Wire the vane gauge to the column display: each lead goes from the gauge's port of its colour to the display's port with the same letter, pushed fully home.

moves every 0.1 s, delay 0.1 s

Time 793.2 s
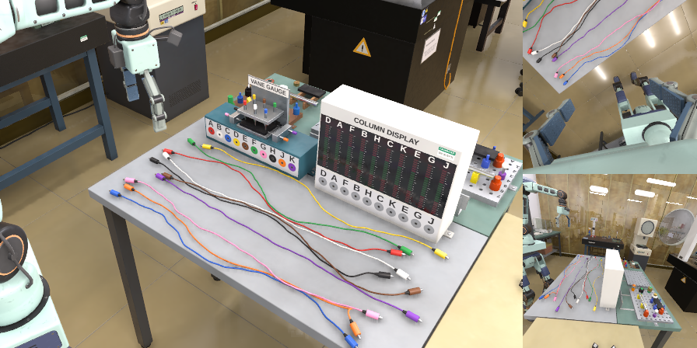C538 R435649490499600499553500415138e381579420

hold
B502502503
B507507512
B514515523
B520522533
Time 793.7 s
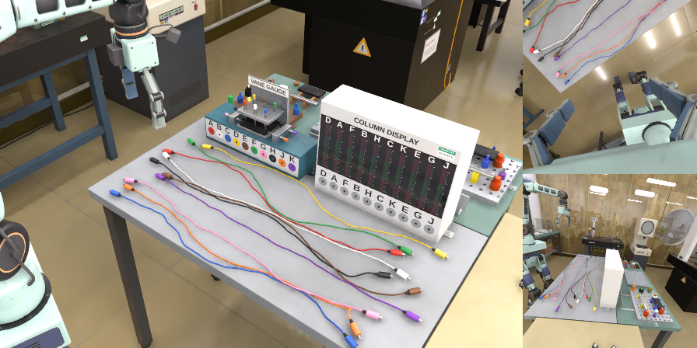C538 R433649496499600500556500417138e382579425

B525528542
B529532548
B531534552
B531534553
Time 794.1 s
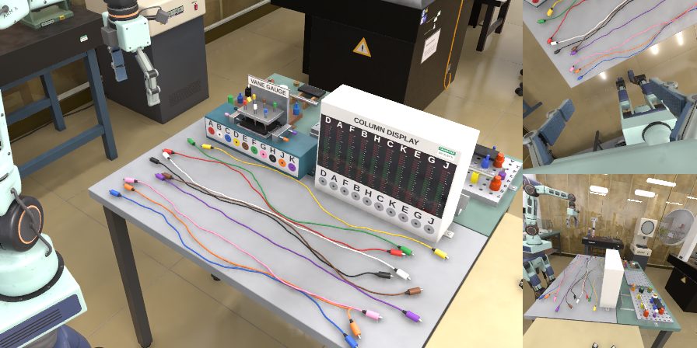C538 R424649518499600499566500425138e382579439

B529533550
B527530546
B522525538
B517519530
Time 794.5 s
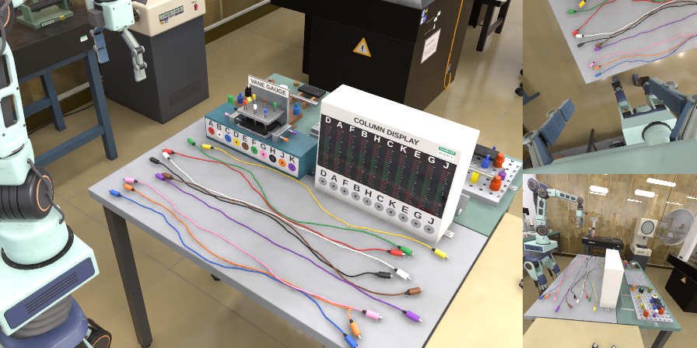C538 R409650544500600499576500435138e379579460

B511512519
hold
hold
hold
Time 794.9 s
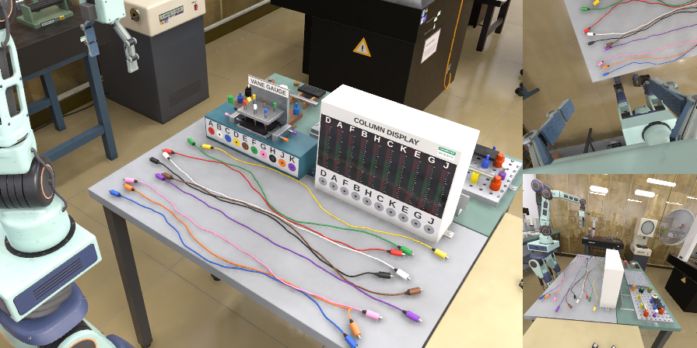C538 R404650552500600499579499439138e377579468

hold
hold
hold
hold
R503508505501497500460
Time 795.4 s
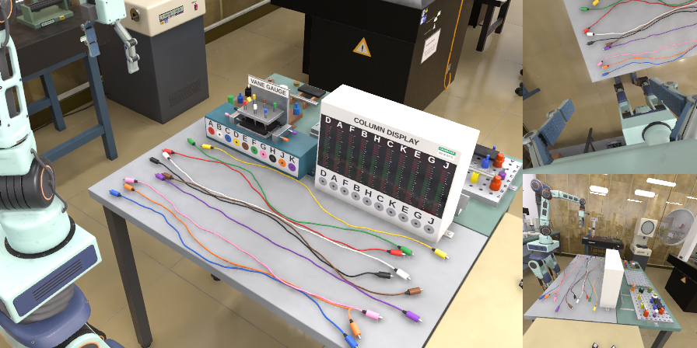C538 R404649551500600499579500439138e377579468

R507517512502493500460
R512529521503488500460
R515538527505484500460
R516542530506483500460
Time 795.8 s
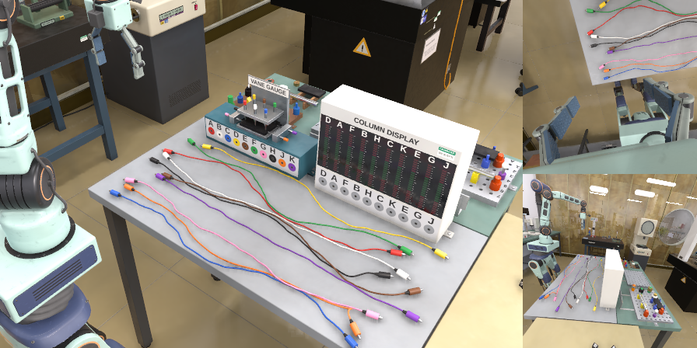C538 R407656556499600502585502447116e378580472

R517543530506482499460
R517543530506482499460
R517543531506482500460
R517543531506482500466
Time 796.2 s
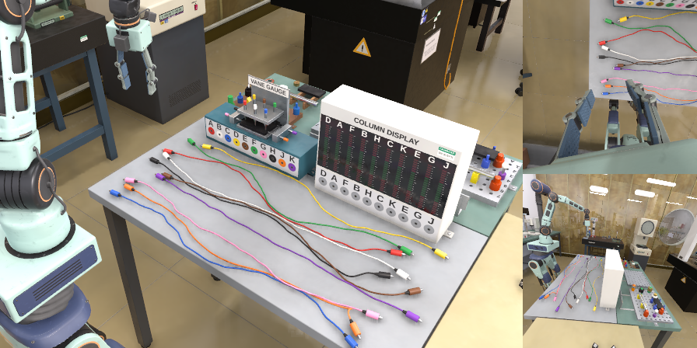C538 R414675569498600509596505471058e380583485

R517542531506482499500
R516542530506482499500
R517543531507482500500
R517544531507482500500
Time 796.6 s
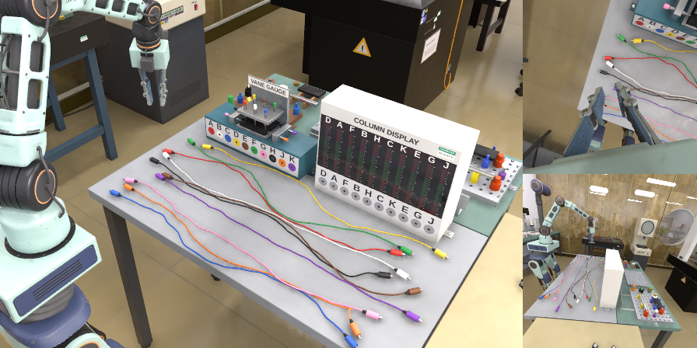C538 R422694582494599516600506499025e387591499

R517543531506482499500
R516542530506482499500
R516542530506482500500
R517543531506482500500
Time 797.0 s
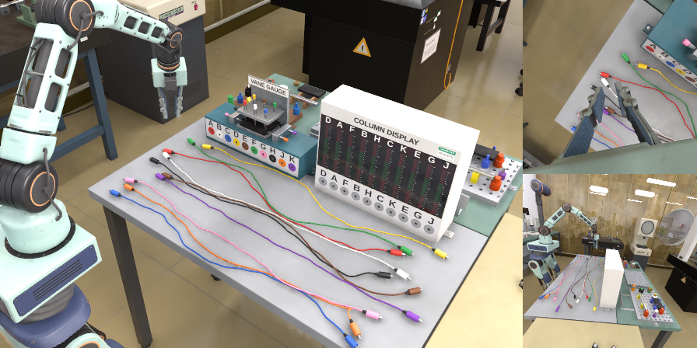C538 R429713595489597521596505526025e398603512

R517543531507482500500e528542524
R516540529506483500500
R515534526505485500500
R511525519505490499500
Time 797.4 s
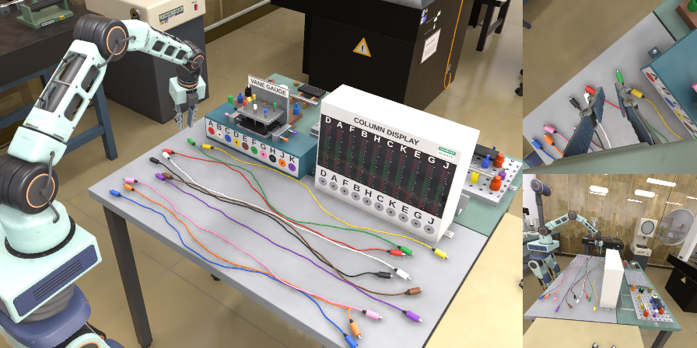C538 R436731607482595525586503551025e411621523

R507515512504494499500
R503506506502497500500
hold
hold
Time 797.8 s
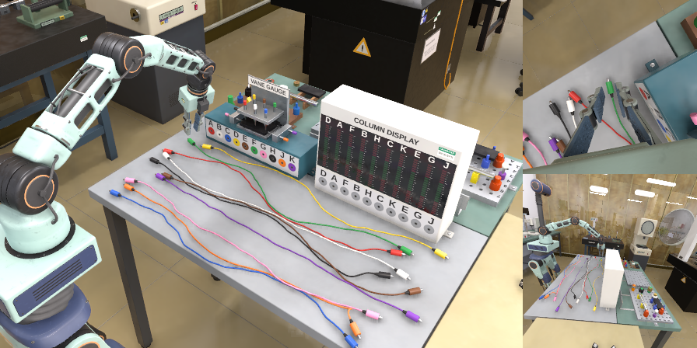C538 R440739613479594527580501560025e416632526

hold
hold
hold
R499509500
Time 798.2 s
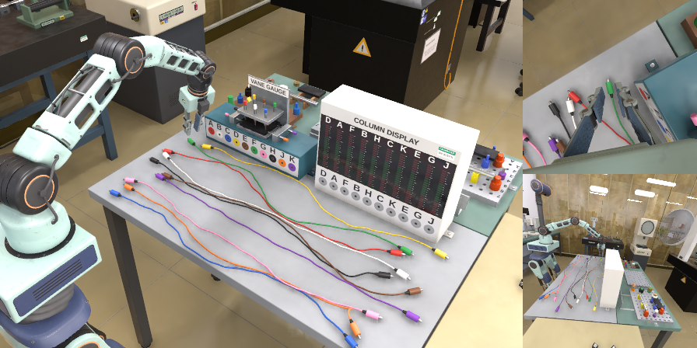C538 R440739613479594527580500560025e416632526

R498519499500501500500
R498525499
R499523499
R499519499
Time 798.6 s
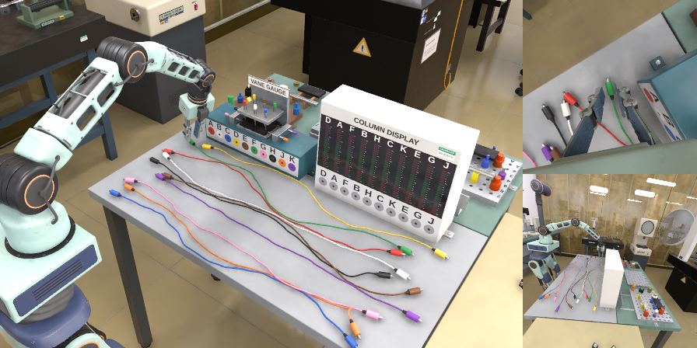C538 R439747613479594527581501559025e417635527

R499515500
R500509500
R500504500
hold
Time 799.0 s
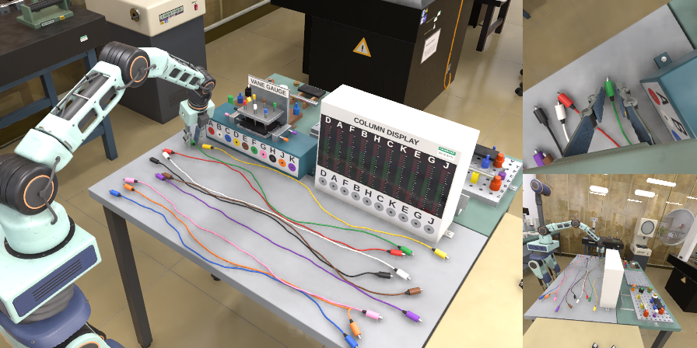C538 R439751613479594528581501559025e418638528

hold
R500503500500500499475
R500502500
hold
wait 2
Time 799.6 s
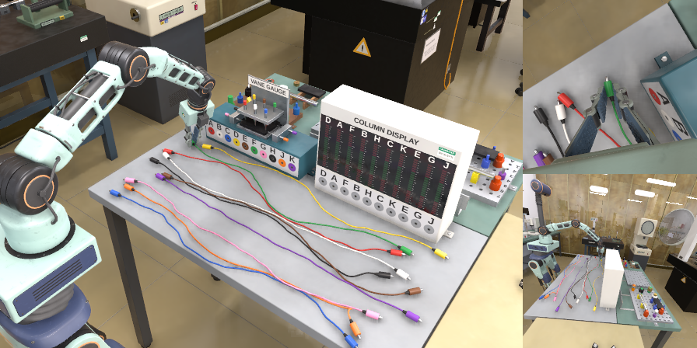C538 R439751613480594527581500559015e418638528

hold
hold
R500492501
R500482500500501500500
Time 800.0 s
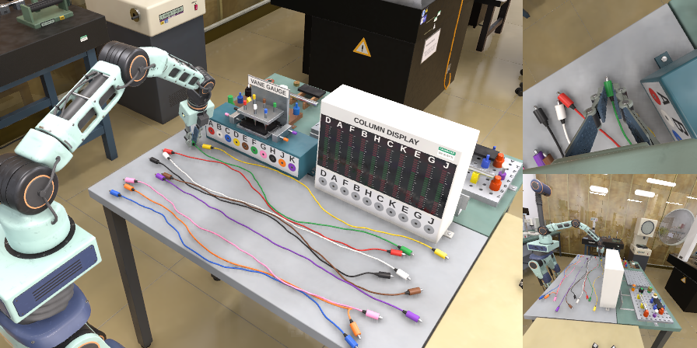C538 R439751613480594527581500559014e418638528

R498472498500507500500
R498469495500513500500
R502470492500516500500
R507474488500517501500
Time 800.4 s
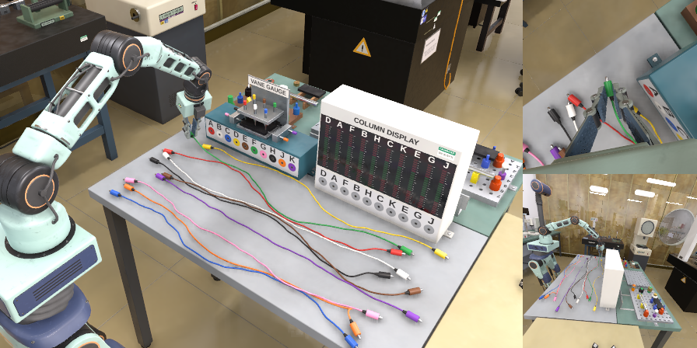C538 R439741612483594530586500551014e414628525

R515482483500518501500
R522490480500518500500
R525496479500518500500
R525499479500518500500
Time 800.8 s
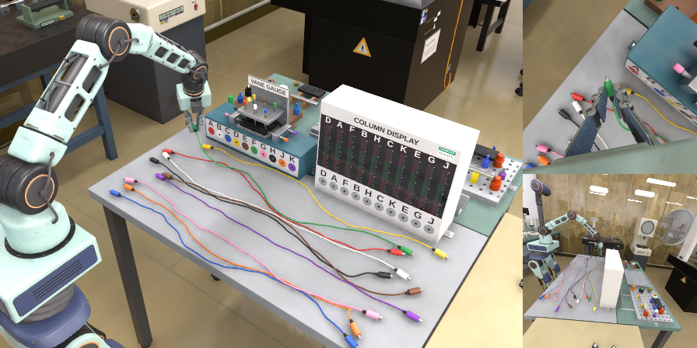C538 R445733605491594534597500526014e411617520

R526500479500518500500e497492495
R526500480500518500500
R525500480500518500500
R526500479500518500500
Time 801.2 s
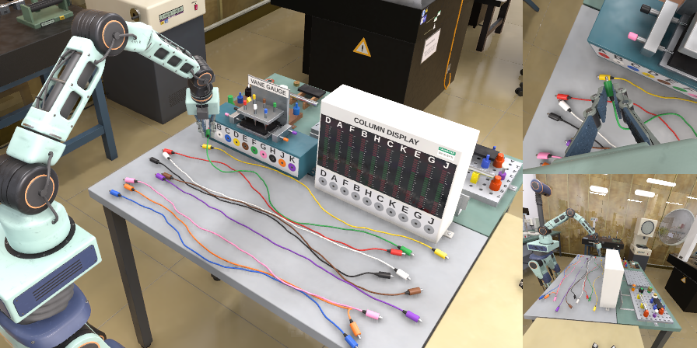C538 R456732596500594535600500498014e411613517

R526500479500517500500
R526500480500517500500
R525500479500518500500
R525501480500518499500
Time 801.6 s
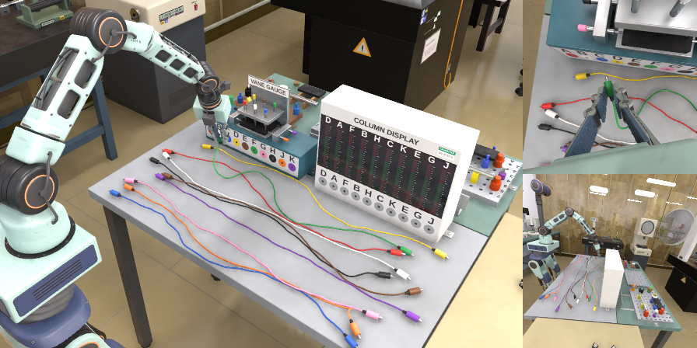C538 R467732587509594534596500472014e411611515

R526505483500518499500
R525510488500517500500
R520517495500514500500
R515521502500511499500
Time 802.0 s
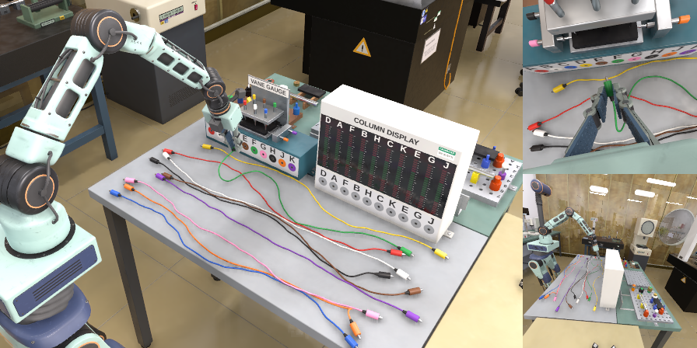C538 R478734579518594530585500447014e411613516

R510519505500506499500
R505513505500502500500
R502506503
R500502501
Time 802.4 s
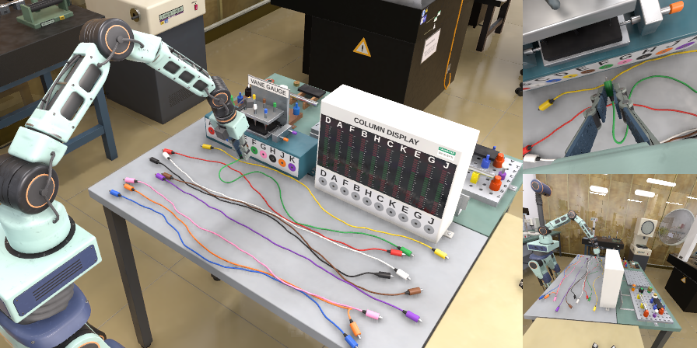C538 R483742581522594528579500439014e413620521

hold
hold
hold
hold
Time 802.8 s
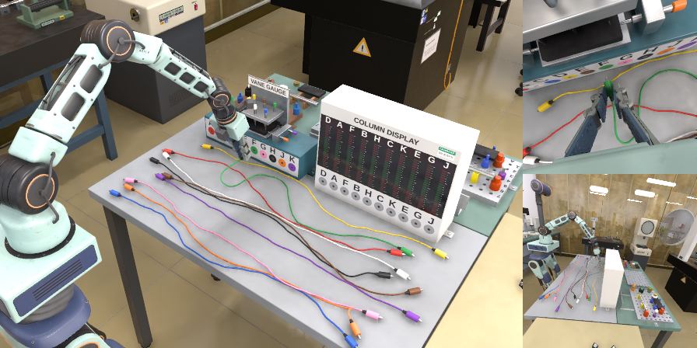C538 R483743581522594528579500439014e413620521

hold
hold
R505500503
R509500507501500500500
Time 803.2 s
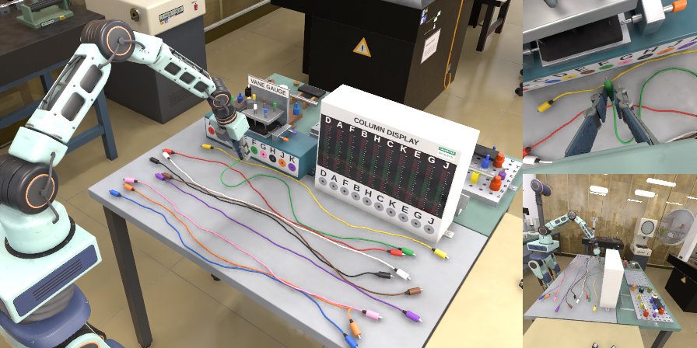C538 R483743581522594528579500439014e413620521

R510501509
R509500510501500499500
R508500510
R507500510
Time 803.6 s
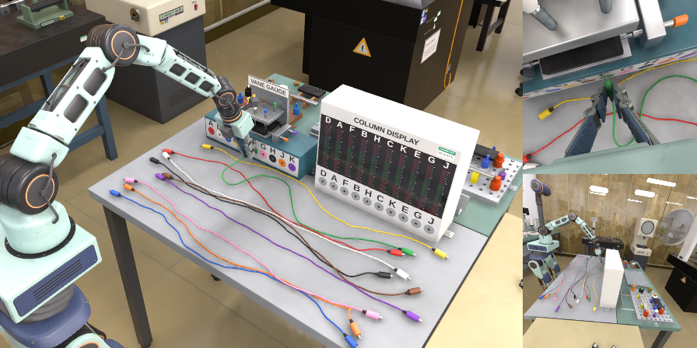C538 R487743584522593528579500439014e415624522

R505499509
hold
R503500505
hold
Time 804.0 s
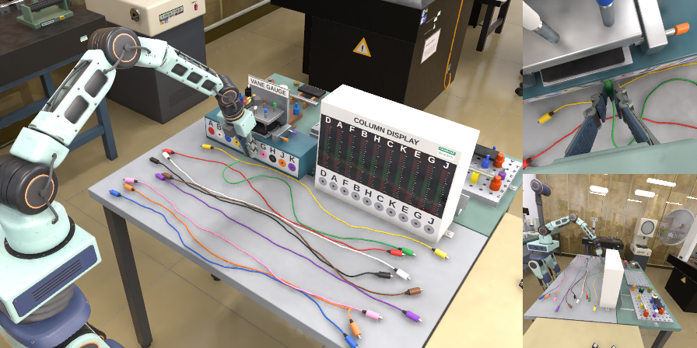C538 R488743585522594528579500438014e415626524

R503500506502500499500
R506500509503500498500e500502501
R508500512504500497500e501505503
R511501515e503506502
R513501518504500496500e505506501
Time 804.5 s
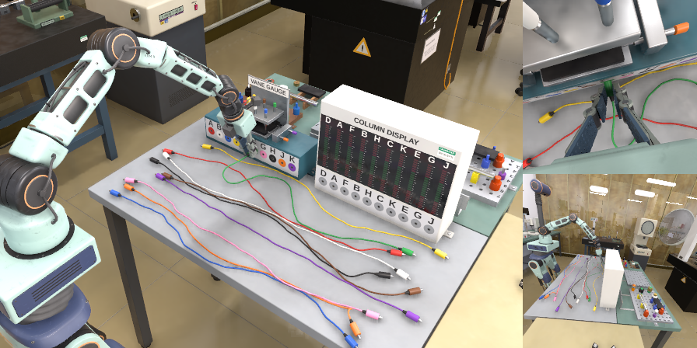C538 R488743585522593529579500438014e415626524

R513501518e504505501
hold
R506501508502500498500
R502500504501500500500
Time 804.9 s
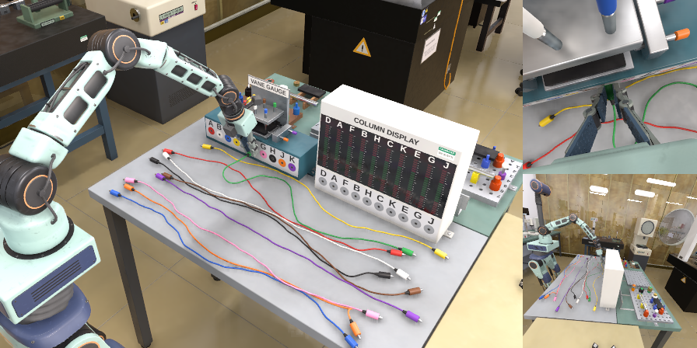C538 R489743587523593530579500438014e415627524

R499500500500500501500
R497500497499500501500
R497500496
hold
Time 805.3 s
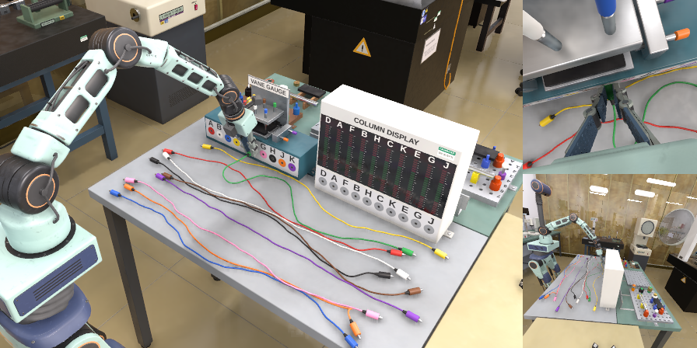C538 R489743587523593529579500438014e415626524

hold
hold
R498500498499500501510
hold
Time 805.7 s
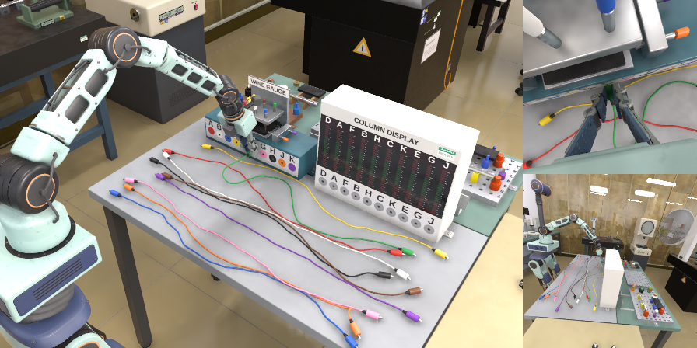C538 R488743586522593529579500438014e415626524

hold
hold
R499500499
R498500497497500502500
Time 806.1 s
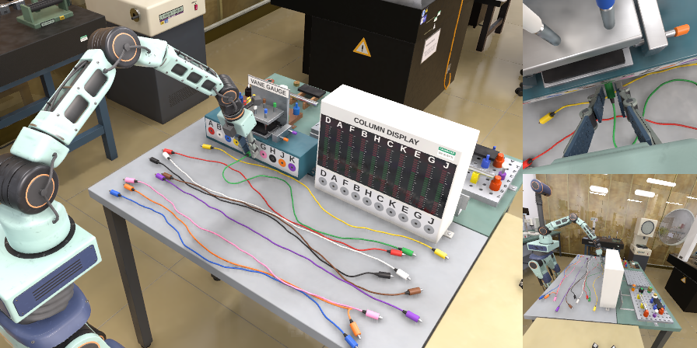C538 R488743586522593528579500438024e415626524

R496499495494500504500
R493500492491500507500
R491499489489500509500
R494499490491500507500
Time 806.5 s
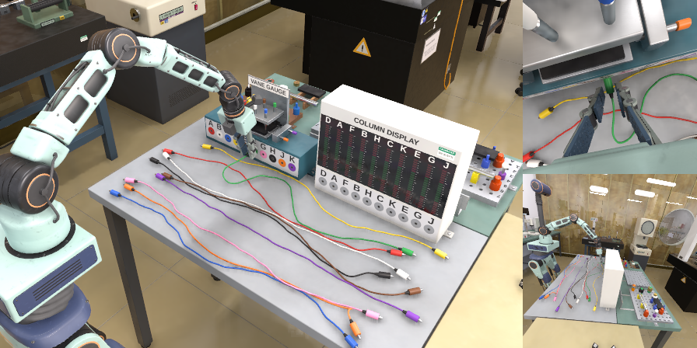C538 R486743584516597521579500438024e414628525

R496499493494500504500
R498500497497500502500
hold
hold
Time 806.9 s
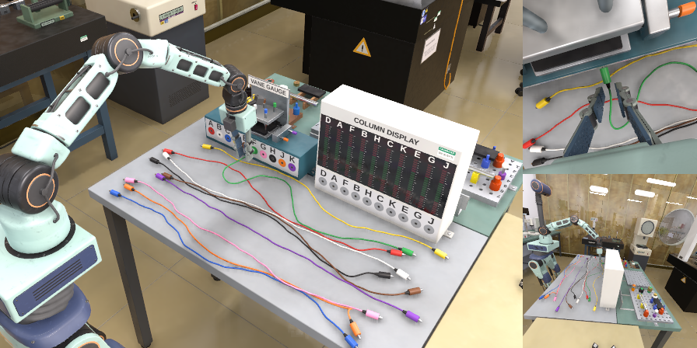C538 R484742581508599511579500438024e415631527

hold
R500500500500500500487
hold
hold
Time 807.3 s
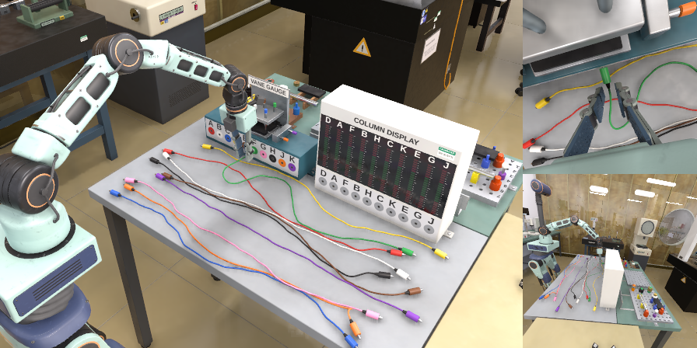C538 R484742580508599511579500438021e415631527

hold
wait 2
R501500502
R503499504501500499500
R505499506502500499500
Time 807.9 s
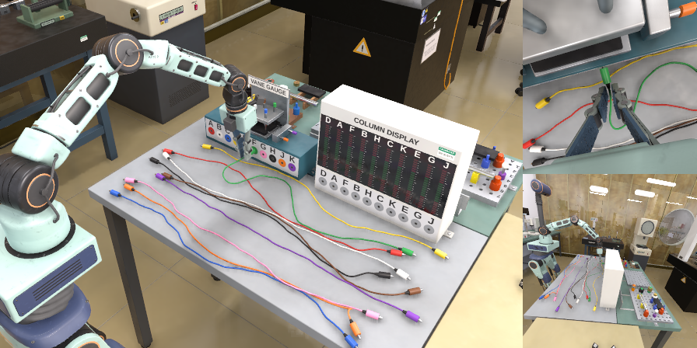C538 R484742581508599511579500438011e415632527

R506499507502500499500
R507499510502500498500
R509498512503500497500
R511498515504500497500
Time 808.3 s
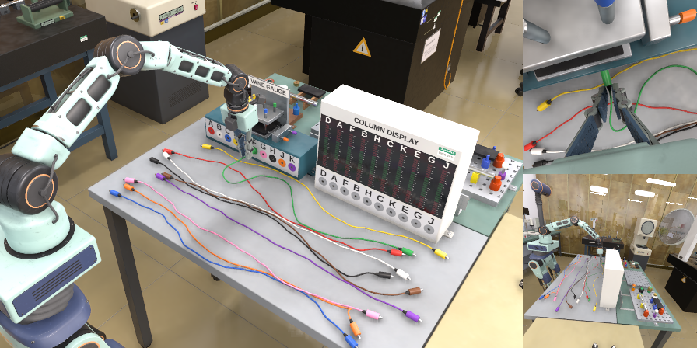C538 R485742582509599512579500438011e416633527

R513498517504500496500
R514497518
R514497518505500496500
hold
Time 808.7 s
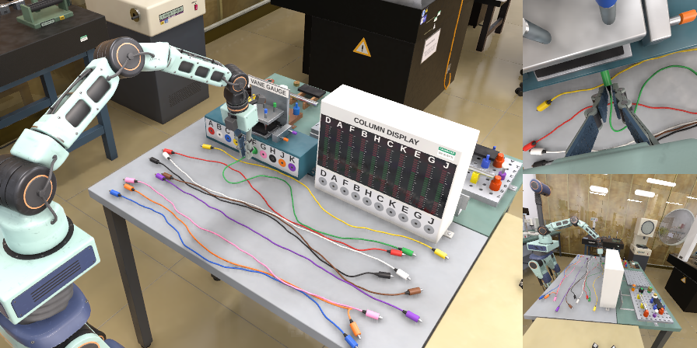C538 R485742582509599511579500439011e417634527

hold
R512498516504500496500
R509498512503500497500
R506499508502500498500
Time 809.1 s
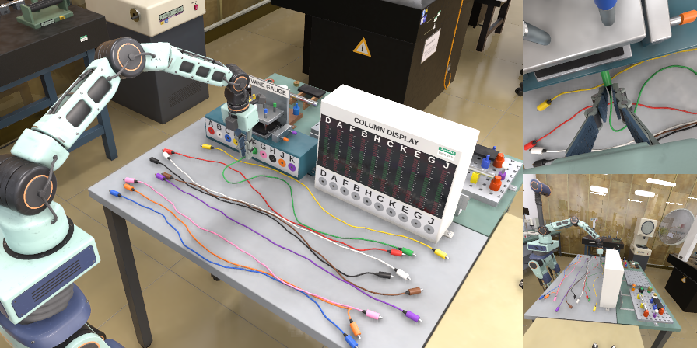C538 R485742582508599511579501439011e417634527

R503499504501501499500
R502499503501501499500
hold
R502499503
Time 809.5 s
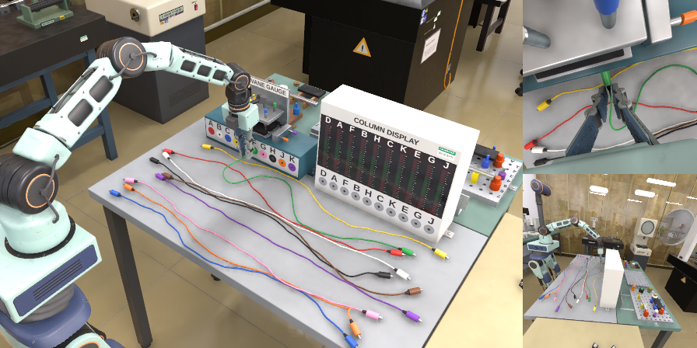C538 R485742582507599510579501438011e417634527

hold
hold
R498499500501500499513
R494499498
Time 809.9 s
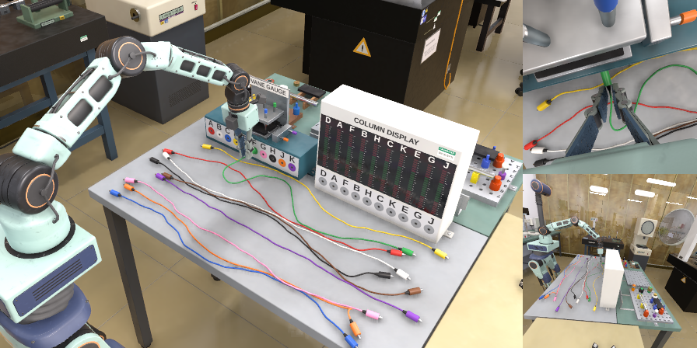C538 R485742582508599510579500438011e417634527

R493500498
R497498499
R501491500
R502483500500499500500
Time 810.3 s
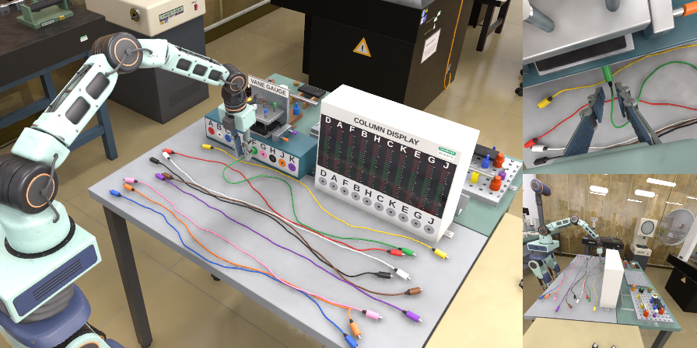C538 R483742581509599511579500438024e415631527

R500480499501493500500e497489495
R498480497501487500500
R494485495502484499500
R491491494502483499500
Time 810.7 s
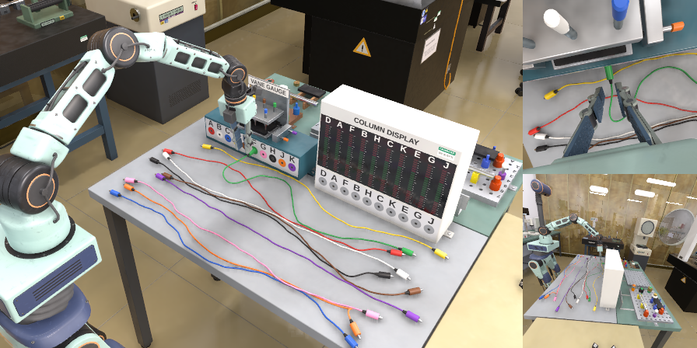C538 R483734581507599513585501447024e414626524

R487496494502482500500
R485499496502482500500
R484500499502482500500
R484500503503482499500
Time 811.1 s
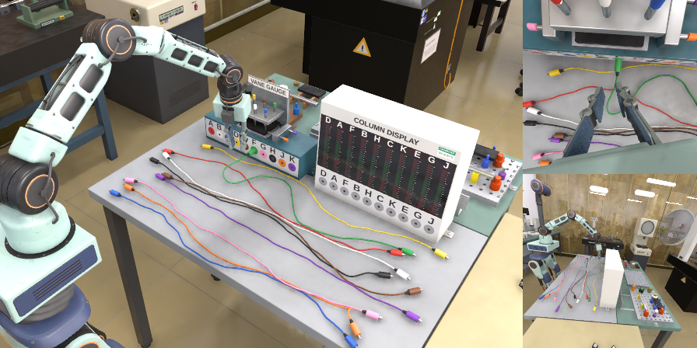C538 R478731579504598519596501471024e414618519

R486501506502482499500
R486501508502482500500
R486501511502482500500
R487500511503482500500
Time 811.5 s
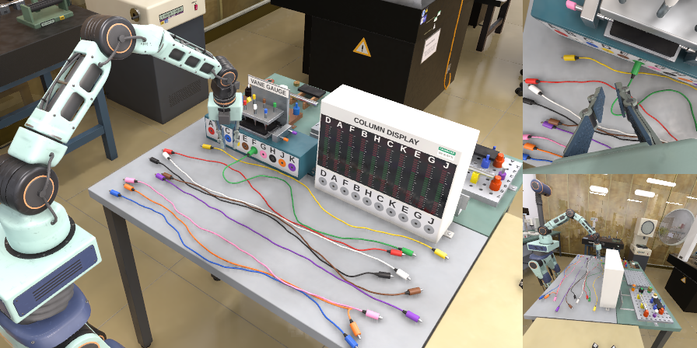C538 R471731581500597523600501498024e416616516

R487501511503482500500
R488501510502482499500
R488501511502482499500
R487501511503482500500
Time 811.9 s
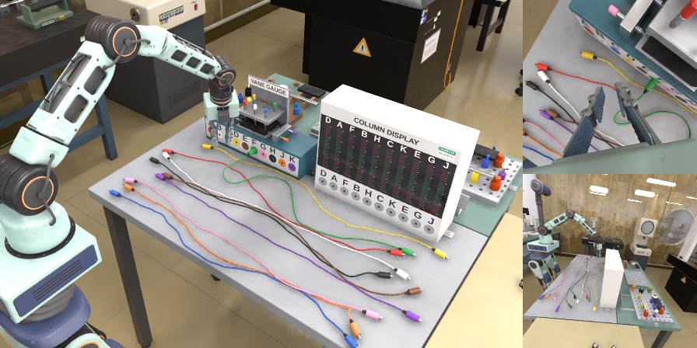C538 R466732586494596526597500526024e418616515

R488501510503482500500
R488501510503482499500
R487500512503482499500e502506504
R488501512502482500500
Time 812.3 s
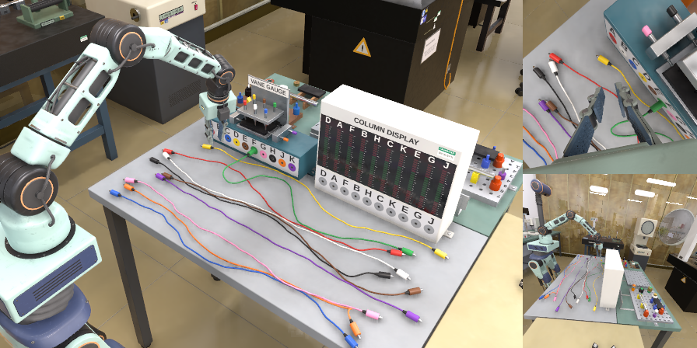C538 R461732590487595527586497551024e421618515

R488503512502482500500
R490504512503483499500
R491504512503483499500
R492505513502482500500
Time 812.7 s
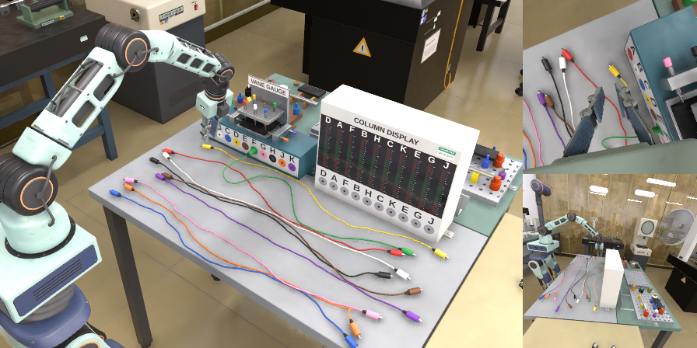C538 R455733596481595526569494572024e422623517

R494508513502482500500
R496509513503482499500
R498508512503483499500
R499507511502486500500
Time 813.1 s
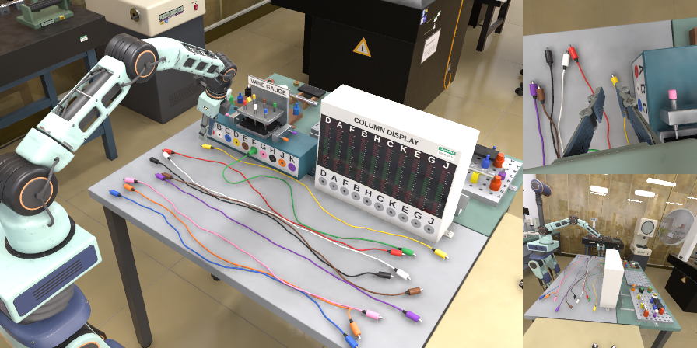C538 R453736601475594524547491588024e425631520

R500506508502490500500
R500504504501494500500
hold
R500501501500499500500
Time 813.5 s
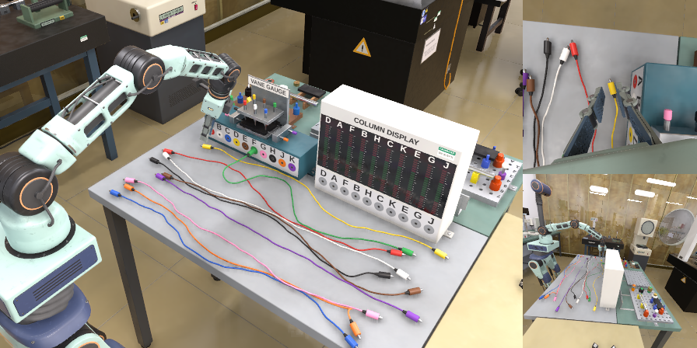C538 R453738605471593521532488594024e427639522

hold
R500500500
R500501500
R500509501
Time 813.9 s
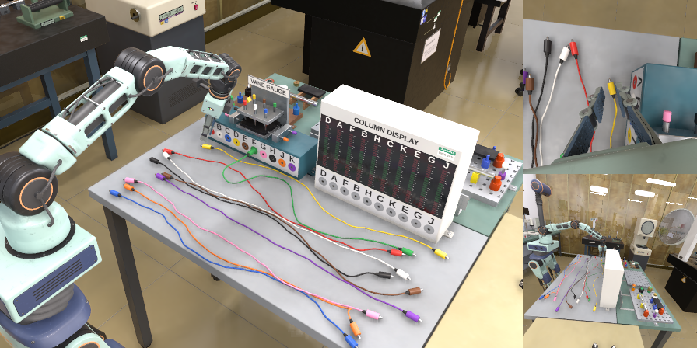C538 R453739605471593521531488594024e427640523

R501518502
R501522502
R500522501
R500518501
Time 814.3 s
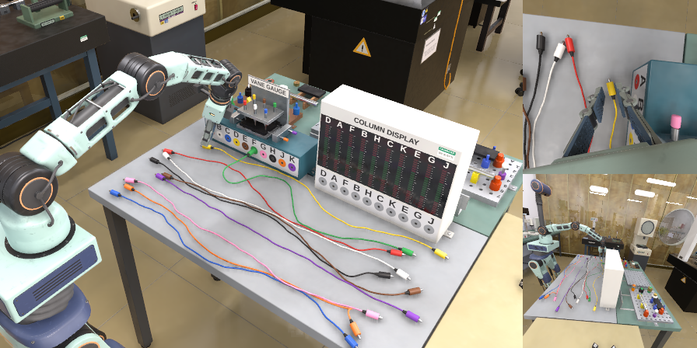C538 R453745605471593521531489594024e428645524

R500514501
R500508500
hold
R500503500500500500476
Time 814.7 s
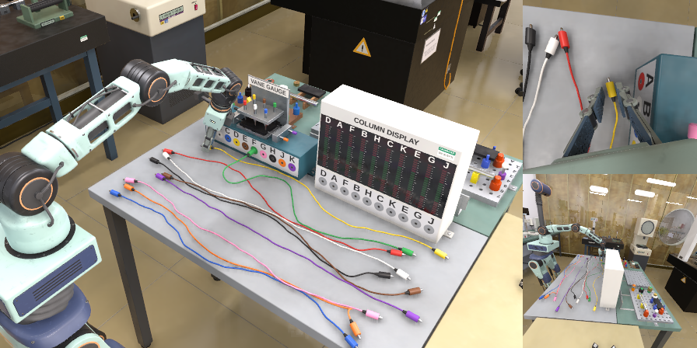C538 R453750606471593521531488594024e429648525

hold
hold
hold
hold
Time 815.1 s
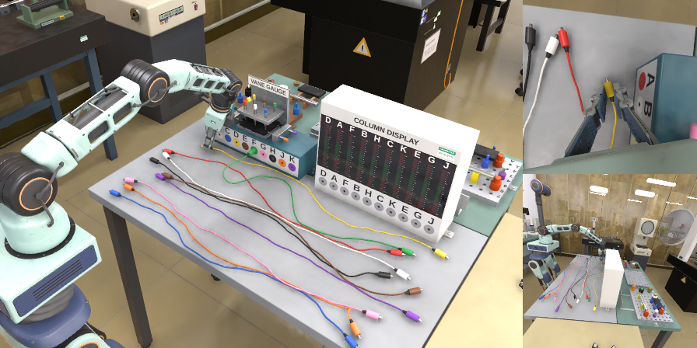C538 R453751606471593521531488594015e429648525

hold
hold
hold
R500492500
R500483500500501500500
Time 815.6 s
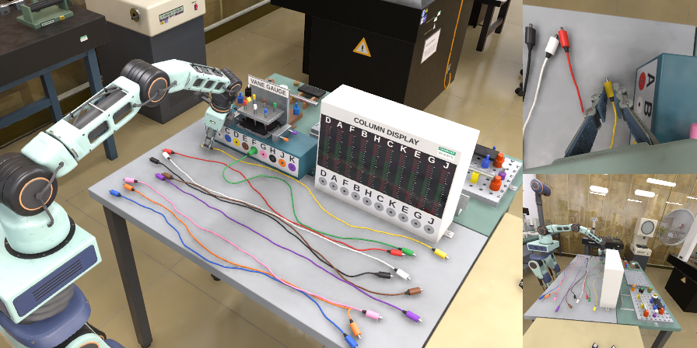C538 R453750606471593521531488594014e429648524

R499480499500507500500
R499484498500514501500
R499488497500518501500
R498488497500518502500
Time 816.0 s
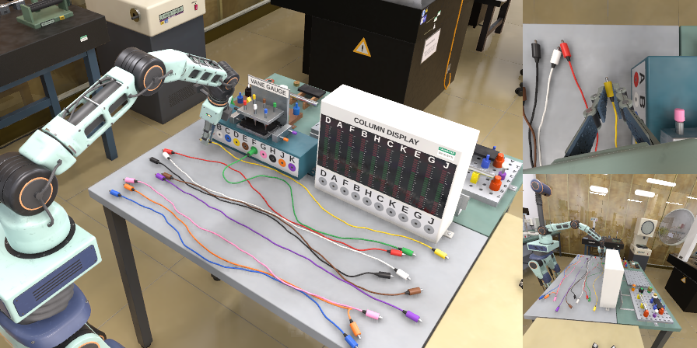C538 R453743605474593525544488589014e428640522

R497488497499518502500
R498489497499519501500e487477497
R499490496500519501500e487477497
R500489496500518501500
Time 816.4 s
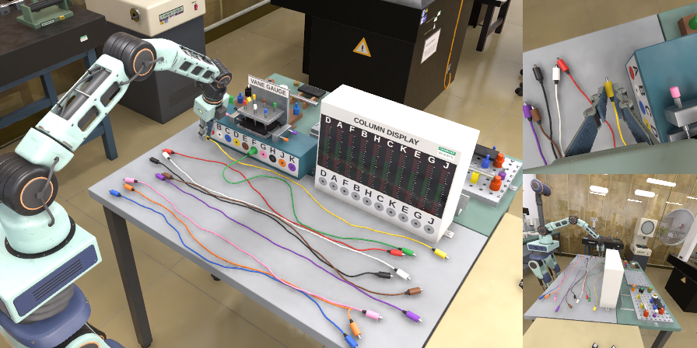C538 R452738604480593531568490573014e424629520

R502490495500518502500
R503492494499518502500
R504493492499518502500
R506494492499518501500
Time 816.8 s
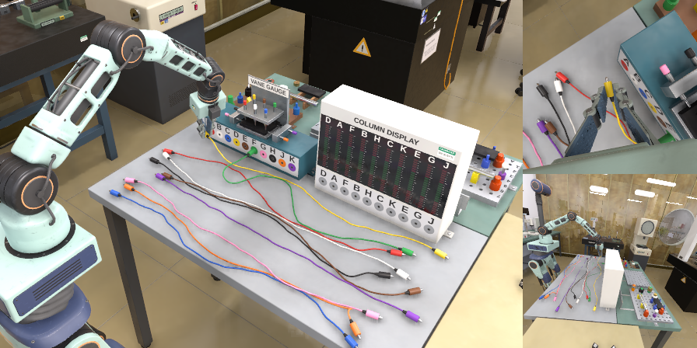C538 R453734601487593535585492552014e419621518

R507495492500519501500
R507497492500518501500
R508498491500518501500
R508499491499518501500
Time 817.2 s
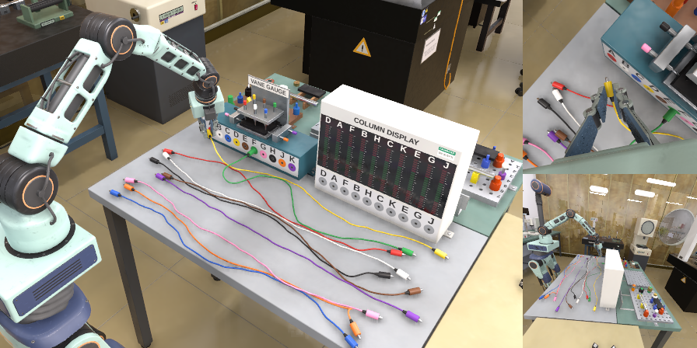C538 R456733598496593538596494526014e415615516

R508499492499518502500
R509500492500519501500
R509500493500519501500
R509500493500519501500
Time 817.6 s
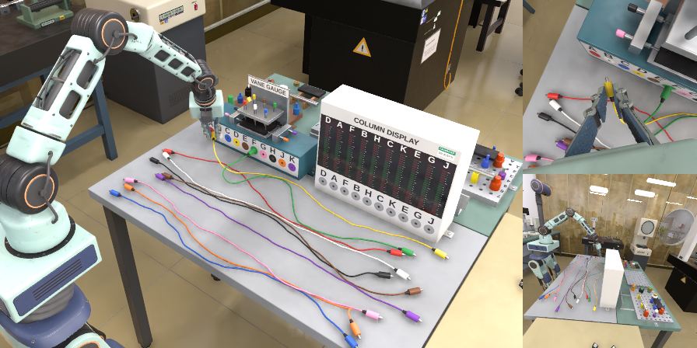C538 R459733594505593537600496498014e411613516

R509502493499518501500
R509503493499518501500
R509504494500518502500
R509506496500518501500e487507511
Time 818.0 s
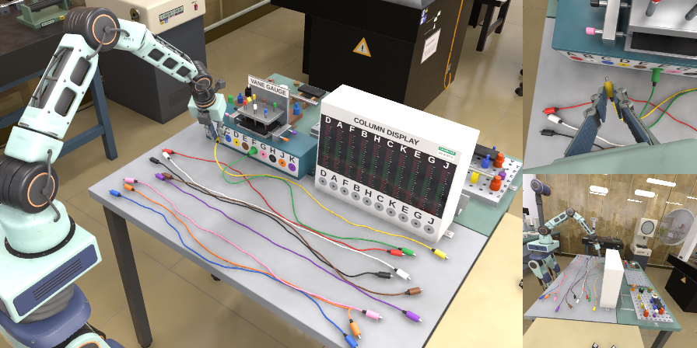C538 R463733591512593534595498470014e406612518

R509508498500518501500e485510514
R507508500500518501500
R507510501500516501500
R506512503499512500500
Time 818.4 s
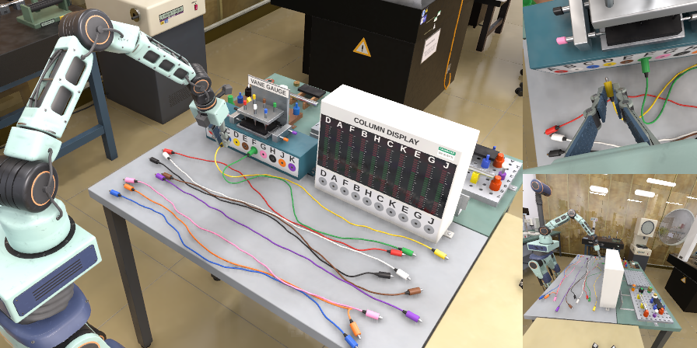C538 R467737590519594530584500446014e401616524

R506514505500507500500
R504512505500502500500
R503507502
hold
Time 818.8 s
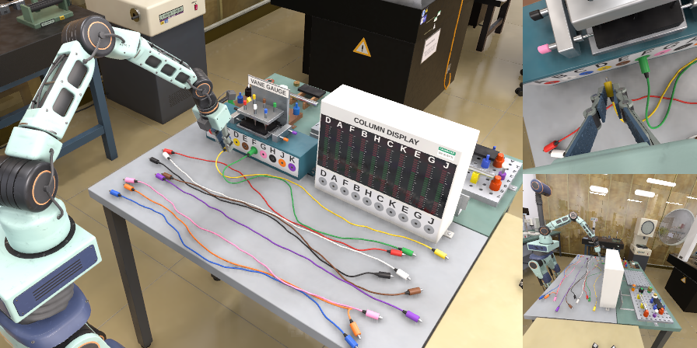C538 R469742592521594527579500438014e400622528

hold
hold
hold
R503500505
R507501509
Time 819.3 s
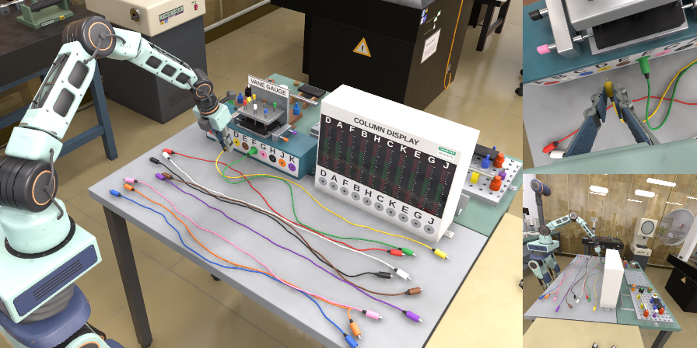C538 R470742593521594527579500439014e400623529

R509501511501500500500
R509500511502500499500
R508500510502500499500
R509500513502500498500
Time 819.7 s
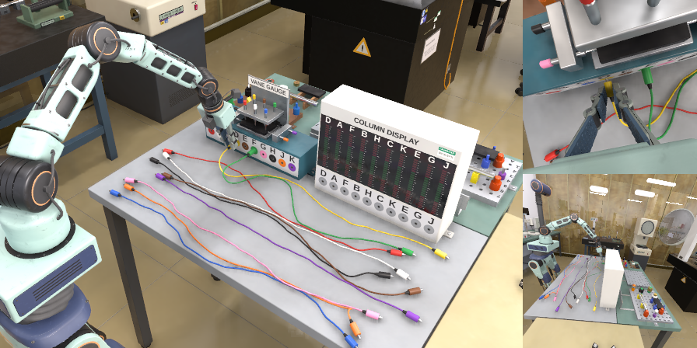C538 R473743596521594528579500438014e402626530

R510500514503500498500
R510500514
R510500514
hold
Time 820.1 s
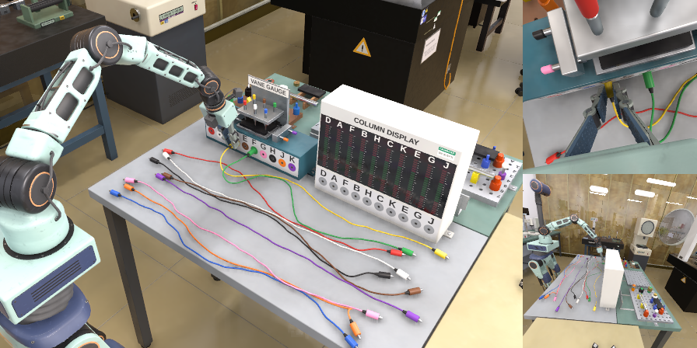C538 R474743597520594527579501438014e404629531

R507500510503500497500
R504499506502500498500
R502499503501500499500
R500499501
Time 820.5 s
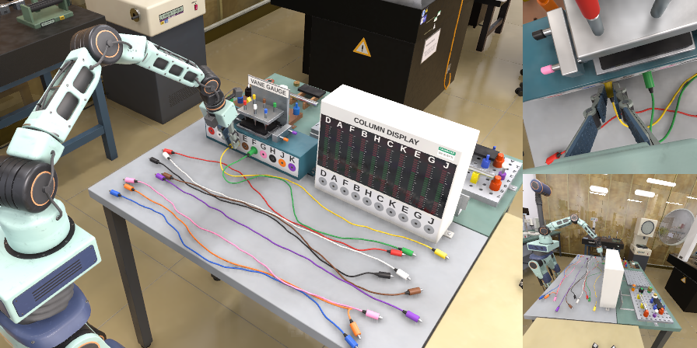C538 R474743597521594527579500438014e403628531

R500499500
R500499500500499500500
hold
hold
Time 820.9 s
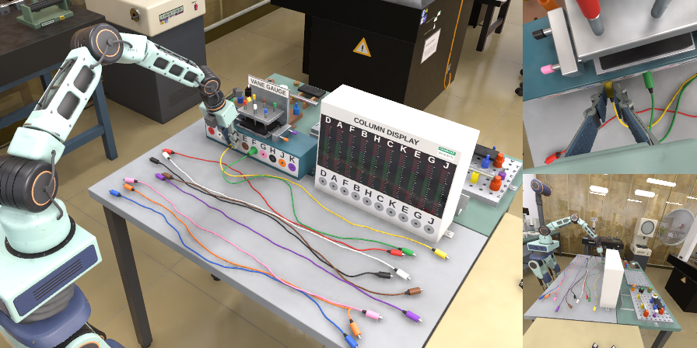C538 R474743597521594527579500439014e403628531

hold
hold
R500499500500500500510
hold
hold
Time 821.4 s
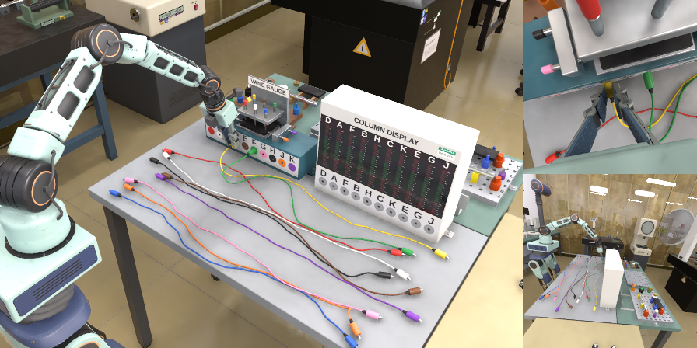C538 R474742597521594527579500439021e403628531

hold
R499496499
R497487496
R493479492500497500500
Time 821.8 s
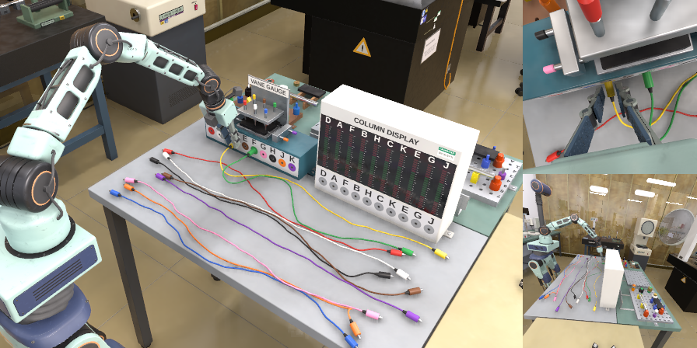C538 R473741597521594527579500439024e403627530

R490476489500490500500
R486480486500485500500
R481488484500483500500
R475495485499481500500e502479482
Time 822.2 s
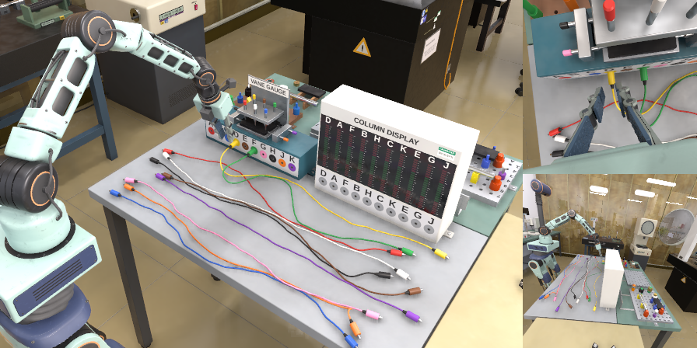C538 R468732592516594531588500452024e402617524

R472499488499481500500
R471501494499482501500
R471501498500482500500
R470501501500481500500
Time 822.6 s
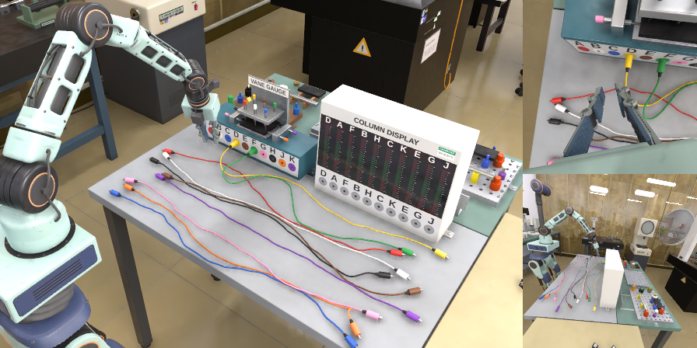C538 R456731588508594534598500479024e404609517

R470501502499481501500
R469502503499481501500
R469502503500482500500
R470501503500482500500
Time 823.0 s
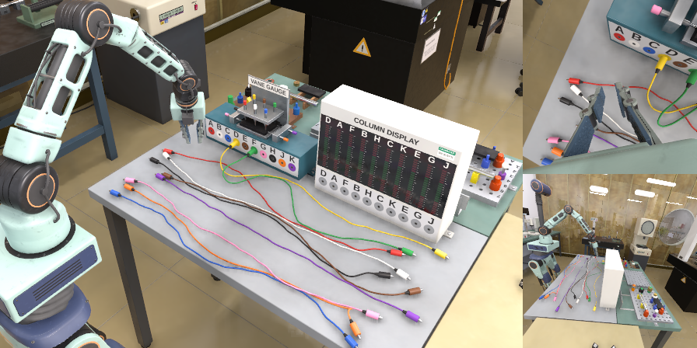C538 R442732589498594534600500507024e405606513

R470501502499481500500
R471503503499482501500
R470506503500482501500
R473510502500482500500e501505505
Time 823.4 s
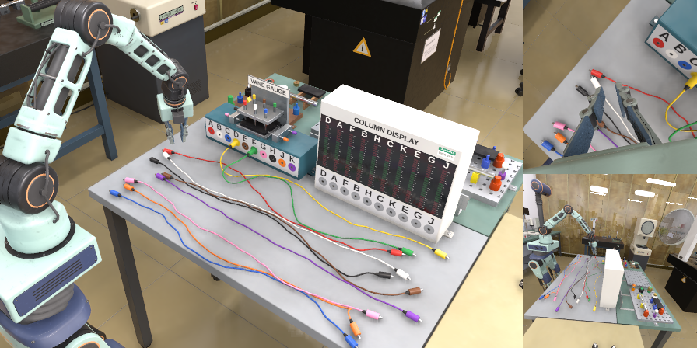C538 R429733590488594532594500535024e405606513

R478514501500484500500e502508507
R484514502500487500500
R492511501500491500500
R495506500500495501500
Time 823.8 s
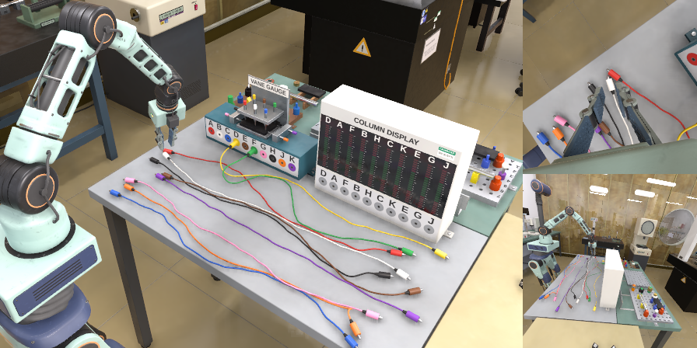C538 R421738591482594529584500554024e406609515

hold
R500500500500500500500
hold
hold
R501509501500499500500
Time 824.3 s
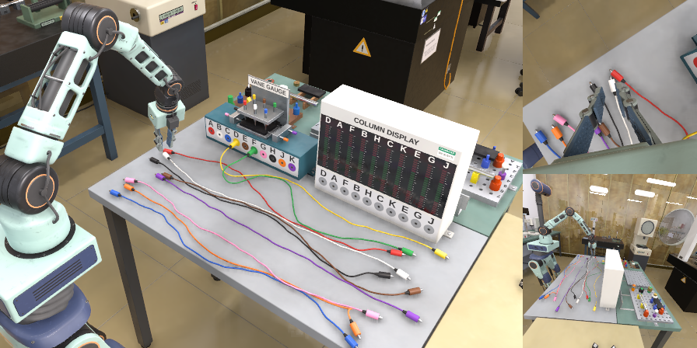C538 R420739591481594528582500557024e407610516

R502519502500497500500
R502523502500497500500
R501521501500498500500
R500518500
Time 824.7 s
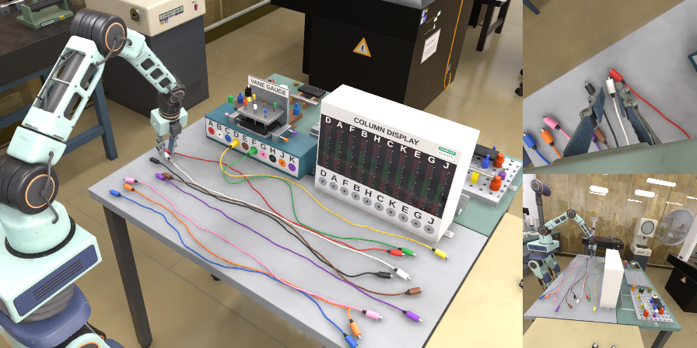C538 R420747592479594527580500560024e410614518

R501514500
R500508500
hold
hold
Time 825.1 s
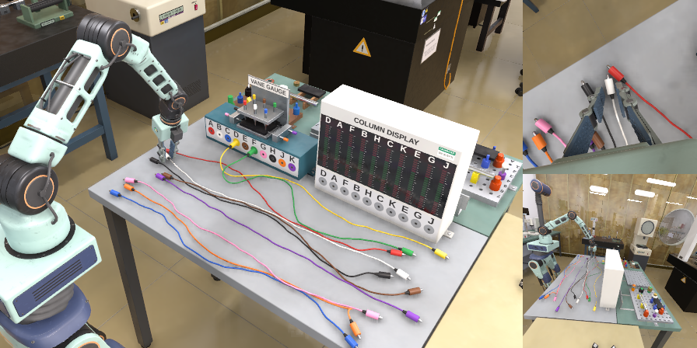C538 R421751591479594527580500560024e412618520

R500504500500500500476
hold
hold
hold
hold
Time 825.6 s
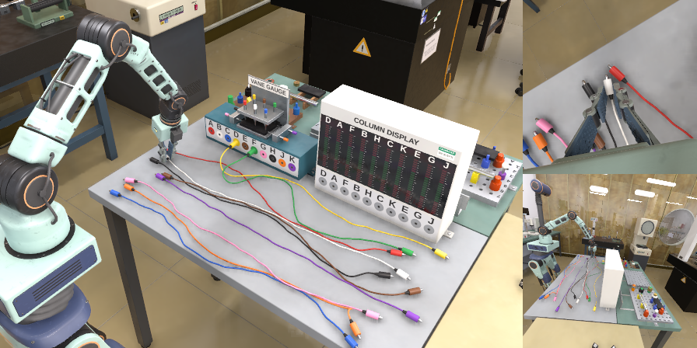C538 R420751591479594527580501560014e412618520

hold
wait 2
R501494501
R502485501500501499500
R500477501500507500500
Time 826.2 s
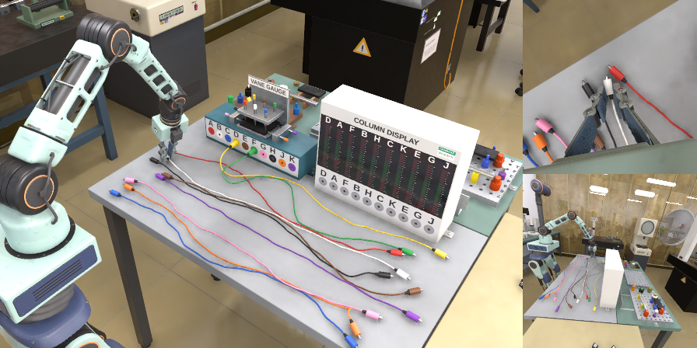C538 R421750592479594527580500560014e412618520

R500476500500513500500
R501477500500516500500
R502478501500518500500
R507481502500518500500
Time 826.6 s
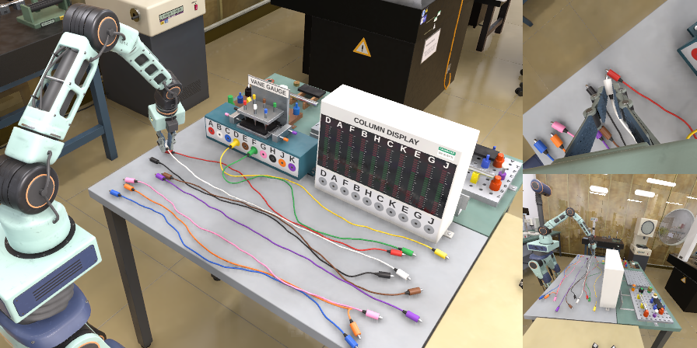C538 R421740592484594530589500546014e406610516

R512484503501518500500
R517489504501518500500
R520493505500518500500e488499505
R521496506500518500500e488503508
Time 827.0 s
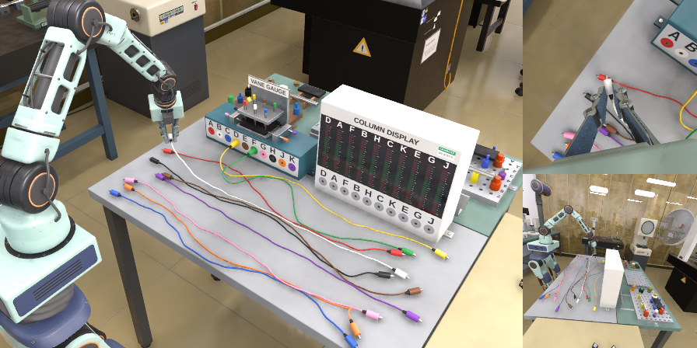C538 R426733593493594534598500520014e400605514

R521499506500518500500
R521499505500518500500
R521499505501518500500
R521500505501518499500
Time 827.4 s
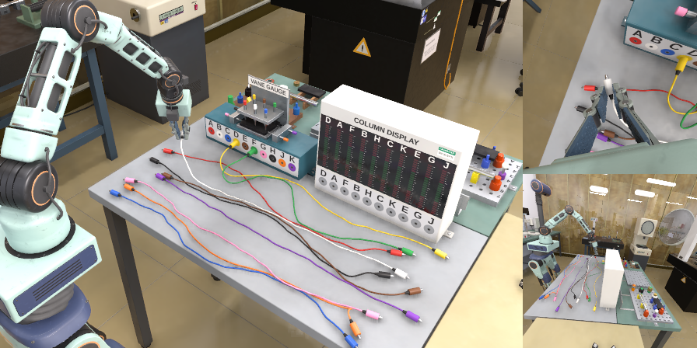C538 R435732595502594534600500493014e396607518

R521501505500518499500
R521502506500518500500
R520504506500518500500
R518508507500518500500
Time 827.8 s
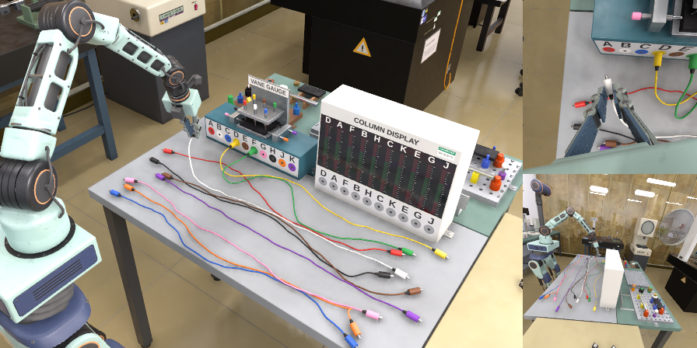C538 R444733597512594533594500466014e392611523

R516511508501517500500
R513515508501514499500
R510516508500512499500
R506515507
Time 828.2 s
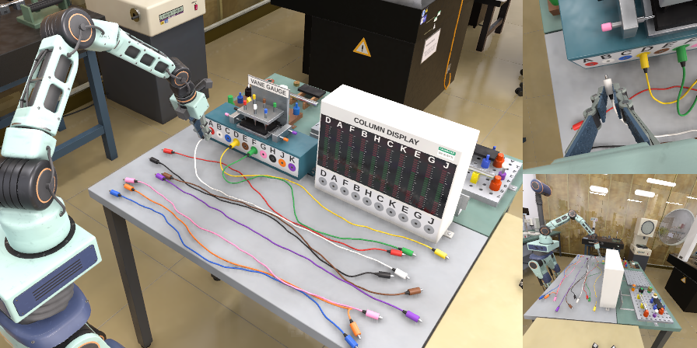C538 R452738601520594528581500442014e388621531

R505512505500502500500
R504507502
R501502501
hold
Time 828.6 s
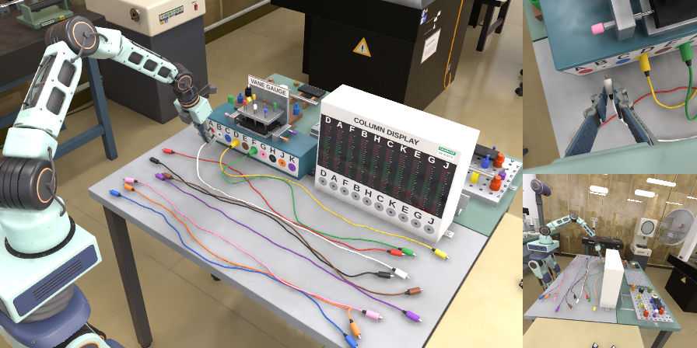C538 R454743603521594527579500438014e389625533

hold
R503501505
R507501509501500500500
R509501511501500499500
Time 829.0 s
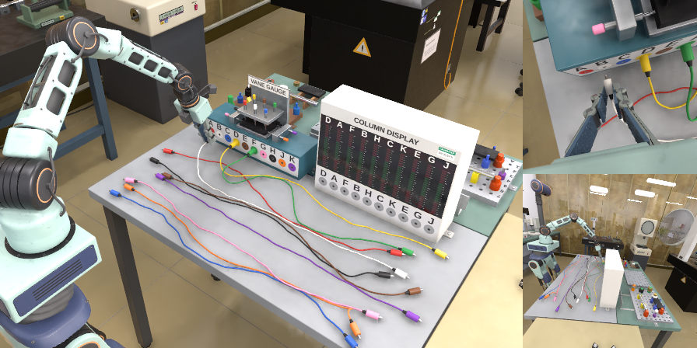C538 R454743604521594527579500439014e389625533

R508500510502500499500
R508500510502500498500
R509500513502500498500
R509500513502500498500
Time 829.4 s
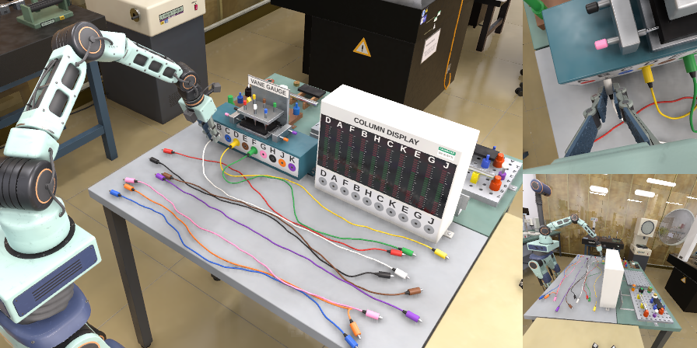C538 R458743607522593529579500439014e391629534

R510500514
R510501515504500498500
R509500514
R506500510503500498500
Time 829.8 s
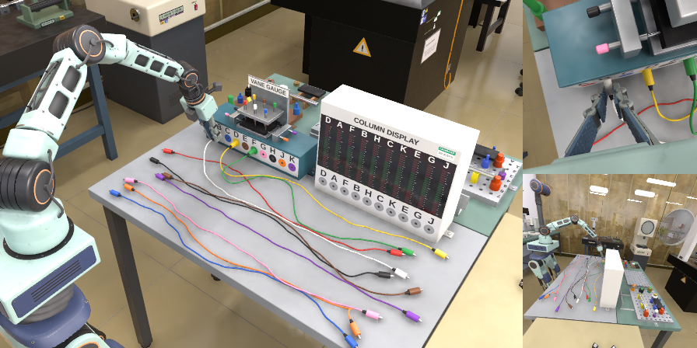C538 R458743608522594528579500438014e392631535

R503499507502500499500e497500501
R501499503501499500500
R500499501500499500500
R499499501
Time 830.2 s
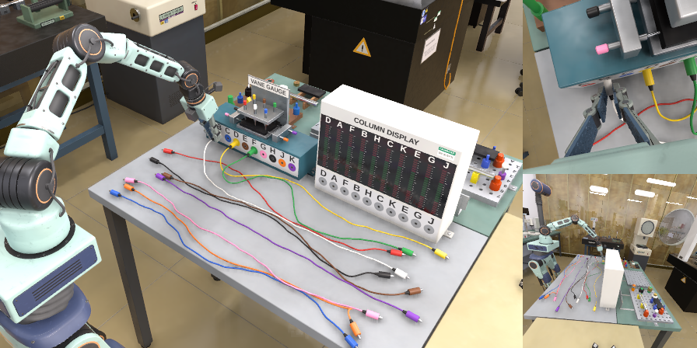C538 R458743608521594528579500439014e391630535

hold
hold
R499499501501500500510
hold
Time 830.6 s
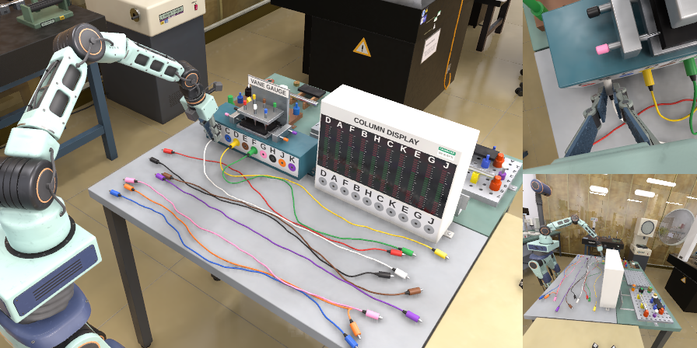C538 R458743608522594527579500439014e391630535

hold
hold
R499496498
R497487495
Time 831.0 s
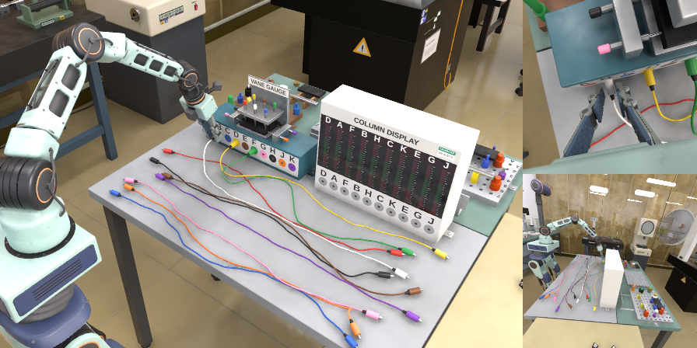C538 R458743608522593528579500439024e391630535

R496481494500496500500
R495481493499489500500
R495485493499484500500
R494488493499482500500
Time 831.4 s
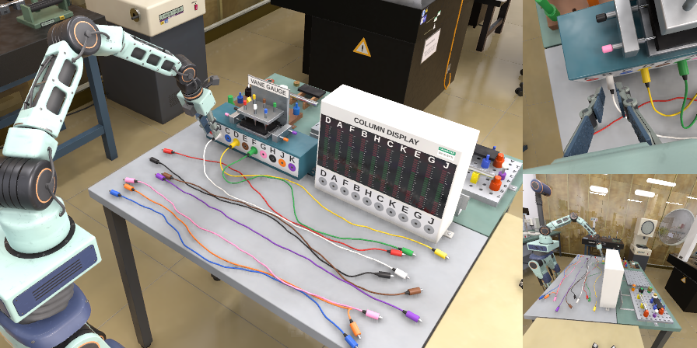C538 R456736606520593530583500445024e391623531

R492490493500481500500
R490493492500481500500
R490496491499481500500
R489498491499481500500
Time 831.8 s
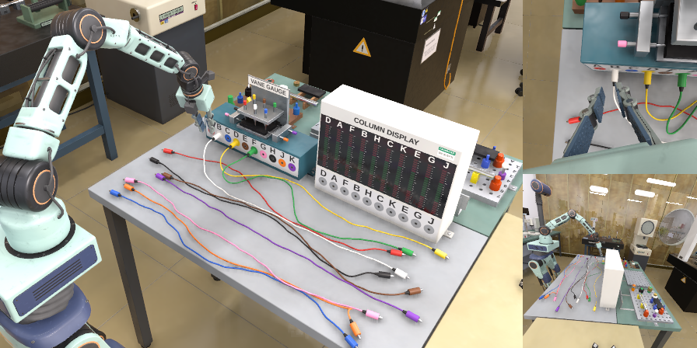C538 R453732603511593534595500470024e397615525

R488499492499481500500
R487500493500482501500
R486501495500482501500
R486501496499481500500e507499496
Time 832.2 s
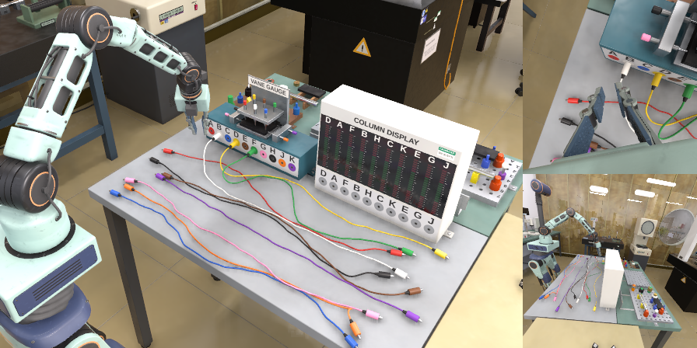C538 R447731599501594535600500498024e403612520

R485501498499481500500e505501498
R484501500500481500500e506502498
R485502500500481500500
R485501501499481500500
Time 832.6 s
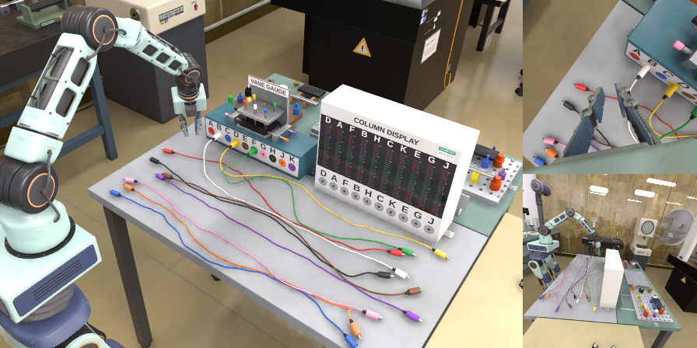C538 R440731598491594534596500527024e406612518

R485501502499481500500
R485502503500481500500
R486502502500482500500
R485503502500482500500
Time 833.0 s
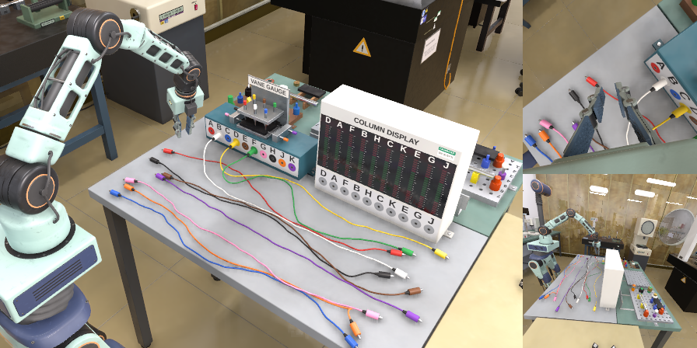C538 R434732599482594529585499553024e408614518

R485504502499481500500
R486506502499481501500
R487507502500481501500
R488508501500481500500
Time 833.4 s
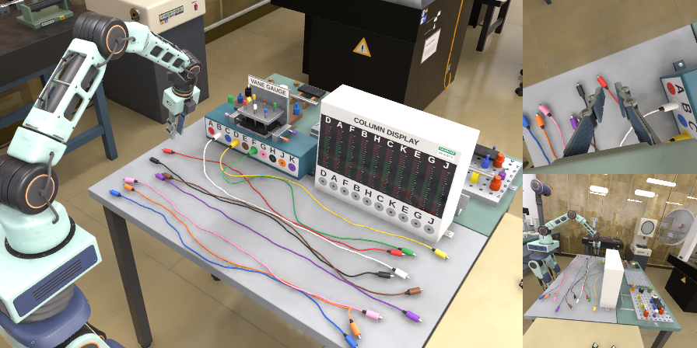C538 R428733600474594522566500575024e410618521

R489509502500482500500
R491510502500483500500
R494509501500487500500
R496506500500491500500
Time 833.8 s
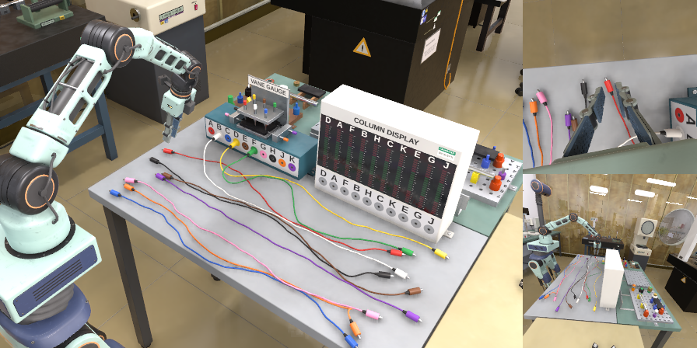C538 R423737601469594515543500590024e412624524

R498503500500495500500
hold
hold
hold
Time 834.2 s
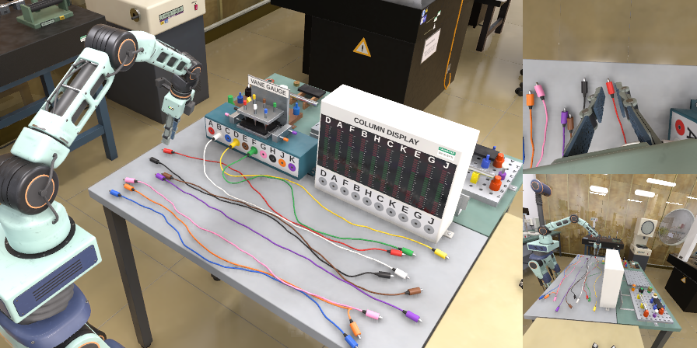C538 R422739601468594512535500594024e413626525

R499509499
R498519499500501500500
R498523499
R500521500e499510506
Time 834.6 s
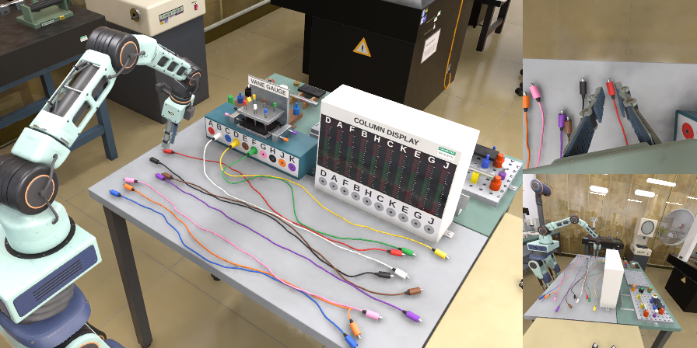C538 R421744601468594512536500593024e414628526

R500518500
R500514500
R500508500
hold
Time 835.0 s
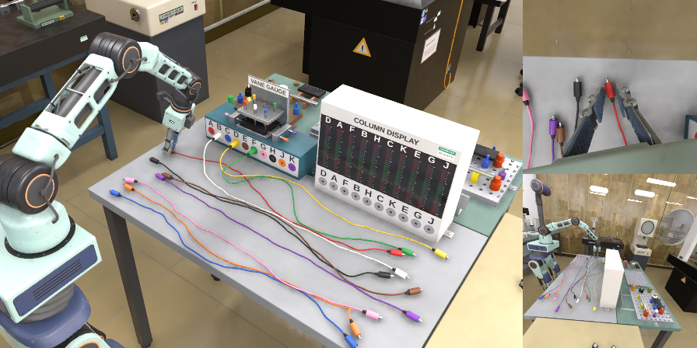C538 R421751601468594512536500593024e414633528

hold
R501503500500500500476
hold
hold
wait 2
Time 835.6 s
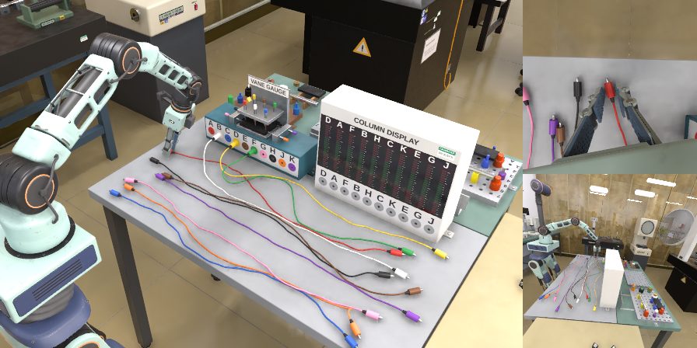C538 R421751601467594512536501593024e414633528

hold
R500503500
hold
hold
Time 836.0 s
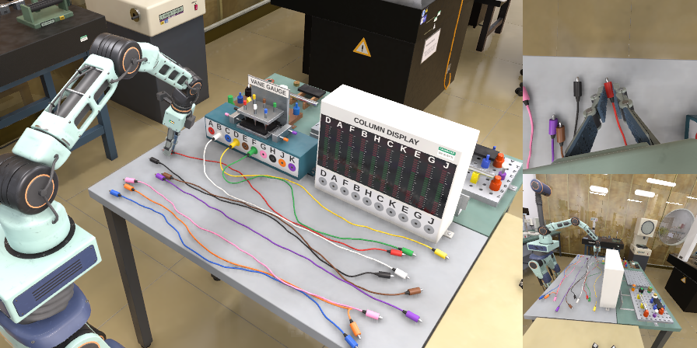C538 R421751601467594512536500593014e414633528

hold
R500492500
R500483500500502499500
R501479500500508499500
R500483500500515500500
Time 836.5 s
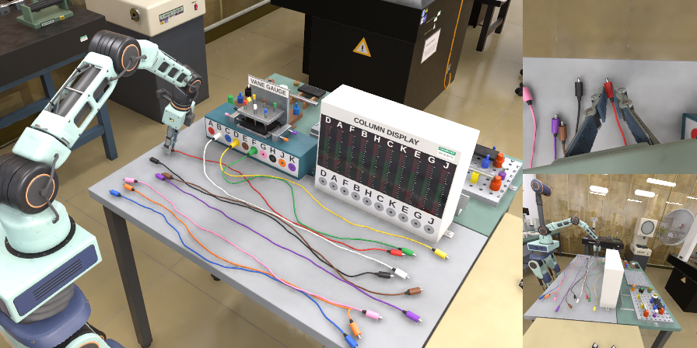C538 R421748601468594513537500593014e413630527

R500486500500518501500
R500486500500519501500
R501486501500519500500
R502486501500520500500
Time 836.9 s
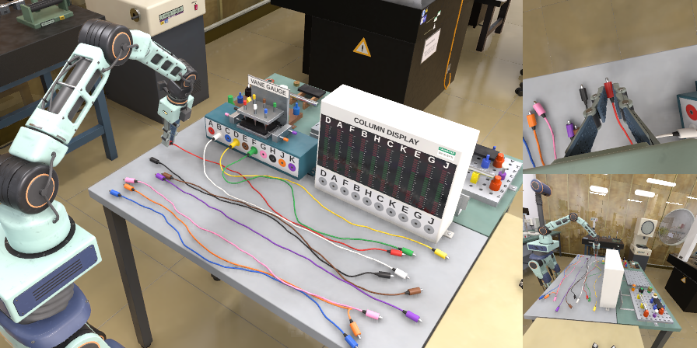C538 R421741601472594520559500581014e410621523

R504487501500519500500
R507488502500519500500
R509491503500519500500
R510493503501519500500
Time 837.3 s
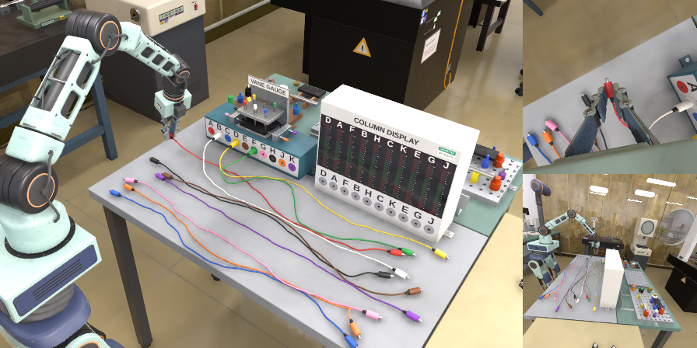C538 R423735601479594527580500560014e406615521

R512495502501519500500
R513496502500519500500
R514498503500520500500
R513499503500519500500e487499504
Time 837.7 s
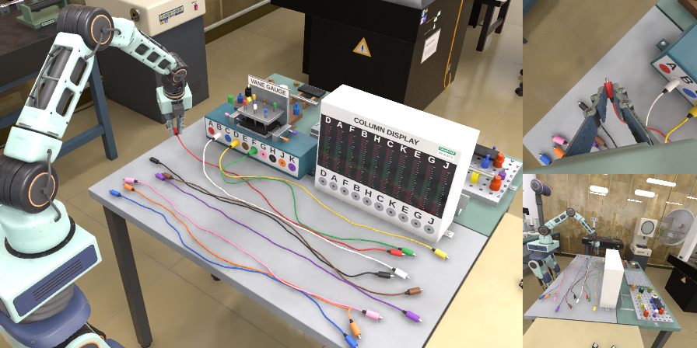C538 R428733602488594533594500534014e402612520

R513499503500519500500e486500505
R513499503500519500500e487501505
R514500503501519499500e488502506
R514501503501519499500e487503507
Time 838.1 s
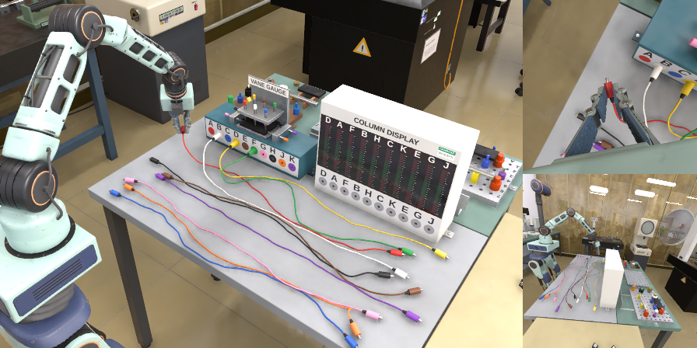C538 R434732603498594535600500505014e397612522

R513502503500519500500e486506508
R512503504500519500500
R512505504500520500500
R511506505501520500500
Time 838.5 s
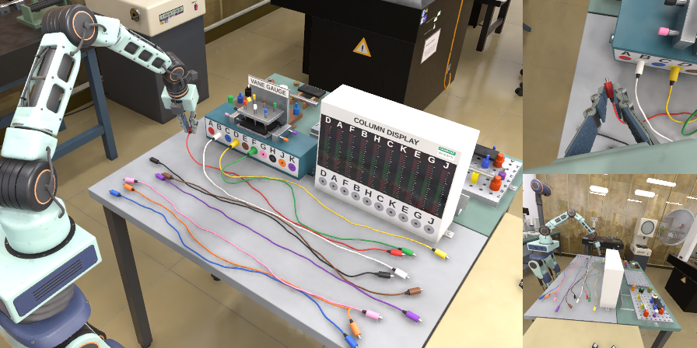C538 R440733605508594534597500476014e392614525

R510507505501519500500
R509509504500519500500
R508510506500517499500
R506512506500513499500
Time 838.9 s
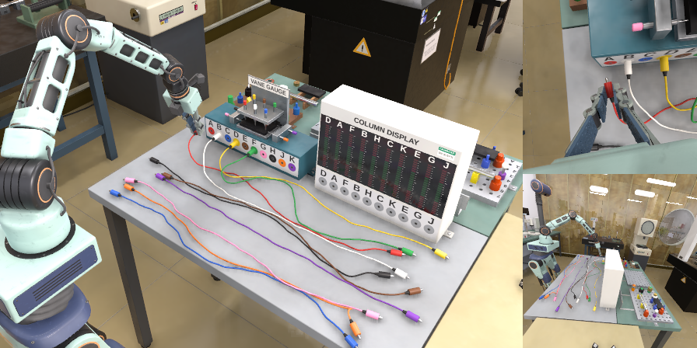C538 R445736607517594530586500449014e385620531

R505513506501507500500
R505513506
R504509503
hold
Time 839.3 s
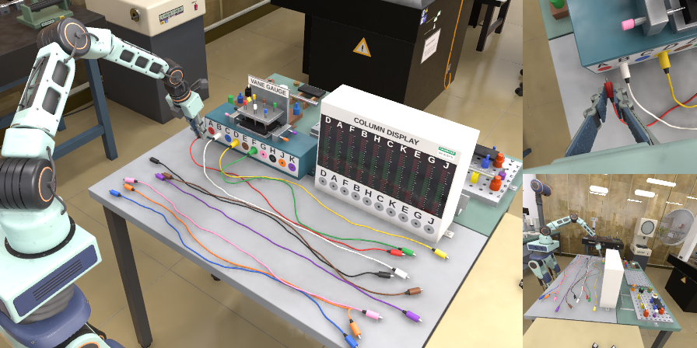C538 R447742609522594528579500439014e384627535

hold
hold
R503500504
R506501509
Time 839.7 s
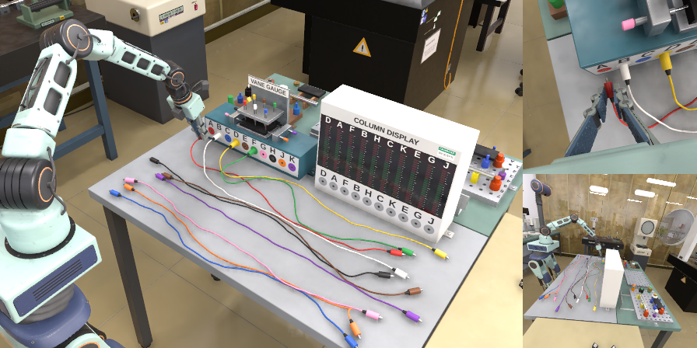C538 R448743609522593528579500439014e384628535

R508501511500500499500
R509501511501500499500
R509500510502500499500
R510500513503500498500
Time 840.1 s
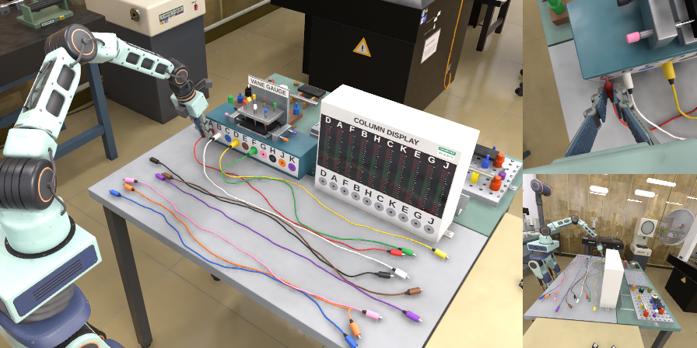C538 R451743613522593528579500439014e386632537

R510500514503500498500
R511500514503500498500
R511500515
R510500514
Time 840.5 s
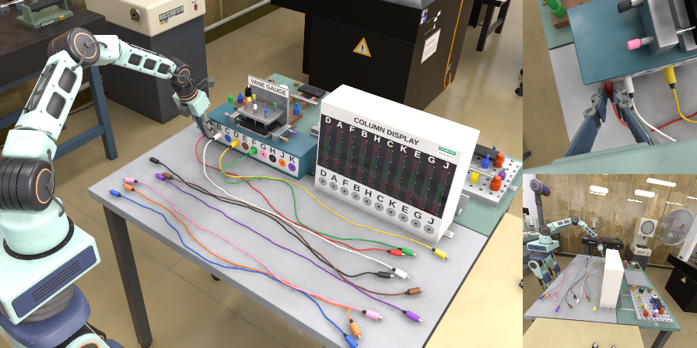C538 R452743615522594528579500439014e388634537

R508500511503500497500
R505500507502500498500
R503499504502500499500
R501499501501500500500
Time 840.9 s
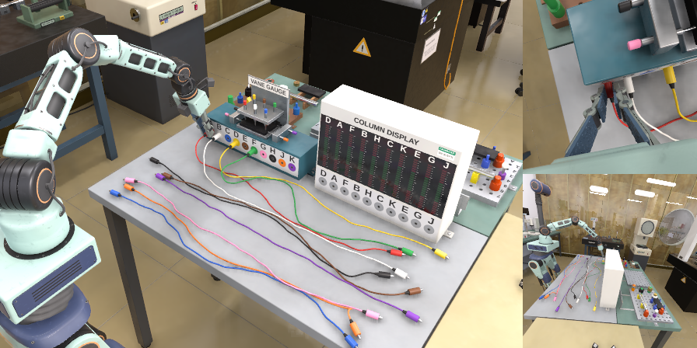C538 R452743615522594527579500438014e387634537

hold
hold
R501499501501500499510
hold
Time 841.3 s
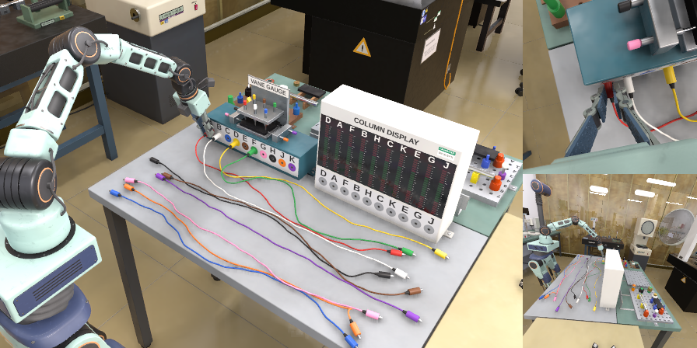C538 R452743615521594528579500438014e387633537

hold
hold
R500499499
R498492497e495495499
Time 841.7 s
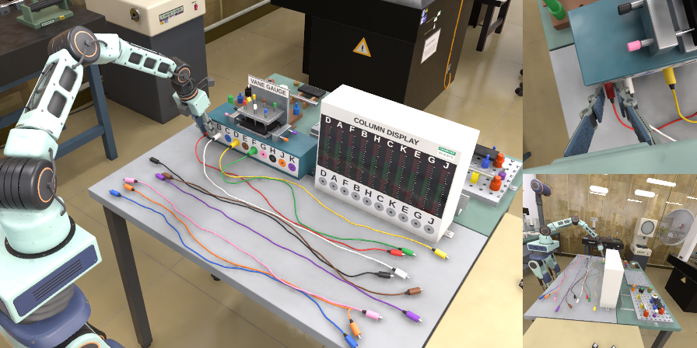C538 R452743615522593528579500438024e387633537

R495484493
R488474485500499501500
R482471475499498501513
R477481465498497501500
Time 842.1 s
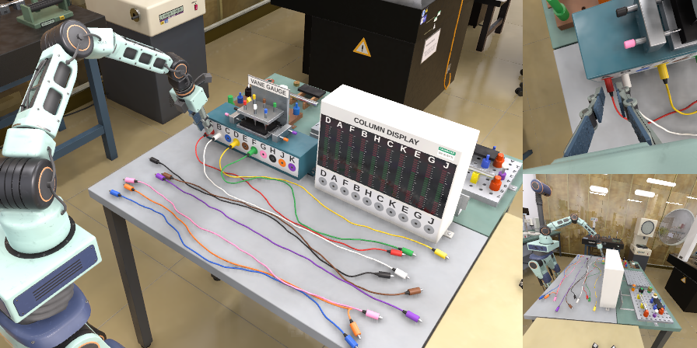C538 R448735610521593529579501439024e382622532

R473494458498497501500
R473501455498497501500
R474501454498497501500
R476501453498497501500e493473476
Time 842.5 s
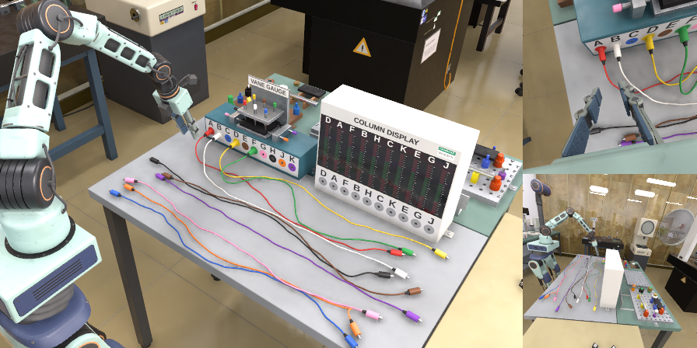C538 R438731594519594528582500443037e379610524

R477502454498498501500
R478507459498498501500
R481511465498498501500
R489512476
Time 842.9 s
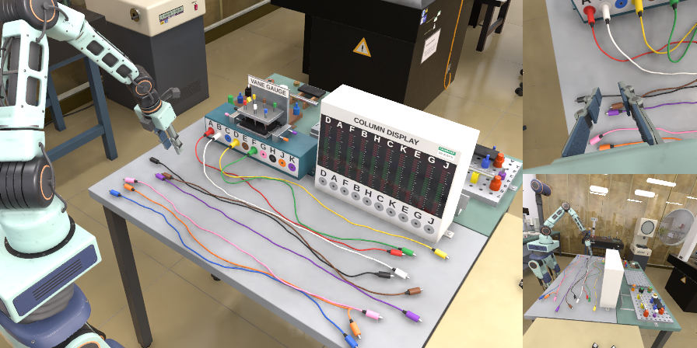C538 R428732575518595527584500446037e377599513

R494510487499499501500
R497507495
hold
R500500500
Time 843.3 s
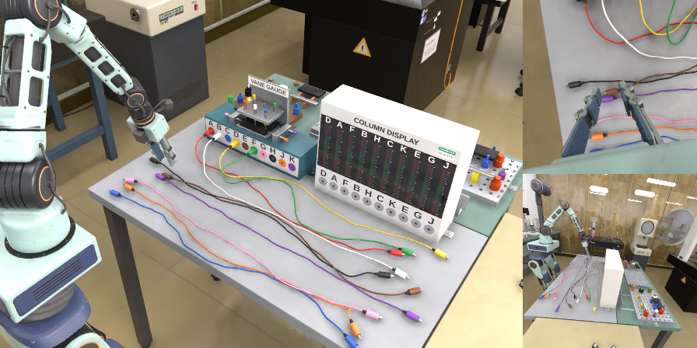C538 R424736568516595527585500447037e380597511

hold
R500500500
hold
R499505501
R499515501
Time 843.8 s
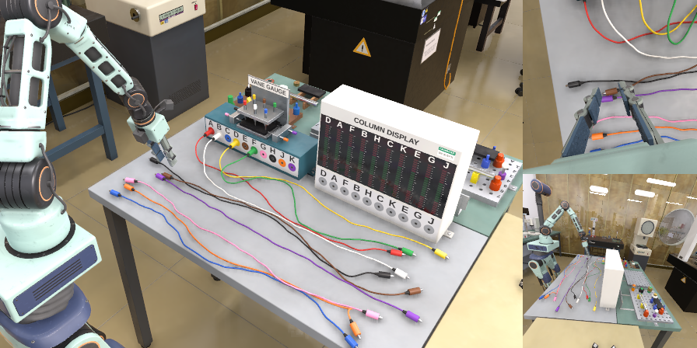C538 R424736568516595526585500447037e380597511

R500521501500501500500
R500522501
R500521501
R500517500
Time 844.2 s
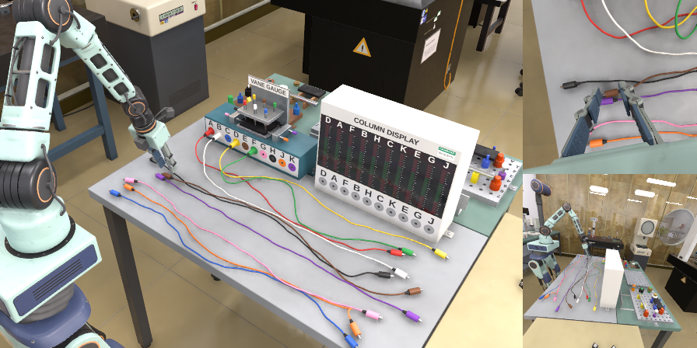C538 R424744568516595526585500447037e385601515

R500511500
hold
hold
hold
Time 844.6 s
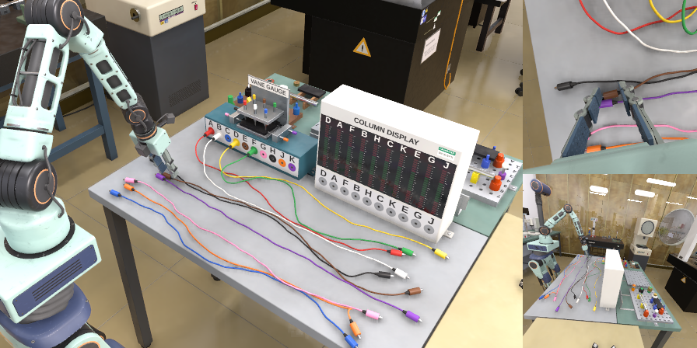C538 R424748568517595527584500446037e389604517

hold
R499502500500500501490
R499500500500500501490
R499500501500500500490
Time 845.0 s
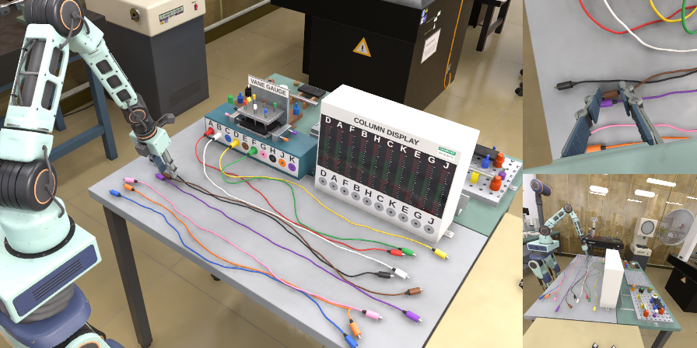C538 R424748568516595526584500446033e389603516

R499501501500500500492
R500501501
hold
hold
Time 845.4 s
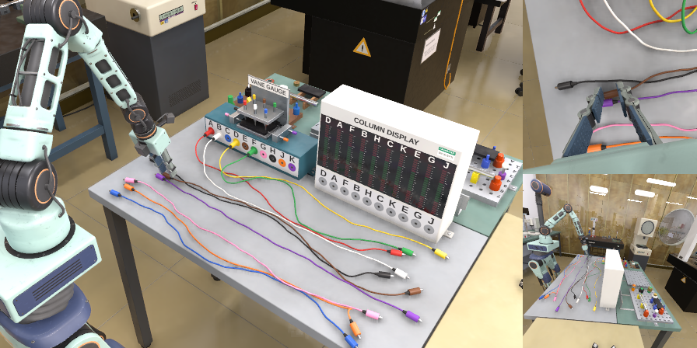C538 R424748568517595526584500446028e388603516

R499494500
R500487498
R508485496
R517489495
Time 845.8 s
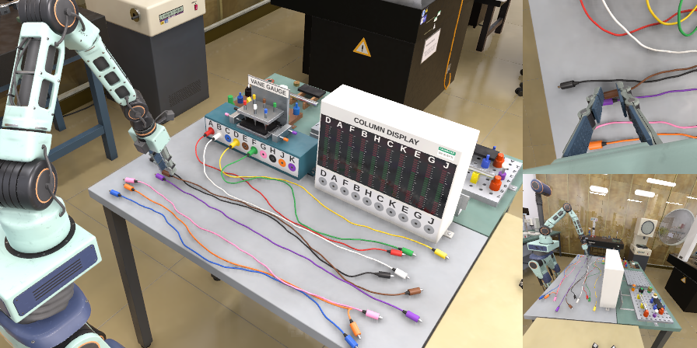C538 R424744568516595527584501446028e387602515

R524495495
R526499496
R520505497
R512510498
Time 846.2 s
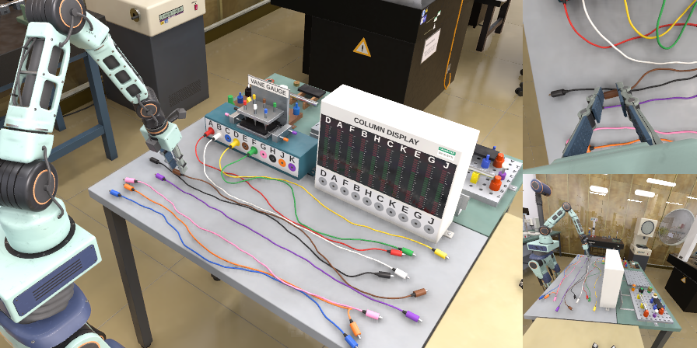C538 R434743566516595526584501446028e392600512

R504513499
R501511500500500500510
R500506500
R500502500
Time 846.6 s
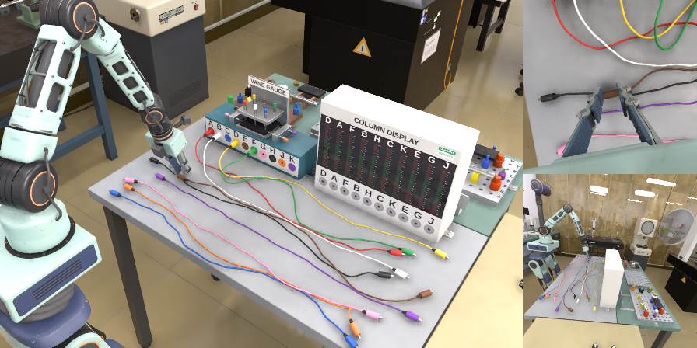C538 R436747565516595526584501446032e398603514

hold
hold
hold
R501491500500500500490
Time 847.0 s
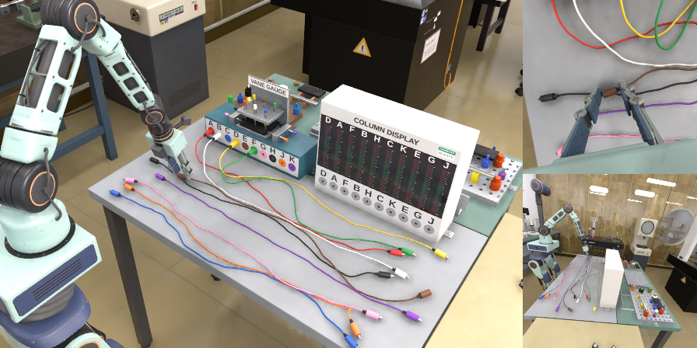C538 R436748565516595526584501446038e398604514

R501483499500499500490e483491496
R500485499500493500486e494492492
R500493500500486499500e513495488
R502498499500482499500
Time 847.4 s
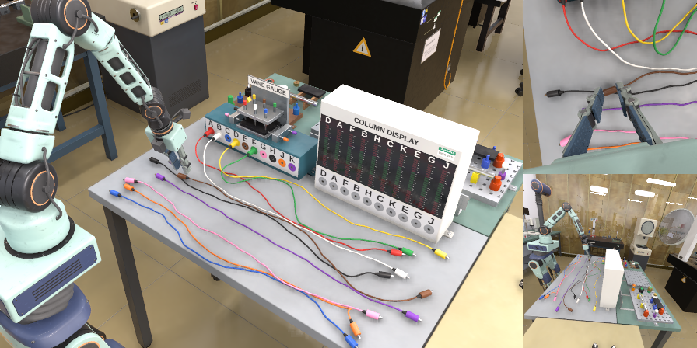C538 R436742565514595528588501453026e395601511

R502498499500481500500
R501498499500482501500
R500499500500482500500
R500499500501481500500
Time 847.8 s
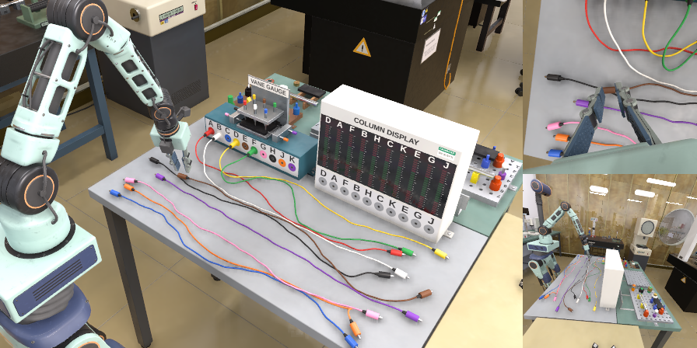C538 R436742565506595531598501479024e405600506

R500499500501481500500
R501498499500482500500
R500498500500481500500
R500499500500481501500
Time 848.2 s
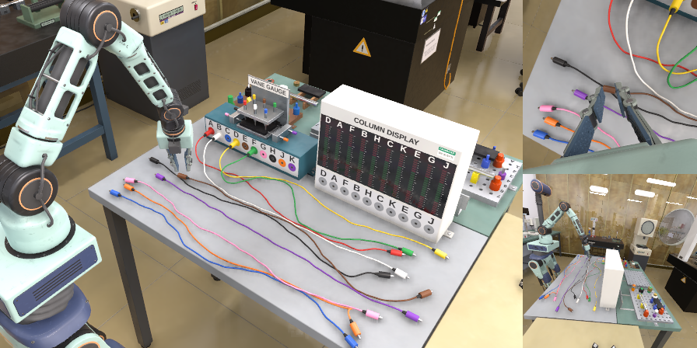C538 R436741565497595532600500508024e413601501

R501499499500482501500
R501499499500482500500
R500499499501481500500
R500499499501481500500
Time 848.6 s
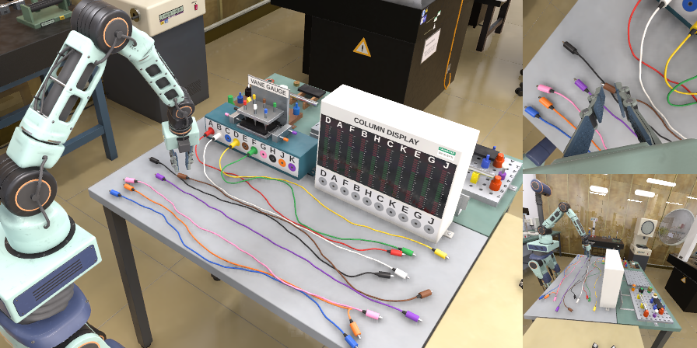C538 R436740564488595530594501535024e418602499

R501499499500482500500e507505500
R501499500500482500500
R500499499500481500500
R501499499500481500500
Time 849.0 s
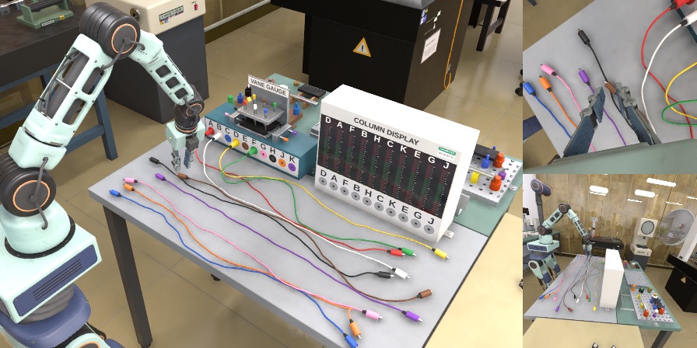C538 R437740564480594526580500560024e422605498

R501499499500482500500
R500499500500483500500
R500499499501485500500
R500500499500489501500
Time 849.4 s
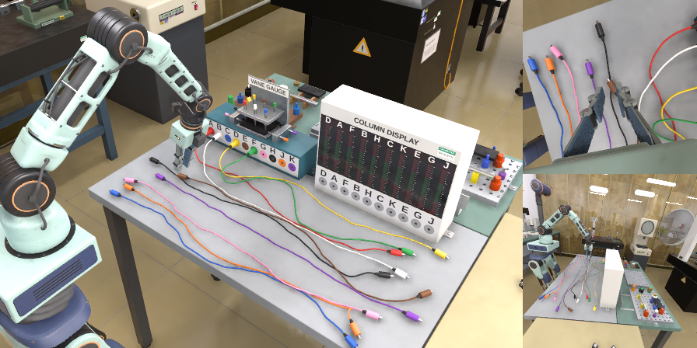C538 R437739564473594520561500579024e426608498

R501499500500493500500
hold
hold
hold
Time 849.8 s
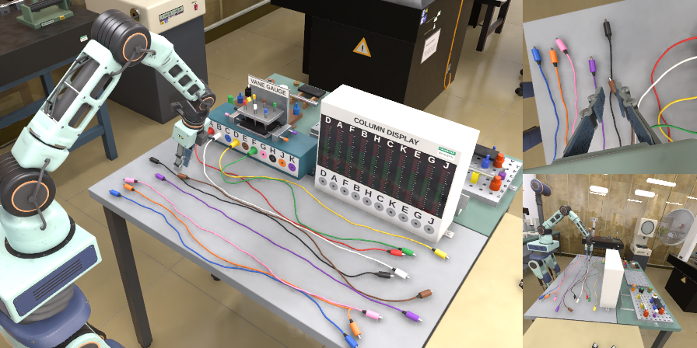C538 R437739564471594518553500585024e427609498

R500504502500498500500
R499508503500495500500
R498513505500493500500
R498515505500493500500
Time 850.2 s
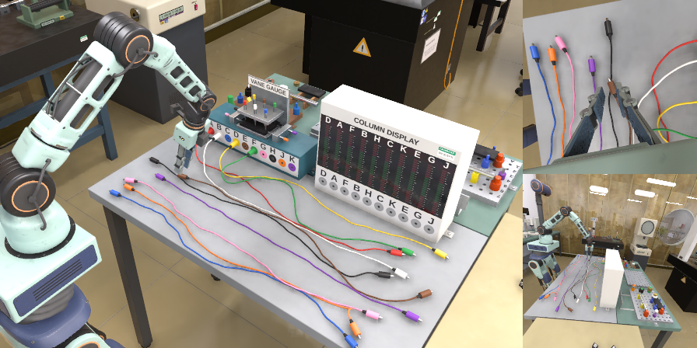C538 R437742565470594516548500588024e429612501

R499515504500495500500
R500515502
R500513501
R500510500500500500500
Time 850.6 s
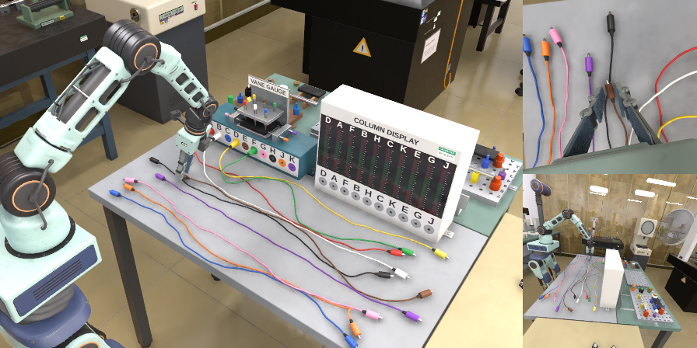C538 R437748566469594515544500590024e431616503

R500506500
hold
hold
R500499500500500500476
hold
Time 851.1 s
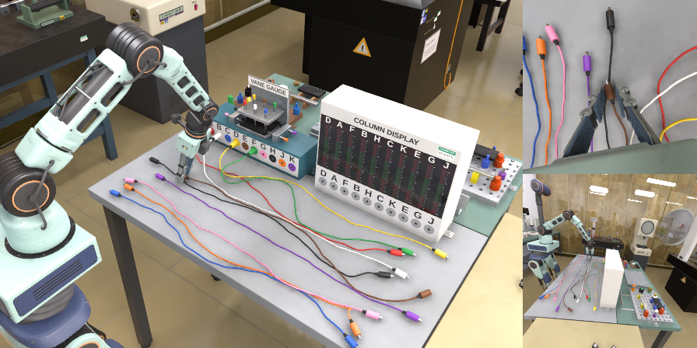C538 R437750566469594515544500590024e432618504

R500500500
hold
hold
hold
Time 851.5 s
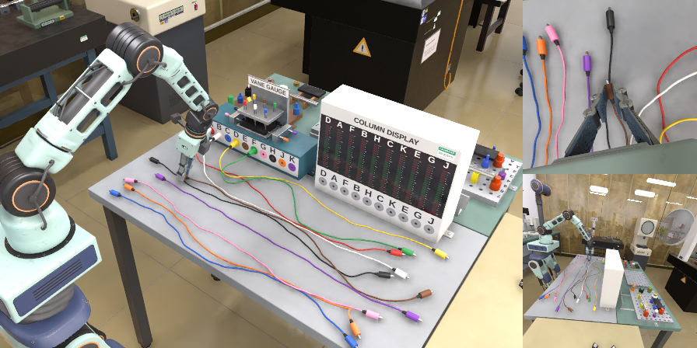C538 R437750566469594515544500590014e432618504

hold
hold
R500491500
R500481500500501500500
R500477500500507500500e488482494
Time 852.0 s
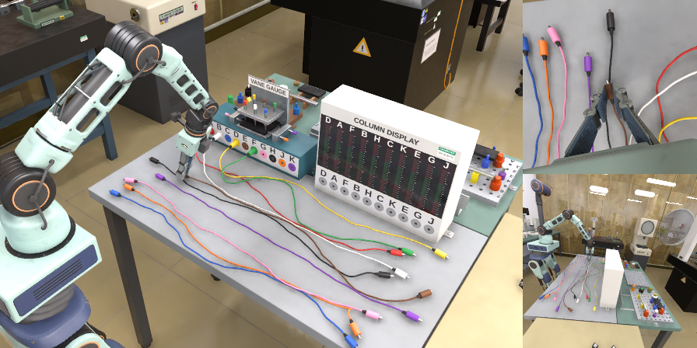C538 R437747566469594515544500590014e431617503

R500479500500514500500
R501480501500517500500
R503481502499519500500
R507484503499519501500
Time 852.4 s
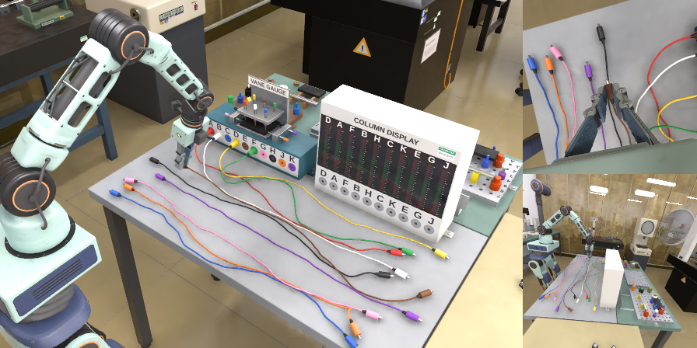C538 R437738566473594521562500579014e426609500

R512488506500518500500
R516491507500518500500
R516494507499518500500
R517497509500519500500
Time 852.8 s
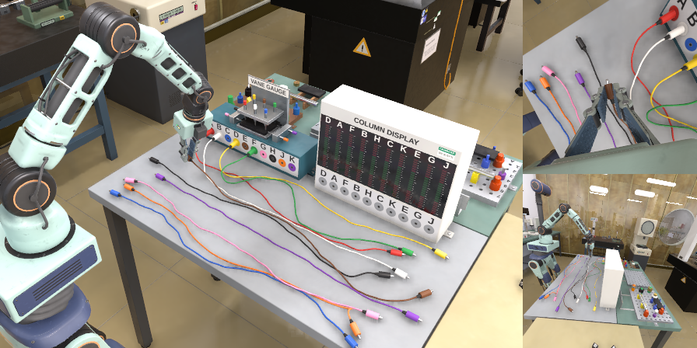C538 R442733569480594526581501558014e422605498

R518498509500519499500
R518499508500519500500
R518499508500518500500
R518500508500518499500
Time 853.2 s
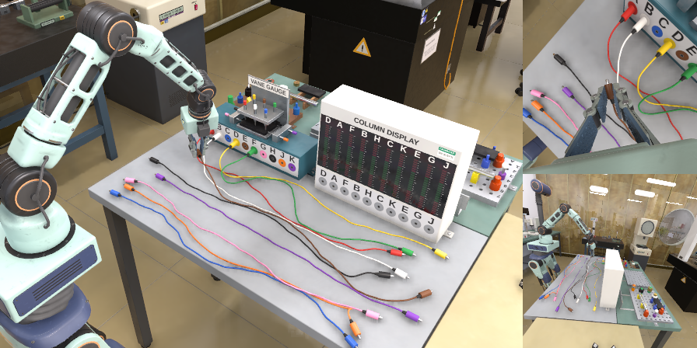C538 R450732572488595530594502533014e420605500

R518500508500518499500
R518500508500519500500
R518500508499519500500
R518500508499518499500
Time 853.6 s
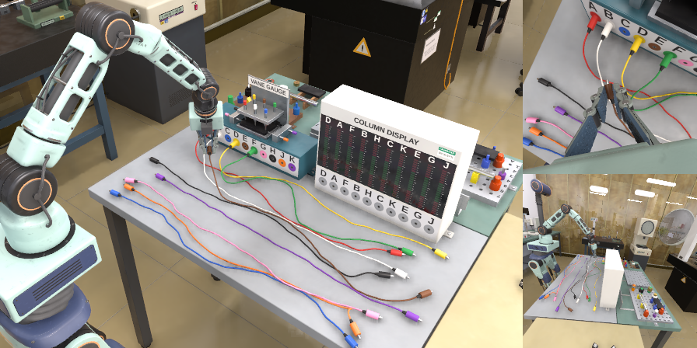C538 R458732576497595532600502505014e418606504

R518499508500518499500
R518500507500519500500
R518501508500519500500
R517502509500518499500
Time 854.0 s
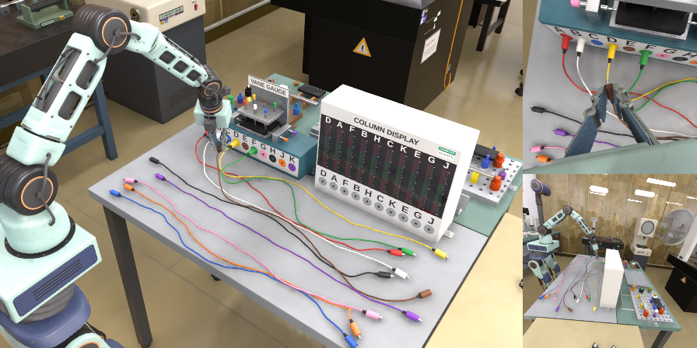C538 R466733579506595530597501477014e415608509

R516504509500518499500
R515507509500518500500
R514509509500518500500
R511512509500516499500
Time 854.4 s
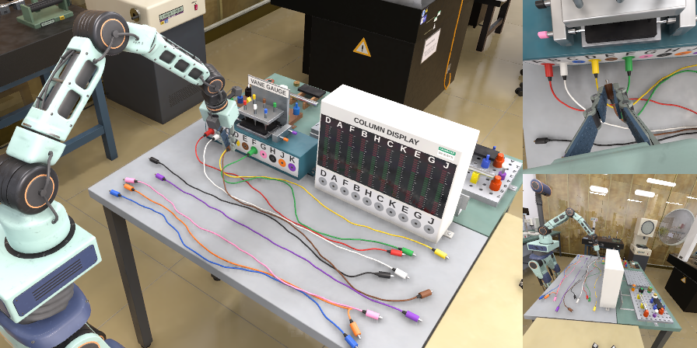C538 R473735583514595527587501451014e412613516

R509514508500512499500
R507514508500507500500
R506512506
R503507503
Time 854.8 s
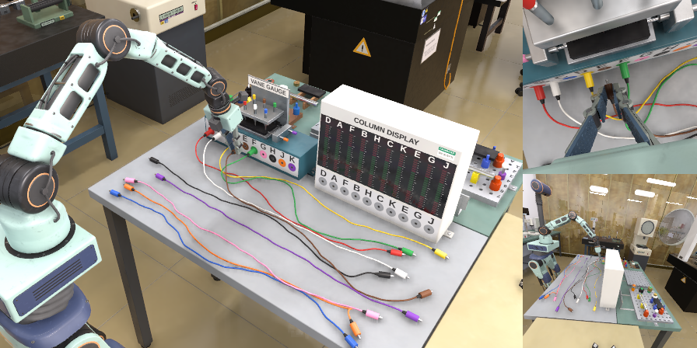C538 R477741586518595524579500439014e410621523

hold
hold
hold
R503500505e498506505
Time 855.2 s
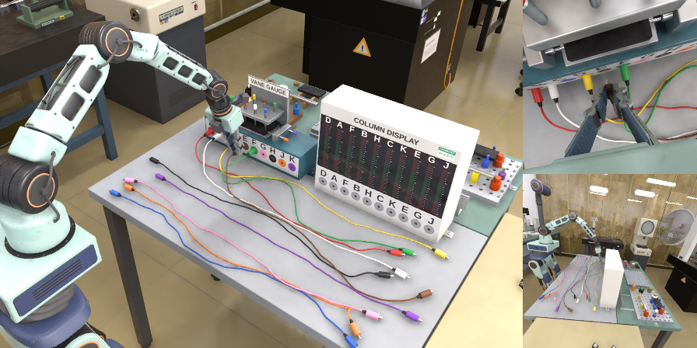C538 R477742587518595524579500439014e411622524

R506500509
R507501511501500499500
R508501511502500498500
R509501511502500498500
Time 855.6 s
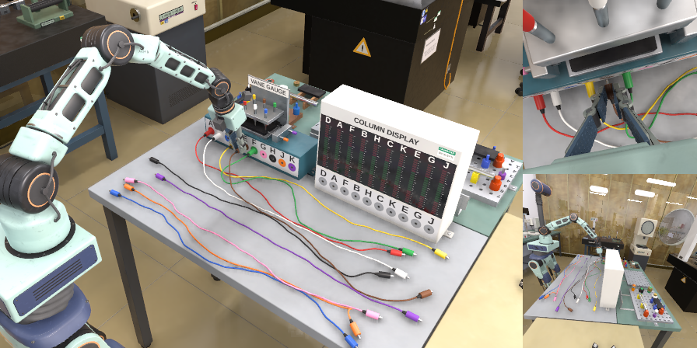C538 R480742590519595525579500439014e411625526

R510500513502500498500
R510498513
R509498513503500498500
R510498513
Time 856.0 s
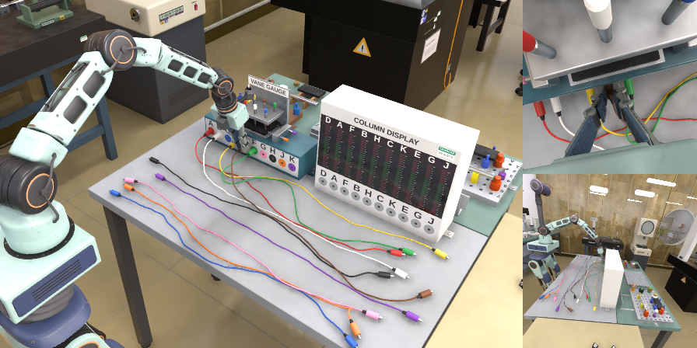C538 R481743592519595524579500439014e412629527

R509498512
R507498509503500497500
R504498505502500498500
R502497502501499499500
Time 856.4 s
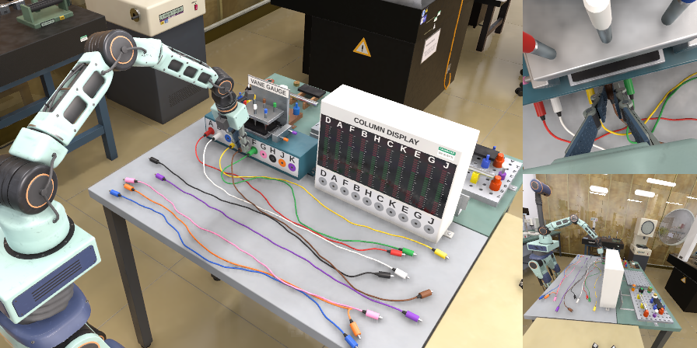C538 R481743592519595524579500438014e412629527

R500497500500499500500
R500497500
hold
hold
R499497500501500500510
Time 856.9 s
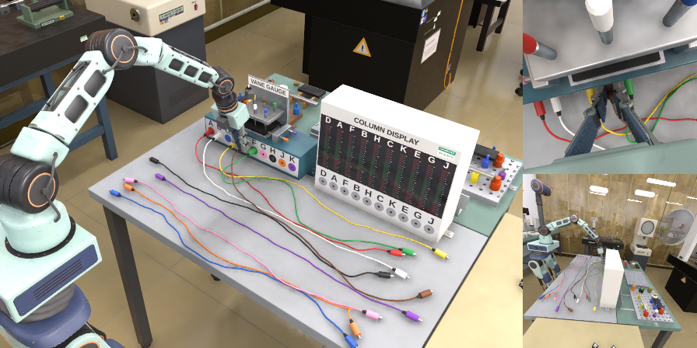C538 R481743592518595524579500439014e412628527

hold
hold
hold
R499497498
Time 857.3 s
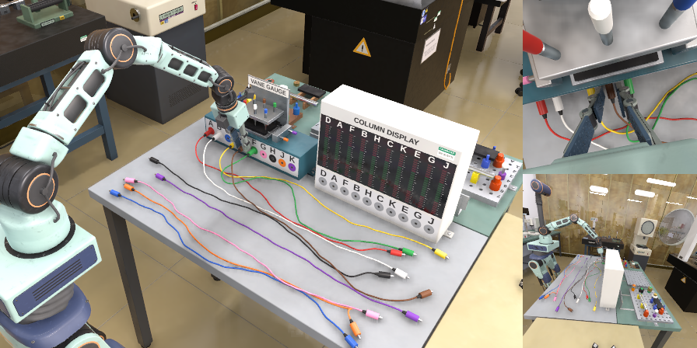C538 R481742592518595525579501439024e412628526

R497487495
R494478492500496500500
R490476489500489500500
R484480486500484500500
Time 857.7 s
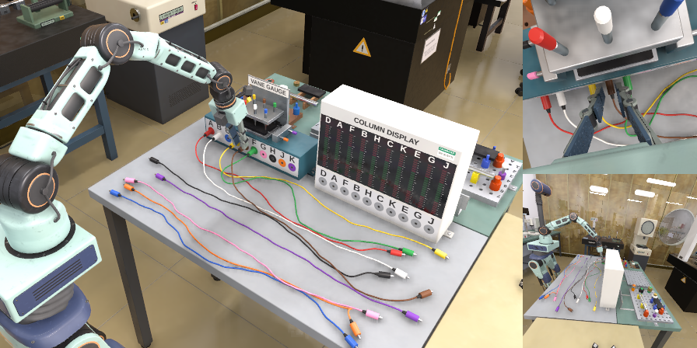C538 R480737591518595525581501441024e411623524

R479489484500482500500
R475496486500481500500
R472500490500481500500
R469501495500481501500
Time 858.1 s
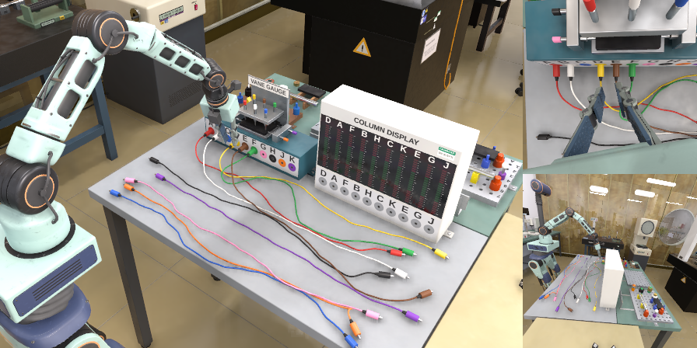C538 R470731584510595530594500467024e412610513

R468501498500480501500
R469501501500481500500
R469501502500481500500
R468501502499481501500
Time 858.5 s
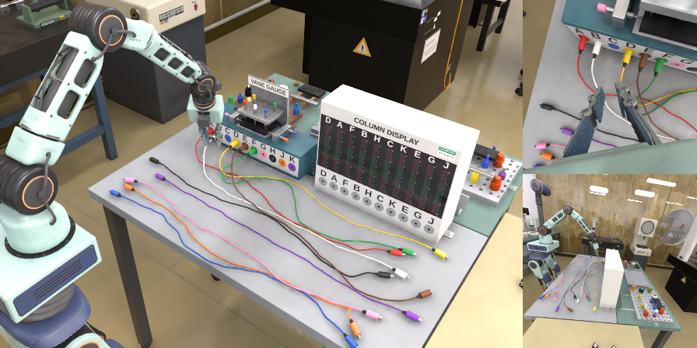C538 R458731583502595532600500492024e413607510

R469501502500481501500
R469501503500481500500e499498498
R468501502500480500500e498498500
R468501503500480501500e499499500
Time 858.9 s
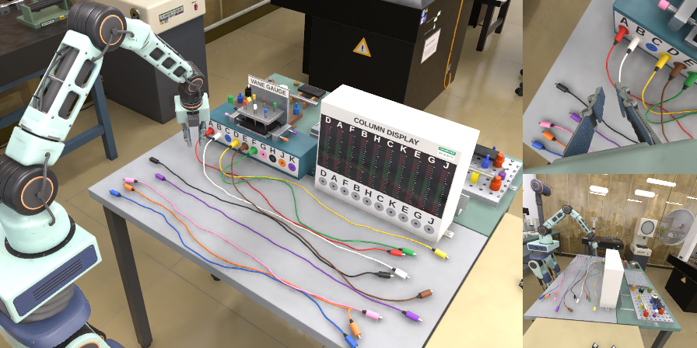C538 R444731584493595532598500521024e413606508

R469501502500481501500
R469501501500482500500
R468501502501481500500
R468503502501481501500
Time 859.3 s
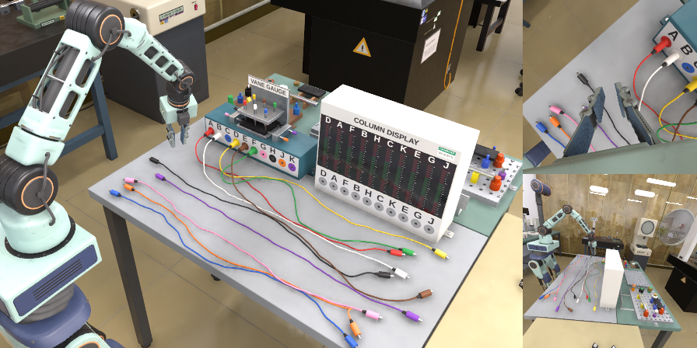C538 R428732586483594528586500552024e412605508

R470506502500481501500
R472509502500481500500
R476513502500483500500
R482514501500486500500
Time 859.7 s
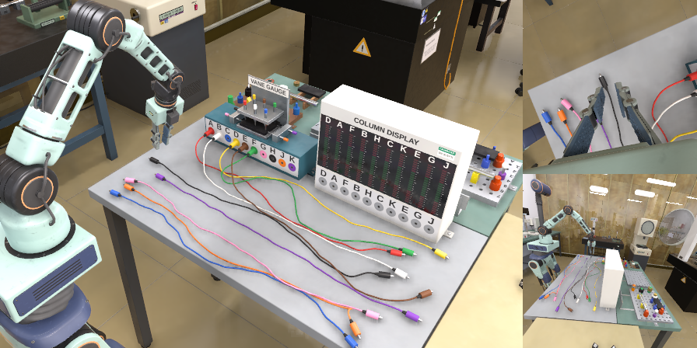C538 R417734587476594523570500572024e412607510

R490511501500491500500
R495506501501495500500
hold
hold
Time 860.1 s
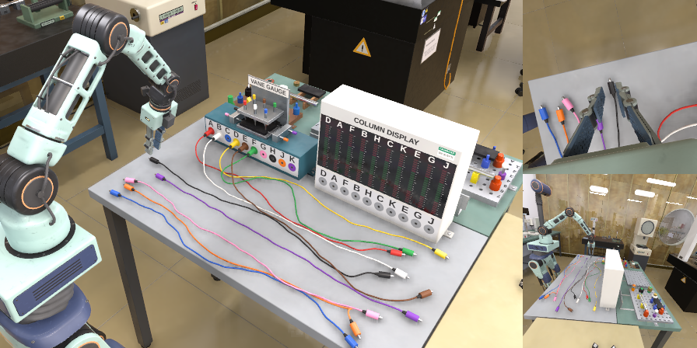C538 R411739587473594520558500581024e413611513

R501500500
hold
hold
R500509500
R501518500500501500500
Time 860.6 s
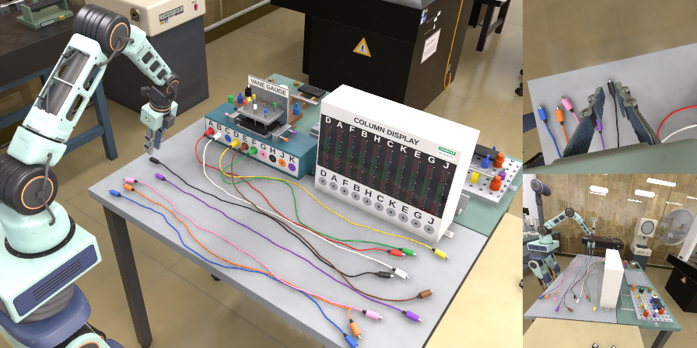C538 R411740587473594520558499581024e414611513

R501523501
R501522501500501500500
R500518500
R500513500
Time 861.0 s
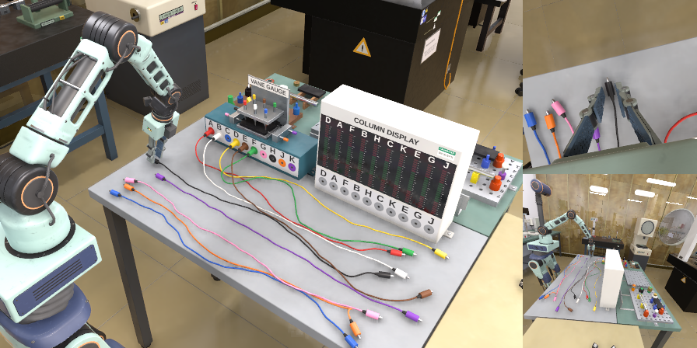C538 R412749587472594520559500581024e416616516

R500508500
hold
R500503500500500500476
hold
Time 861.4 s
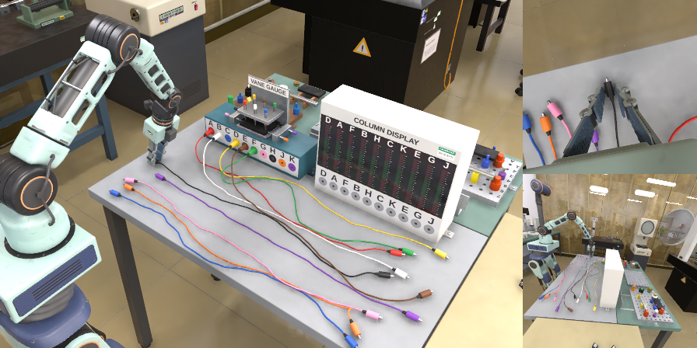C538 R412751587472594520559500581024e417618517

hold
hold
hold
hold
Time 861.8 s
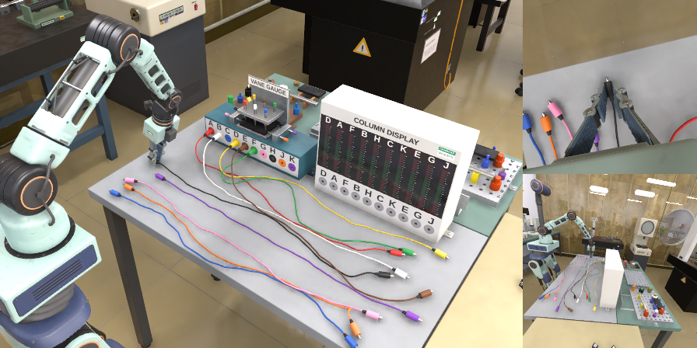C538 R411751587472594520559500581014e417618517

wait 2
R500493501
R500482501500502500500
R500469500500507500500
R502463499500513500500
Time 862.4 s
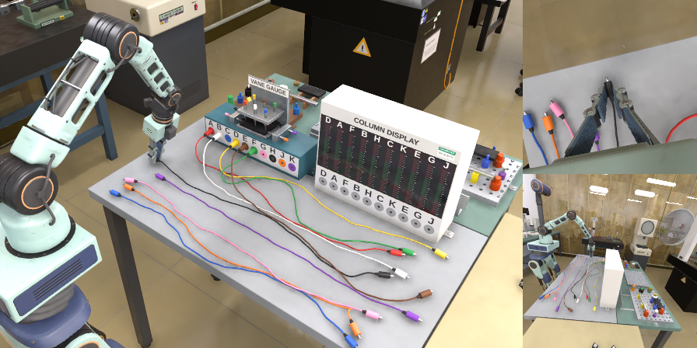C538 R412747587473594521560500580014e416616516

R513467496500517500500e484475484
R525475493500519501500
R533486492500519501500
R539494491499518500500
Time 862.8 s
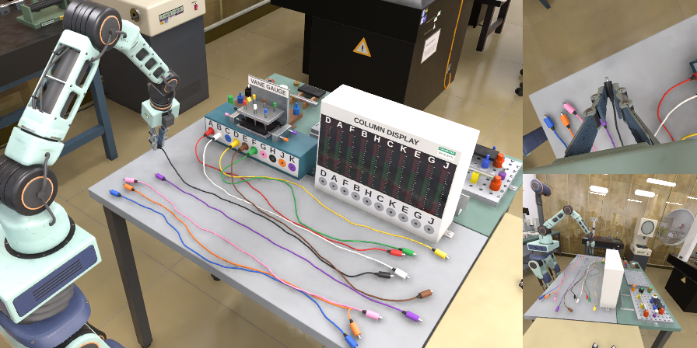C538 R417734586478594527577500564014e411605509

R539499490499518500500
R539500490500518500500
R540500489500519499500
R540500489500519499500
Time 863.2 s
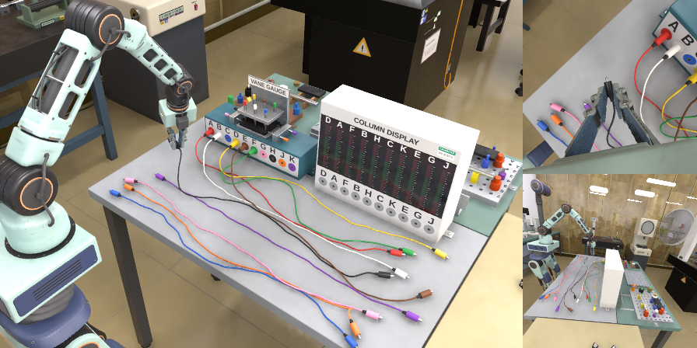C538 R434732581486594531592501540014e413604505

R539500490500519500500
R540500490500518500500
R540500490500518499500
R539500490500518499500
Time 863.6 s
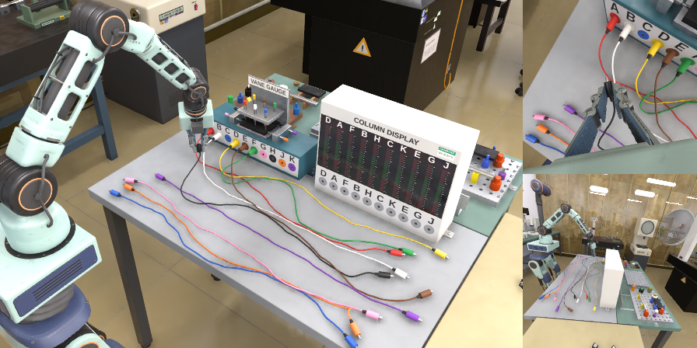C538 R451732577495594533599501513014e416604504

R539500490500518500500
R540500489500519500500
R540500489500519500500
R539499490500518499500e502507507
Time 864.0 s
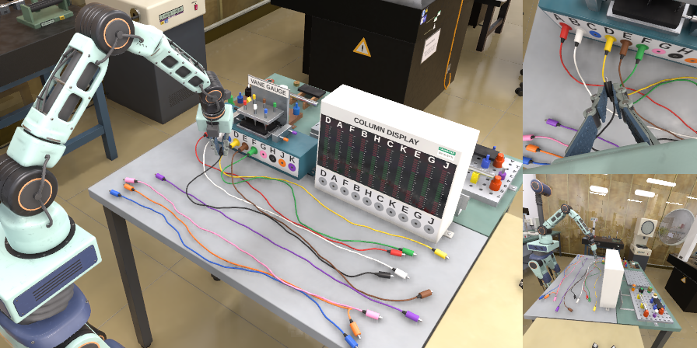C538 R471732571506594533598501481014e419607504

R539499490500518499500e502508509
R538501491500518499500e504510509
R536504493500517499500e505513510
R532509495500516500500e506516512
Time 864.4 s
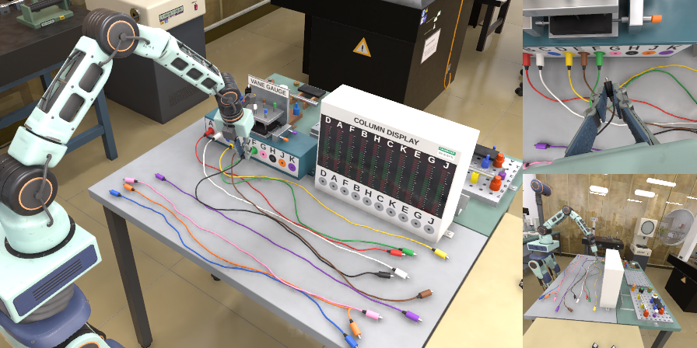C538 R486732568514594530591500458014e420610507

R525515501501514500500e506519514
R518520506501511499500e505522515
R511519508500506499500e505519511
R506514506e505513507
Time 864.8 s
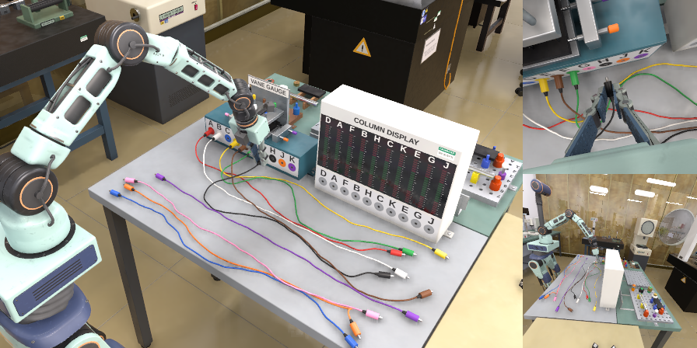C538 R497739567520594527580501440014e423619513

R503507503
hold
hold
hold
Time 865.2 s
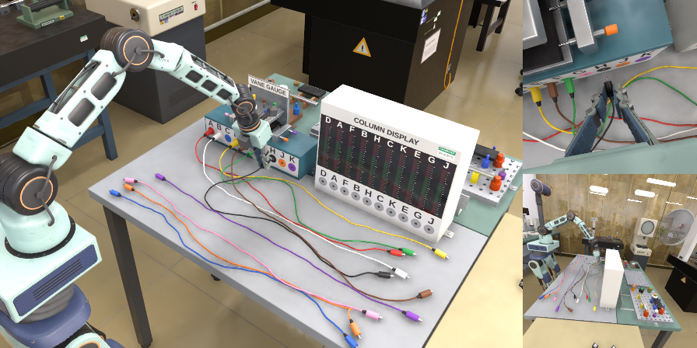C538 R499743569520594527579500439014e424622515

hold
hold
R503501504
R506502509
R508502511501500499500
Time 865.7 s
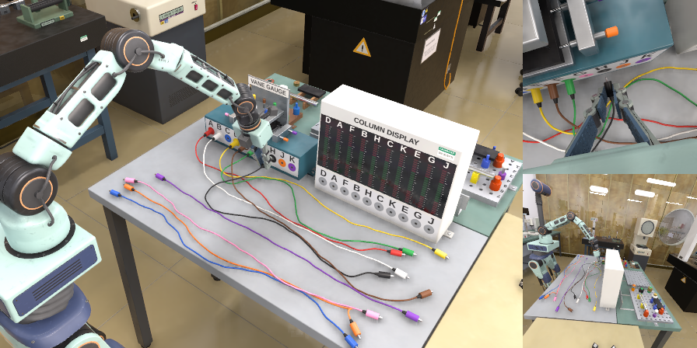C538 R500743570520594527579500439014e425623515

R509501511
R509500511502500499500
R511501514503500498500
R511501515503500498500
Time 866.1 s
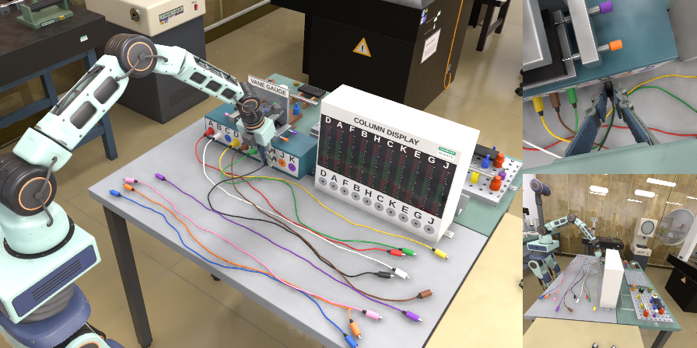C538 R503743574521594528579501439014e426627517

R511501515502500497500
R512501515
R511501514
R509501511503500497500
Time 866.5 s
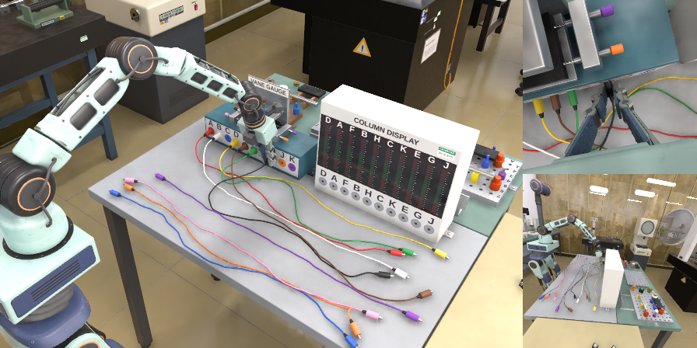C538 R503743574520594527579500439014e426629518

R506501507502500498500
R503500504501500499500
R502500502
R501500502
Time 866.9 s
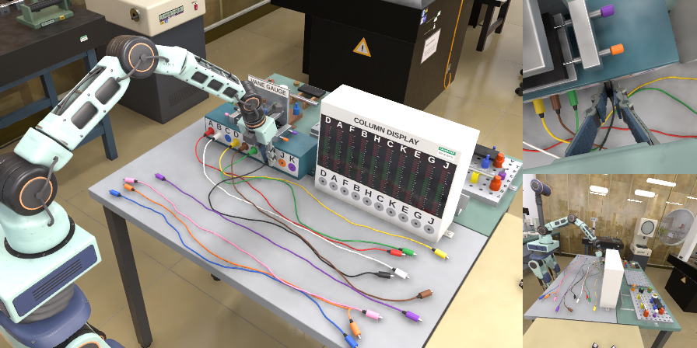C538 R503743574520594526579500439014e426628518

hold
R501500502500500500500
hold
hold
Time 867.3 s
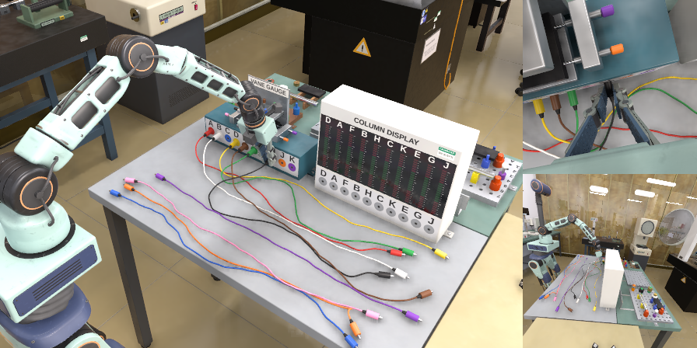C538 R503743574520594526579500439014e426628517

R501500501501500500510
hold
hold
hold
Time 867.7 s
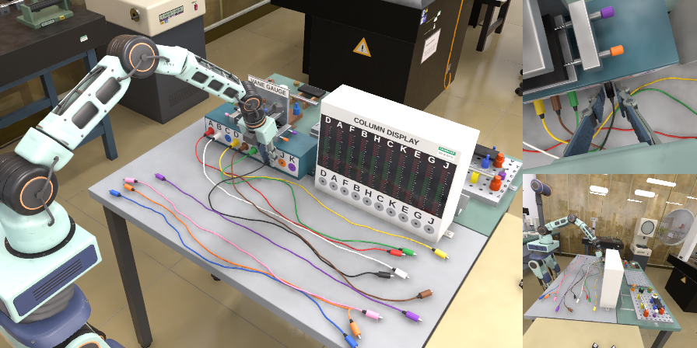C538 R503743574520594527579501439024e426628517

R500499500
R498491498
R495482494500499500500
R490474488500494500500
R485473484499488500500
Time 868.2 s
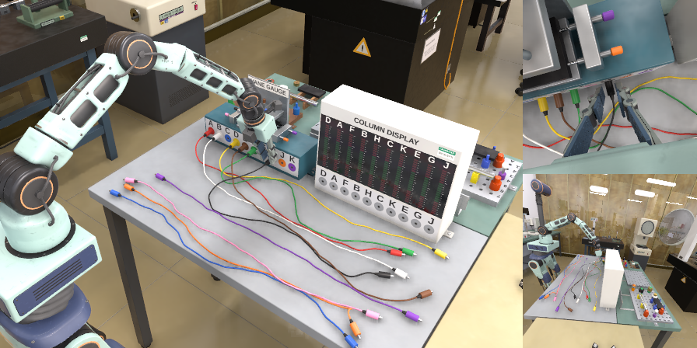C538 R502739573520594527579501439024e425624516

R478481480499484500500
R472492479500482500500
R468499483500481500500
R466500489499480501500
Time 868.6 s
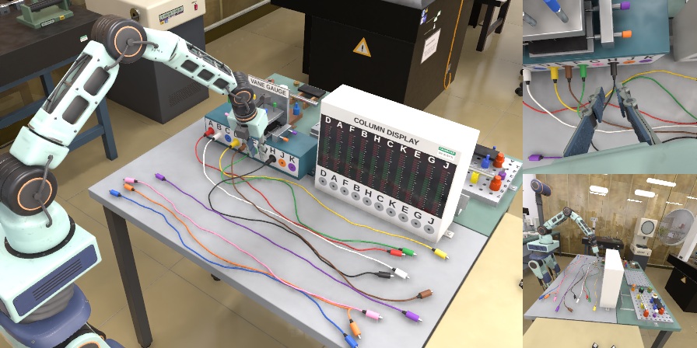C538 R493731566515594531591500458024e424612506

R464501495499481501500
R464501498500482501500
R463501500500481500500e495492493
R463501502499481500500
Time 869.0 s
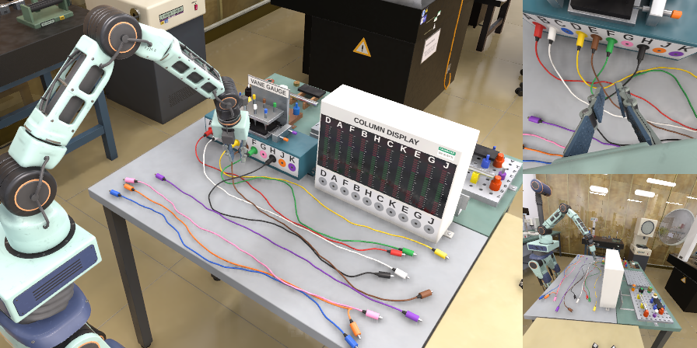C538 R475731563504594534599500489024e422604498

R463501503499481501500
R462501502500481501500
R463501500500481501500
R463501501500481500500
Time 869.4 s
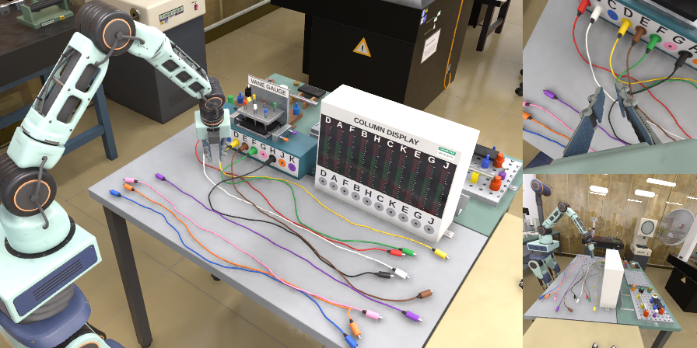C538 R461731564495594534599500515024e420602496

R463502502500481500500
R463501501499481500500
R463501501499482501500
R463501502500481501500
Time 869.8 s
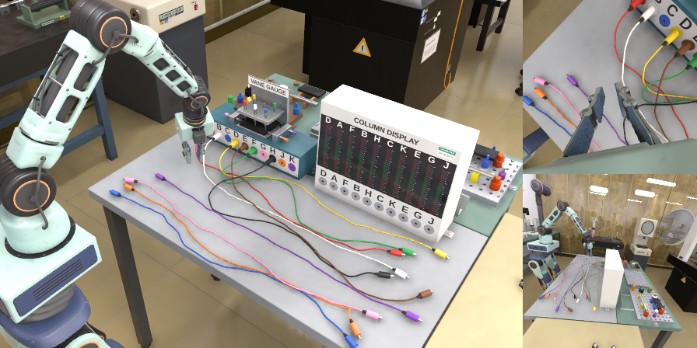C538 R445732564486594531591499542024e419600495

R464503501500481501500
R464505501500482500500
R467510501500483500500
R473514501500484500500
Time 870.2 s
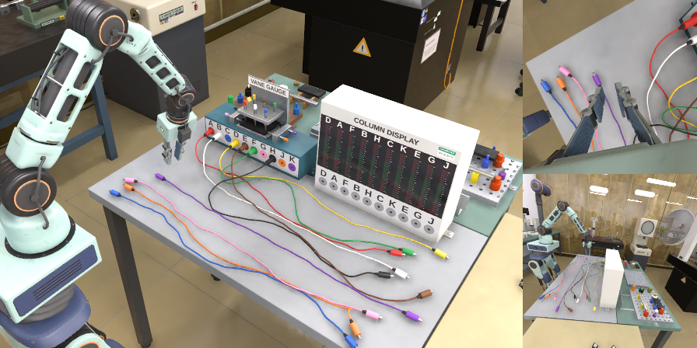C538 R428733565478594526575500566024e417600496

R483514501500489501500
R491511501500495501500
R496506500
hold
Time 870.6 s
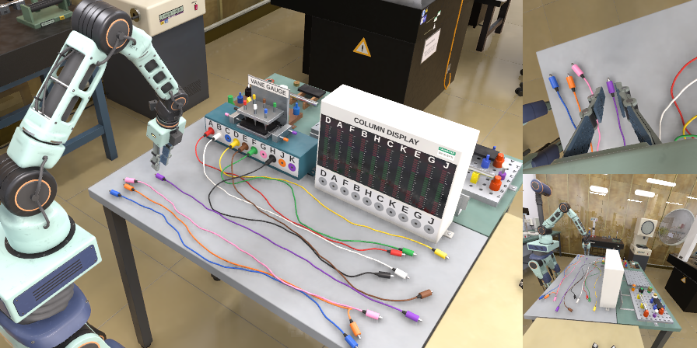C538 R420738565473594522563500578024e418603499

hold
hold
hold
R500509501500499500500
R500518501
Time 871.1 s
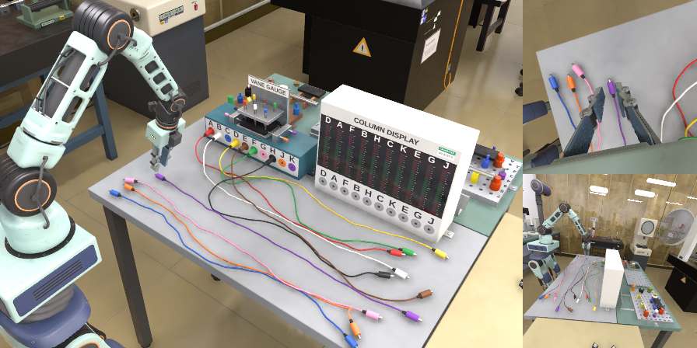C538 R420739565473594522563500578024e419603500

R500522501500499500500
R500522501
R500519500
R500514500e502508508
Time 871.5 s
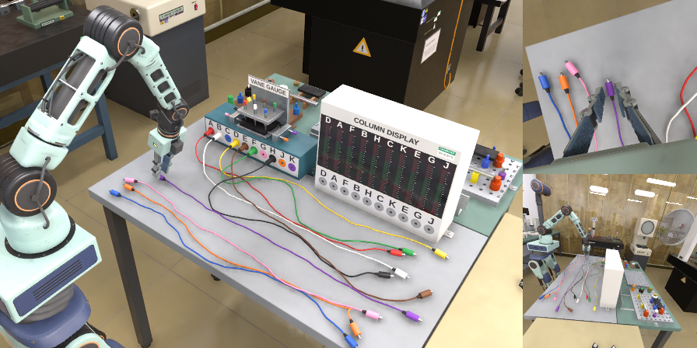C538 R420749565473594521562500579024e424610504

R500507500e498503506
Re499501502
hold
R500503500500500499476
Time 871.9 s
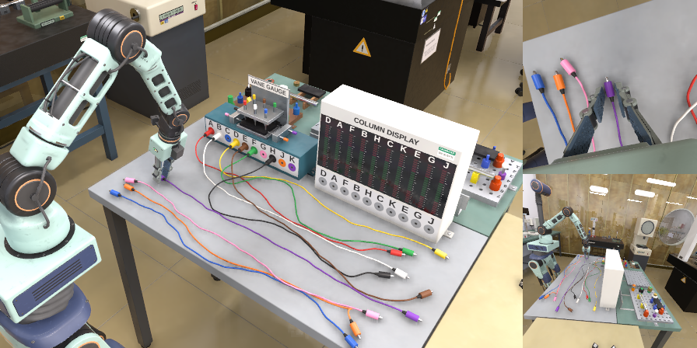C538 R420750565473594521562500579024e423611505

hold
hold
hold
hold
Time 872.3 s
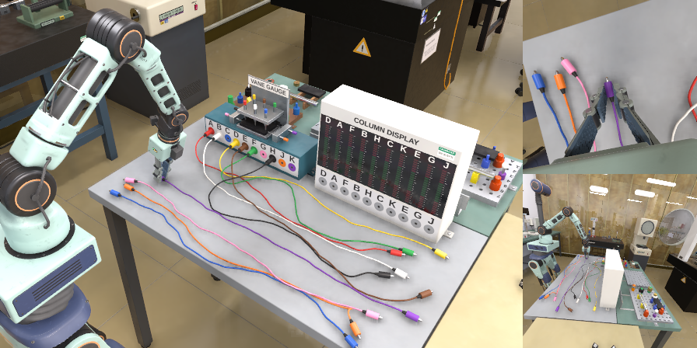C538 R419751565473594521562500579015e423611505

hold
hold
hold
R501493502
R501482502500501500500
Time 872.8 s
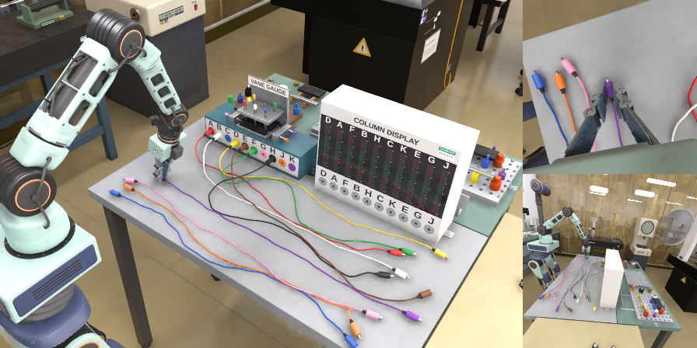C538 R419751565473594521562500579014e423611505

R500467501500507500500
R503459502500514500500
R516465511500517501500
R528478520500518501500
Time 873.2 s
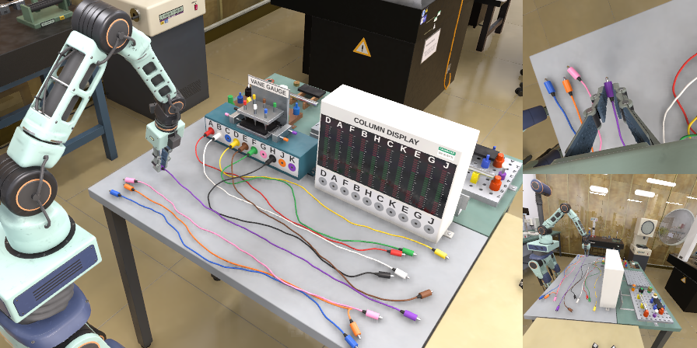C538 R420738566476594524570499571014e416602500

R536490526500518501500
R539496527500518500500
R541499524501518499500
R543500520501519499500
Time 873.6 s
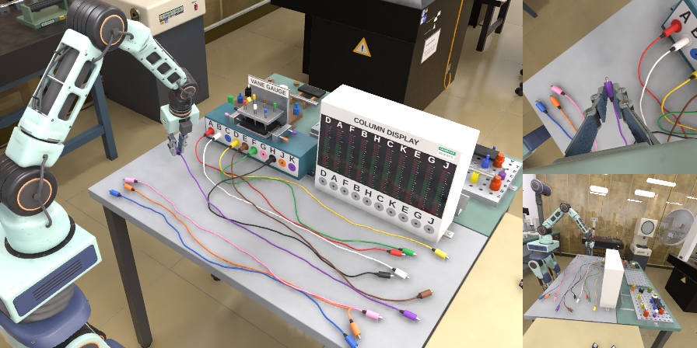C538 R435732576482594529587501550014e416603502

R545500511501519499500
R547500503501519500500
R546499495501518500500
R546500489500518499500
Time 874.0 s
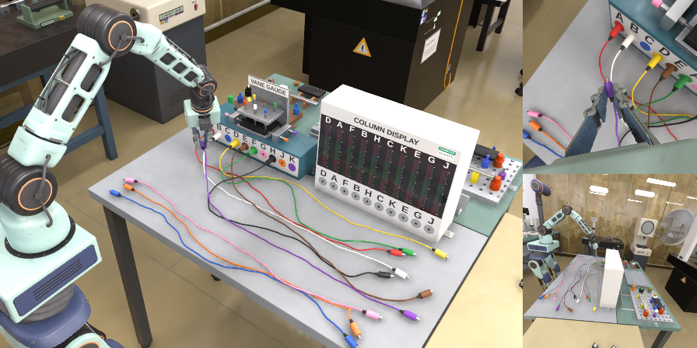C538 R454732581491594533597501524014e419608506

R545500485500519499500
R543500482500518500500
R542500479500518500500e506503498
R541500477500518499500e505503498
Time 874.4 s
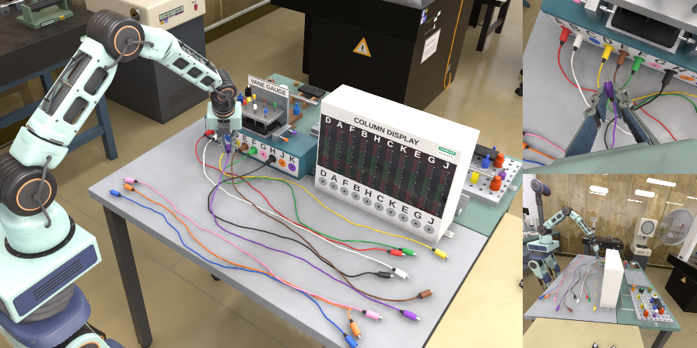C538 R474732575501594534600501496014e423610505

R540499477500518499500e506503497
R541499476500519499500e507504498
R540500476500519500500e507506499
R540501476501518500500e508508500
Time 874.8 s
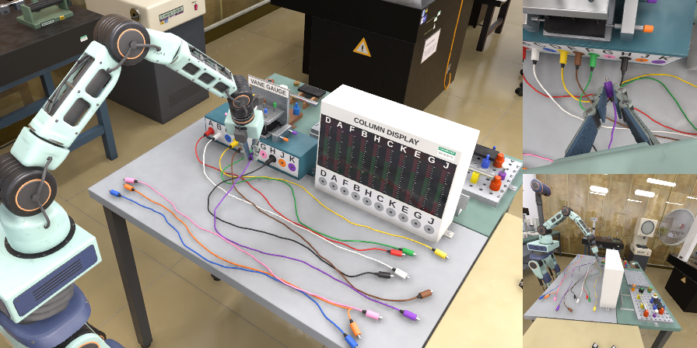C538 R492732565511594533595500468014e426612503

R535504481501516499500e508509502
R531507486500514499500
R525516495499512500500
R519522502500509500500
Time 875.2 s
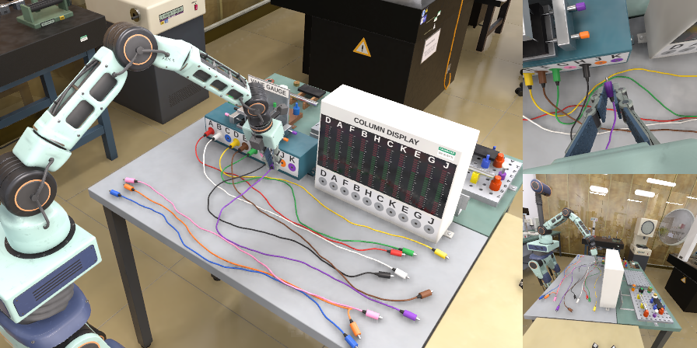C538 R507734556518594530584500446014e430616504

R512521506500505499500
R506514505
R502506503
hold
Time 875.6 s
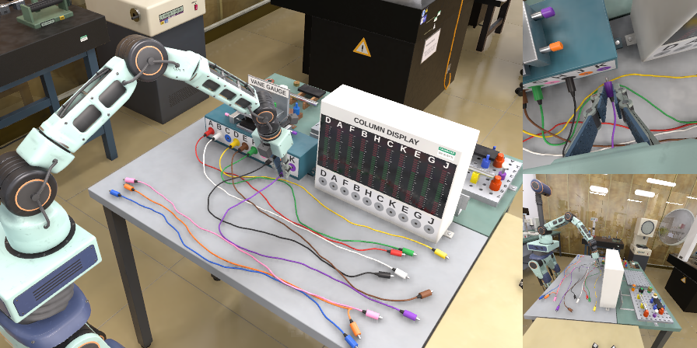C538 R513742557521594527579500439014e434625508

R500500500
hold
hold
hold
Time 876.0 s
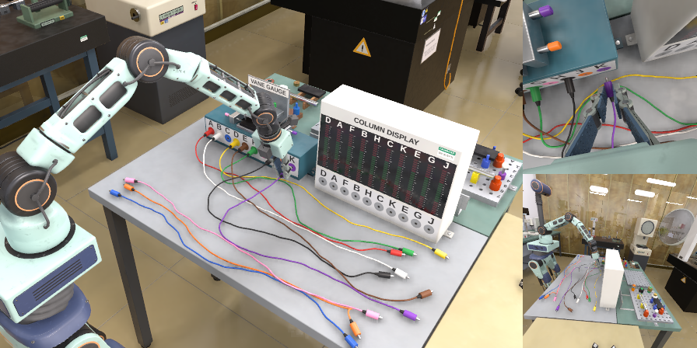C538 R514743558521594527579500439014e434625508

R503500505
R506501509
R508502511501500499500
R508501511
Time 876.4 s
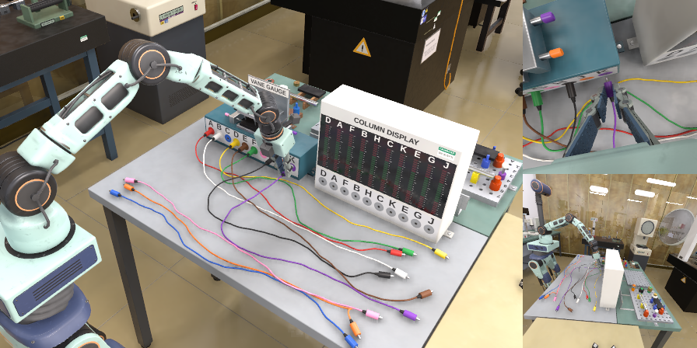C538 R515743560521594527579500439014e434627509

R508500511502500499500
R510500512503500498500
R511501514
R511501515502500497500
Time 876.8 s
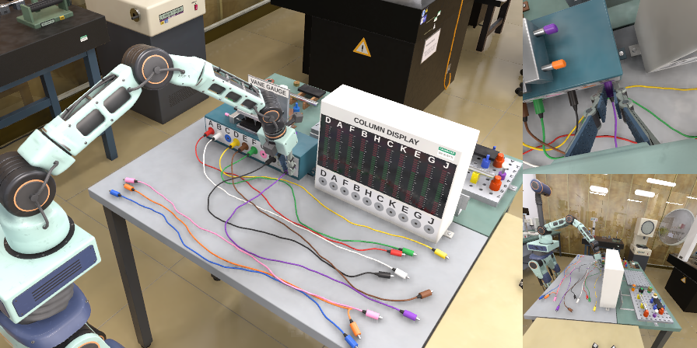C538 R517743563521593529579501439014e436631510

R512501515
R511501514
R509500511503500497500
R506500507502500498500
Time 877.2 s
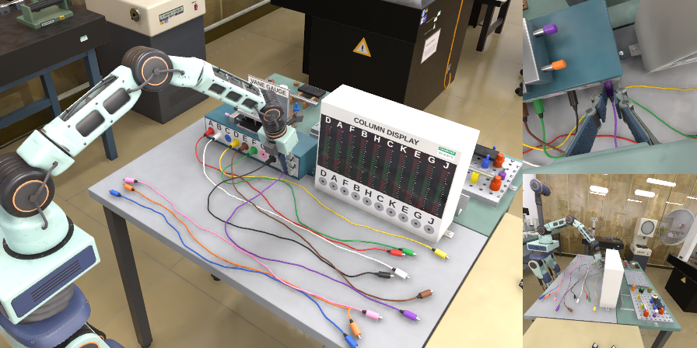C538 R517743563521594528579500439014e436632511

R504500504501500499500
R502499502500501499500
R501500502
R501500502501500499500
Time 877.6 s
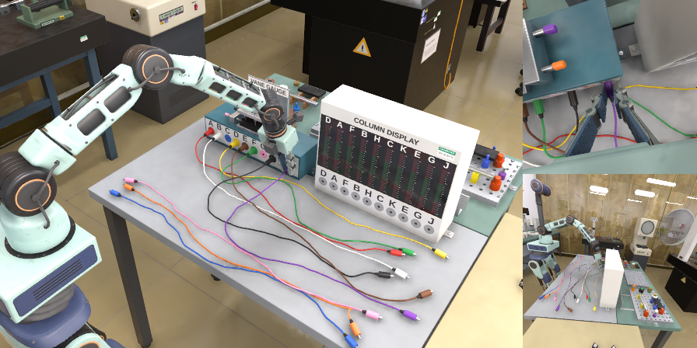C538 R517743563521594527579500439014e435631511

hold
hold
R502500501500500500510
hold
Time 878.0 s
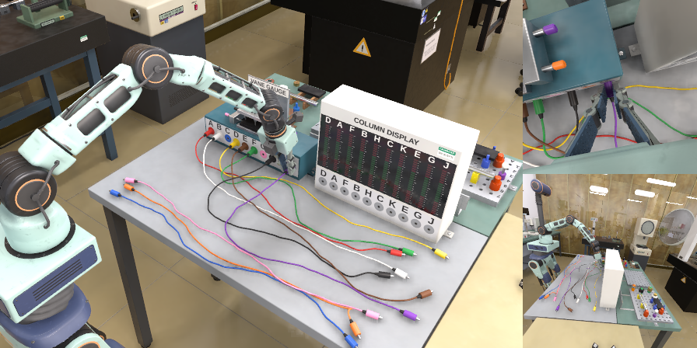C538 R518743563521594528579500439016e435631510

R501500501
hold
R499498500
R497491497
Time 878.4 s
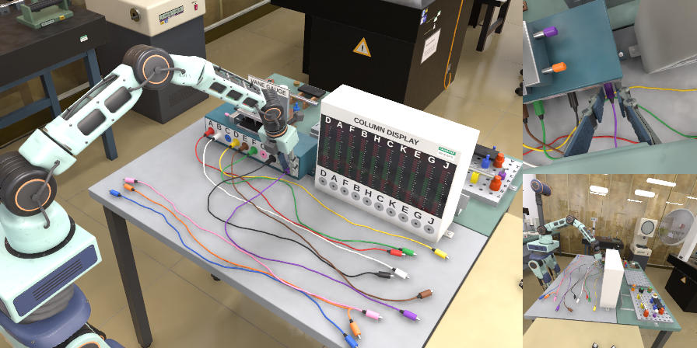C538 R518743563521594528579500439024e436631511

R494482493500499500500
R486473485500494500500
R477471478500488500500
R467480474500483500500
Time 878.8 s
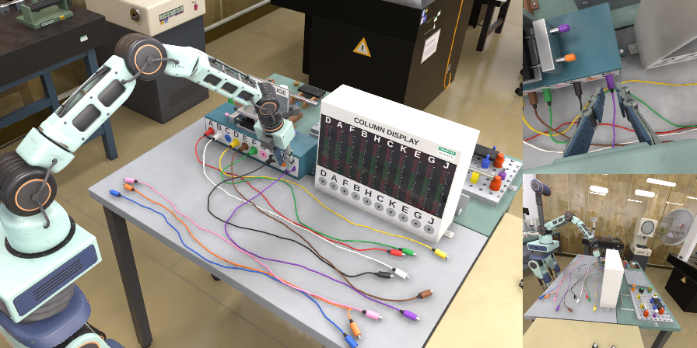C538 R513734559520594529583500444024e433623507

R459493475499481500500e490468475
R453500483499481501500
R449501491499481501500
R448501496499481501500
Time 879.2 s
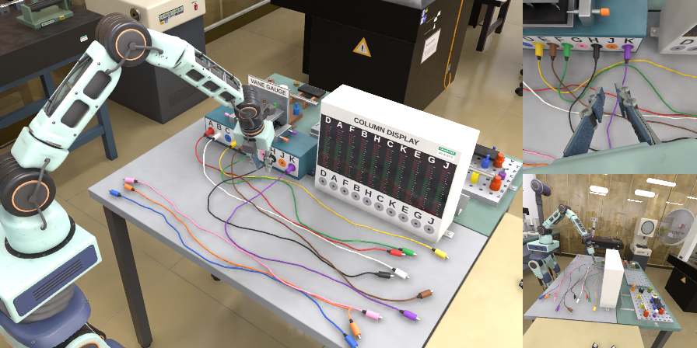C538 R495731550512594533595500468024e429608496

R448502497499481501500
R447502498499480501500
R448501498500480501500
R449501498500481501500
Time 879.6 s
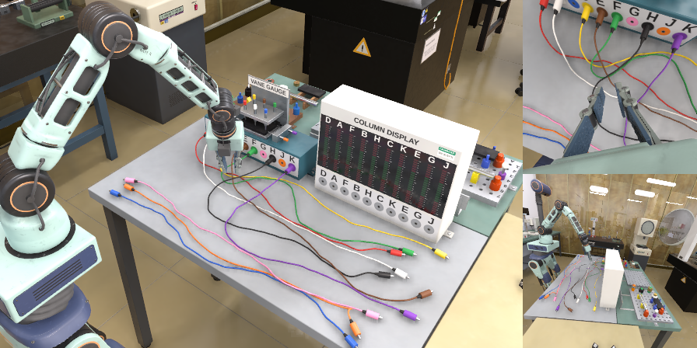C538 R472731549502594535600499497024e424601490

R449501498499481501500
R448501498499481501500
R447501498500481501500
R448501498500481500500
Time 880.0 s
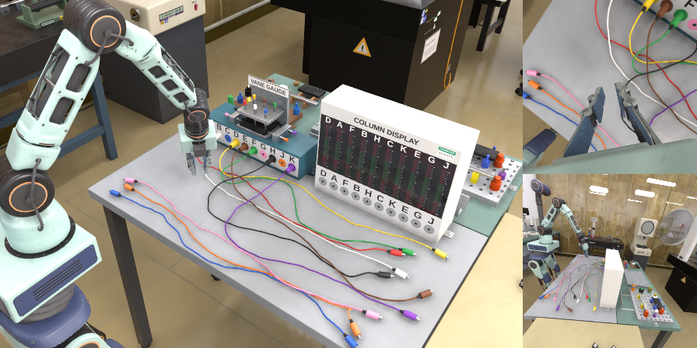C538 R449731548492594533597500526024e419596486

R449501498499481500500e487493501
R448501498499481501500e487494503
R448501498500481501500
R449501498500481501500
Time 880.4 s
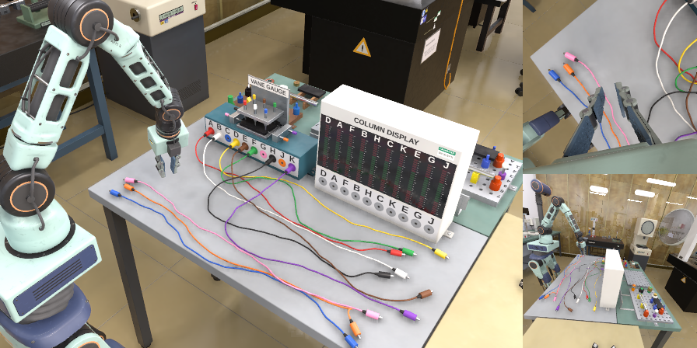C538 R426731548483594529585499552024e414592485

R449501498499481501500
R448501498499481500500
R449503498500482500500
R454509497500482501500
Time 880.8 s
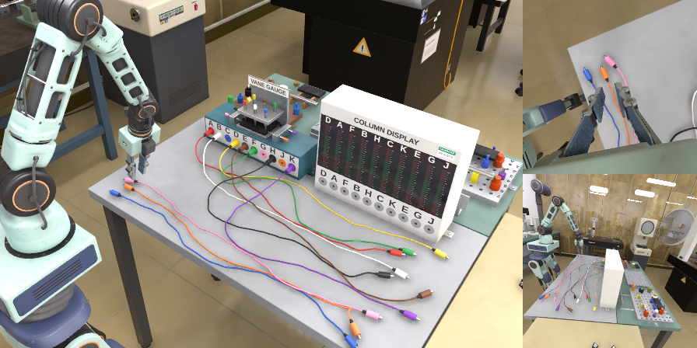C538 R404732547475594523567500574024e409591487

R462514498500484501500
R475515499500490501500
R487512500500495500500
R494507500
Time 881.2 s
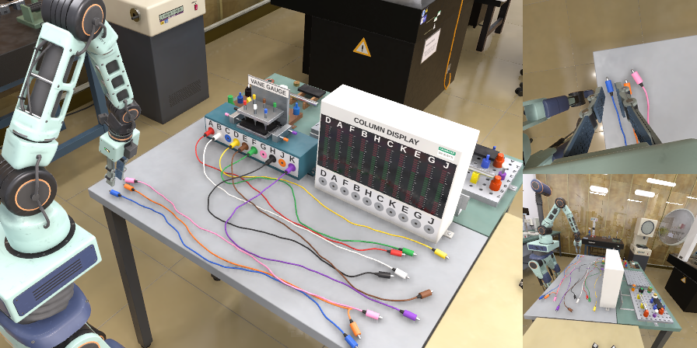C538 R390738546471594517551500586024e408593492

hold
hold
hold
hold
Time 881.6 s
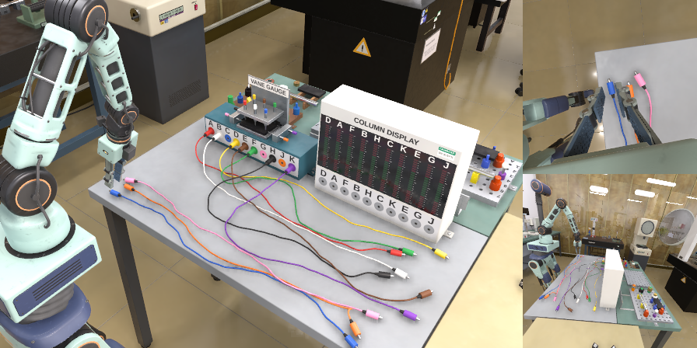C538 R389739546471594517550500586024e409594494

R500509500
R500518500
R500522500
R500521500
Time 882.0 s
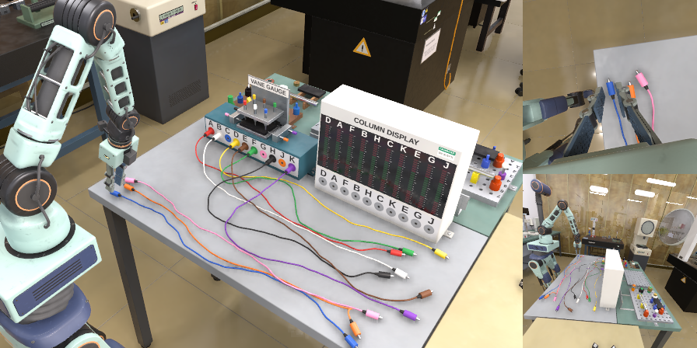C538 R389744546471594517550500586024e412597496

R500518500500500500500
R501514500
R500508500
R500503500
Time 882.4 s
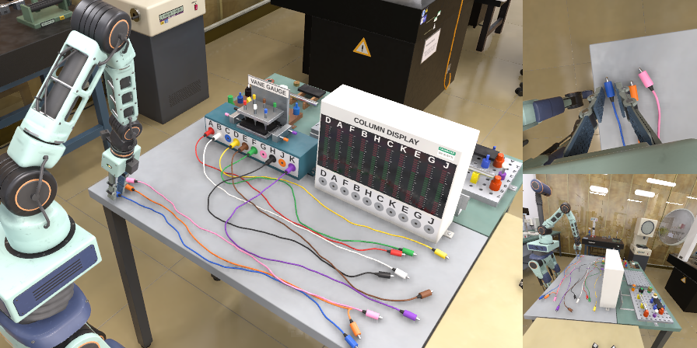C538 R389750546470594517550500587024e417603501

R500503500500500500476
hold
hold
hold
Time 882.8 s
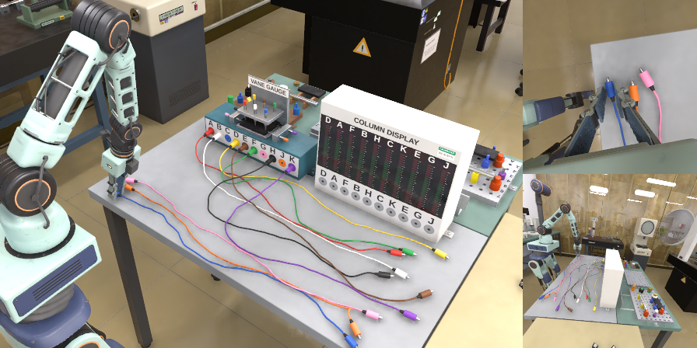C538 R388750546470594517550501587015e417603501

hold
hold
hold
hold
R501492501
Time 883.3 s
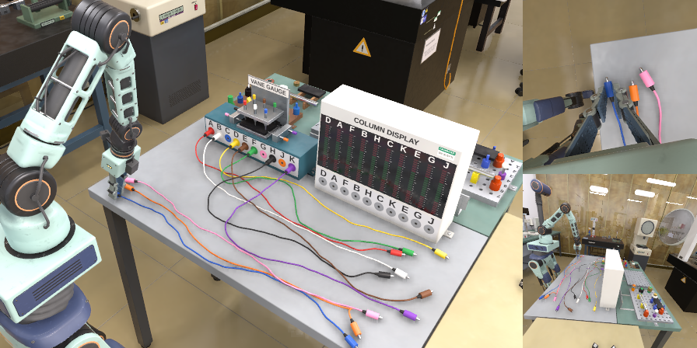C538 R388750546470594517550501587014e418603501

R501480501500501500500
R500469500500508500500e476474480
R502463503500515500500
R509468512500518500500
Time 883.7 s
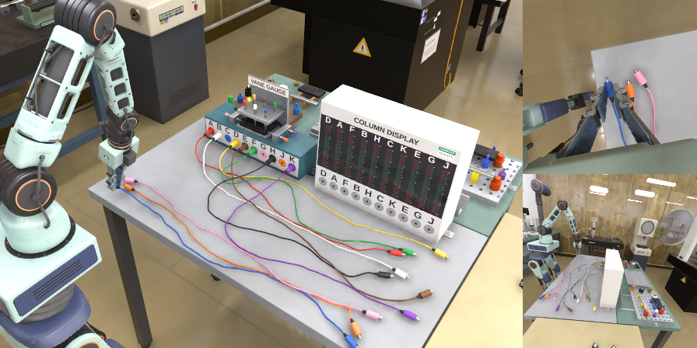C538 R389741546472594520557500582014e412597496

R518477522500520500500
R525488529500520501500
R527495532500519501500
R527499532501519500500
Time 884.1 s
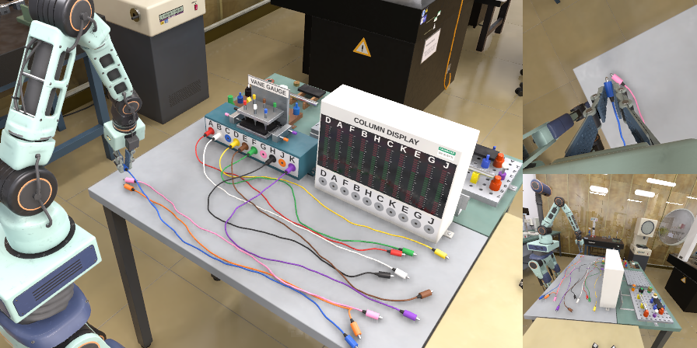C538 R397732556478594526578501562014e403591492

R527500532501520499500
R527500532501520499500
R527500532501519500500
R527499532501519500500
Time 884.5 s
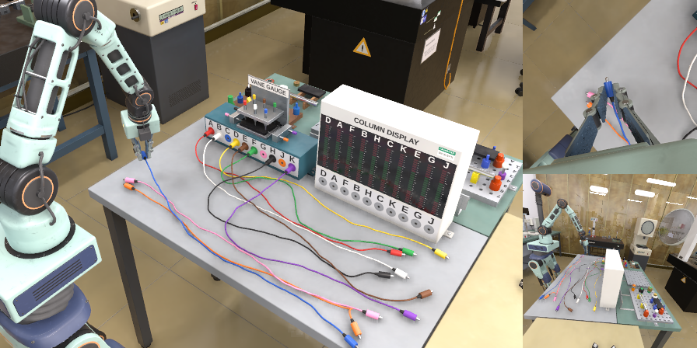C538 R409732570487594532593501537014e402594498

R528499531500520499500
R528499531500520499500
R529500530501519499500
R530500528501519500500e488514522
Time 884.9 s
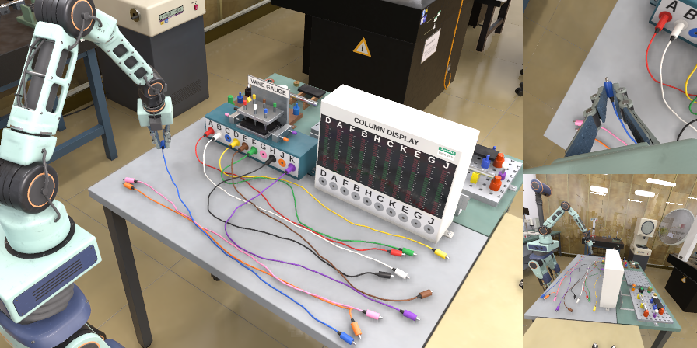C538 R422732583497594534600500508014e399599507

R532499527501520500500
R533499525501519499500
R535500521501519499500
R537500512501519500500
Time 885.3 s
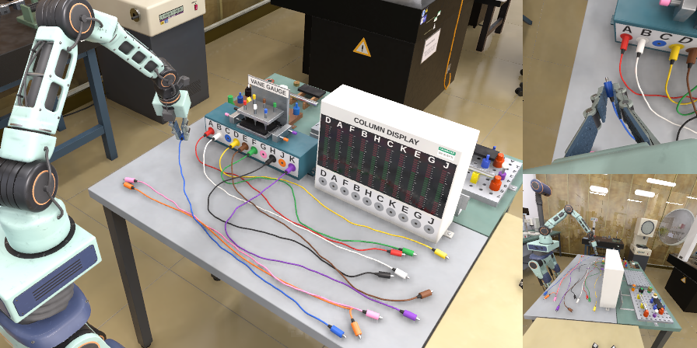C538 R436732595507594534598500479014e394606517

R539500504500520500500
R539502498500519499500
R537507495500518499500
R530515498501516500500
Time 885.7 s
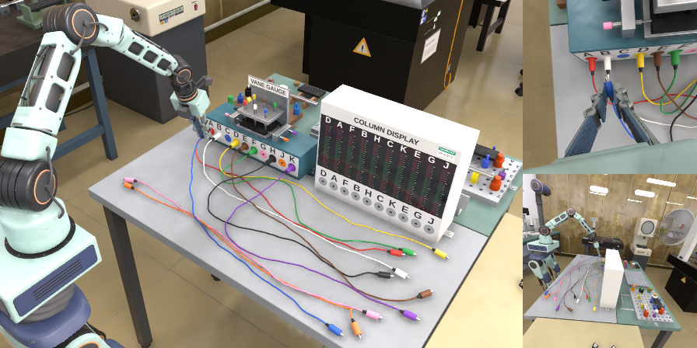C538 R453733596517594530587500451014e394612523

R522521503501512500500
R513520506500507499500
R507515506
R502508504
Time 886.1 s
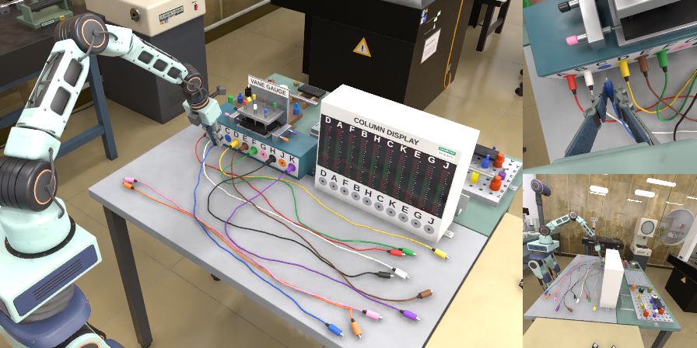C538 R461741597521594527579500439014e396621529

hold
hold
hold
hold
R504501504
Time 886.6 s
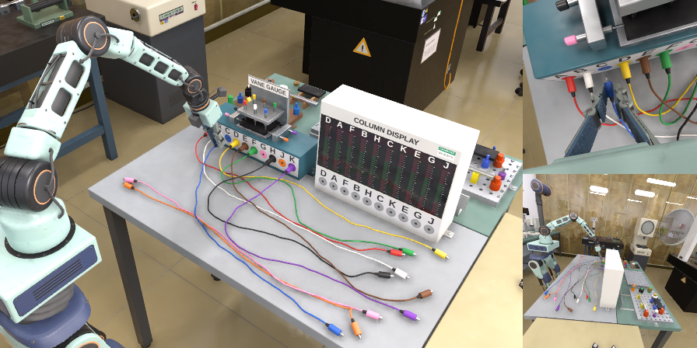C538 R462742598521594527579500439014e396623530

R508501508
R510502510501500500500
R509501511502500499500
R508500511502500498500
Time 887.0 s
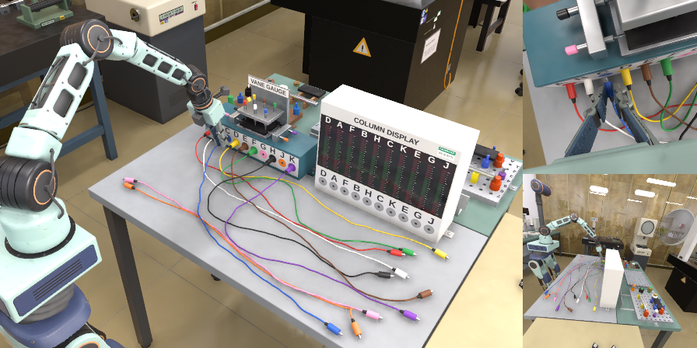C538 R465743601521594528579500439014e398626531

R510499513503500498500
R511500514503500498500
R511500514
R511500515503500497500
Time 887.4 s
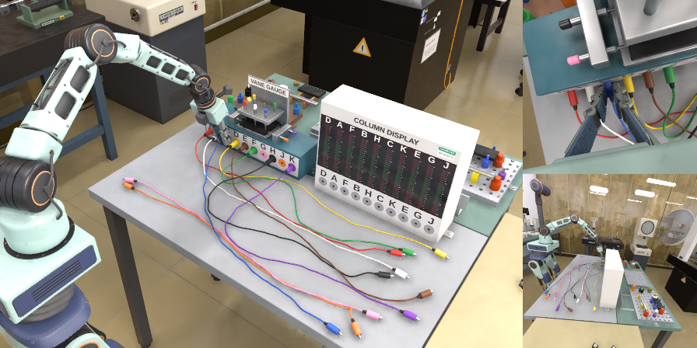C538 R466743603521594529579501439014e400629532

R511500514
R508500510503500497500
R505499507502500498500
R503499504501500499500
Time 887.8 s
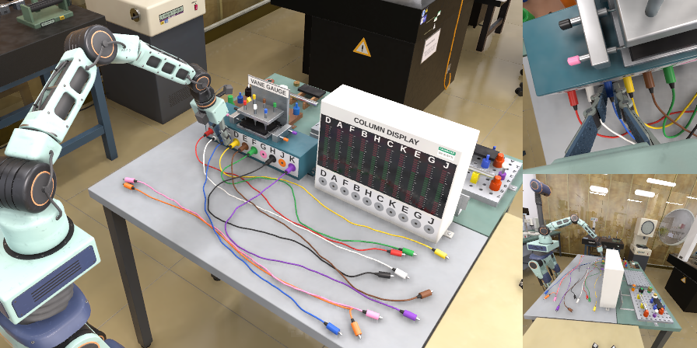C538 R466743603521594527579500439014e399629532

R502499501
R501499501501500499500
hold
hold
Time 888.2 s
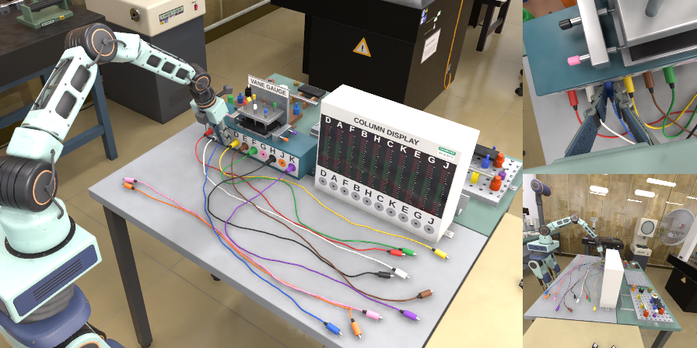C538 R466743603521594527579500439014e399628532

R501499501500500500510
hold
R501499500
hold
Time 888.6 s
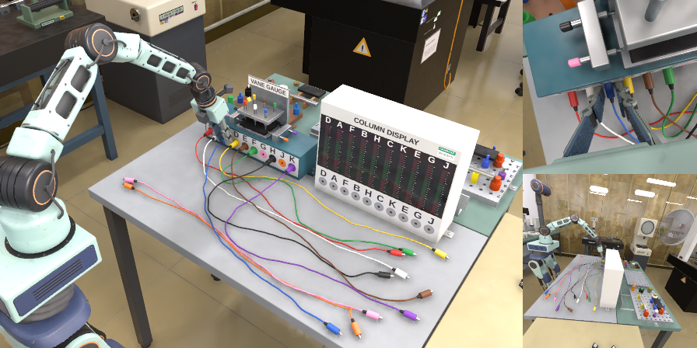C538 R467743603521594527579500439024e399628532

R498495498e495496500
R496486496e492489497
R493478491500497500500e493479490
R489473485500492500500
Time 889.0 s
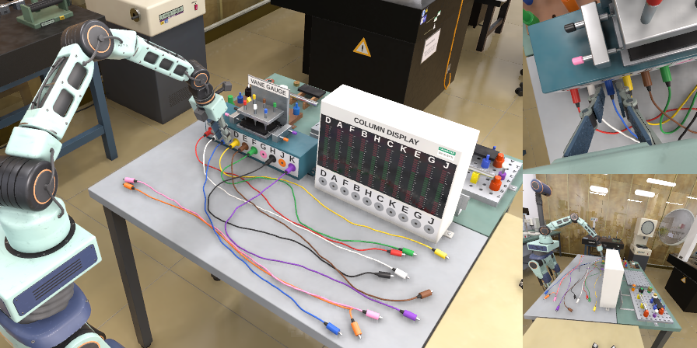C538 R465739602521594528580500440024e398626531

R484477481500487500500
R481486478500483500500
R479495477499481500500
R478499477499481500500
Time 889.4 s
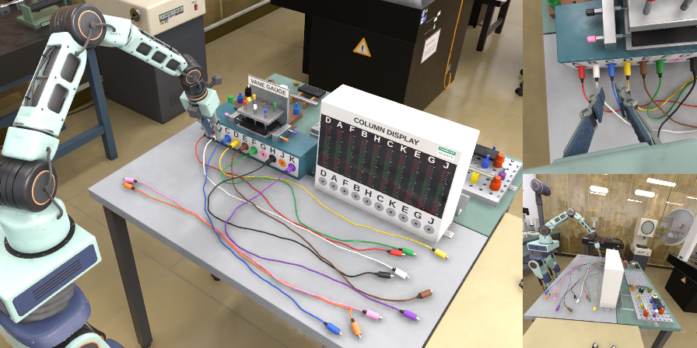C538 R458731593515593532591500458024e398612522

R476500478499481501500
R475501479499481501500
R474501481499481500500
R472501482499481500500
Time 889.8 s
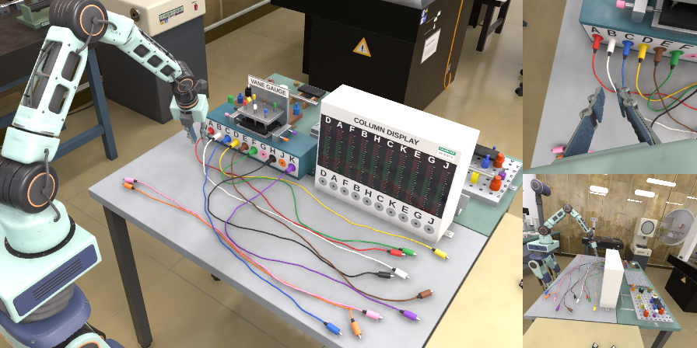C538 R447731584506594534599500485024e403604512

R472501482500481501500
R473502482500480501500
R473501483499480500500
R472501483499481500500e500494490
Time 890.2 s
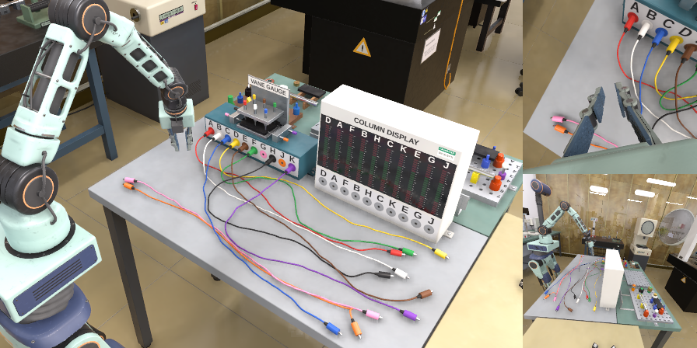C538 R435731576495594535599499515024e406599504

R472501483499481501500
R472502483499481501500
R472501483500481500500
R471501483500480500500
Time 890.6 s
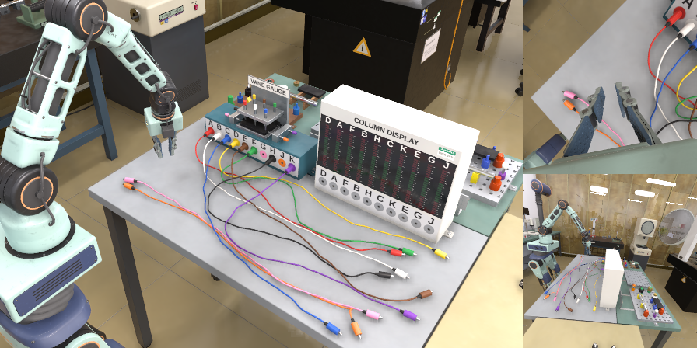C538 R423731569486594531591500542024e407596499

R473501483499481500500
R472501483499481501500
R472502483499481501500
R473504483499481500500
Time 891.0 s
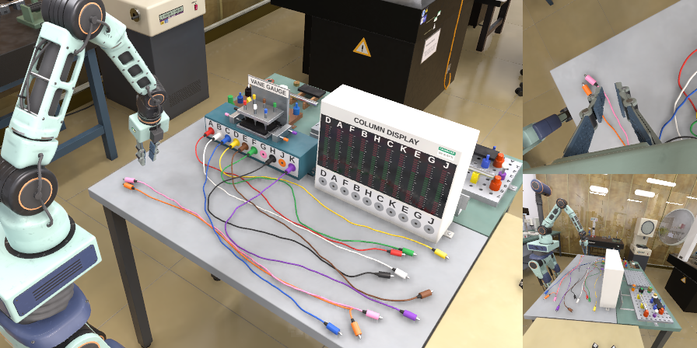C538 R410731562477594526574500567024e407594496

R475508484499482500500
R477511486500483500500
R483513489500487501500
R489513493
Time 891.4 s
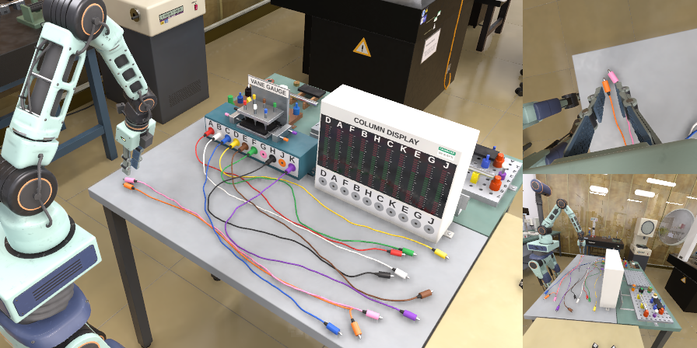C538 R399735555472594519554500584024e408595496

R494510496500498500500
R497505498
hold
hold
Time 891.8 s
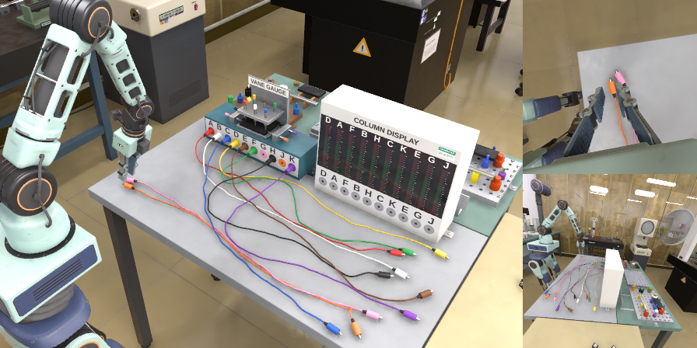C538 R397739554471594518551500586024e410597497

R500509501
R500518501
R500522501
R500521500
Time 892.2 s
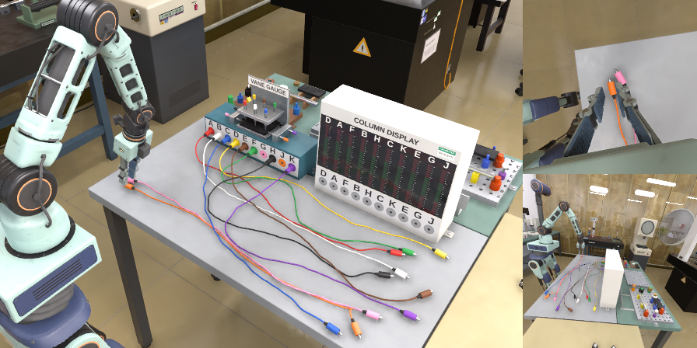C538 R397744554471594518551500586024e412599500

R500518500
R500514500
R500508500
hold
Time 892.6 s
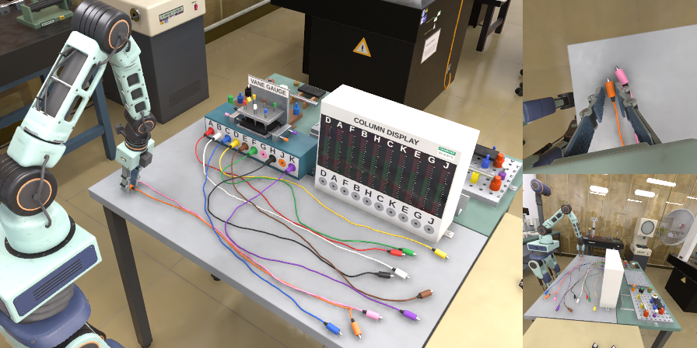C538 R397750554470594518551500586024e417605504

R500502499500500500476
hold
hold
hold
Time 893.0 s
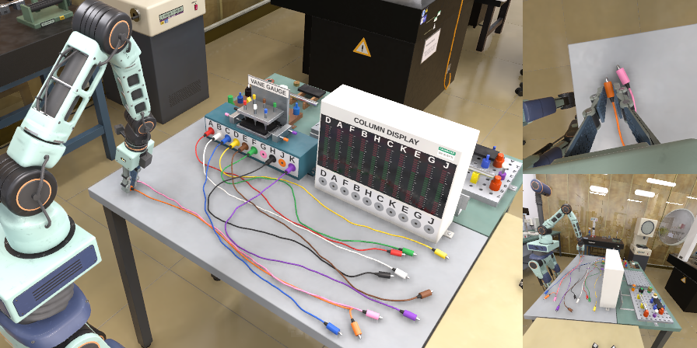C538 R397751554470594518551500586015e417605504

hold
hold
hold
hold
R501492501
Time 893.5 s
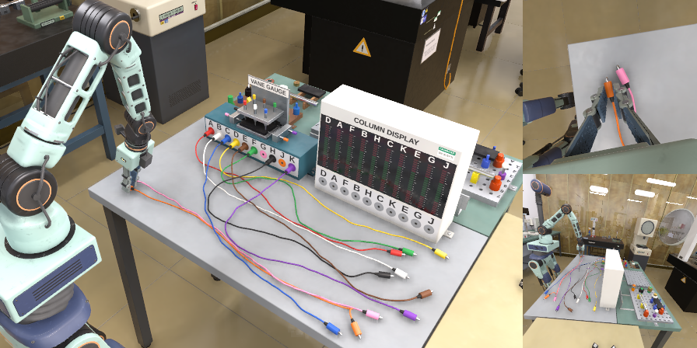C538 R397751554470594518551500586014e417605504

R501481501500501500500e484485492
R501466501500507500500e474474484
R505457505500514500500e472471477
R518465516500518500500
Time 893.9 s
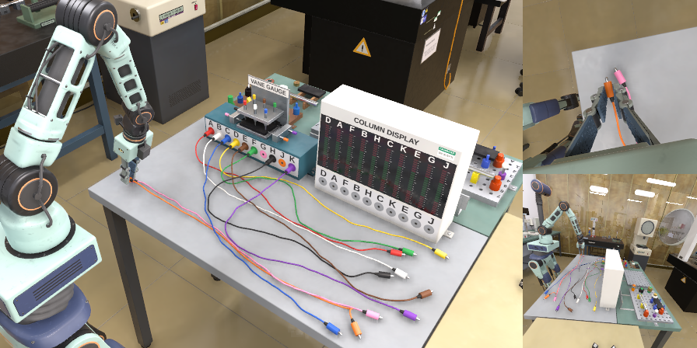C538 R398740554472594520557499582014e411599500

R530480527500518501500
R537492534500518501500
R539498535500519500500
R539500534501519499500
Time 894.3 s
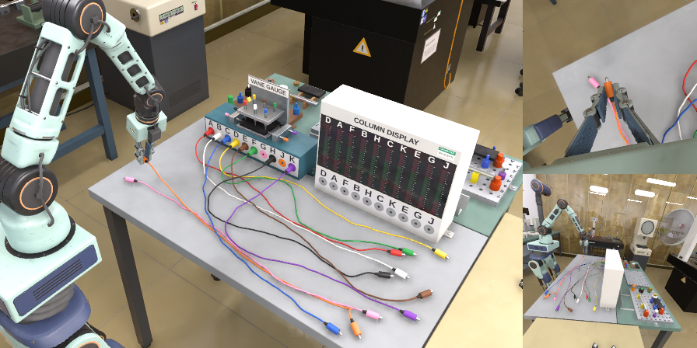C538 R411732566478594526577501563014e406595497

R540500534501519499500
R542500531501518500500
R544499527501518500500
R547499521501519499500
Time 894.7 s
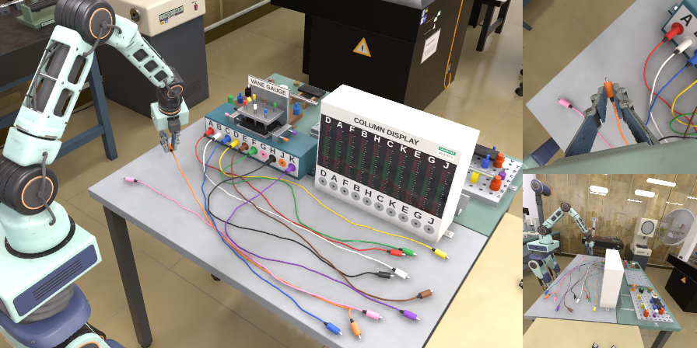C538 R429732580486594531592501539014e409601505

R548499515501519499500
R551500507501519499500e506511509
R552500499500519500500e507510507
R550500492501518500500e509508502
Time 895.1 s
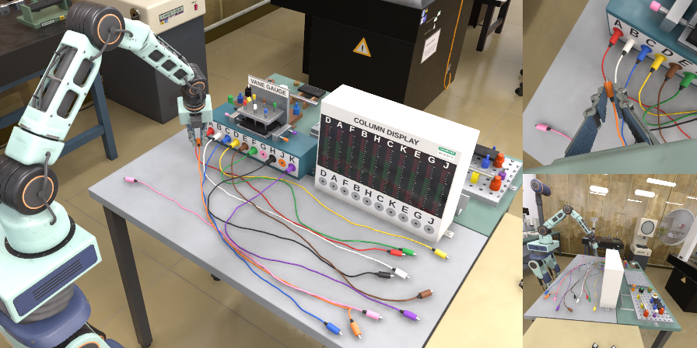C538 R451732585496594534599500512014e412607510

R550500485501518499500e510506499
R549499480500519499500e510504496
R547499477500519500500e510503496
R545500474500519500500
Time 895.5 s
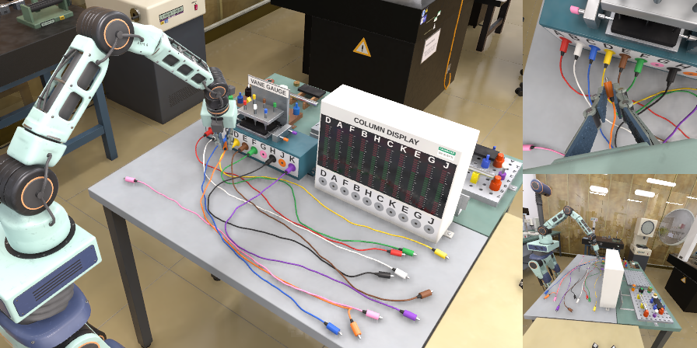C538 R472732578505594535599500484014e416610510

R545500473500518499500
R544500473500518499500
R542501475500518500500
R538503479500516500500
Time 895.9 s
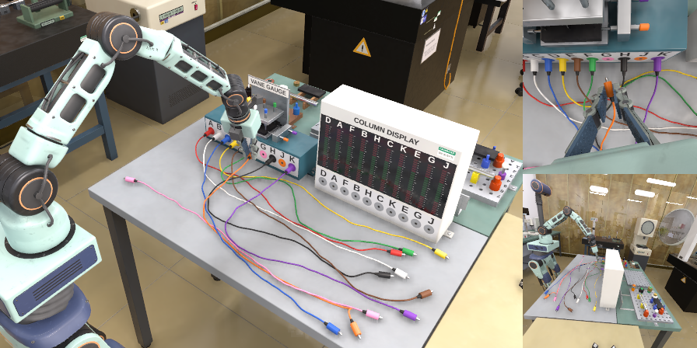C538 R491732566515594532590500457014e421612508

R532508486500513499500
R525515495500511499500
R519522502500509499500
R512520505
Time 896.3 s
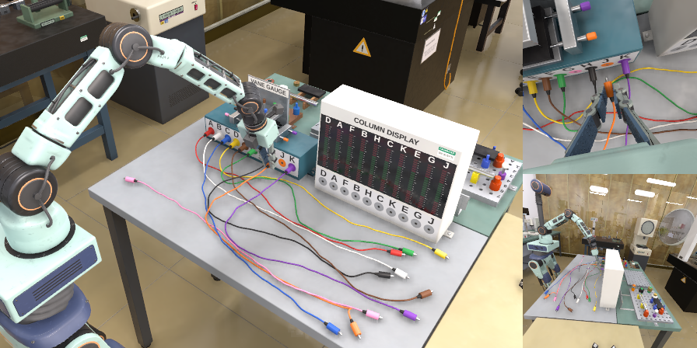C538 R504737561520594528581500441014e426618510

R506514506
R502507503501500500500
hold
hold
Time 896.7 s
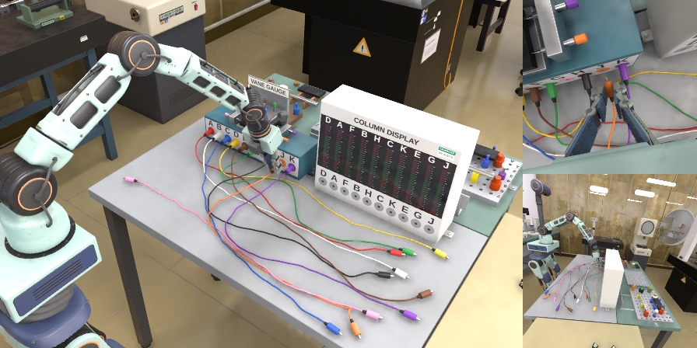C538 R507743563522593528579500439014e429624512

hold
R502500506
R505501511
R507501512500500499500
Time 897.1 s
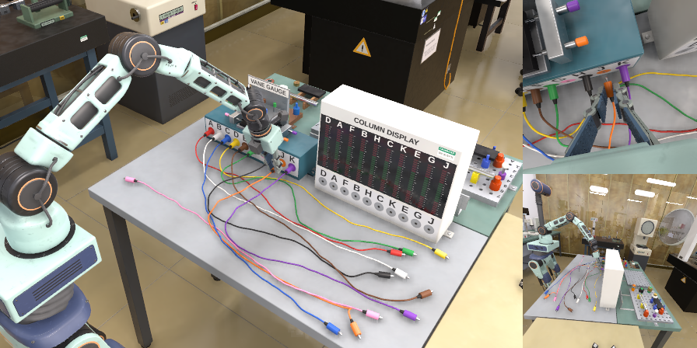C538 R507743565521593528579501439014e429624512

R508500511501500499500
R508500511502500498500
R509500513503500498500
R510500513
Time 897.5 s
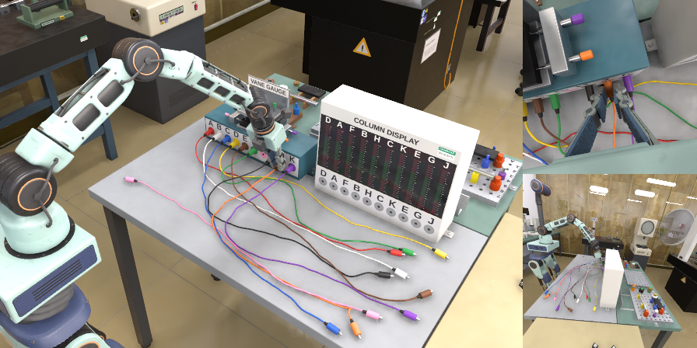C538 R510743568522593529579500439014e430628514

R511500515503500497500
R511500514
hold
R506499507501500498500
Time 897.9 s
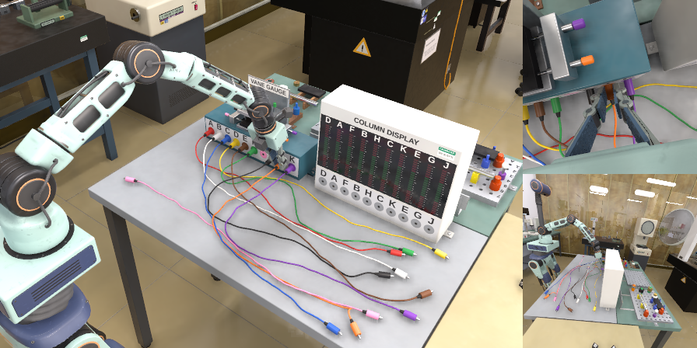C538 R511743569522593529579501439014e431630515

R503499503500500499500e496500503
R501498500500500500500
R499498498499500500500
R498498498
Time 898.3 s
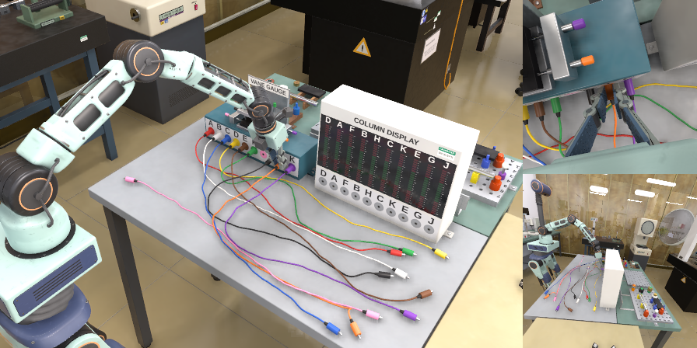C538 R511743569522593529579500439014e430630516

hold
hold
R499498498500500501510
hold
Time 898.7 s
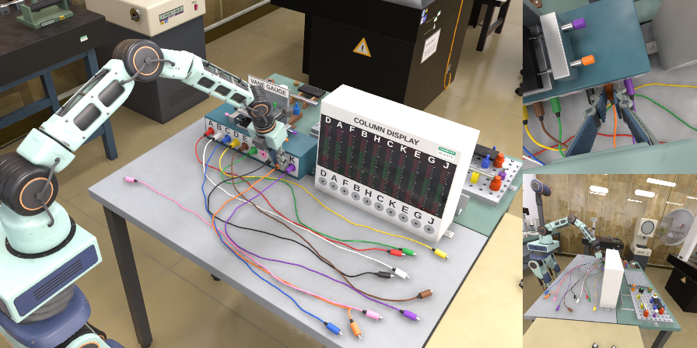C538 R511743569522593528579500439014e429630516

hold
hold
R499496499
R496487496
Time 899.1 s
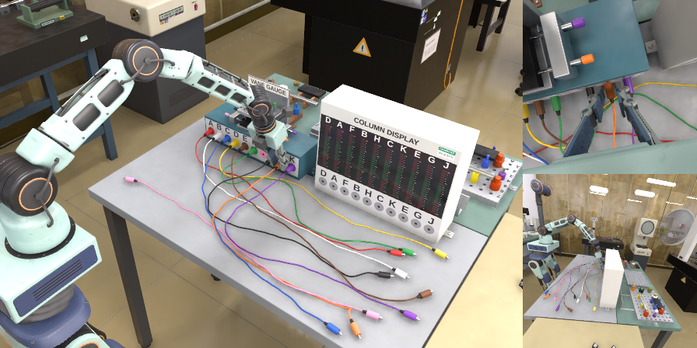C538 R510743569521594528579500439024e429629516

R492477491500496500500
R486471485500489500500
R479476481500483500500
R471487480499481500500
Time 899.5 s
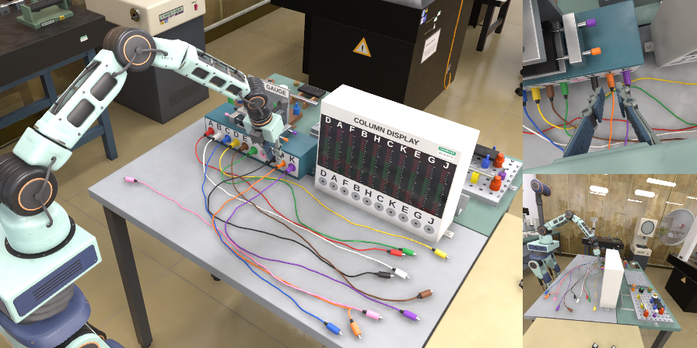C538 R504731563518593531587500451024e427617508

R464497484499481500500
R460500492499481501500
R458501498499481501500
R458501501499481501500
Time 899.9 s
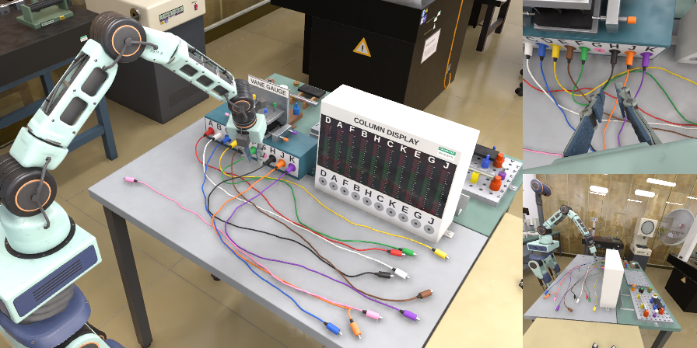C538 R490730559510593534597499474024e425609501

R458502501499480501500
R458501501500480500500e492490495
R458501502500481500500e492491496
R457501503499481501500
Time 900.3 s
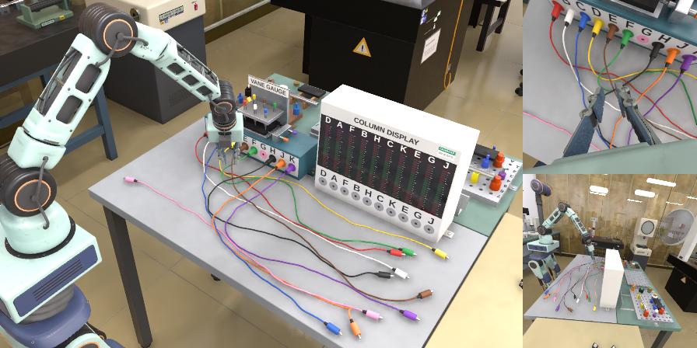C538 R471731559500594535600499503024e422604497

R459501502499481501500
R459501502500481501500
R458501501500481500500
R458501501499481500500
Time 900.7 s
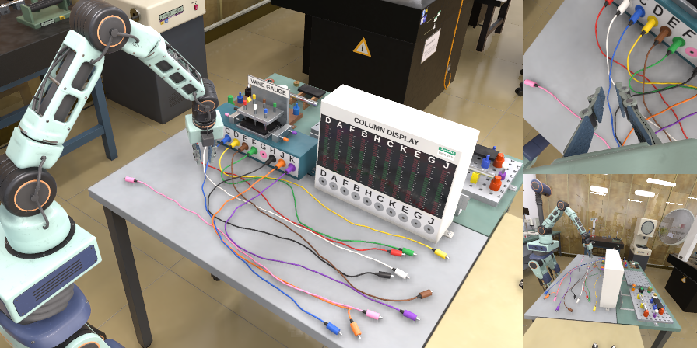C538 R453731561489594533595499532024e419600495

R458501502499481501500
R458501502500481501500
R458500501500481500500
R458500502499481500500
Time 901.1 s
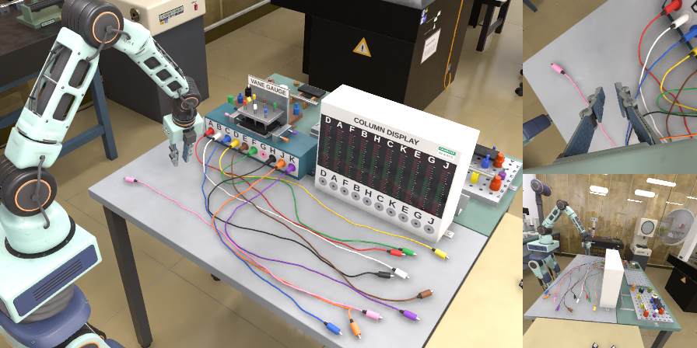C538 R432731561480594528580499560024e414598495

R458501502499481501500
R458501502500481501500
R458501501500481500500e488499508
R458503502500481500500
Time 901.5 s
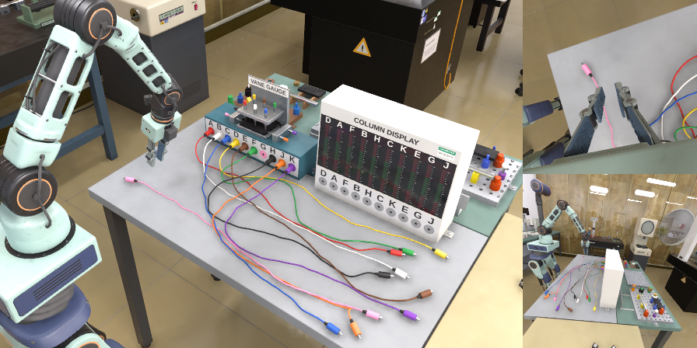C538 R416732562473594522562500578024e412597497

R461507502500482500500
R467513501499483500500
R475515500499486500500
R485513501500491501500
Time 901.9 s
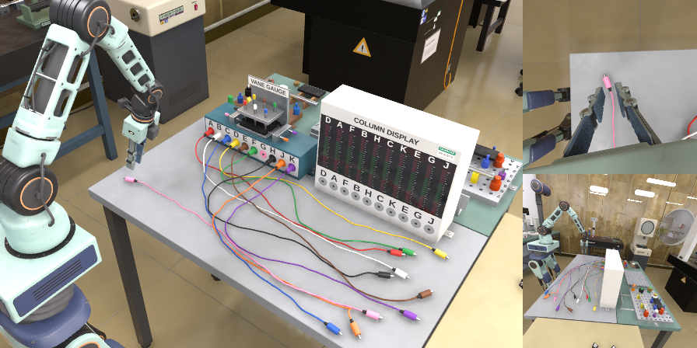C538 R400736563469594513539500592024e408598502

R493508500500495501500
R499503500
hold
hold
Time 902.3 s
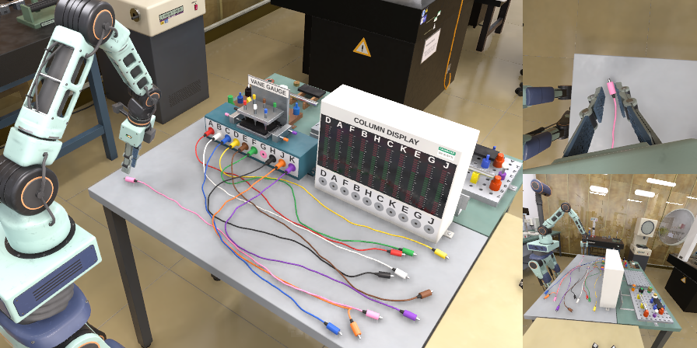C538 R397738563467594511533501595024e409601505

hold
hold
R500509500
R500519500
R501523500
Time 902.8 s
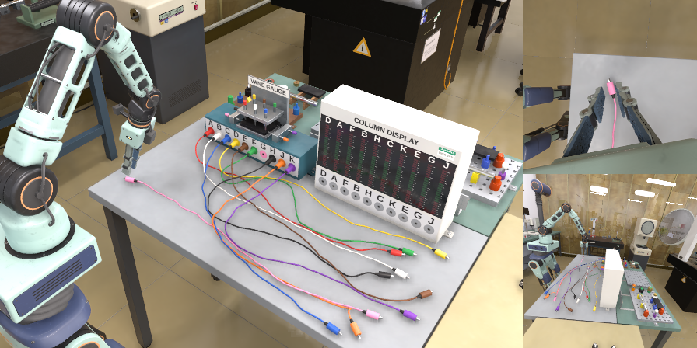C538 R397741563467594511533501594024e409602506

R501521500
R500517500
R499514500
R499508499
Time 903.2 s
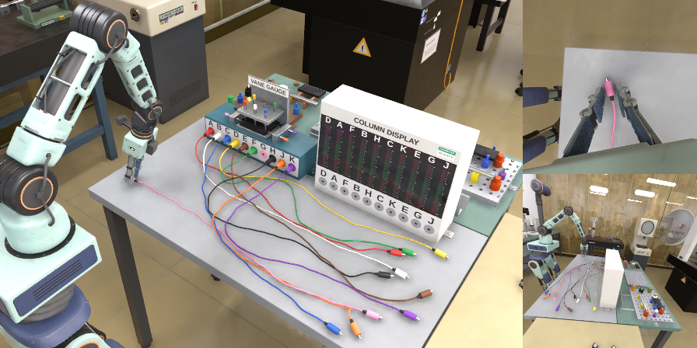C538 R397750563467594511533501594024e413608510

R500502500
R500502500500500500490
R500502500500500500490
R501502500500500499478
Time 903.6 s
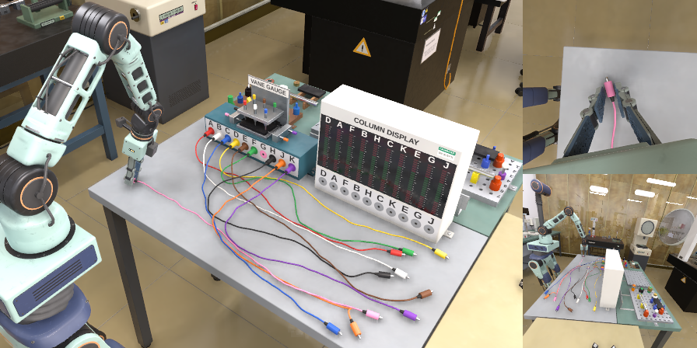C538 R397751563467594511533501594017e414609511

hold
hold
hold
hold
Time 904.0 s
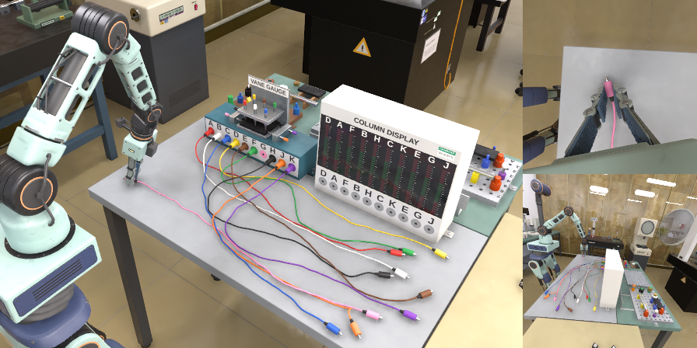C538 R397751563468594511533501595014e414609511

hold
R501492501
R501481501500502500500
R499469500500508500500
R501464501501514500500
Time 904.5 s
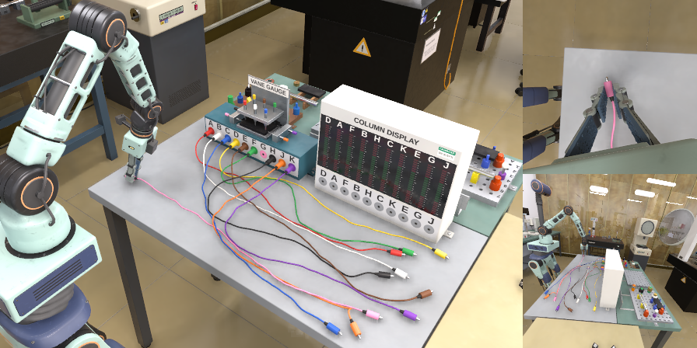C538 R398745563468594512535500594014e411603506

R510467509501517500500e484480484
R520476518500518501500e489490493
R526487525500518501500
R530495527500519500500
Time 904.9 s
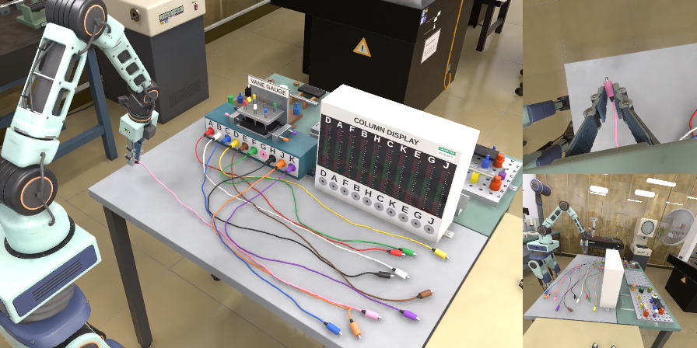C538 R402733567472594519555500583014e406598502

R531499527500519500500
R530500527501518500500
R531500527501519500500
R531499526501519500500
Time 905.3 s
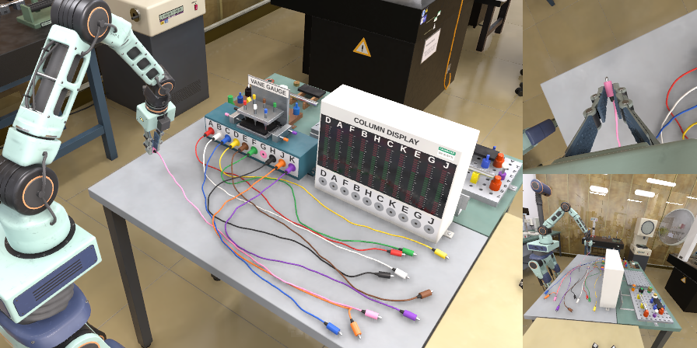C538 R415732578477594526576501565014e407601506

R533500524501519500500
R535500519501518499500
R537500514500518499500
R539499510500519500500
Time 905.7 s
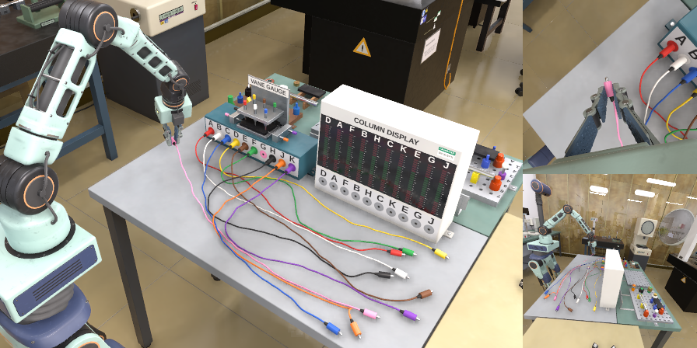C538 R430732588485594531591500541014e408606511

R540499505501519500500
R541500500501519499500e502505505
R540500494501519499500e501504504
R538500490500518500500
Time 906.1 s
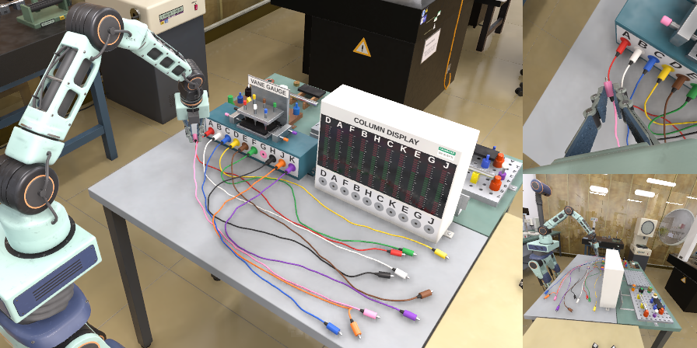C538 R447732591495594534599500514014e410609513

R538500485500518500500
R537500483500519499500
R536499481500519499500
R535499480500518500500
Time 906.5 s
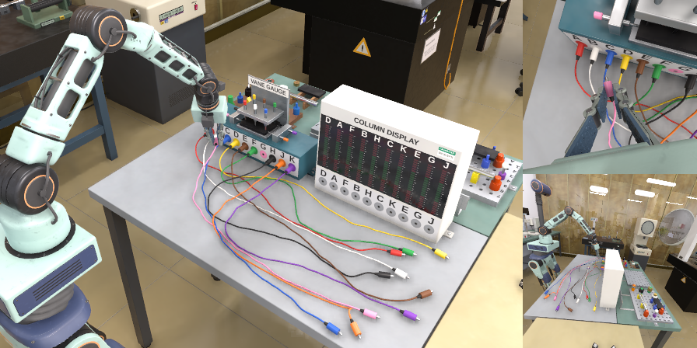C538 R466732584506594534598500482014e412610513

R535500480500518500500
R535501480500518500500
R533504483500518499500
R530508488500516499500
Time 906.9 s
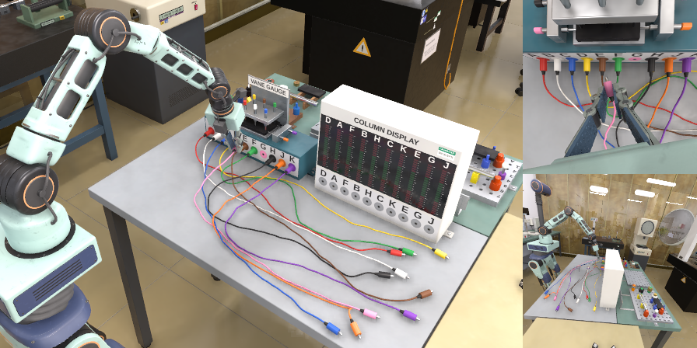C538 R479732576514594532591500459014e414611513

R524516496500514500500
R519521503500511500500
R512520506500506499500
R506514505
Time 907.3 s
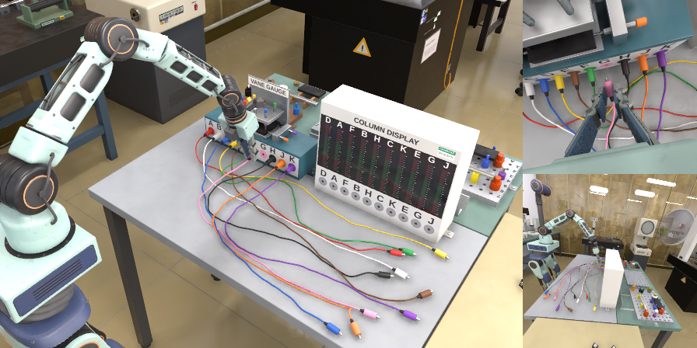C538 R490739573520594528580500440014e417618517

R502507503
hold
hold
hold
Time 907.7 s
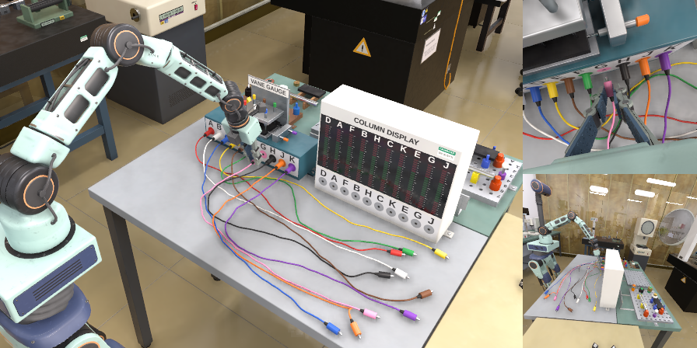C538 R492743575522594528579500439014e418622519

hold
R503501504
R505501508
R507501510501500500500
R508501511502500499500
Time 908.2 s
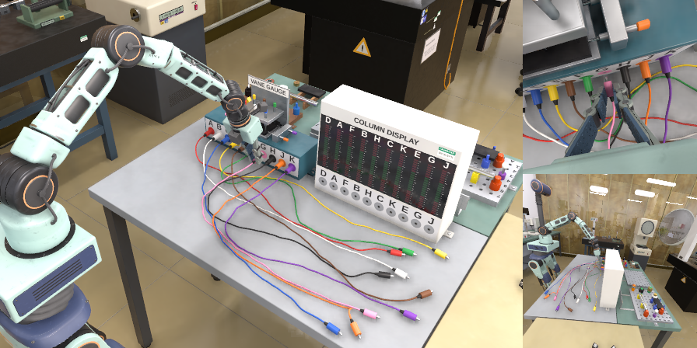C538 R493743576521594528579500439014e419623520

R508501510
R509500511502500498500e501509505
R510500513
R510500513502501498500
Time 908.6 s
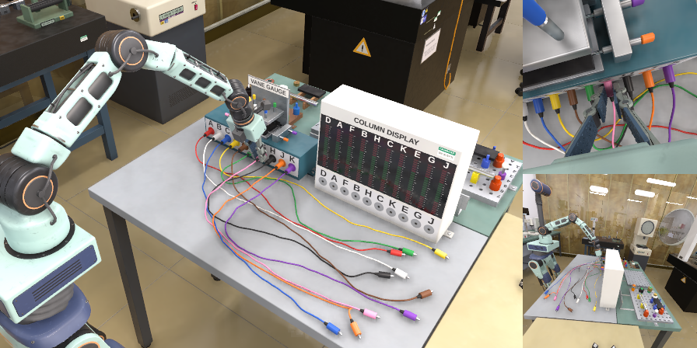C538 R495743580522593529579500439014e420627521

hold
hold
R507500509
R505500506502500498500
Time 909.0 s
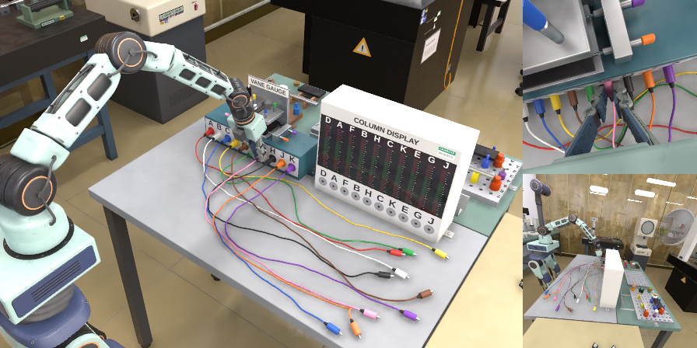C538 R495743580521594528579501439014e419628522

R503500504501500499500
R502499502500500500500
hold
hold
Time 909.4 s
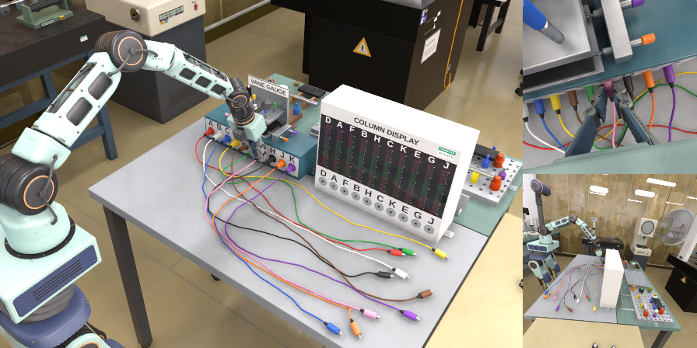C538 R495743580521594528579501438014e419627522

R502500501501500499510
hold
R501500501
hold
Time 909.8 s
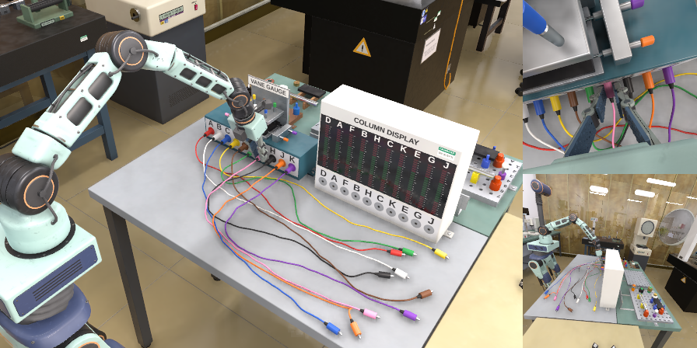C538 R496743580521594528579500438023e419627522

R499498500
R498490497
R495481492
R489472481499501500500
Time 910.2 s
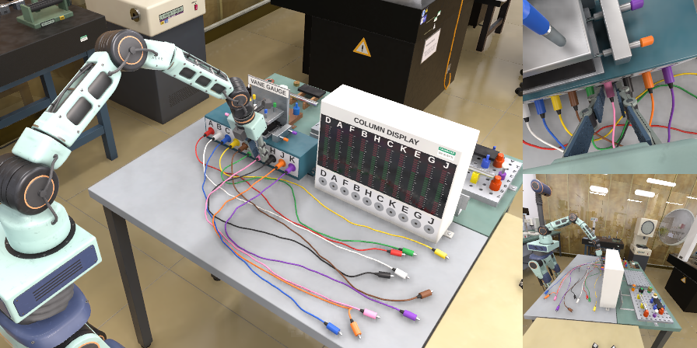C538 R495741580521594528579500438024e419626521

R486469470499502501500
R493475459499503501500
R506483452498504501500
R522484455498504502500
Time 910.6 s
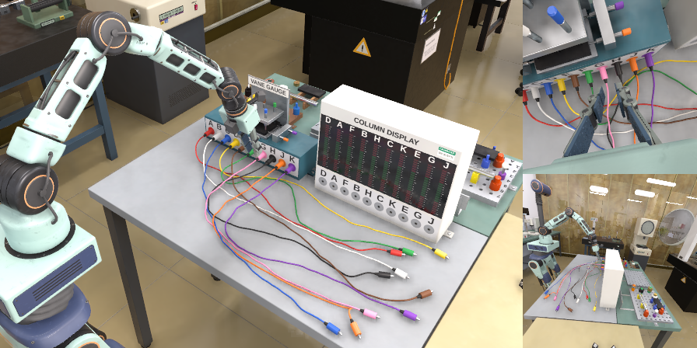C538 R491729568522594527577500437024e413612514

R533482462498504502500
R537486465498504502500e516503491
R534493470499503501500e517506494
R524502480499502500500
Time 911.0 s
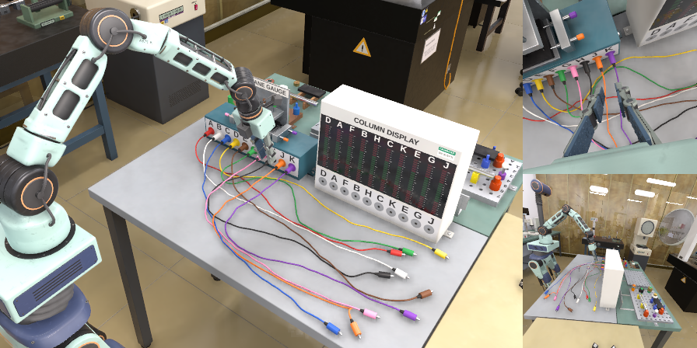C538 R503722550521595524573500432024e418609507

R513508488499502500500
R505506495
R502502499
hold
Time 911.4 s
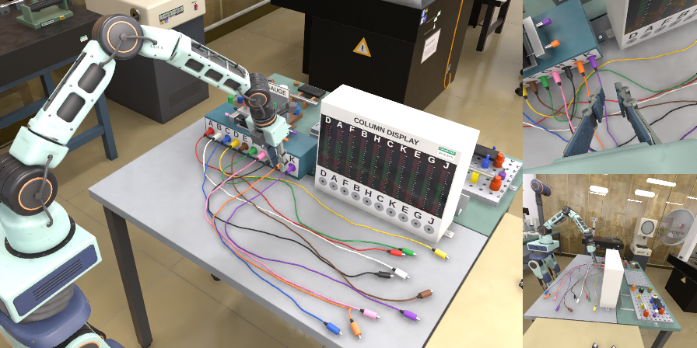C538 R510724544521595522572500430024e423611506

hold
B500499500
B499497500
B499494500
B499492500
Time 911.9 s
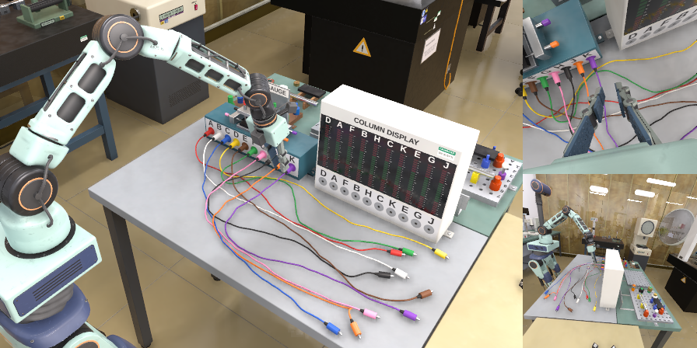C538 R510724544521595522572500430024e423611505

B500489500
B499486500
B499483500
B498481500
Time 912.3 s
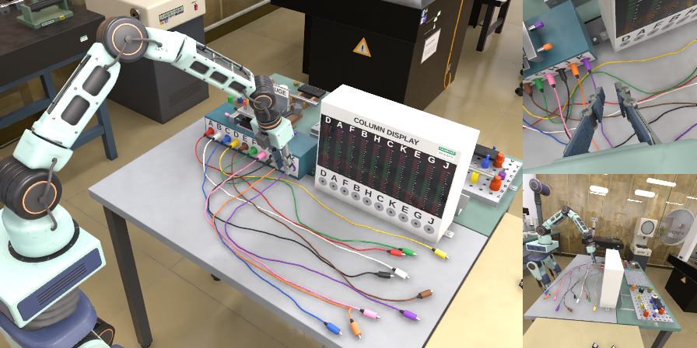C538 R514724541522595522572500430024e427611502

B498478500
B498476500
B498474500
B498472500
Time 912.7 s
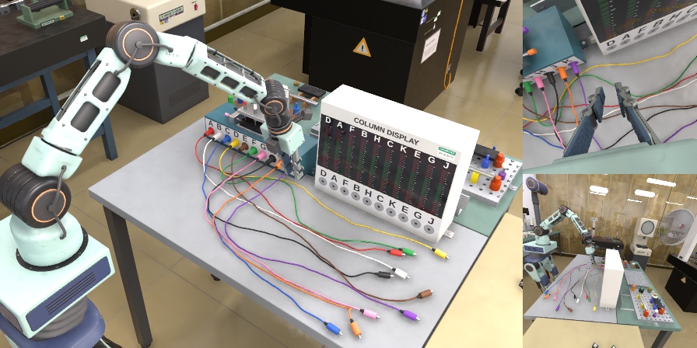C538 R521724534522595522572500430024e434611496

B498469500
B498467500
B498466500
B497466500
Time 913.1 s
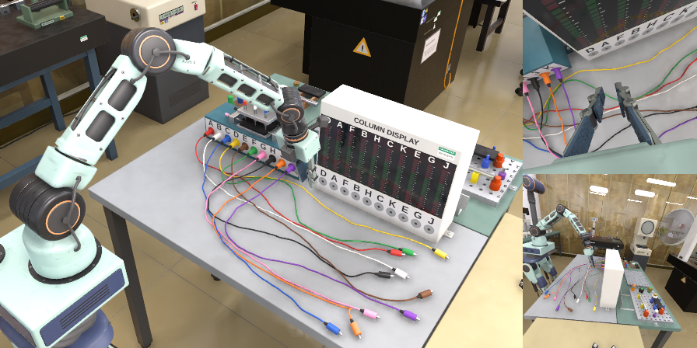C538 R531724525522595522572500430024e444611487

B497464500
B497463500
B497462499
B497461499
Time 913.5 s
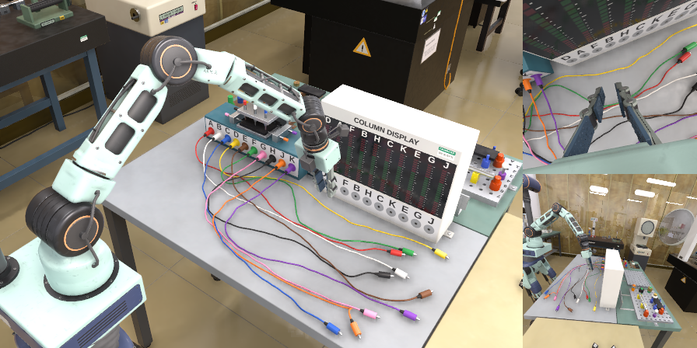C538 R542724515521595522572500430024e455611476

B497460500
B497460500
B497460500
B497460500
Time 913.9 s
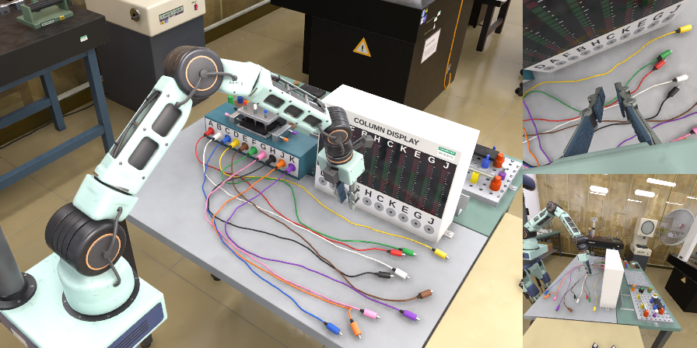C538 R555724503521595522571500430024e468611465

B497461500
B497462500
B497463500
B498464500
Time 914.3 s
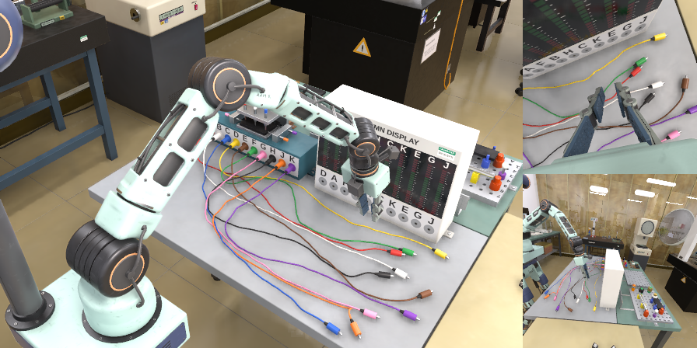C538 R568724491521595522571500430024e481611453

B498465500
B497467500
B497468500
B498469500
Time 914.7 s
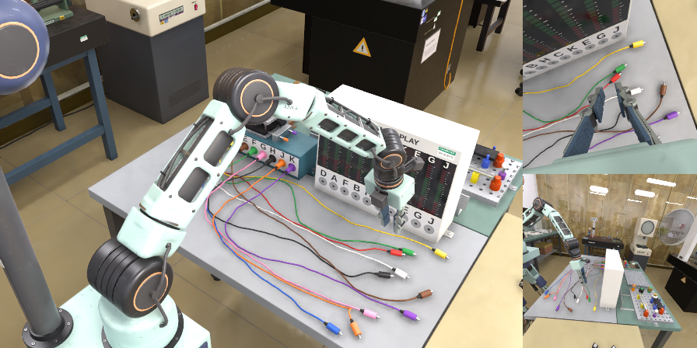C538 R579724481521595522571500430024e492611443

B498471500
B498474500
B498477500
B498478500
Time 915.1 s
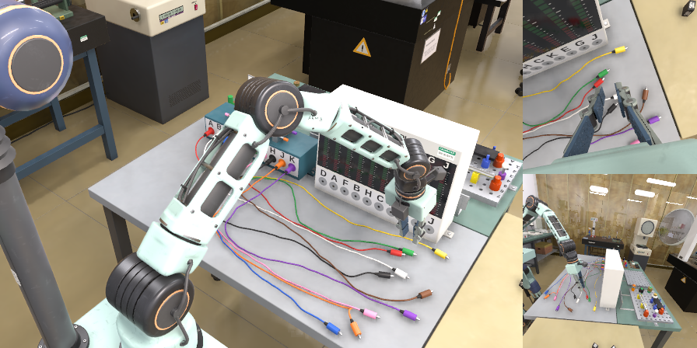C538 R589724471521595522571500430024e503611432

B499481500
B499484500
B499486500
B499488500
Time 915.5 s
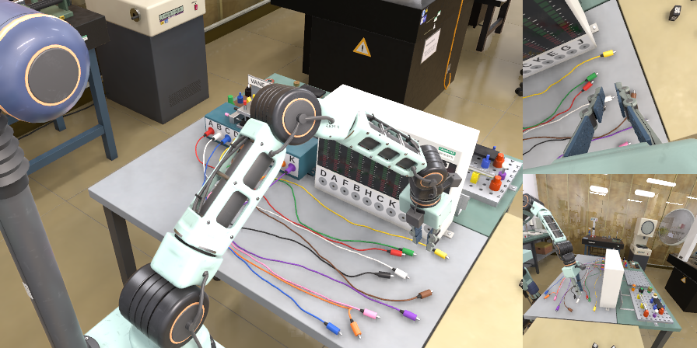C538 R595724466521595522571500430024e508611428

B499491500
B500495500
hold
hold
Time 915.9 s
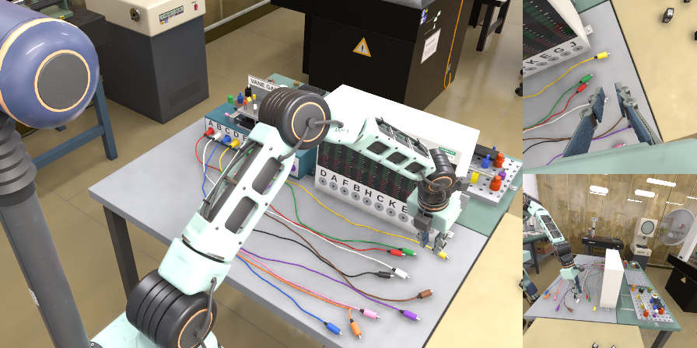C538 R598724464521595522571500430024e511611426

hold
hold
R506504506500500500513
R512509514
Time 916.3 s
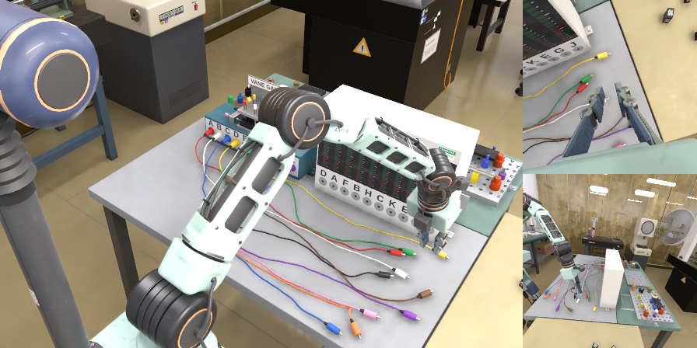C538 R598724464521595522571500430024e511611426

R521515524
R528519531
R529522533
R525521530
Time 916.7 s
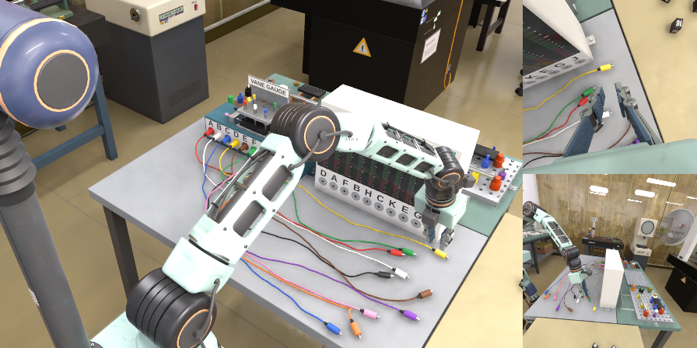C538 R606730473521595522571500430024e518623431

R517514521501499499500
R511508513
R506503506
hold
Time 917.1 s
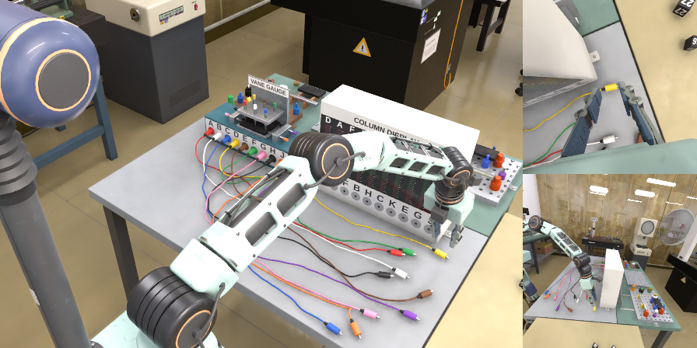C538 R614737483521595522572500431037e524638434

hold
hold
hold
R499510500500501500500
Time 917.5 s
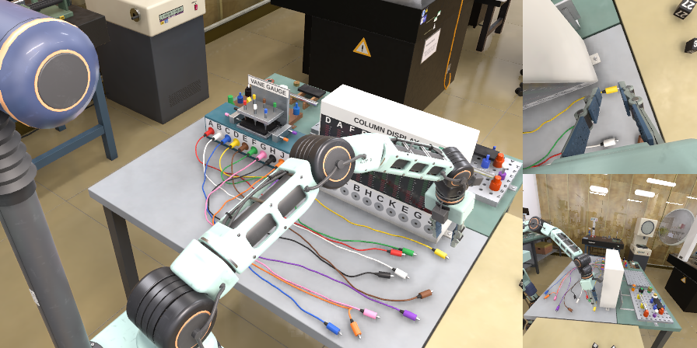C538 R615737483521595522572500431037e525639434

R498519500
R499524500500501500500
R499522499
R499519499
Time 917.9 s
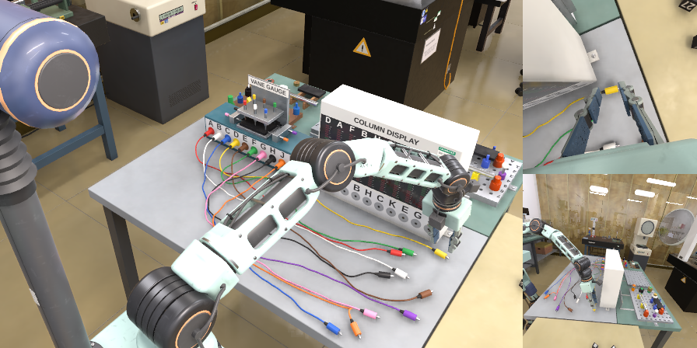C538 R614744483522595522571500430037e525642434

R500515500
R501509500
hold
hold
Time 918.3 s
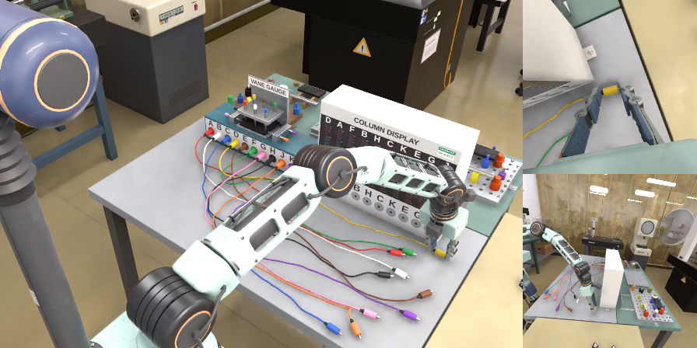C538 R614749483522595522571500430037e526645434

hold
hold
hold
R500501500499500500490
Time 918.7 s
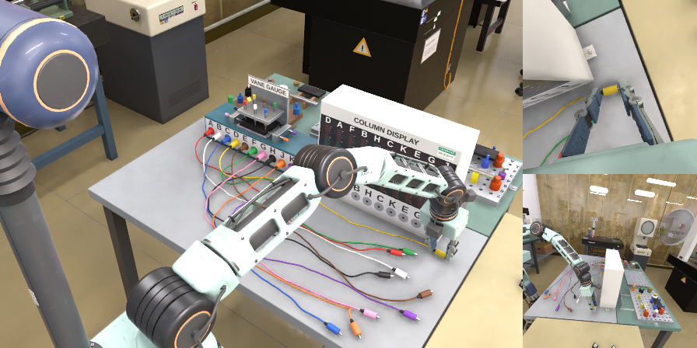C538 R614749483522595523571500430037e526645434

R500500500499500500490
R500499500500500500490
R500500500500500500493
hold
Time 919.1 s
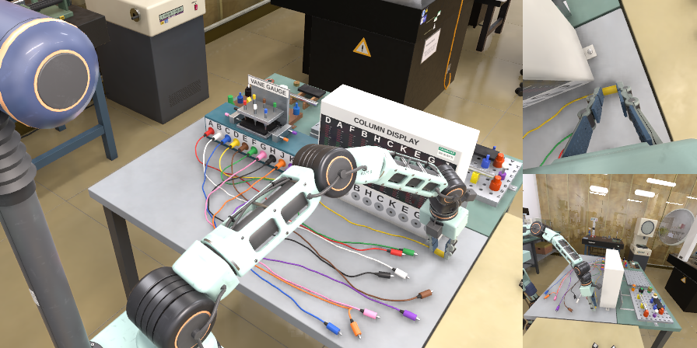C538 R614749483522595522571500430029e526645434

hold
hold
hold
R499495497500499500500
R497491494500497500500
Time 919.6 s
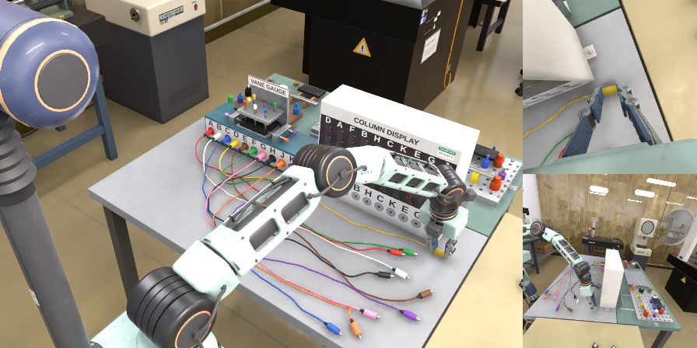C538 R614749483522595522571500430028e526645435

R495492492500491500500
R494497491500486500500e503490492
R495500492500485501500
R496501494500487501500
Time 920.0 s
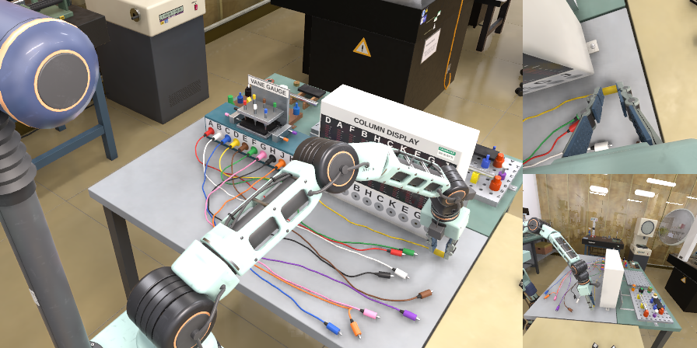C538 R612746480519595525579500439028e526640432

R497505495500492500500
R498508497500496500510
R499506499
R500502499
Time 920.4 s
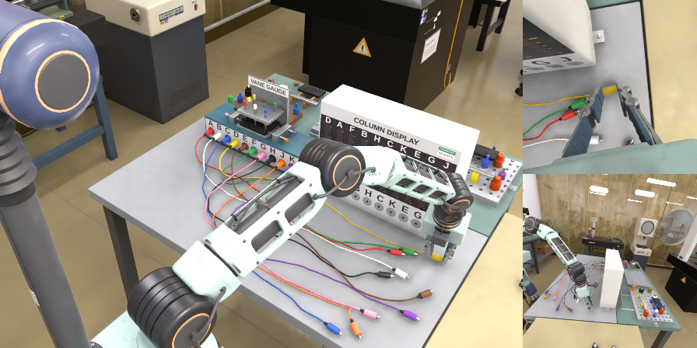C538 R611748478515595527587501450029e529639429

hold
hold
hold
R500491500
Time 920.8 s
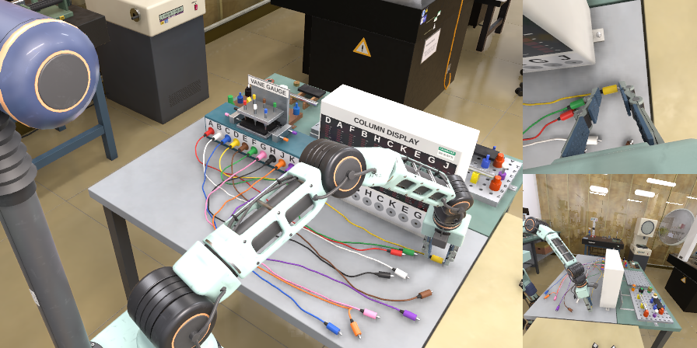C538 R611749478515595527587501451039e529639429

R500482500500502500500
R499484501500508499500
R499492501500514499486
R499496502500517500500
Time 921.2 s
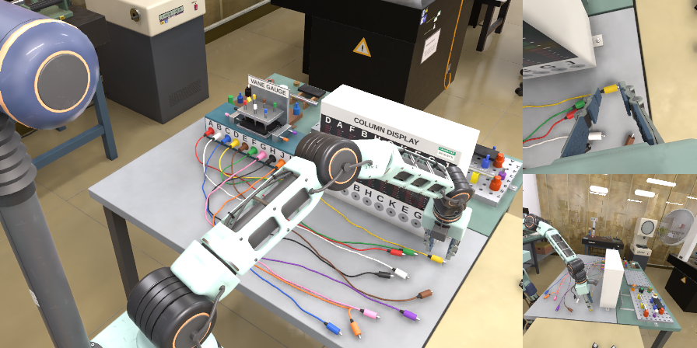C538 R611743478518595526583500444039e527636430

R499497500500518500500
R499497501500519500500
R498498501500519500500
R498498501500518499500
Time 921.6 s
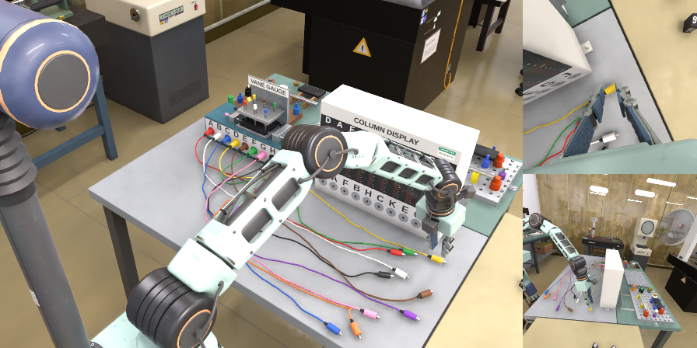C538 R610742478524595520564500423025e521634435

R499498501500518499500
R499498502500519500500
R499499501500519500500
R498498501500518499500
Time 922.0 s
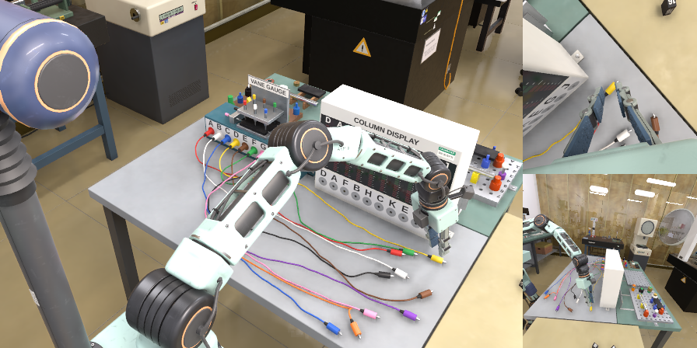C538 R610741479529595512540500408025e515636441

R498498501500518499500
R498499501500519500500
R498499501500519500500
R498498502500519499500
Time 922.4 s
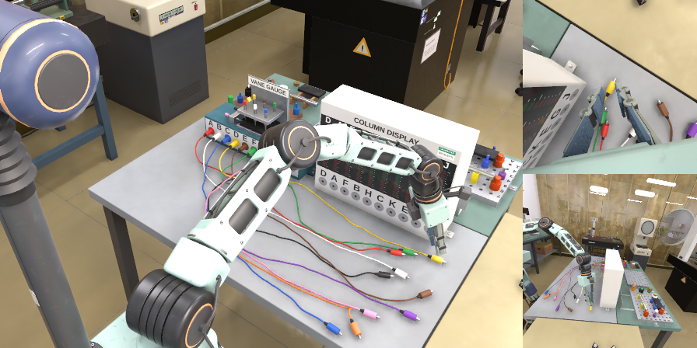C538 R609740479532595503513499401025e511640446

R498498501500519499500
R498499501501519499500
R499499501501519499500
R498499501500518500500
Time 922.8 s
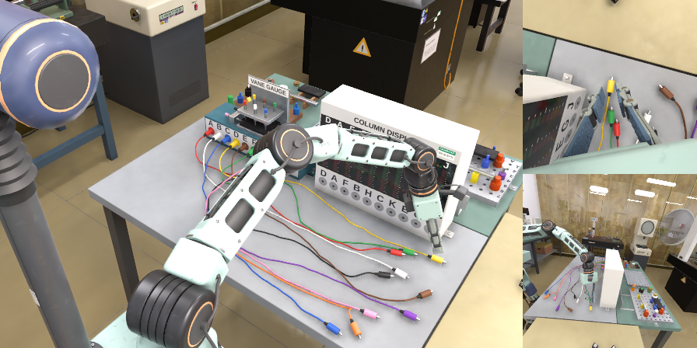C538 R608740479533594494484500401025e508645449

R498498501500518500500
R498498501500518500500
R498499501500516500500
R499500500500511499500
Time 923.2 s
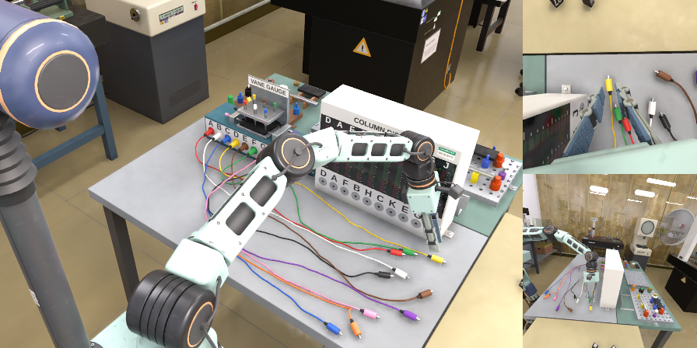C538 R607739480530594484455499410025e510653450

R500500500500506499500
R500499501501503500500
R500500500
hold
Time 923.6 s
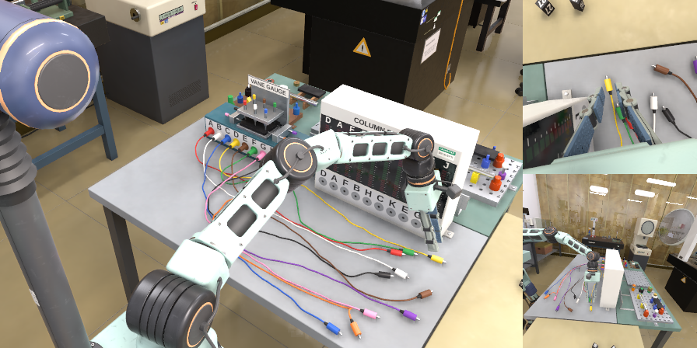C538 R607738480530594483450500413025e511654450

hold
R502509502
R505518502500501500500
R505523501500502500500
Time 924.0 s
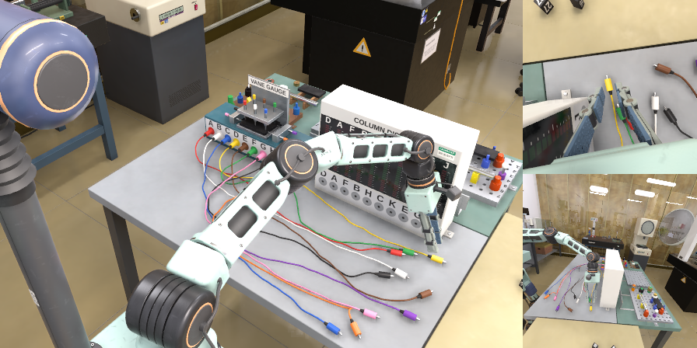C538 R607741480530594483450500413025e511655450

R503521501
R501518501
R501514501500500500500
R501508500
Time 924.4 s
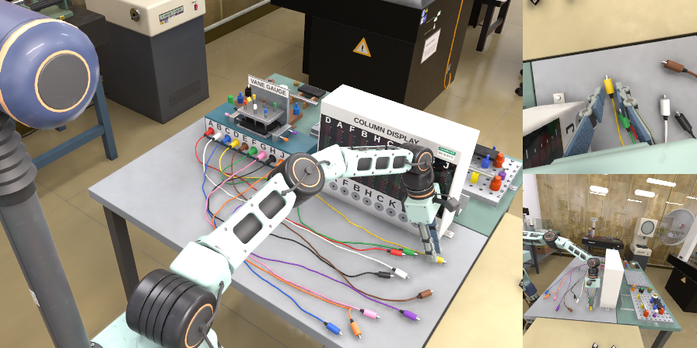C538 R609750480529594482448500414025e515662448

hold
hold
R499500501500500500475
hold
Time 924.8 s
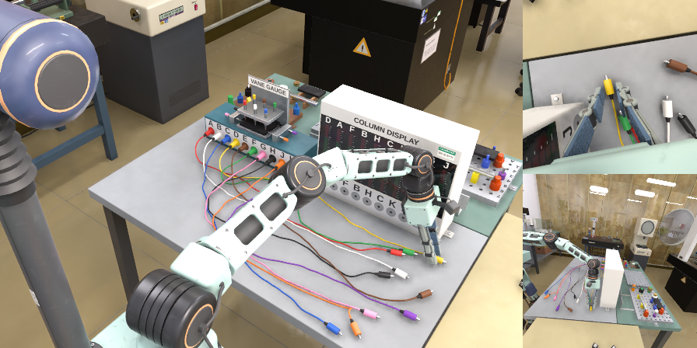C538 R609751480529594482448500414024e515664448

R500500500
hold
hold
hold
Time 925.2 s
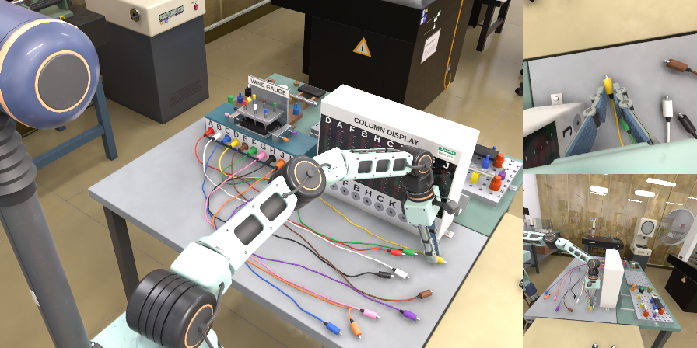C538 R609751480529594482448500414014e515664448

R500490500e498497502
R499479499500499500500
R496466498500493500500
R491460498500486499500
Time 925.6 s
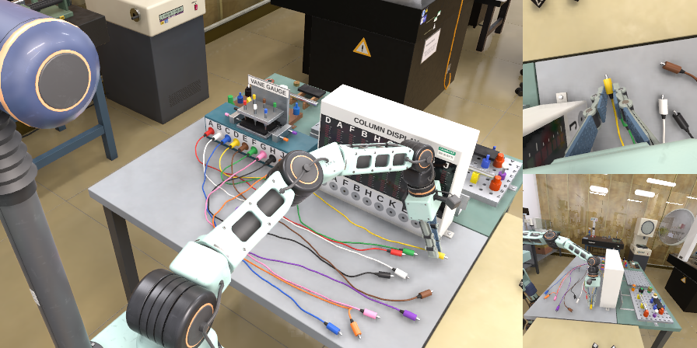C538 R608745480530594483450500413014e514662449

R479466508500482499500
R467479518499482500500
R462490526498482500500
R461497529499481499500e465482509
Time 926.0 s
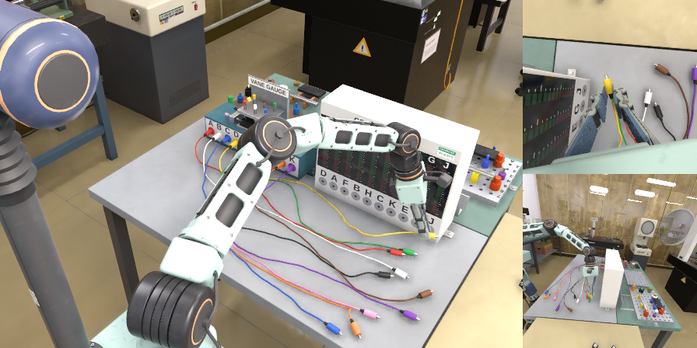C538 R598733485534594492475501403014e500643453

R462500528500482499500e467484506
R461500529500482500500e471485503
R461500529500481500500
R461500529500481500500
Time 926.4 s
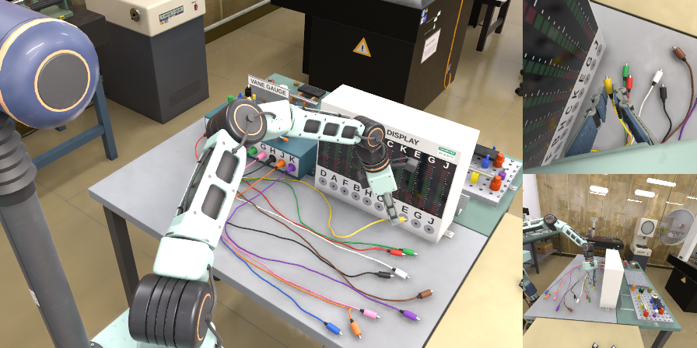C538 R581732498536593502503501400014e486636456

R460500529500481500500
R461500529500482500500
R461500529500482500500
R461500529500482500500
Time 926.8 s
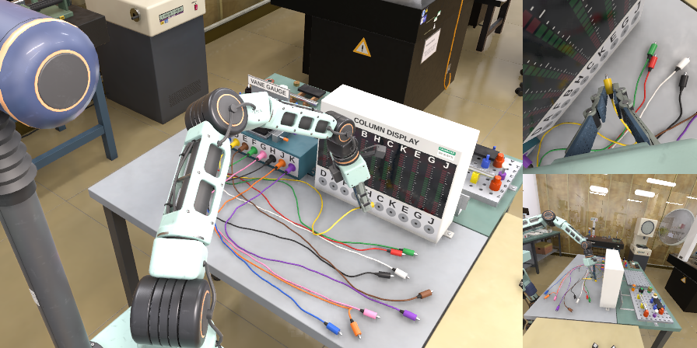C538 R564732511535593512531501405014e477629455

R461500529500481500500
R462500529501481500500e487494498
R462500528501482500500e487496499
R462501528500482499500e491496499
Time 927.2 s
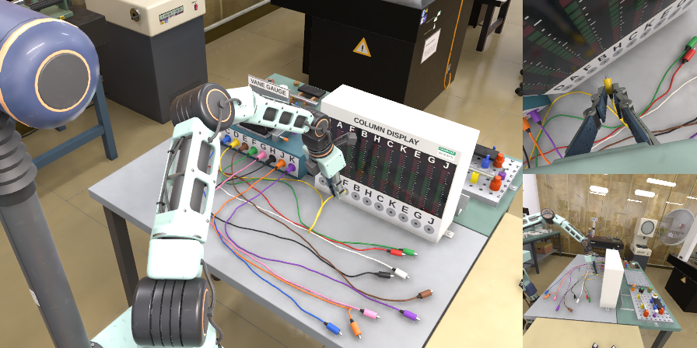C538 R547732524530593522557501418014e471626454

R468503527500484499500
R475508524501486500500
R485517521500487500500
R496522517500490500500
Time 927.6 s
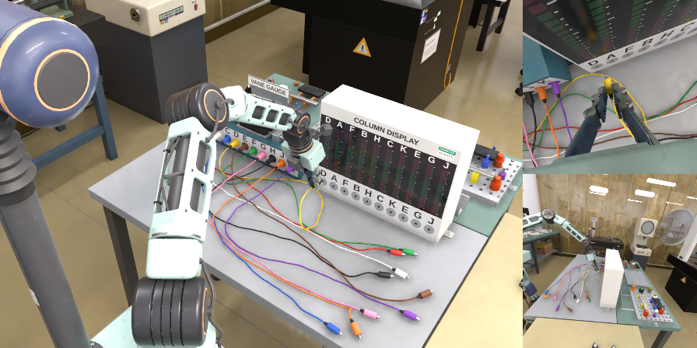C538 R534735535525592528574500433014e468626455

R503522512
R504515507501498500500
R502507503
R501502501
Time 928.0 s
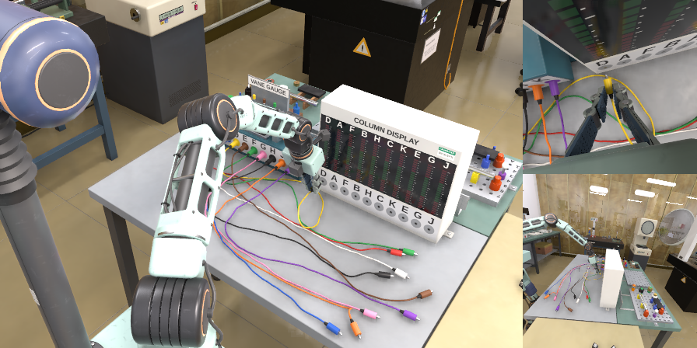C538 R535743540523592530579500439014e473633457

hold
hold
R504501503
R508501506
R509501509
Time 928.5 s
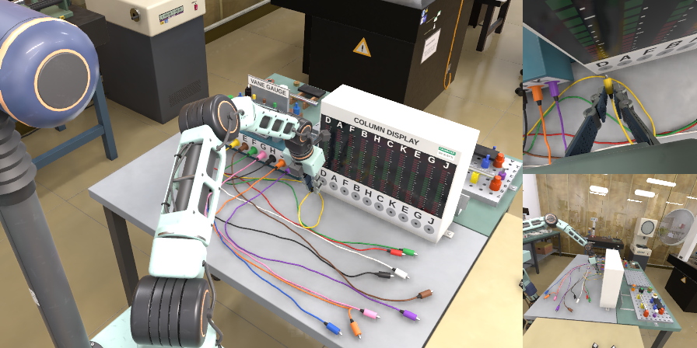C538 R536743540523592530579500439014e474634458

R509501510501500499500
R508501511502500498500
R510501514503500498500
R511499514503500498500
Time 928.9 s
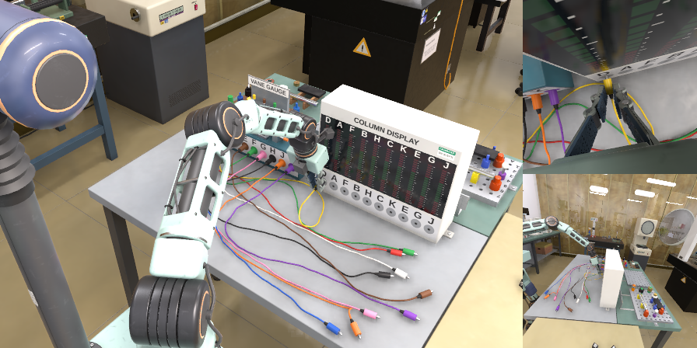C538 R539744543524592530579500439014e476639459

R512499516504500498500
R513499517
R510498513
R506498509503500498500
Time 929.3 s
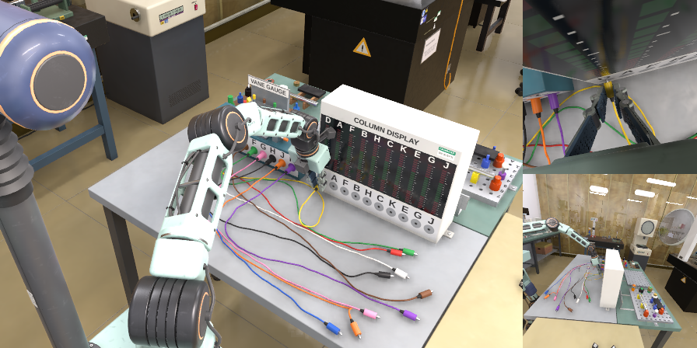C538 R540744544523593530579500438015e478641460

R503497504502500499500
R501497502501500499500
R500497500500500499500
R500497499
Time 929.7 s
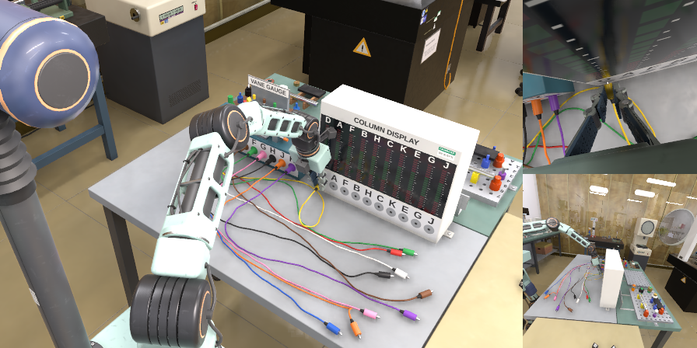C538 R540744545523592530579500438014e477640460

hold
R500497499501500500500
hold
R500497499500500500510
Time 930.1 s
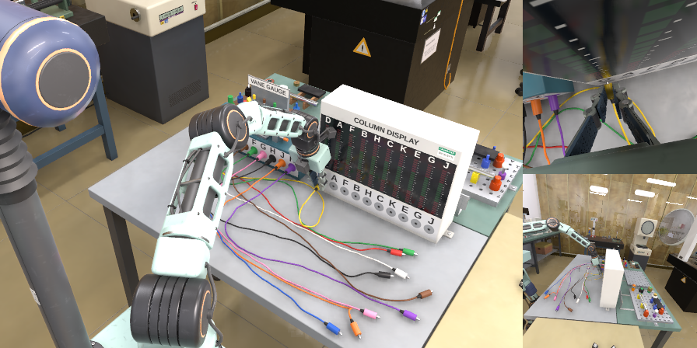C538 R540744545523592530579500439014e477640459

hold
hold
R499501500
hold
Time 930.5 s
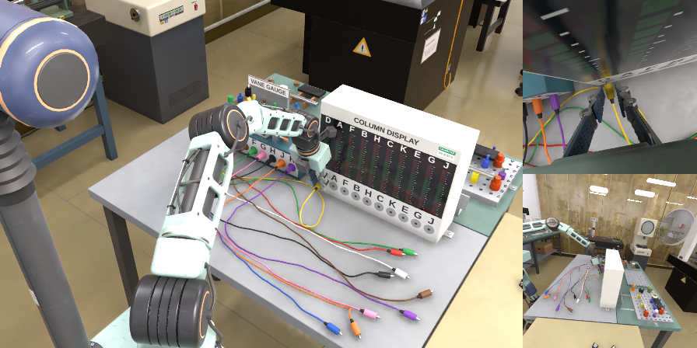C538 R540743544523592530579500439024e477640459

R499499498499500501500
R498499496496500503500
R495499494493500505500
R494500492490500507500
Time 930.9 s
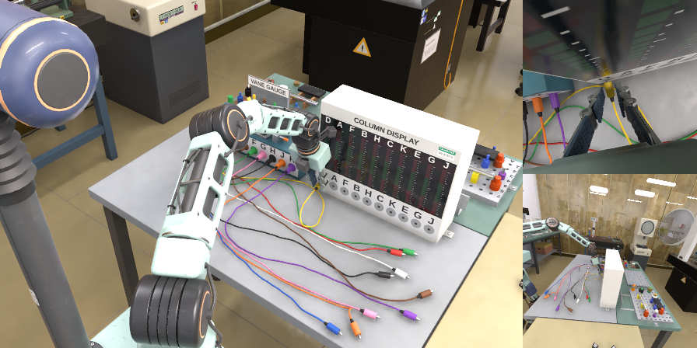C538 R539743544521594528579500439024e478640459

R494499491490500508500
R495499492491500507500
R495499494494500505500
R497500496496500503500
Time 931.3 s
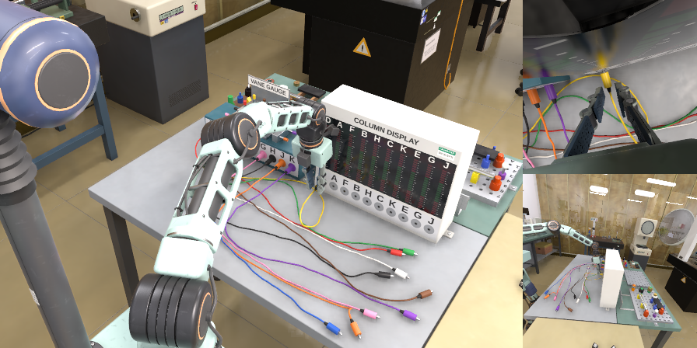C538 R537743540511598514579500439024e483646460

hold
R500500500
hold
R500500500500500500487
hold
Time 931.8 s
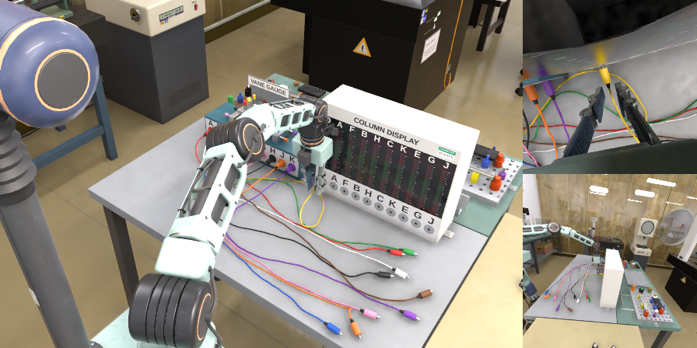C538 R536743539509599511579500439024e485648460

hold
hold
hold
R502499503501500500500
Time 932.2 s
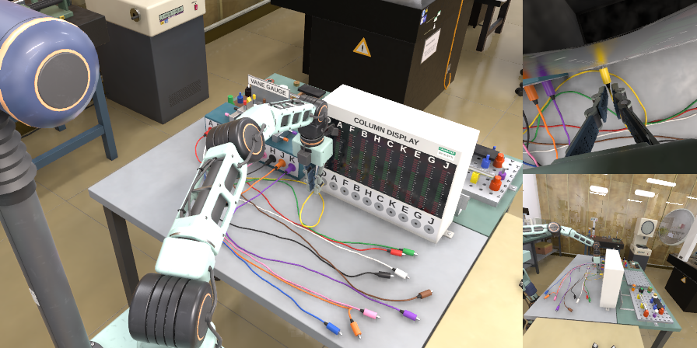C538 R536743539509599511579500439011e485648460

R505499506502500499500
R506499507
R506500508501500498500
R506500509502500498500
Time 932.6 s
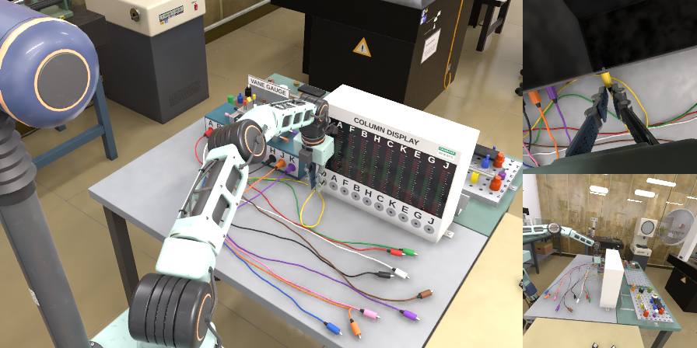C538 R538742541509599513579500439011e486650460

R506499509
R506499508502500499500
R506500508503500498500
R504500505502500499500
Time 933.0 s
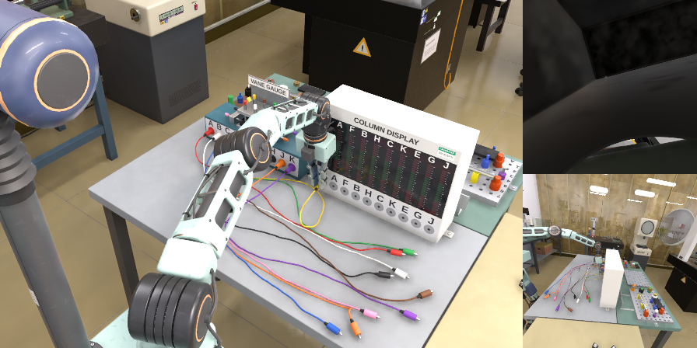C538 R540742544511598514579500439012e489654460

hold
hold
R501500500
R498500496497500502500
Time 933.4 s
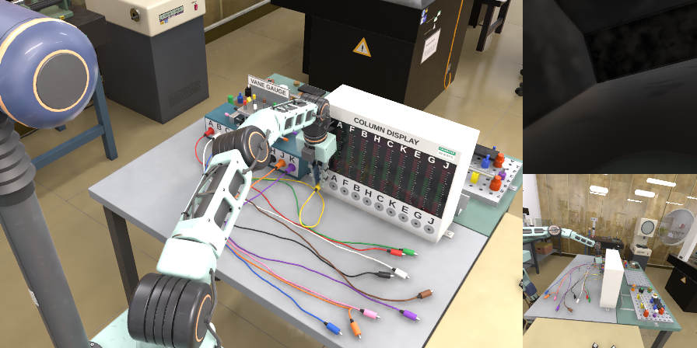C538 R541742546513598517579500438011e488653460

R494501492496500503500
R492502489495500504500
R492500491496500503500
R496500495498500502500
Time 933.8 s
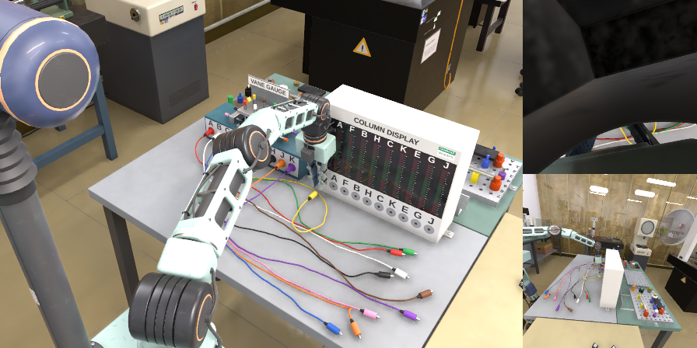C538 R539742543510599513579500438011e488653460

R499500498
hold
hold
R496500501502499498513
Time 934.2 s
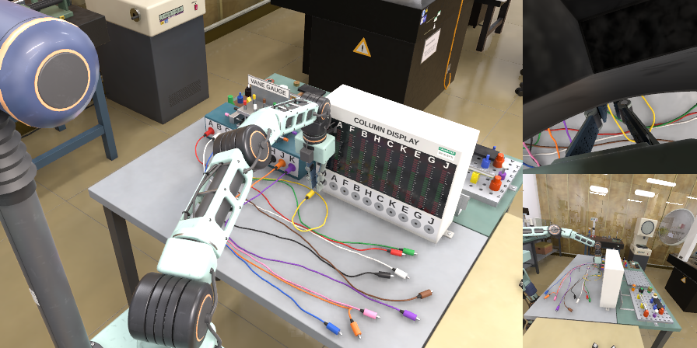C538 R538742542508599511579500438011e488652460

R492500501505499496500e475477501
R487498502509499494500
R485498501511499492500
R488498500508499493500
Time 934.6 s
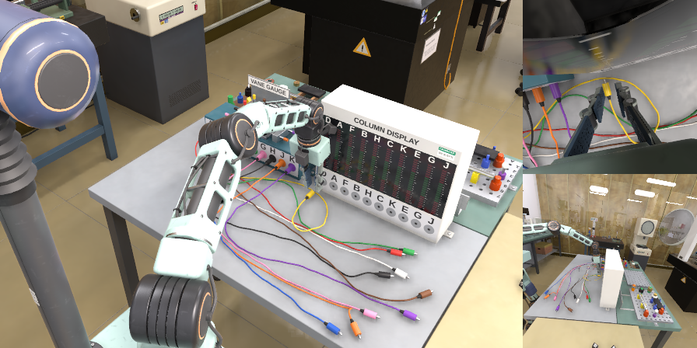C538 R535742542514597519580501439024e480643460

R492499500505499496500
R497500500502499498500
hold
hold
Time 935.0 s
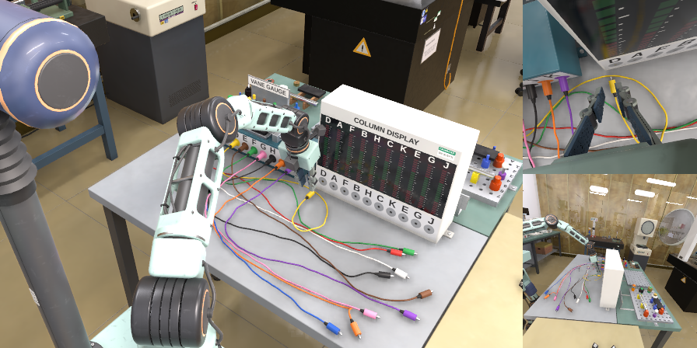C538 R531742542520594528581500441024e472635458

hold
R503507500500501500500
R505514500
R505519500500501500500
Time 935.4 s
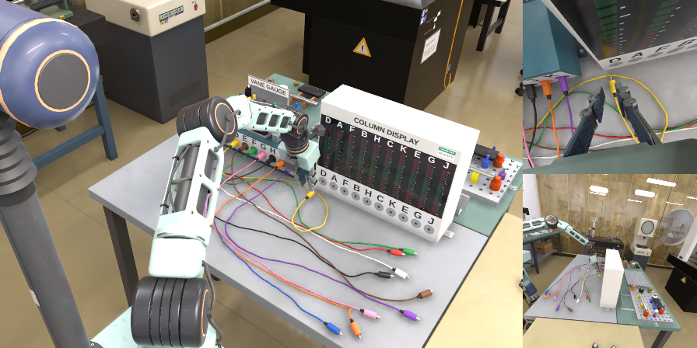C538 R531742542521594528580500440024e472636459

R503518501
R501516500
R500513500
R500507500
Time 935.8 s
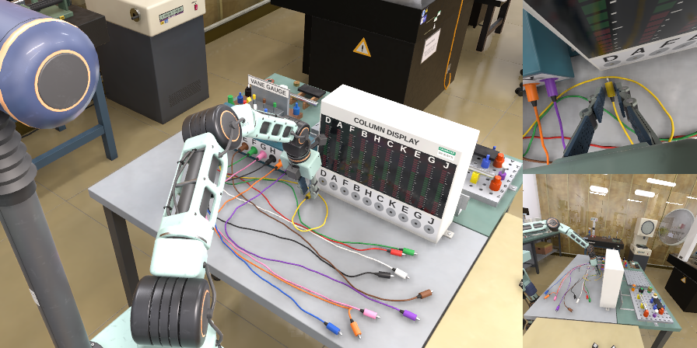C538 R533750542521594527580500440024e474641460

hold
hold
R500502500500500500490
R500501500500500500490
R500501500500500500490
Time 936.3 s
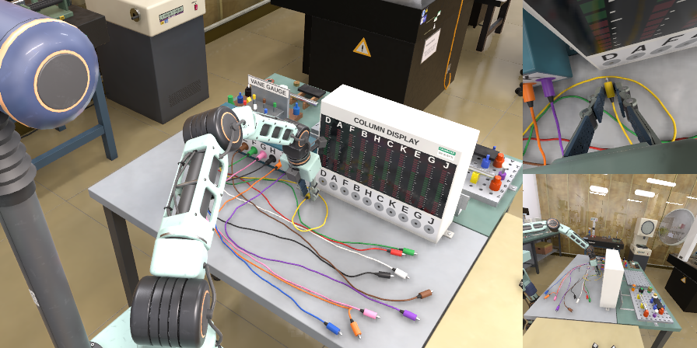C538 R533751542521594528580500440024e474642460

R501501500500501500482
hold
hold
hold
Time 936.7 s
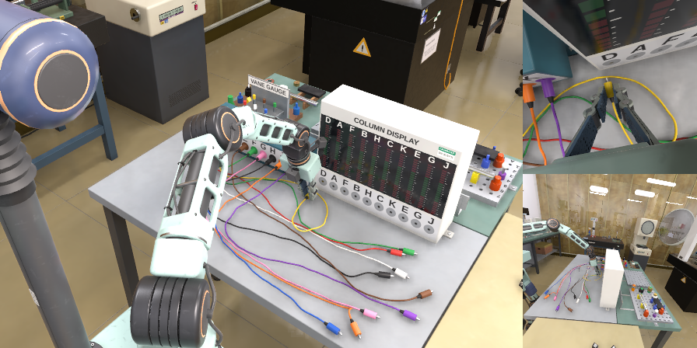C538 R533751542521594528579500439014e474642461

hold
R499494499
R499488498
R502483496
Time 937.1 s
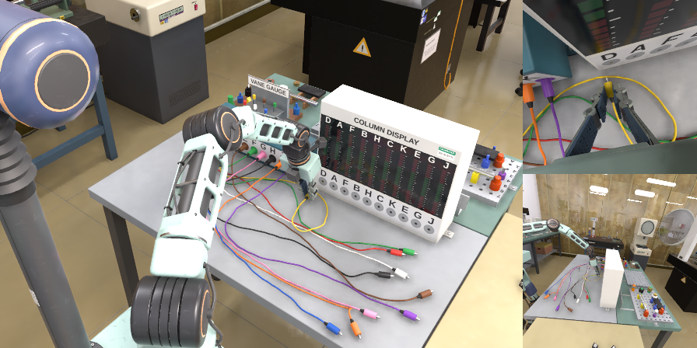C538 R533751542521594527579500439014e474641460

R507483494501500499500
R509486496
R508492497501501499500
R505497499
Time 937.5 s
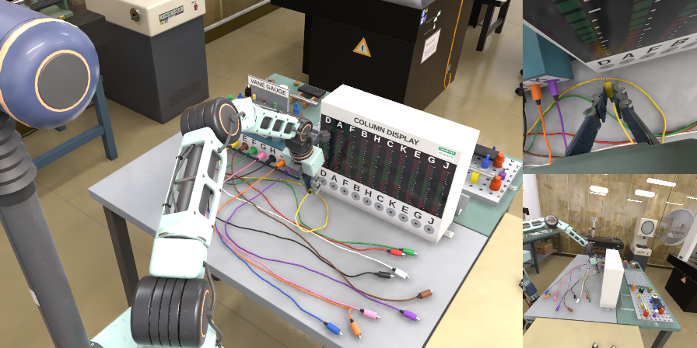C538 R535744540522593529579500439014e474635458

hold
hold
hold
R503500504
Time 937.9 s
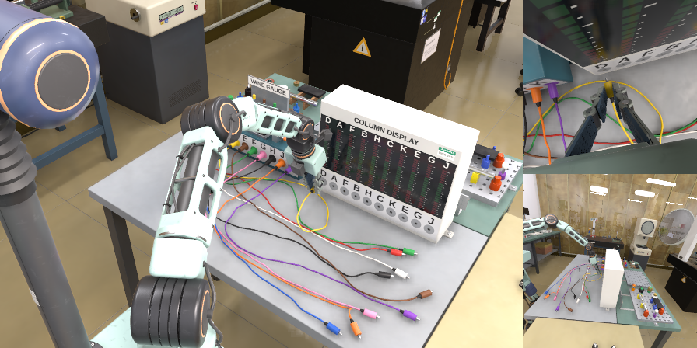C538 R536743540523593529579500438014e474635458

R507501509
R509501511501500499500
R508501511502500499500
R508500511503500499500
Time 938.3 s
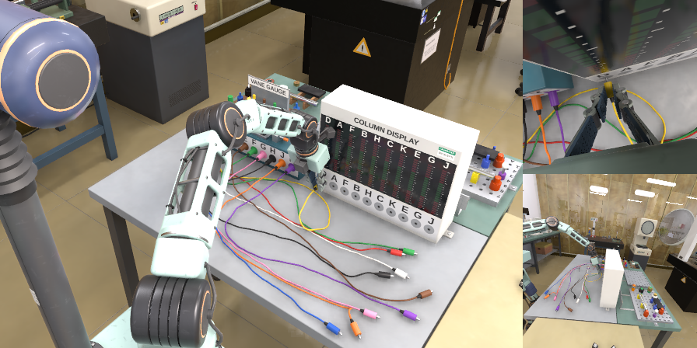C538 R539743543523593529579500438014e476638459

R510500514503500498500
R512501517
R511501515503500498500
R511501515
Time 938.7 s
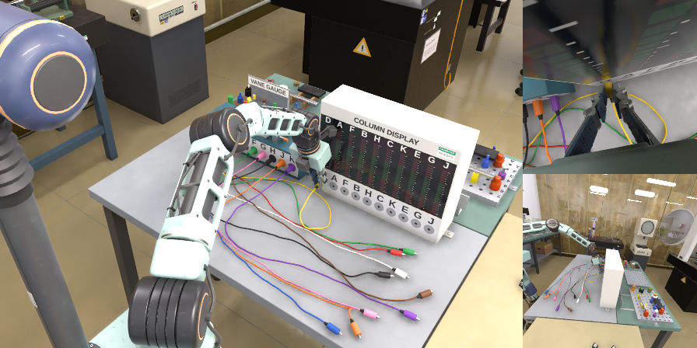C538 R540743545523593529579500438014e478642460

hold
R508501511503499497500
R505500507502499498500
R503500504502500499500
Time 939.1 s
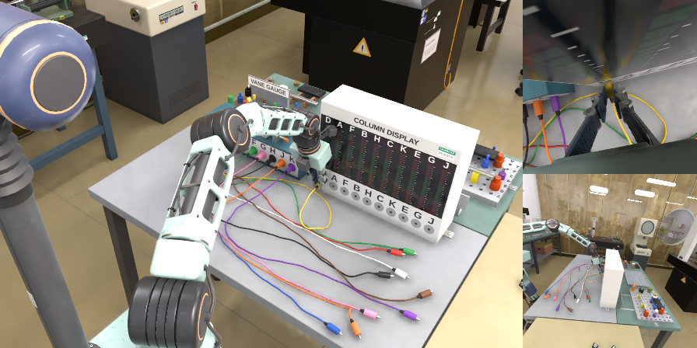C538 R540743545523593529579500438014e478642460

R501500501501500500500
hold
R501500501
hold
hold
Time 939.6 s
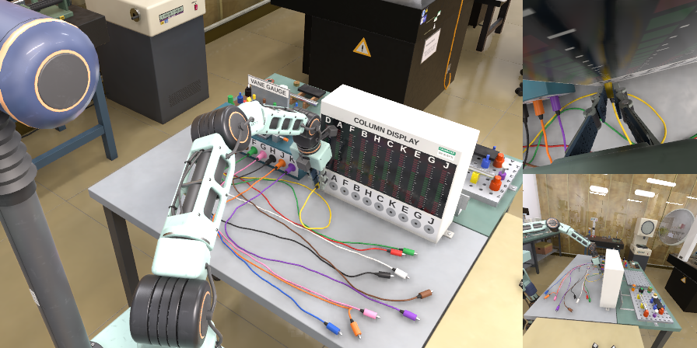C538 R540743545522593529579500439014e478641460

R501500501500500500510
hold
hold
hold
R498495498
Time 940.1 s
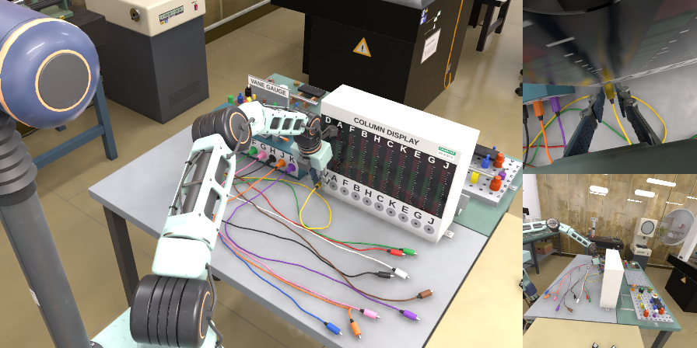C538 R541743545522593529579500438024e479641460

R496486496
R492476487500499500500
R488470474500496500500e485458485
R495476463499494500513
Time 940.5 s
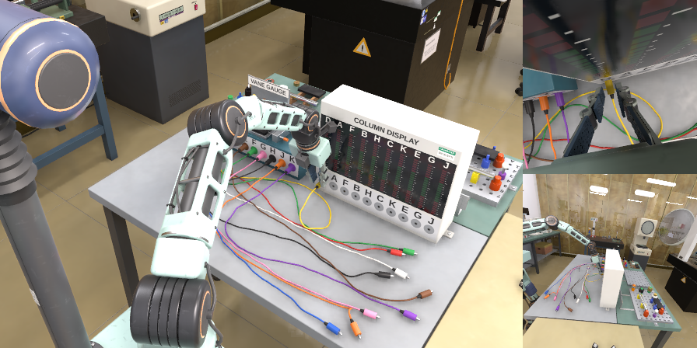C538 R539738543522593529579500439024e476634458

R511489457498494500500
R527499455498494501500
R536502458498494501500
R541501460498494501500
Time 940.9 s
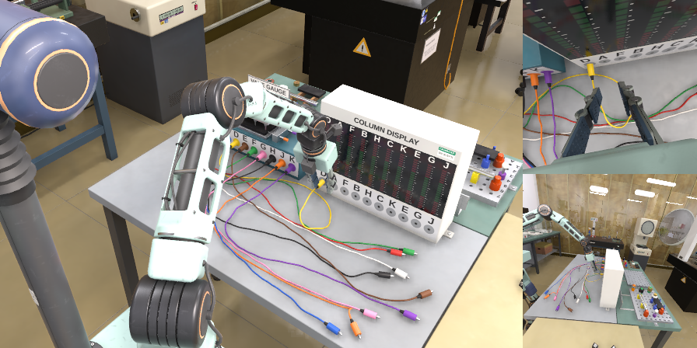C538 R542731525520593531585500447037e479618449

R542501461498493501500
R542501462498493501500
R541501462498494501500
R541500462499494501500e531500483
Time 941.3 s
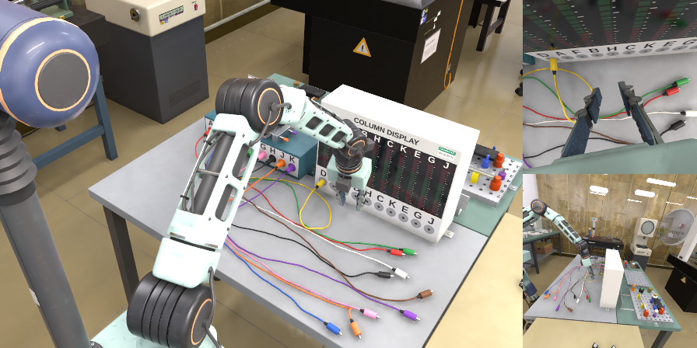C538 R562732506515594530590500457037e498614438

R542501462499494501500e530503483
R540504464498494500500
R537508466498494500500
R528511475499495500500
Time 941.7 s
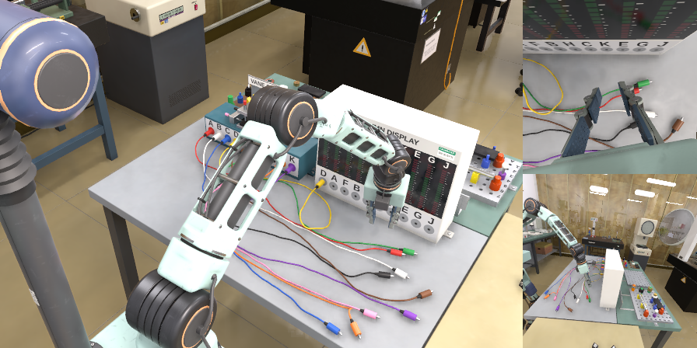C538 R578732492511595530593500464037e508615432

R517512483
R507509493500499500500
R502504498
R501501500
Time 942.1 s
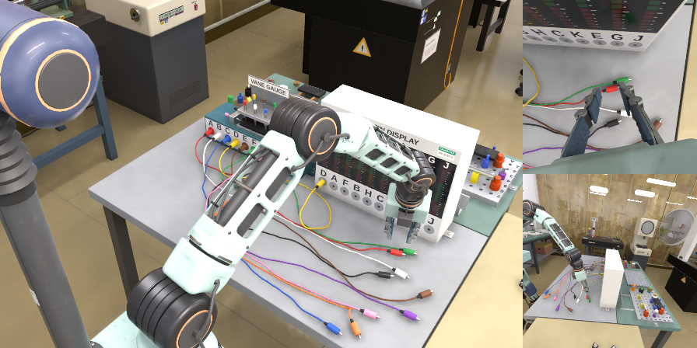C538 R586737484509595530595500469037e516619428

hold
hold
R500509500500501500500
R500519501500502500500
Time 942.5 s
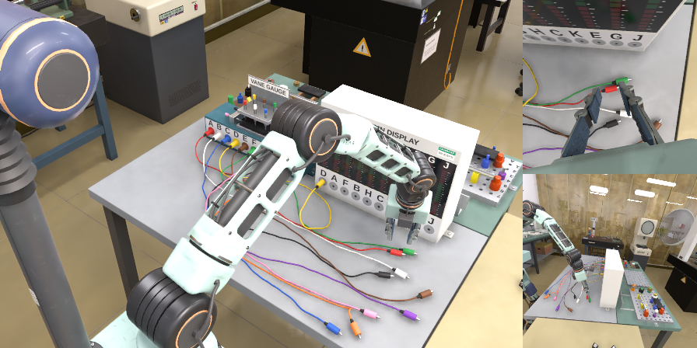C538 R586737484510595530595500469037e516619428

R500524502500503500500
R499523502
R499518501500501500500
R500514499
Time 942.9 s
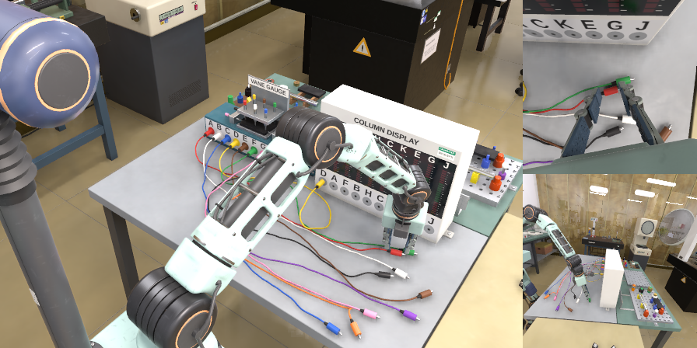C538 R586747484510595529594500466037e518624430

R500508499
hold
hold
R500502500500500500490
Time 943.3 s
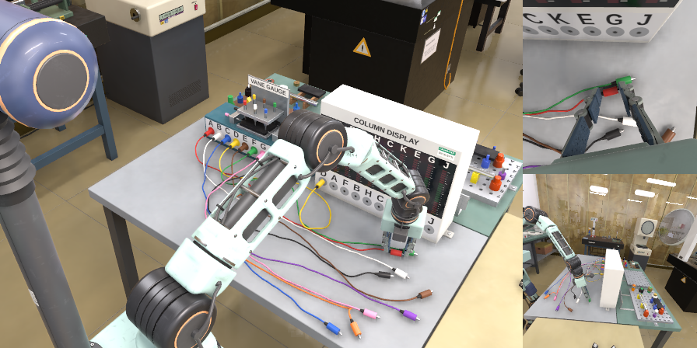C538 R586749484511595529594500465037e520626430

R500500500500500500490
R501499500499500500488
hold
hold
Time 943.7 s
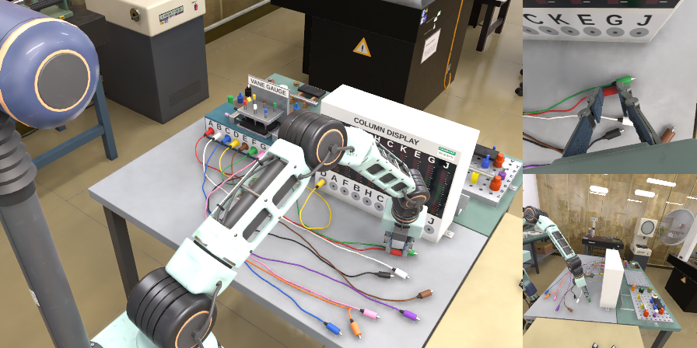C538 R586749484510595529594500465029e519626431

hold
R499495497500501500500
R498491494500503500500
R498492491501509500500
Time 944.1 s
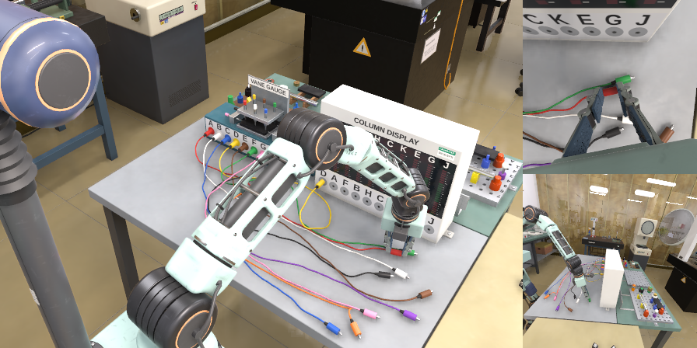C538 R586747483511595529593500464028e519625430

R499497490500515500500
R500500492500515500500
R501501494500513500500
R500505495500508500500
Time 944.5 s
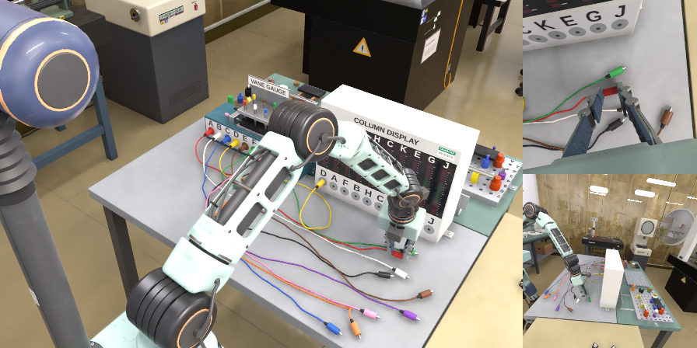C538 R585746480516595526585500447028e515621431

R500507496500504500510
R499506497
R500502499
hold
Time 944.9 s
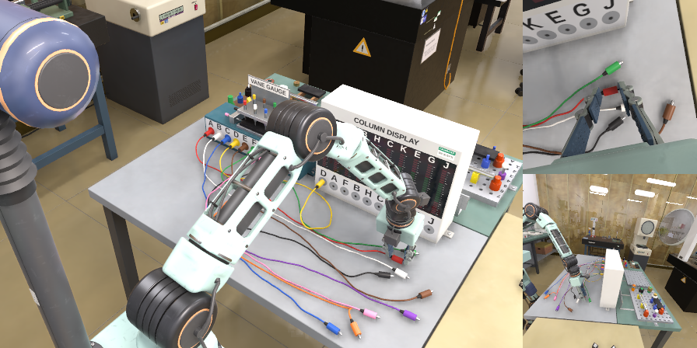C538 R585748478518595526581500442039e515621432

hold
hold
R500491501
R500482502500501500486
R499484502500507500500
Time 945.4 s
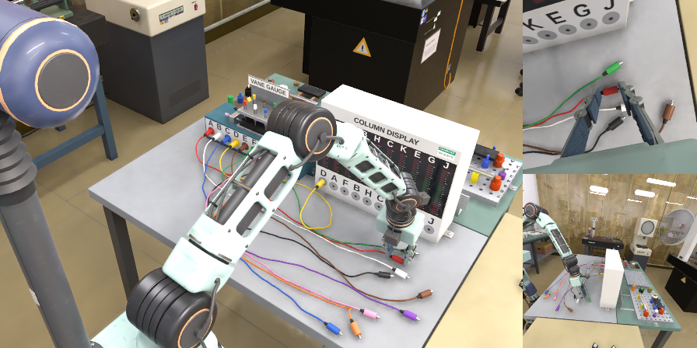C538 R585747478518595526582500442039e514621432

R499492503500514500500e481499514
R500498503500518499500
R499499502500518499500
R500498500500519499500
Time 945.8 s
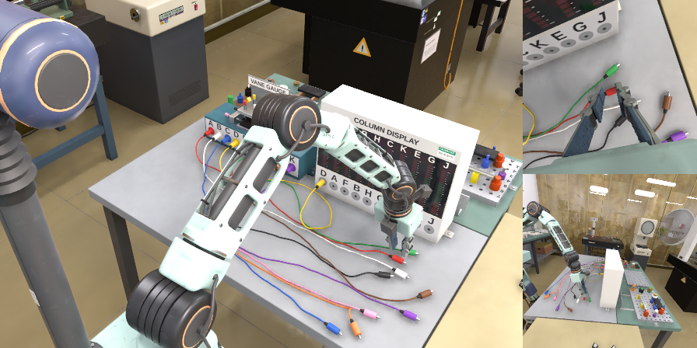C538 R585743479522595522570500429025e507619436

R500498500500519500500
R499499502500518500500
R500499502500518499500
R500499501500519499500
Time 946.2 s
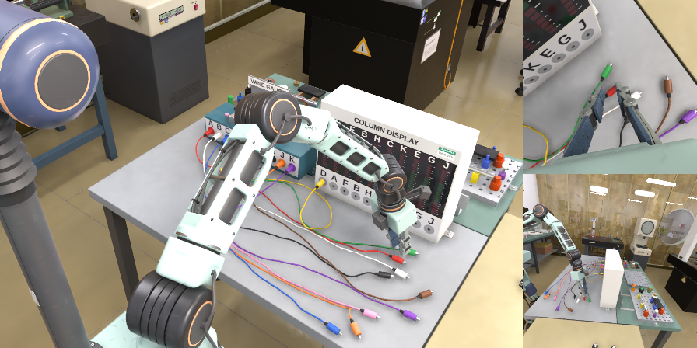C538 R585742480528595515547500412025e500622443

R500499501500519500500
R499499501500519500500
R500498502500518499500
R499499502500518499500
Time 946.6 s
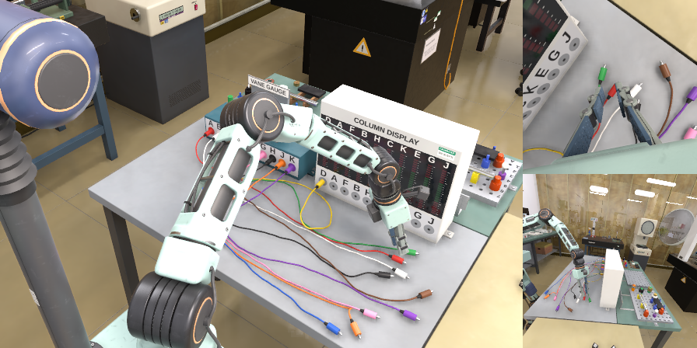C538 R585741480532595506520499402025e493628450

R500499501500519499500
R500499501500519499500
R499499501501518500500
R499499501501519500500
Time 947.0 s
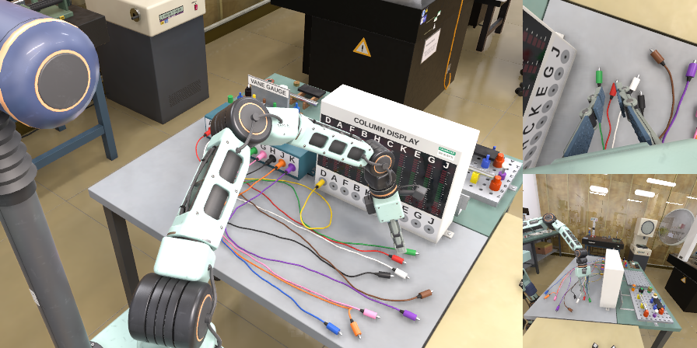C538 R585740480533594497492499400025e488635455

R500499501500519499500
R500499501500519499500
R499499501500518500500e500519506
R499499501500517500500
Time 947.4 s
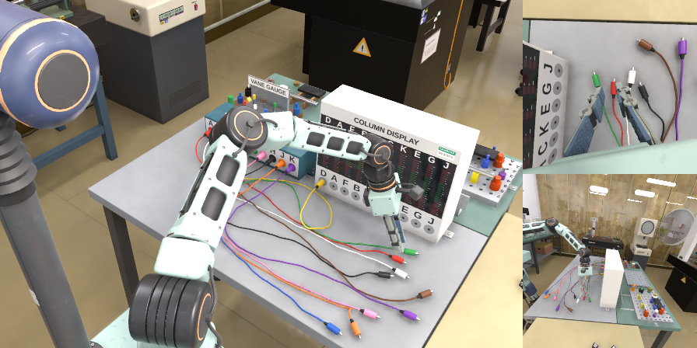C538 R585740481532594488464500407025e487642458

R499499501500515500500
R500499500500511499500
R501500500500507499500
hold
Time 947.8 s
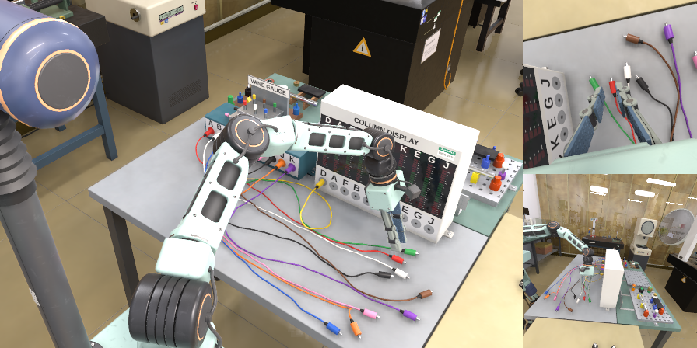C538 R584739481529594481444500417025e488648459

hold
hold
hold
R500509498
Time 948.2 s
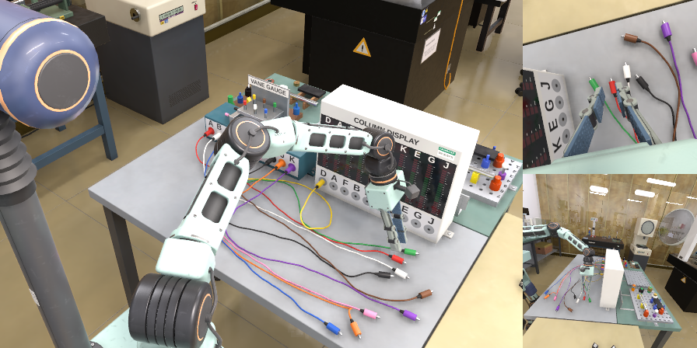C538 R584740481528594480442500418025e488649459

R499518497
R499522497500501500500
R499521498
R500518498
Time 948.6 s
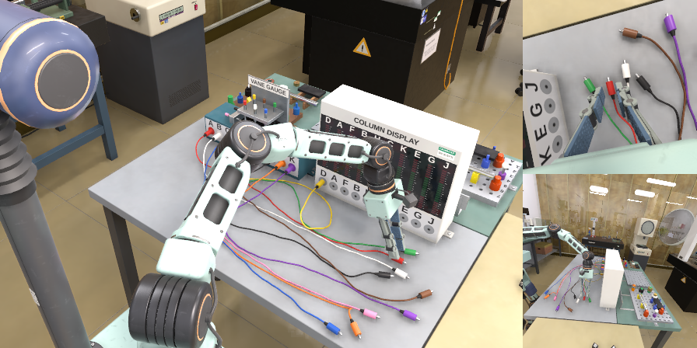C538 R584747480528594480442500419025e488651460

R500515499
R500508500
hold
R500503501501500501476
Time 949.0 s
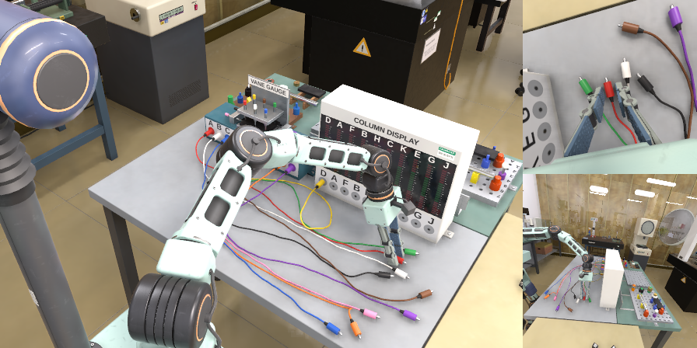C538 R584751480528594480441500419025e489654460

hold
R500503501500500500500
hold
hold
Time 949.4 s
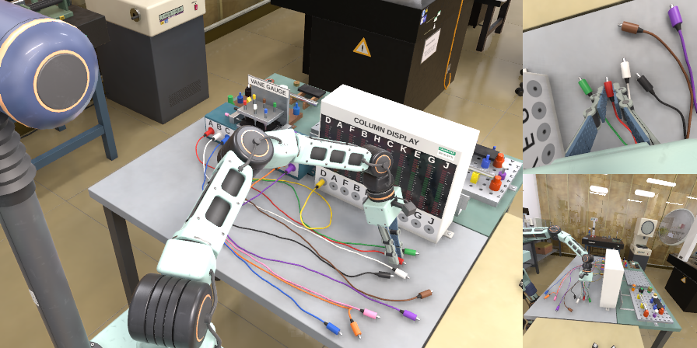C538 R584751480528594480441500419014e490654460

hold
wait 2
R500493501
R500482501500499500500
R500471500500492500500
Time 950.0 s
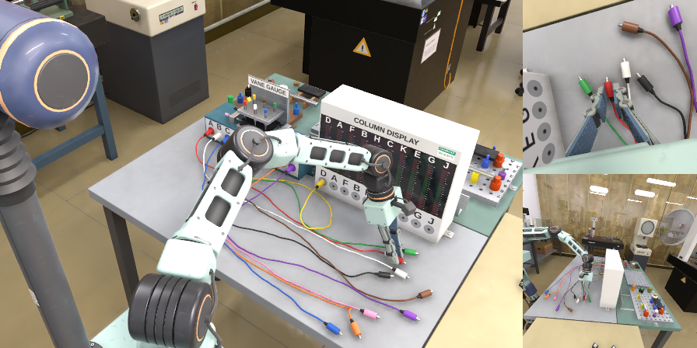C538 R584751480528594480441500419014e489654460

R499466500500485500500e488471497
R494468506500482500500
R488474513499482500500
R483483519499481499500
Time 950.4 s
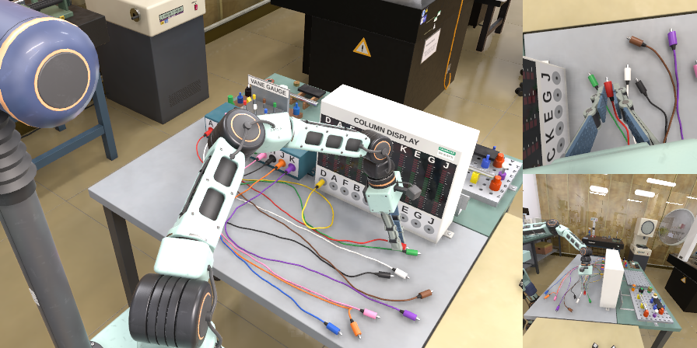C538 R583737481531594486458501409014e485642459

R479491524500481499500
R477497526500481500500
R477500527500481500500
R477500526500482500500
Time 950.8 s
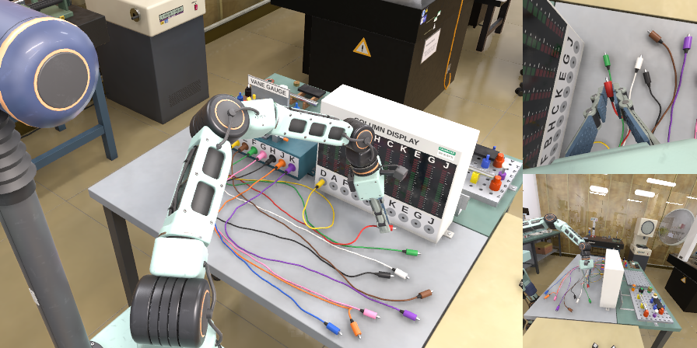C538 R575732491535594495485500401014e477634457

R476500526500481500500
R477500525500481500500e490492497
R477500526500481500500e491493497
R476500526500481500500e493493497
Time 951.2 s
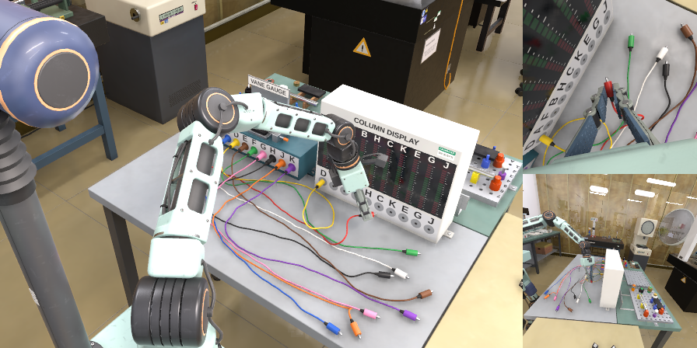C538 R563733504535594506518500402014e471629456

R477500526500481500500
R477500526500481500500
R477500526501482500500
R477500525501482500500
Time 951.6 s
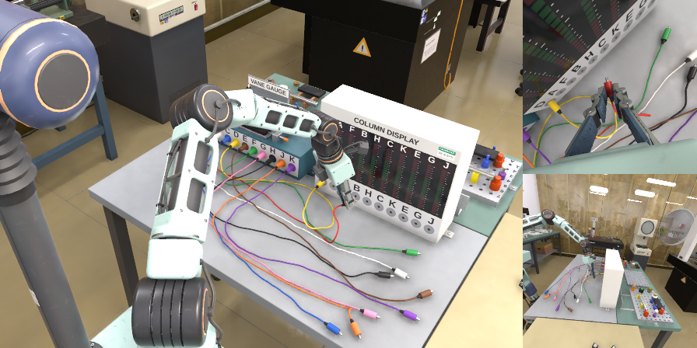C538 R554733514532594515542500409014e470627455

R477500525500481500500
R479503527500481500500
R483508526500482500500
R491516523500484500500
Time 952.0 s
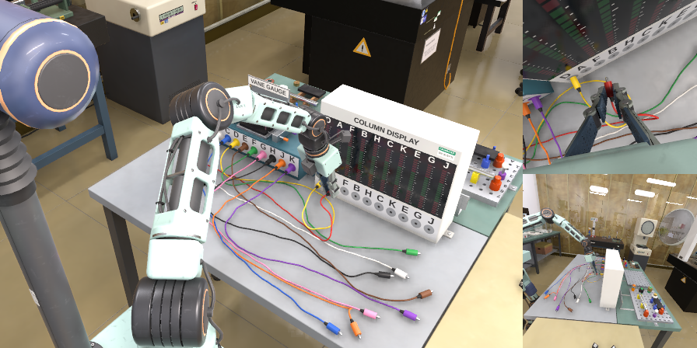C538 R545733525527593523566500425014e471626454

R498521518501487500500
R502520512501492500500
R504515507
R502508503
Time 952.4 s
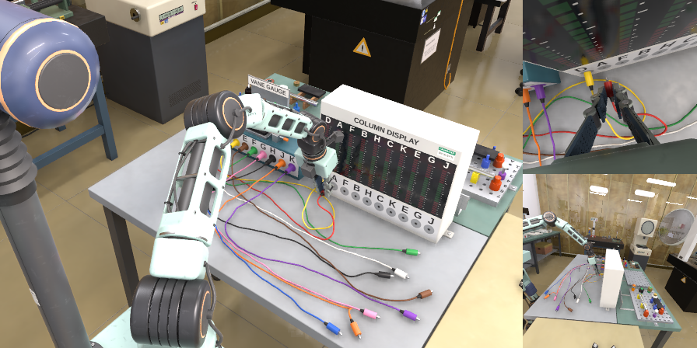C538 R543741533522593528579500439014e477631456

hold
hold
R504500504
R507501509
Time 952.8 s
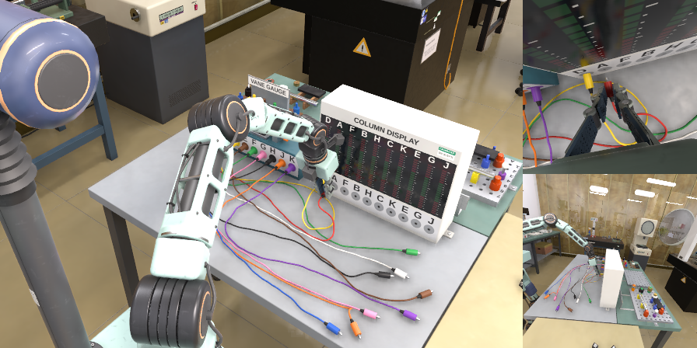C538 R543743534522593529579500439014e478633457

R509501511501500499500
R508500511
R508500510502500499500
R510500513503500498500
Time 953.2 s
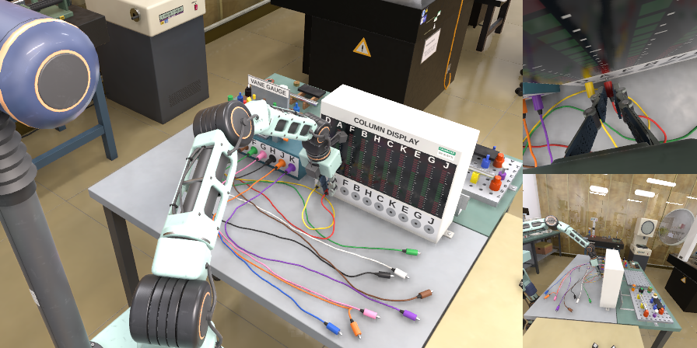C538 R546743538523593529579500439014e480637458

R510500514
R511500515503500498500
hold
hold
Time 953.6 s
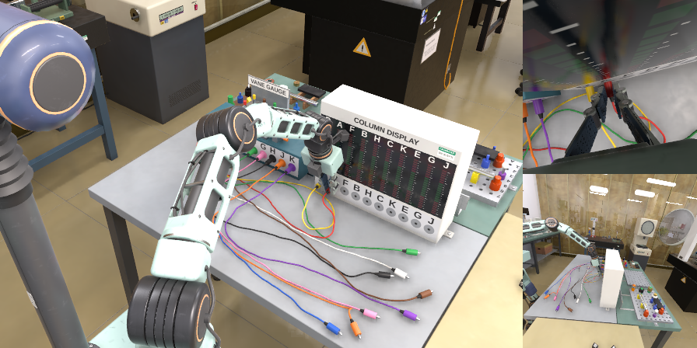C538 R547743539522593528579500439014e482640458

R508500511503500497500
R505500507502500498500
R503500504502500499500
R501499502501500500500
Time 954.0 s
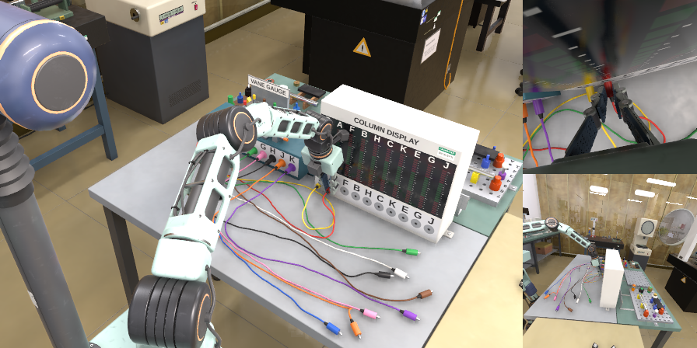C538 R547743539522593528579500438014e482640458

R501499502
Re496501501
hold
hold
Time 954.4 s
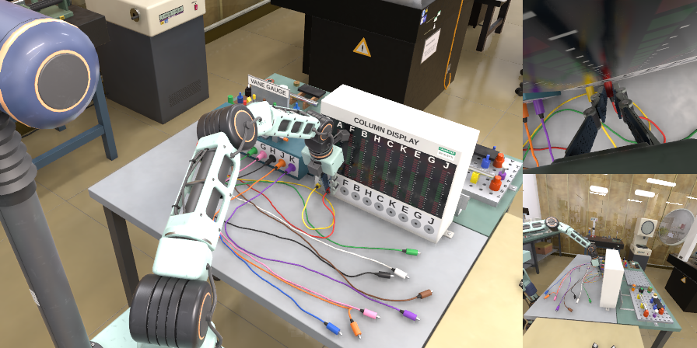C538 R547743539522593528579500438014e481639459

R501499502501500499510
hold
hold
R500500500500500500500
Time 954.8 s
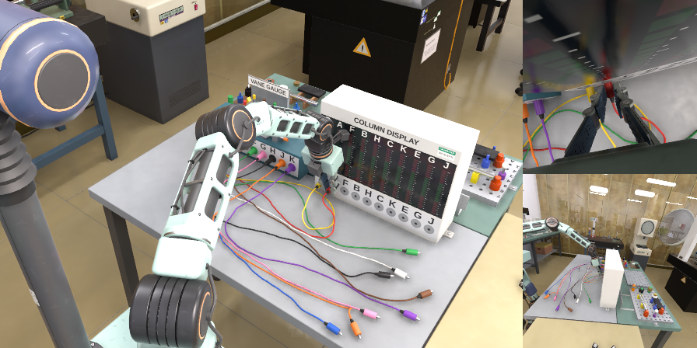C538 R548743540522593529579500438021e481639459

R499499499
R498492497
R496482493500501500500
R492474484500507500500
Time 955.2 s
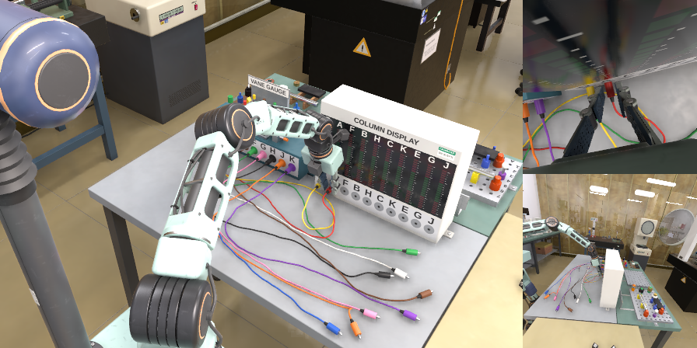C538 R547742539522593529579500439024e480638458

R491472475500513500500
R498481467500517500500
R510494461499519501500
R524502463499519501500
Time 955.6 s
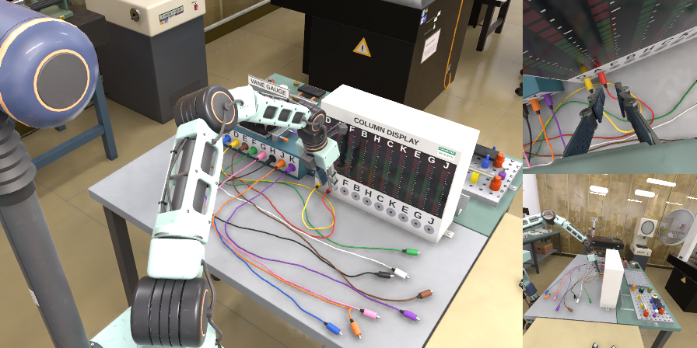C538 R545731529527593525568500426024e471626454

R533501469499518501500
R537501470499519501500
R537501471499519500500e510511505
R537502471500518500500e511513505
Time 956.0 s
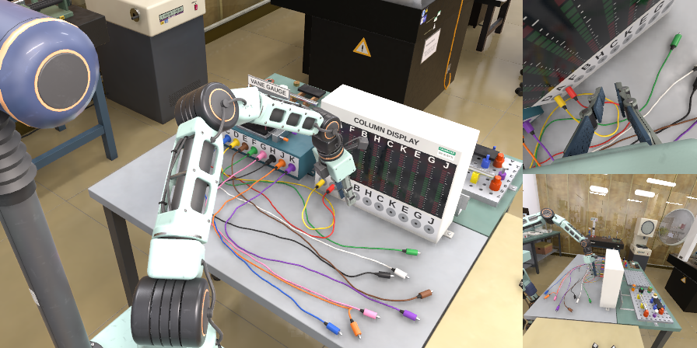C538 R557732514531594516544501410024e473626454

R536502472500518500500
R538501471500519500500
R537501472500518500500
R537502471500518500500
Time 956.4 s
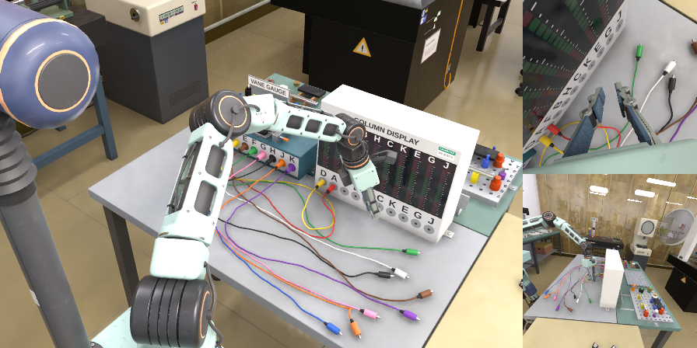C538 R573732502534594507517501402024e479631456

R536504472500518501500
R534510476500518501500
R529515482500515500500
R519515490500511499500
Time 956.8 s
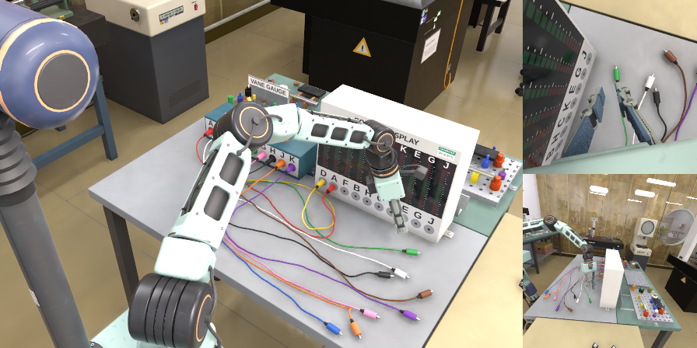C538 R589734490534594497490500401024e490639455

R510511496500507499500
R504506500
hold
R500500500500500500500
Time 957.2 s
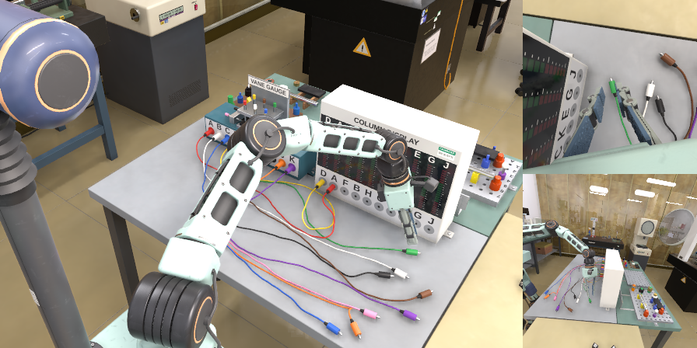C538 R594739487534594493479500402024e495645456

hold
hold
R500508498
R500517497
R501523497
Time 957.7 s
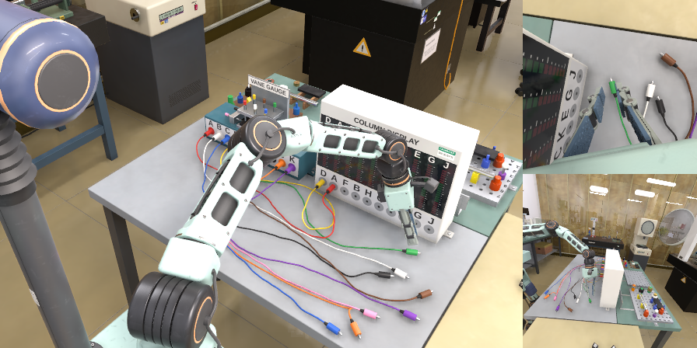C538 R594741487534594493479500402024e496646456

R501522498
R500519498e500512503
R500514500
R499508500
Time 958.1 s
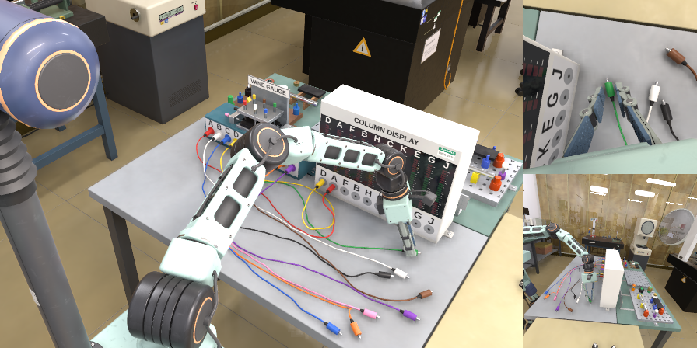C538 R595750485533594493478500402024e497651457

hold
R500502500500500500476
hold
hold
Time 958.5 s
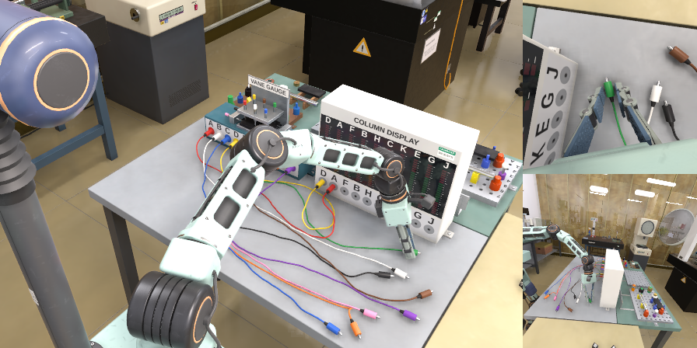C538 R594751485534594492478500402022e497652457

hold
hold
hold
hold
hold
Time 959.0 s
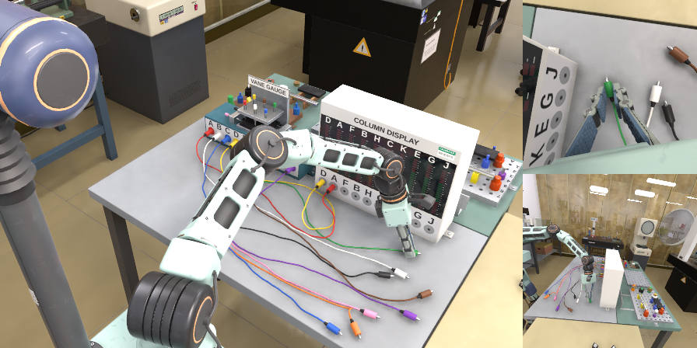C538 R594751485534594492478500402014e497652457

R500493501
R500483501500499500500
R500469500500493500500
R498462501500487500500
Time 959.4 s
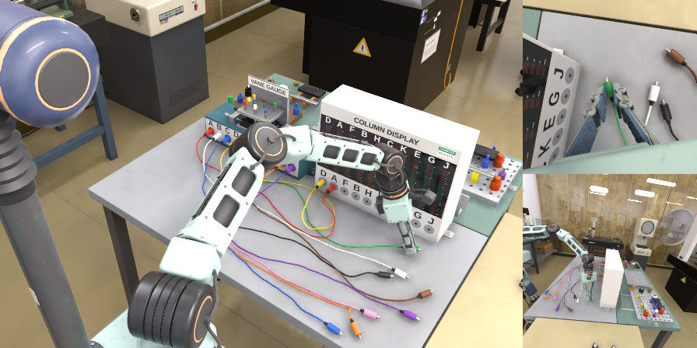C538 R594747486534594493480500402014e496650457

R489465507500484500500
R480474516500482500500
R472485523499482500500
R469493525499482499500e479485500
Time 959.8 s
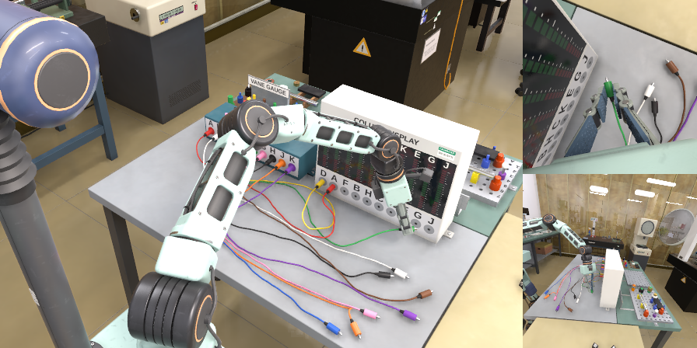C538 R589733490535594503506501400014e491635454

R468499526500482499500e480488500
R468500526501482500500
R468500526500482500500
R468500526500482500500
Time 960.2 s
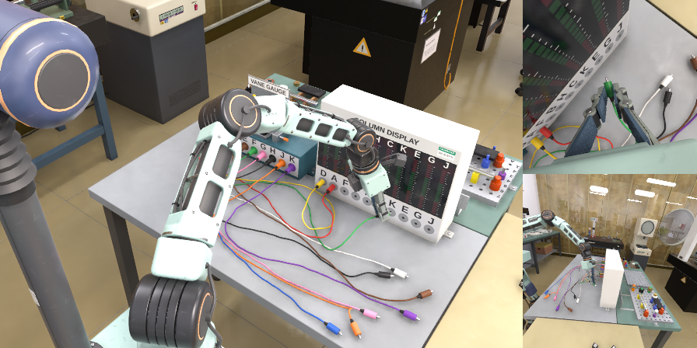C538 R575732502534593512533500405014e483629453

R468500527500483500500
R468500526500483500500
R467500527501482500500
R468501526501482500500
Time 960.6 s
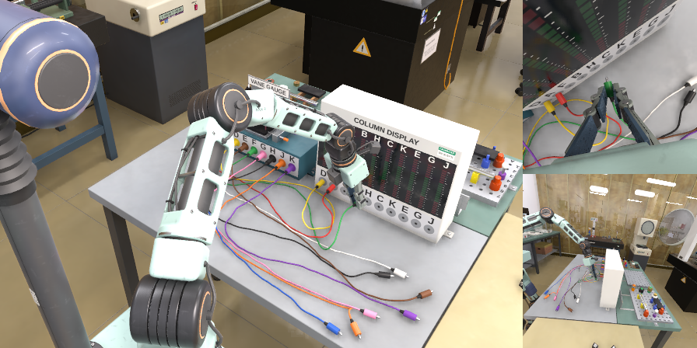C538 R561732514530593521557500418014e479624452

R473504524500484500500
R479509523500485500500e499505503
R489517520501488500500e506512506
R497522517501490500500e512516506
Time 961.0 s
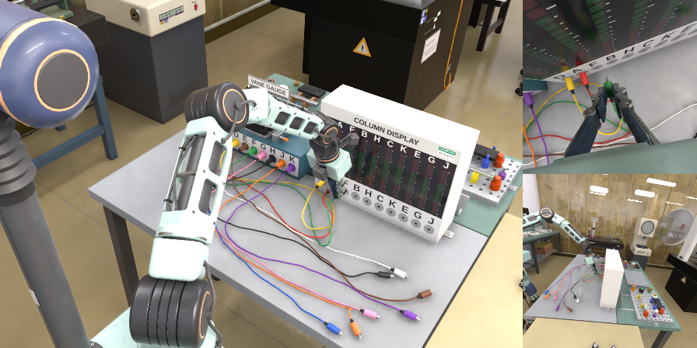C538 R550735524524593528575500433014e478624452

R503520511e512515505
R504514506500498500500e508512504
R502507503e504506502
hold
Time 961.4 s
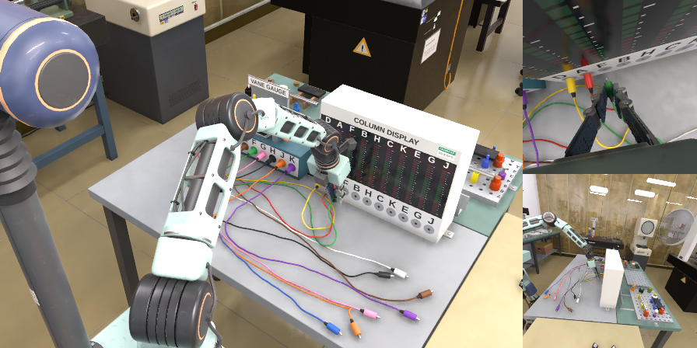C538 R551743528522593529579500439014e482630455

hold
hold
R504500504
R507500509501500499500
R509501511
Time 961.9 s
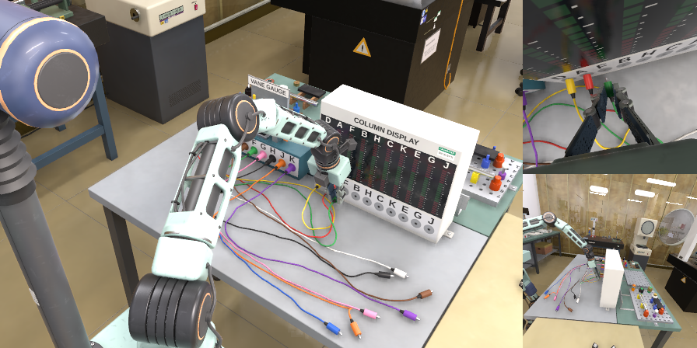C538 R551743529523593530579500439014e483632455

R508501511502500499500
R508500511502500498500
R509499513502500498500
R511499515503500498500
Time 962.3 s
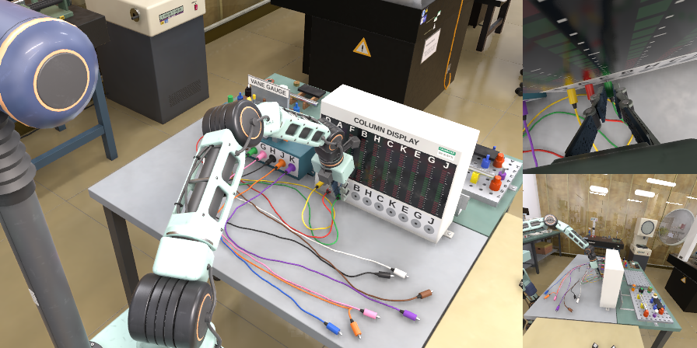C538 R554744533523592530579500439014e485636456

R512500516504500498500
hold
hold
R507500510502500498500
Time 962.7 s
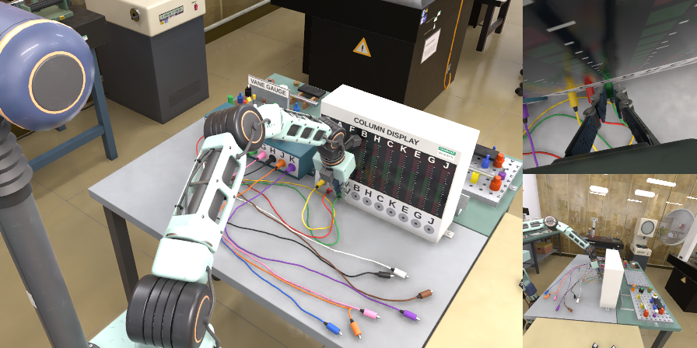C538 R555743534523592530579500439014e486638457

R504500506501500499500
R502500502501500499500
R500500500501500500500
R500499500
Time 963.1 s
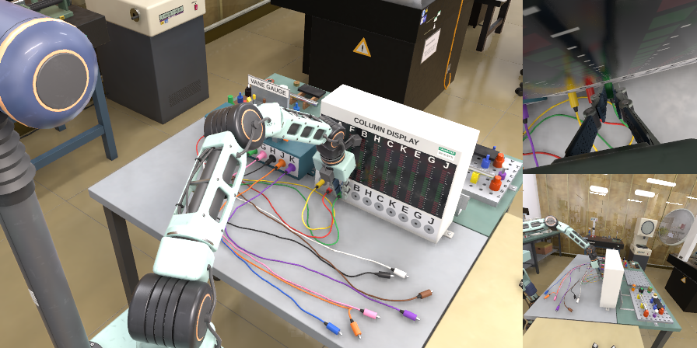C538 R555743534523593530579500439014e485637457

R500499500500500500500
hold
hold
hold
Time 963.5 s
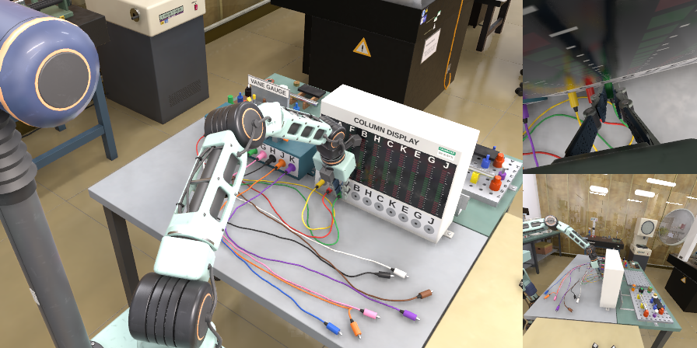C538 R555743534523593530579500439014e485637456

R500500500500500500510
hold
hold
hold
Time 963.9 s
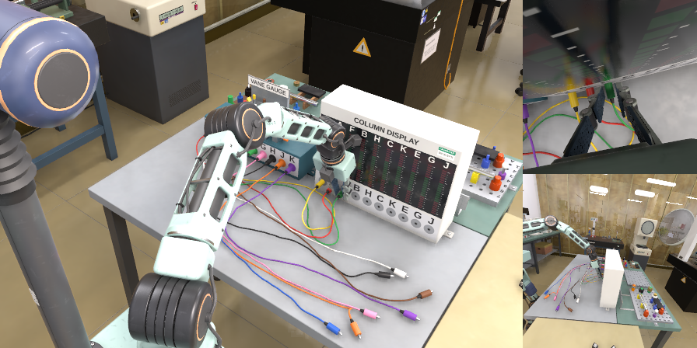C538 R555743534523593530579500439024e485637456

R499498499
R497491497
R495483494500501500500
R494477488500507500500
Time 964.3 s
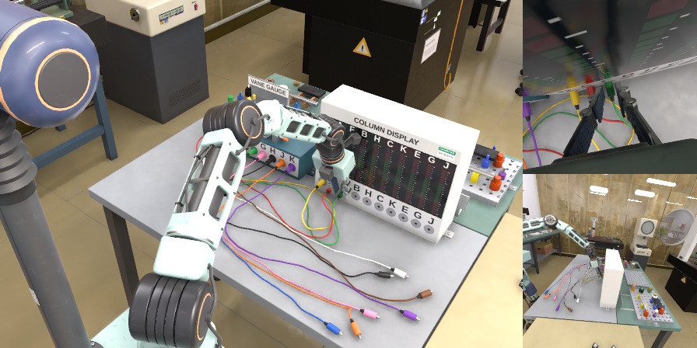C538 R554741533523593530579500439024e485635456

R492475484500513500500
R490482478500517501500
R492491472499518501500
R499497469499518501500
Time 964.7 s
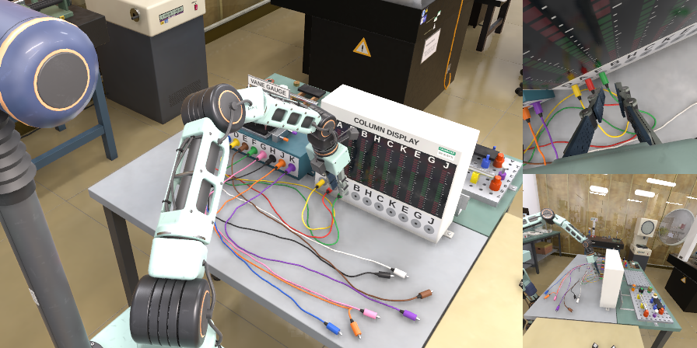C538 R551732525528593525565501424024e476626454

R507500470499519501500
R514501471500519501500e490504503
R517502472500518500500e493506504
R519502472499518500500
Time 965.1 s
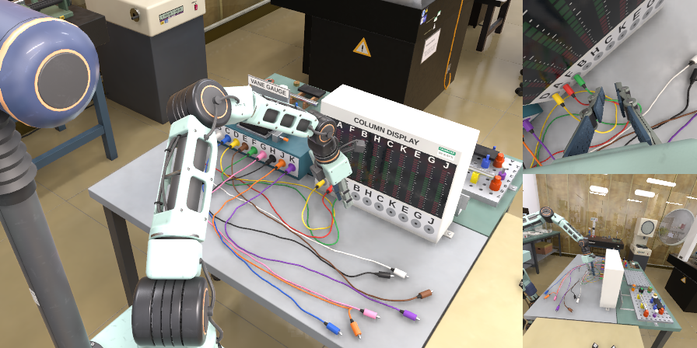C538 R555731510534593515538501408024e469624454

R519501473499518501500
R520501473500519501500
R519501473500519500500
R518501474499518500500
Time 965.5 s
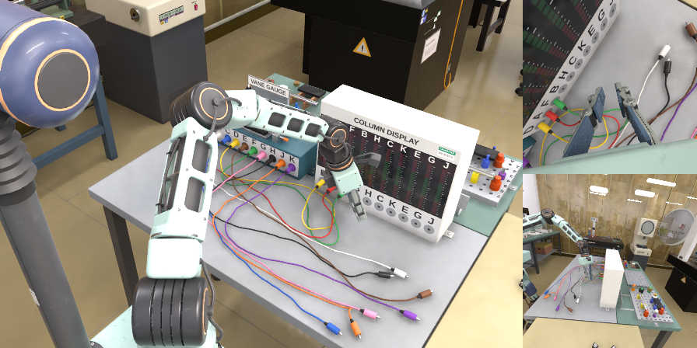C538 R563732500535593507514502401024e470626455

R519500473499518501500
R520501473500518501500
R520501472500519500500
R519501473500519500500
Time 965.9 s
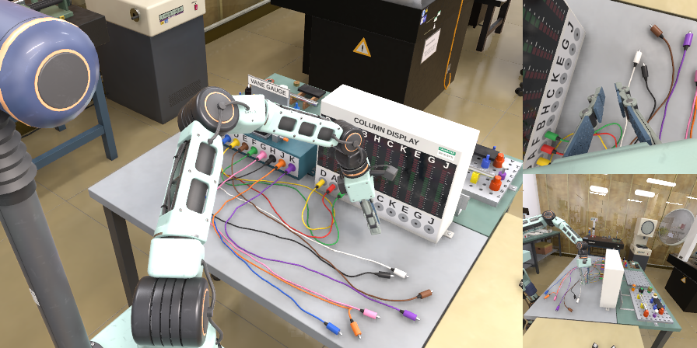C538 R571732488535594496486501401024e473630456

R518502474500518501500e511513504
R519503474500518501500
R518507475499518500500
R516511477499517500500
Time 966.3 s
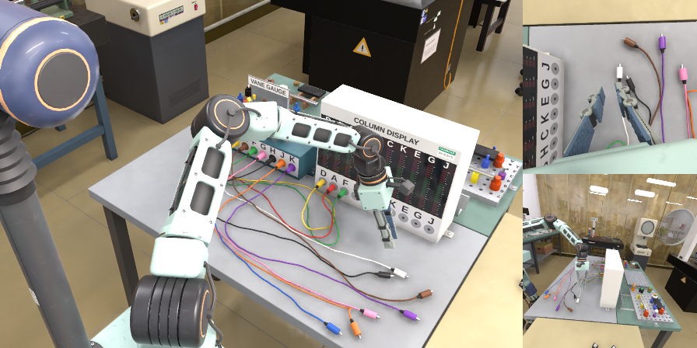C538 R579733476531594487459501409024e478635457

R512515482500515500500
R508513489500510500500
R504509494500506500500
R501504498
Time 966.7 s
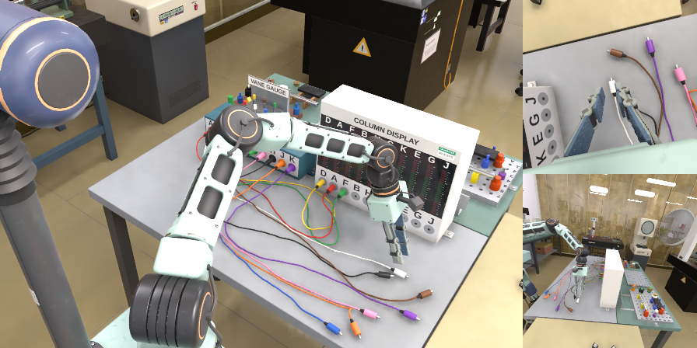C538 R583739469528594480443500418024e484641458

R500501500500501500500
R500500500
hold
R500502500
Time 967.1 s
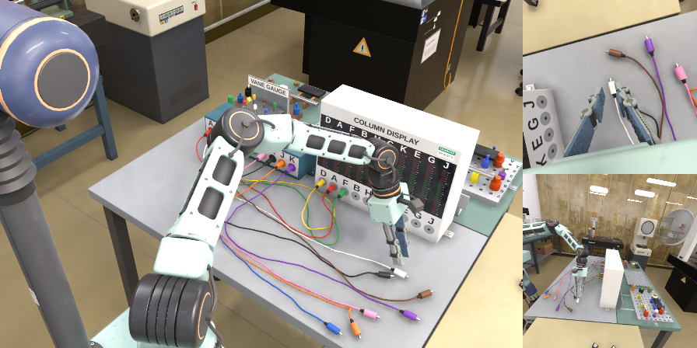C538 R583739469528594480441500419024e485643459

R500509500
R501517499500501500500
R501522499
R500521500
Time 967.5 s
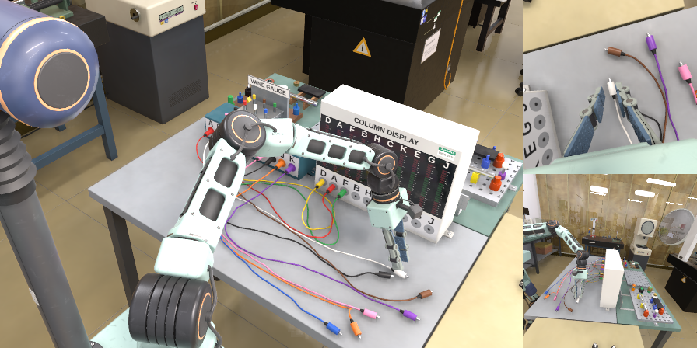C538 R584744469527594479440500420024e486645459

R500518500
R500514500
R499510500500500500476
hold
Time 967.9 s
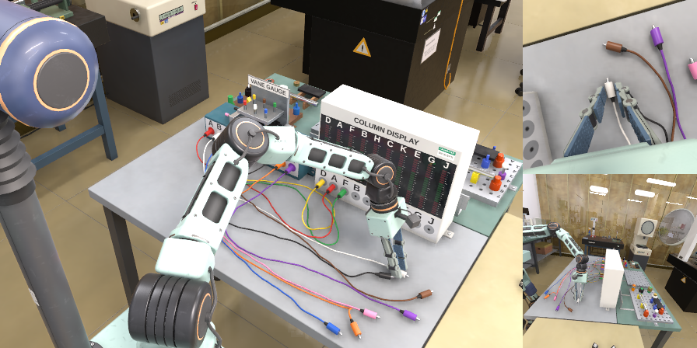C538 R584751469527594479440500420024e487649460

R500503500
hold
hold
hold
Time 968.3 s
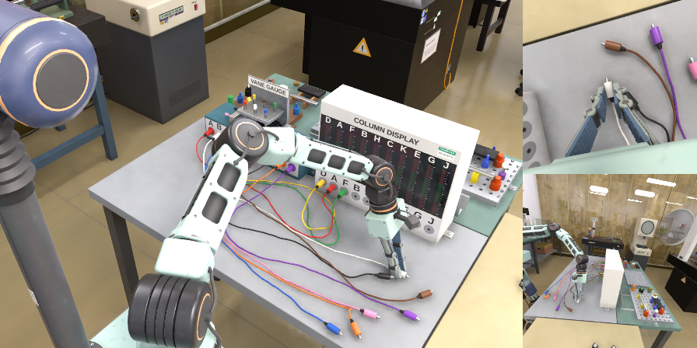C538 R583751468528594479440500420014e487649460

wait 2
R501492501
R501481501501499500500
R500472500500492500500e493480497
R499469500500485500500e490474495
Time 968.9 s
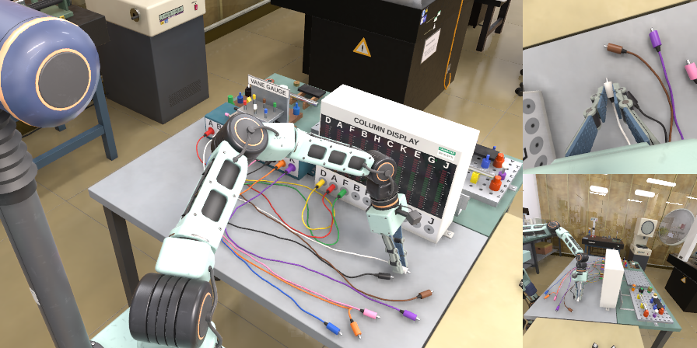C538 R584744469529594481445500417014e486644459

R497471505500482500500
R494474510499481500500
R490482518499481500500
R487489524500481500500
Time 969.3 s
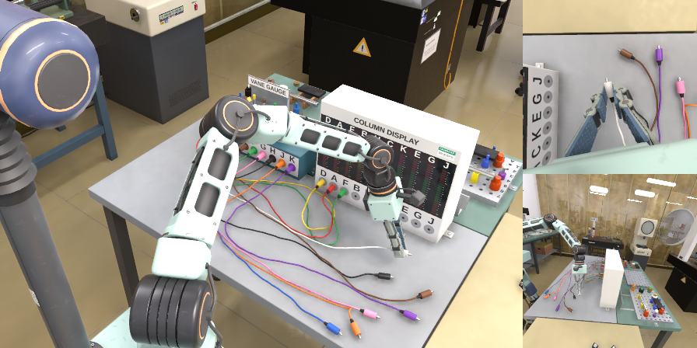C538 R582734472532594489466500406014e482635456

R485495526500481499500
R484498527500481499500
R484500527500481500500
R484500527500481500500
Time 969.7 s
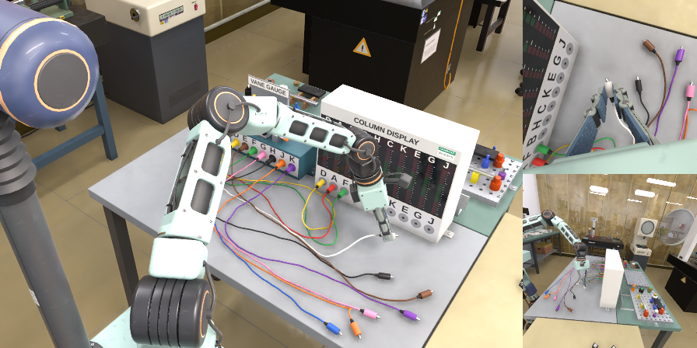C538 R575732483535594498495500400014e478628455

R484500526500481500500
R484500527501481500500
R484500527501481500500
R485500526500481500500e500495497
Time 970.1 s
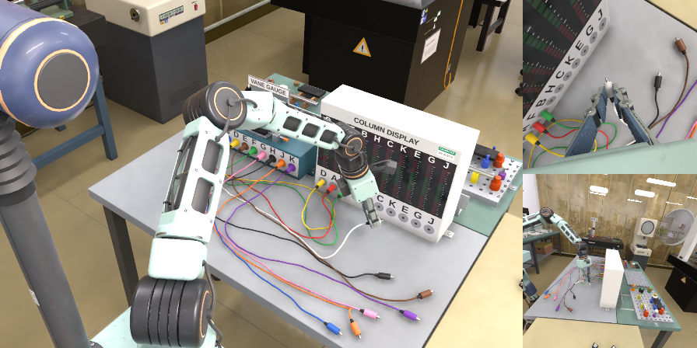C538 R569732495534594509524500403014e477624453

R484500526500481500500
R484500527500481500500
R484499527500481500500
R485501526500481500500
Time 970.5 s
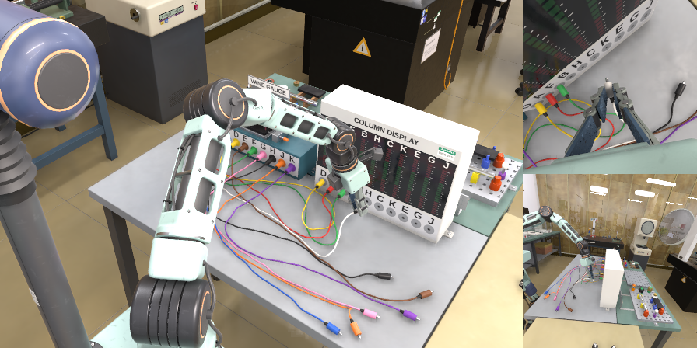C538 R562732507531594518551500414014e477622451

R487505527501481500500
R490509526501481500500
R496515522500483500500
R501519517500487500500
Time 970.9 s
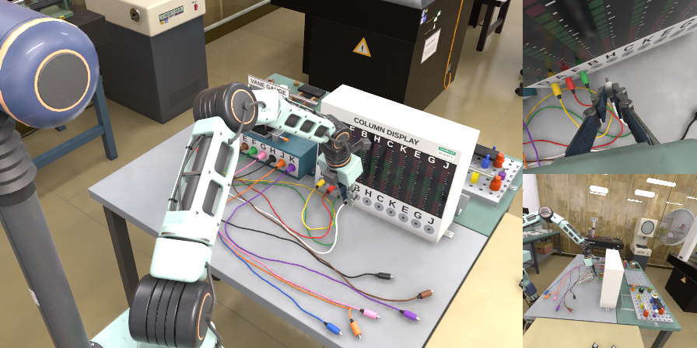C538 R557735518524593526573500432014e482623451

R503518512501493500500
R504515507
R503508503
R501502501500500500500
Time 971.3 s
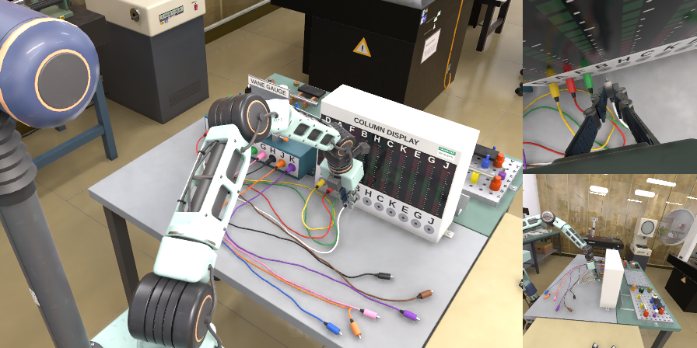C538 R558743523522593528579500438014e488629452

hold
hold
R503501504
R506501509
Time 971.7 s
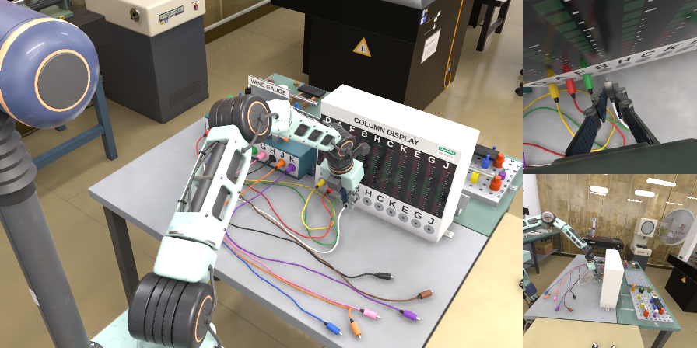C538 R559743524522593528579500439014e488630453

R508502511501500499500
R508501511
R508500510502500499500
R510500513503500498500
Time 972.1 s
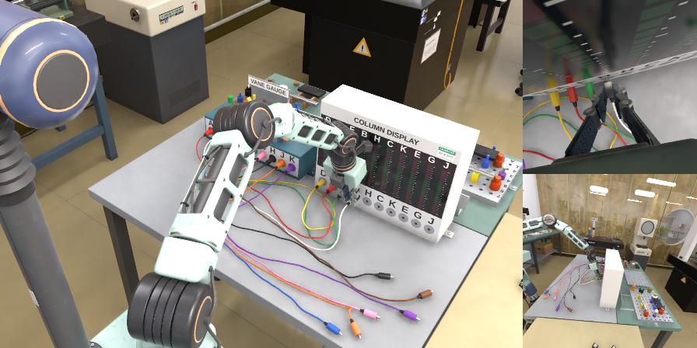C538 R561743527522593528579500438014e490634454

R510500514
R510500514503500498500
R510500515
R510500514
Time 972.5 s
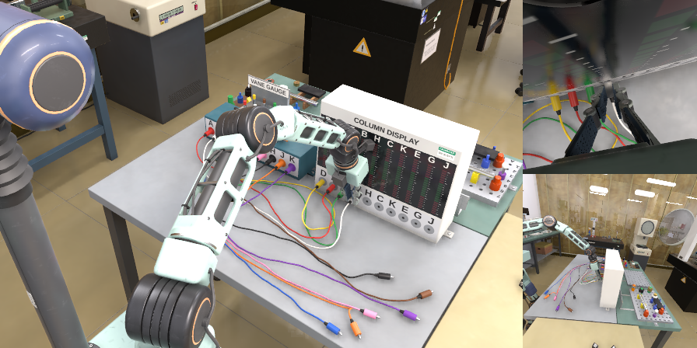C538 R562743528522593528579501438014e491637454

R507500511503499497500
R504500507502499498500
R502499504501500499500
R500499502
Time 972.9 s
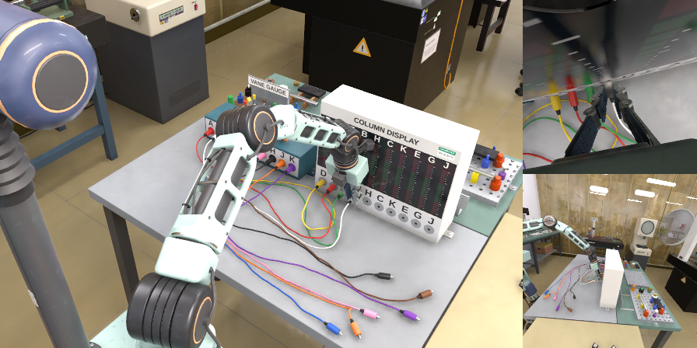C538 R562743528522593528579500439014e491636454

R500499501
hold
R500499501500500500500
hold
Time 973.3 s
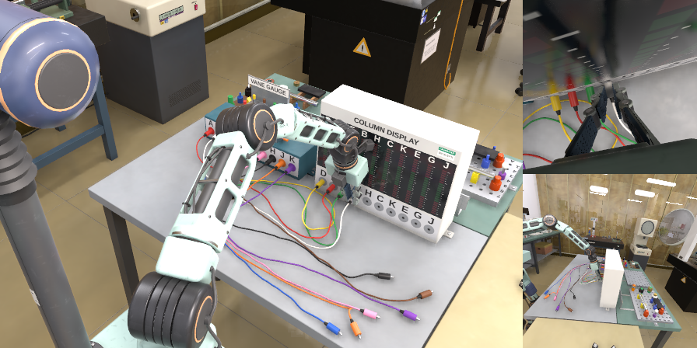C538 R562743528522593528579500438014e491635454

R500499501
R500499501501500500510
Re498501501
hold
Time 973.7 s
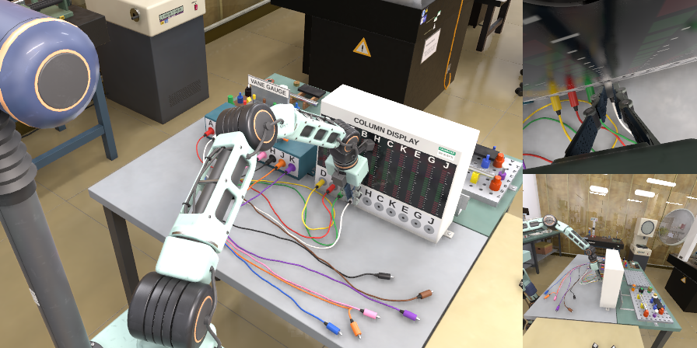C538 R562743528522593529579500438016e491635454

hold
R500499499
R498492497
R496484494
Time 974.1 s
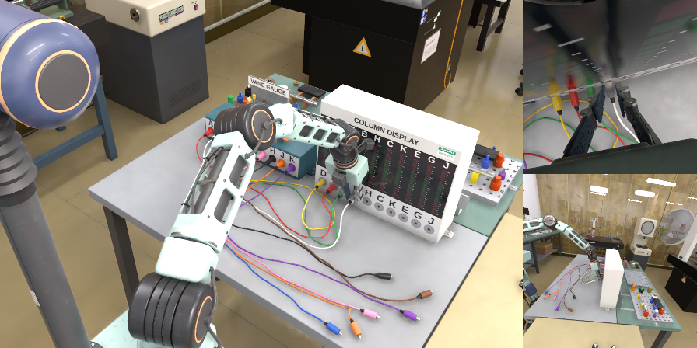C538 R562742528522593529579500438024e490636454

R492476487500506500500
R489473479499513500500
R488481471499517501500
R491493464500518501500
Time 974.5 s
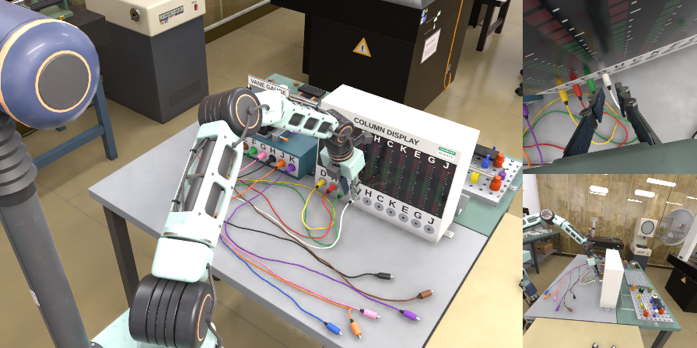C538 R558732521526593526571500429024e484626452

R499500460500518501500
R506500460499518500500
R511501462499518500500
R513502462499518501500
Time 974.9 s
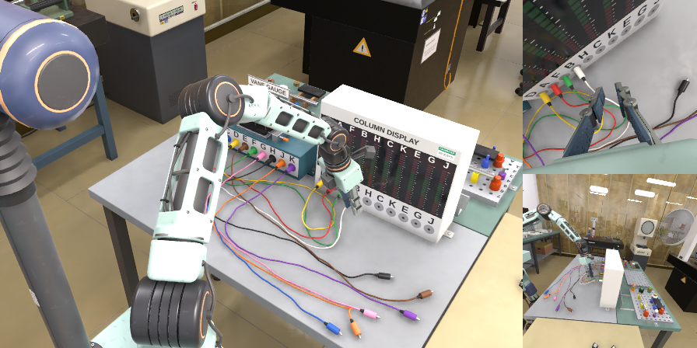C538 R558731504531593518549501413024e476619449

R514501462499518501500e494501502
R514501462499519501500
R513502462499518500500
R514502461499518500500
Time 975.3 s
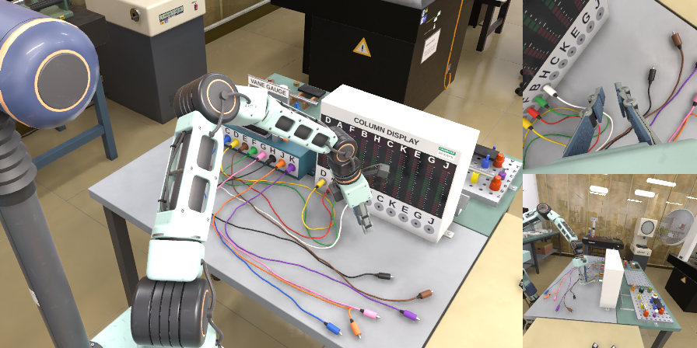C538 R564732488534594509523501403024e474618449

R514503461500518500500
R514506463500518500500
R512511468499517501500
R509515474499515501500
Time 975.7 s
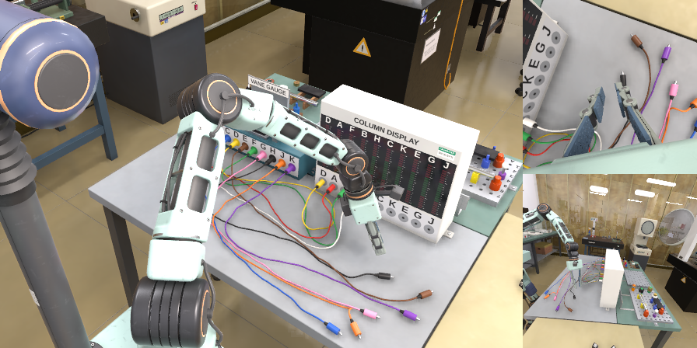C538 R570734471535594499496501400024e475619450

R506514484500510500500
R503510491500506500500
R501505497
R500502500
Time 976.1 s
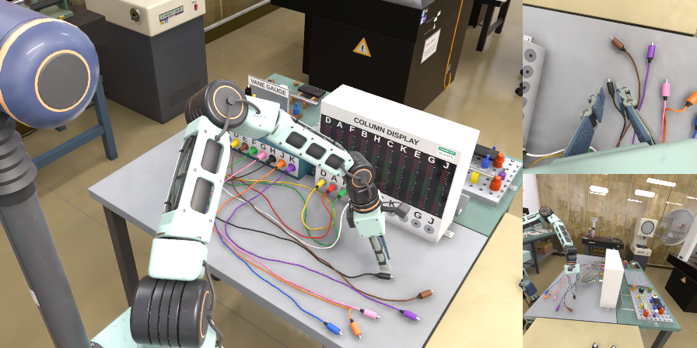C538 R572739465533594494482500402024e477623452

hold
hold
R500509500500501500500
R500518501
R500523501500501500500e502516508
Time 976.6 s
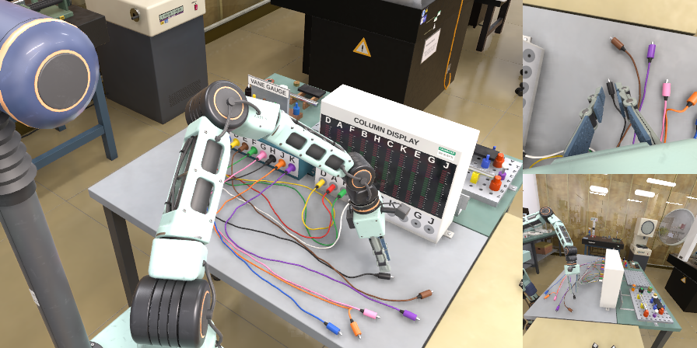C538 R572742465533594494481500402024e478626453

R501521500500501499500e502516508
R500518500e504512505
R500514501e505507502
R500508500
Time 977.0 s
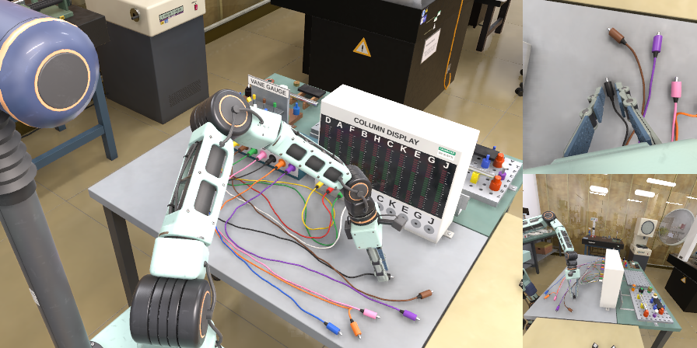C538 R572750465534594493480500402024e479631455

hold
R500503500500500501476
hold
hold
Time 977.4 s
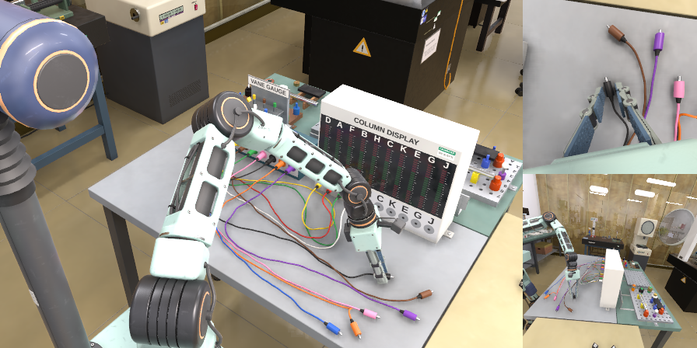C538 R572751465534594493480500402023e480632456

hold
hold
hold
hold
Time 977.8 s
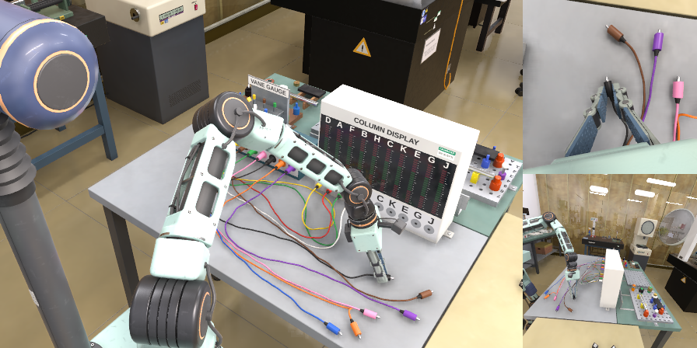C538 R572751464533594493480500402014e480632456

hold
R500492502
R500481502500499500500
R500469500500492499500
R499465502500485500500
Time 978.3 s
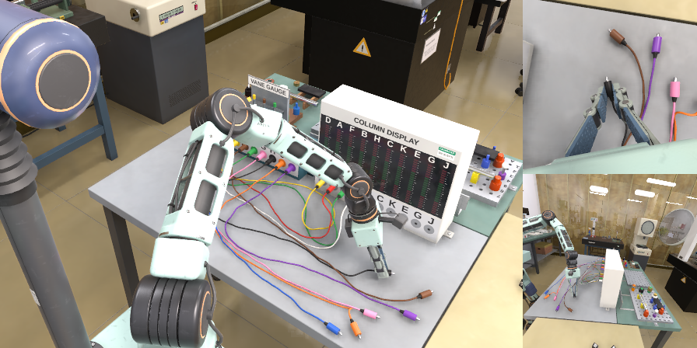C538 R572746465534594494482500402014e479629455

R498468511500482500500
R496475522500481500500
R493485531499481500500
R492493535499481500500
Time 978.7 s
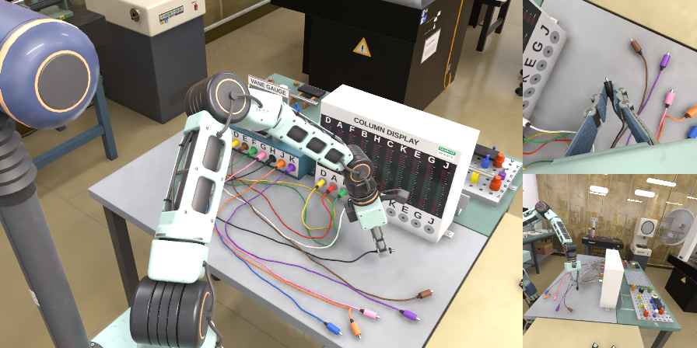C538 R571733472534594504510500400014e479617447

R492498538500481500500
R492500538501480500500e505501500
R491500538501480500500e506502500
R491500538501481500500
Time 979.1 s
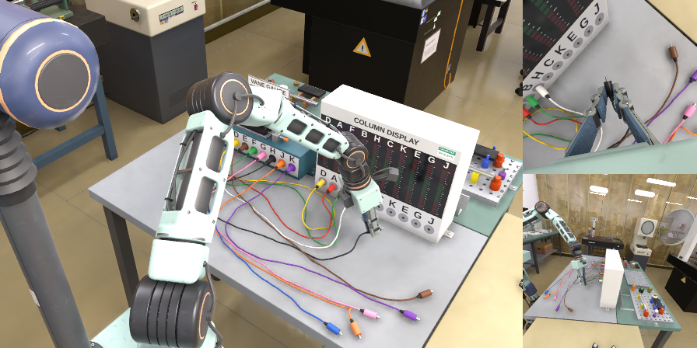C538 R567732488532594513539500408014e480616447

R492499537500481500500
R492500537500481500500
R493504535500481500500
R496509534501482500500
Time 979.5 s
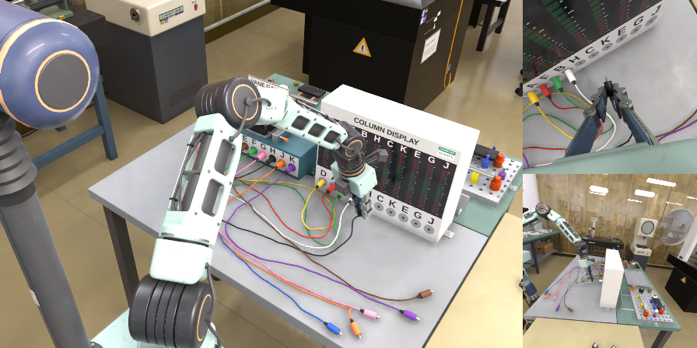C538 R564733504527594521563500423014e483618447

R501515528501484500500
R504520521501487500500
R505519513501493500500
R505515507
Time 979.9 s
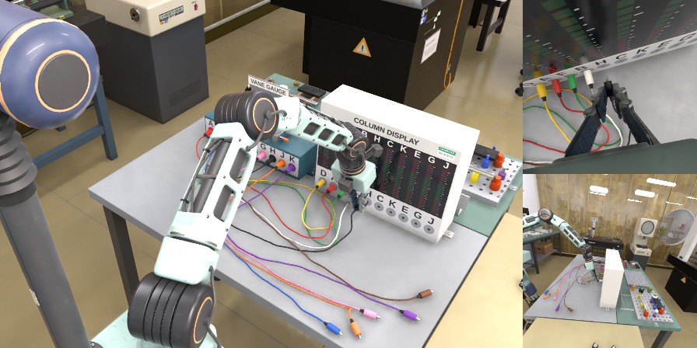C538 R564740516521594527579500438014e491625449

R502508503
R501503501
hold
hold
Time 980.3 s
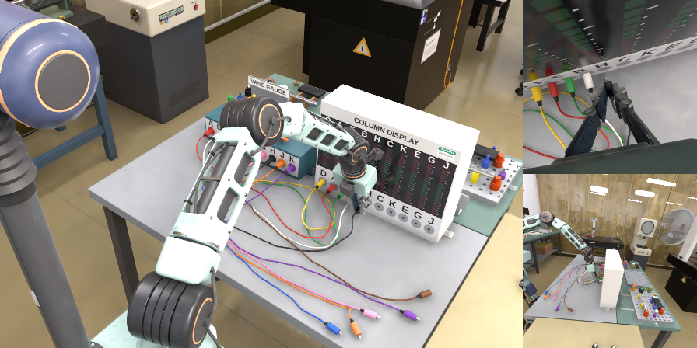C538 R565743517521594528579500439014e494629450

R504500504
R507500508
R508501510500500499500
R508501511501500499500
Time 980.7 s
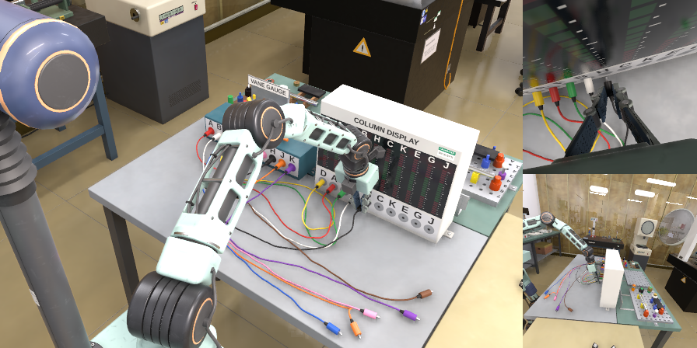C538 R567743519521594527579500438014e494631451

R508500511502500499500
R509500512503500498500
R510500513
R511500515503500498500
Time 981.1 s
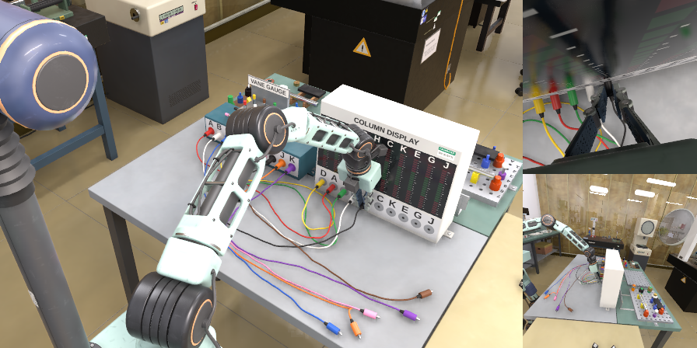C538 R569743522521594528579500439014e496635452

R511501515
hold
R508500511503500497500
R505500507502500498500
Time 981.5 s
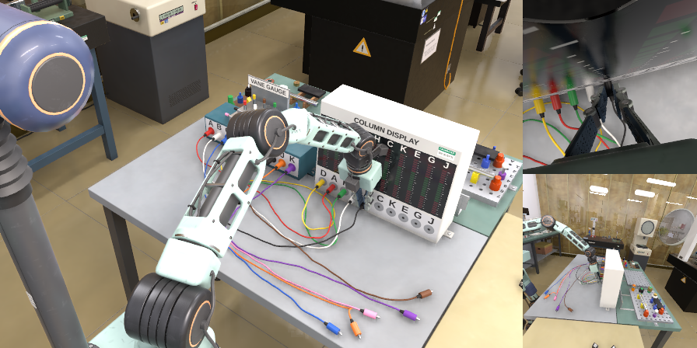C538 R569743522521594527579500439014e497636452

R503500504501500499500
R501499502
R501499501501500499500
hold
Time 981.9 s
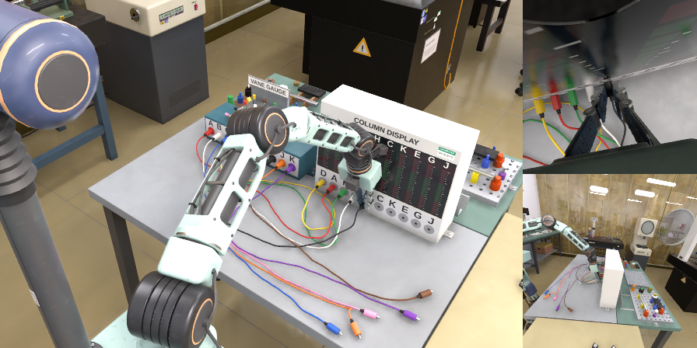C538 R569743522521594527579500439014e496635452

hold
R501499502500500500510
hold
R501500501
hold
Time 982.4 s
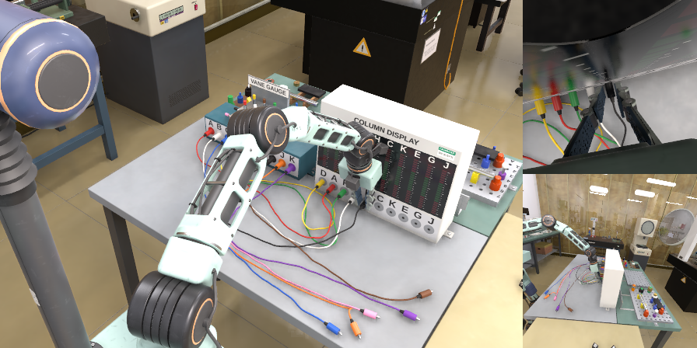C538 R570743522521594527579500439024e496635452

R499495498
R496485496
R492477490500504500500
R488473482500511500500e473473497
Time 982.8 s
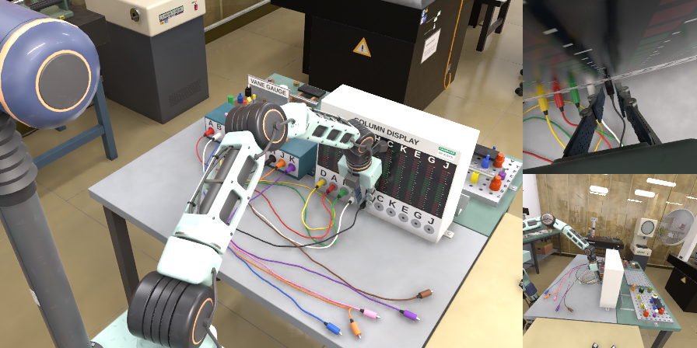C538 R569739521521594527578500438024e495633451

R484478474500517500500
R481489467500519500500
R482498462500520500500
R485500461500520500500
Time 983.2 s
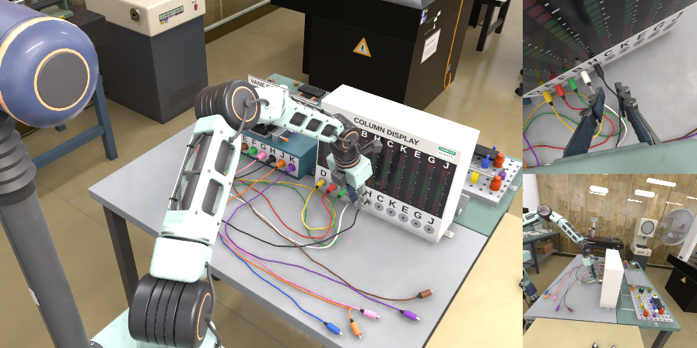C538 R561731508527594522561500421024e483621449

R487501460499520501500
R488501459499520501500
R489501459499520500500
R488502459499519500500
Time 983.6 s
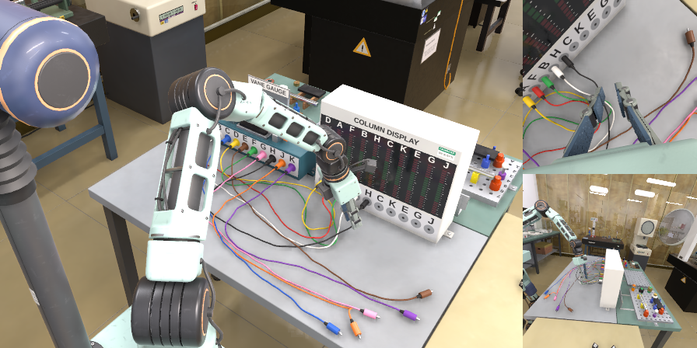C538 R555731489533594511531501405024e469613446

R488502460499519501500e477497498
R489501459500519501500e478499499
R489501459500520500500e479499499
R488501459499520500500
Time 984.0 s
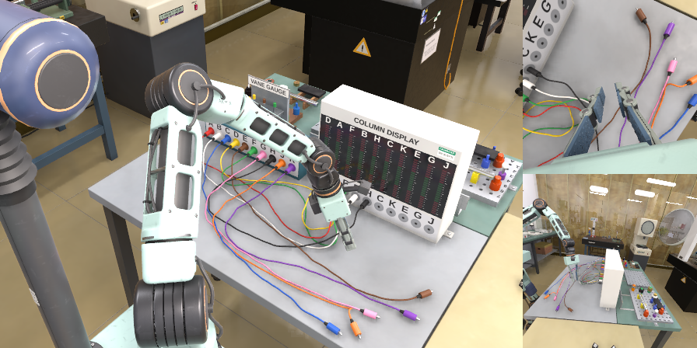C538 R549732471534594502502501400024e460611445

R488502460499519501500
R488502459499519501500
R489501459499519500500
R488501458499520500500
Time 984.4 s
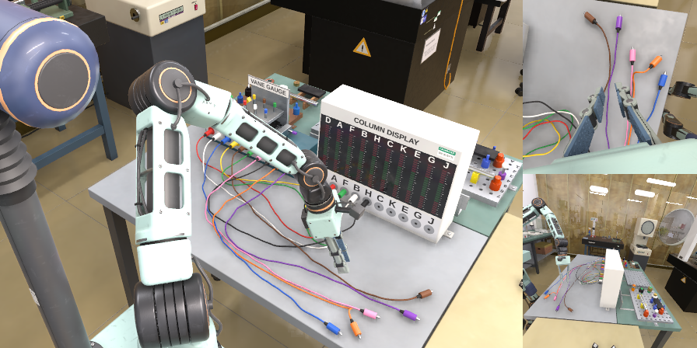C538 R545732455533594493477501403024e456610444

R488502459499520500500
R488503460499519500500
R489507461499519501500e495507505
R491513466500518501500e500511508
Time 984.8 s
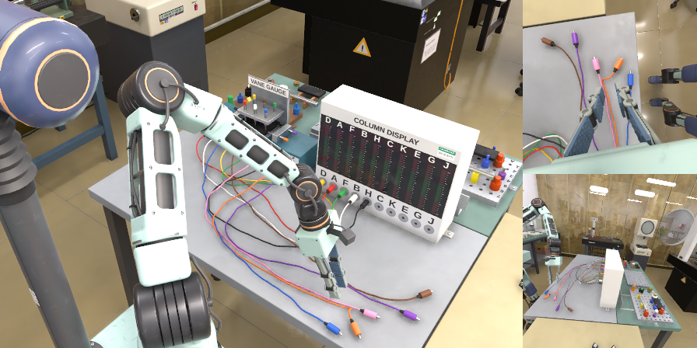C538 R539733437530594483450501414024e451611444

R493516475500514500500e504511509
R495514485499509500500
R498509494499505500500
R500504498
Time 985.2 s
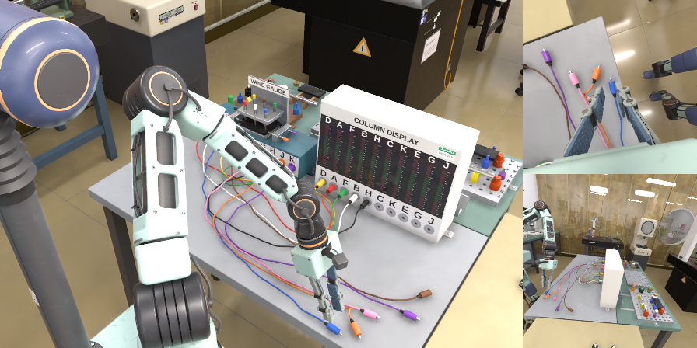C538 R536739428526594478435500424024e452614447

hold
hold
R500509500500499500500
R501518500500498500500
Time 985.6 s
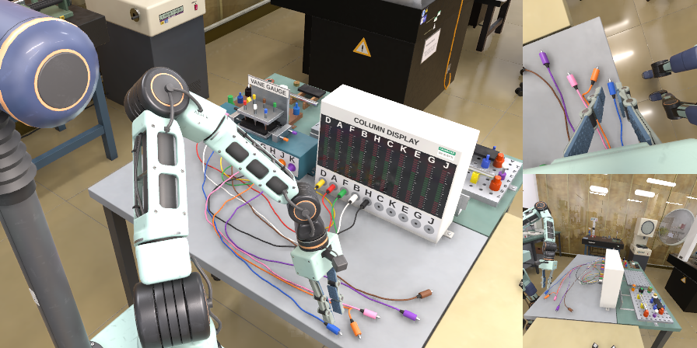C538 R537740428526594477434500425024e452616448

R501522500
R500521500501499500500
R500518500
R500513500
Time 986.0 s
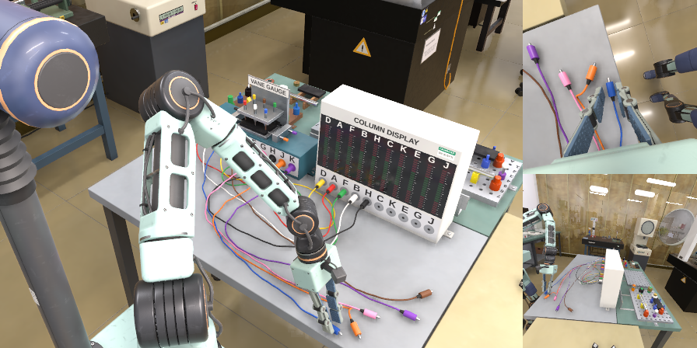C538 R537749428526594478435500424024e458618450

R500507501
R500504500500499500476
hold
R500504500500500500500
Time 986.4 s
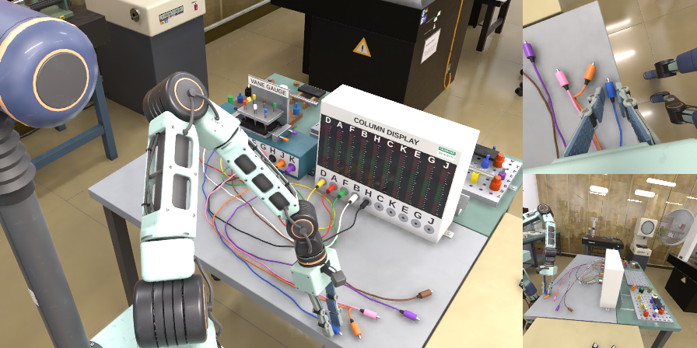C538 R537751427526594478436500423022e460619451

R501504502
hold
hold
hold
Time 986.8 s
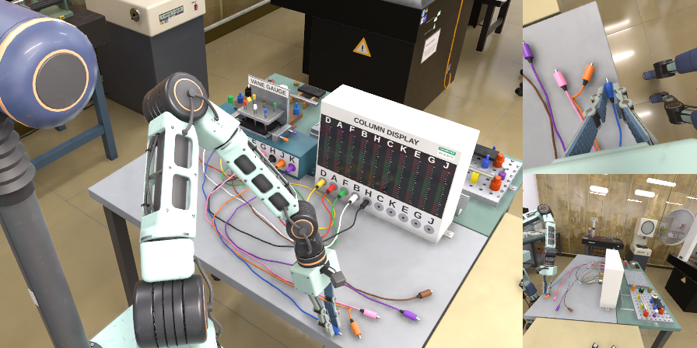C538 R536751427526594477436499423014e460620451

hold
R502494503
R502483503501499500500
R501470500500493500500
R501464502500486500500
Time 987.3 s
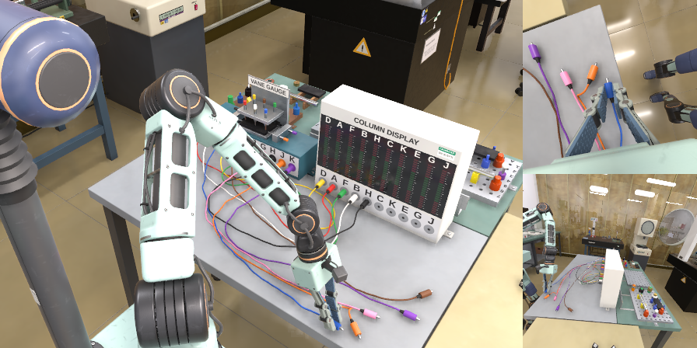C538 R537746428527594479437500422014e458617449

R504467512500482500500
R509475523499482499500
R514485532499482499500e498496495
R515494536500481500500e507499500
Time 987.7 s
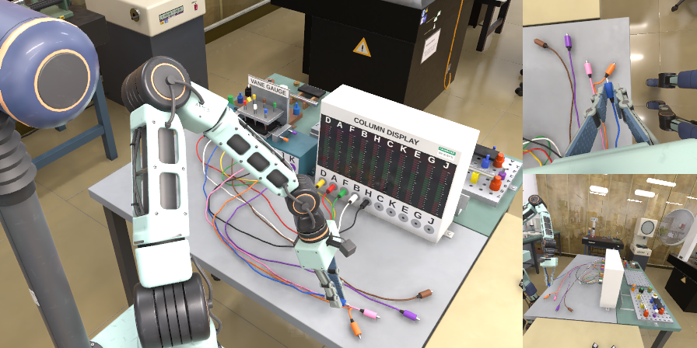C538 R540733435532594486460500408014e454606440

R516499537500481500500e513499500
R516500538500481499500
R516499539501481499500
R515499539501482500500
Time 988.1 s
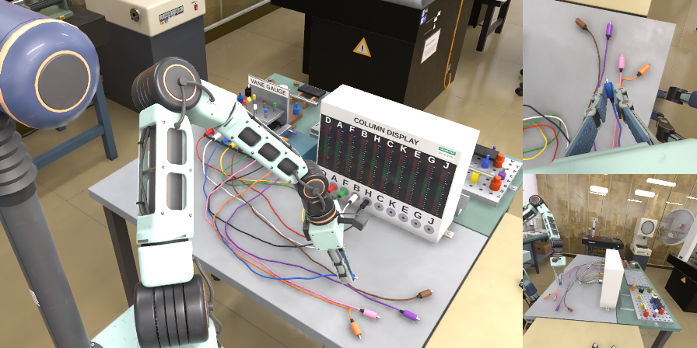C538 R547733451534594495487499401014e458607441

R515499538501482500500
R515500538501481500500
R515499537501481499500
R515499537501481499500
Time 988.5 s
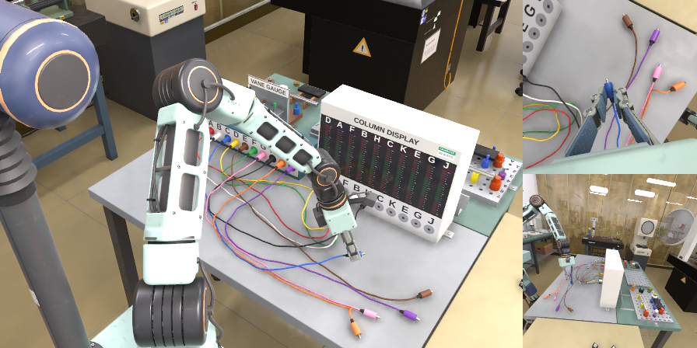C538 R554732468534594505515500401014e467607441

R515499538500481500500
R515500538500482500500
R515500538501482500500e522509504
R515500537501481500500
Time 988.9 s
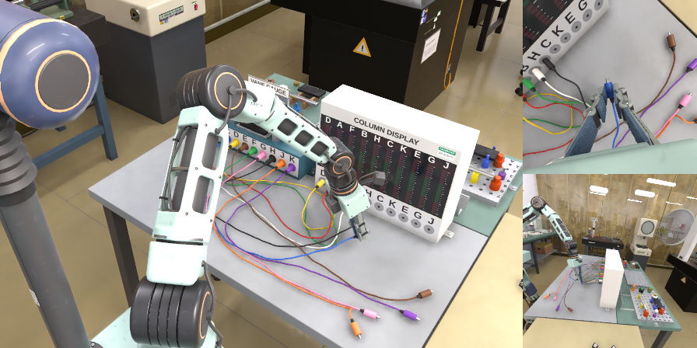C538 R560732484531594514542500409014e477610442

R515500537501481499500
R515500536501482499500
R514503534500483500500
R513509529500484500500
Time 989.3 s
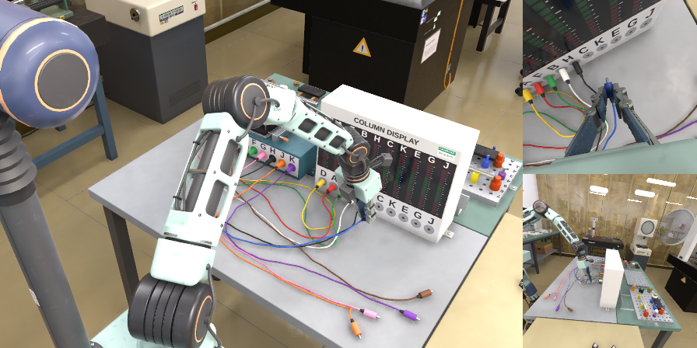C538 R567733500526594523566500424014e487615444

R512516525501486500500
R510519519501489500500
R508518512501494499500
R505515507
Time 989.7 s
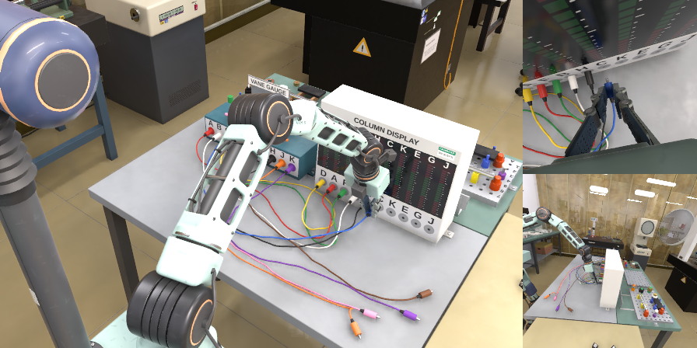C538 R572739510521594527579500438014e497625446

R502508504
R501502501
hold
hold
R503501504
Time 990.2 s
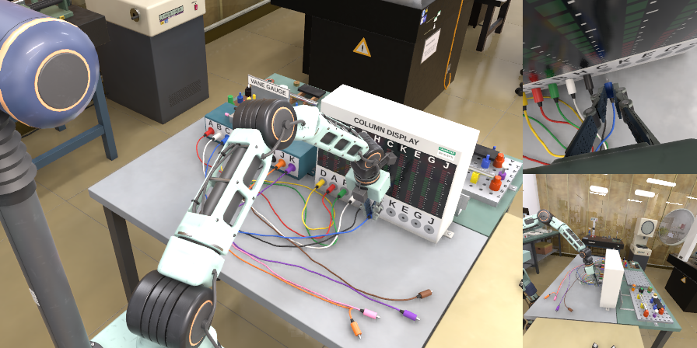C538 R573742512522593528579500439014e499628447

R507501508
R508501510501500500500
R508500511502500499500
R508501511502500498500
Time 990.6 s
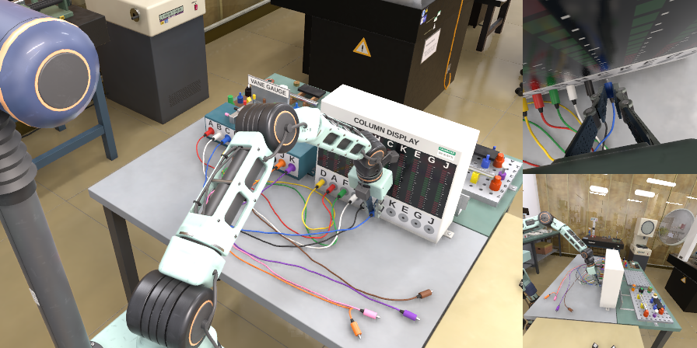C538 R575743514522593528579500439014e501631448

R510499512502500498500
R509499512502500498500
R510500513
R511500514504500497500
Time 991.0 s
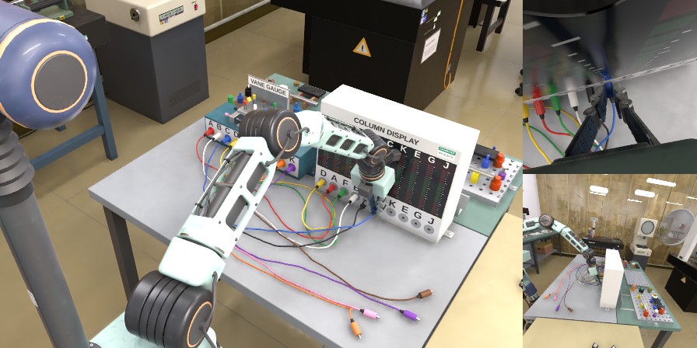C538 R577743517522593528579500439014e502635449

R510500513504500497500
R508499510503500497500
R505499506502500498500
R502499503501500499500
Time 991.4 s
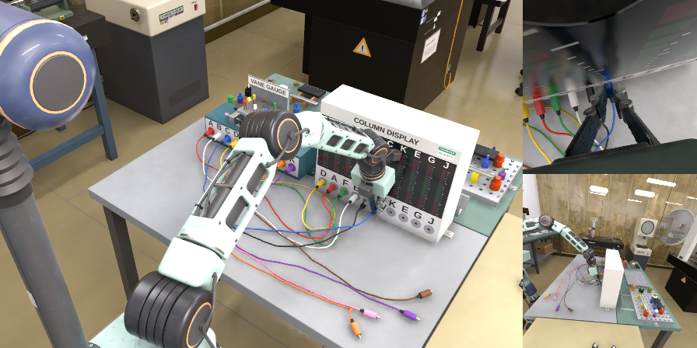C538 R577743517521594528579500439014e503635449

R501498501
R500498500500500499500
hold
hold
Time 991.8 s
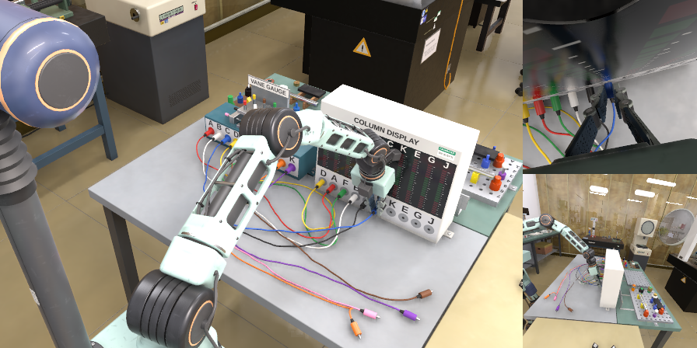C538 R577743517522594528579500439014e502634449

R501498500501500500510
hold
hold
R499501500
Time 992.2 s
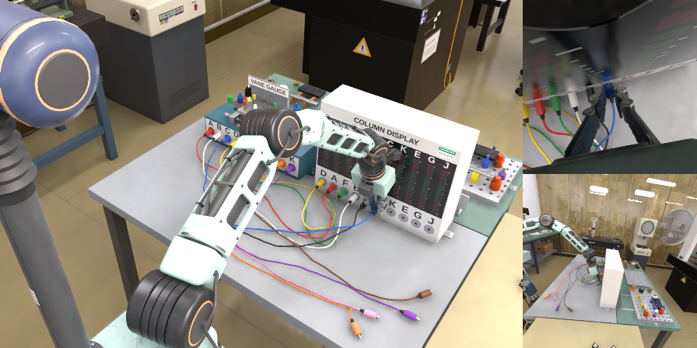C538 R577742517522593528579500439021e502634448

R498500500
R497493498
R495484493500501500500
R491476484500504500500
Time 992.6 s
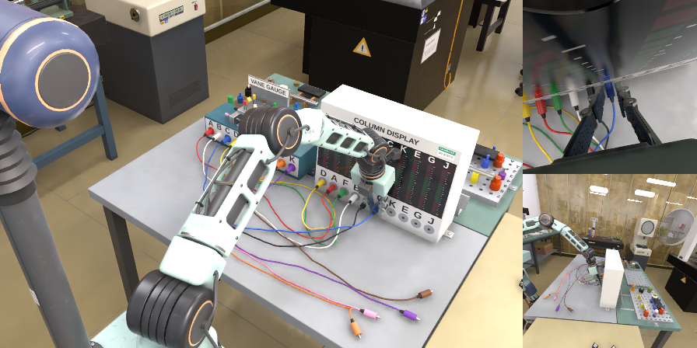C538 R576740516522593528579500438024e501630447

R488472473499507500500e479467491
R492481461499508500500e482468488
R498494454500509501500e491474485
R509501451500510501500
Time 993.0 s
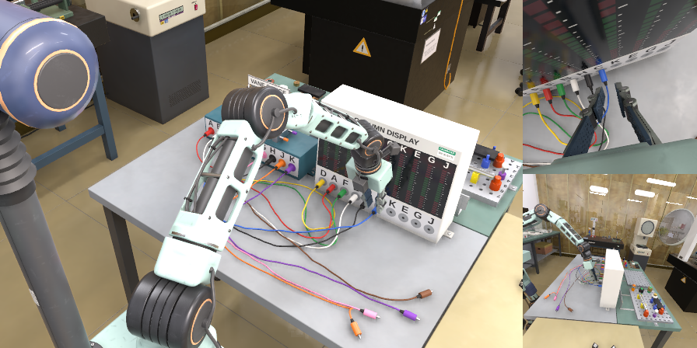C538 R572731505524593526573500432024e495619444

R518501452499510501500
R522502452499510501500
R522502452499510501500
R522501453499510500500
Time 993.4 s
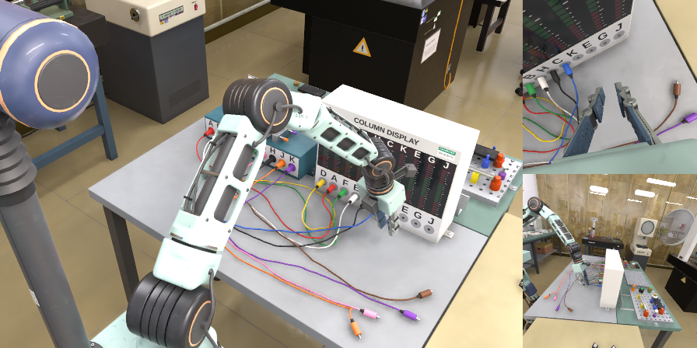C538 R578732484527594523562501422024e497612437

R522501454499510500500
R522503453499510500500
R522504453500510500500
R519509459500509500500
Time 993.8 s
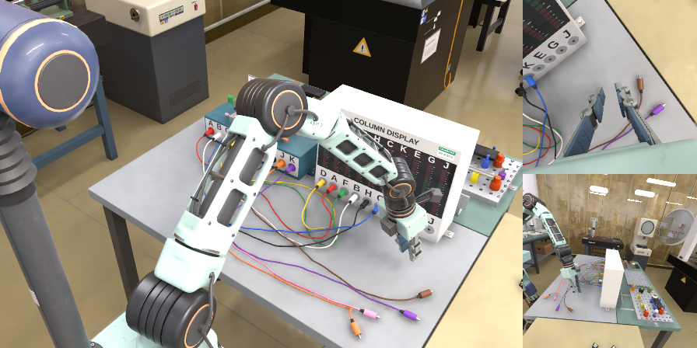C538 R588732464530594518550500413024e503610430

R515515468499507500500
R509516479499505500500
R505512489500504500500
R502506495
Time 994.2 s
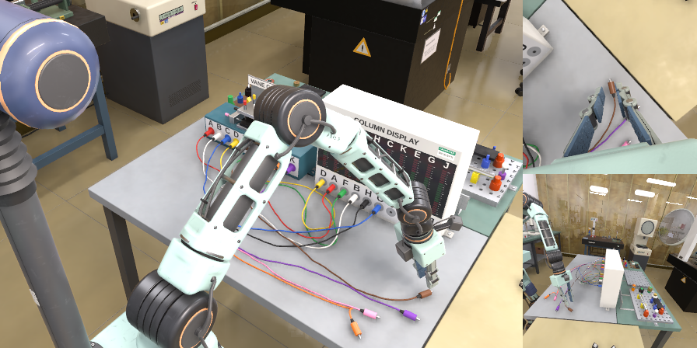C538 R594738449531594514540500409024e510611426

hold
hold
hold
hold
R499509503e501507507
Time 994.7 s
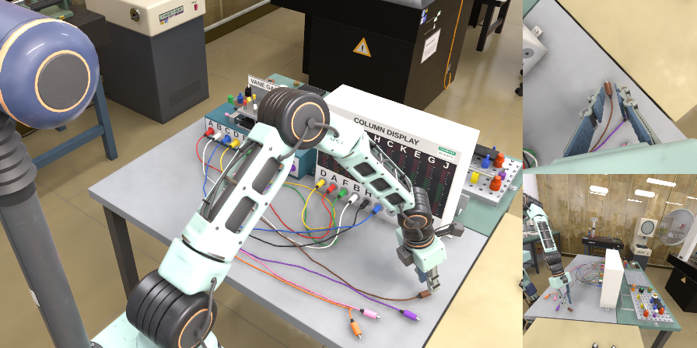C538 R595739448532594514539500408024e511612426

R499518505500501500500e504512510
R499523505e508513507
R500522502500501500500e509513504
R500518501e508510501
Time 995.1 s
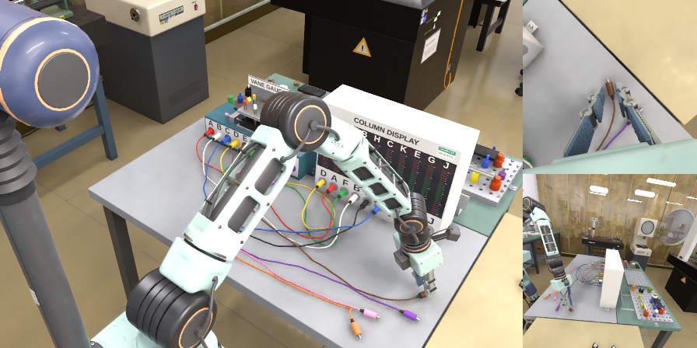C538 R594746450532594513538500407024e512616429

R500514501e507507500
R500507500e504504500
Re502501499
R500503500500500500490
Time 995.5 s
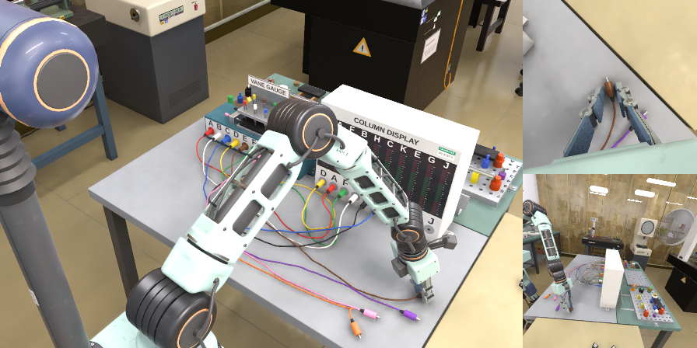C538 R594751450532594513537500407024e515619430

R500503500500500500490
R500503500500500501490
R500502500500500501481
R500502500
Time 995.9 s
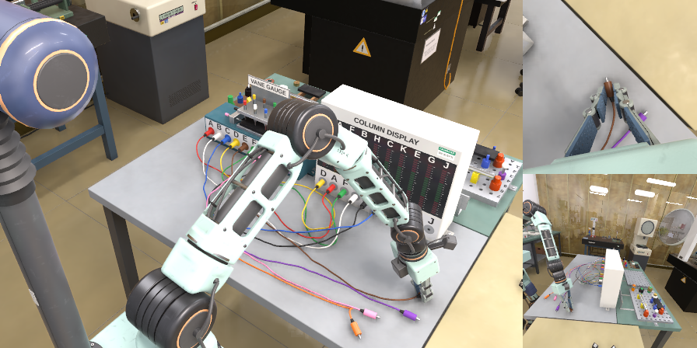C538 R594751450532594513537500407015e515619429

hold
hold
hold
hold
hold
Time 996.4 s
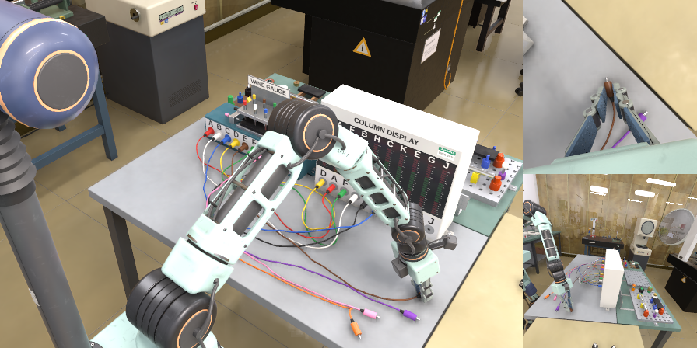C538 R594751450532594513537500407014e515619429

R500492500
R500480500
R499463503500495499500
R497455509500489499500
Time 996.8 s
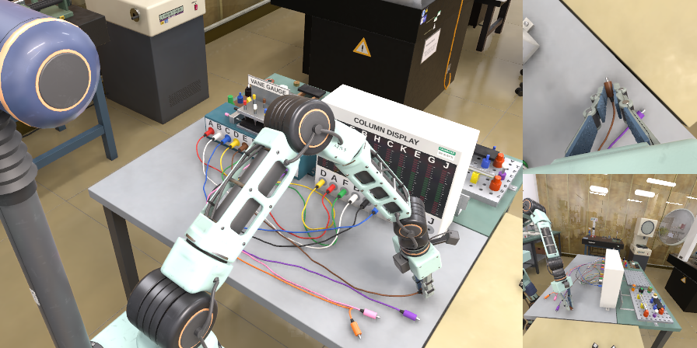C538 R594746450532594514538501408014e513617429

R494464525500487500500
R490480543500486500500
R488493554500486499500
R487498555500487499500
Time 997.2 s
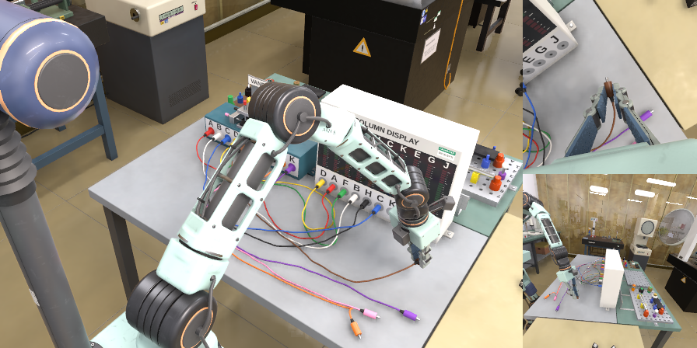C538 R591732463529594520556500417014e507610428

R487500554501487500500
R488501552501486499500
R491504546501488499500
R494508538501490500500
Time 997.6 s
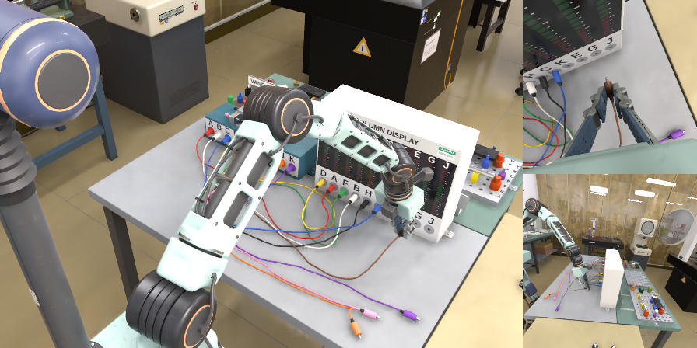C538 R586733486525593525571500430014e505615434

R500515530501492500500
R505521522501493499500
R505520514
R504515508
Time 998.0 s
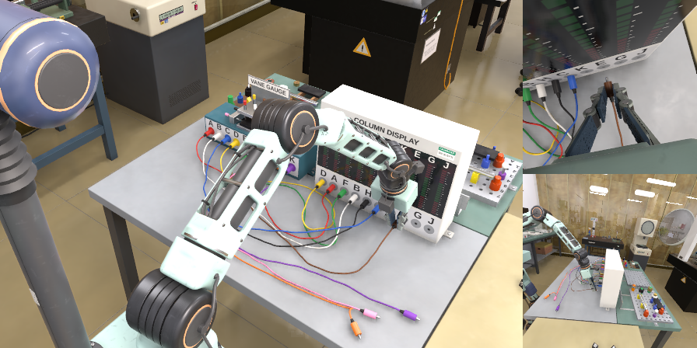C538 R586740498522593528579500439014e508624439

R503507503
hold
R500500500
hold
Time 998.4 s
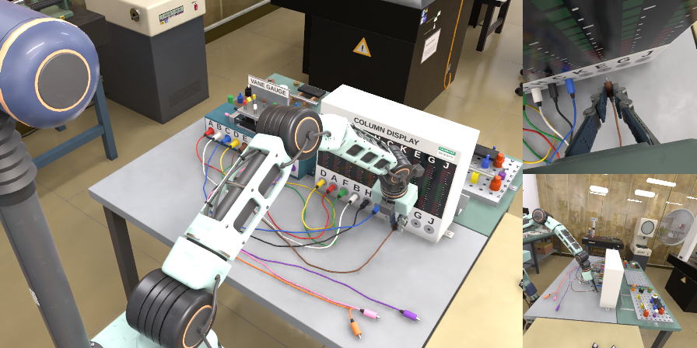C538 R588743500523593529579500439014e510628440

hold
hold
R504500504
R507501508e501511506
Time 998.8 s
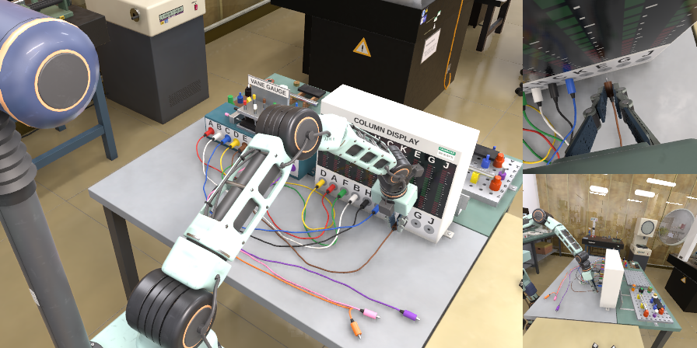C538 R587743500523593529579500439014e510628440

R508502510501500500500
R508501512502500499500
R508500511502500498500
R510499512
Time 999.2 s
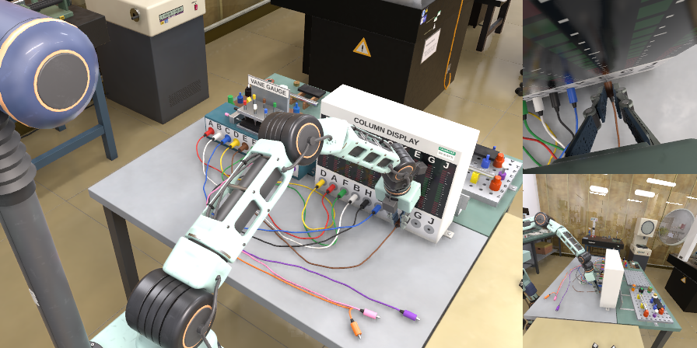C538 R591743504523593530579500438014e511632442

R511499514503500498500
R511500514
R511500514503500497500
R509500513
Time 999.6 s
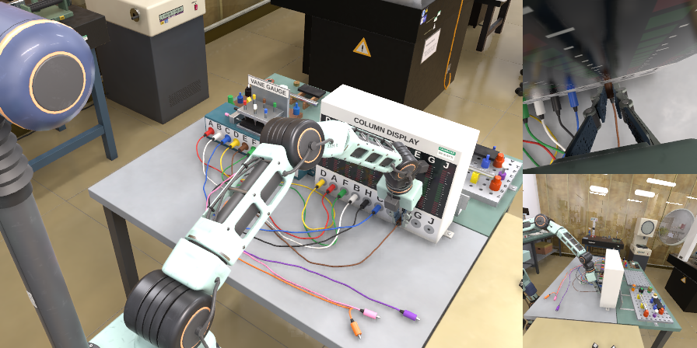C538 R592743505522593530579501439015e512635442

R506500508502500498500
R503499504501500499500
R501499501500500500500
R499499499
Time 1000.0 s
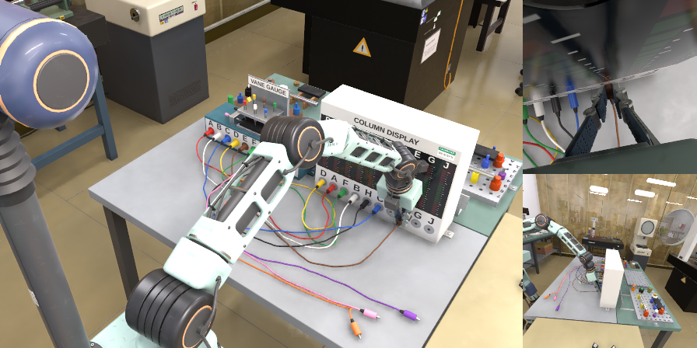C538 R592743506523593530579500439014e512634443

R499499498500500500500
hold
hold
R499499498499500501510
hold
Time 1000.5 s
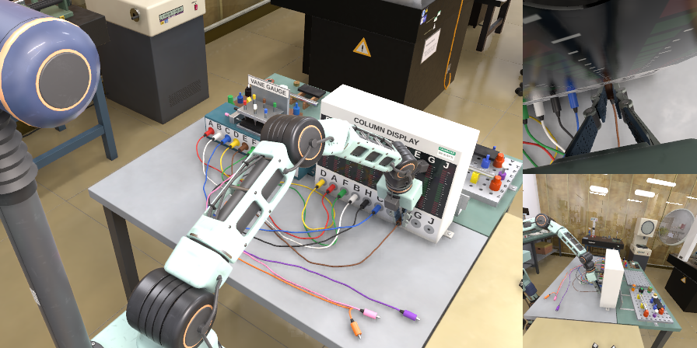C538 R592743505523593530579500439014e512634442

R499499499500500500500
hold
R498495499
R497486496
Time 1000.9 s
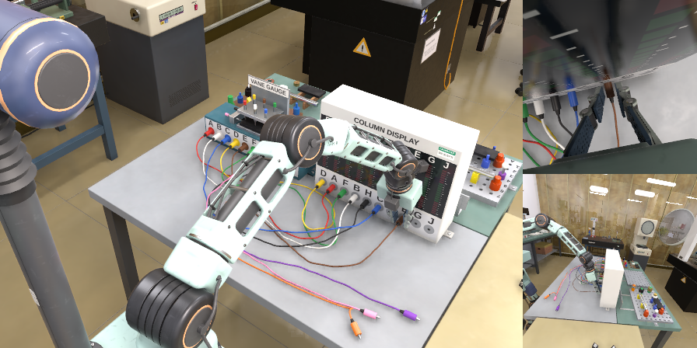C538 R591743505522593529579500439024e511633442

R494478491500504500500
R491474486500511500500
R488479481500517501500
R487487476500519501500
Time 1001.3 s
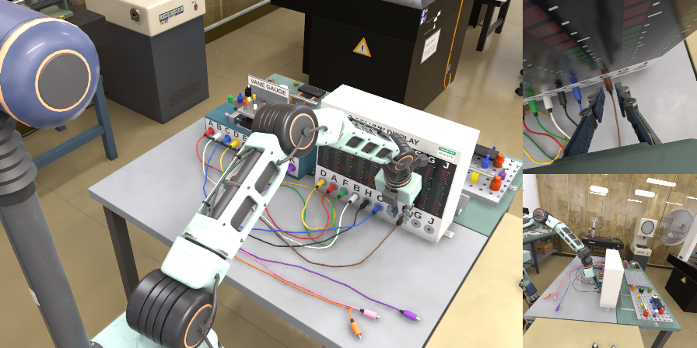C538 R589735501525593528574500433024e507626441

R488495472499519501500
R491499470499519500500
R493501468500519500500e479493505
R497501467500519501500
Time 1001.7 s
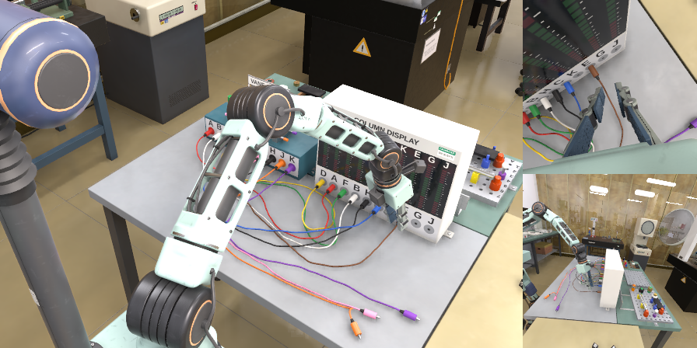C538 R584731489531593520552501415024e496618442

R499501467499520501500
R500501467499520501500
R499502467499519501500
R500501466500519501500
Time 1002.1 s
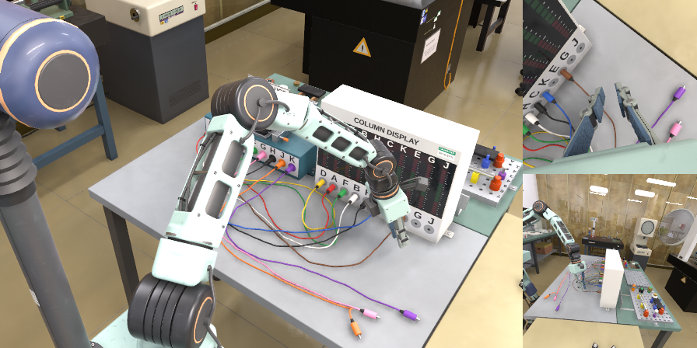C538 R583731475535593510525501403024e490616443

R500501467500519500500
R500501467499519500500
R499502467499519501500
R500502467500519501500
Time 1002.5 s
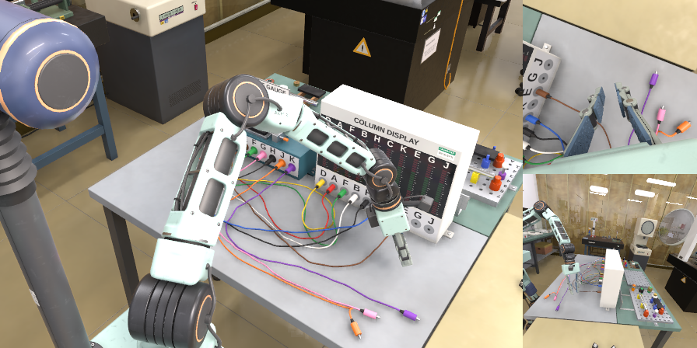C538 R582732461535594500496501400024e486616445

R499503466500519501500
R499505468499519500500
R499509471499519500500
R500514475499518501500
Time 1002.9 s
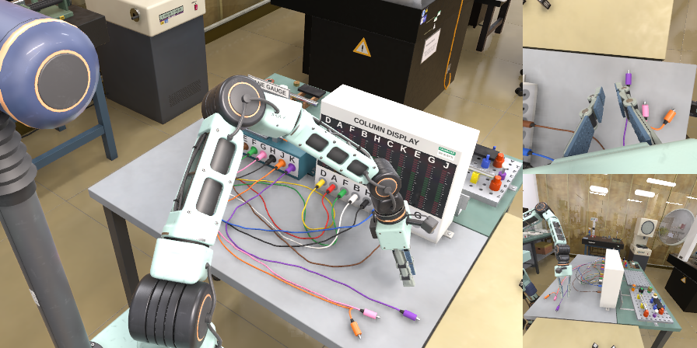C538 R582733446533594490468501405024e485619447

R501514481500514501500
R500511489500509500500e502513507
R499507495500505500500
hold
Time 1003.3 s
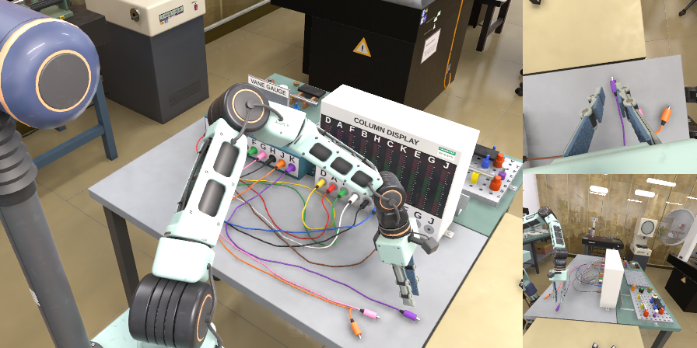C538 R582738438529594483448501415024e487625450

hold
hold
hold
R500509498
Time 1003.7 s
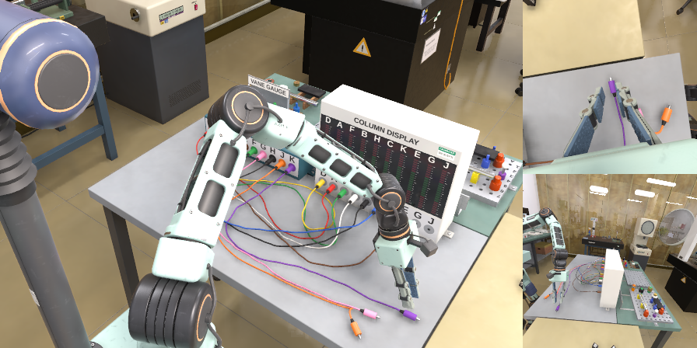C538 R582739437529594482447500415024e487626451

R500518497
R501522497500501500500
R500521498
R500519499
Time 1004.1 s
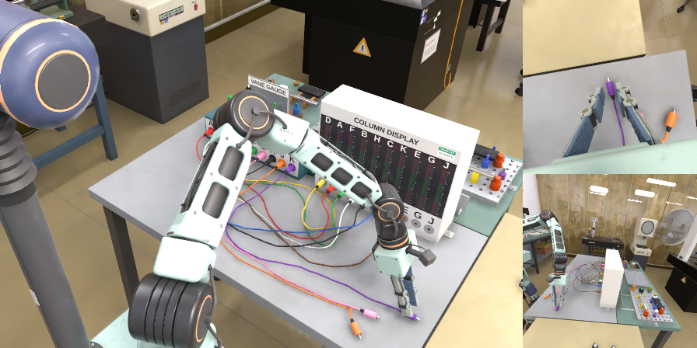C538 R582746436529594482446500416024e490629451

R500514500
R500508500
hold
R500503500500500500476
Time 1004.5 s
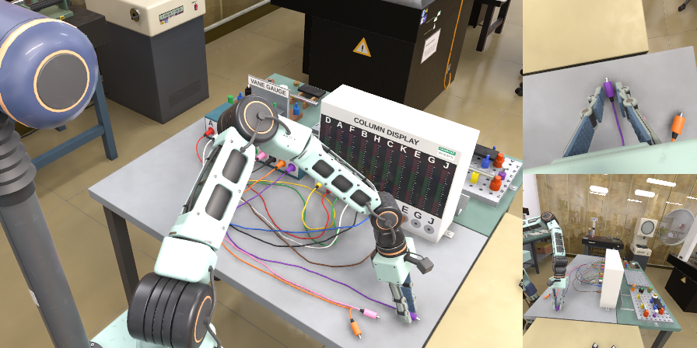C538 R582751436529594482446500416024e492632452

hold
hold
hold
hold
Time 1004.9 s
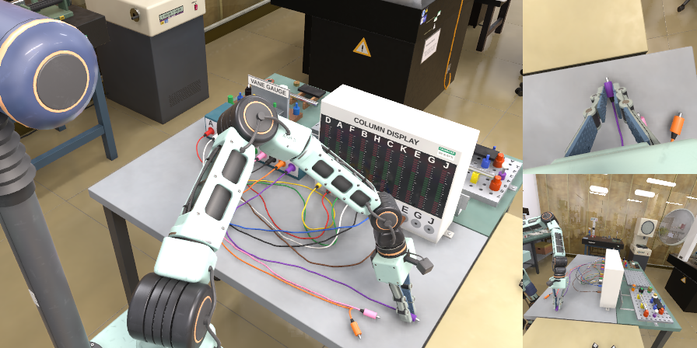C538 R582751436529594481446500416014e492632452

hold
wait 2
R501493502
R501482502500498500500
R500470500500493500500
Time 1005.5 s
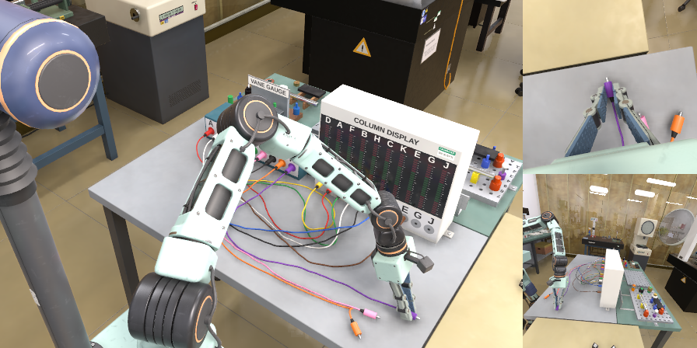C538 R582749436529594482446500416014e491631452

R500464501500486500500
R505467509500483500500
R511474519500482500500e499484490
R516485528499482500500e504495495
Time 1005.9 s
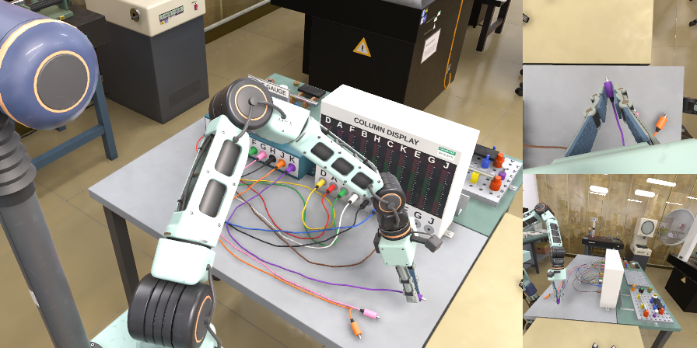C538 R583735439532594489465501406014e489619446

R517493533499481499500e511500496
R519498534500481499500
R518500535501482499500
R515500536501482499500
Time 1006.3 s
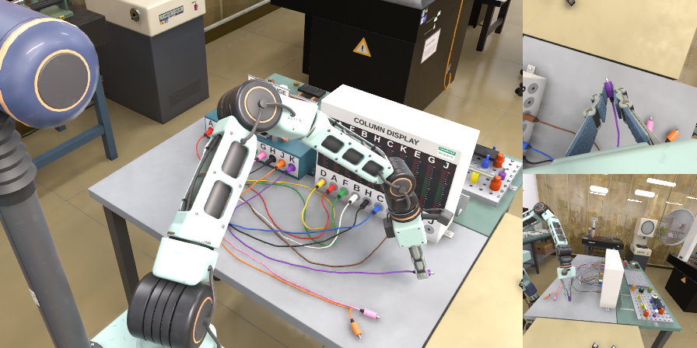C538 R591732453535594497493500400014e493618444

R512499537501481499500
R507499537501481500500
R502500538500481500500
R495500538500481499500
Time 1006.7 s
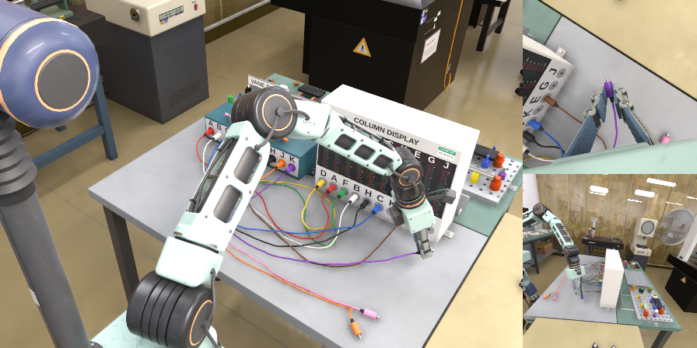C538 R596732469534594508521500402014e499620442

R489500537501482499500
R483499535501482500500
R479499532500481500500e496496499
R475500531500481500500
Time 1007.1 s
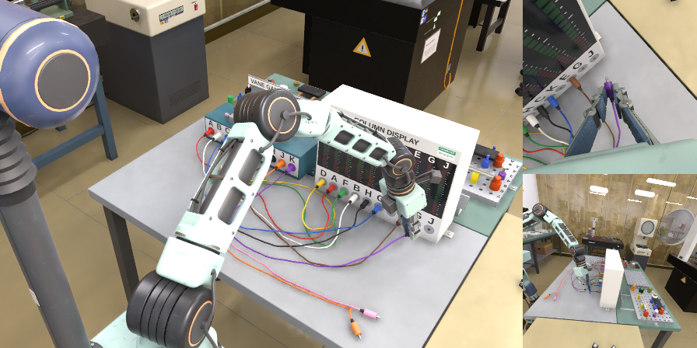C538 R590732485531593517547500412014e500621442

R474501530500482500500
R478504529500482500500
R482509528501483500500
R491516523501486500500
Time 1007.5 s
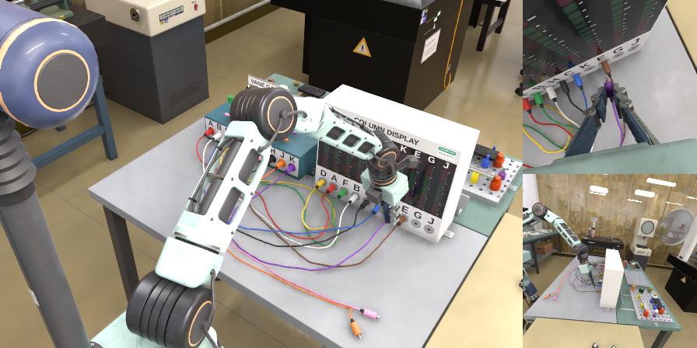C538 R580733498526593525570500428014e499620442

R498521518500488500500
R503520512500493500500
R504514507
R502507503
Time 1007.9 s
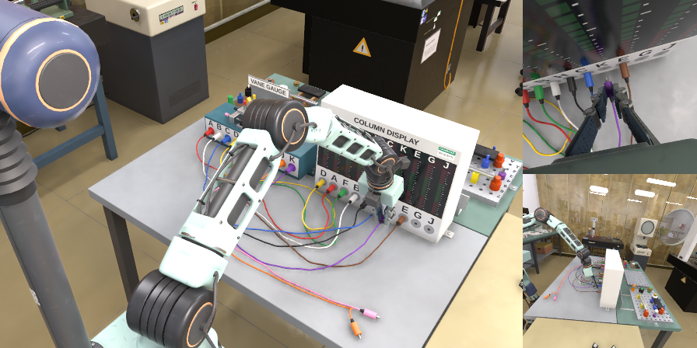C538 R580741505522593528579500439014e504626443

R501502501
hold
hold
R503501504
R506501508
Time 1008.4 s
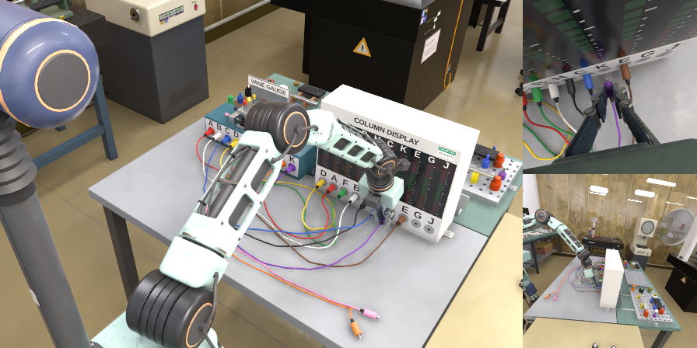C538 R580743506522593529579500439014e505628443

R508502510501500499500
R508501511
R508500511502500499500
R510500512502500498500
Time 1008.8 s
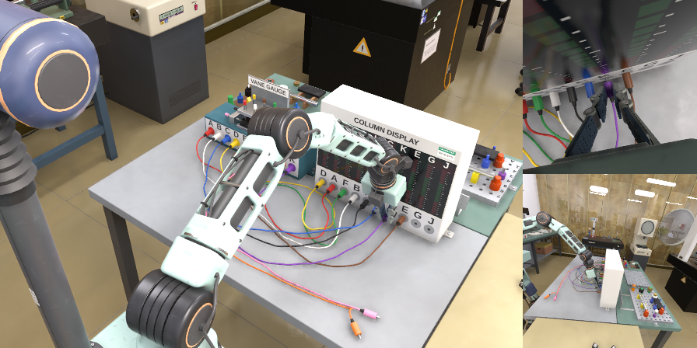C538 R583743509522593529579500439014e506632445

R510500513502500498500
R510500513503500498500
R510500514
R510500513
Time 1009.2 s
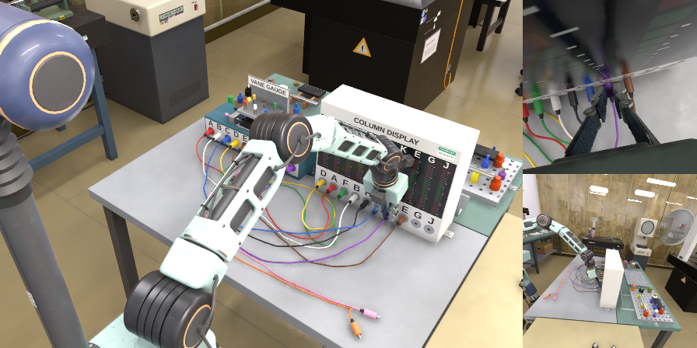C538 R584743510522593529579500439014e508635445

R508500510503500497500
R505500507502500498500
R503499505501500499500
R502499503
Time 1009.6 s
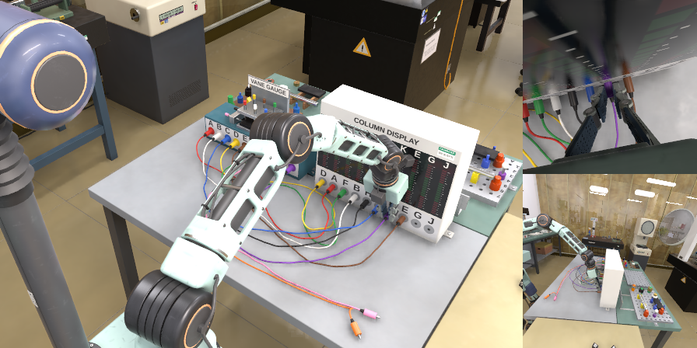C538 R584743511522593529579500439014e507634445

R501499502501500499500
hold
hold
R502499502501500500510
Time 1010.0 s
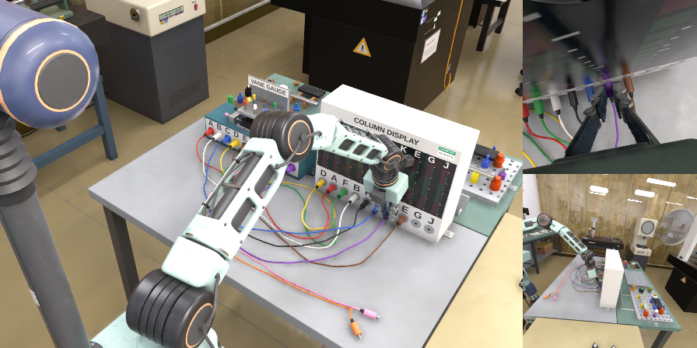C538 R584743511522593528579500439014e507634445

hold
hold
R499501500
R498496498
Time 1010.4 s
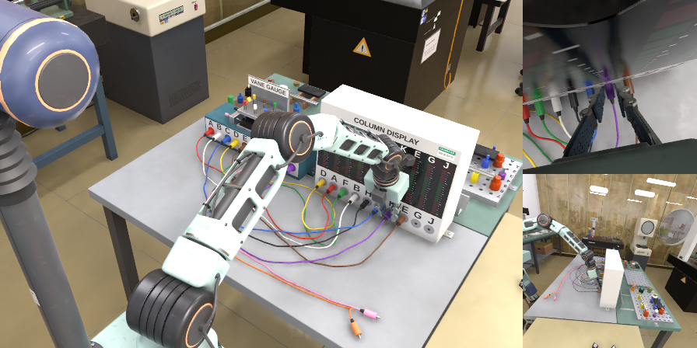C538 R584743511522593529579501439024e508634445

R497487496
R494479491500504500500e485482499
R490473486500510500500e476475500
R486476480499514500500
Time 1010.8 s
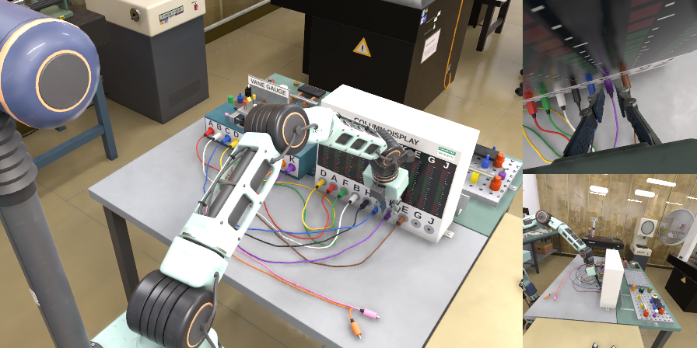C538 R583737508523593528576501435024e505629444

R484486473499517500500
R483495468500519501500
R485499466500519501500
R488501464499518501500
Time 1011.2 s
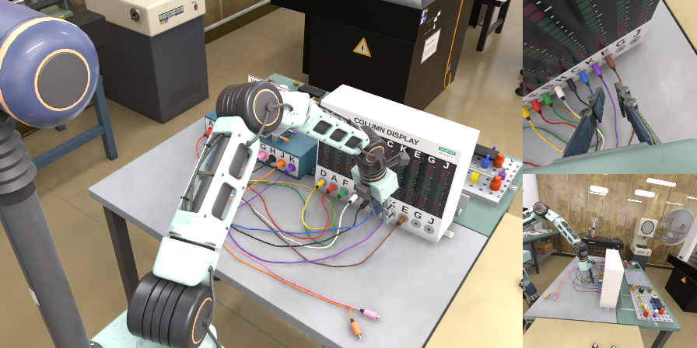C538 R575731496529593522557501418024e493618444

R489502464499518501500
R490501464499518500500
R491501463499518500500
R491501464500518501500
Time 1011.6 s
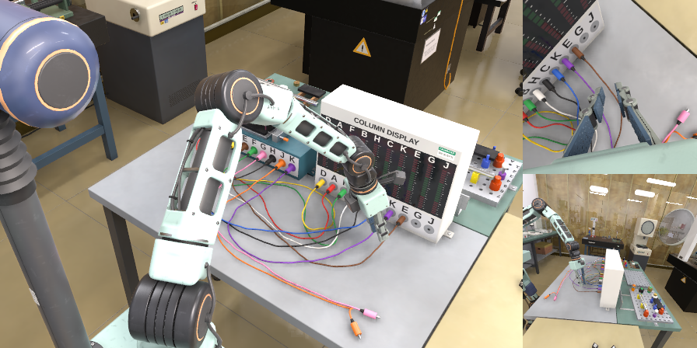C538 R571731480534593513533501406024e484612443

R491502463500519501500
R491501464499518501500e481500504
R490502464499518501500
R490502464499518500500
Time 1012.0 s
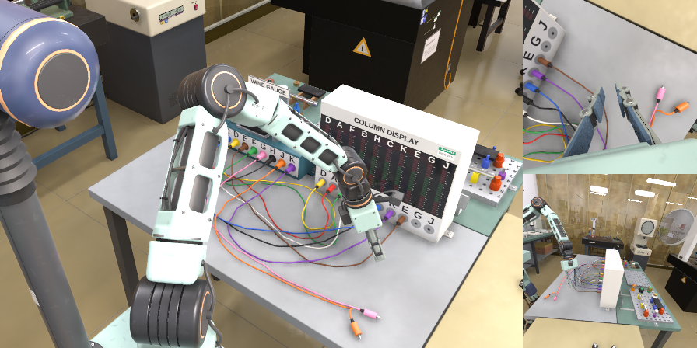C538 R566732464535594503506501400024e477610443

R490501463499518500500
R490502464499518501500
R490505464500518501500
R491509467500518501500
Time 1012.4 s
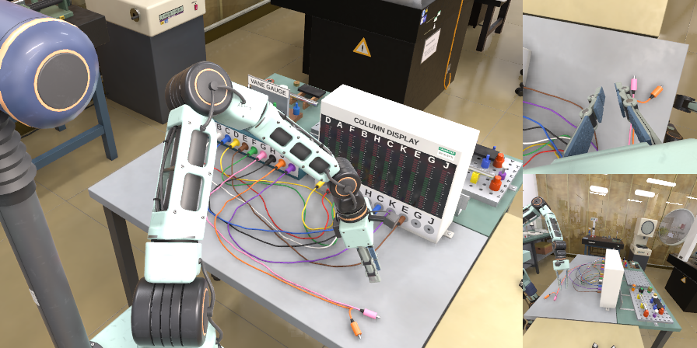C538 R562732448534594493478501402024e471610443

R493513472499516500500
R495515480499513500500
R497513488499508500500
R499507494500504501500
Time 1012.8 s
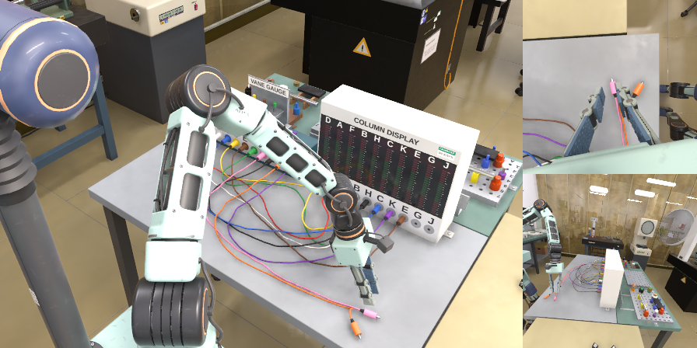C538 R559738438532594486457501410024e470613446

R499503498
hold
hold
hold
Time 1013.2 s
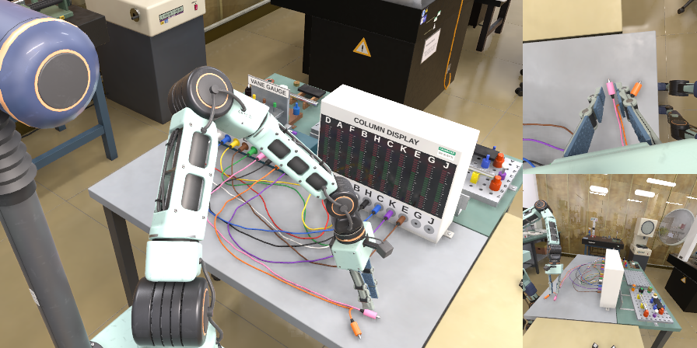C538 R559739437531594485455500410024e471614447

R501509501
R501519501
R501523501500501500500
R500521501
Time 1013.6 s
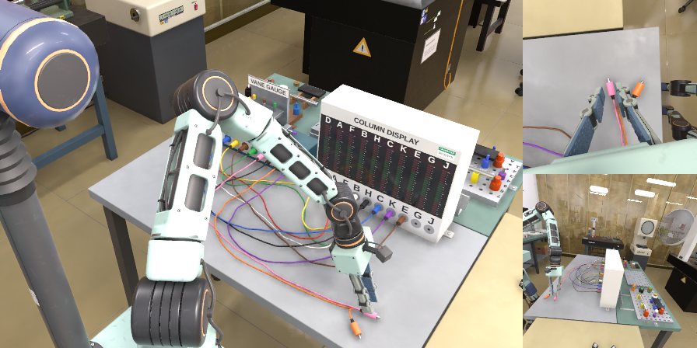C538 R559744437530594485455500411024e473616448

R499518501
R500514500
R500507500
hold
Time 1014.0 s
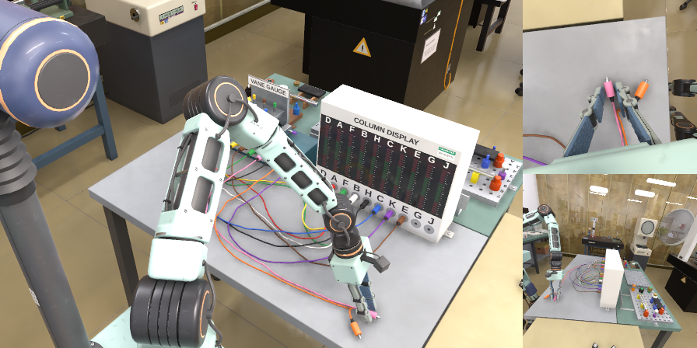C538 R559751437530594485455500411024e477620450

R500503500500500500476
hold
hold
R501502502
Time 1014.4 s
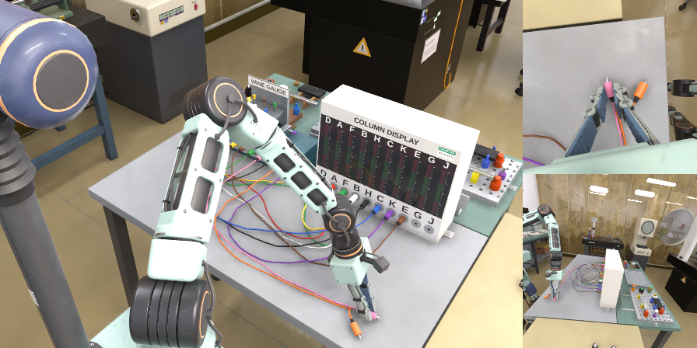C538 R559751437530594484455500411015e477621450

hold
hold
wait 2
R501492502e494497499
R501481502500498500500e489491496
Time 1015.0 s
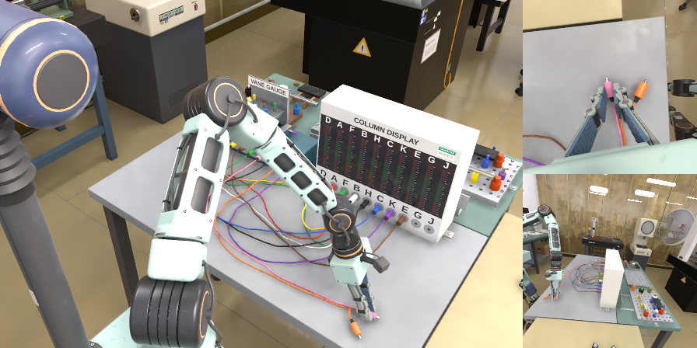C538 R559751437530594484454500411014e477621450

R500471500500492500500e490478487
R501466501500486499500e494469478
R506468508500482500500e498471477
R511474518500481500500e503480482
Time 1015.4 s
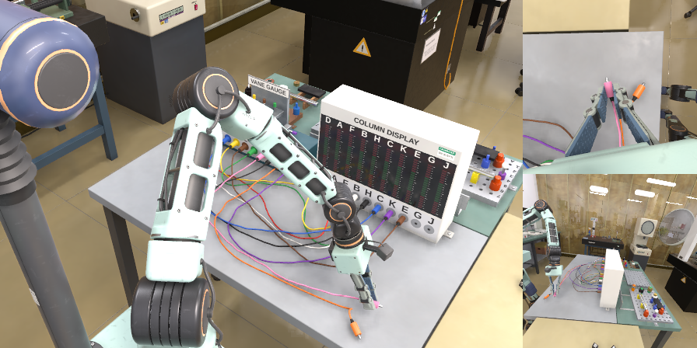C538 R559740438533594489465501406014e474612445

R516485525499481500500e510490489
R518493530499481499500e516496493
R520498532500481499500e520499495
R520499532501481500500e522501495
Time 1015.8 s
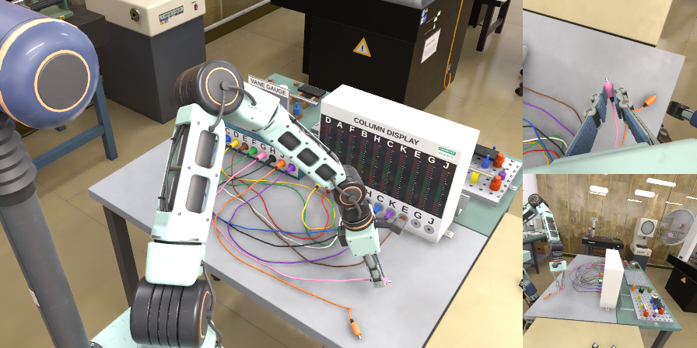C538 R565732447535594497493500400014e477607439

R520500532501481500500e524502494
R519499532501481499500e524502494
R519499531501481499500
R519500531500481500500
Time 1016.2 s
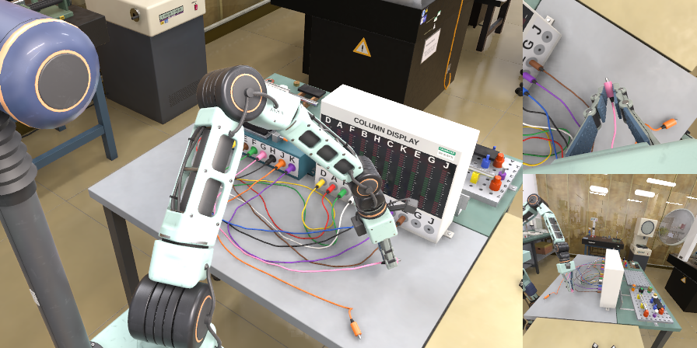C538 R574732461534594508522500402014e487608438

R519500531500481500500
R519499532501481499500
R519499531501481499500
R519501530501481500500
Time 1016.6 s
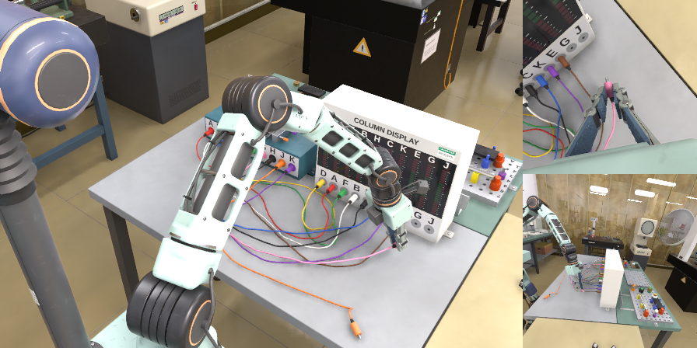C538 R583732475531594517549500413014e497612436

R519505529501482500500
R518509527501483499500
R514515523500485499500
R511520518500488499500
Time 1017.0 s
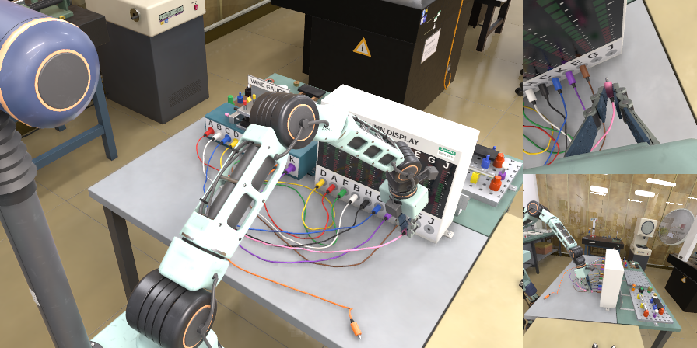C538 R591734488525594525571500430014e509620435

R509519512501493499500
R506514507
R502507504
R500503501500500500500
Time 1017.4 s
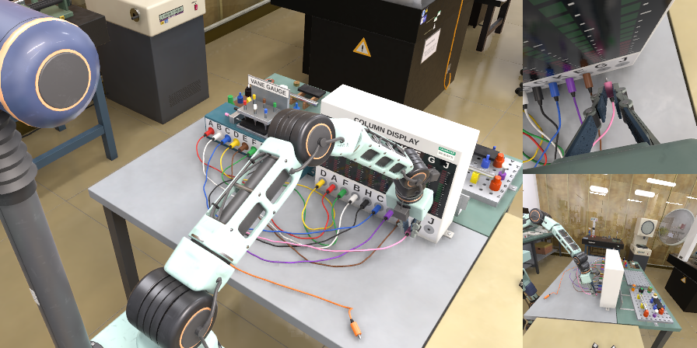C538 R595742494522593528579500439014e515628436

hold
hold
R504500504
R507501508
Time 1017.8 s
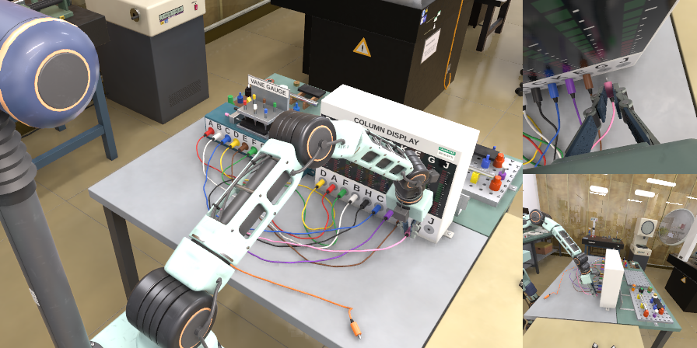C538 R595743494522593529579500439014e516629436

R508501510
R508501511501500499500
R508500511502500498500
R510500512503500498500
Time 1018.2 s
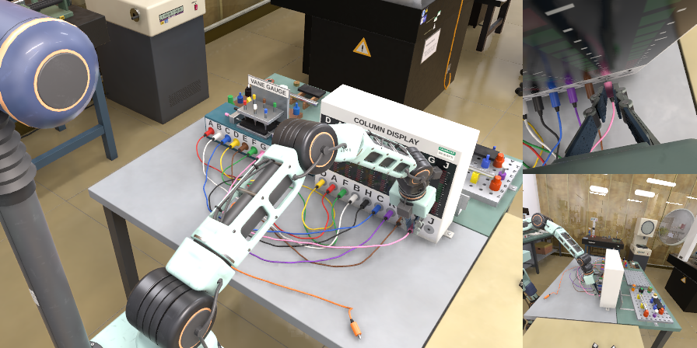C538 R598743498522593529579500439014e517634438

R511500514503500498500
R511500514
hold
hold
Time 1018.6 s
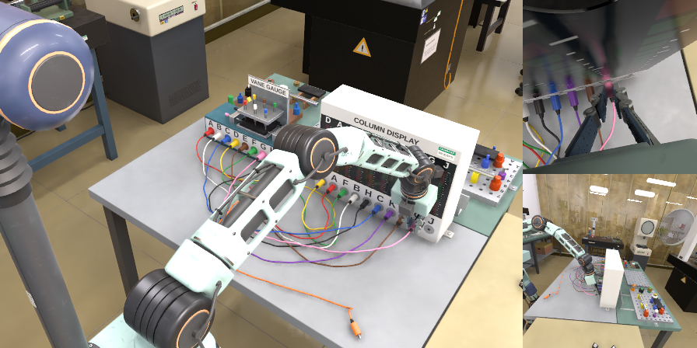C538 R599743499521594528579501439014e518637438

R508500510503500497500e497501503
R505500506502500498500e496498502
R503499504501500498500e498497501
R501499501500500499500
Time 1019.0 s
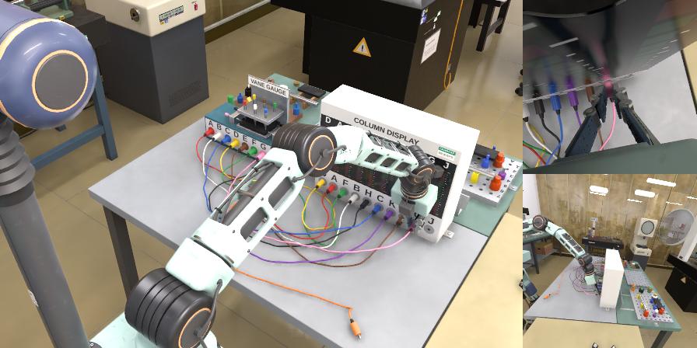C538 R599743499521594528579501439014e517637439

hold
hold
R501499501501500499510
hold
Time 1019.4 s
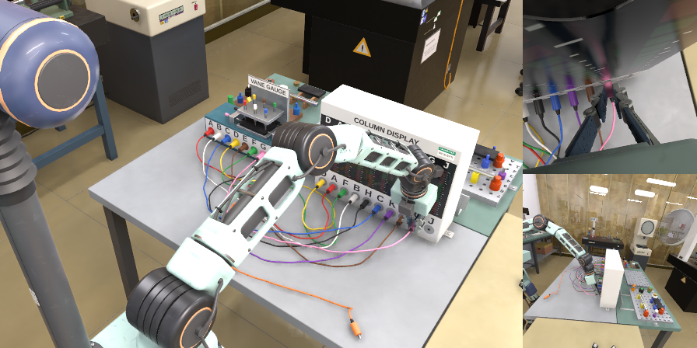C538 R599743499521594528579500439014e517636439

hold
hold
R499499500
R498492497
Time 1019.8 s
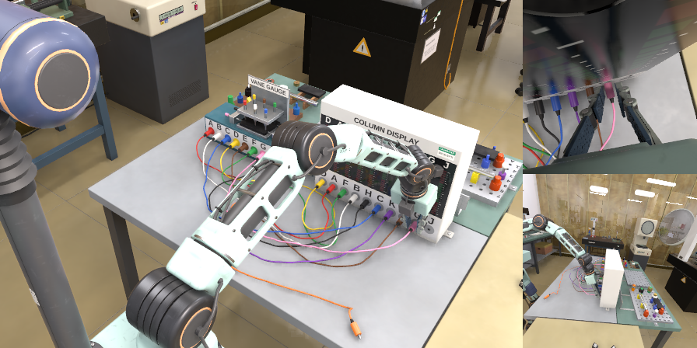C538 R599743499522593529579500439024e517635439

R496484494500502500500
R494477492500507501500
R491477489500513501500
R490483486500517500500
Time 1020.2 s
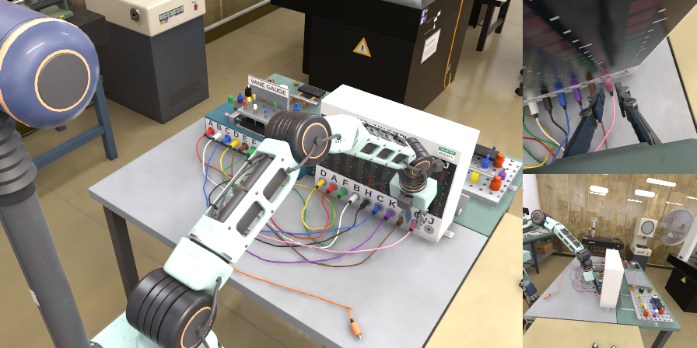C538 R597735496524593527574501433024e514630438

R488489483500518500500
R487494481500518500500
R486498480499518501500
R486500479499518501500
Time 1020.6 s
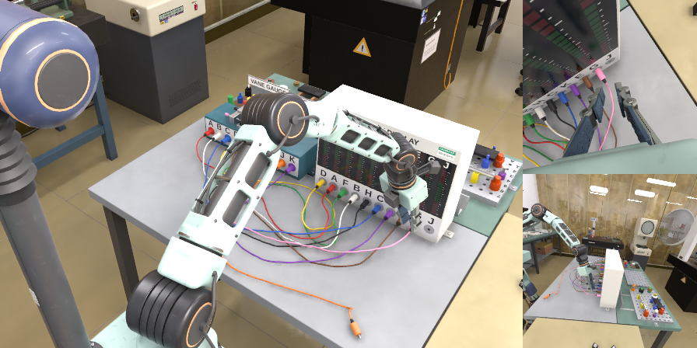C538 R591731489530593520554501416024e504621440

R486501479500519500500
R486501479500519500500
R486500479499518501500
R487501479499518501500
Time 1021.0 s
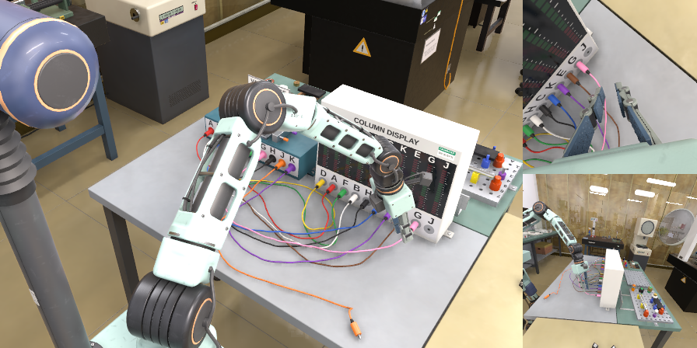C538 R585731480534593511528501404024e494618443

R487501479500518500500
R486501479500519500500
R486501479500519501500
R486502478499518501500e480506510
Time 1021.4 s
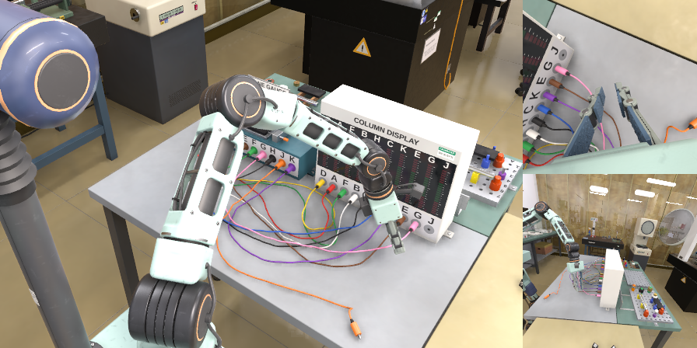C538 R579731470536593501500501400024e485617446

R486501478499518500500e480507510
R486501479500518500500e482506508
R487501479500519501500e484506507
R487501478499519501500
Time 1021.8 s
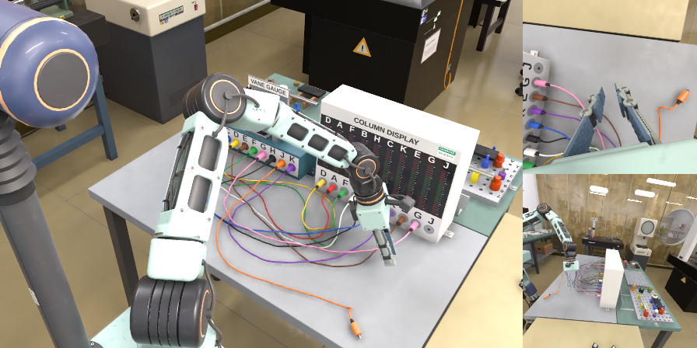C538 R573731461534594492473501404024e477619449

R486501479499518500500
R486501479500518500500
R486501478500518501500
R486501479500518501500
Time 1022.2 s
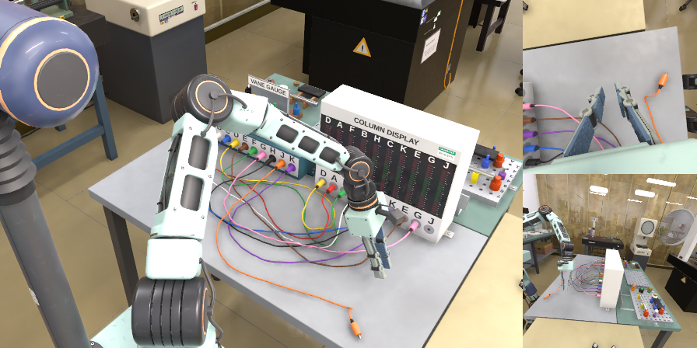C538 R567732452530594483447501415024e471621452

R486501479500519500500
R486500479499518500500
R486501478499518501500
R487502479500518501500
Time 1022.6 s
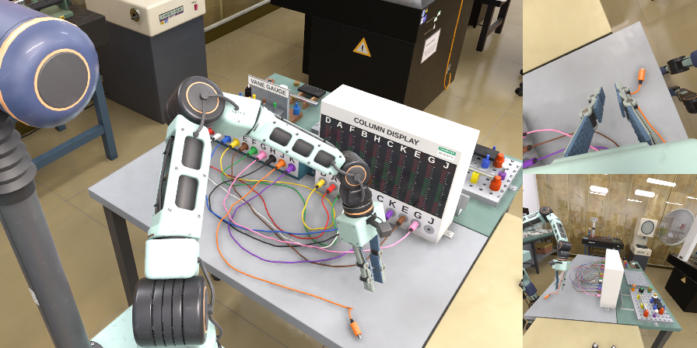C538 R561732442524594475426501433024e467623453

R486503479500519501500
R487505480500518500500
R487509480500518500500
R489512484500517500500e502515507
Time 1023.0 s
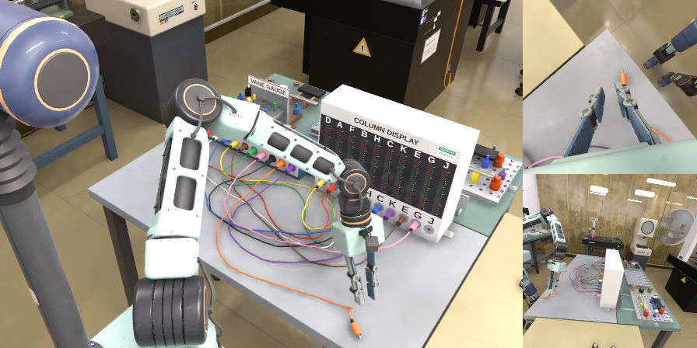C538 R555734433516594470410501456024e466625454

R491513487499515501500e503515507
R495510492499510501500e505510504
R497507495500507500500
hold
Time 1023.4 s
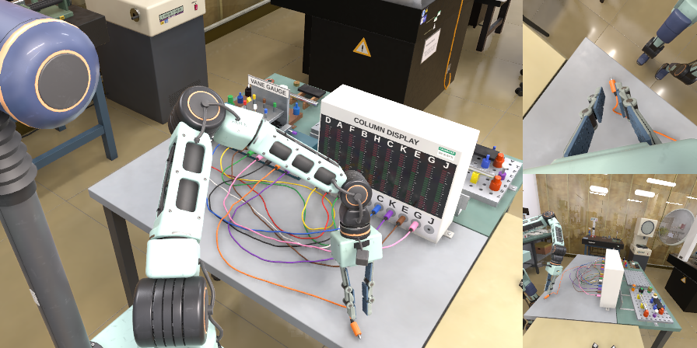C538 R551738428509594467403500474024e467630457

hold
hold
R500505499500497500500
R499510498500495500500
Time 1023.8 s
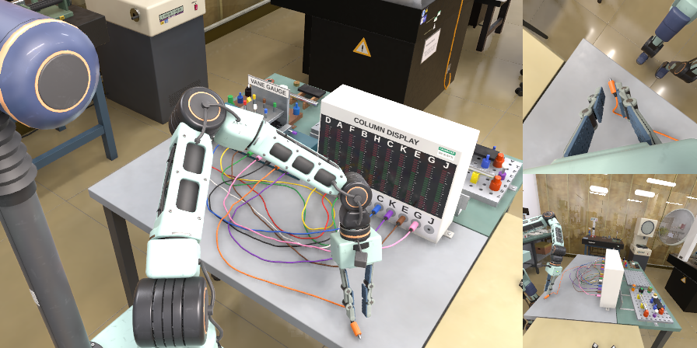C538 R551739428509594467403501476024e468631457

R497515497500493500500
R497517497500491500500
R498518498500494500500
R499516499500497500500
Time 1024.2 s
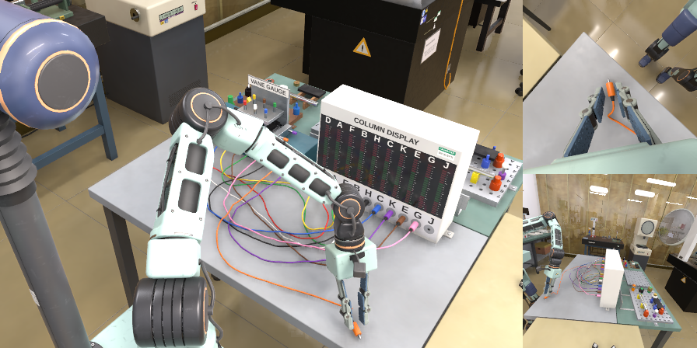C538 R550746427512594468406500465024e468631457

R500514500
R499511500
R500506500
hold
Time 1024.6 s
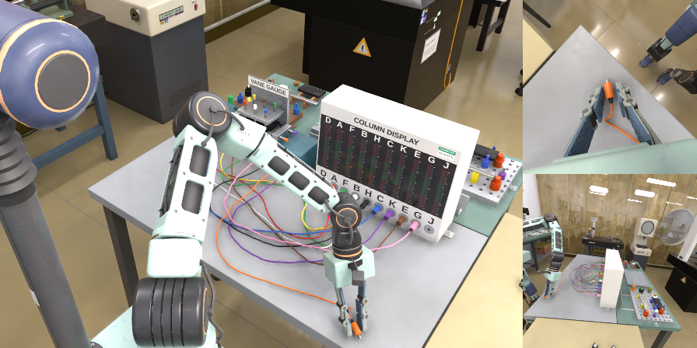C538 R550751427513594468407500464024e470634458

hold
R500503500500500500476
hold
hold
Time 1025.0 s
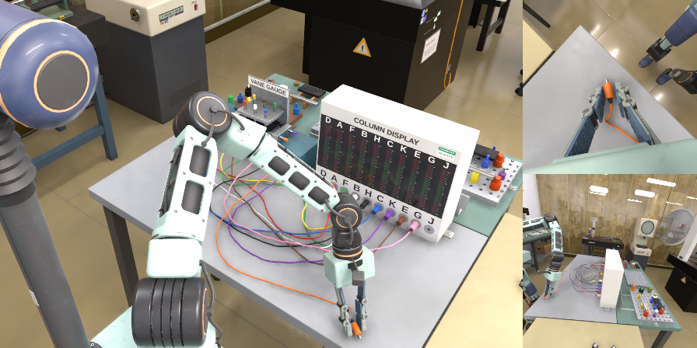C538 R549751427512594468407499464018e470634458

hold
hold
hold
R501492500
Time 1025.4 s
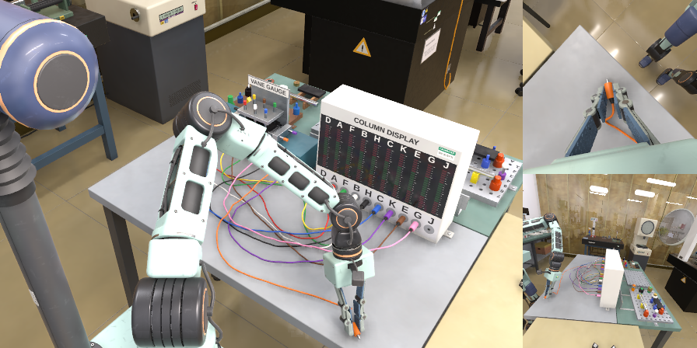C538 R549751427512594468407499464014e470634458

R501482500501499499500
R501474500500493499500e488482493
R501472501500486499500e484478490
R503473503499482499500
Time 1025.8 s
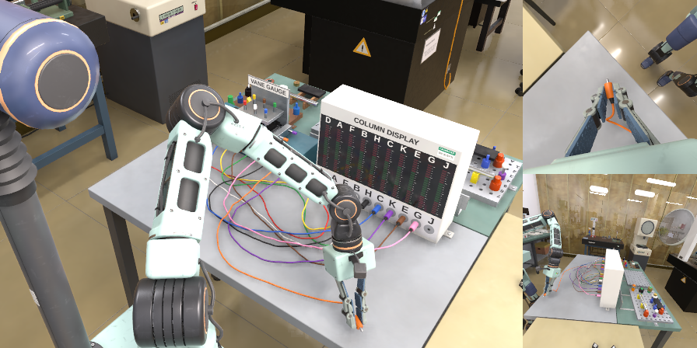C538 R550743427516594469410501457014e467629456

R506475506499481498500
R511481513499481498500
R515488518499481498500
R518494520499482498500
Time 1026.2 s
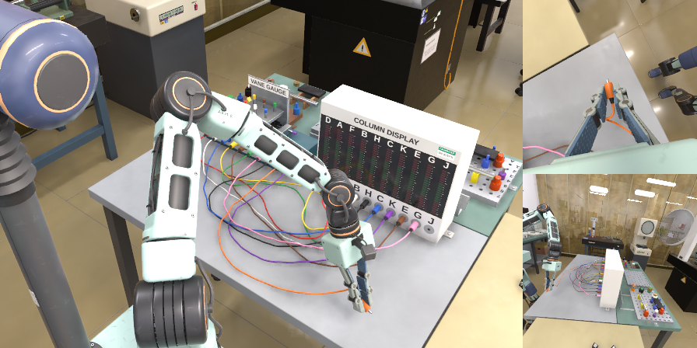C538 R553733431526593475426502433014e462619451

R519497522500481498500
R518499521500481499500
R518499522501481498500
R519499522501481498500
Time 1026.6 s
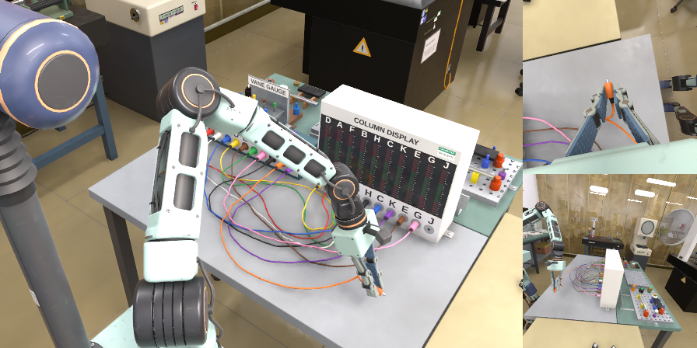C538 R562732440534592483448503415014e466616448

R519499522500481498500
R518500521500482498500
R518500521500481498500
R518499521500481498500
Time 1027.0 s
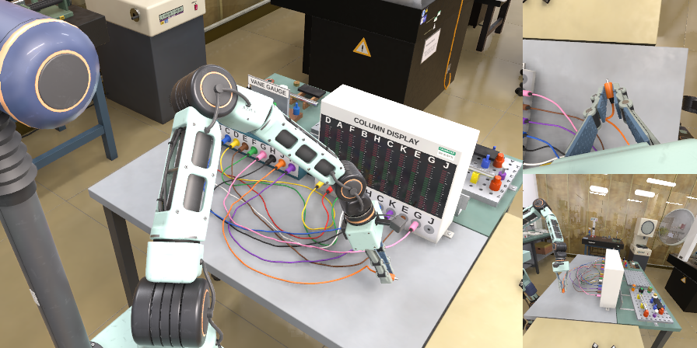C538 R570732450540591493474504403014e473612445

R518499522500481499500
R518499522500481499500
R519499522500481498500
R518500521501481498500
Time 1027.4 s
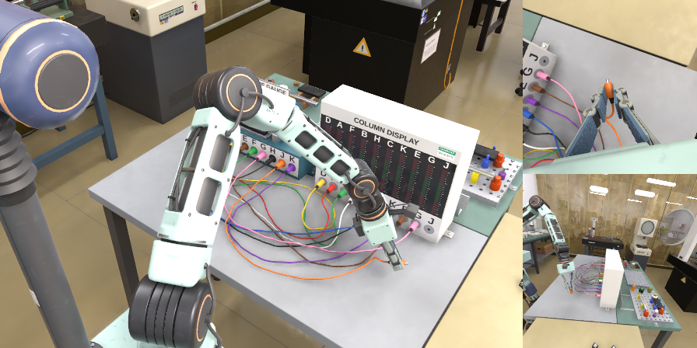C538 R578732459542591504503504400014e484609440

R518500522501481498500
R519499521500481498500
R518499522500481498500
R517500521500481499500
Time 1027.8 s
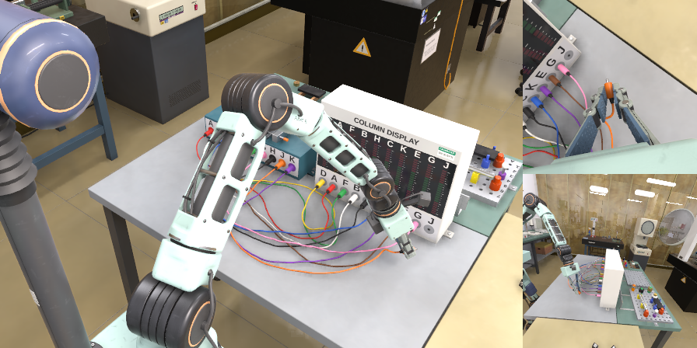C538 R586732468542589517531503405014e496608433

R518500521500481499500e528505486
R518501521500481498500
R517503521500481498500
R516506520500481498500
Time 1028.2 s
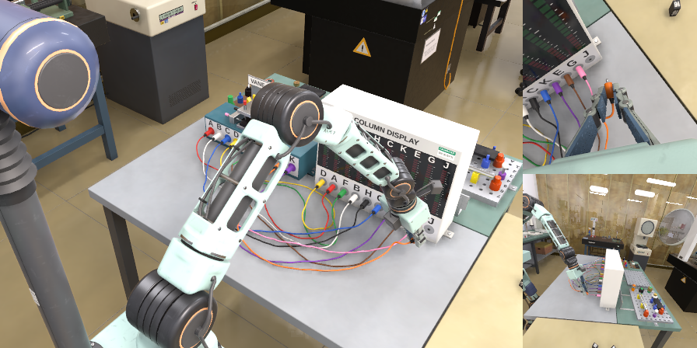C538 R594732478537589528557502418014e508611428

R515511518500481498500
R513517516501484499500
R510519513501488499500
R507518509500493499500
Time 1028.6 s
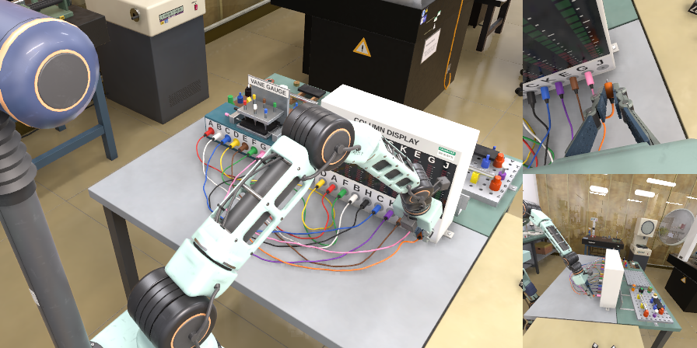C538 R600738485530588536576501435014e521619423

R504514506
R502508503
R500503501
hold
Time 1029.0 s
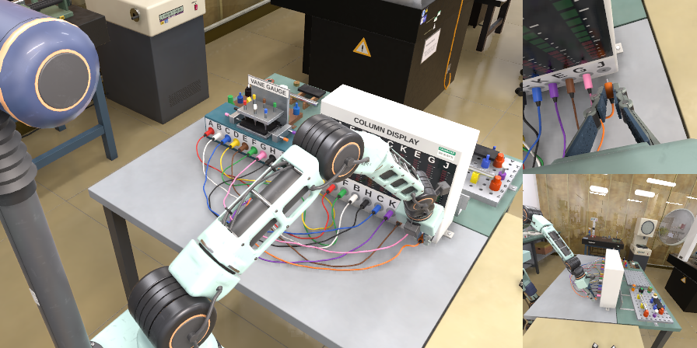C538 R602743488529588538579500438014e525625423

hold
R503500505
R506500509
R508501511501500500500
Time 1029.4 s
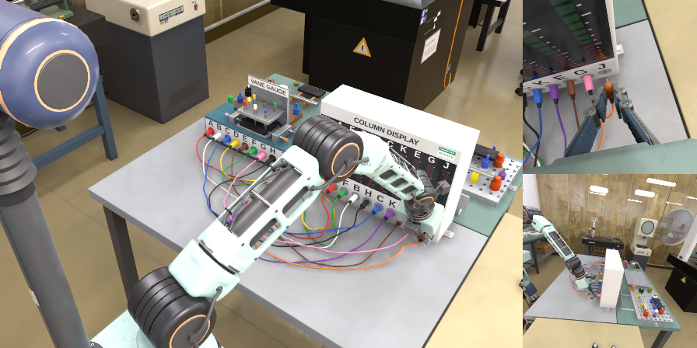C538 R603743489530588538579500438014e525625424

R508501511502500499500
R508500511
R509500512502500498500
R510499513503500497500
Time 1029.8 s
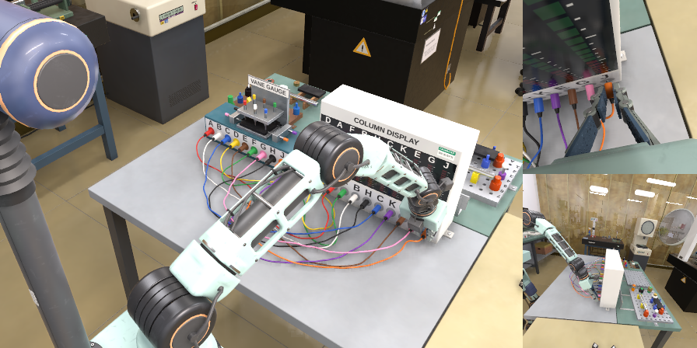C538 R605744493529588538579500439014e526630426

R509499512
R510498512
R509498511
R507498508502500498500
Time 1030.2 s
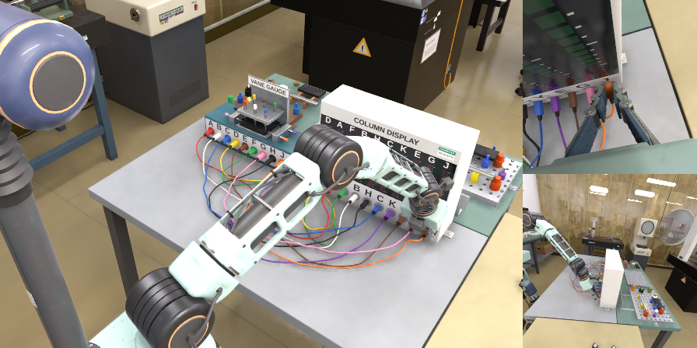C538 R606744494529587539579501439014e527632427

R504497504501500499500
R501497501500500499500
R500497499499500500500
R499497499
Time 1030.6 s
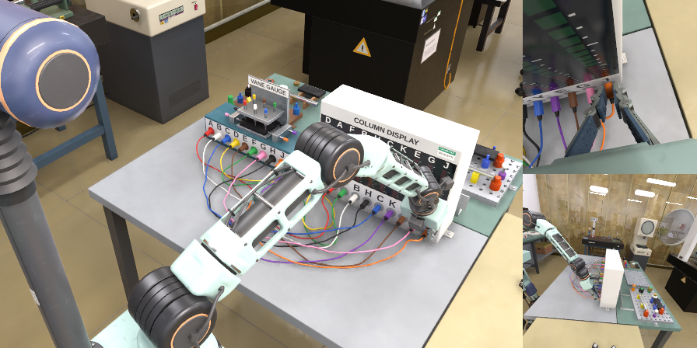C538 R606744494529588538579500439014e526631427

hold
hold
R499497499500500500510
hold
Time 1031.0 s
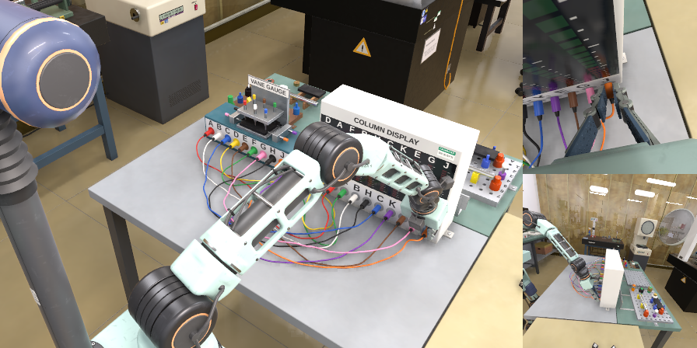C538 R606744494529588537579500439014e526631427

hold
R500501499
R499497498
R496488494
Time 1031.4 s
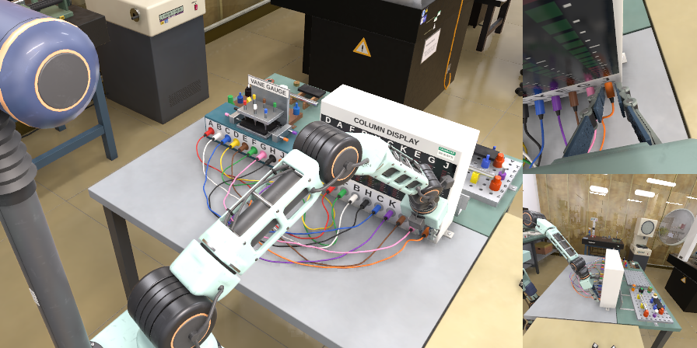C538 R606743493529588537579500439024e526630427

R491476488
R485467481
R480462474
R476465468
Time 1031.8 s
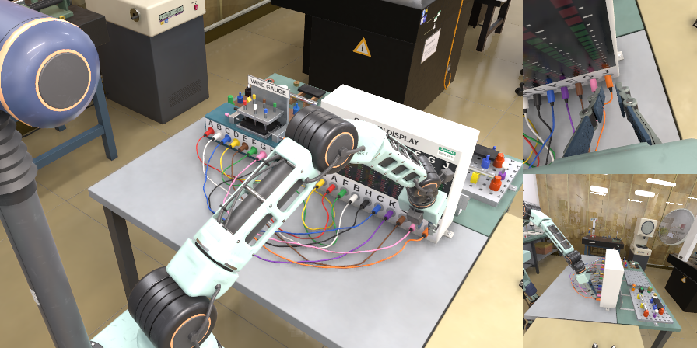C538 R601731487529588538579500438024e522620423

R474470465500500500540
R472473464500500501540e476463473
R473474465500500501540
R475476467499500501532
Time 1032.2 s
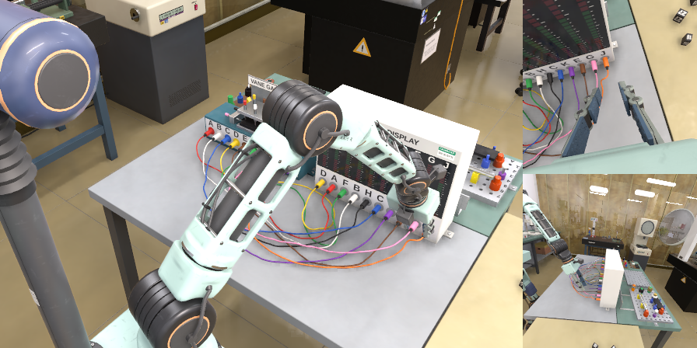C538 R589718472530587538579500438044e513602410

R480482474
R487488483
R493494491
hold
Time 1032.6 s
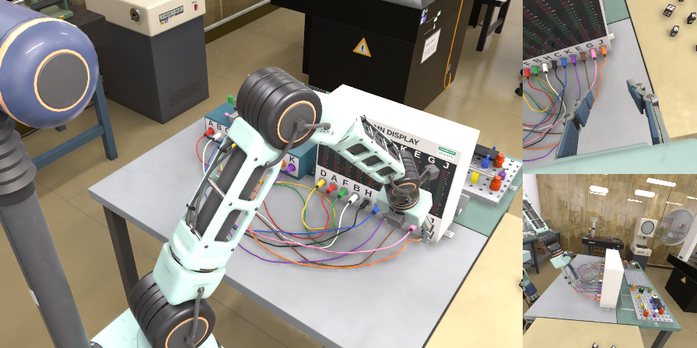C538 R582710462530588538579500438070e503592401

R499500499
hold
R500500500
hold
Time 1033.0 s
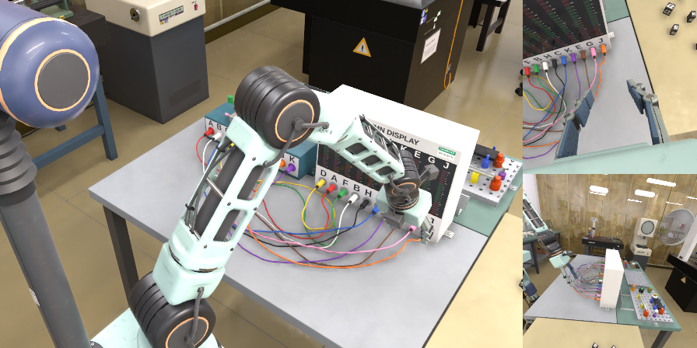C538 R581710462529588538579500438070e503592401

hold
hold
hold
hold
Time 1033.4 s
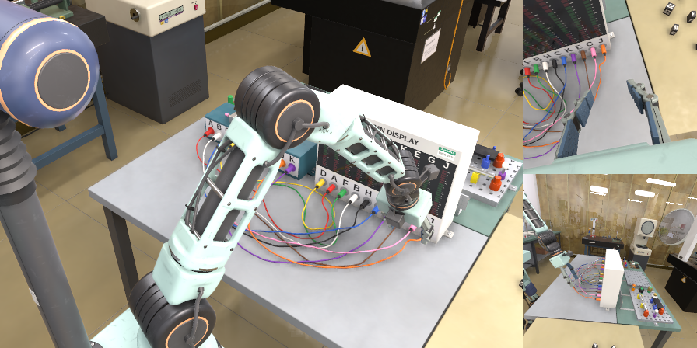C538 R581710462529588537579500438070e503592401

done
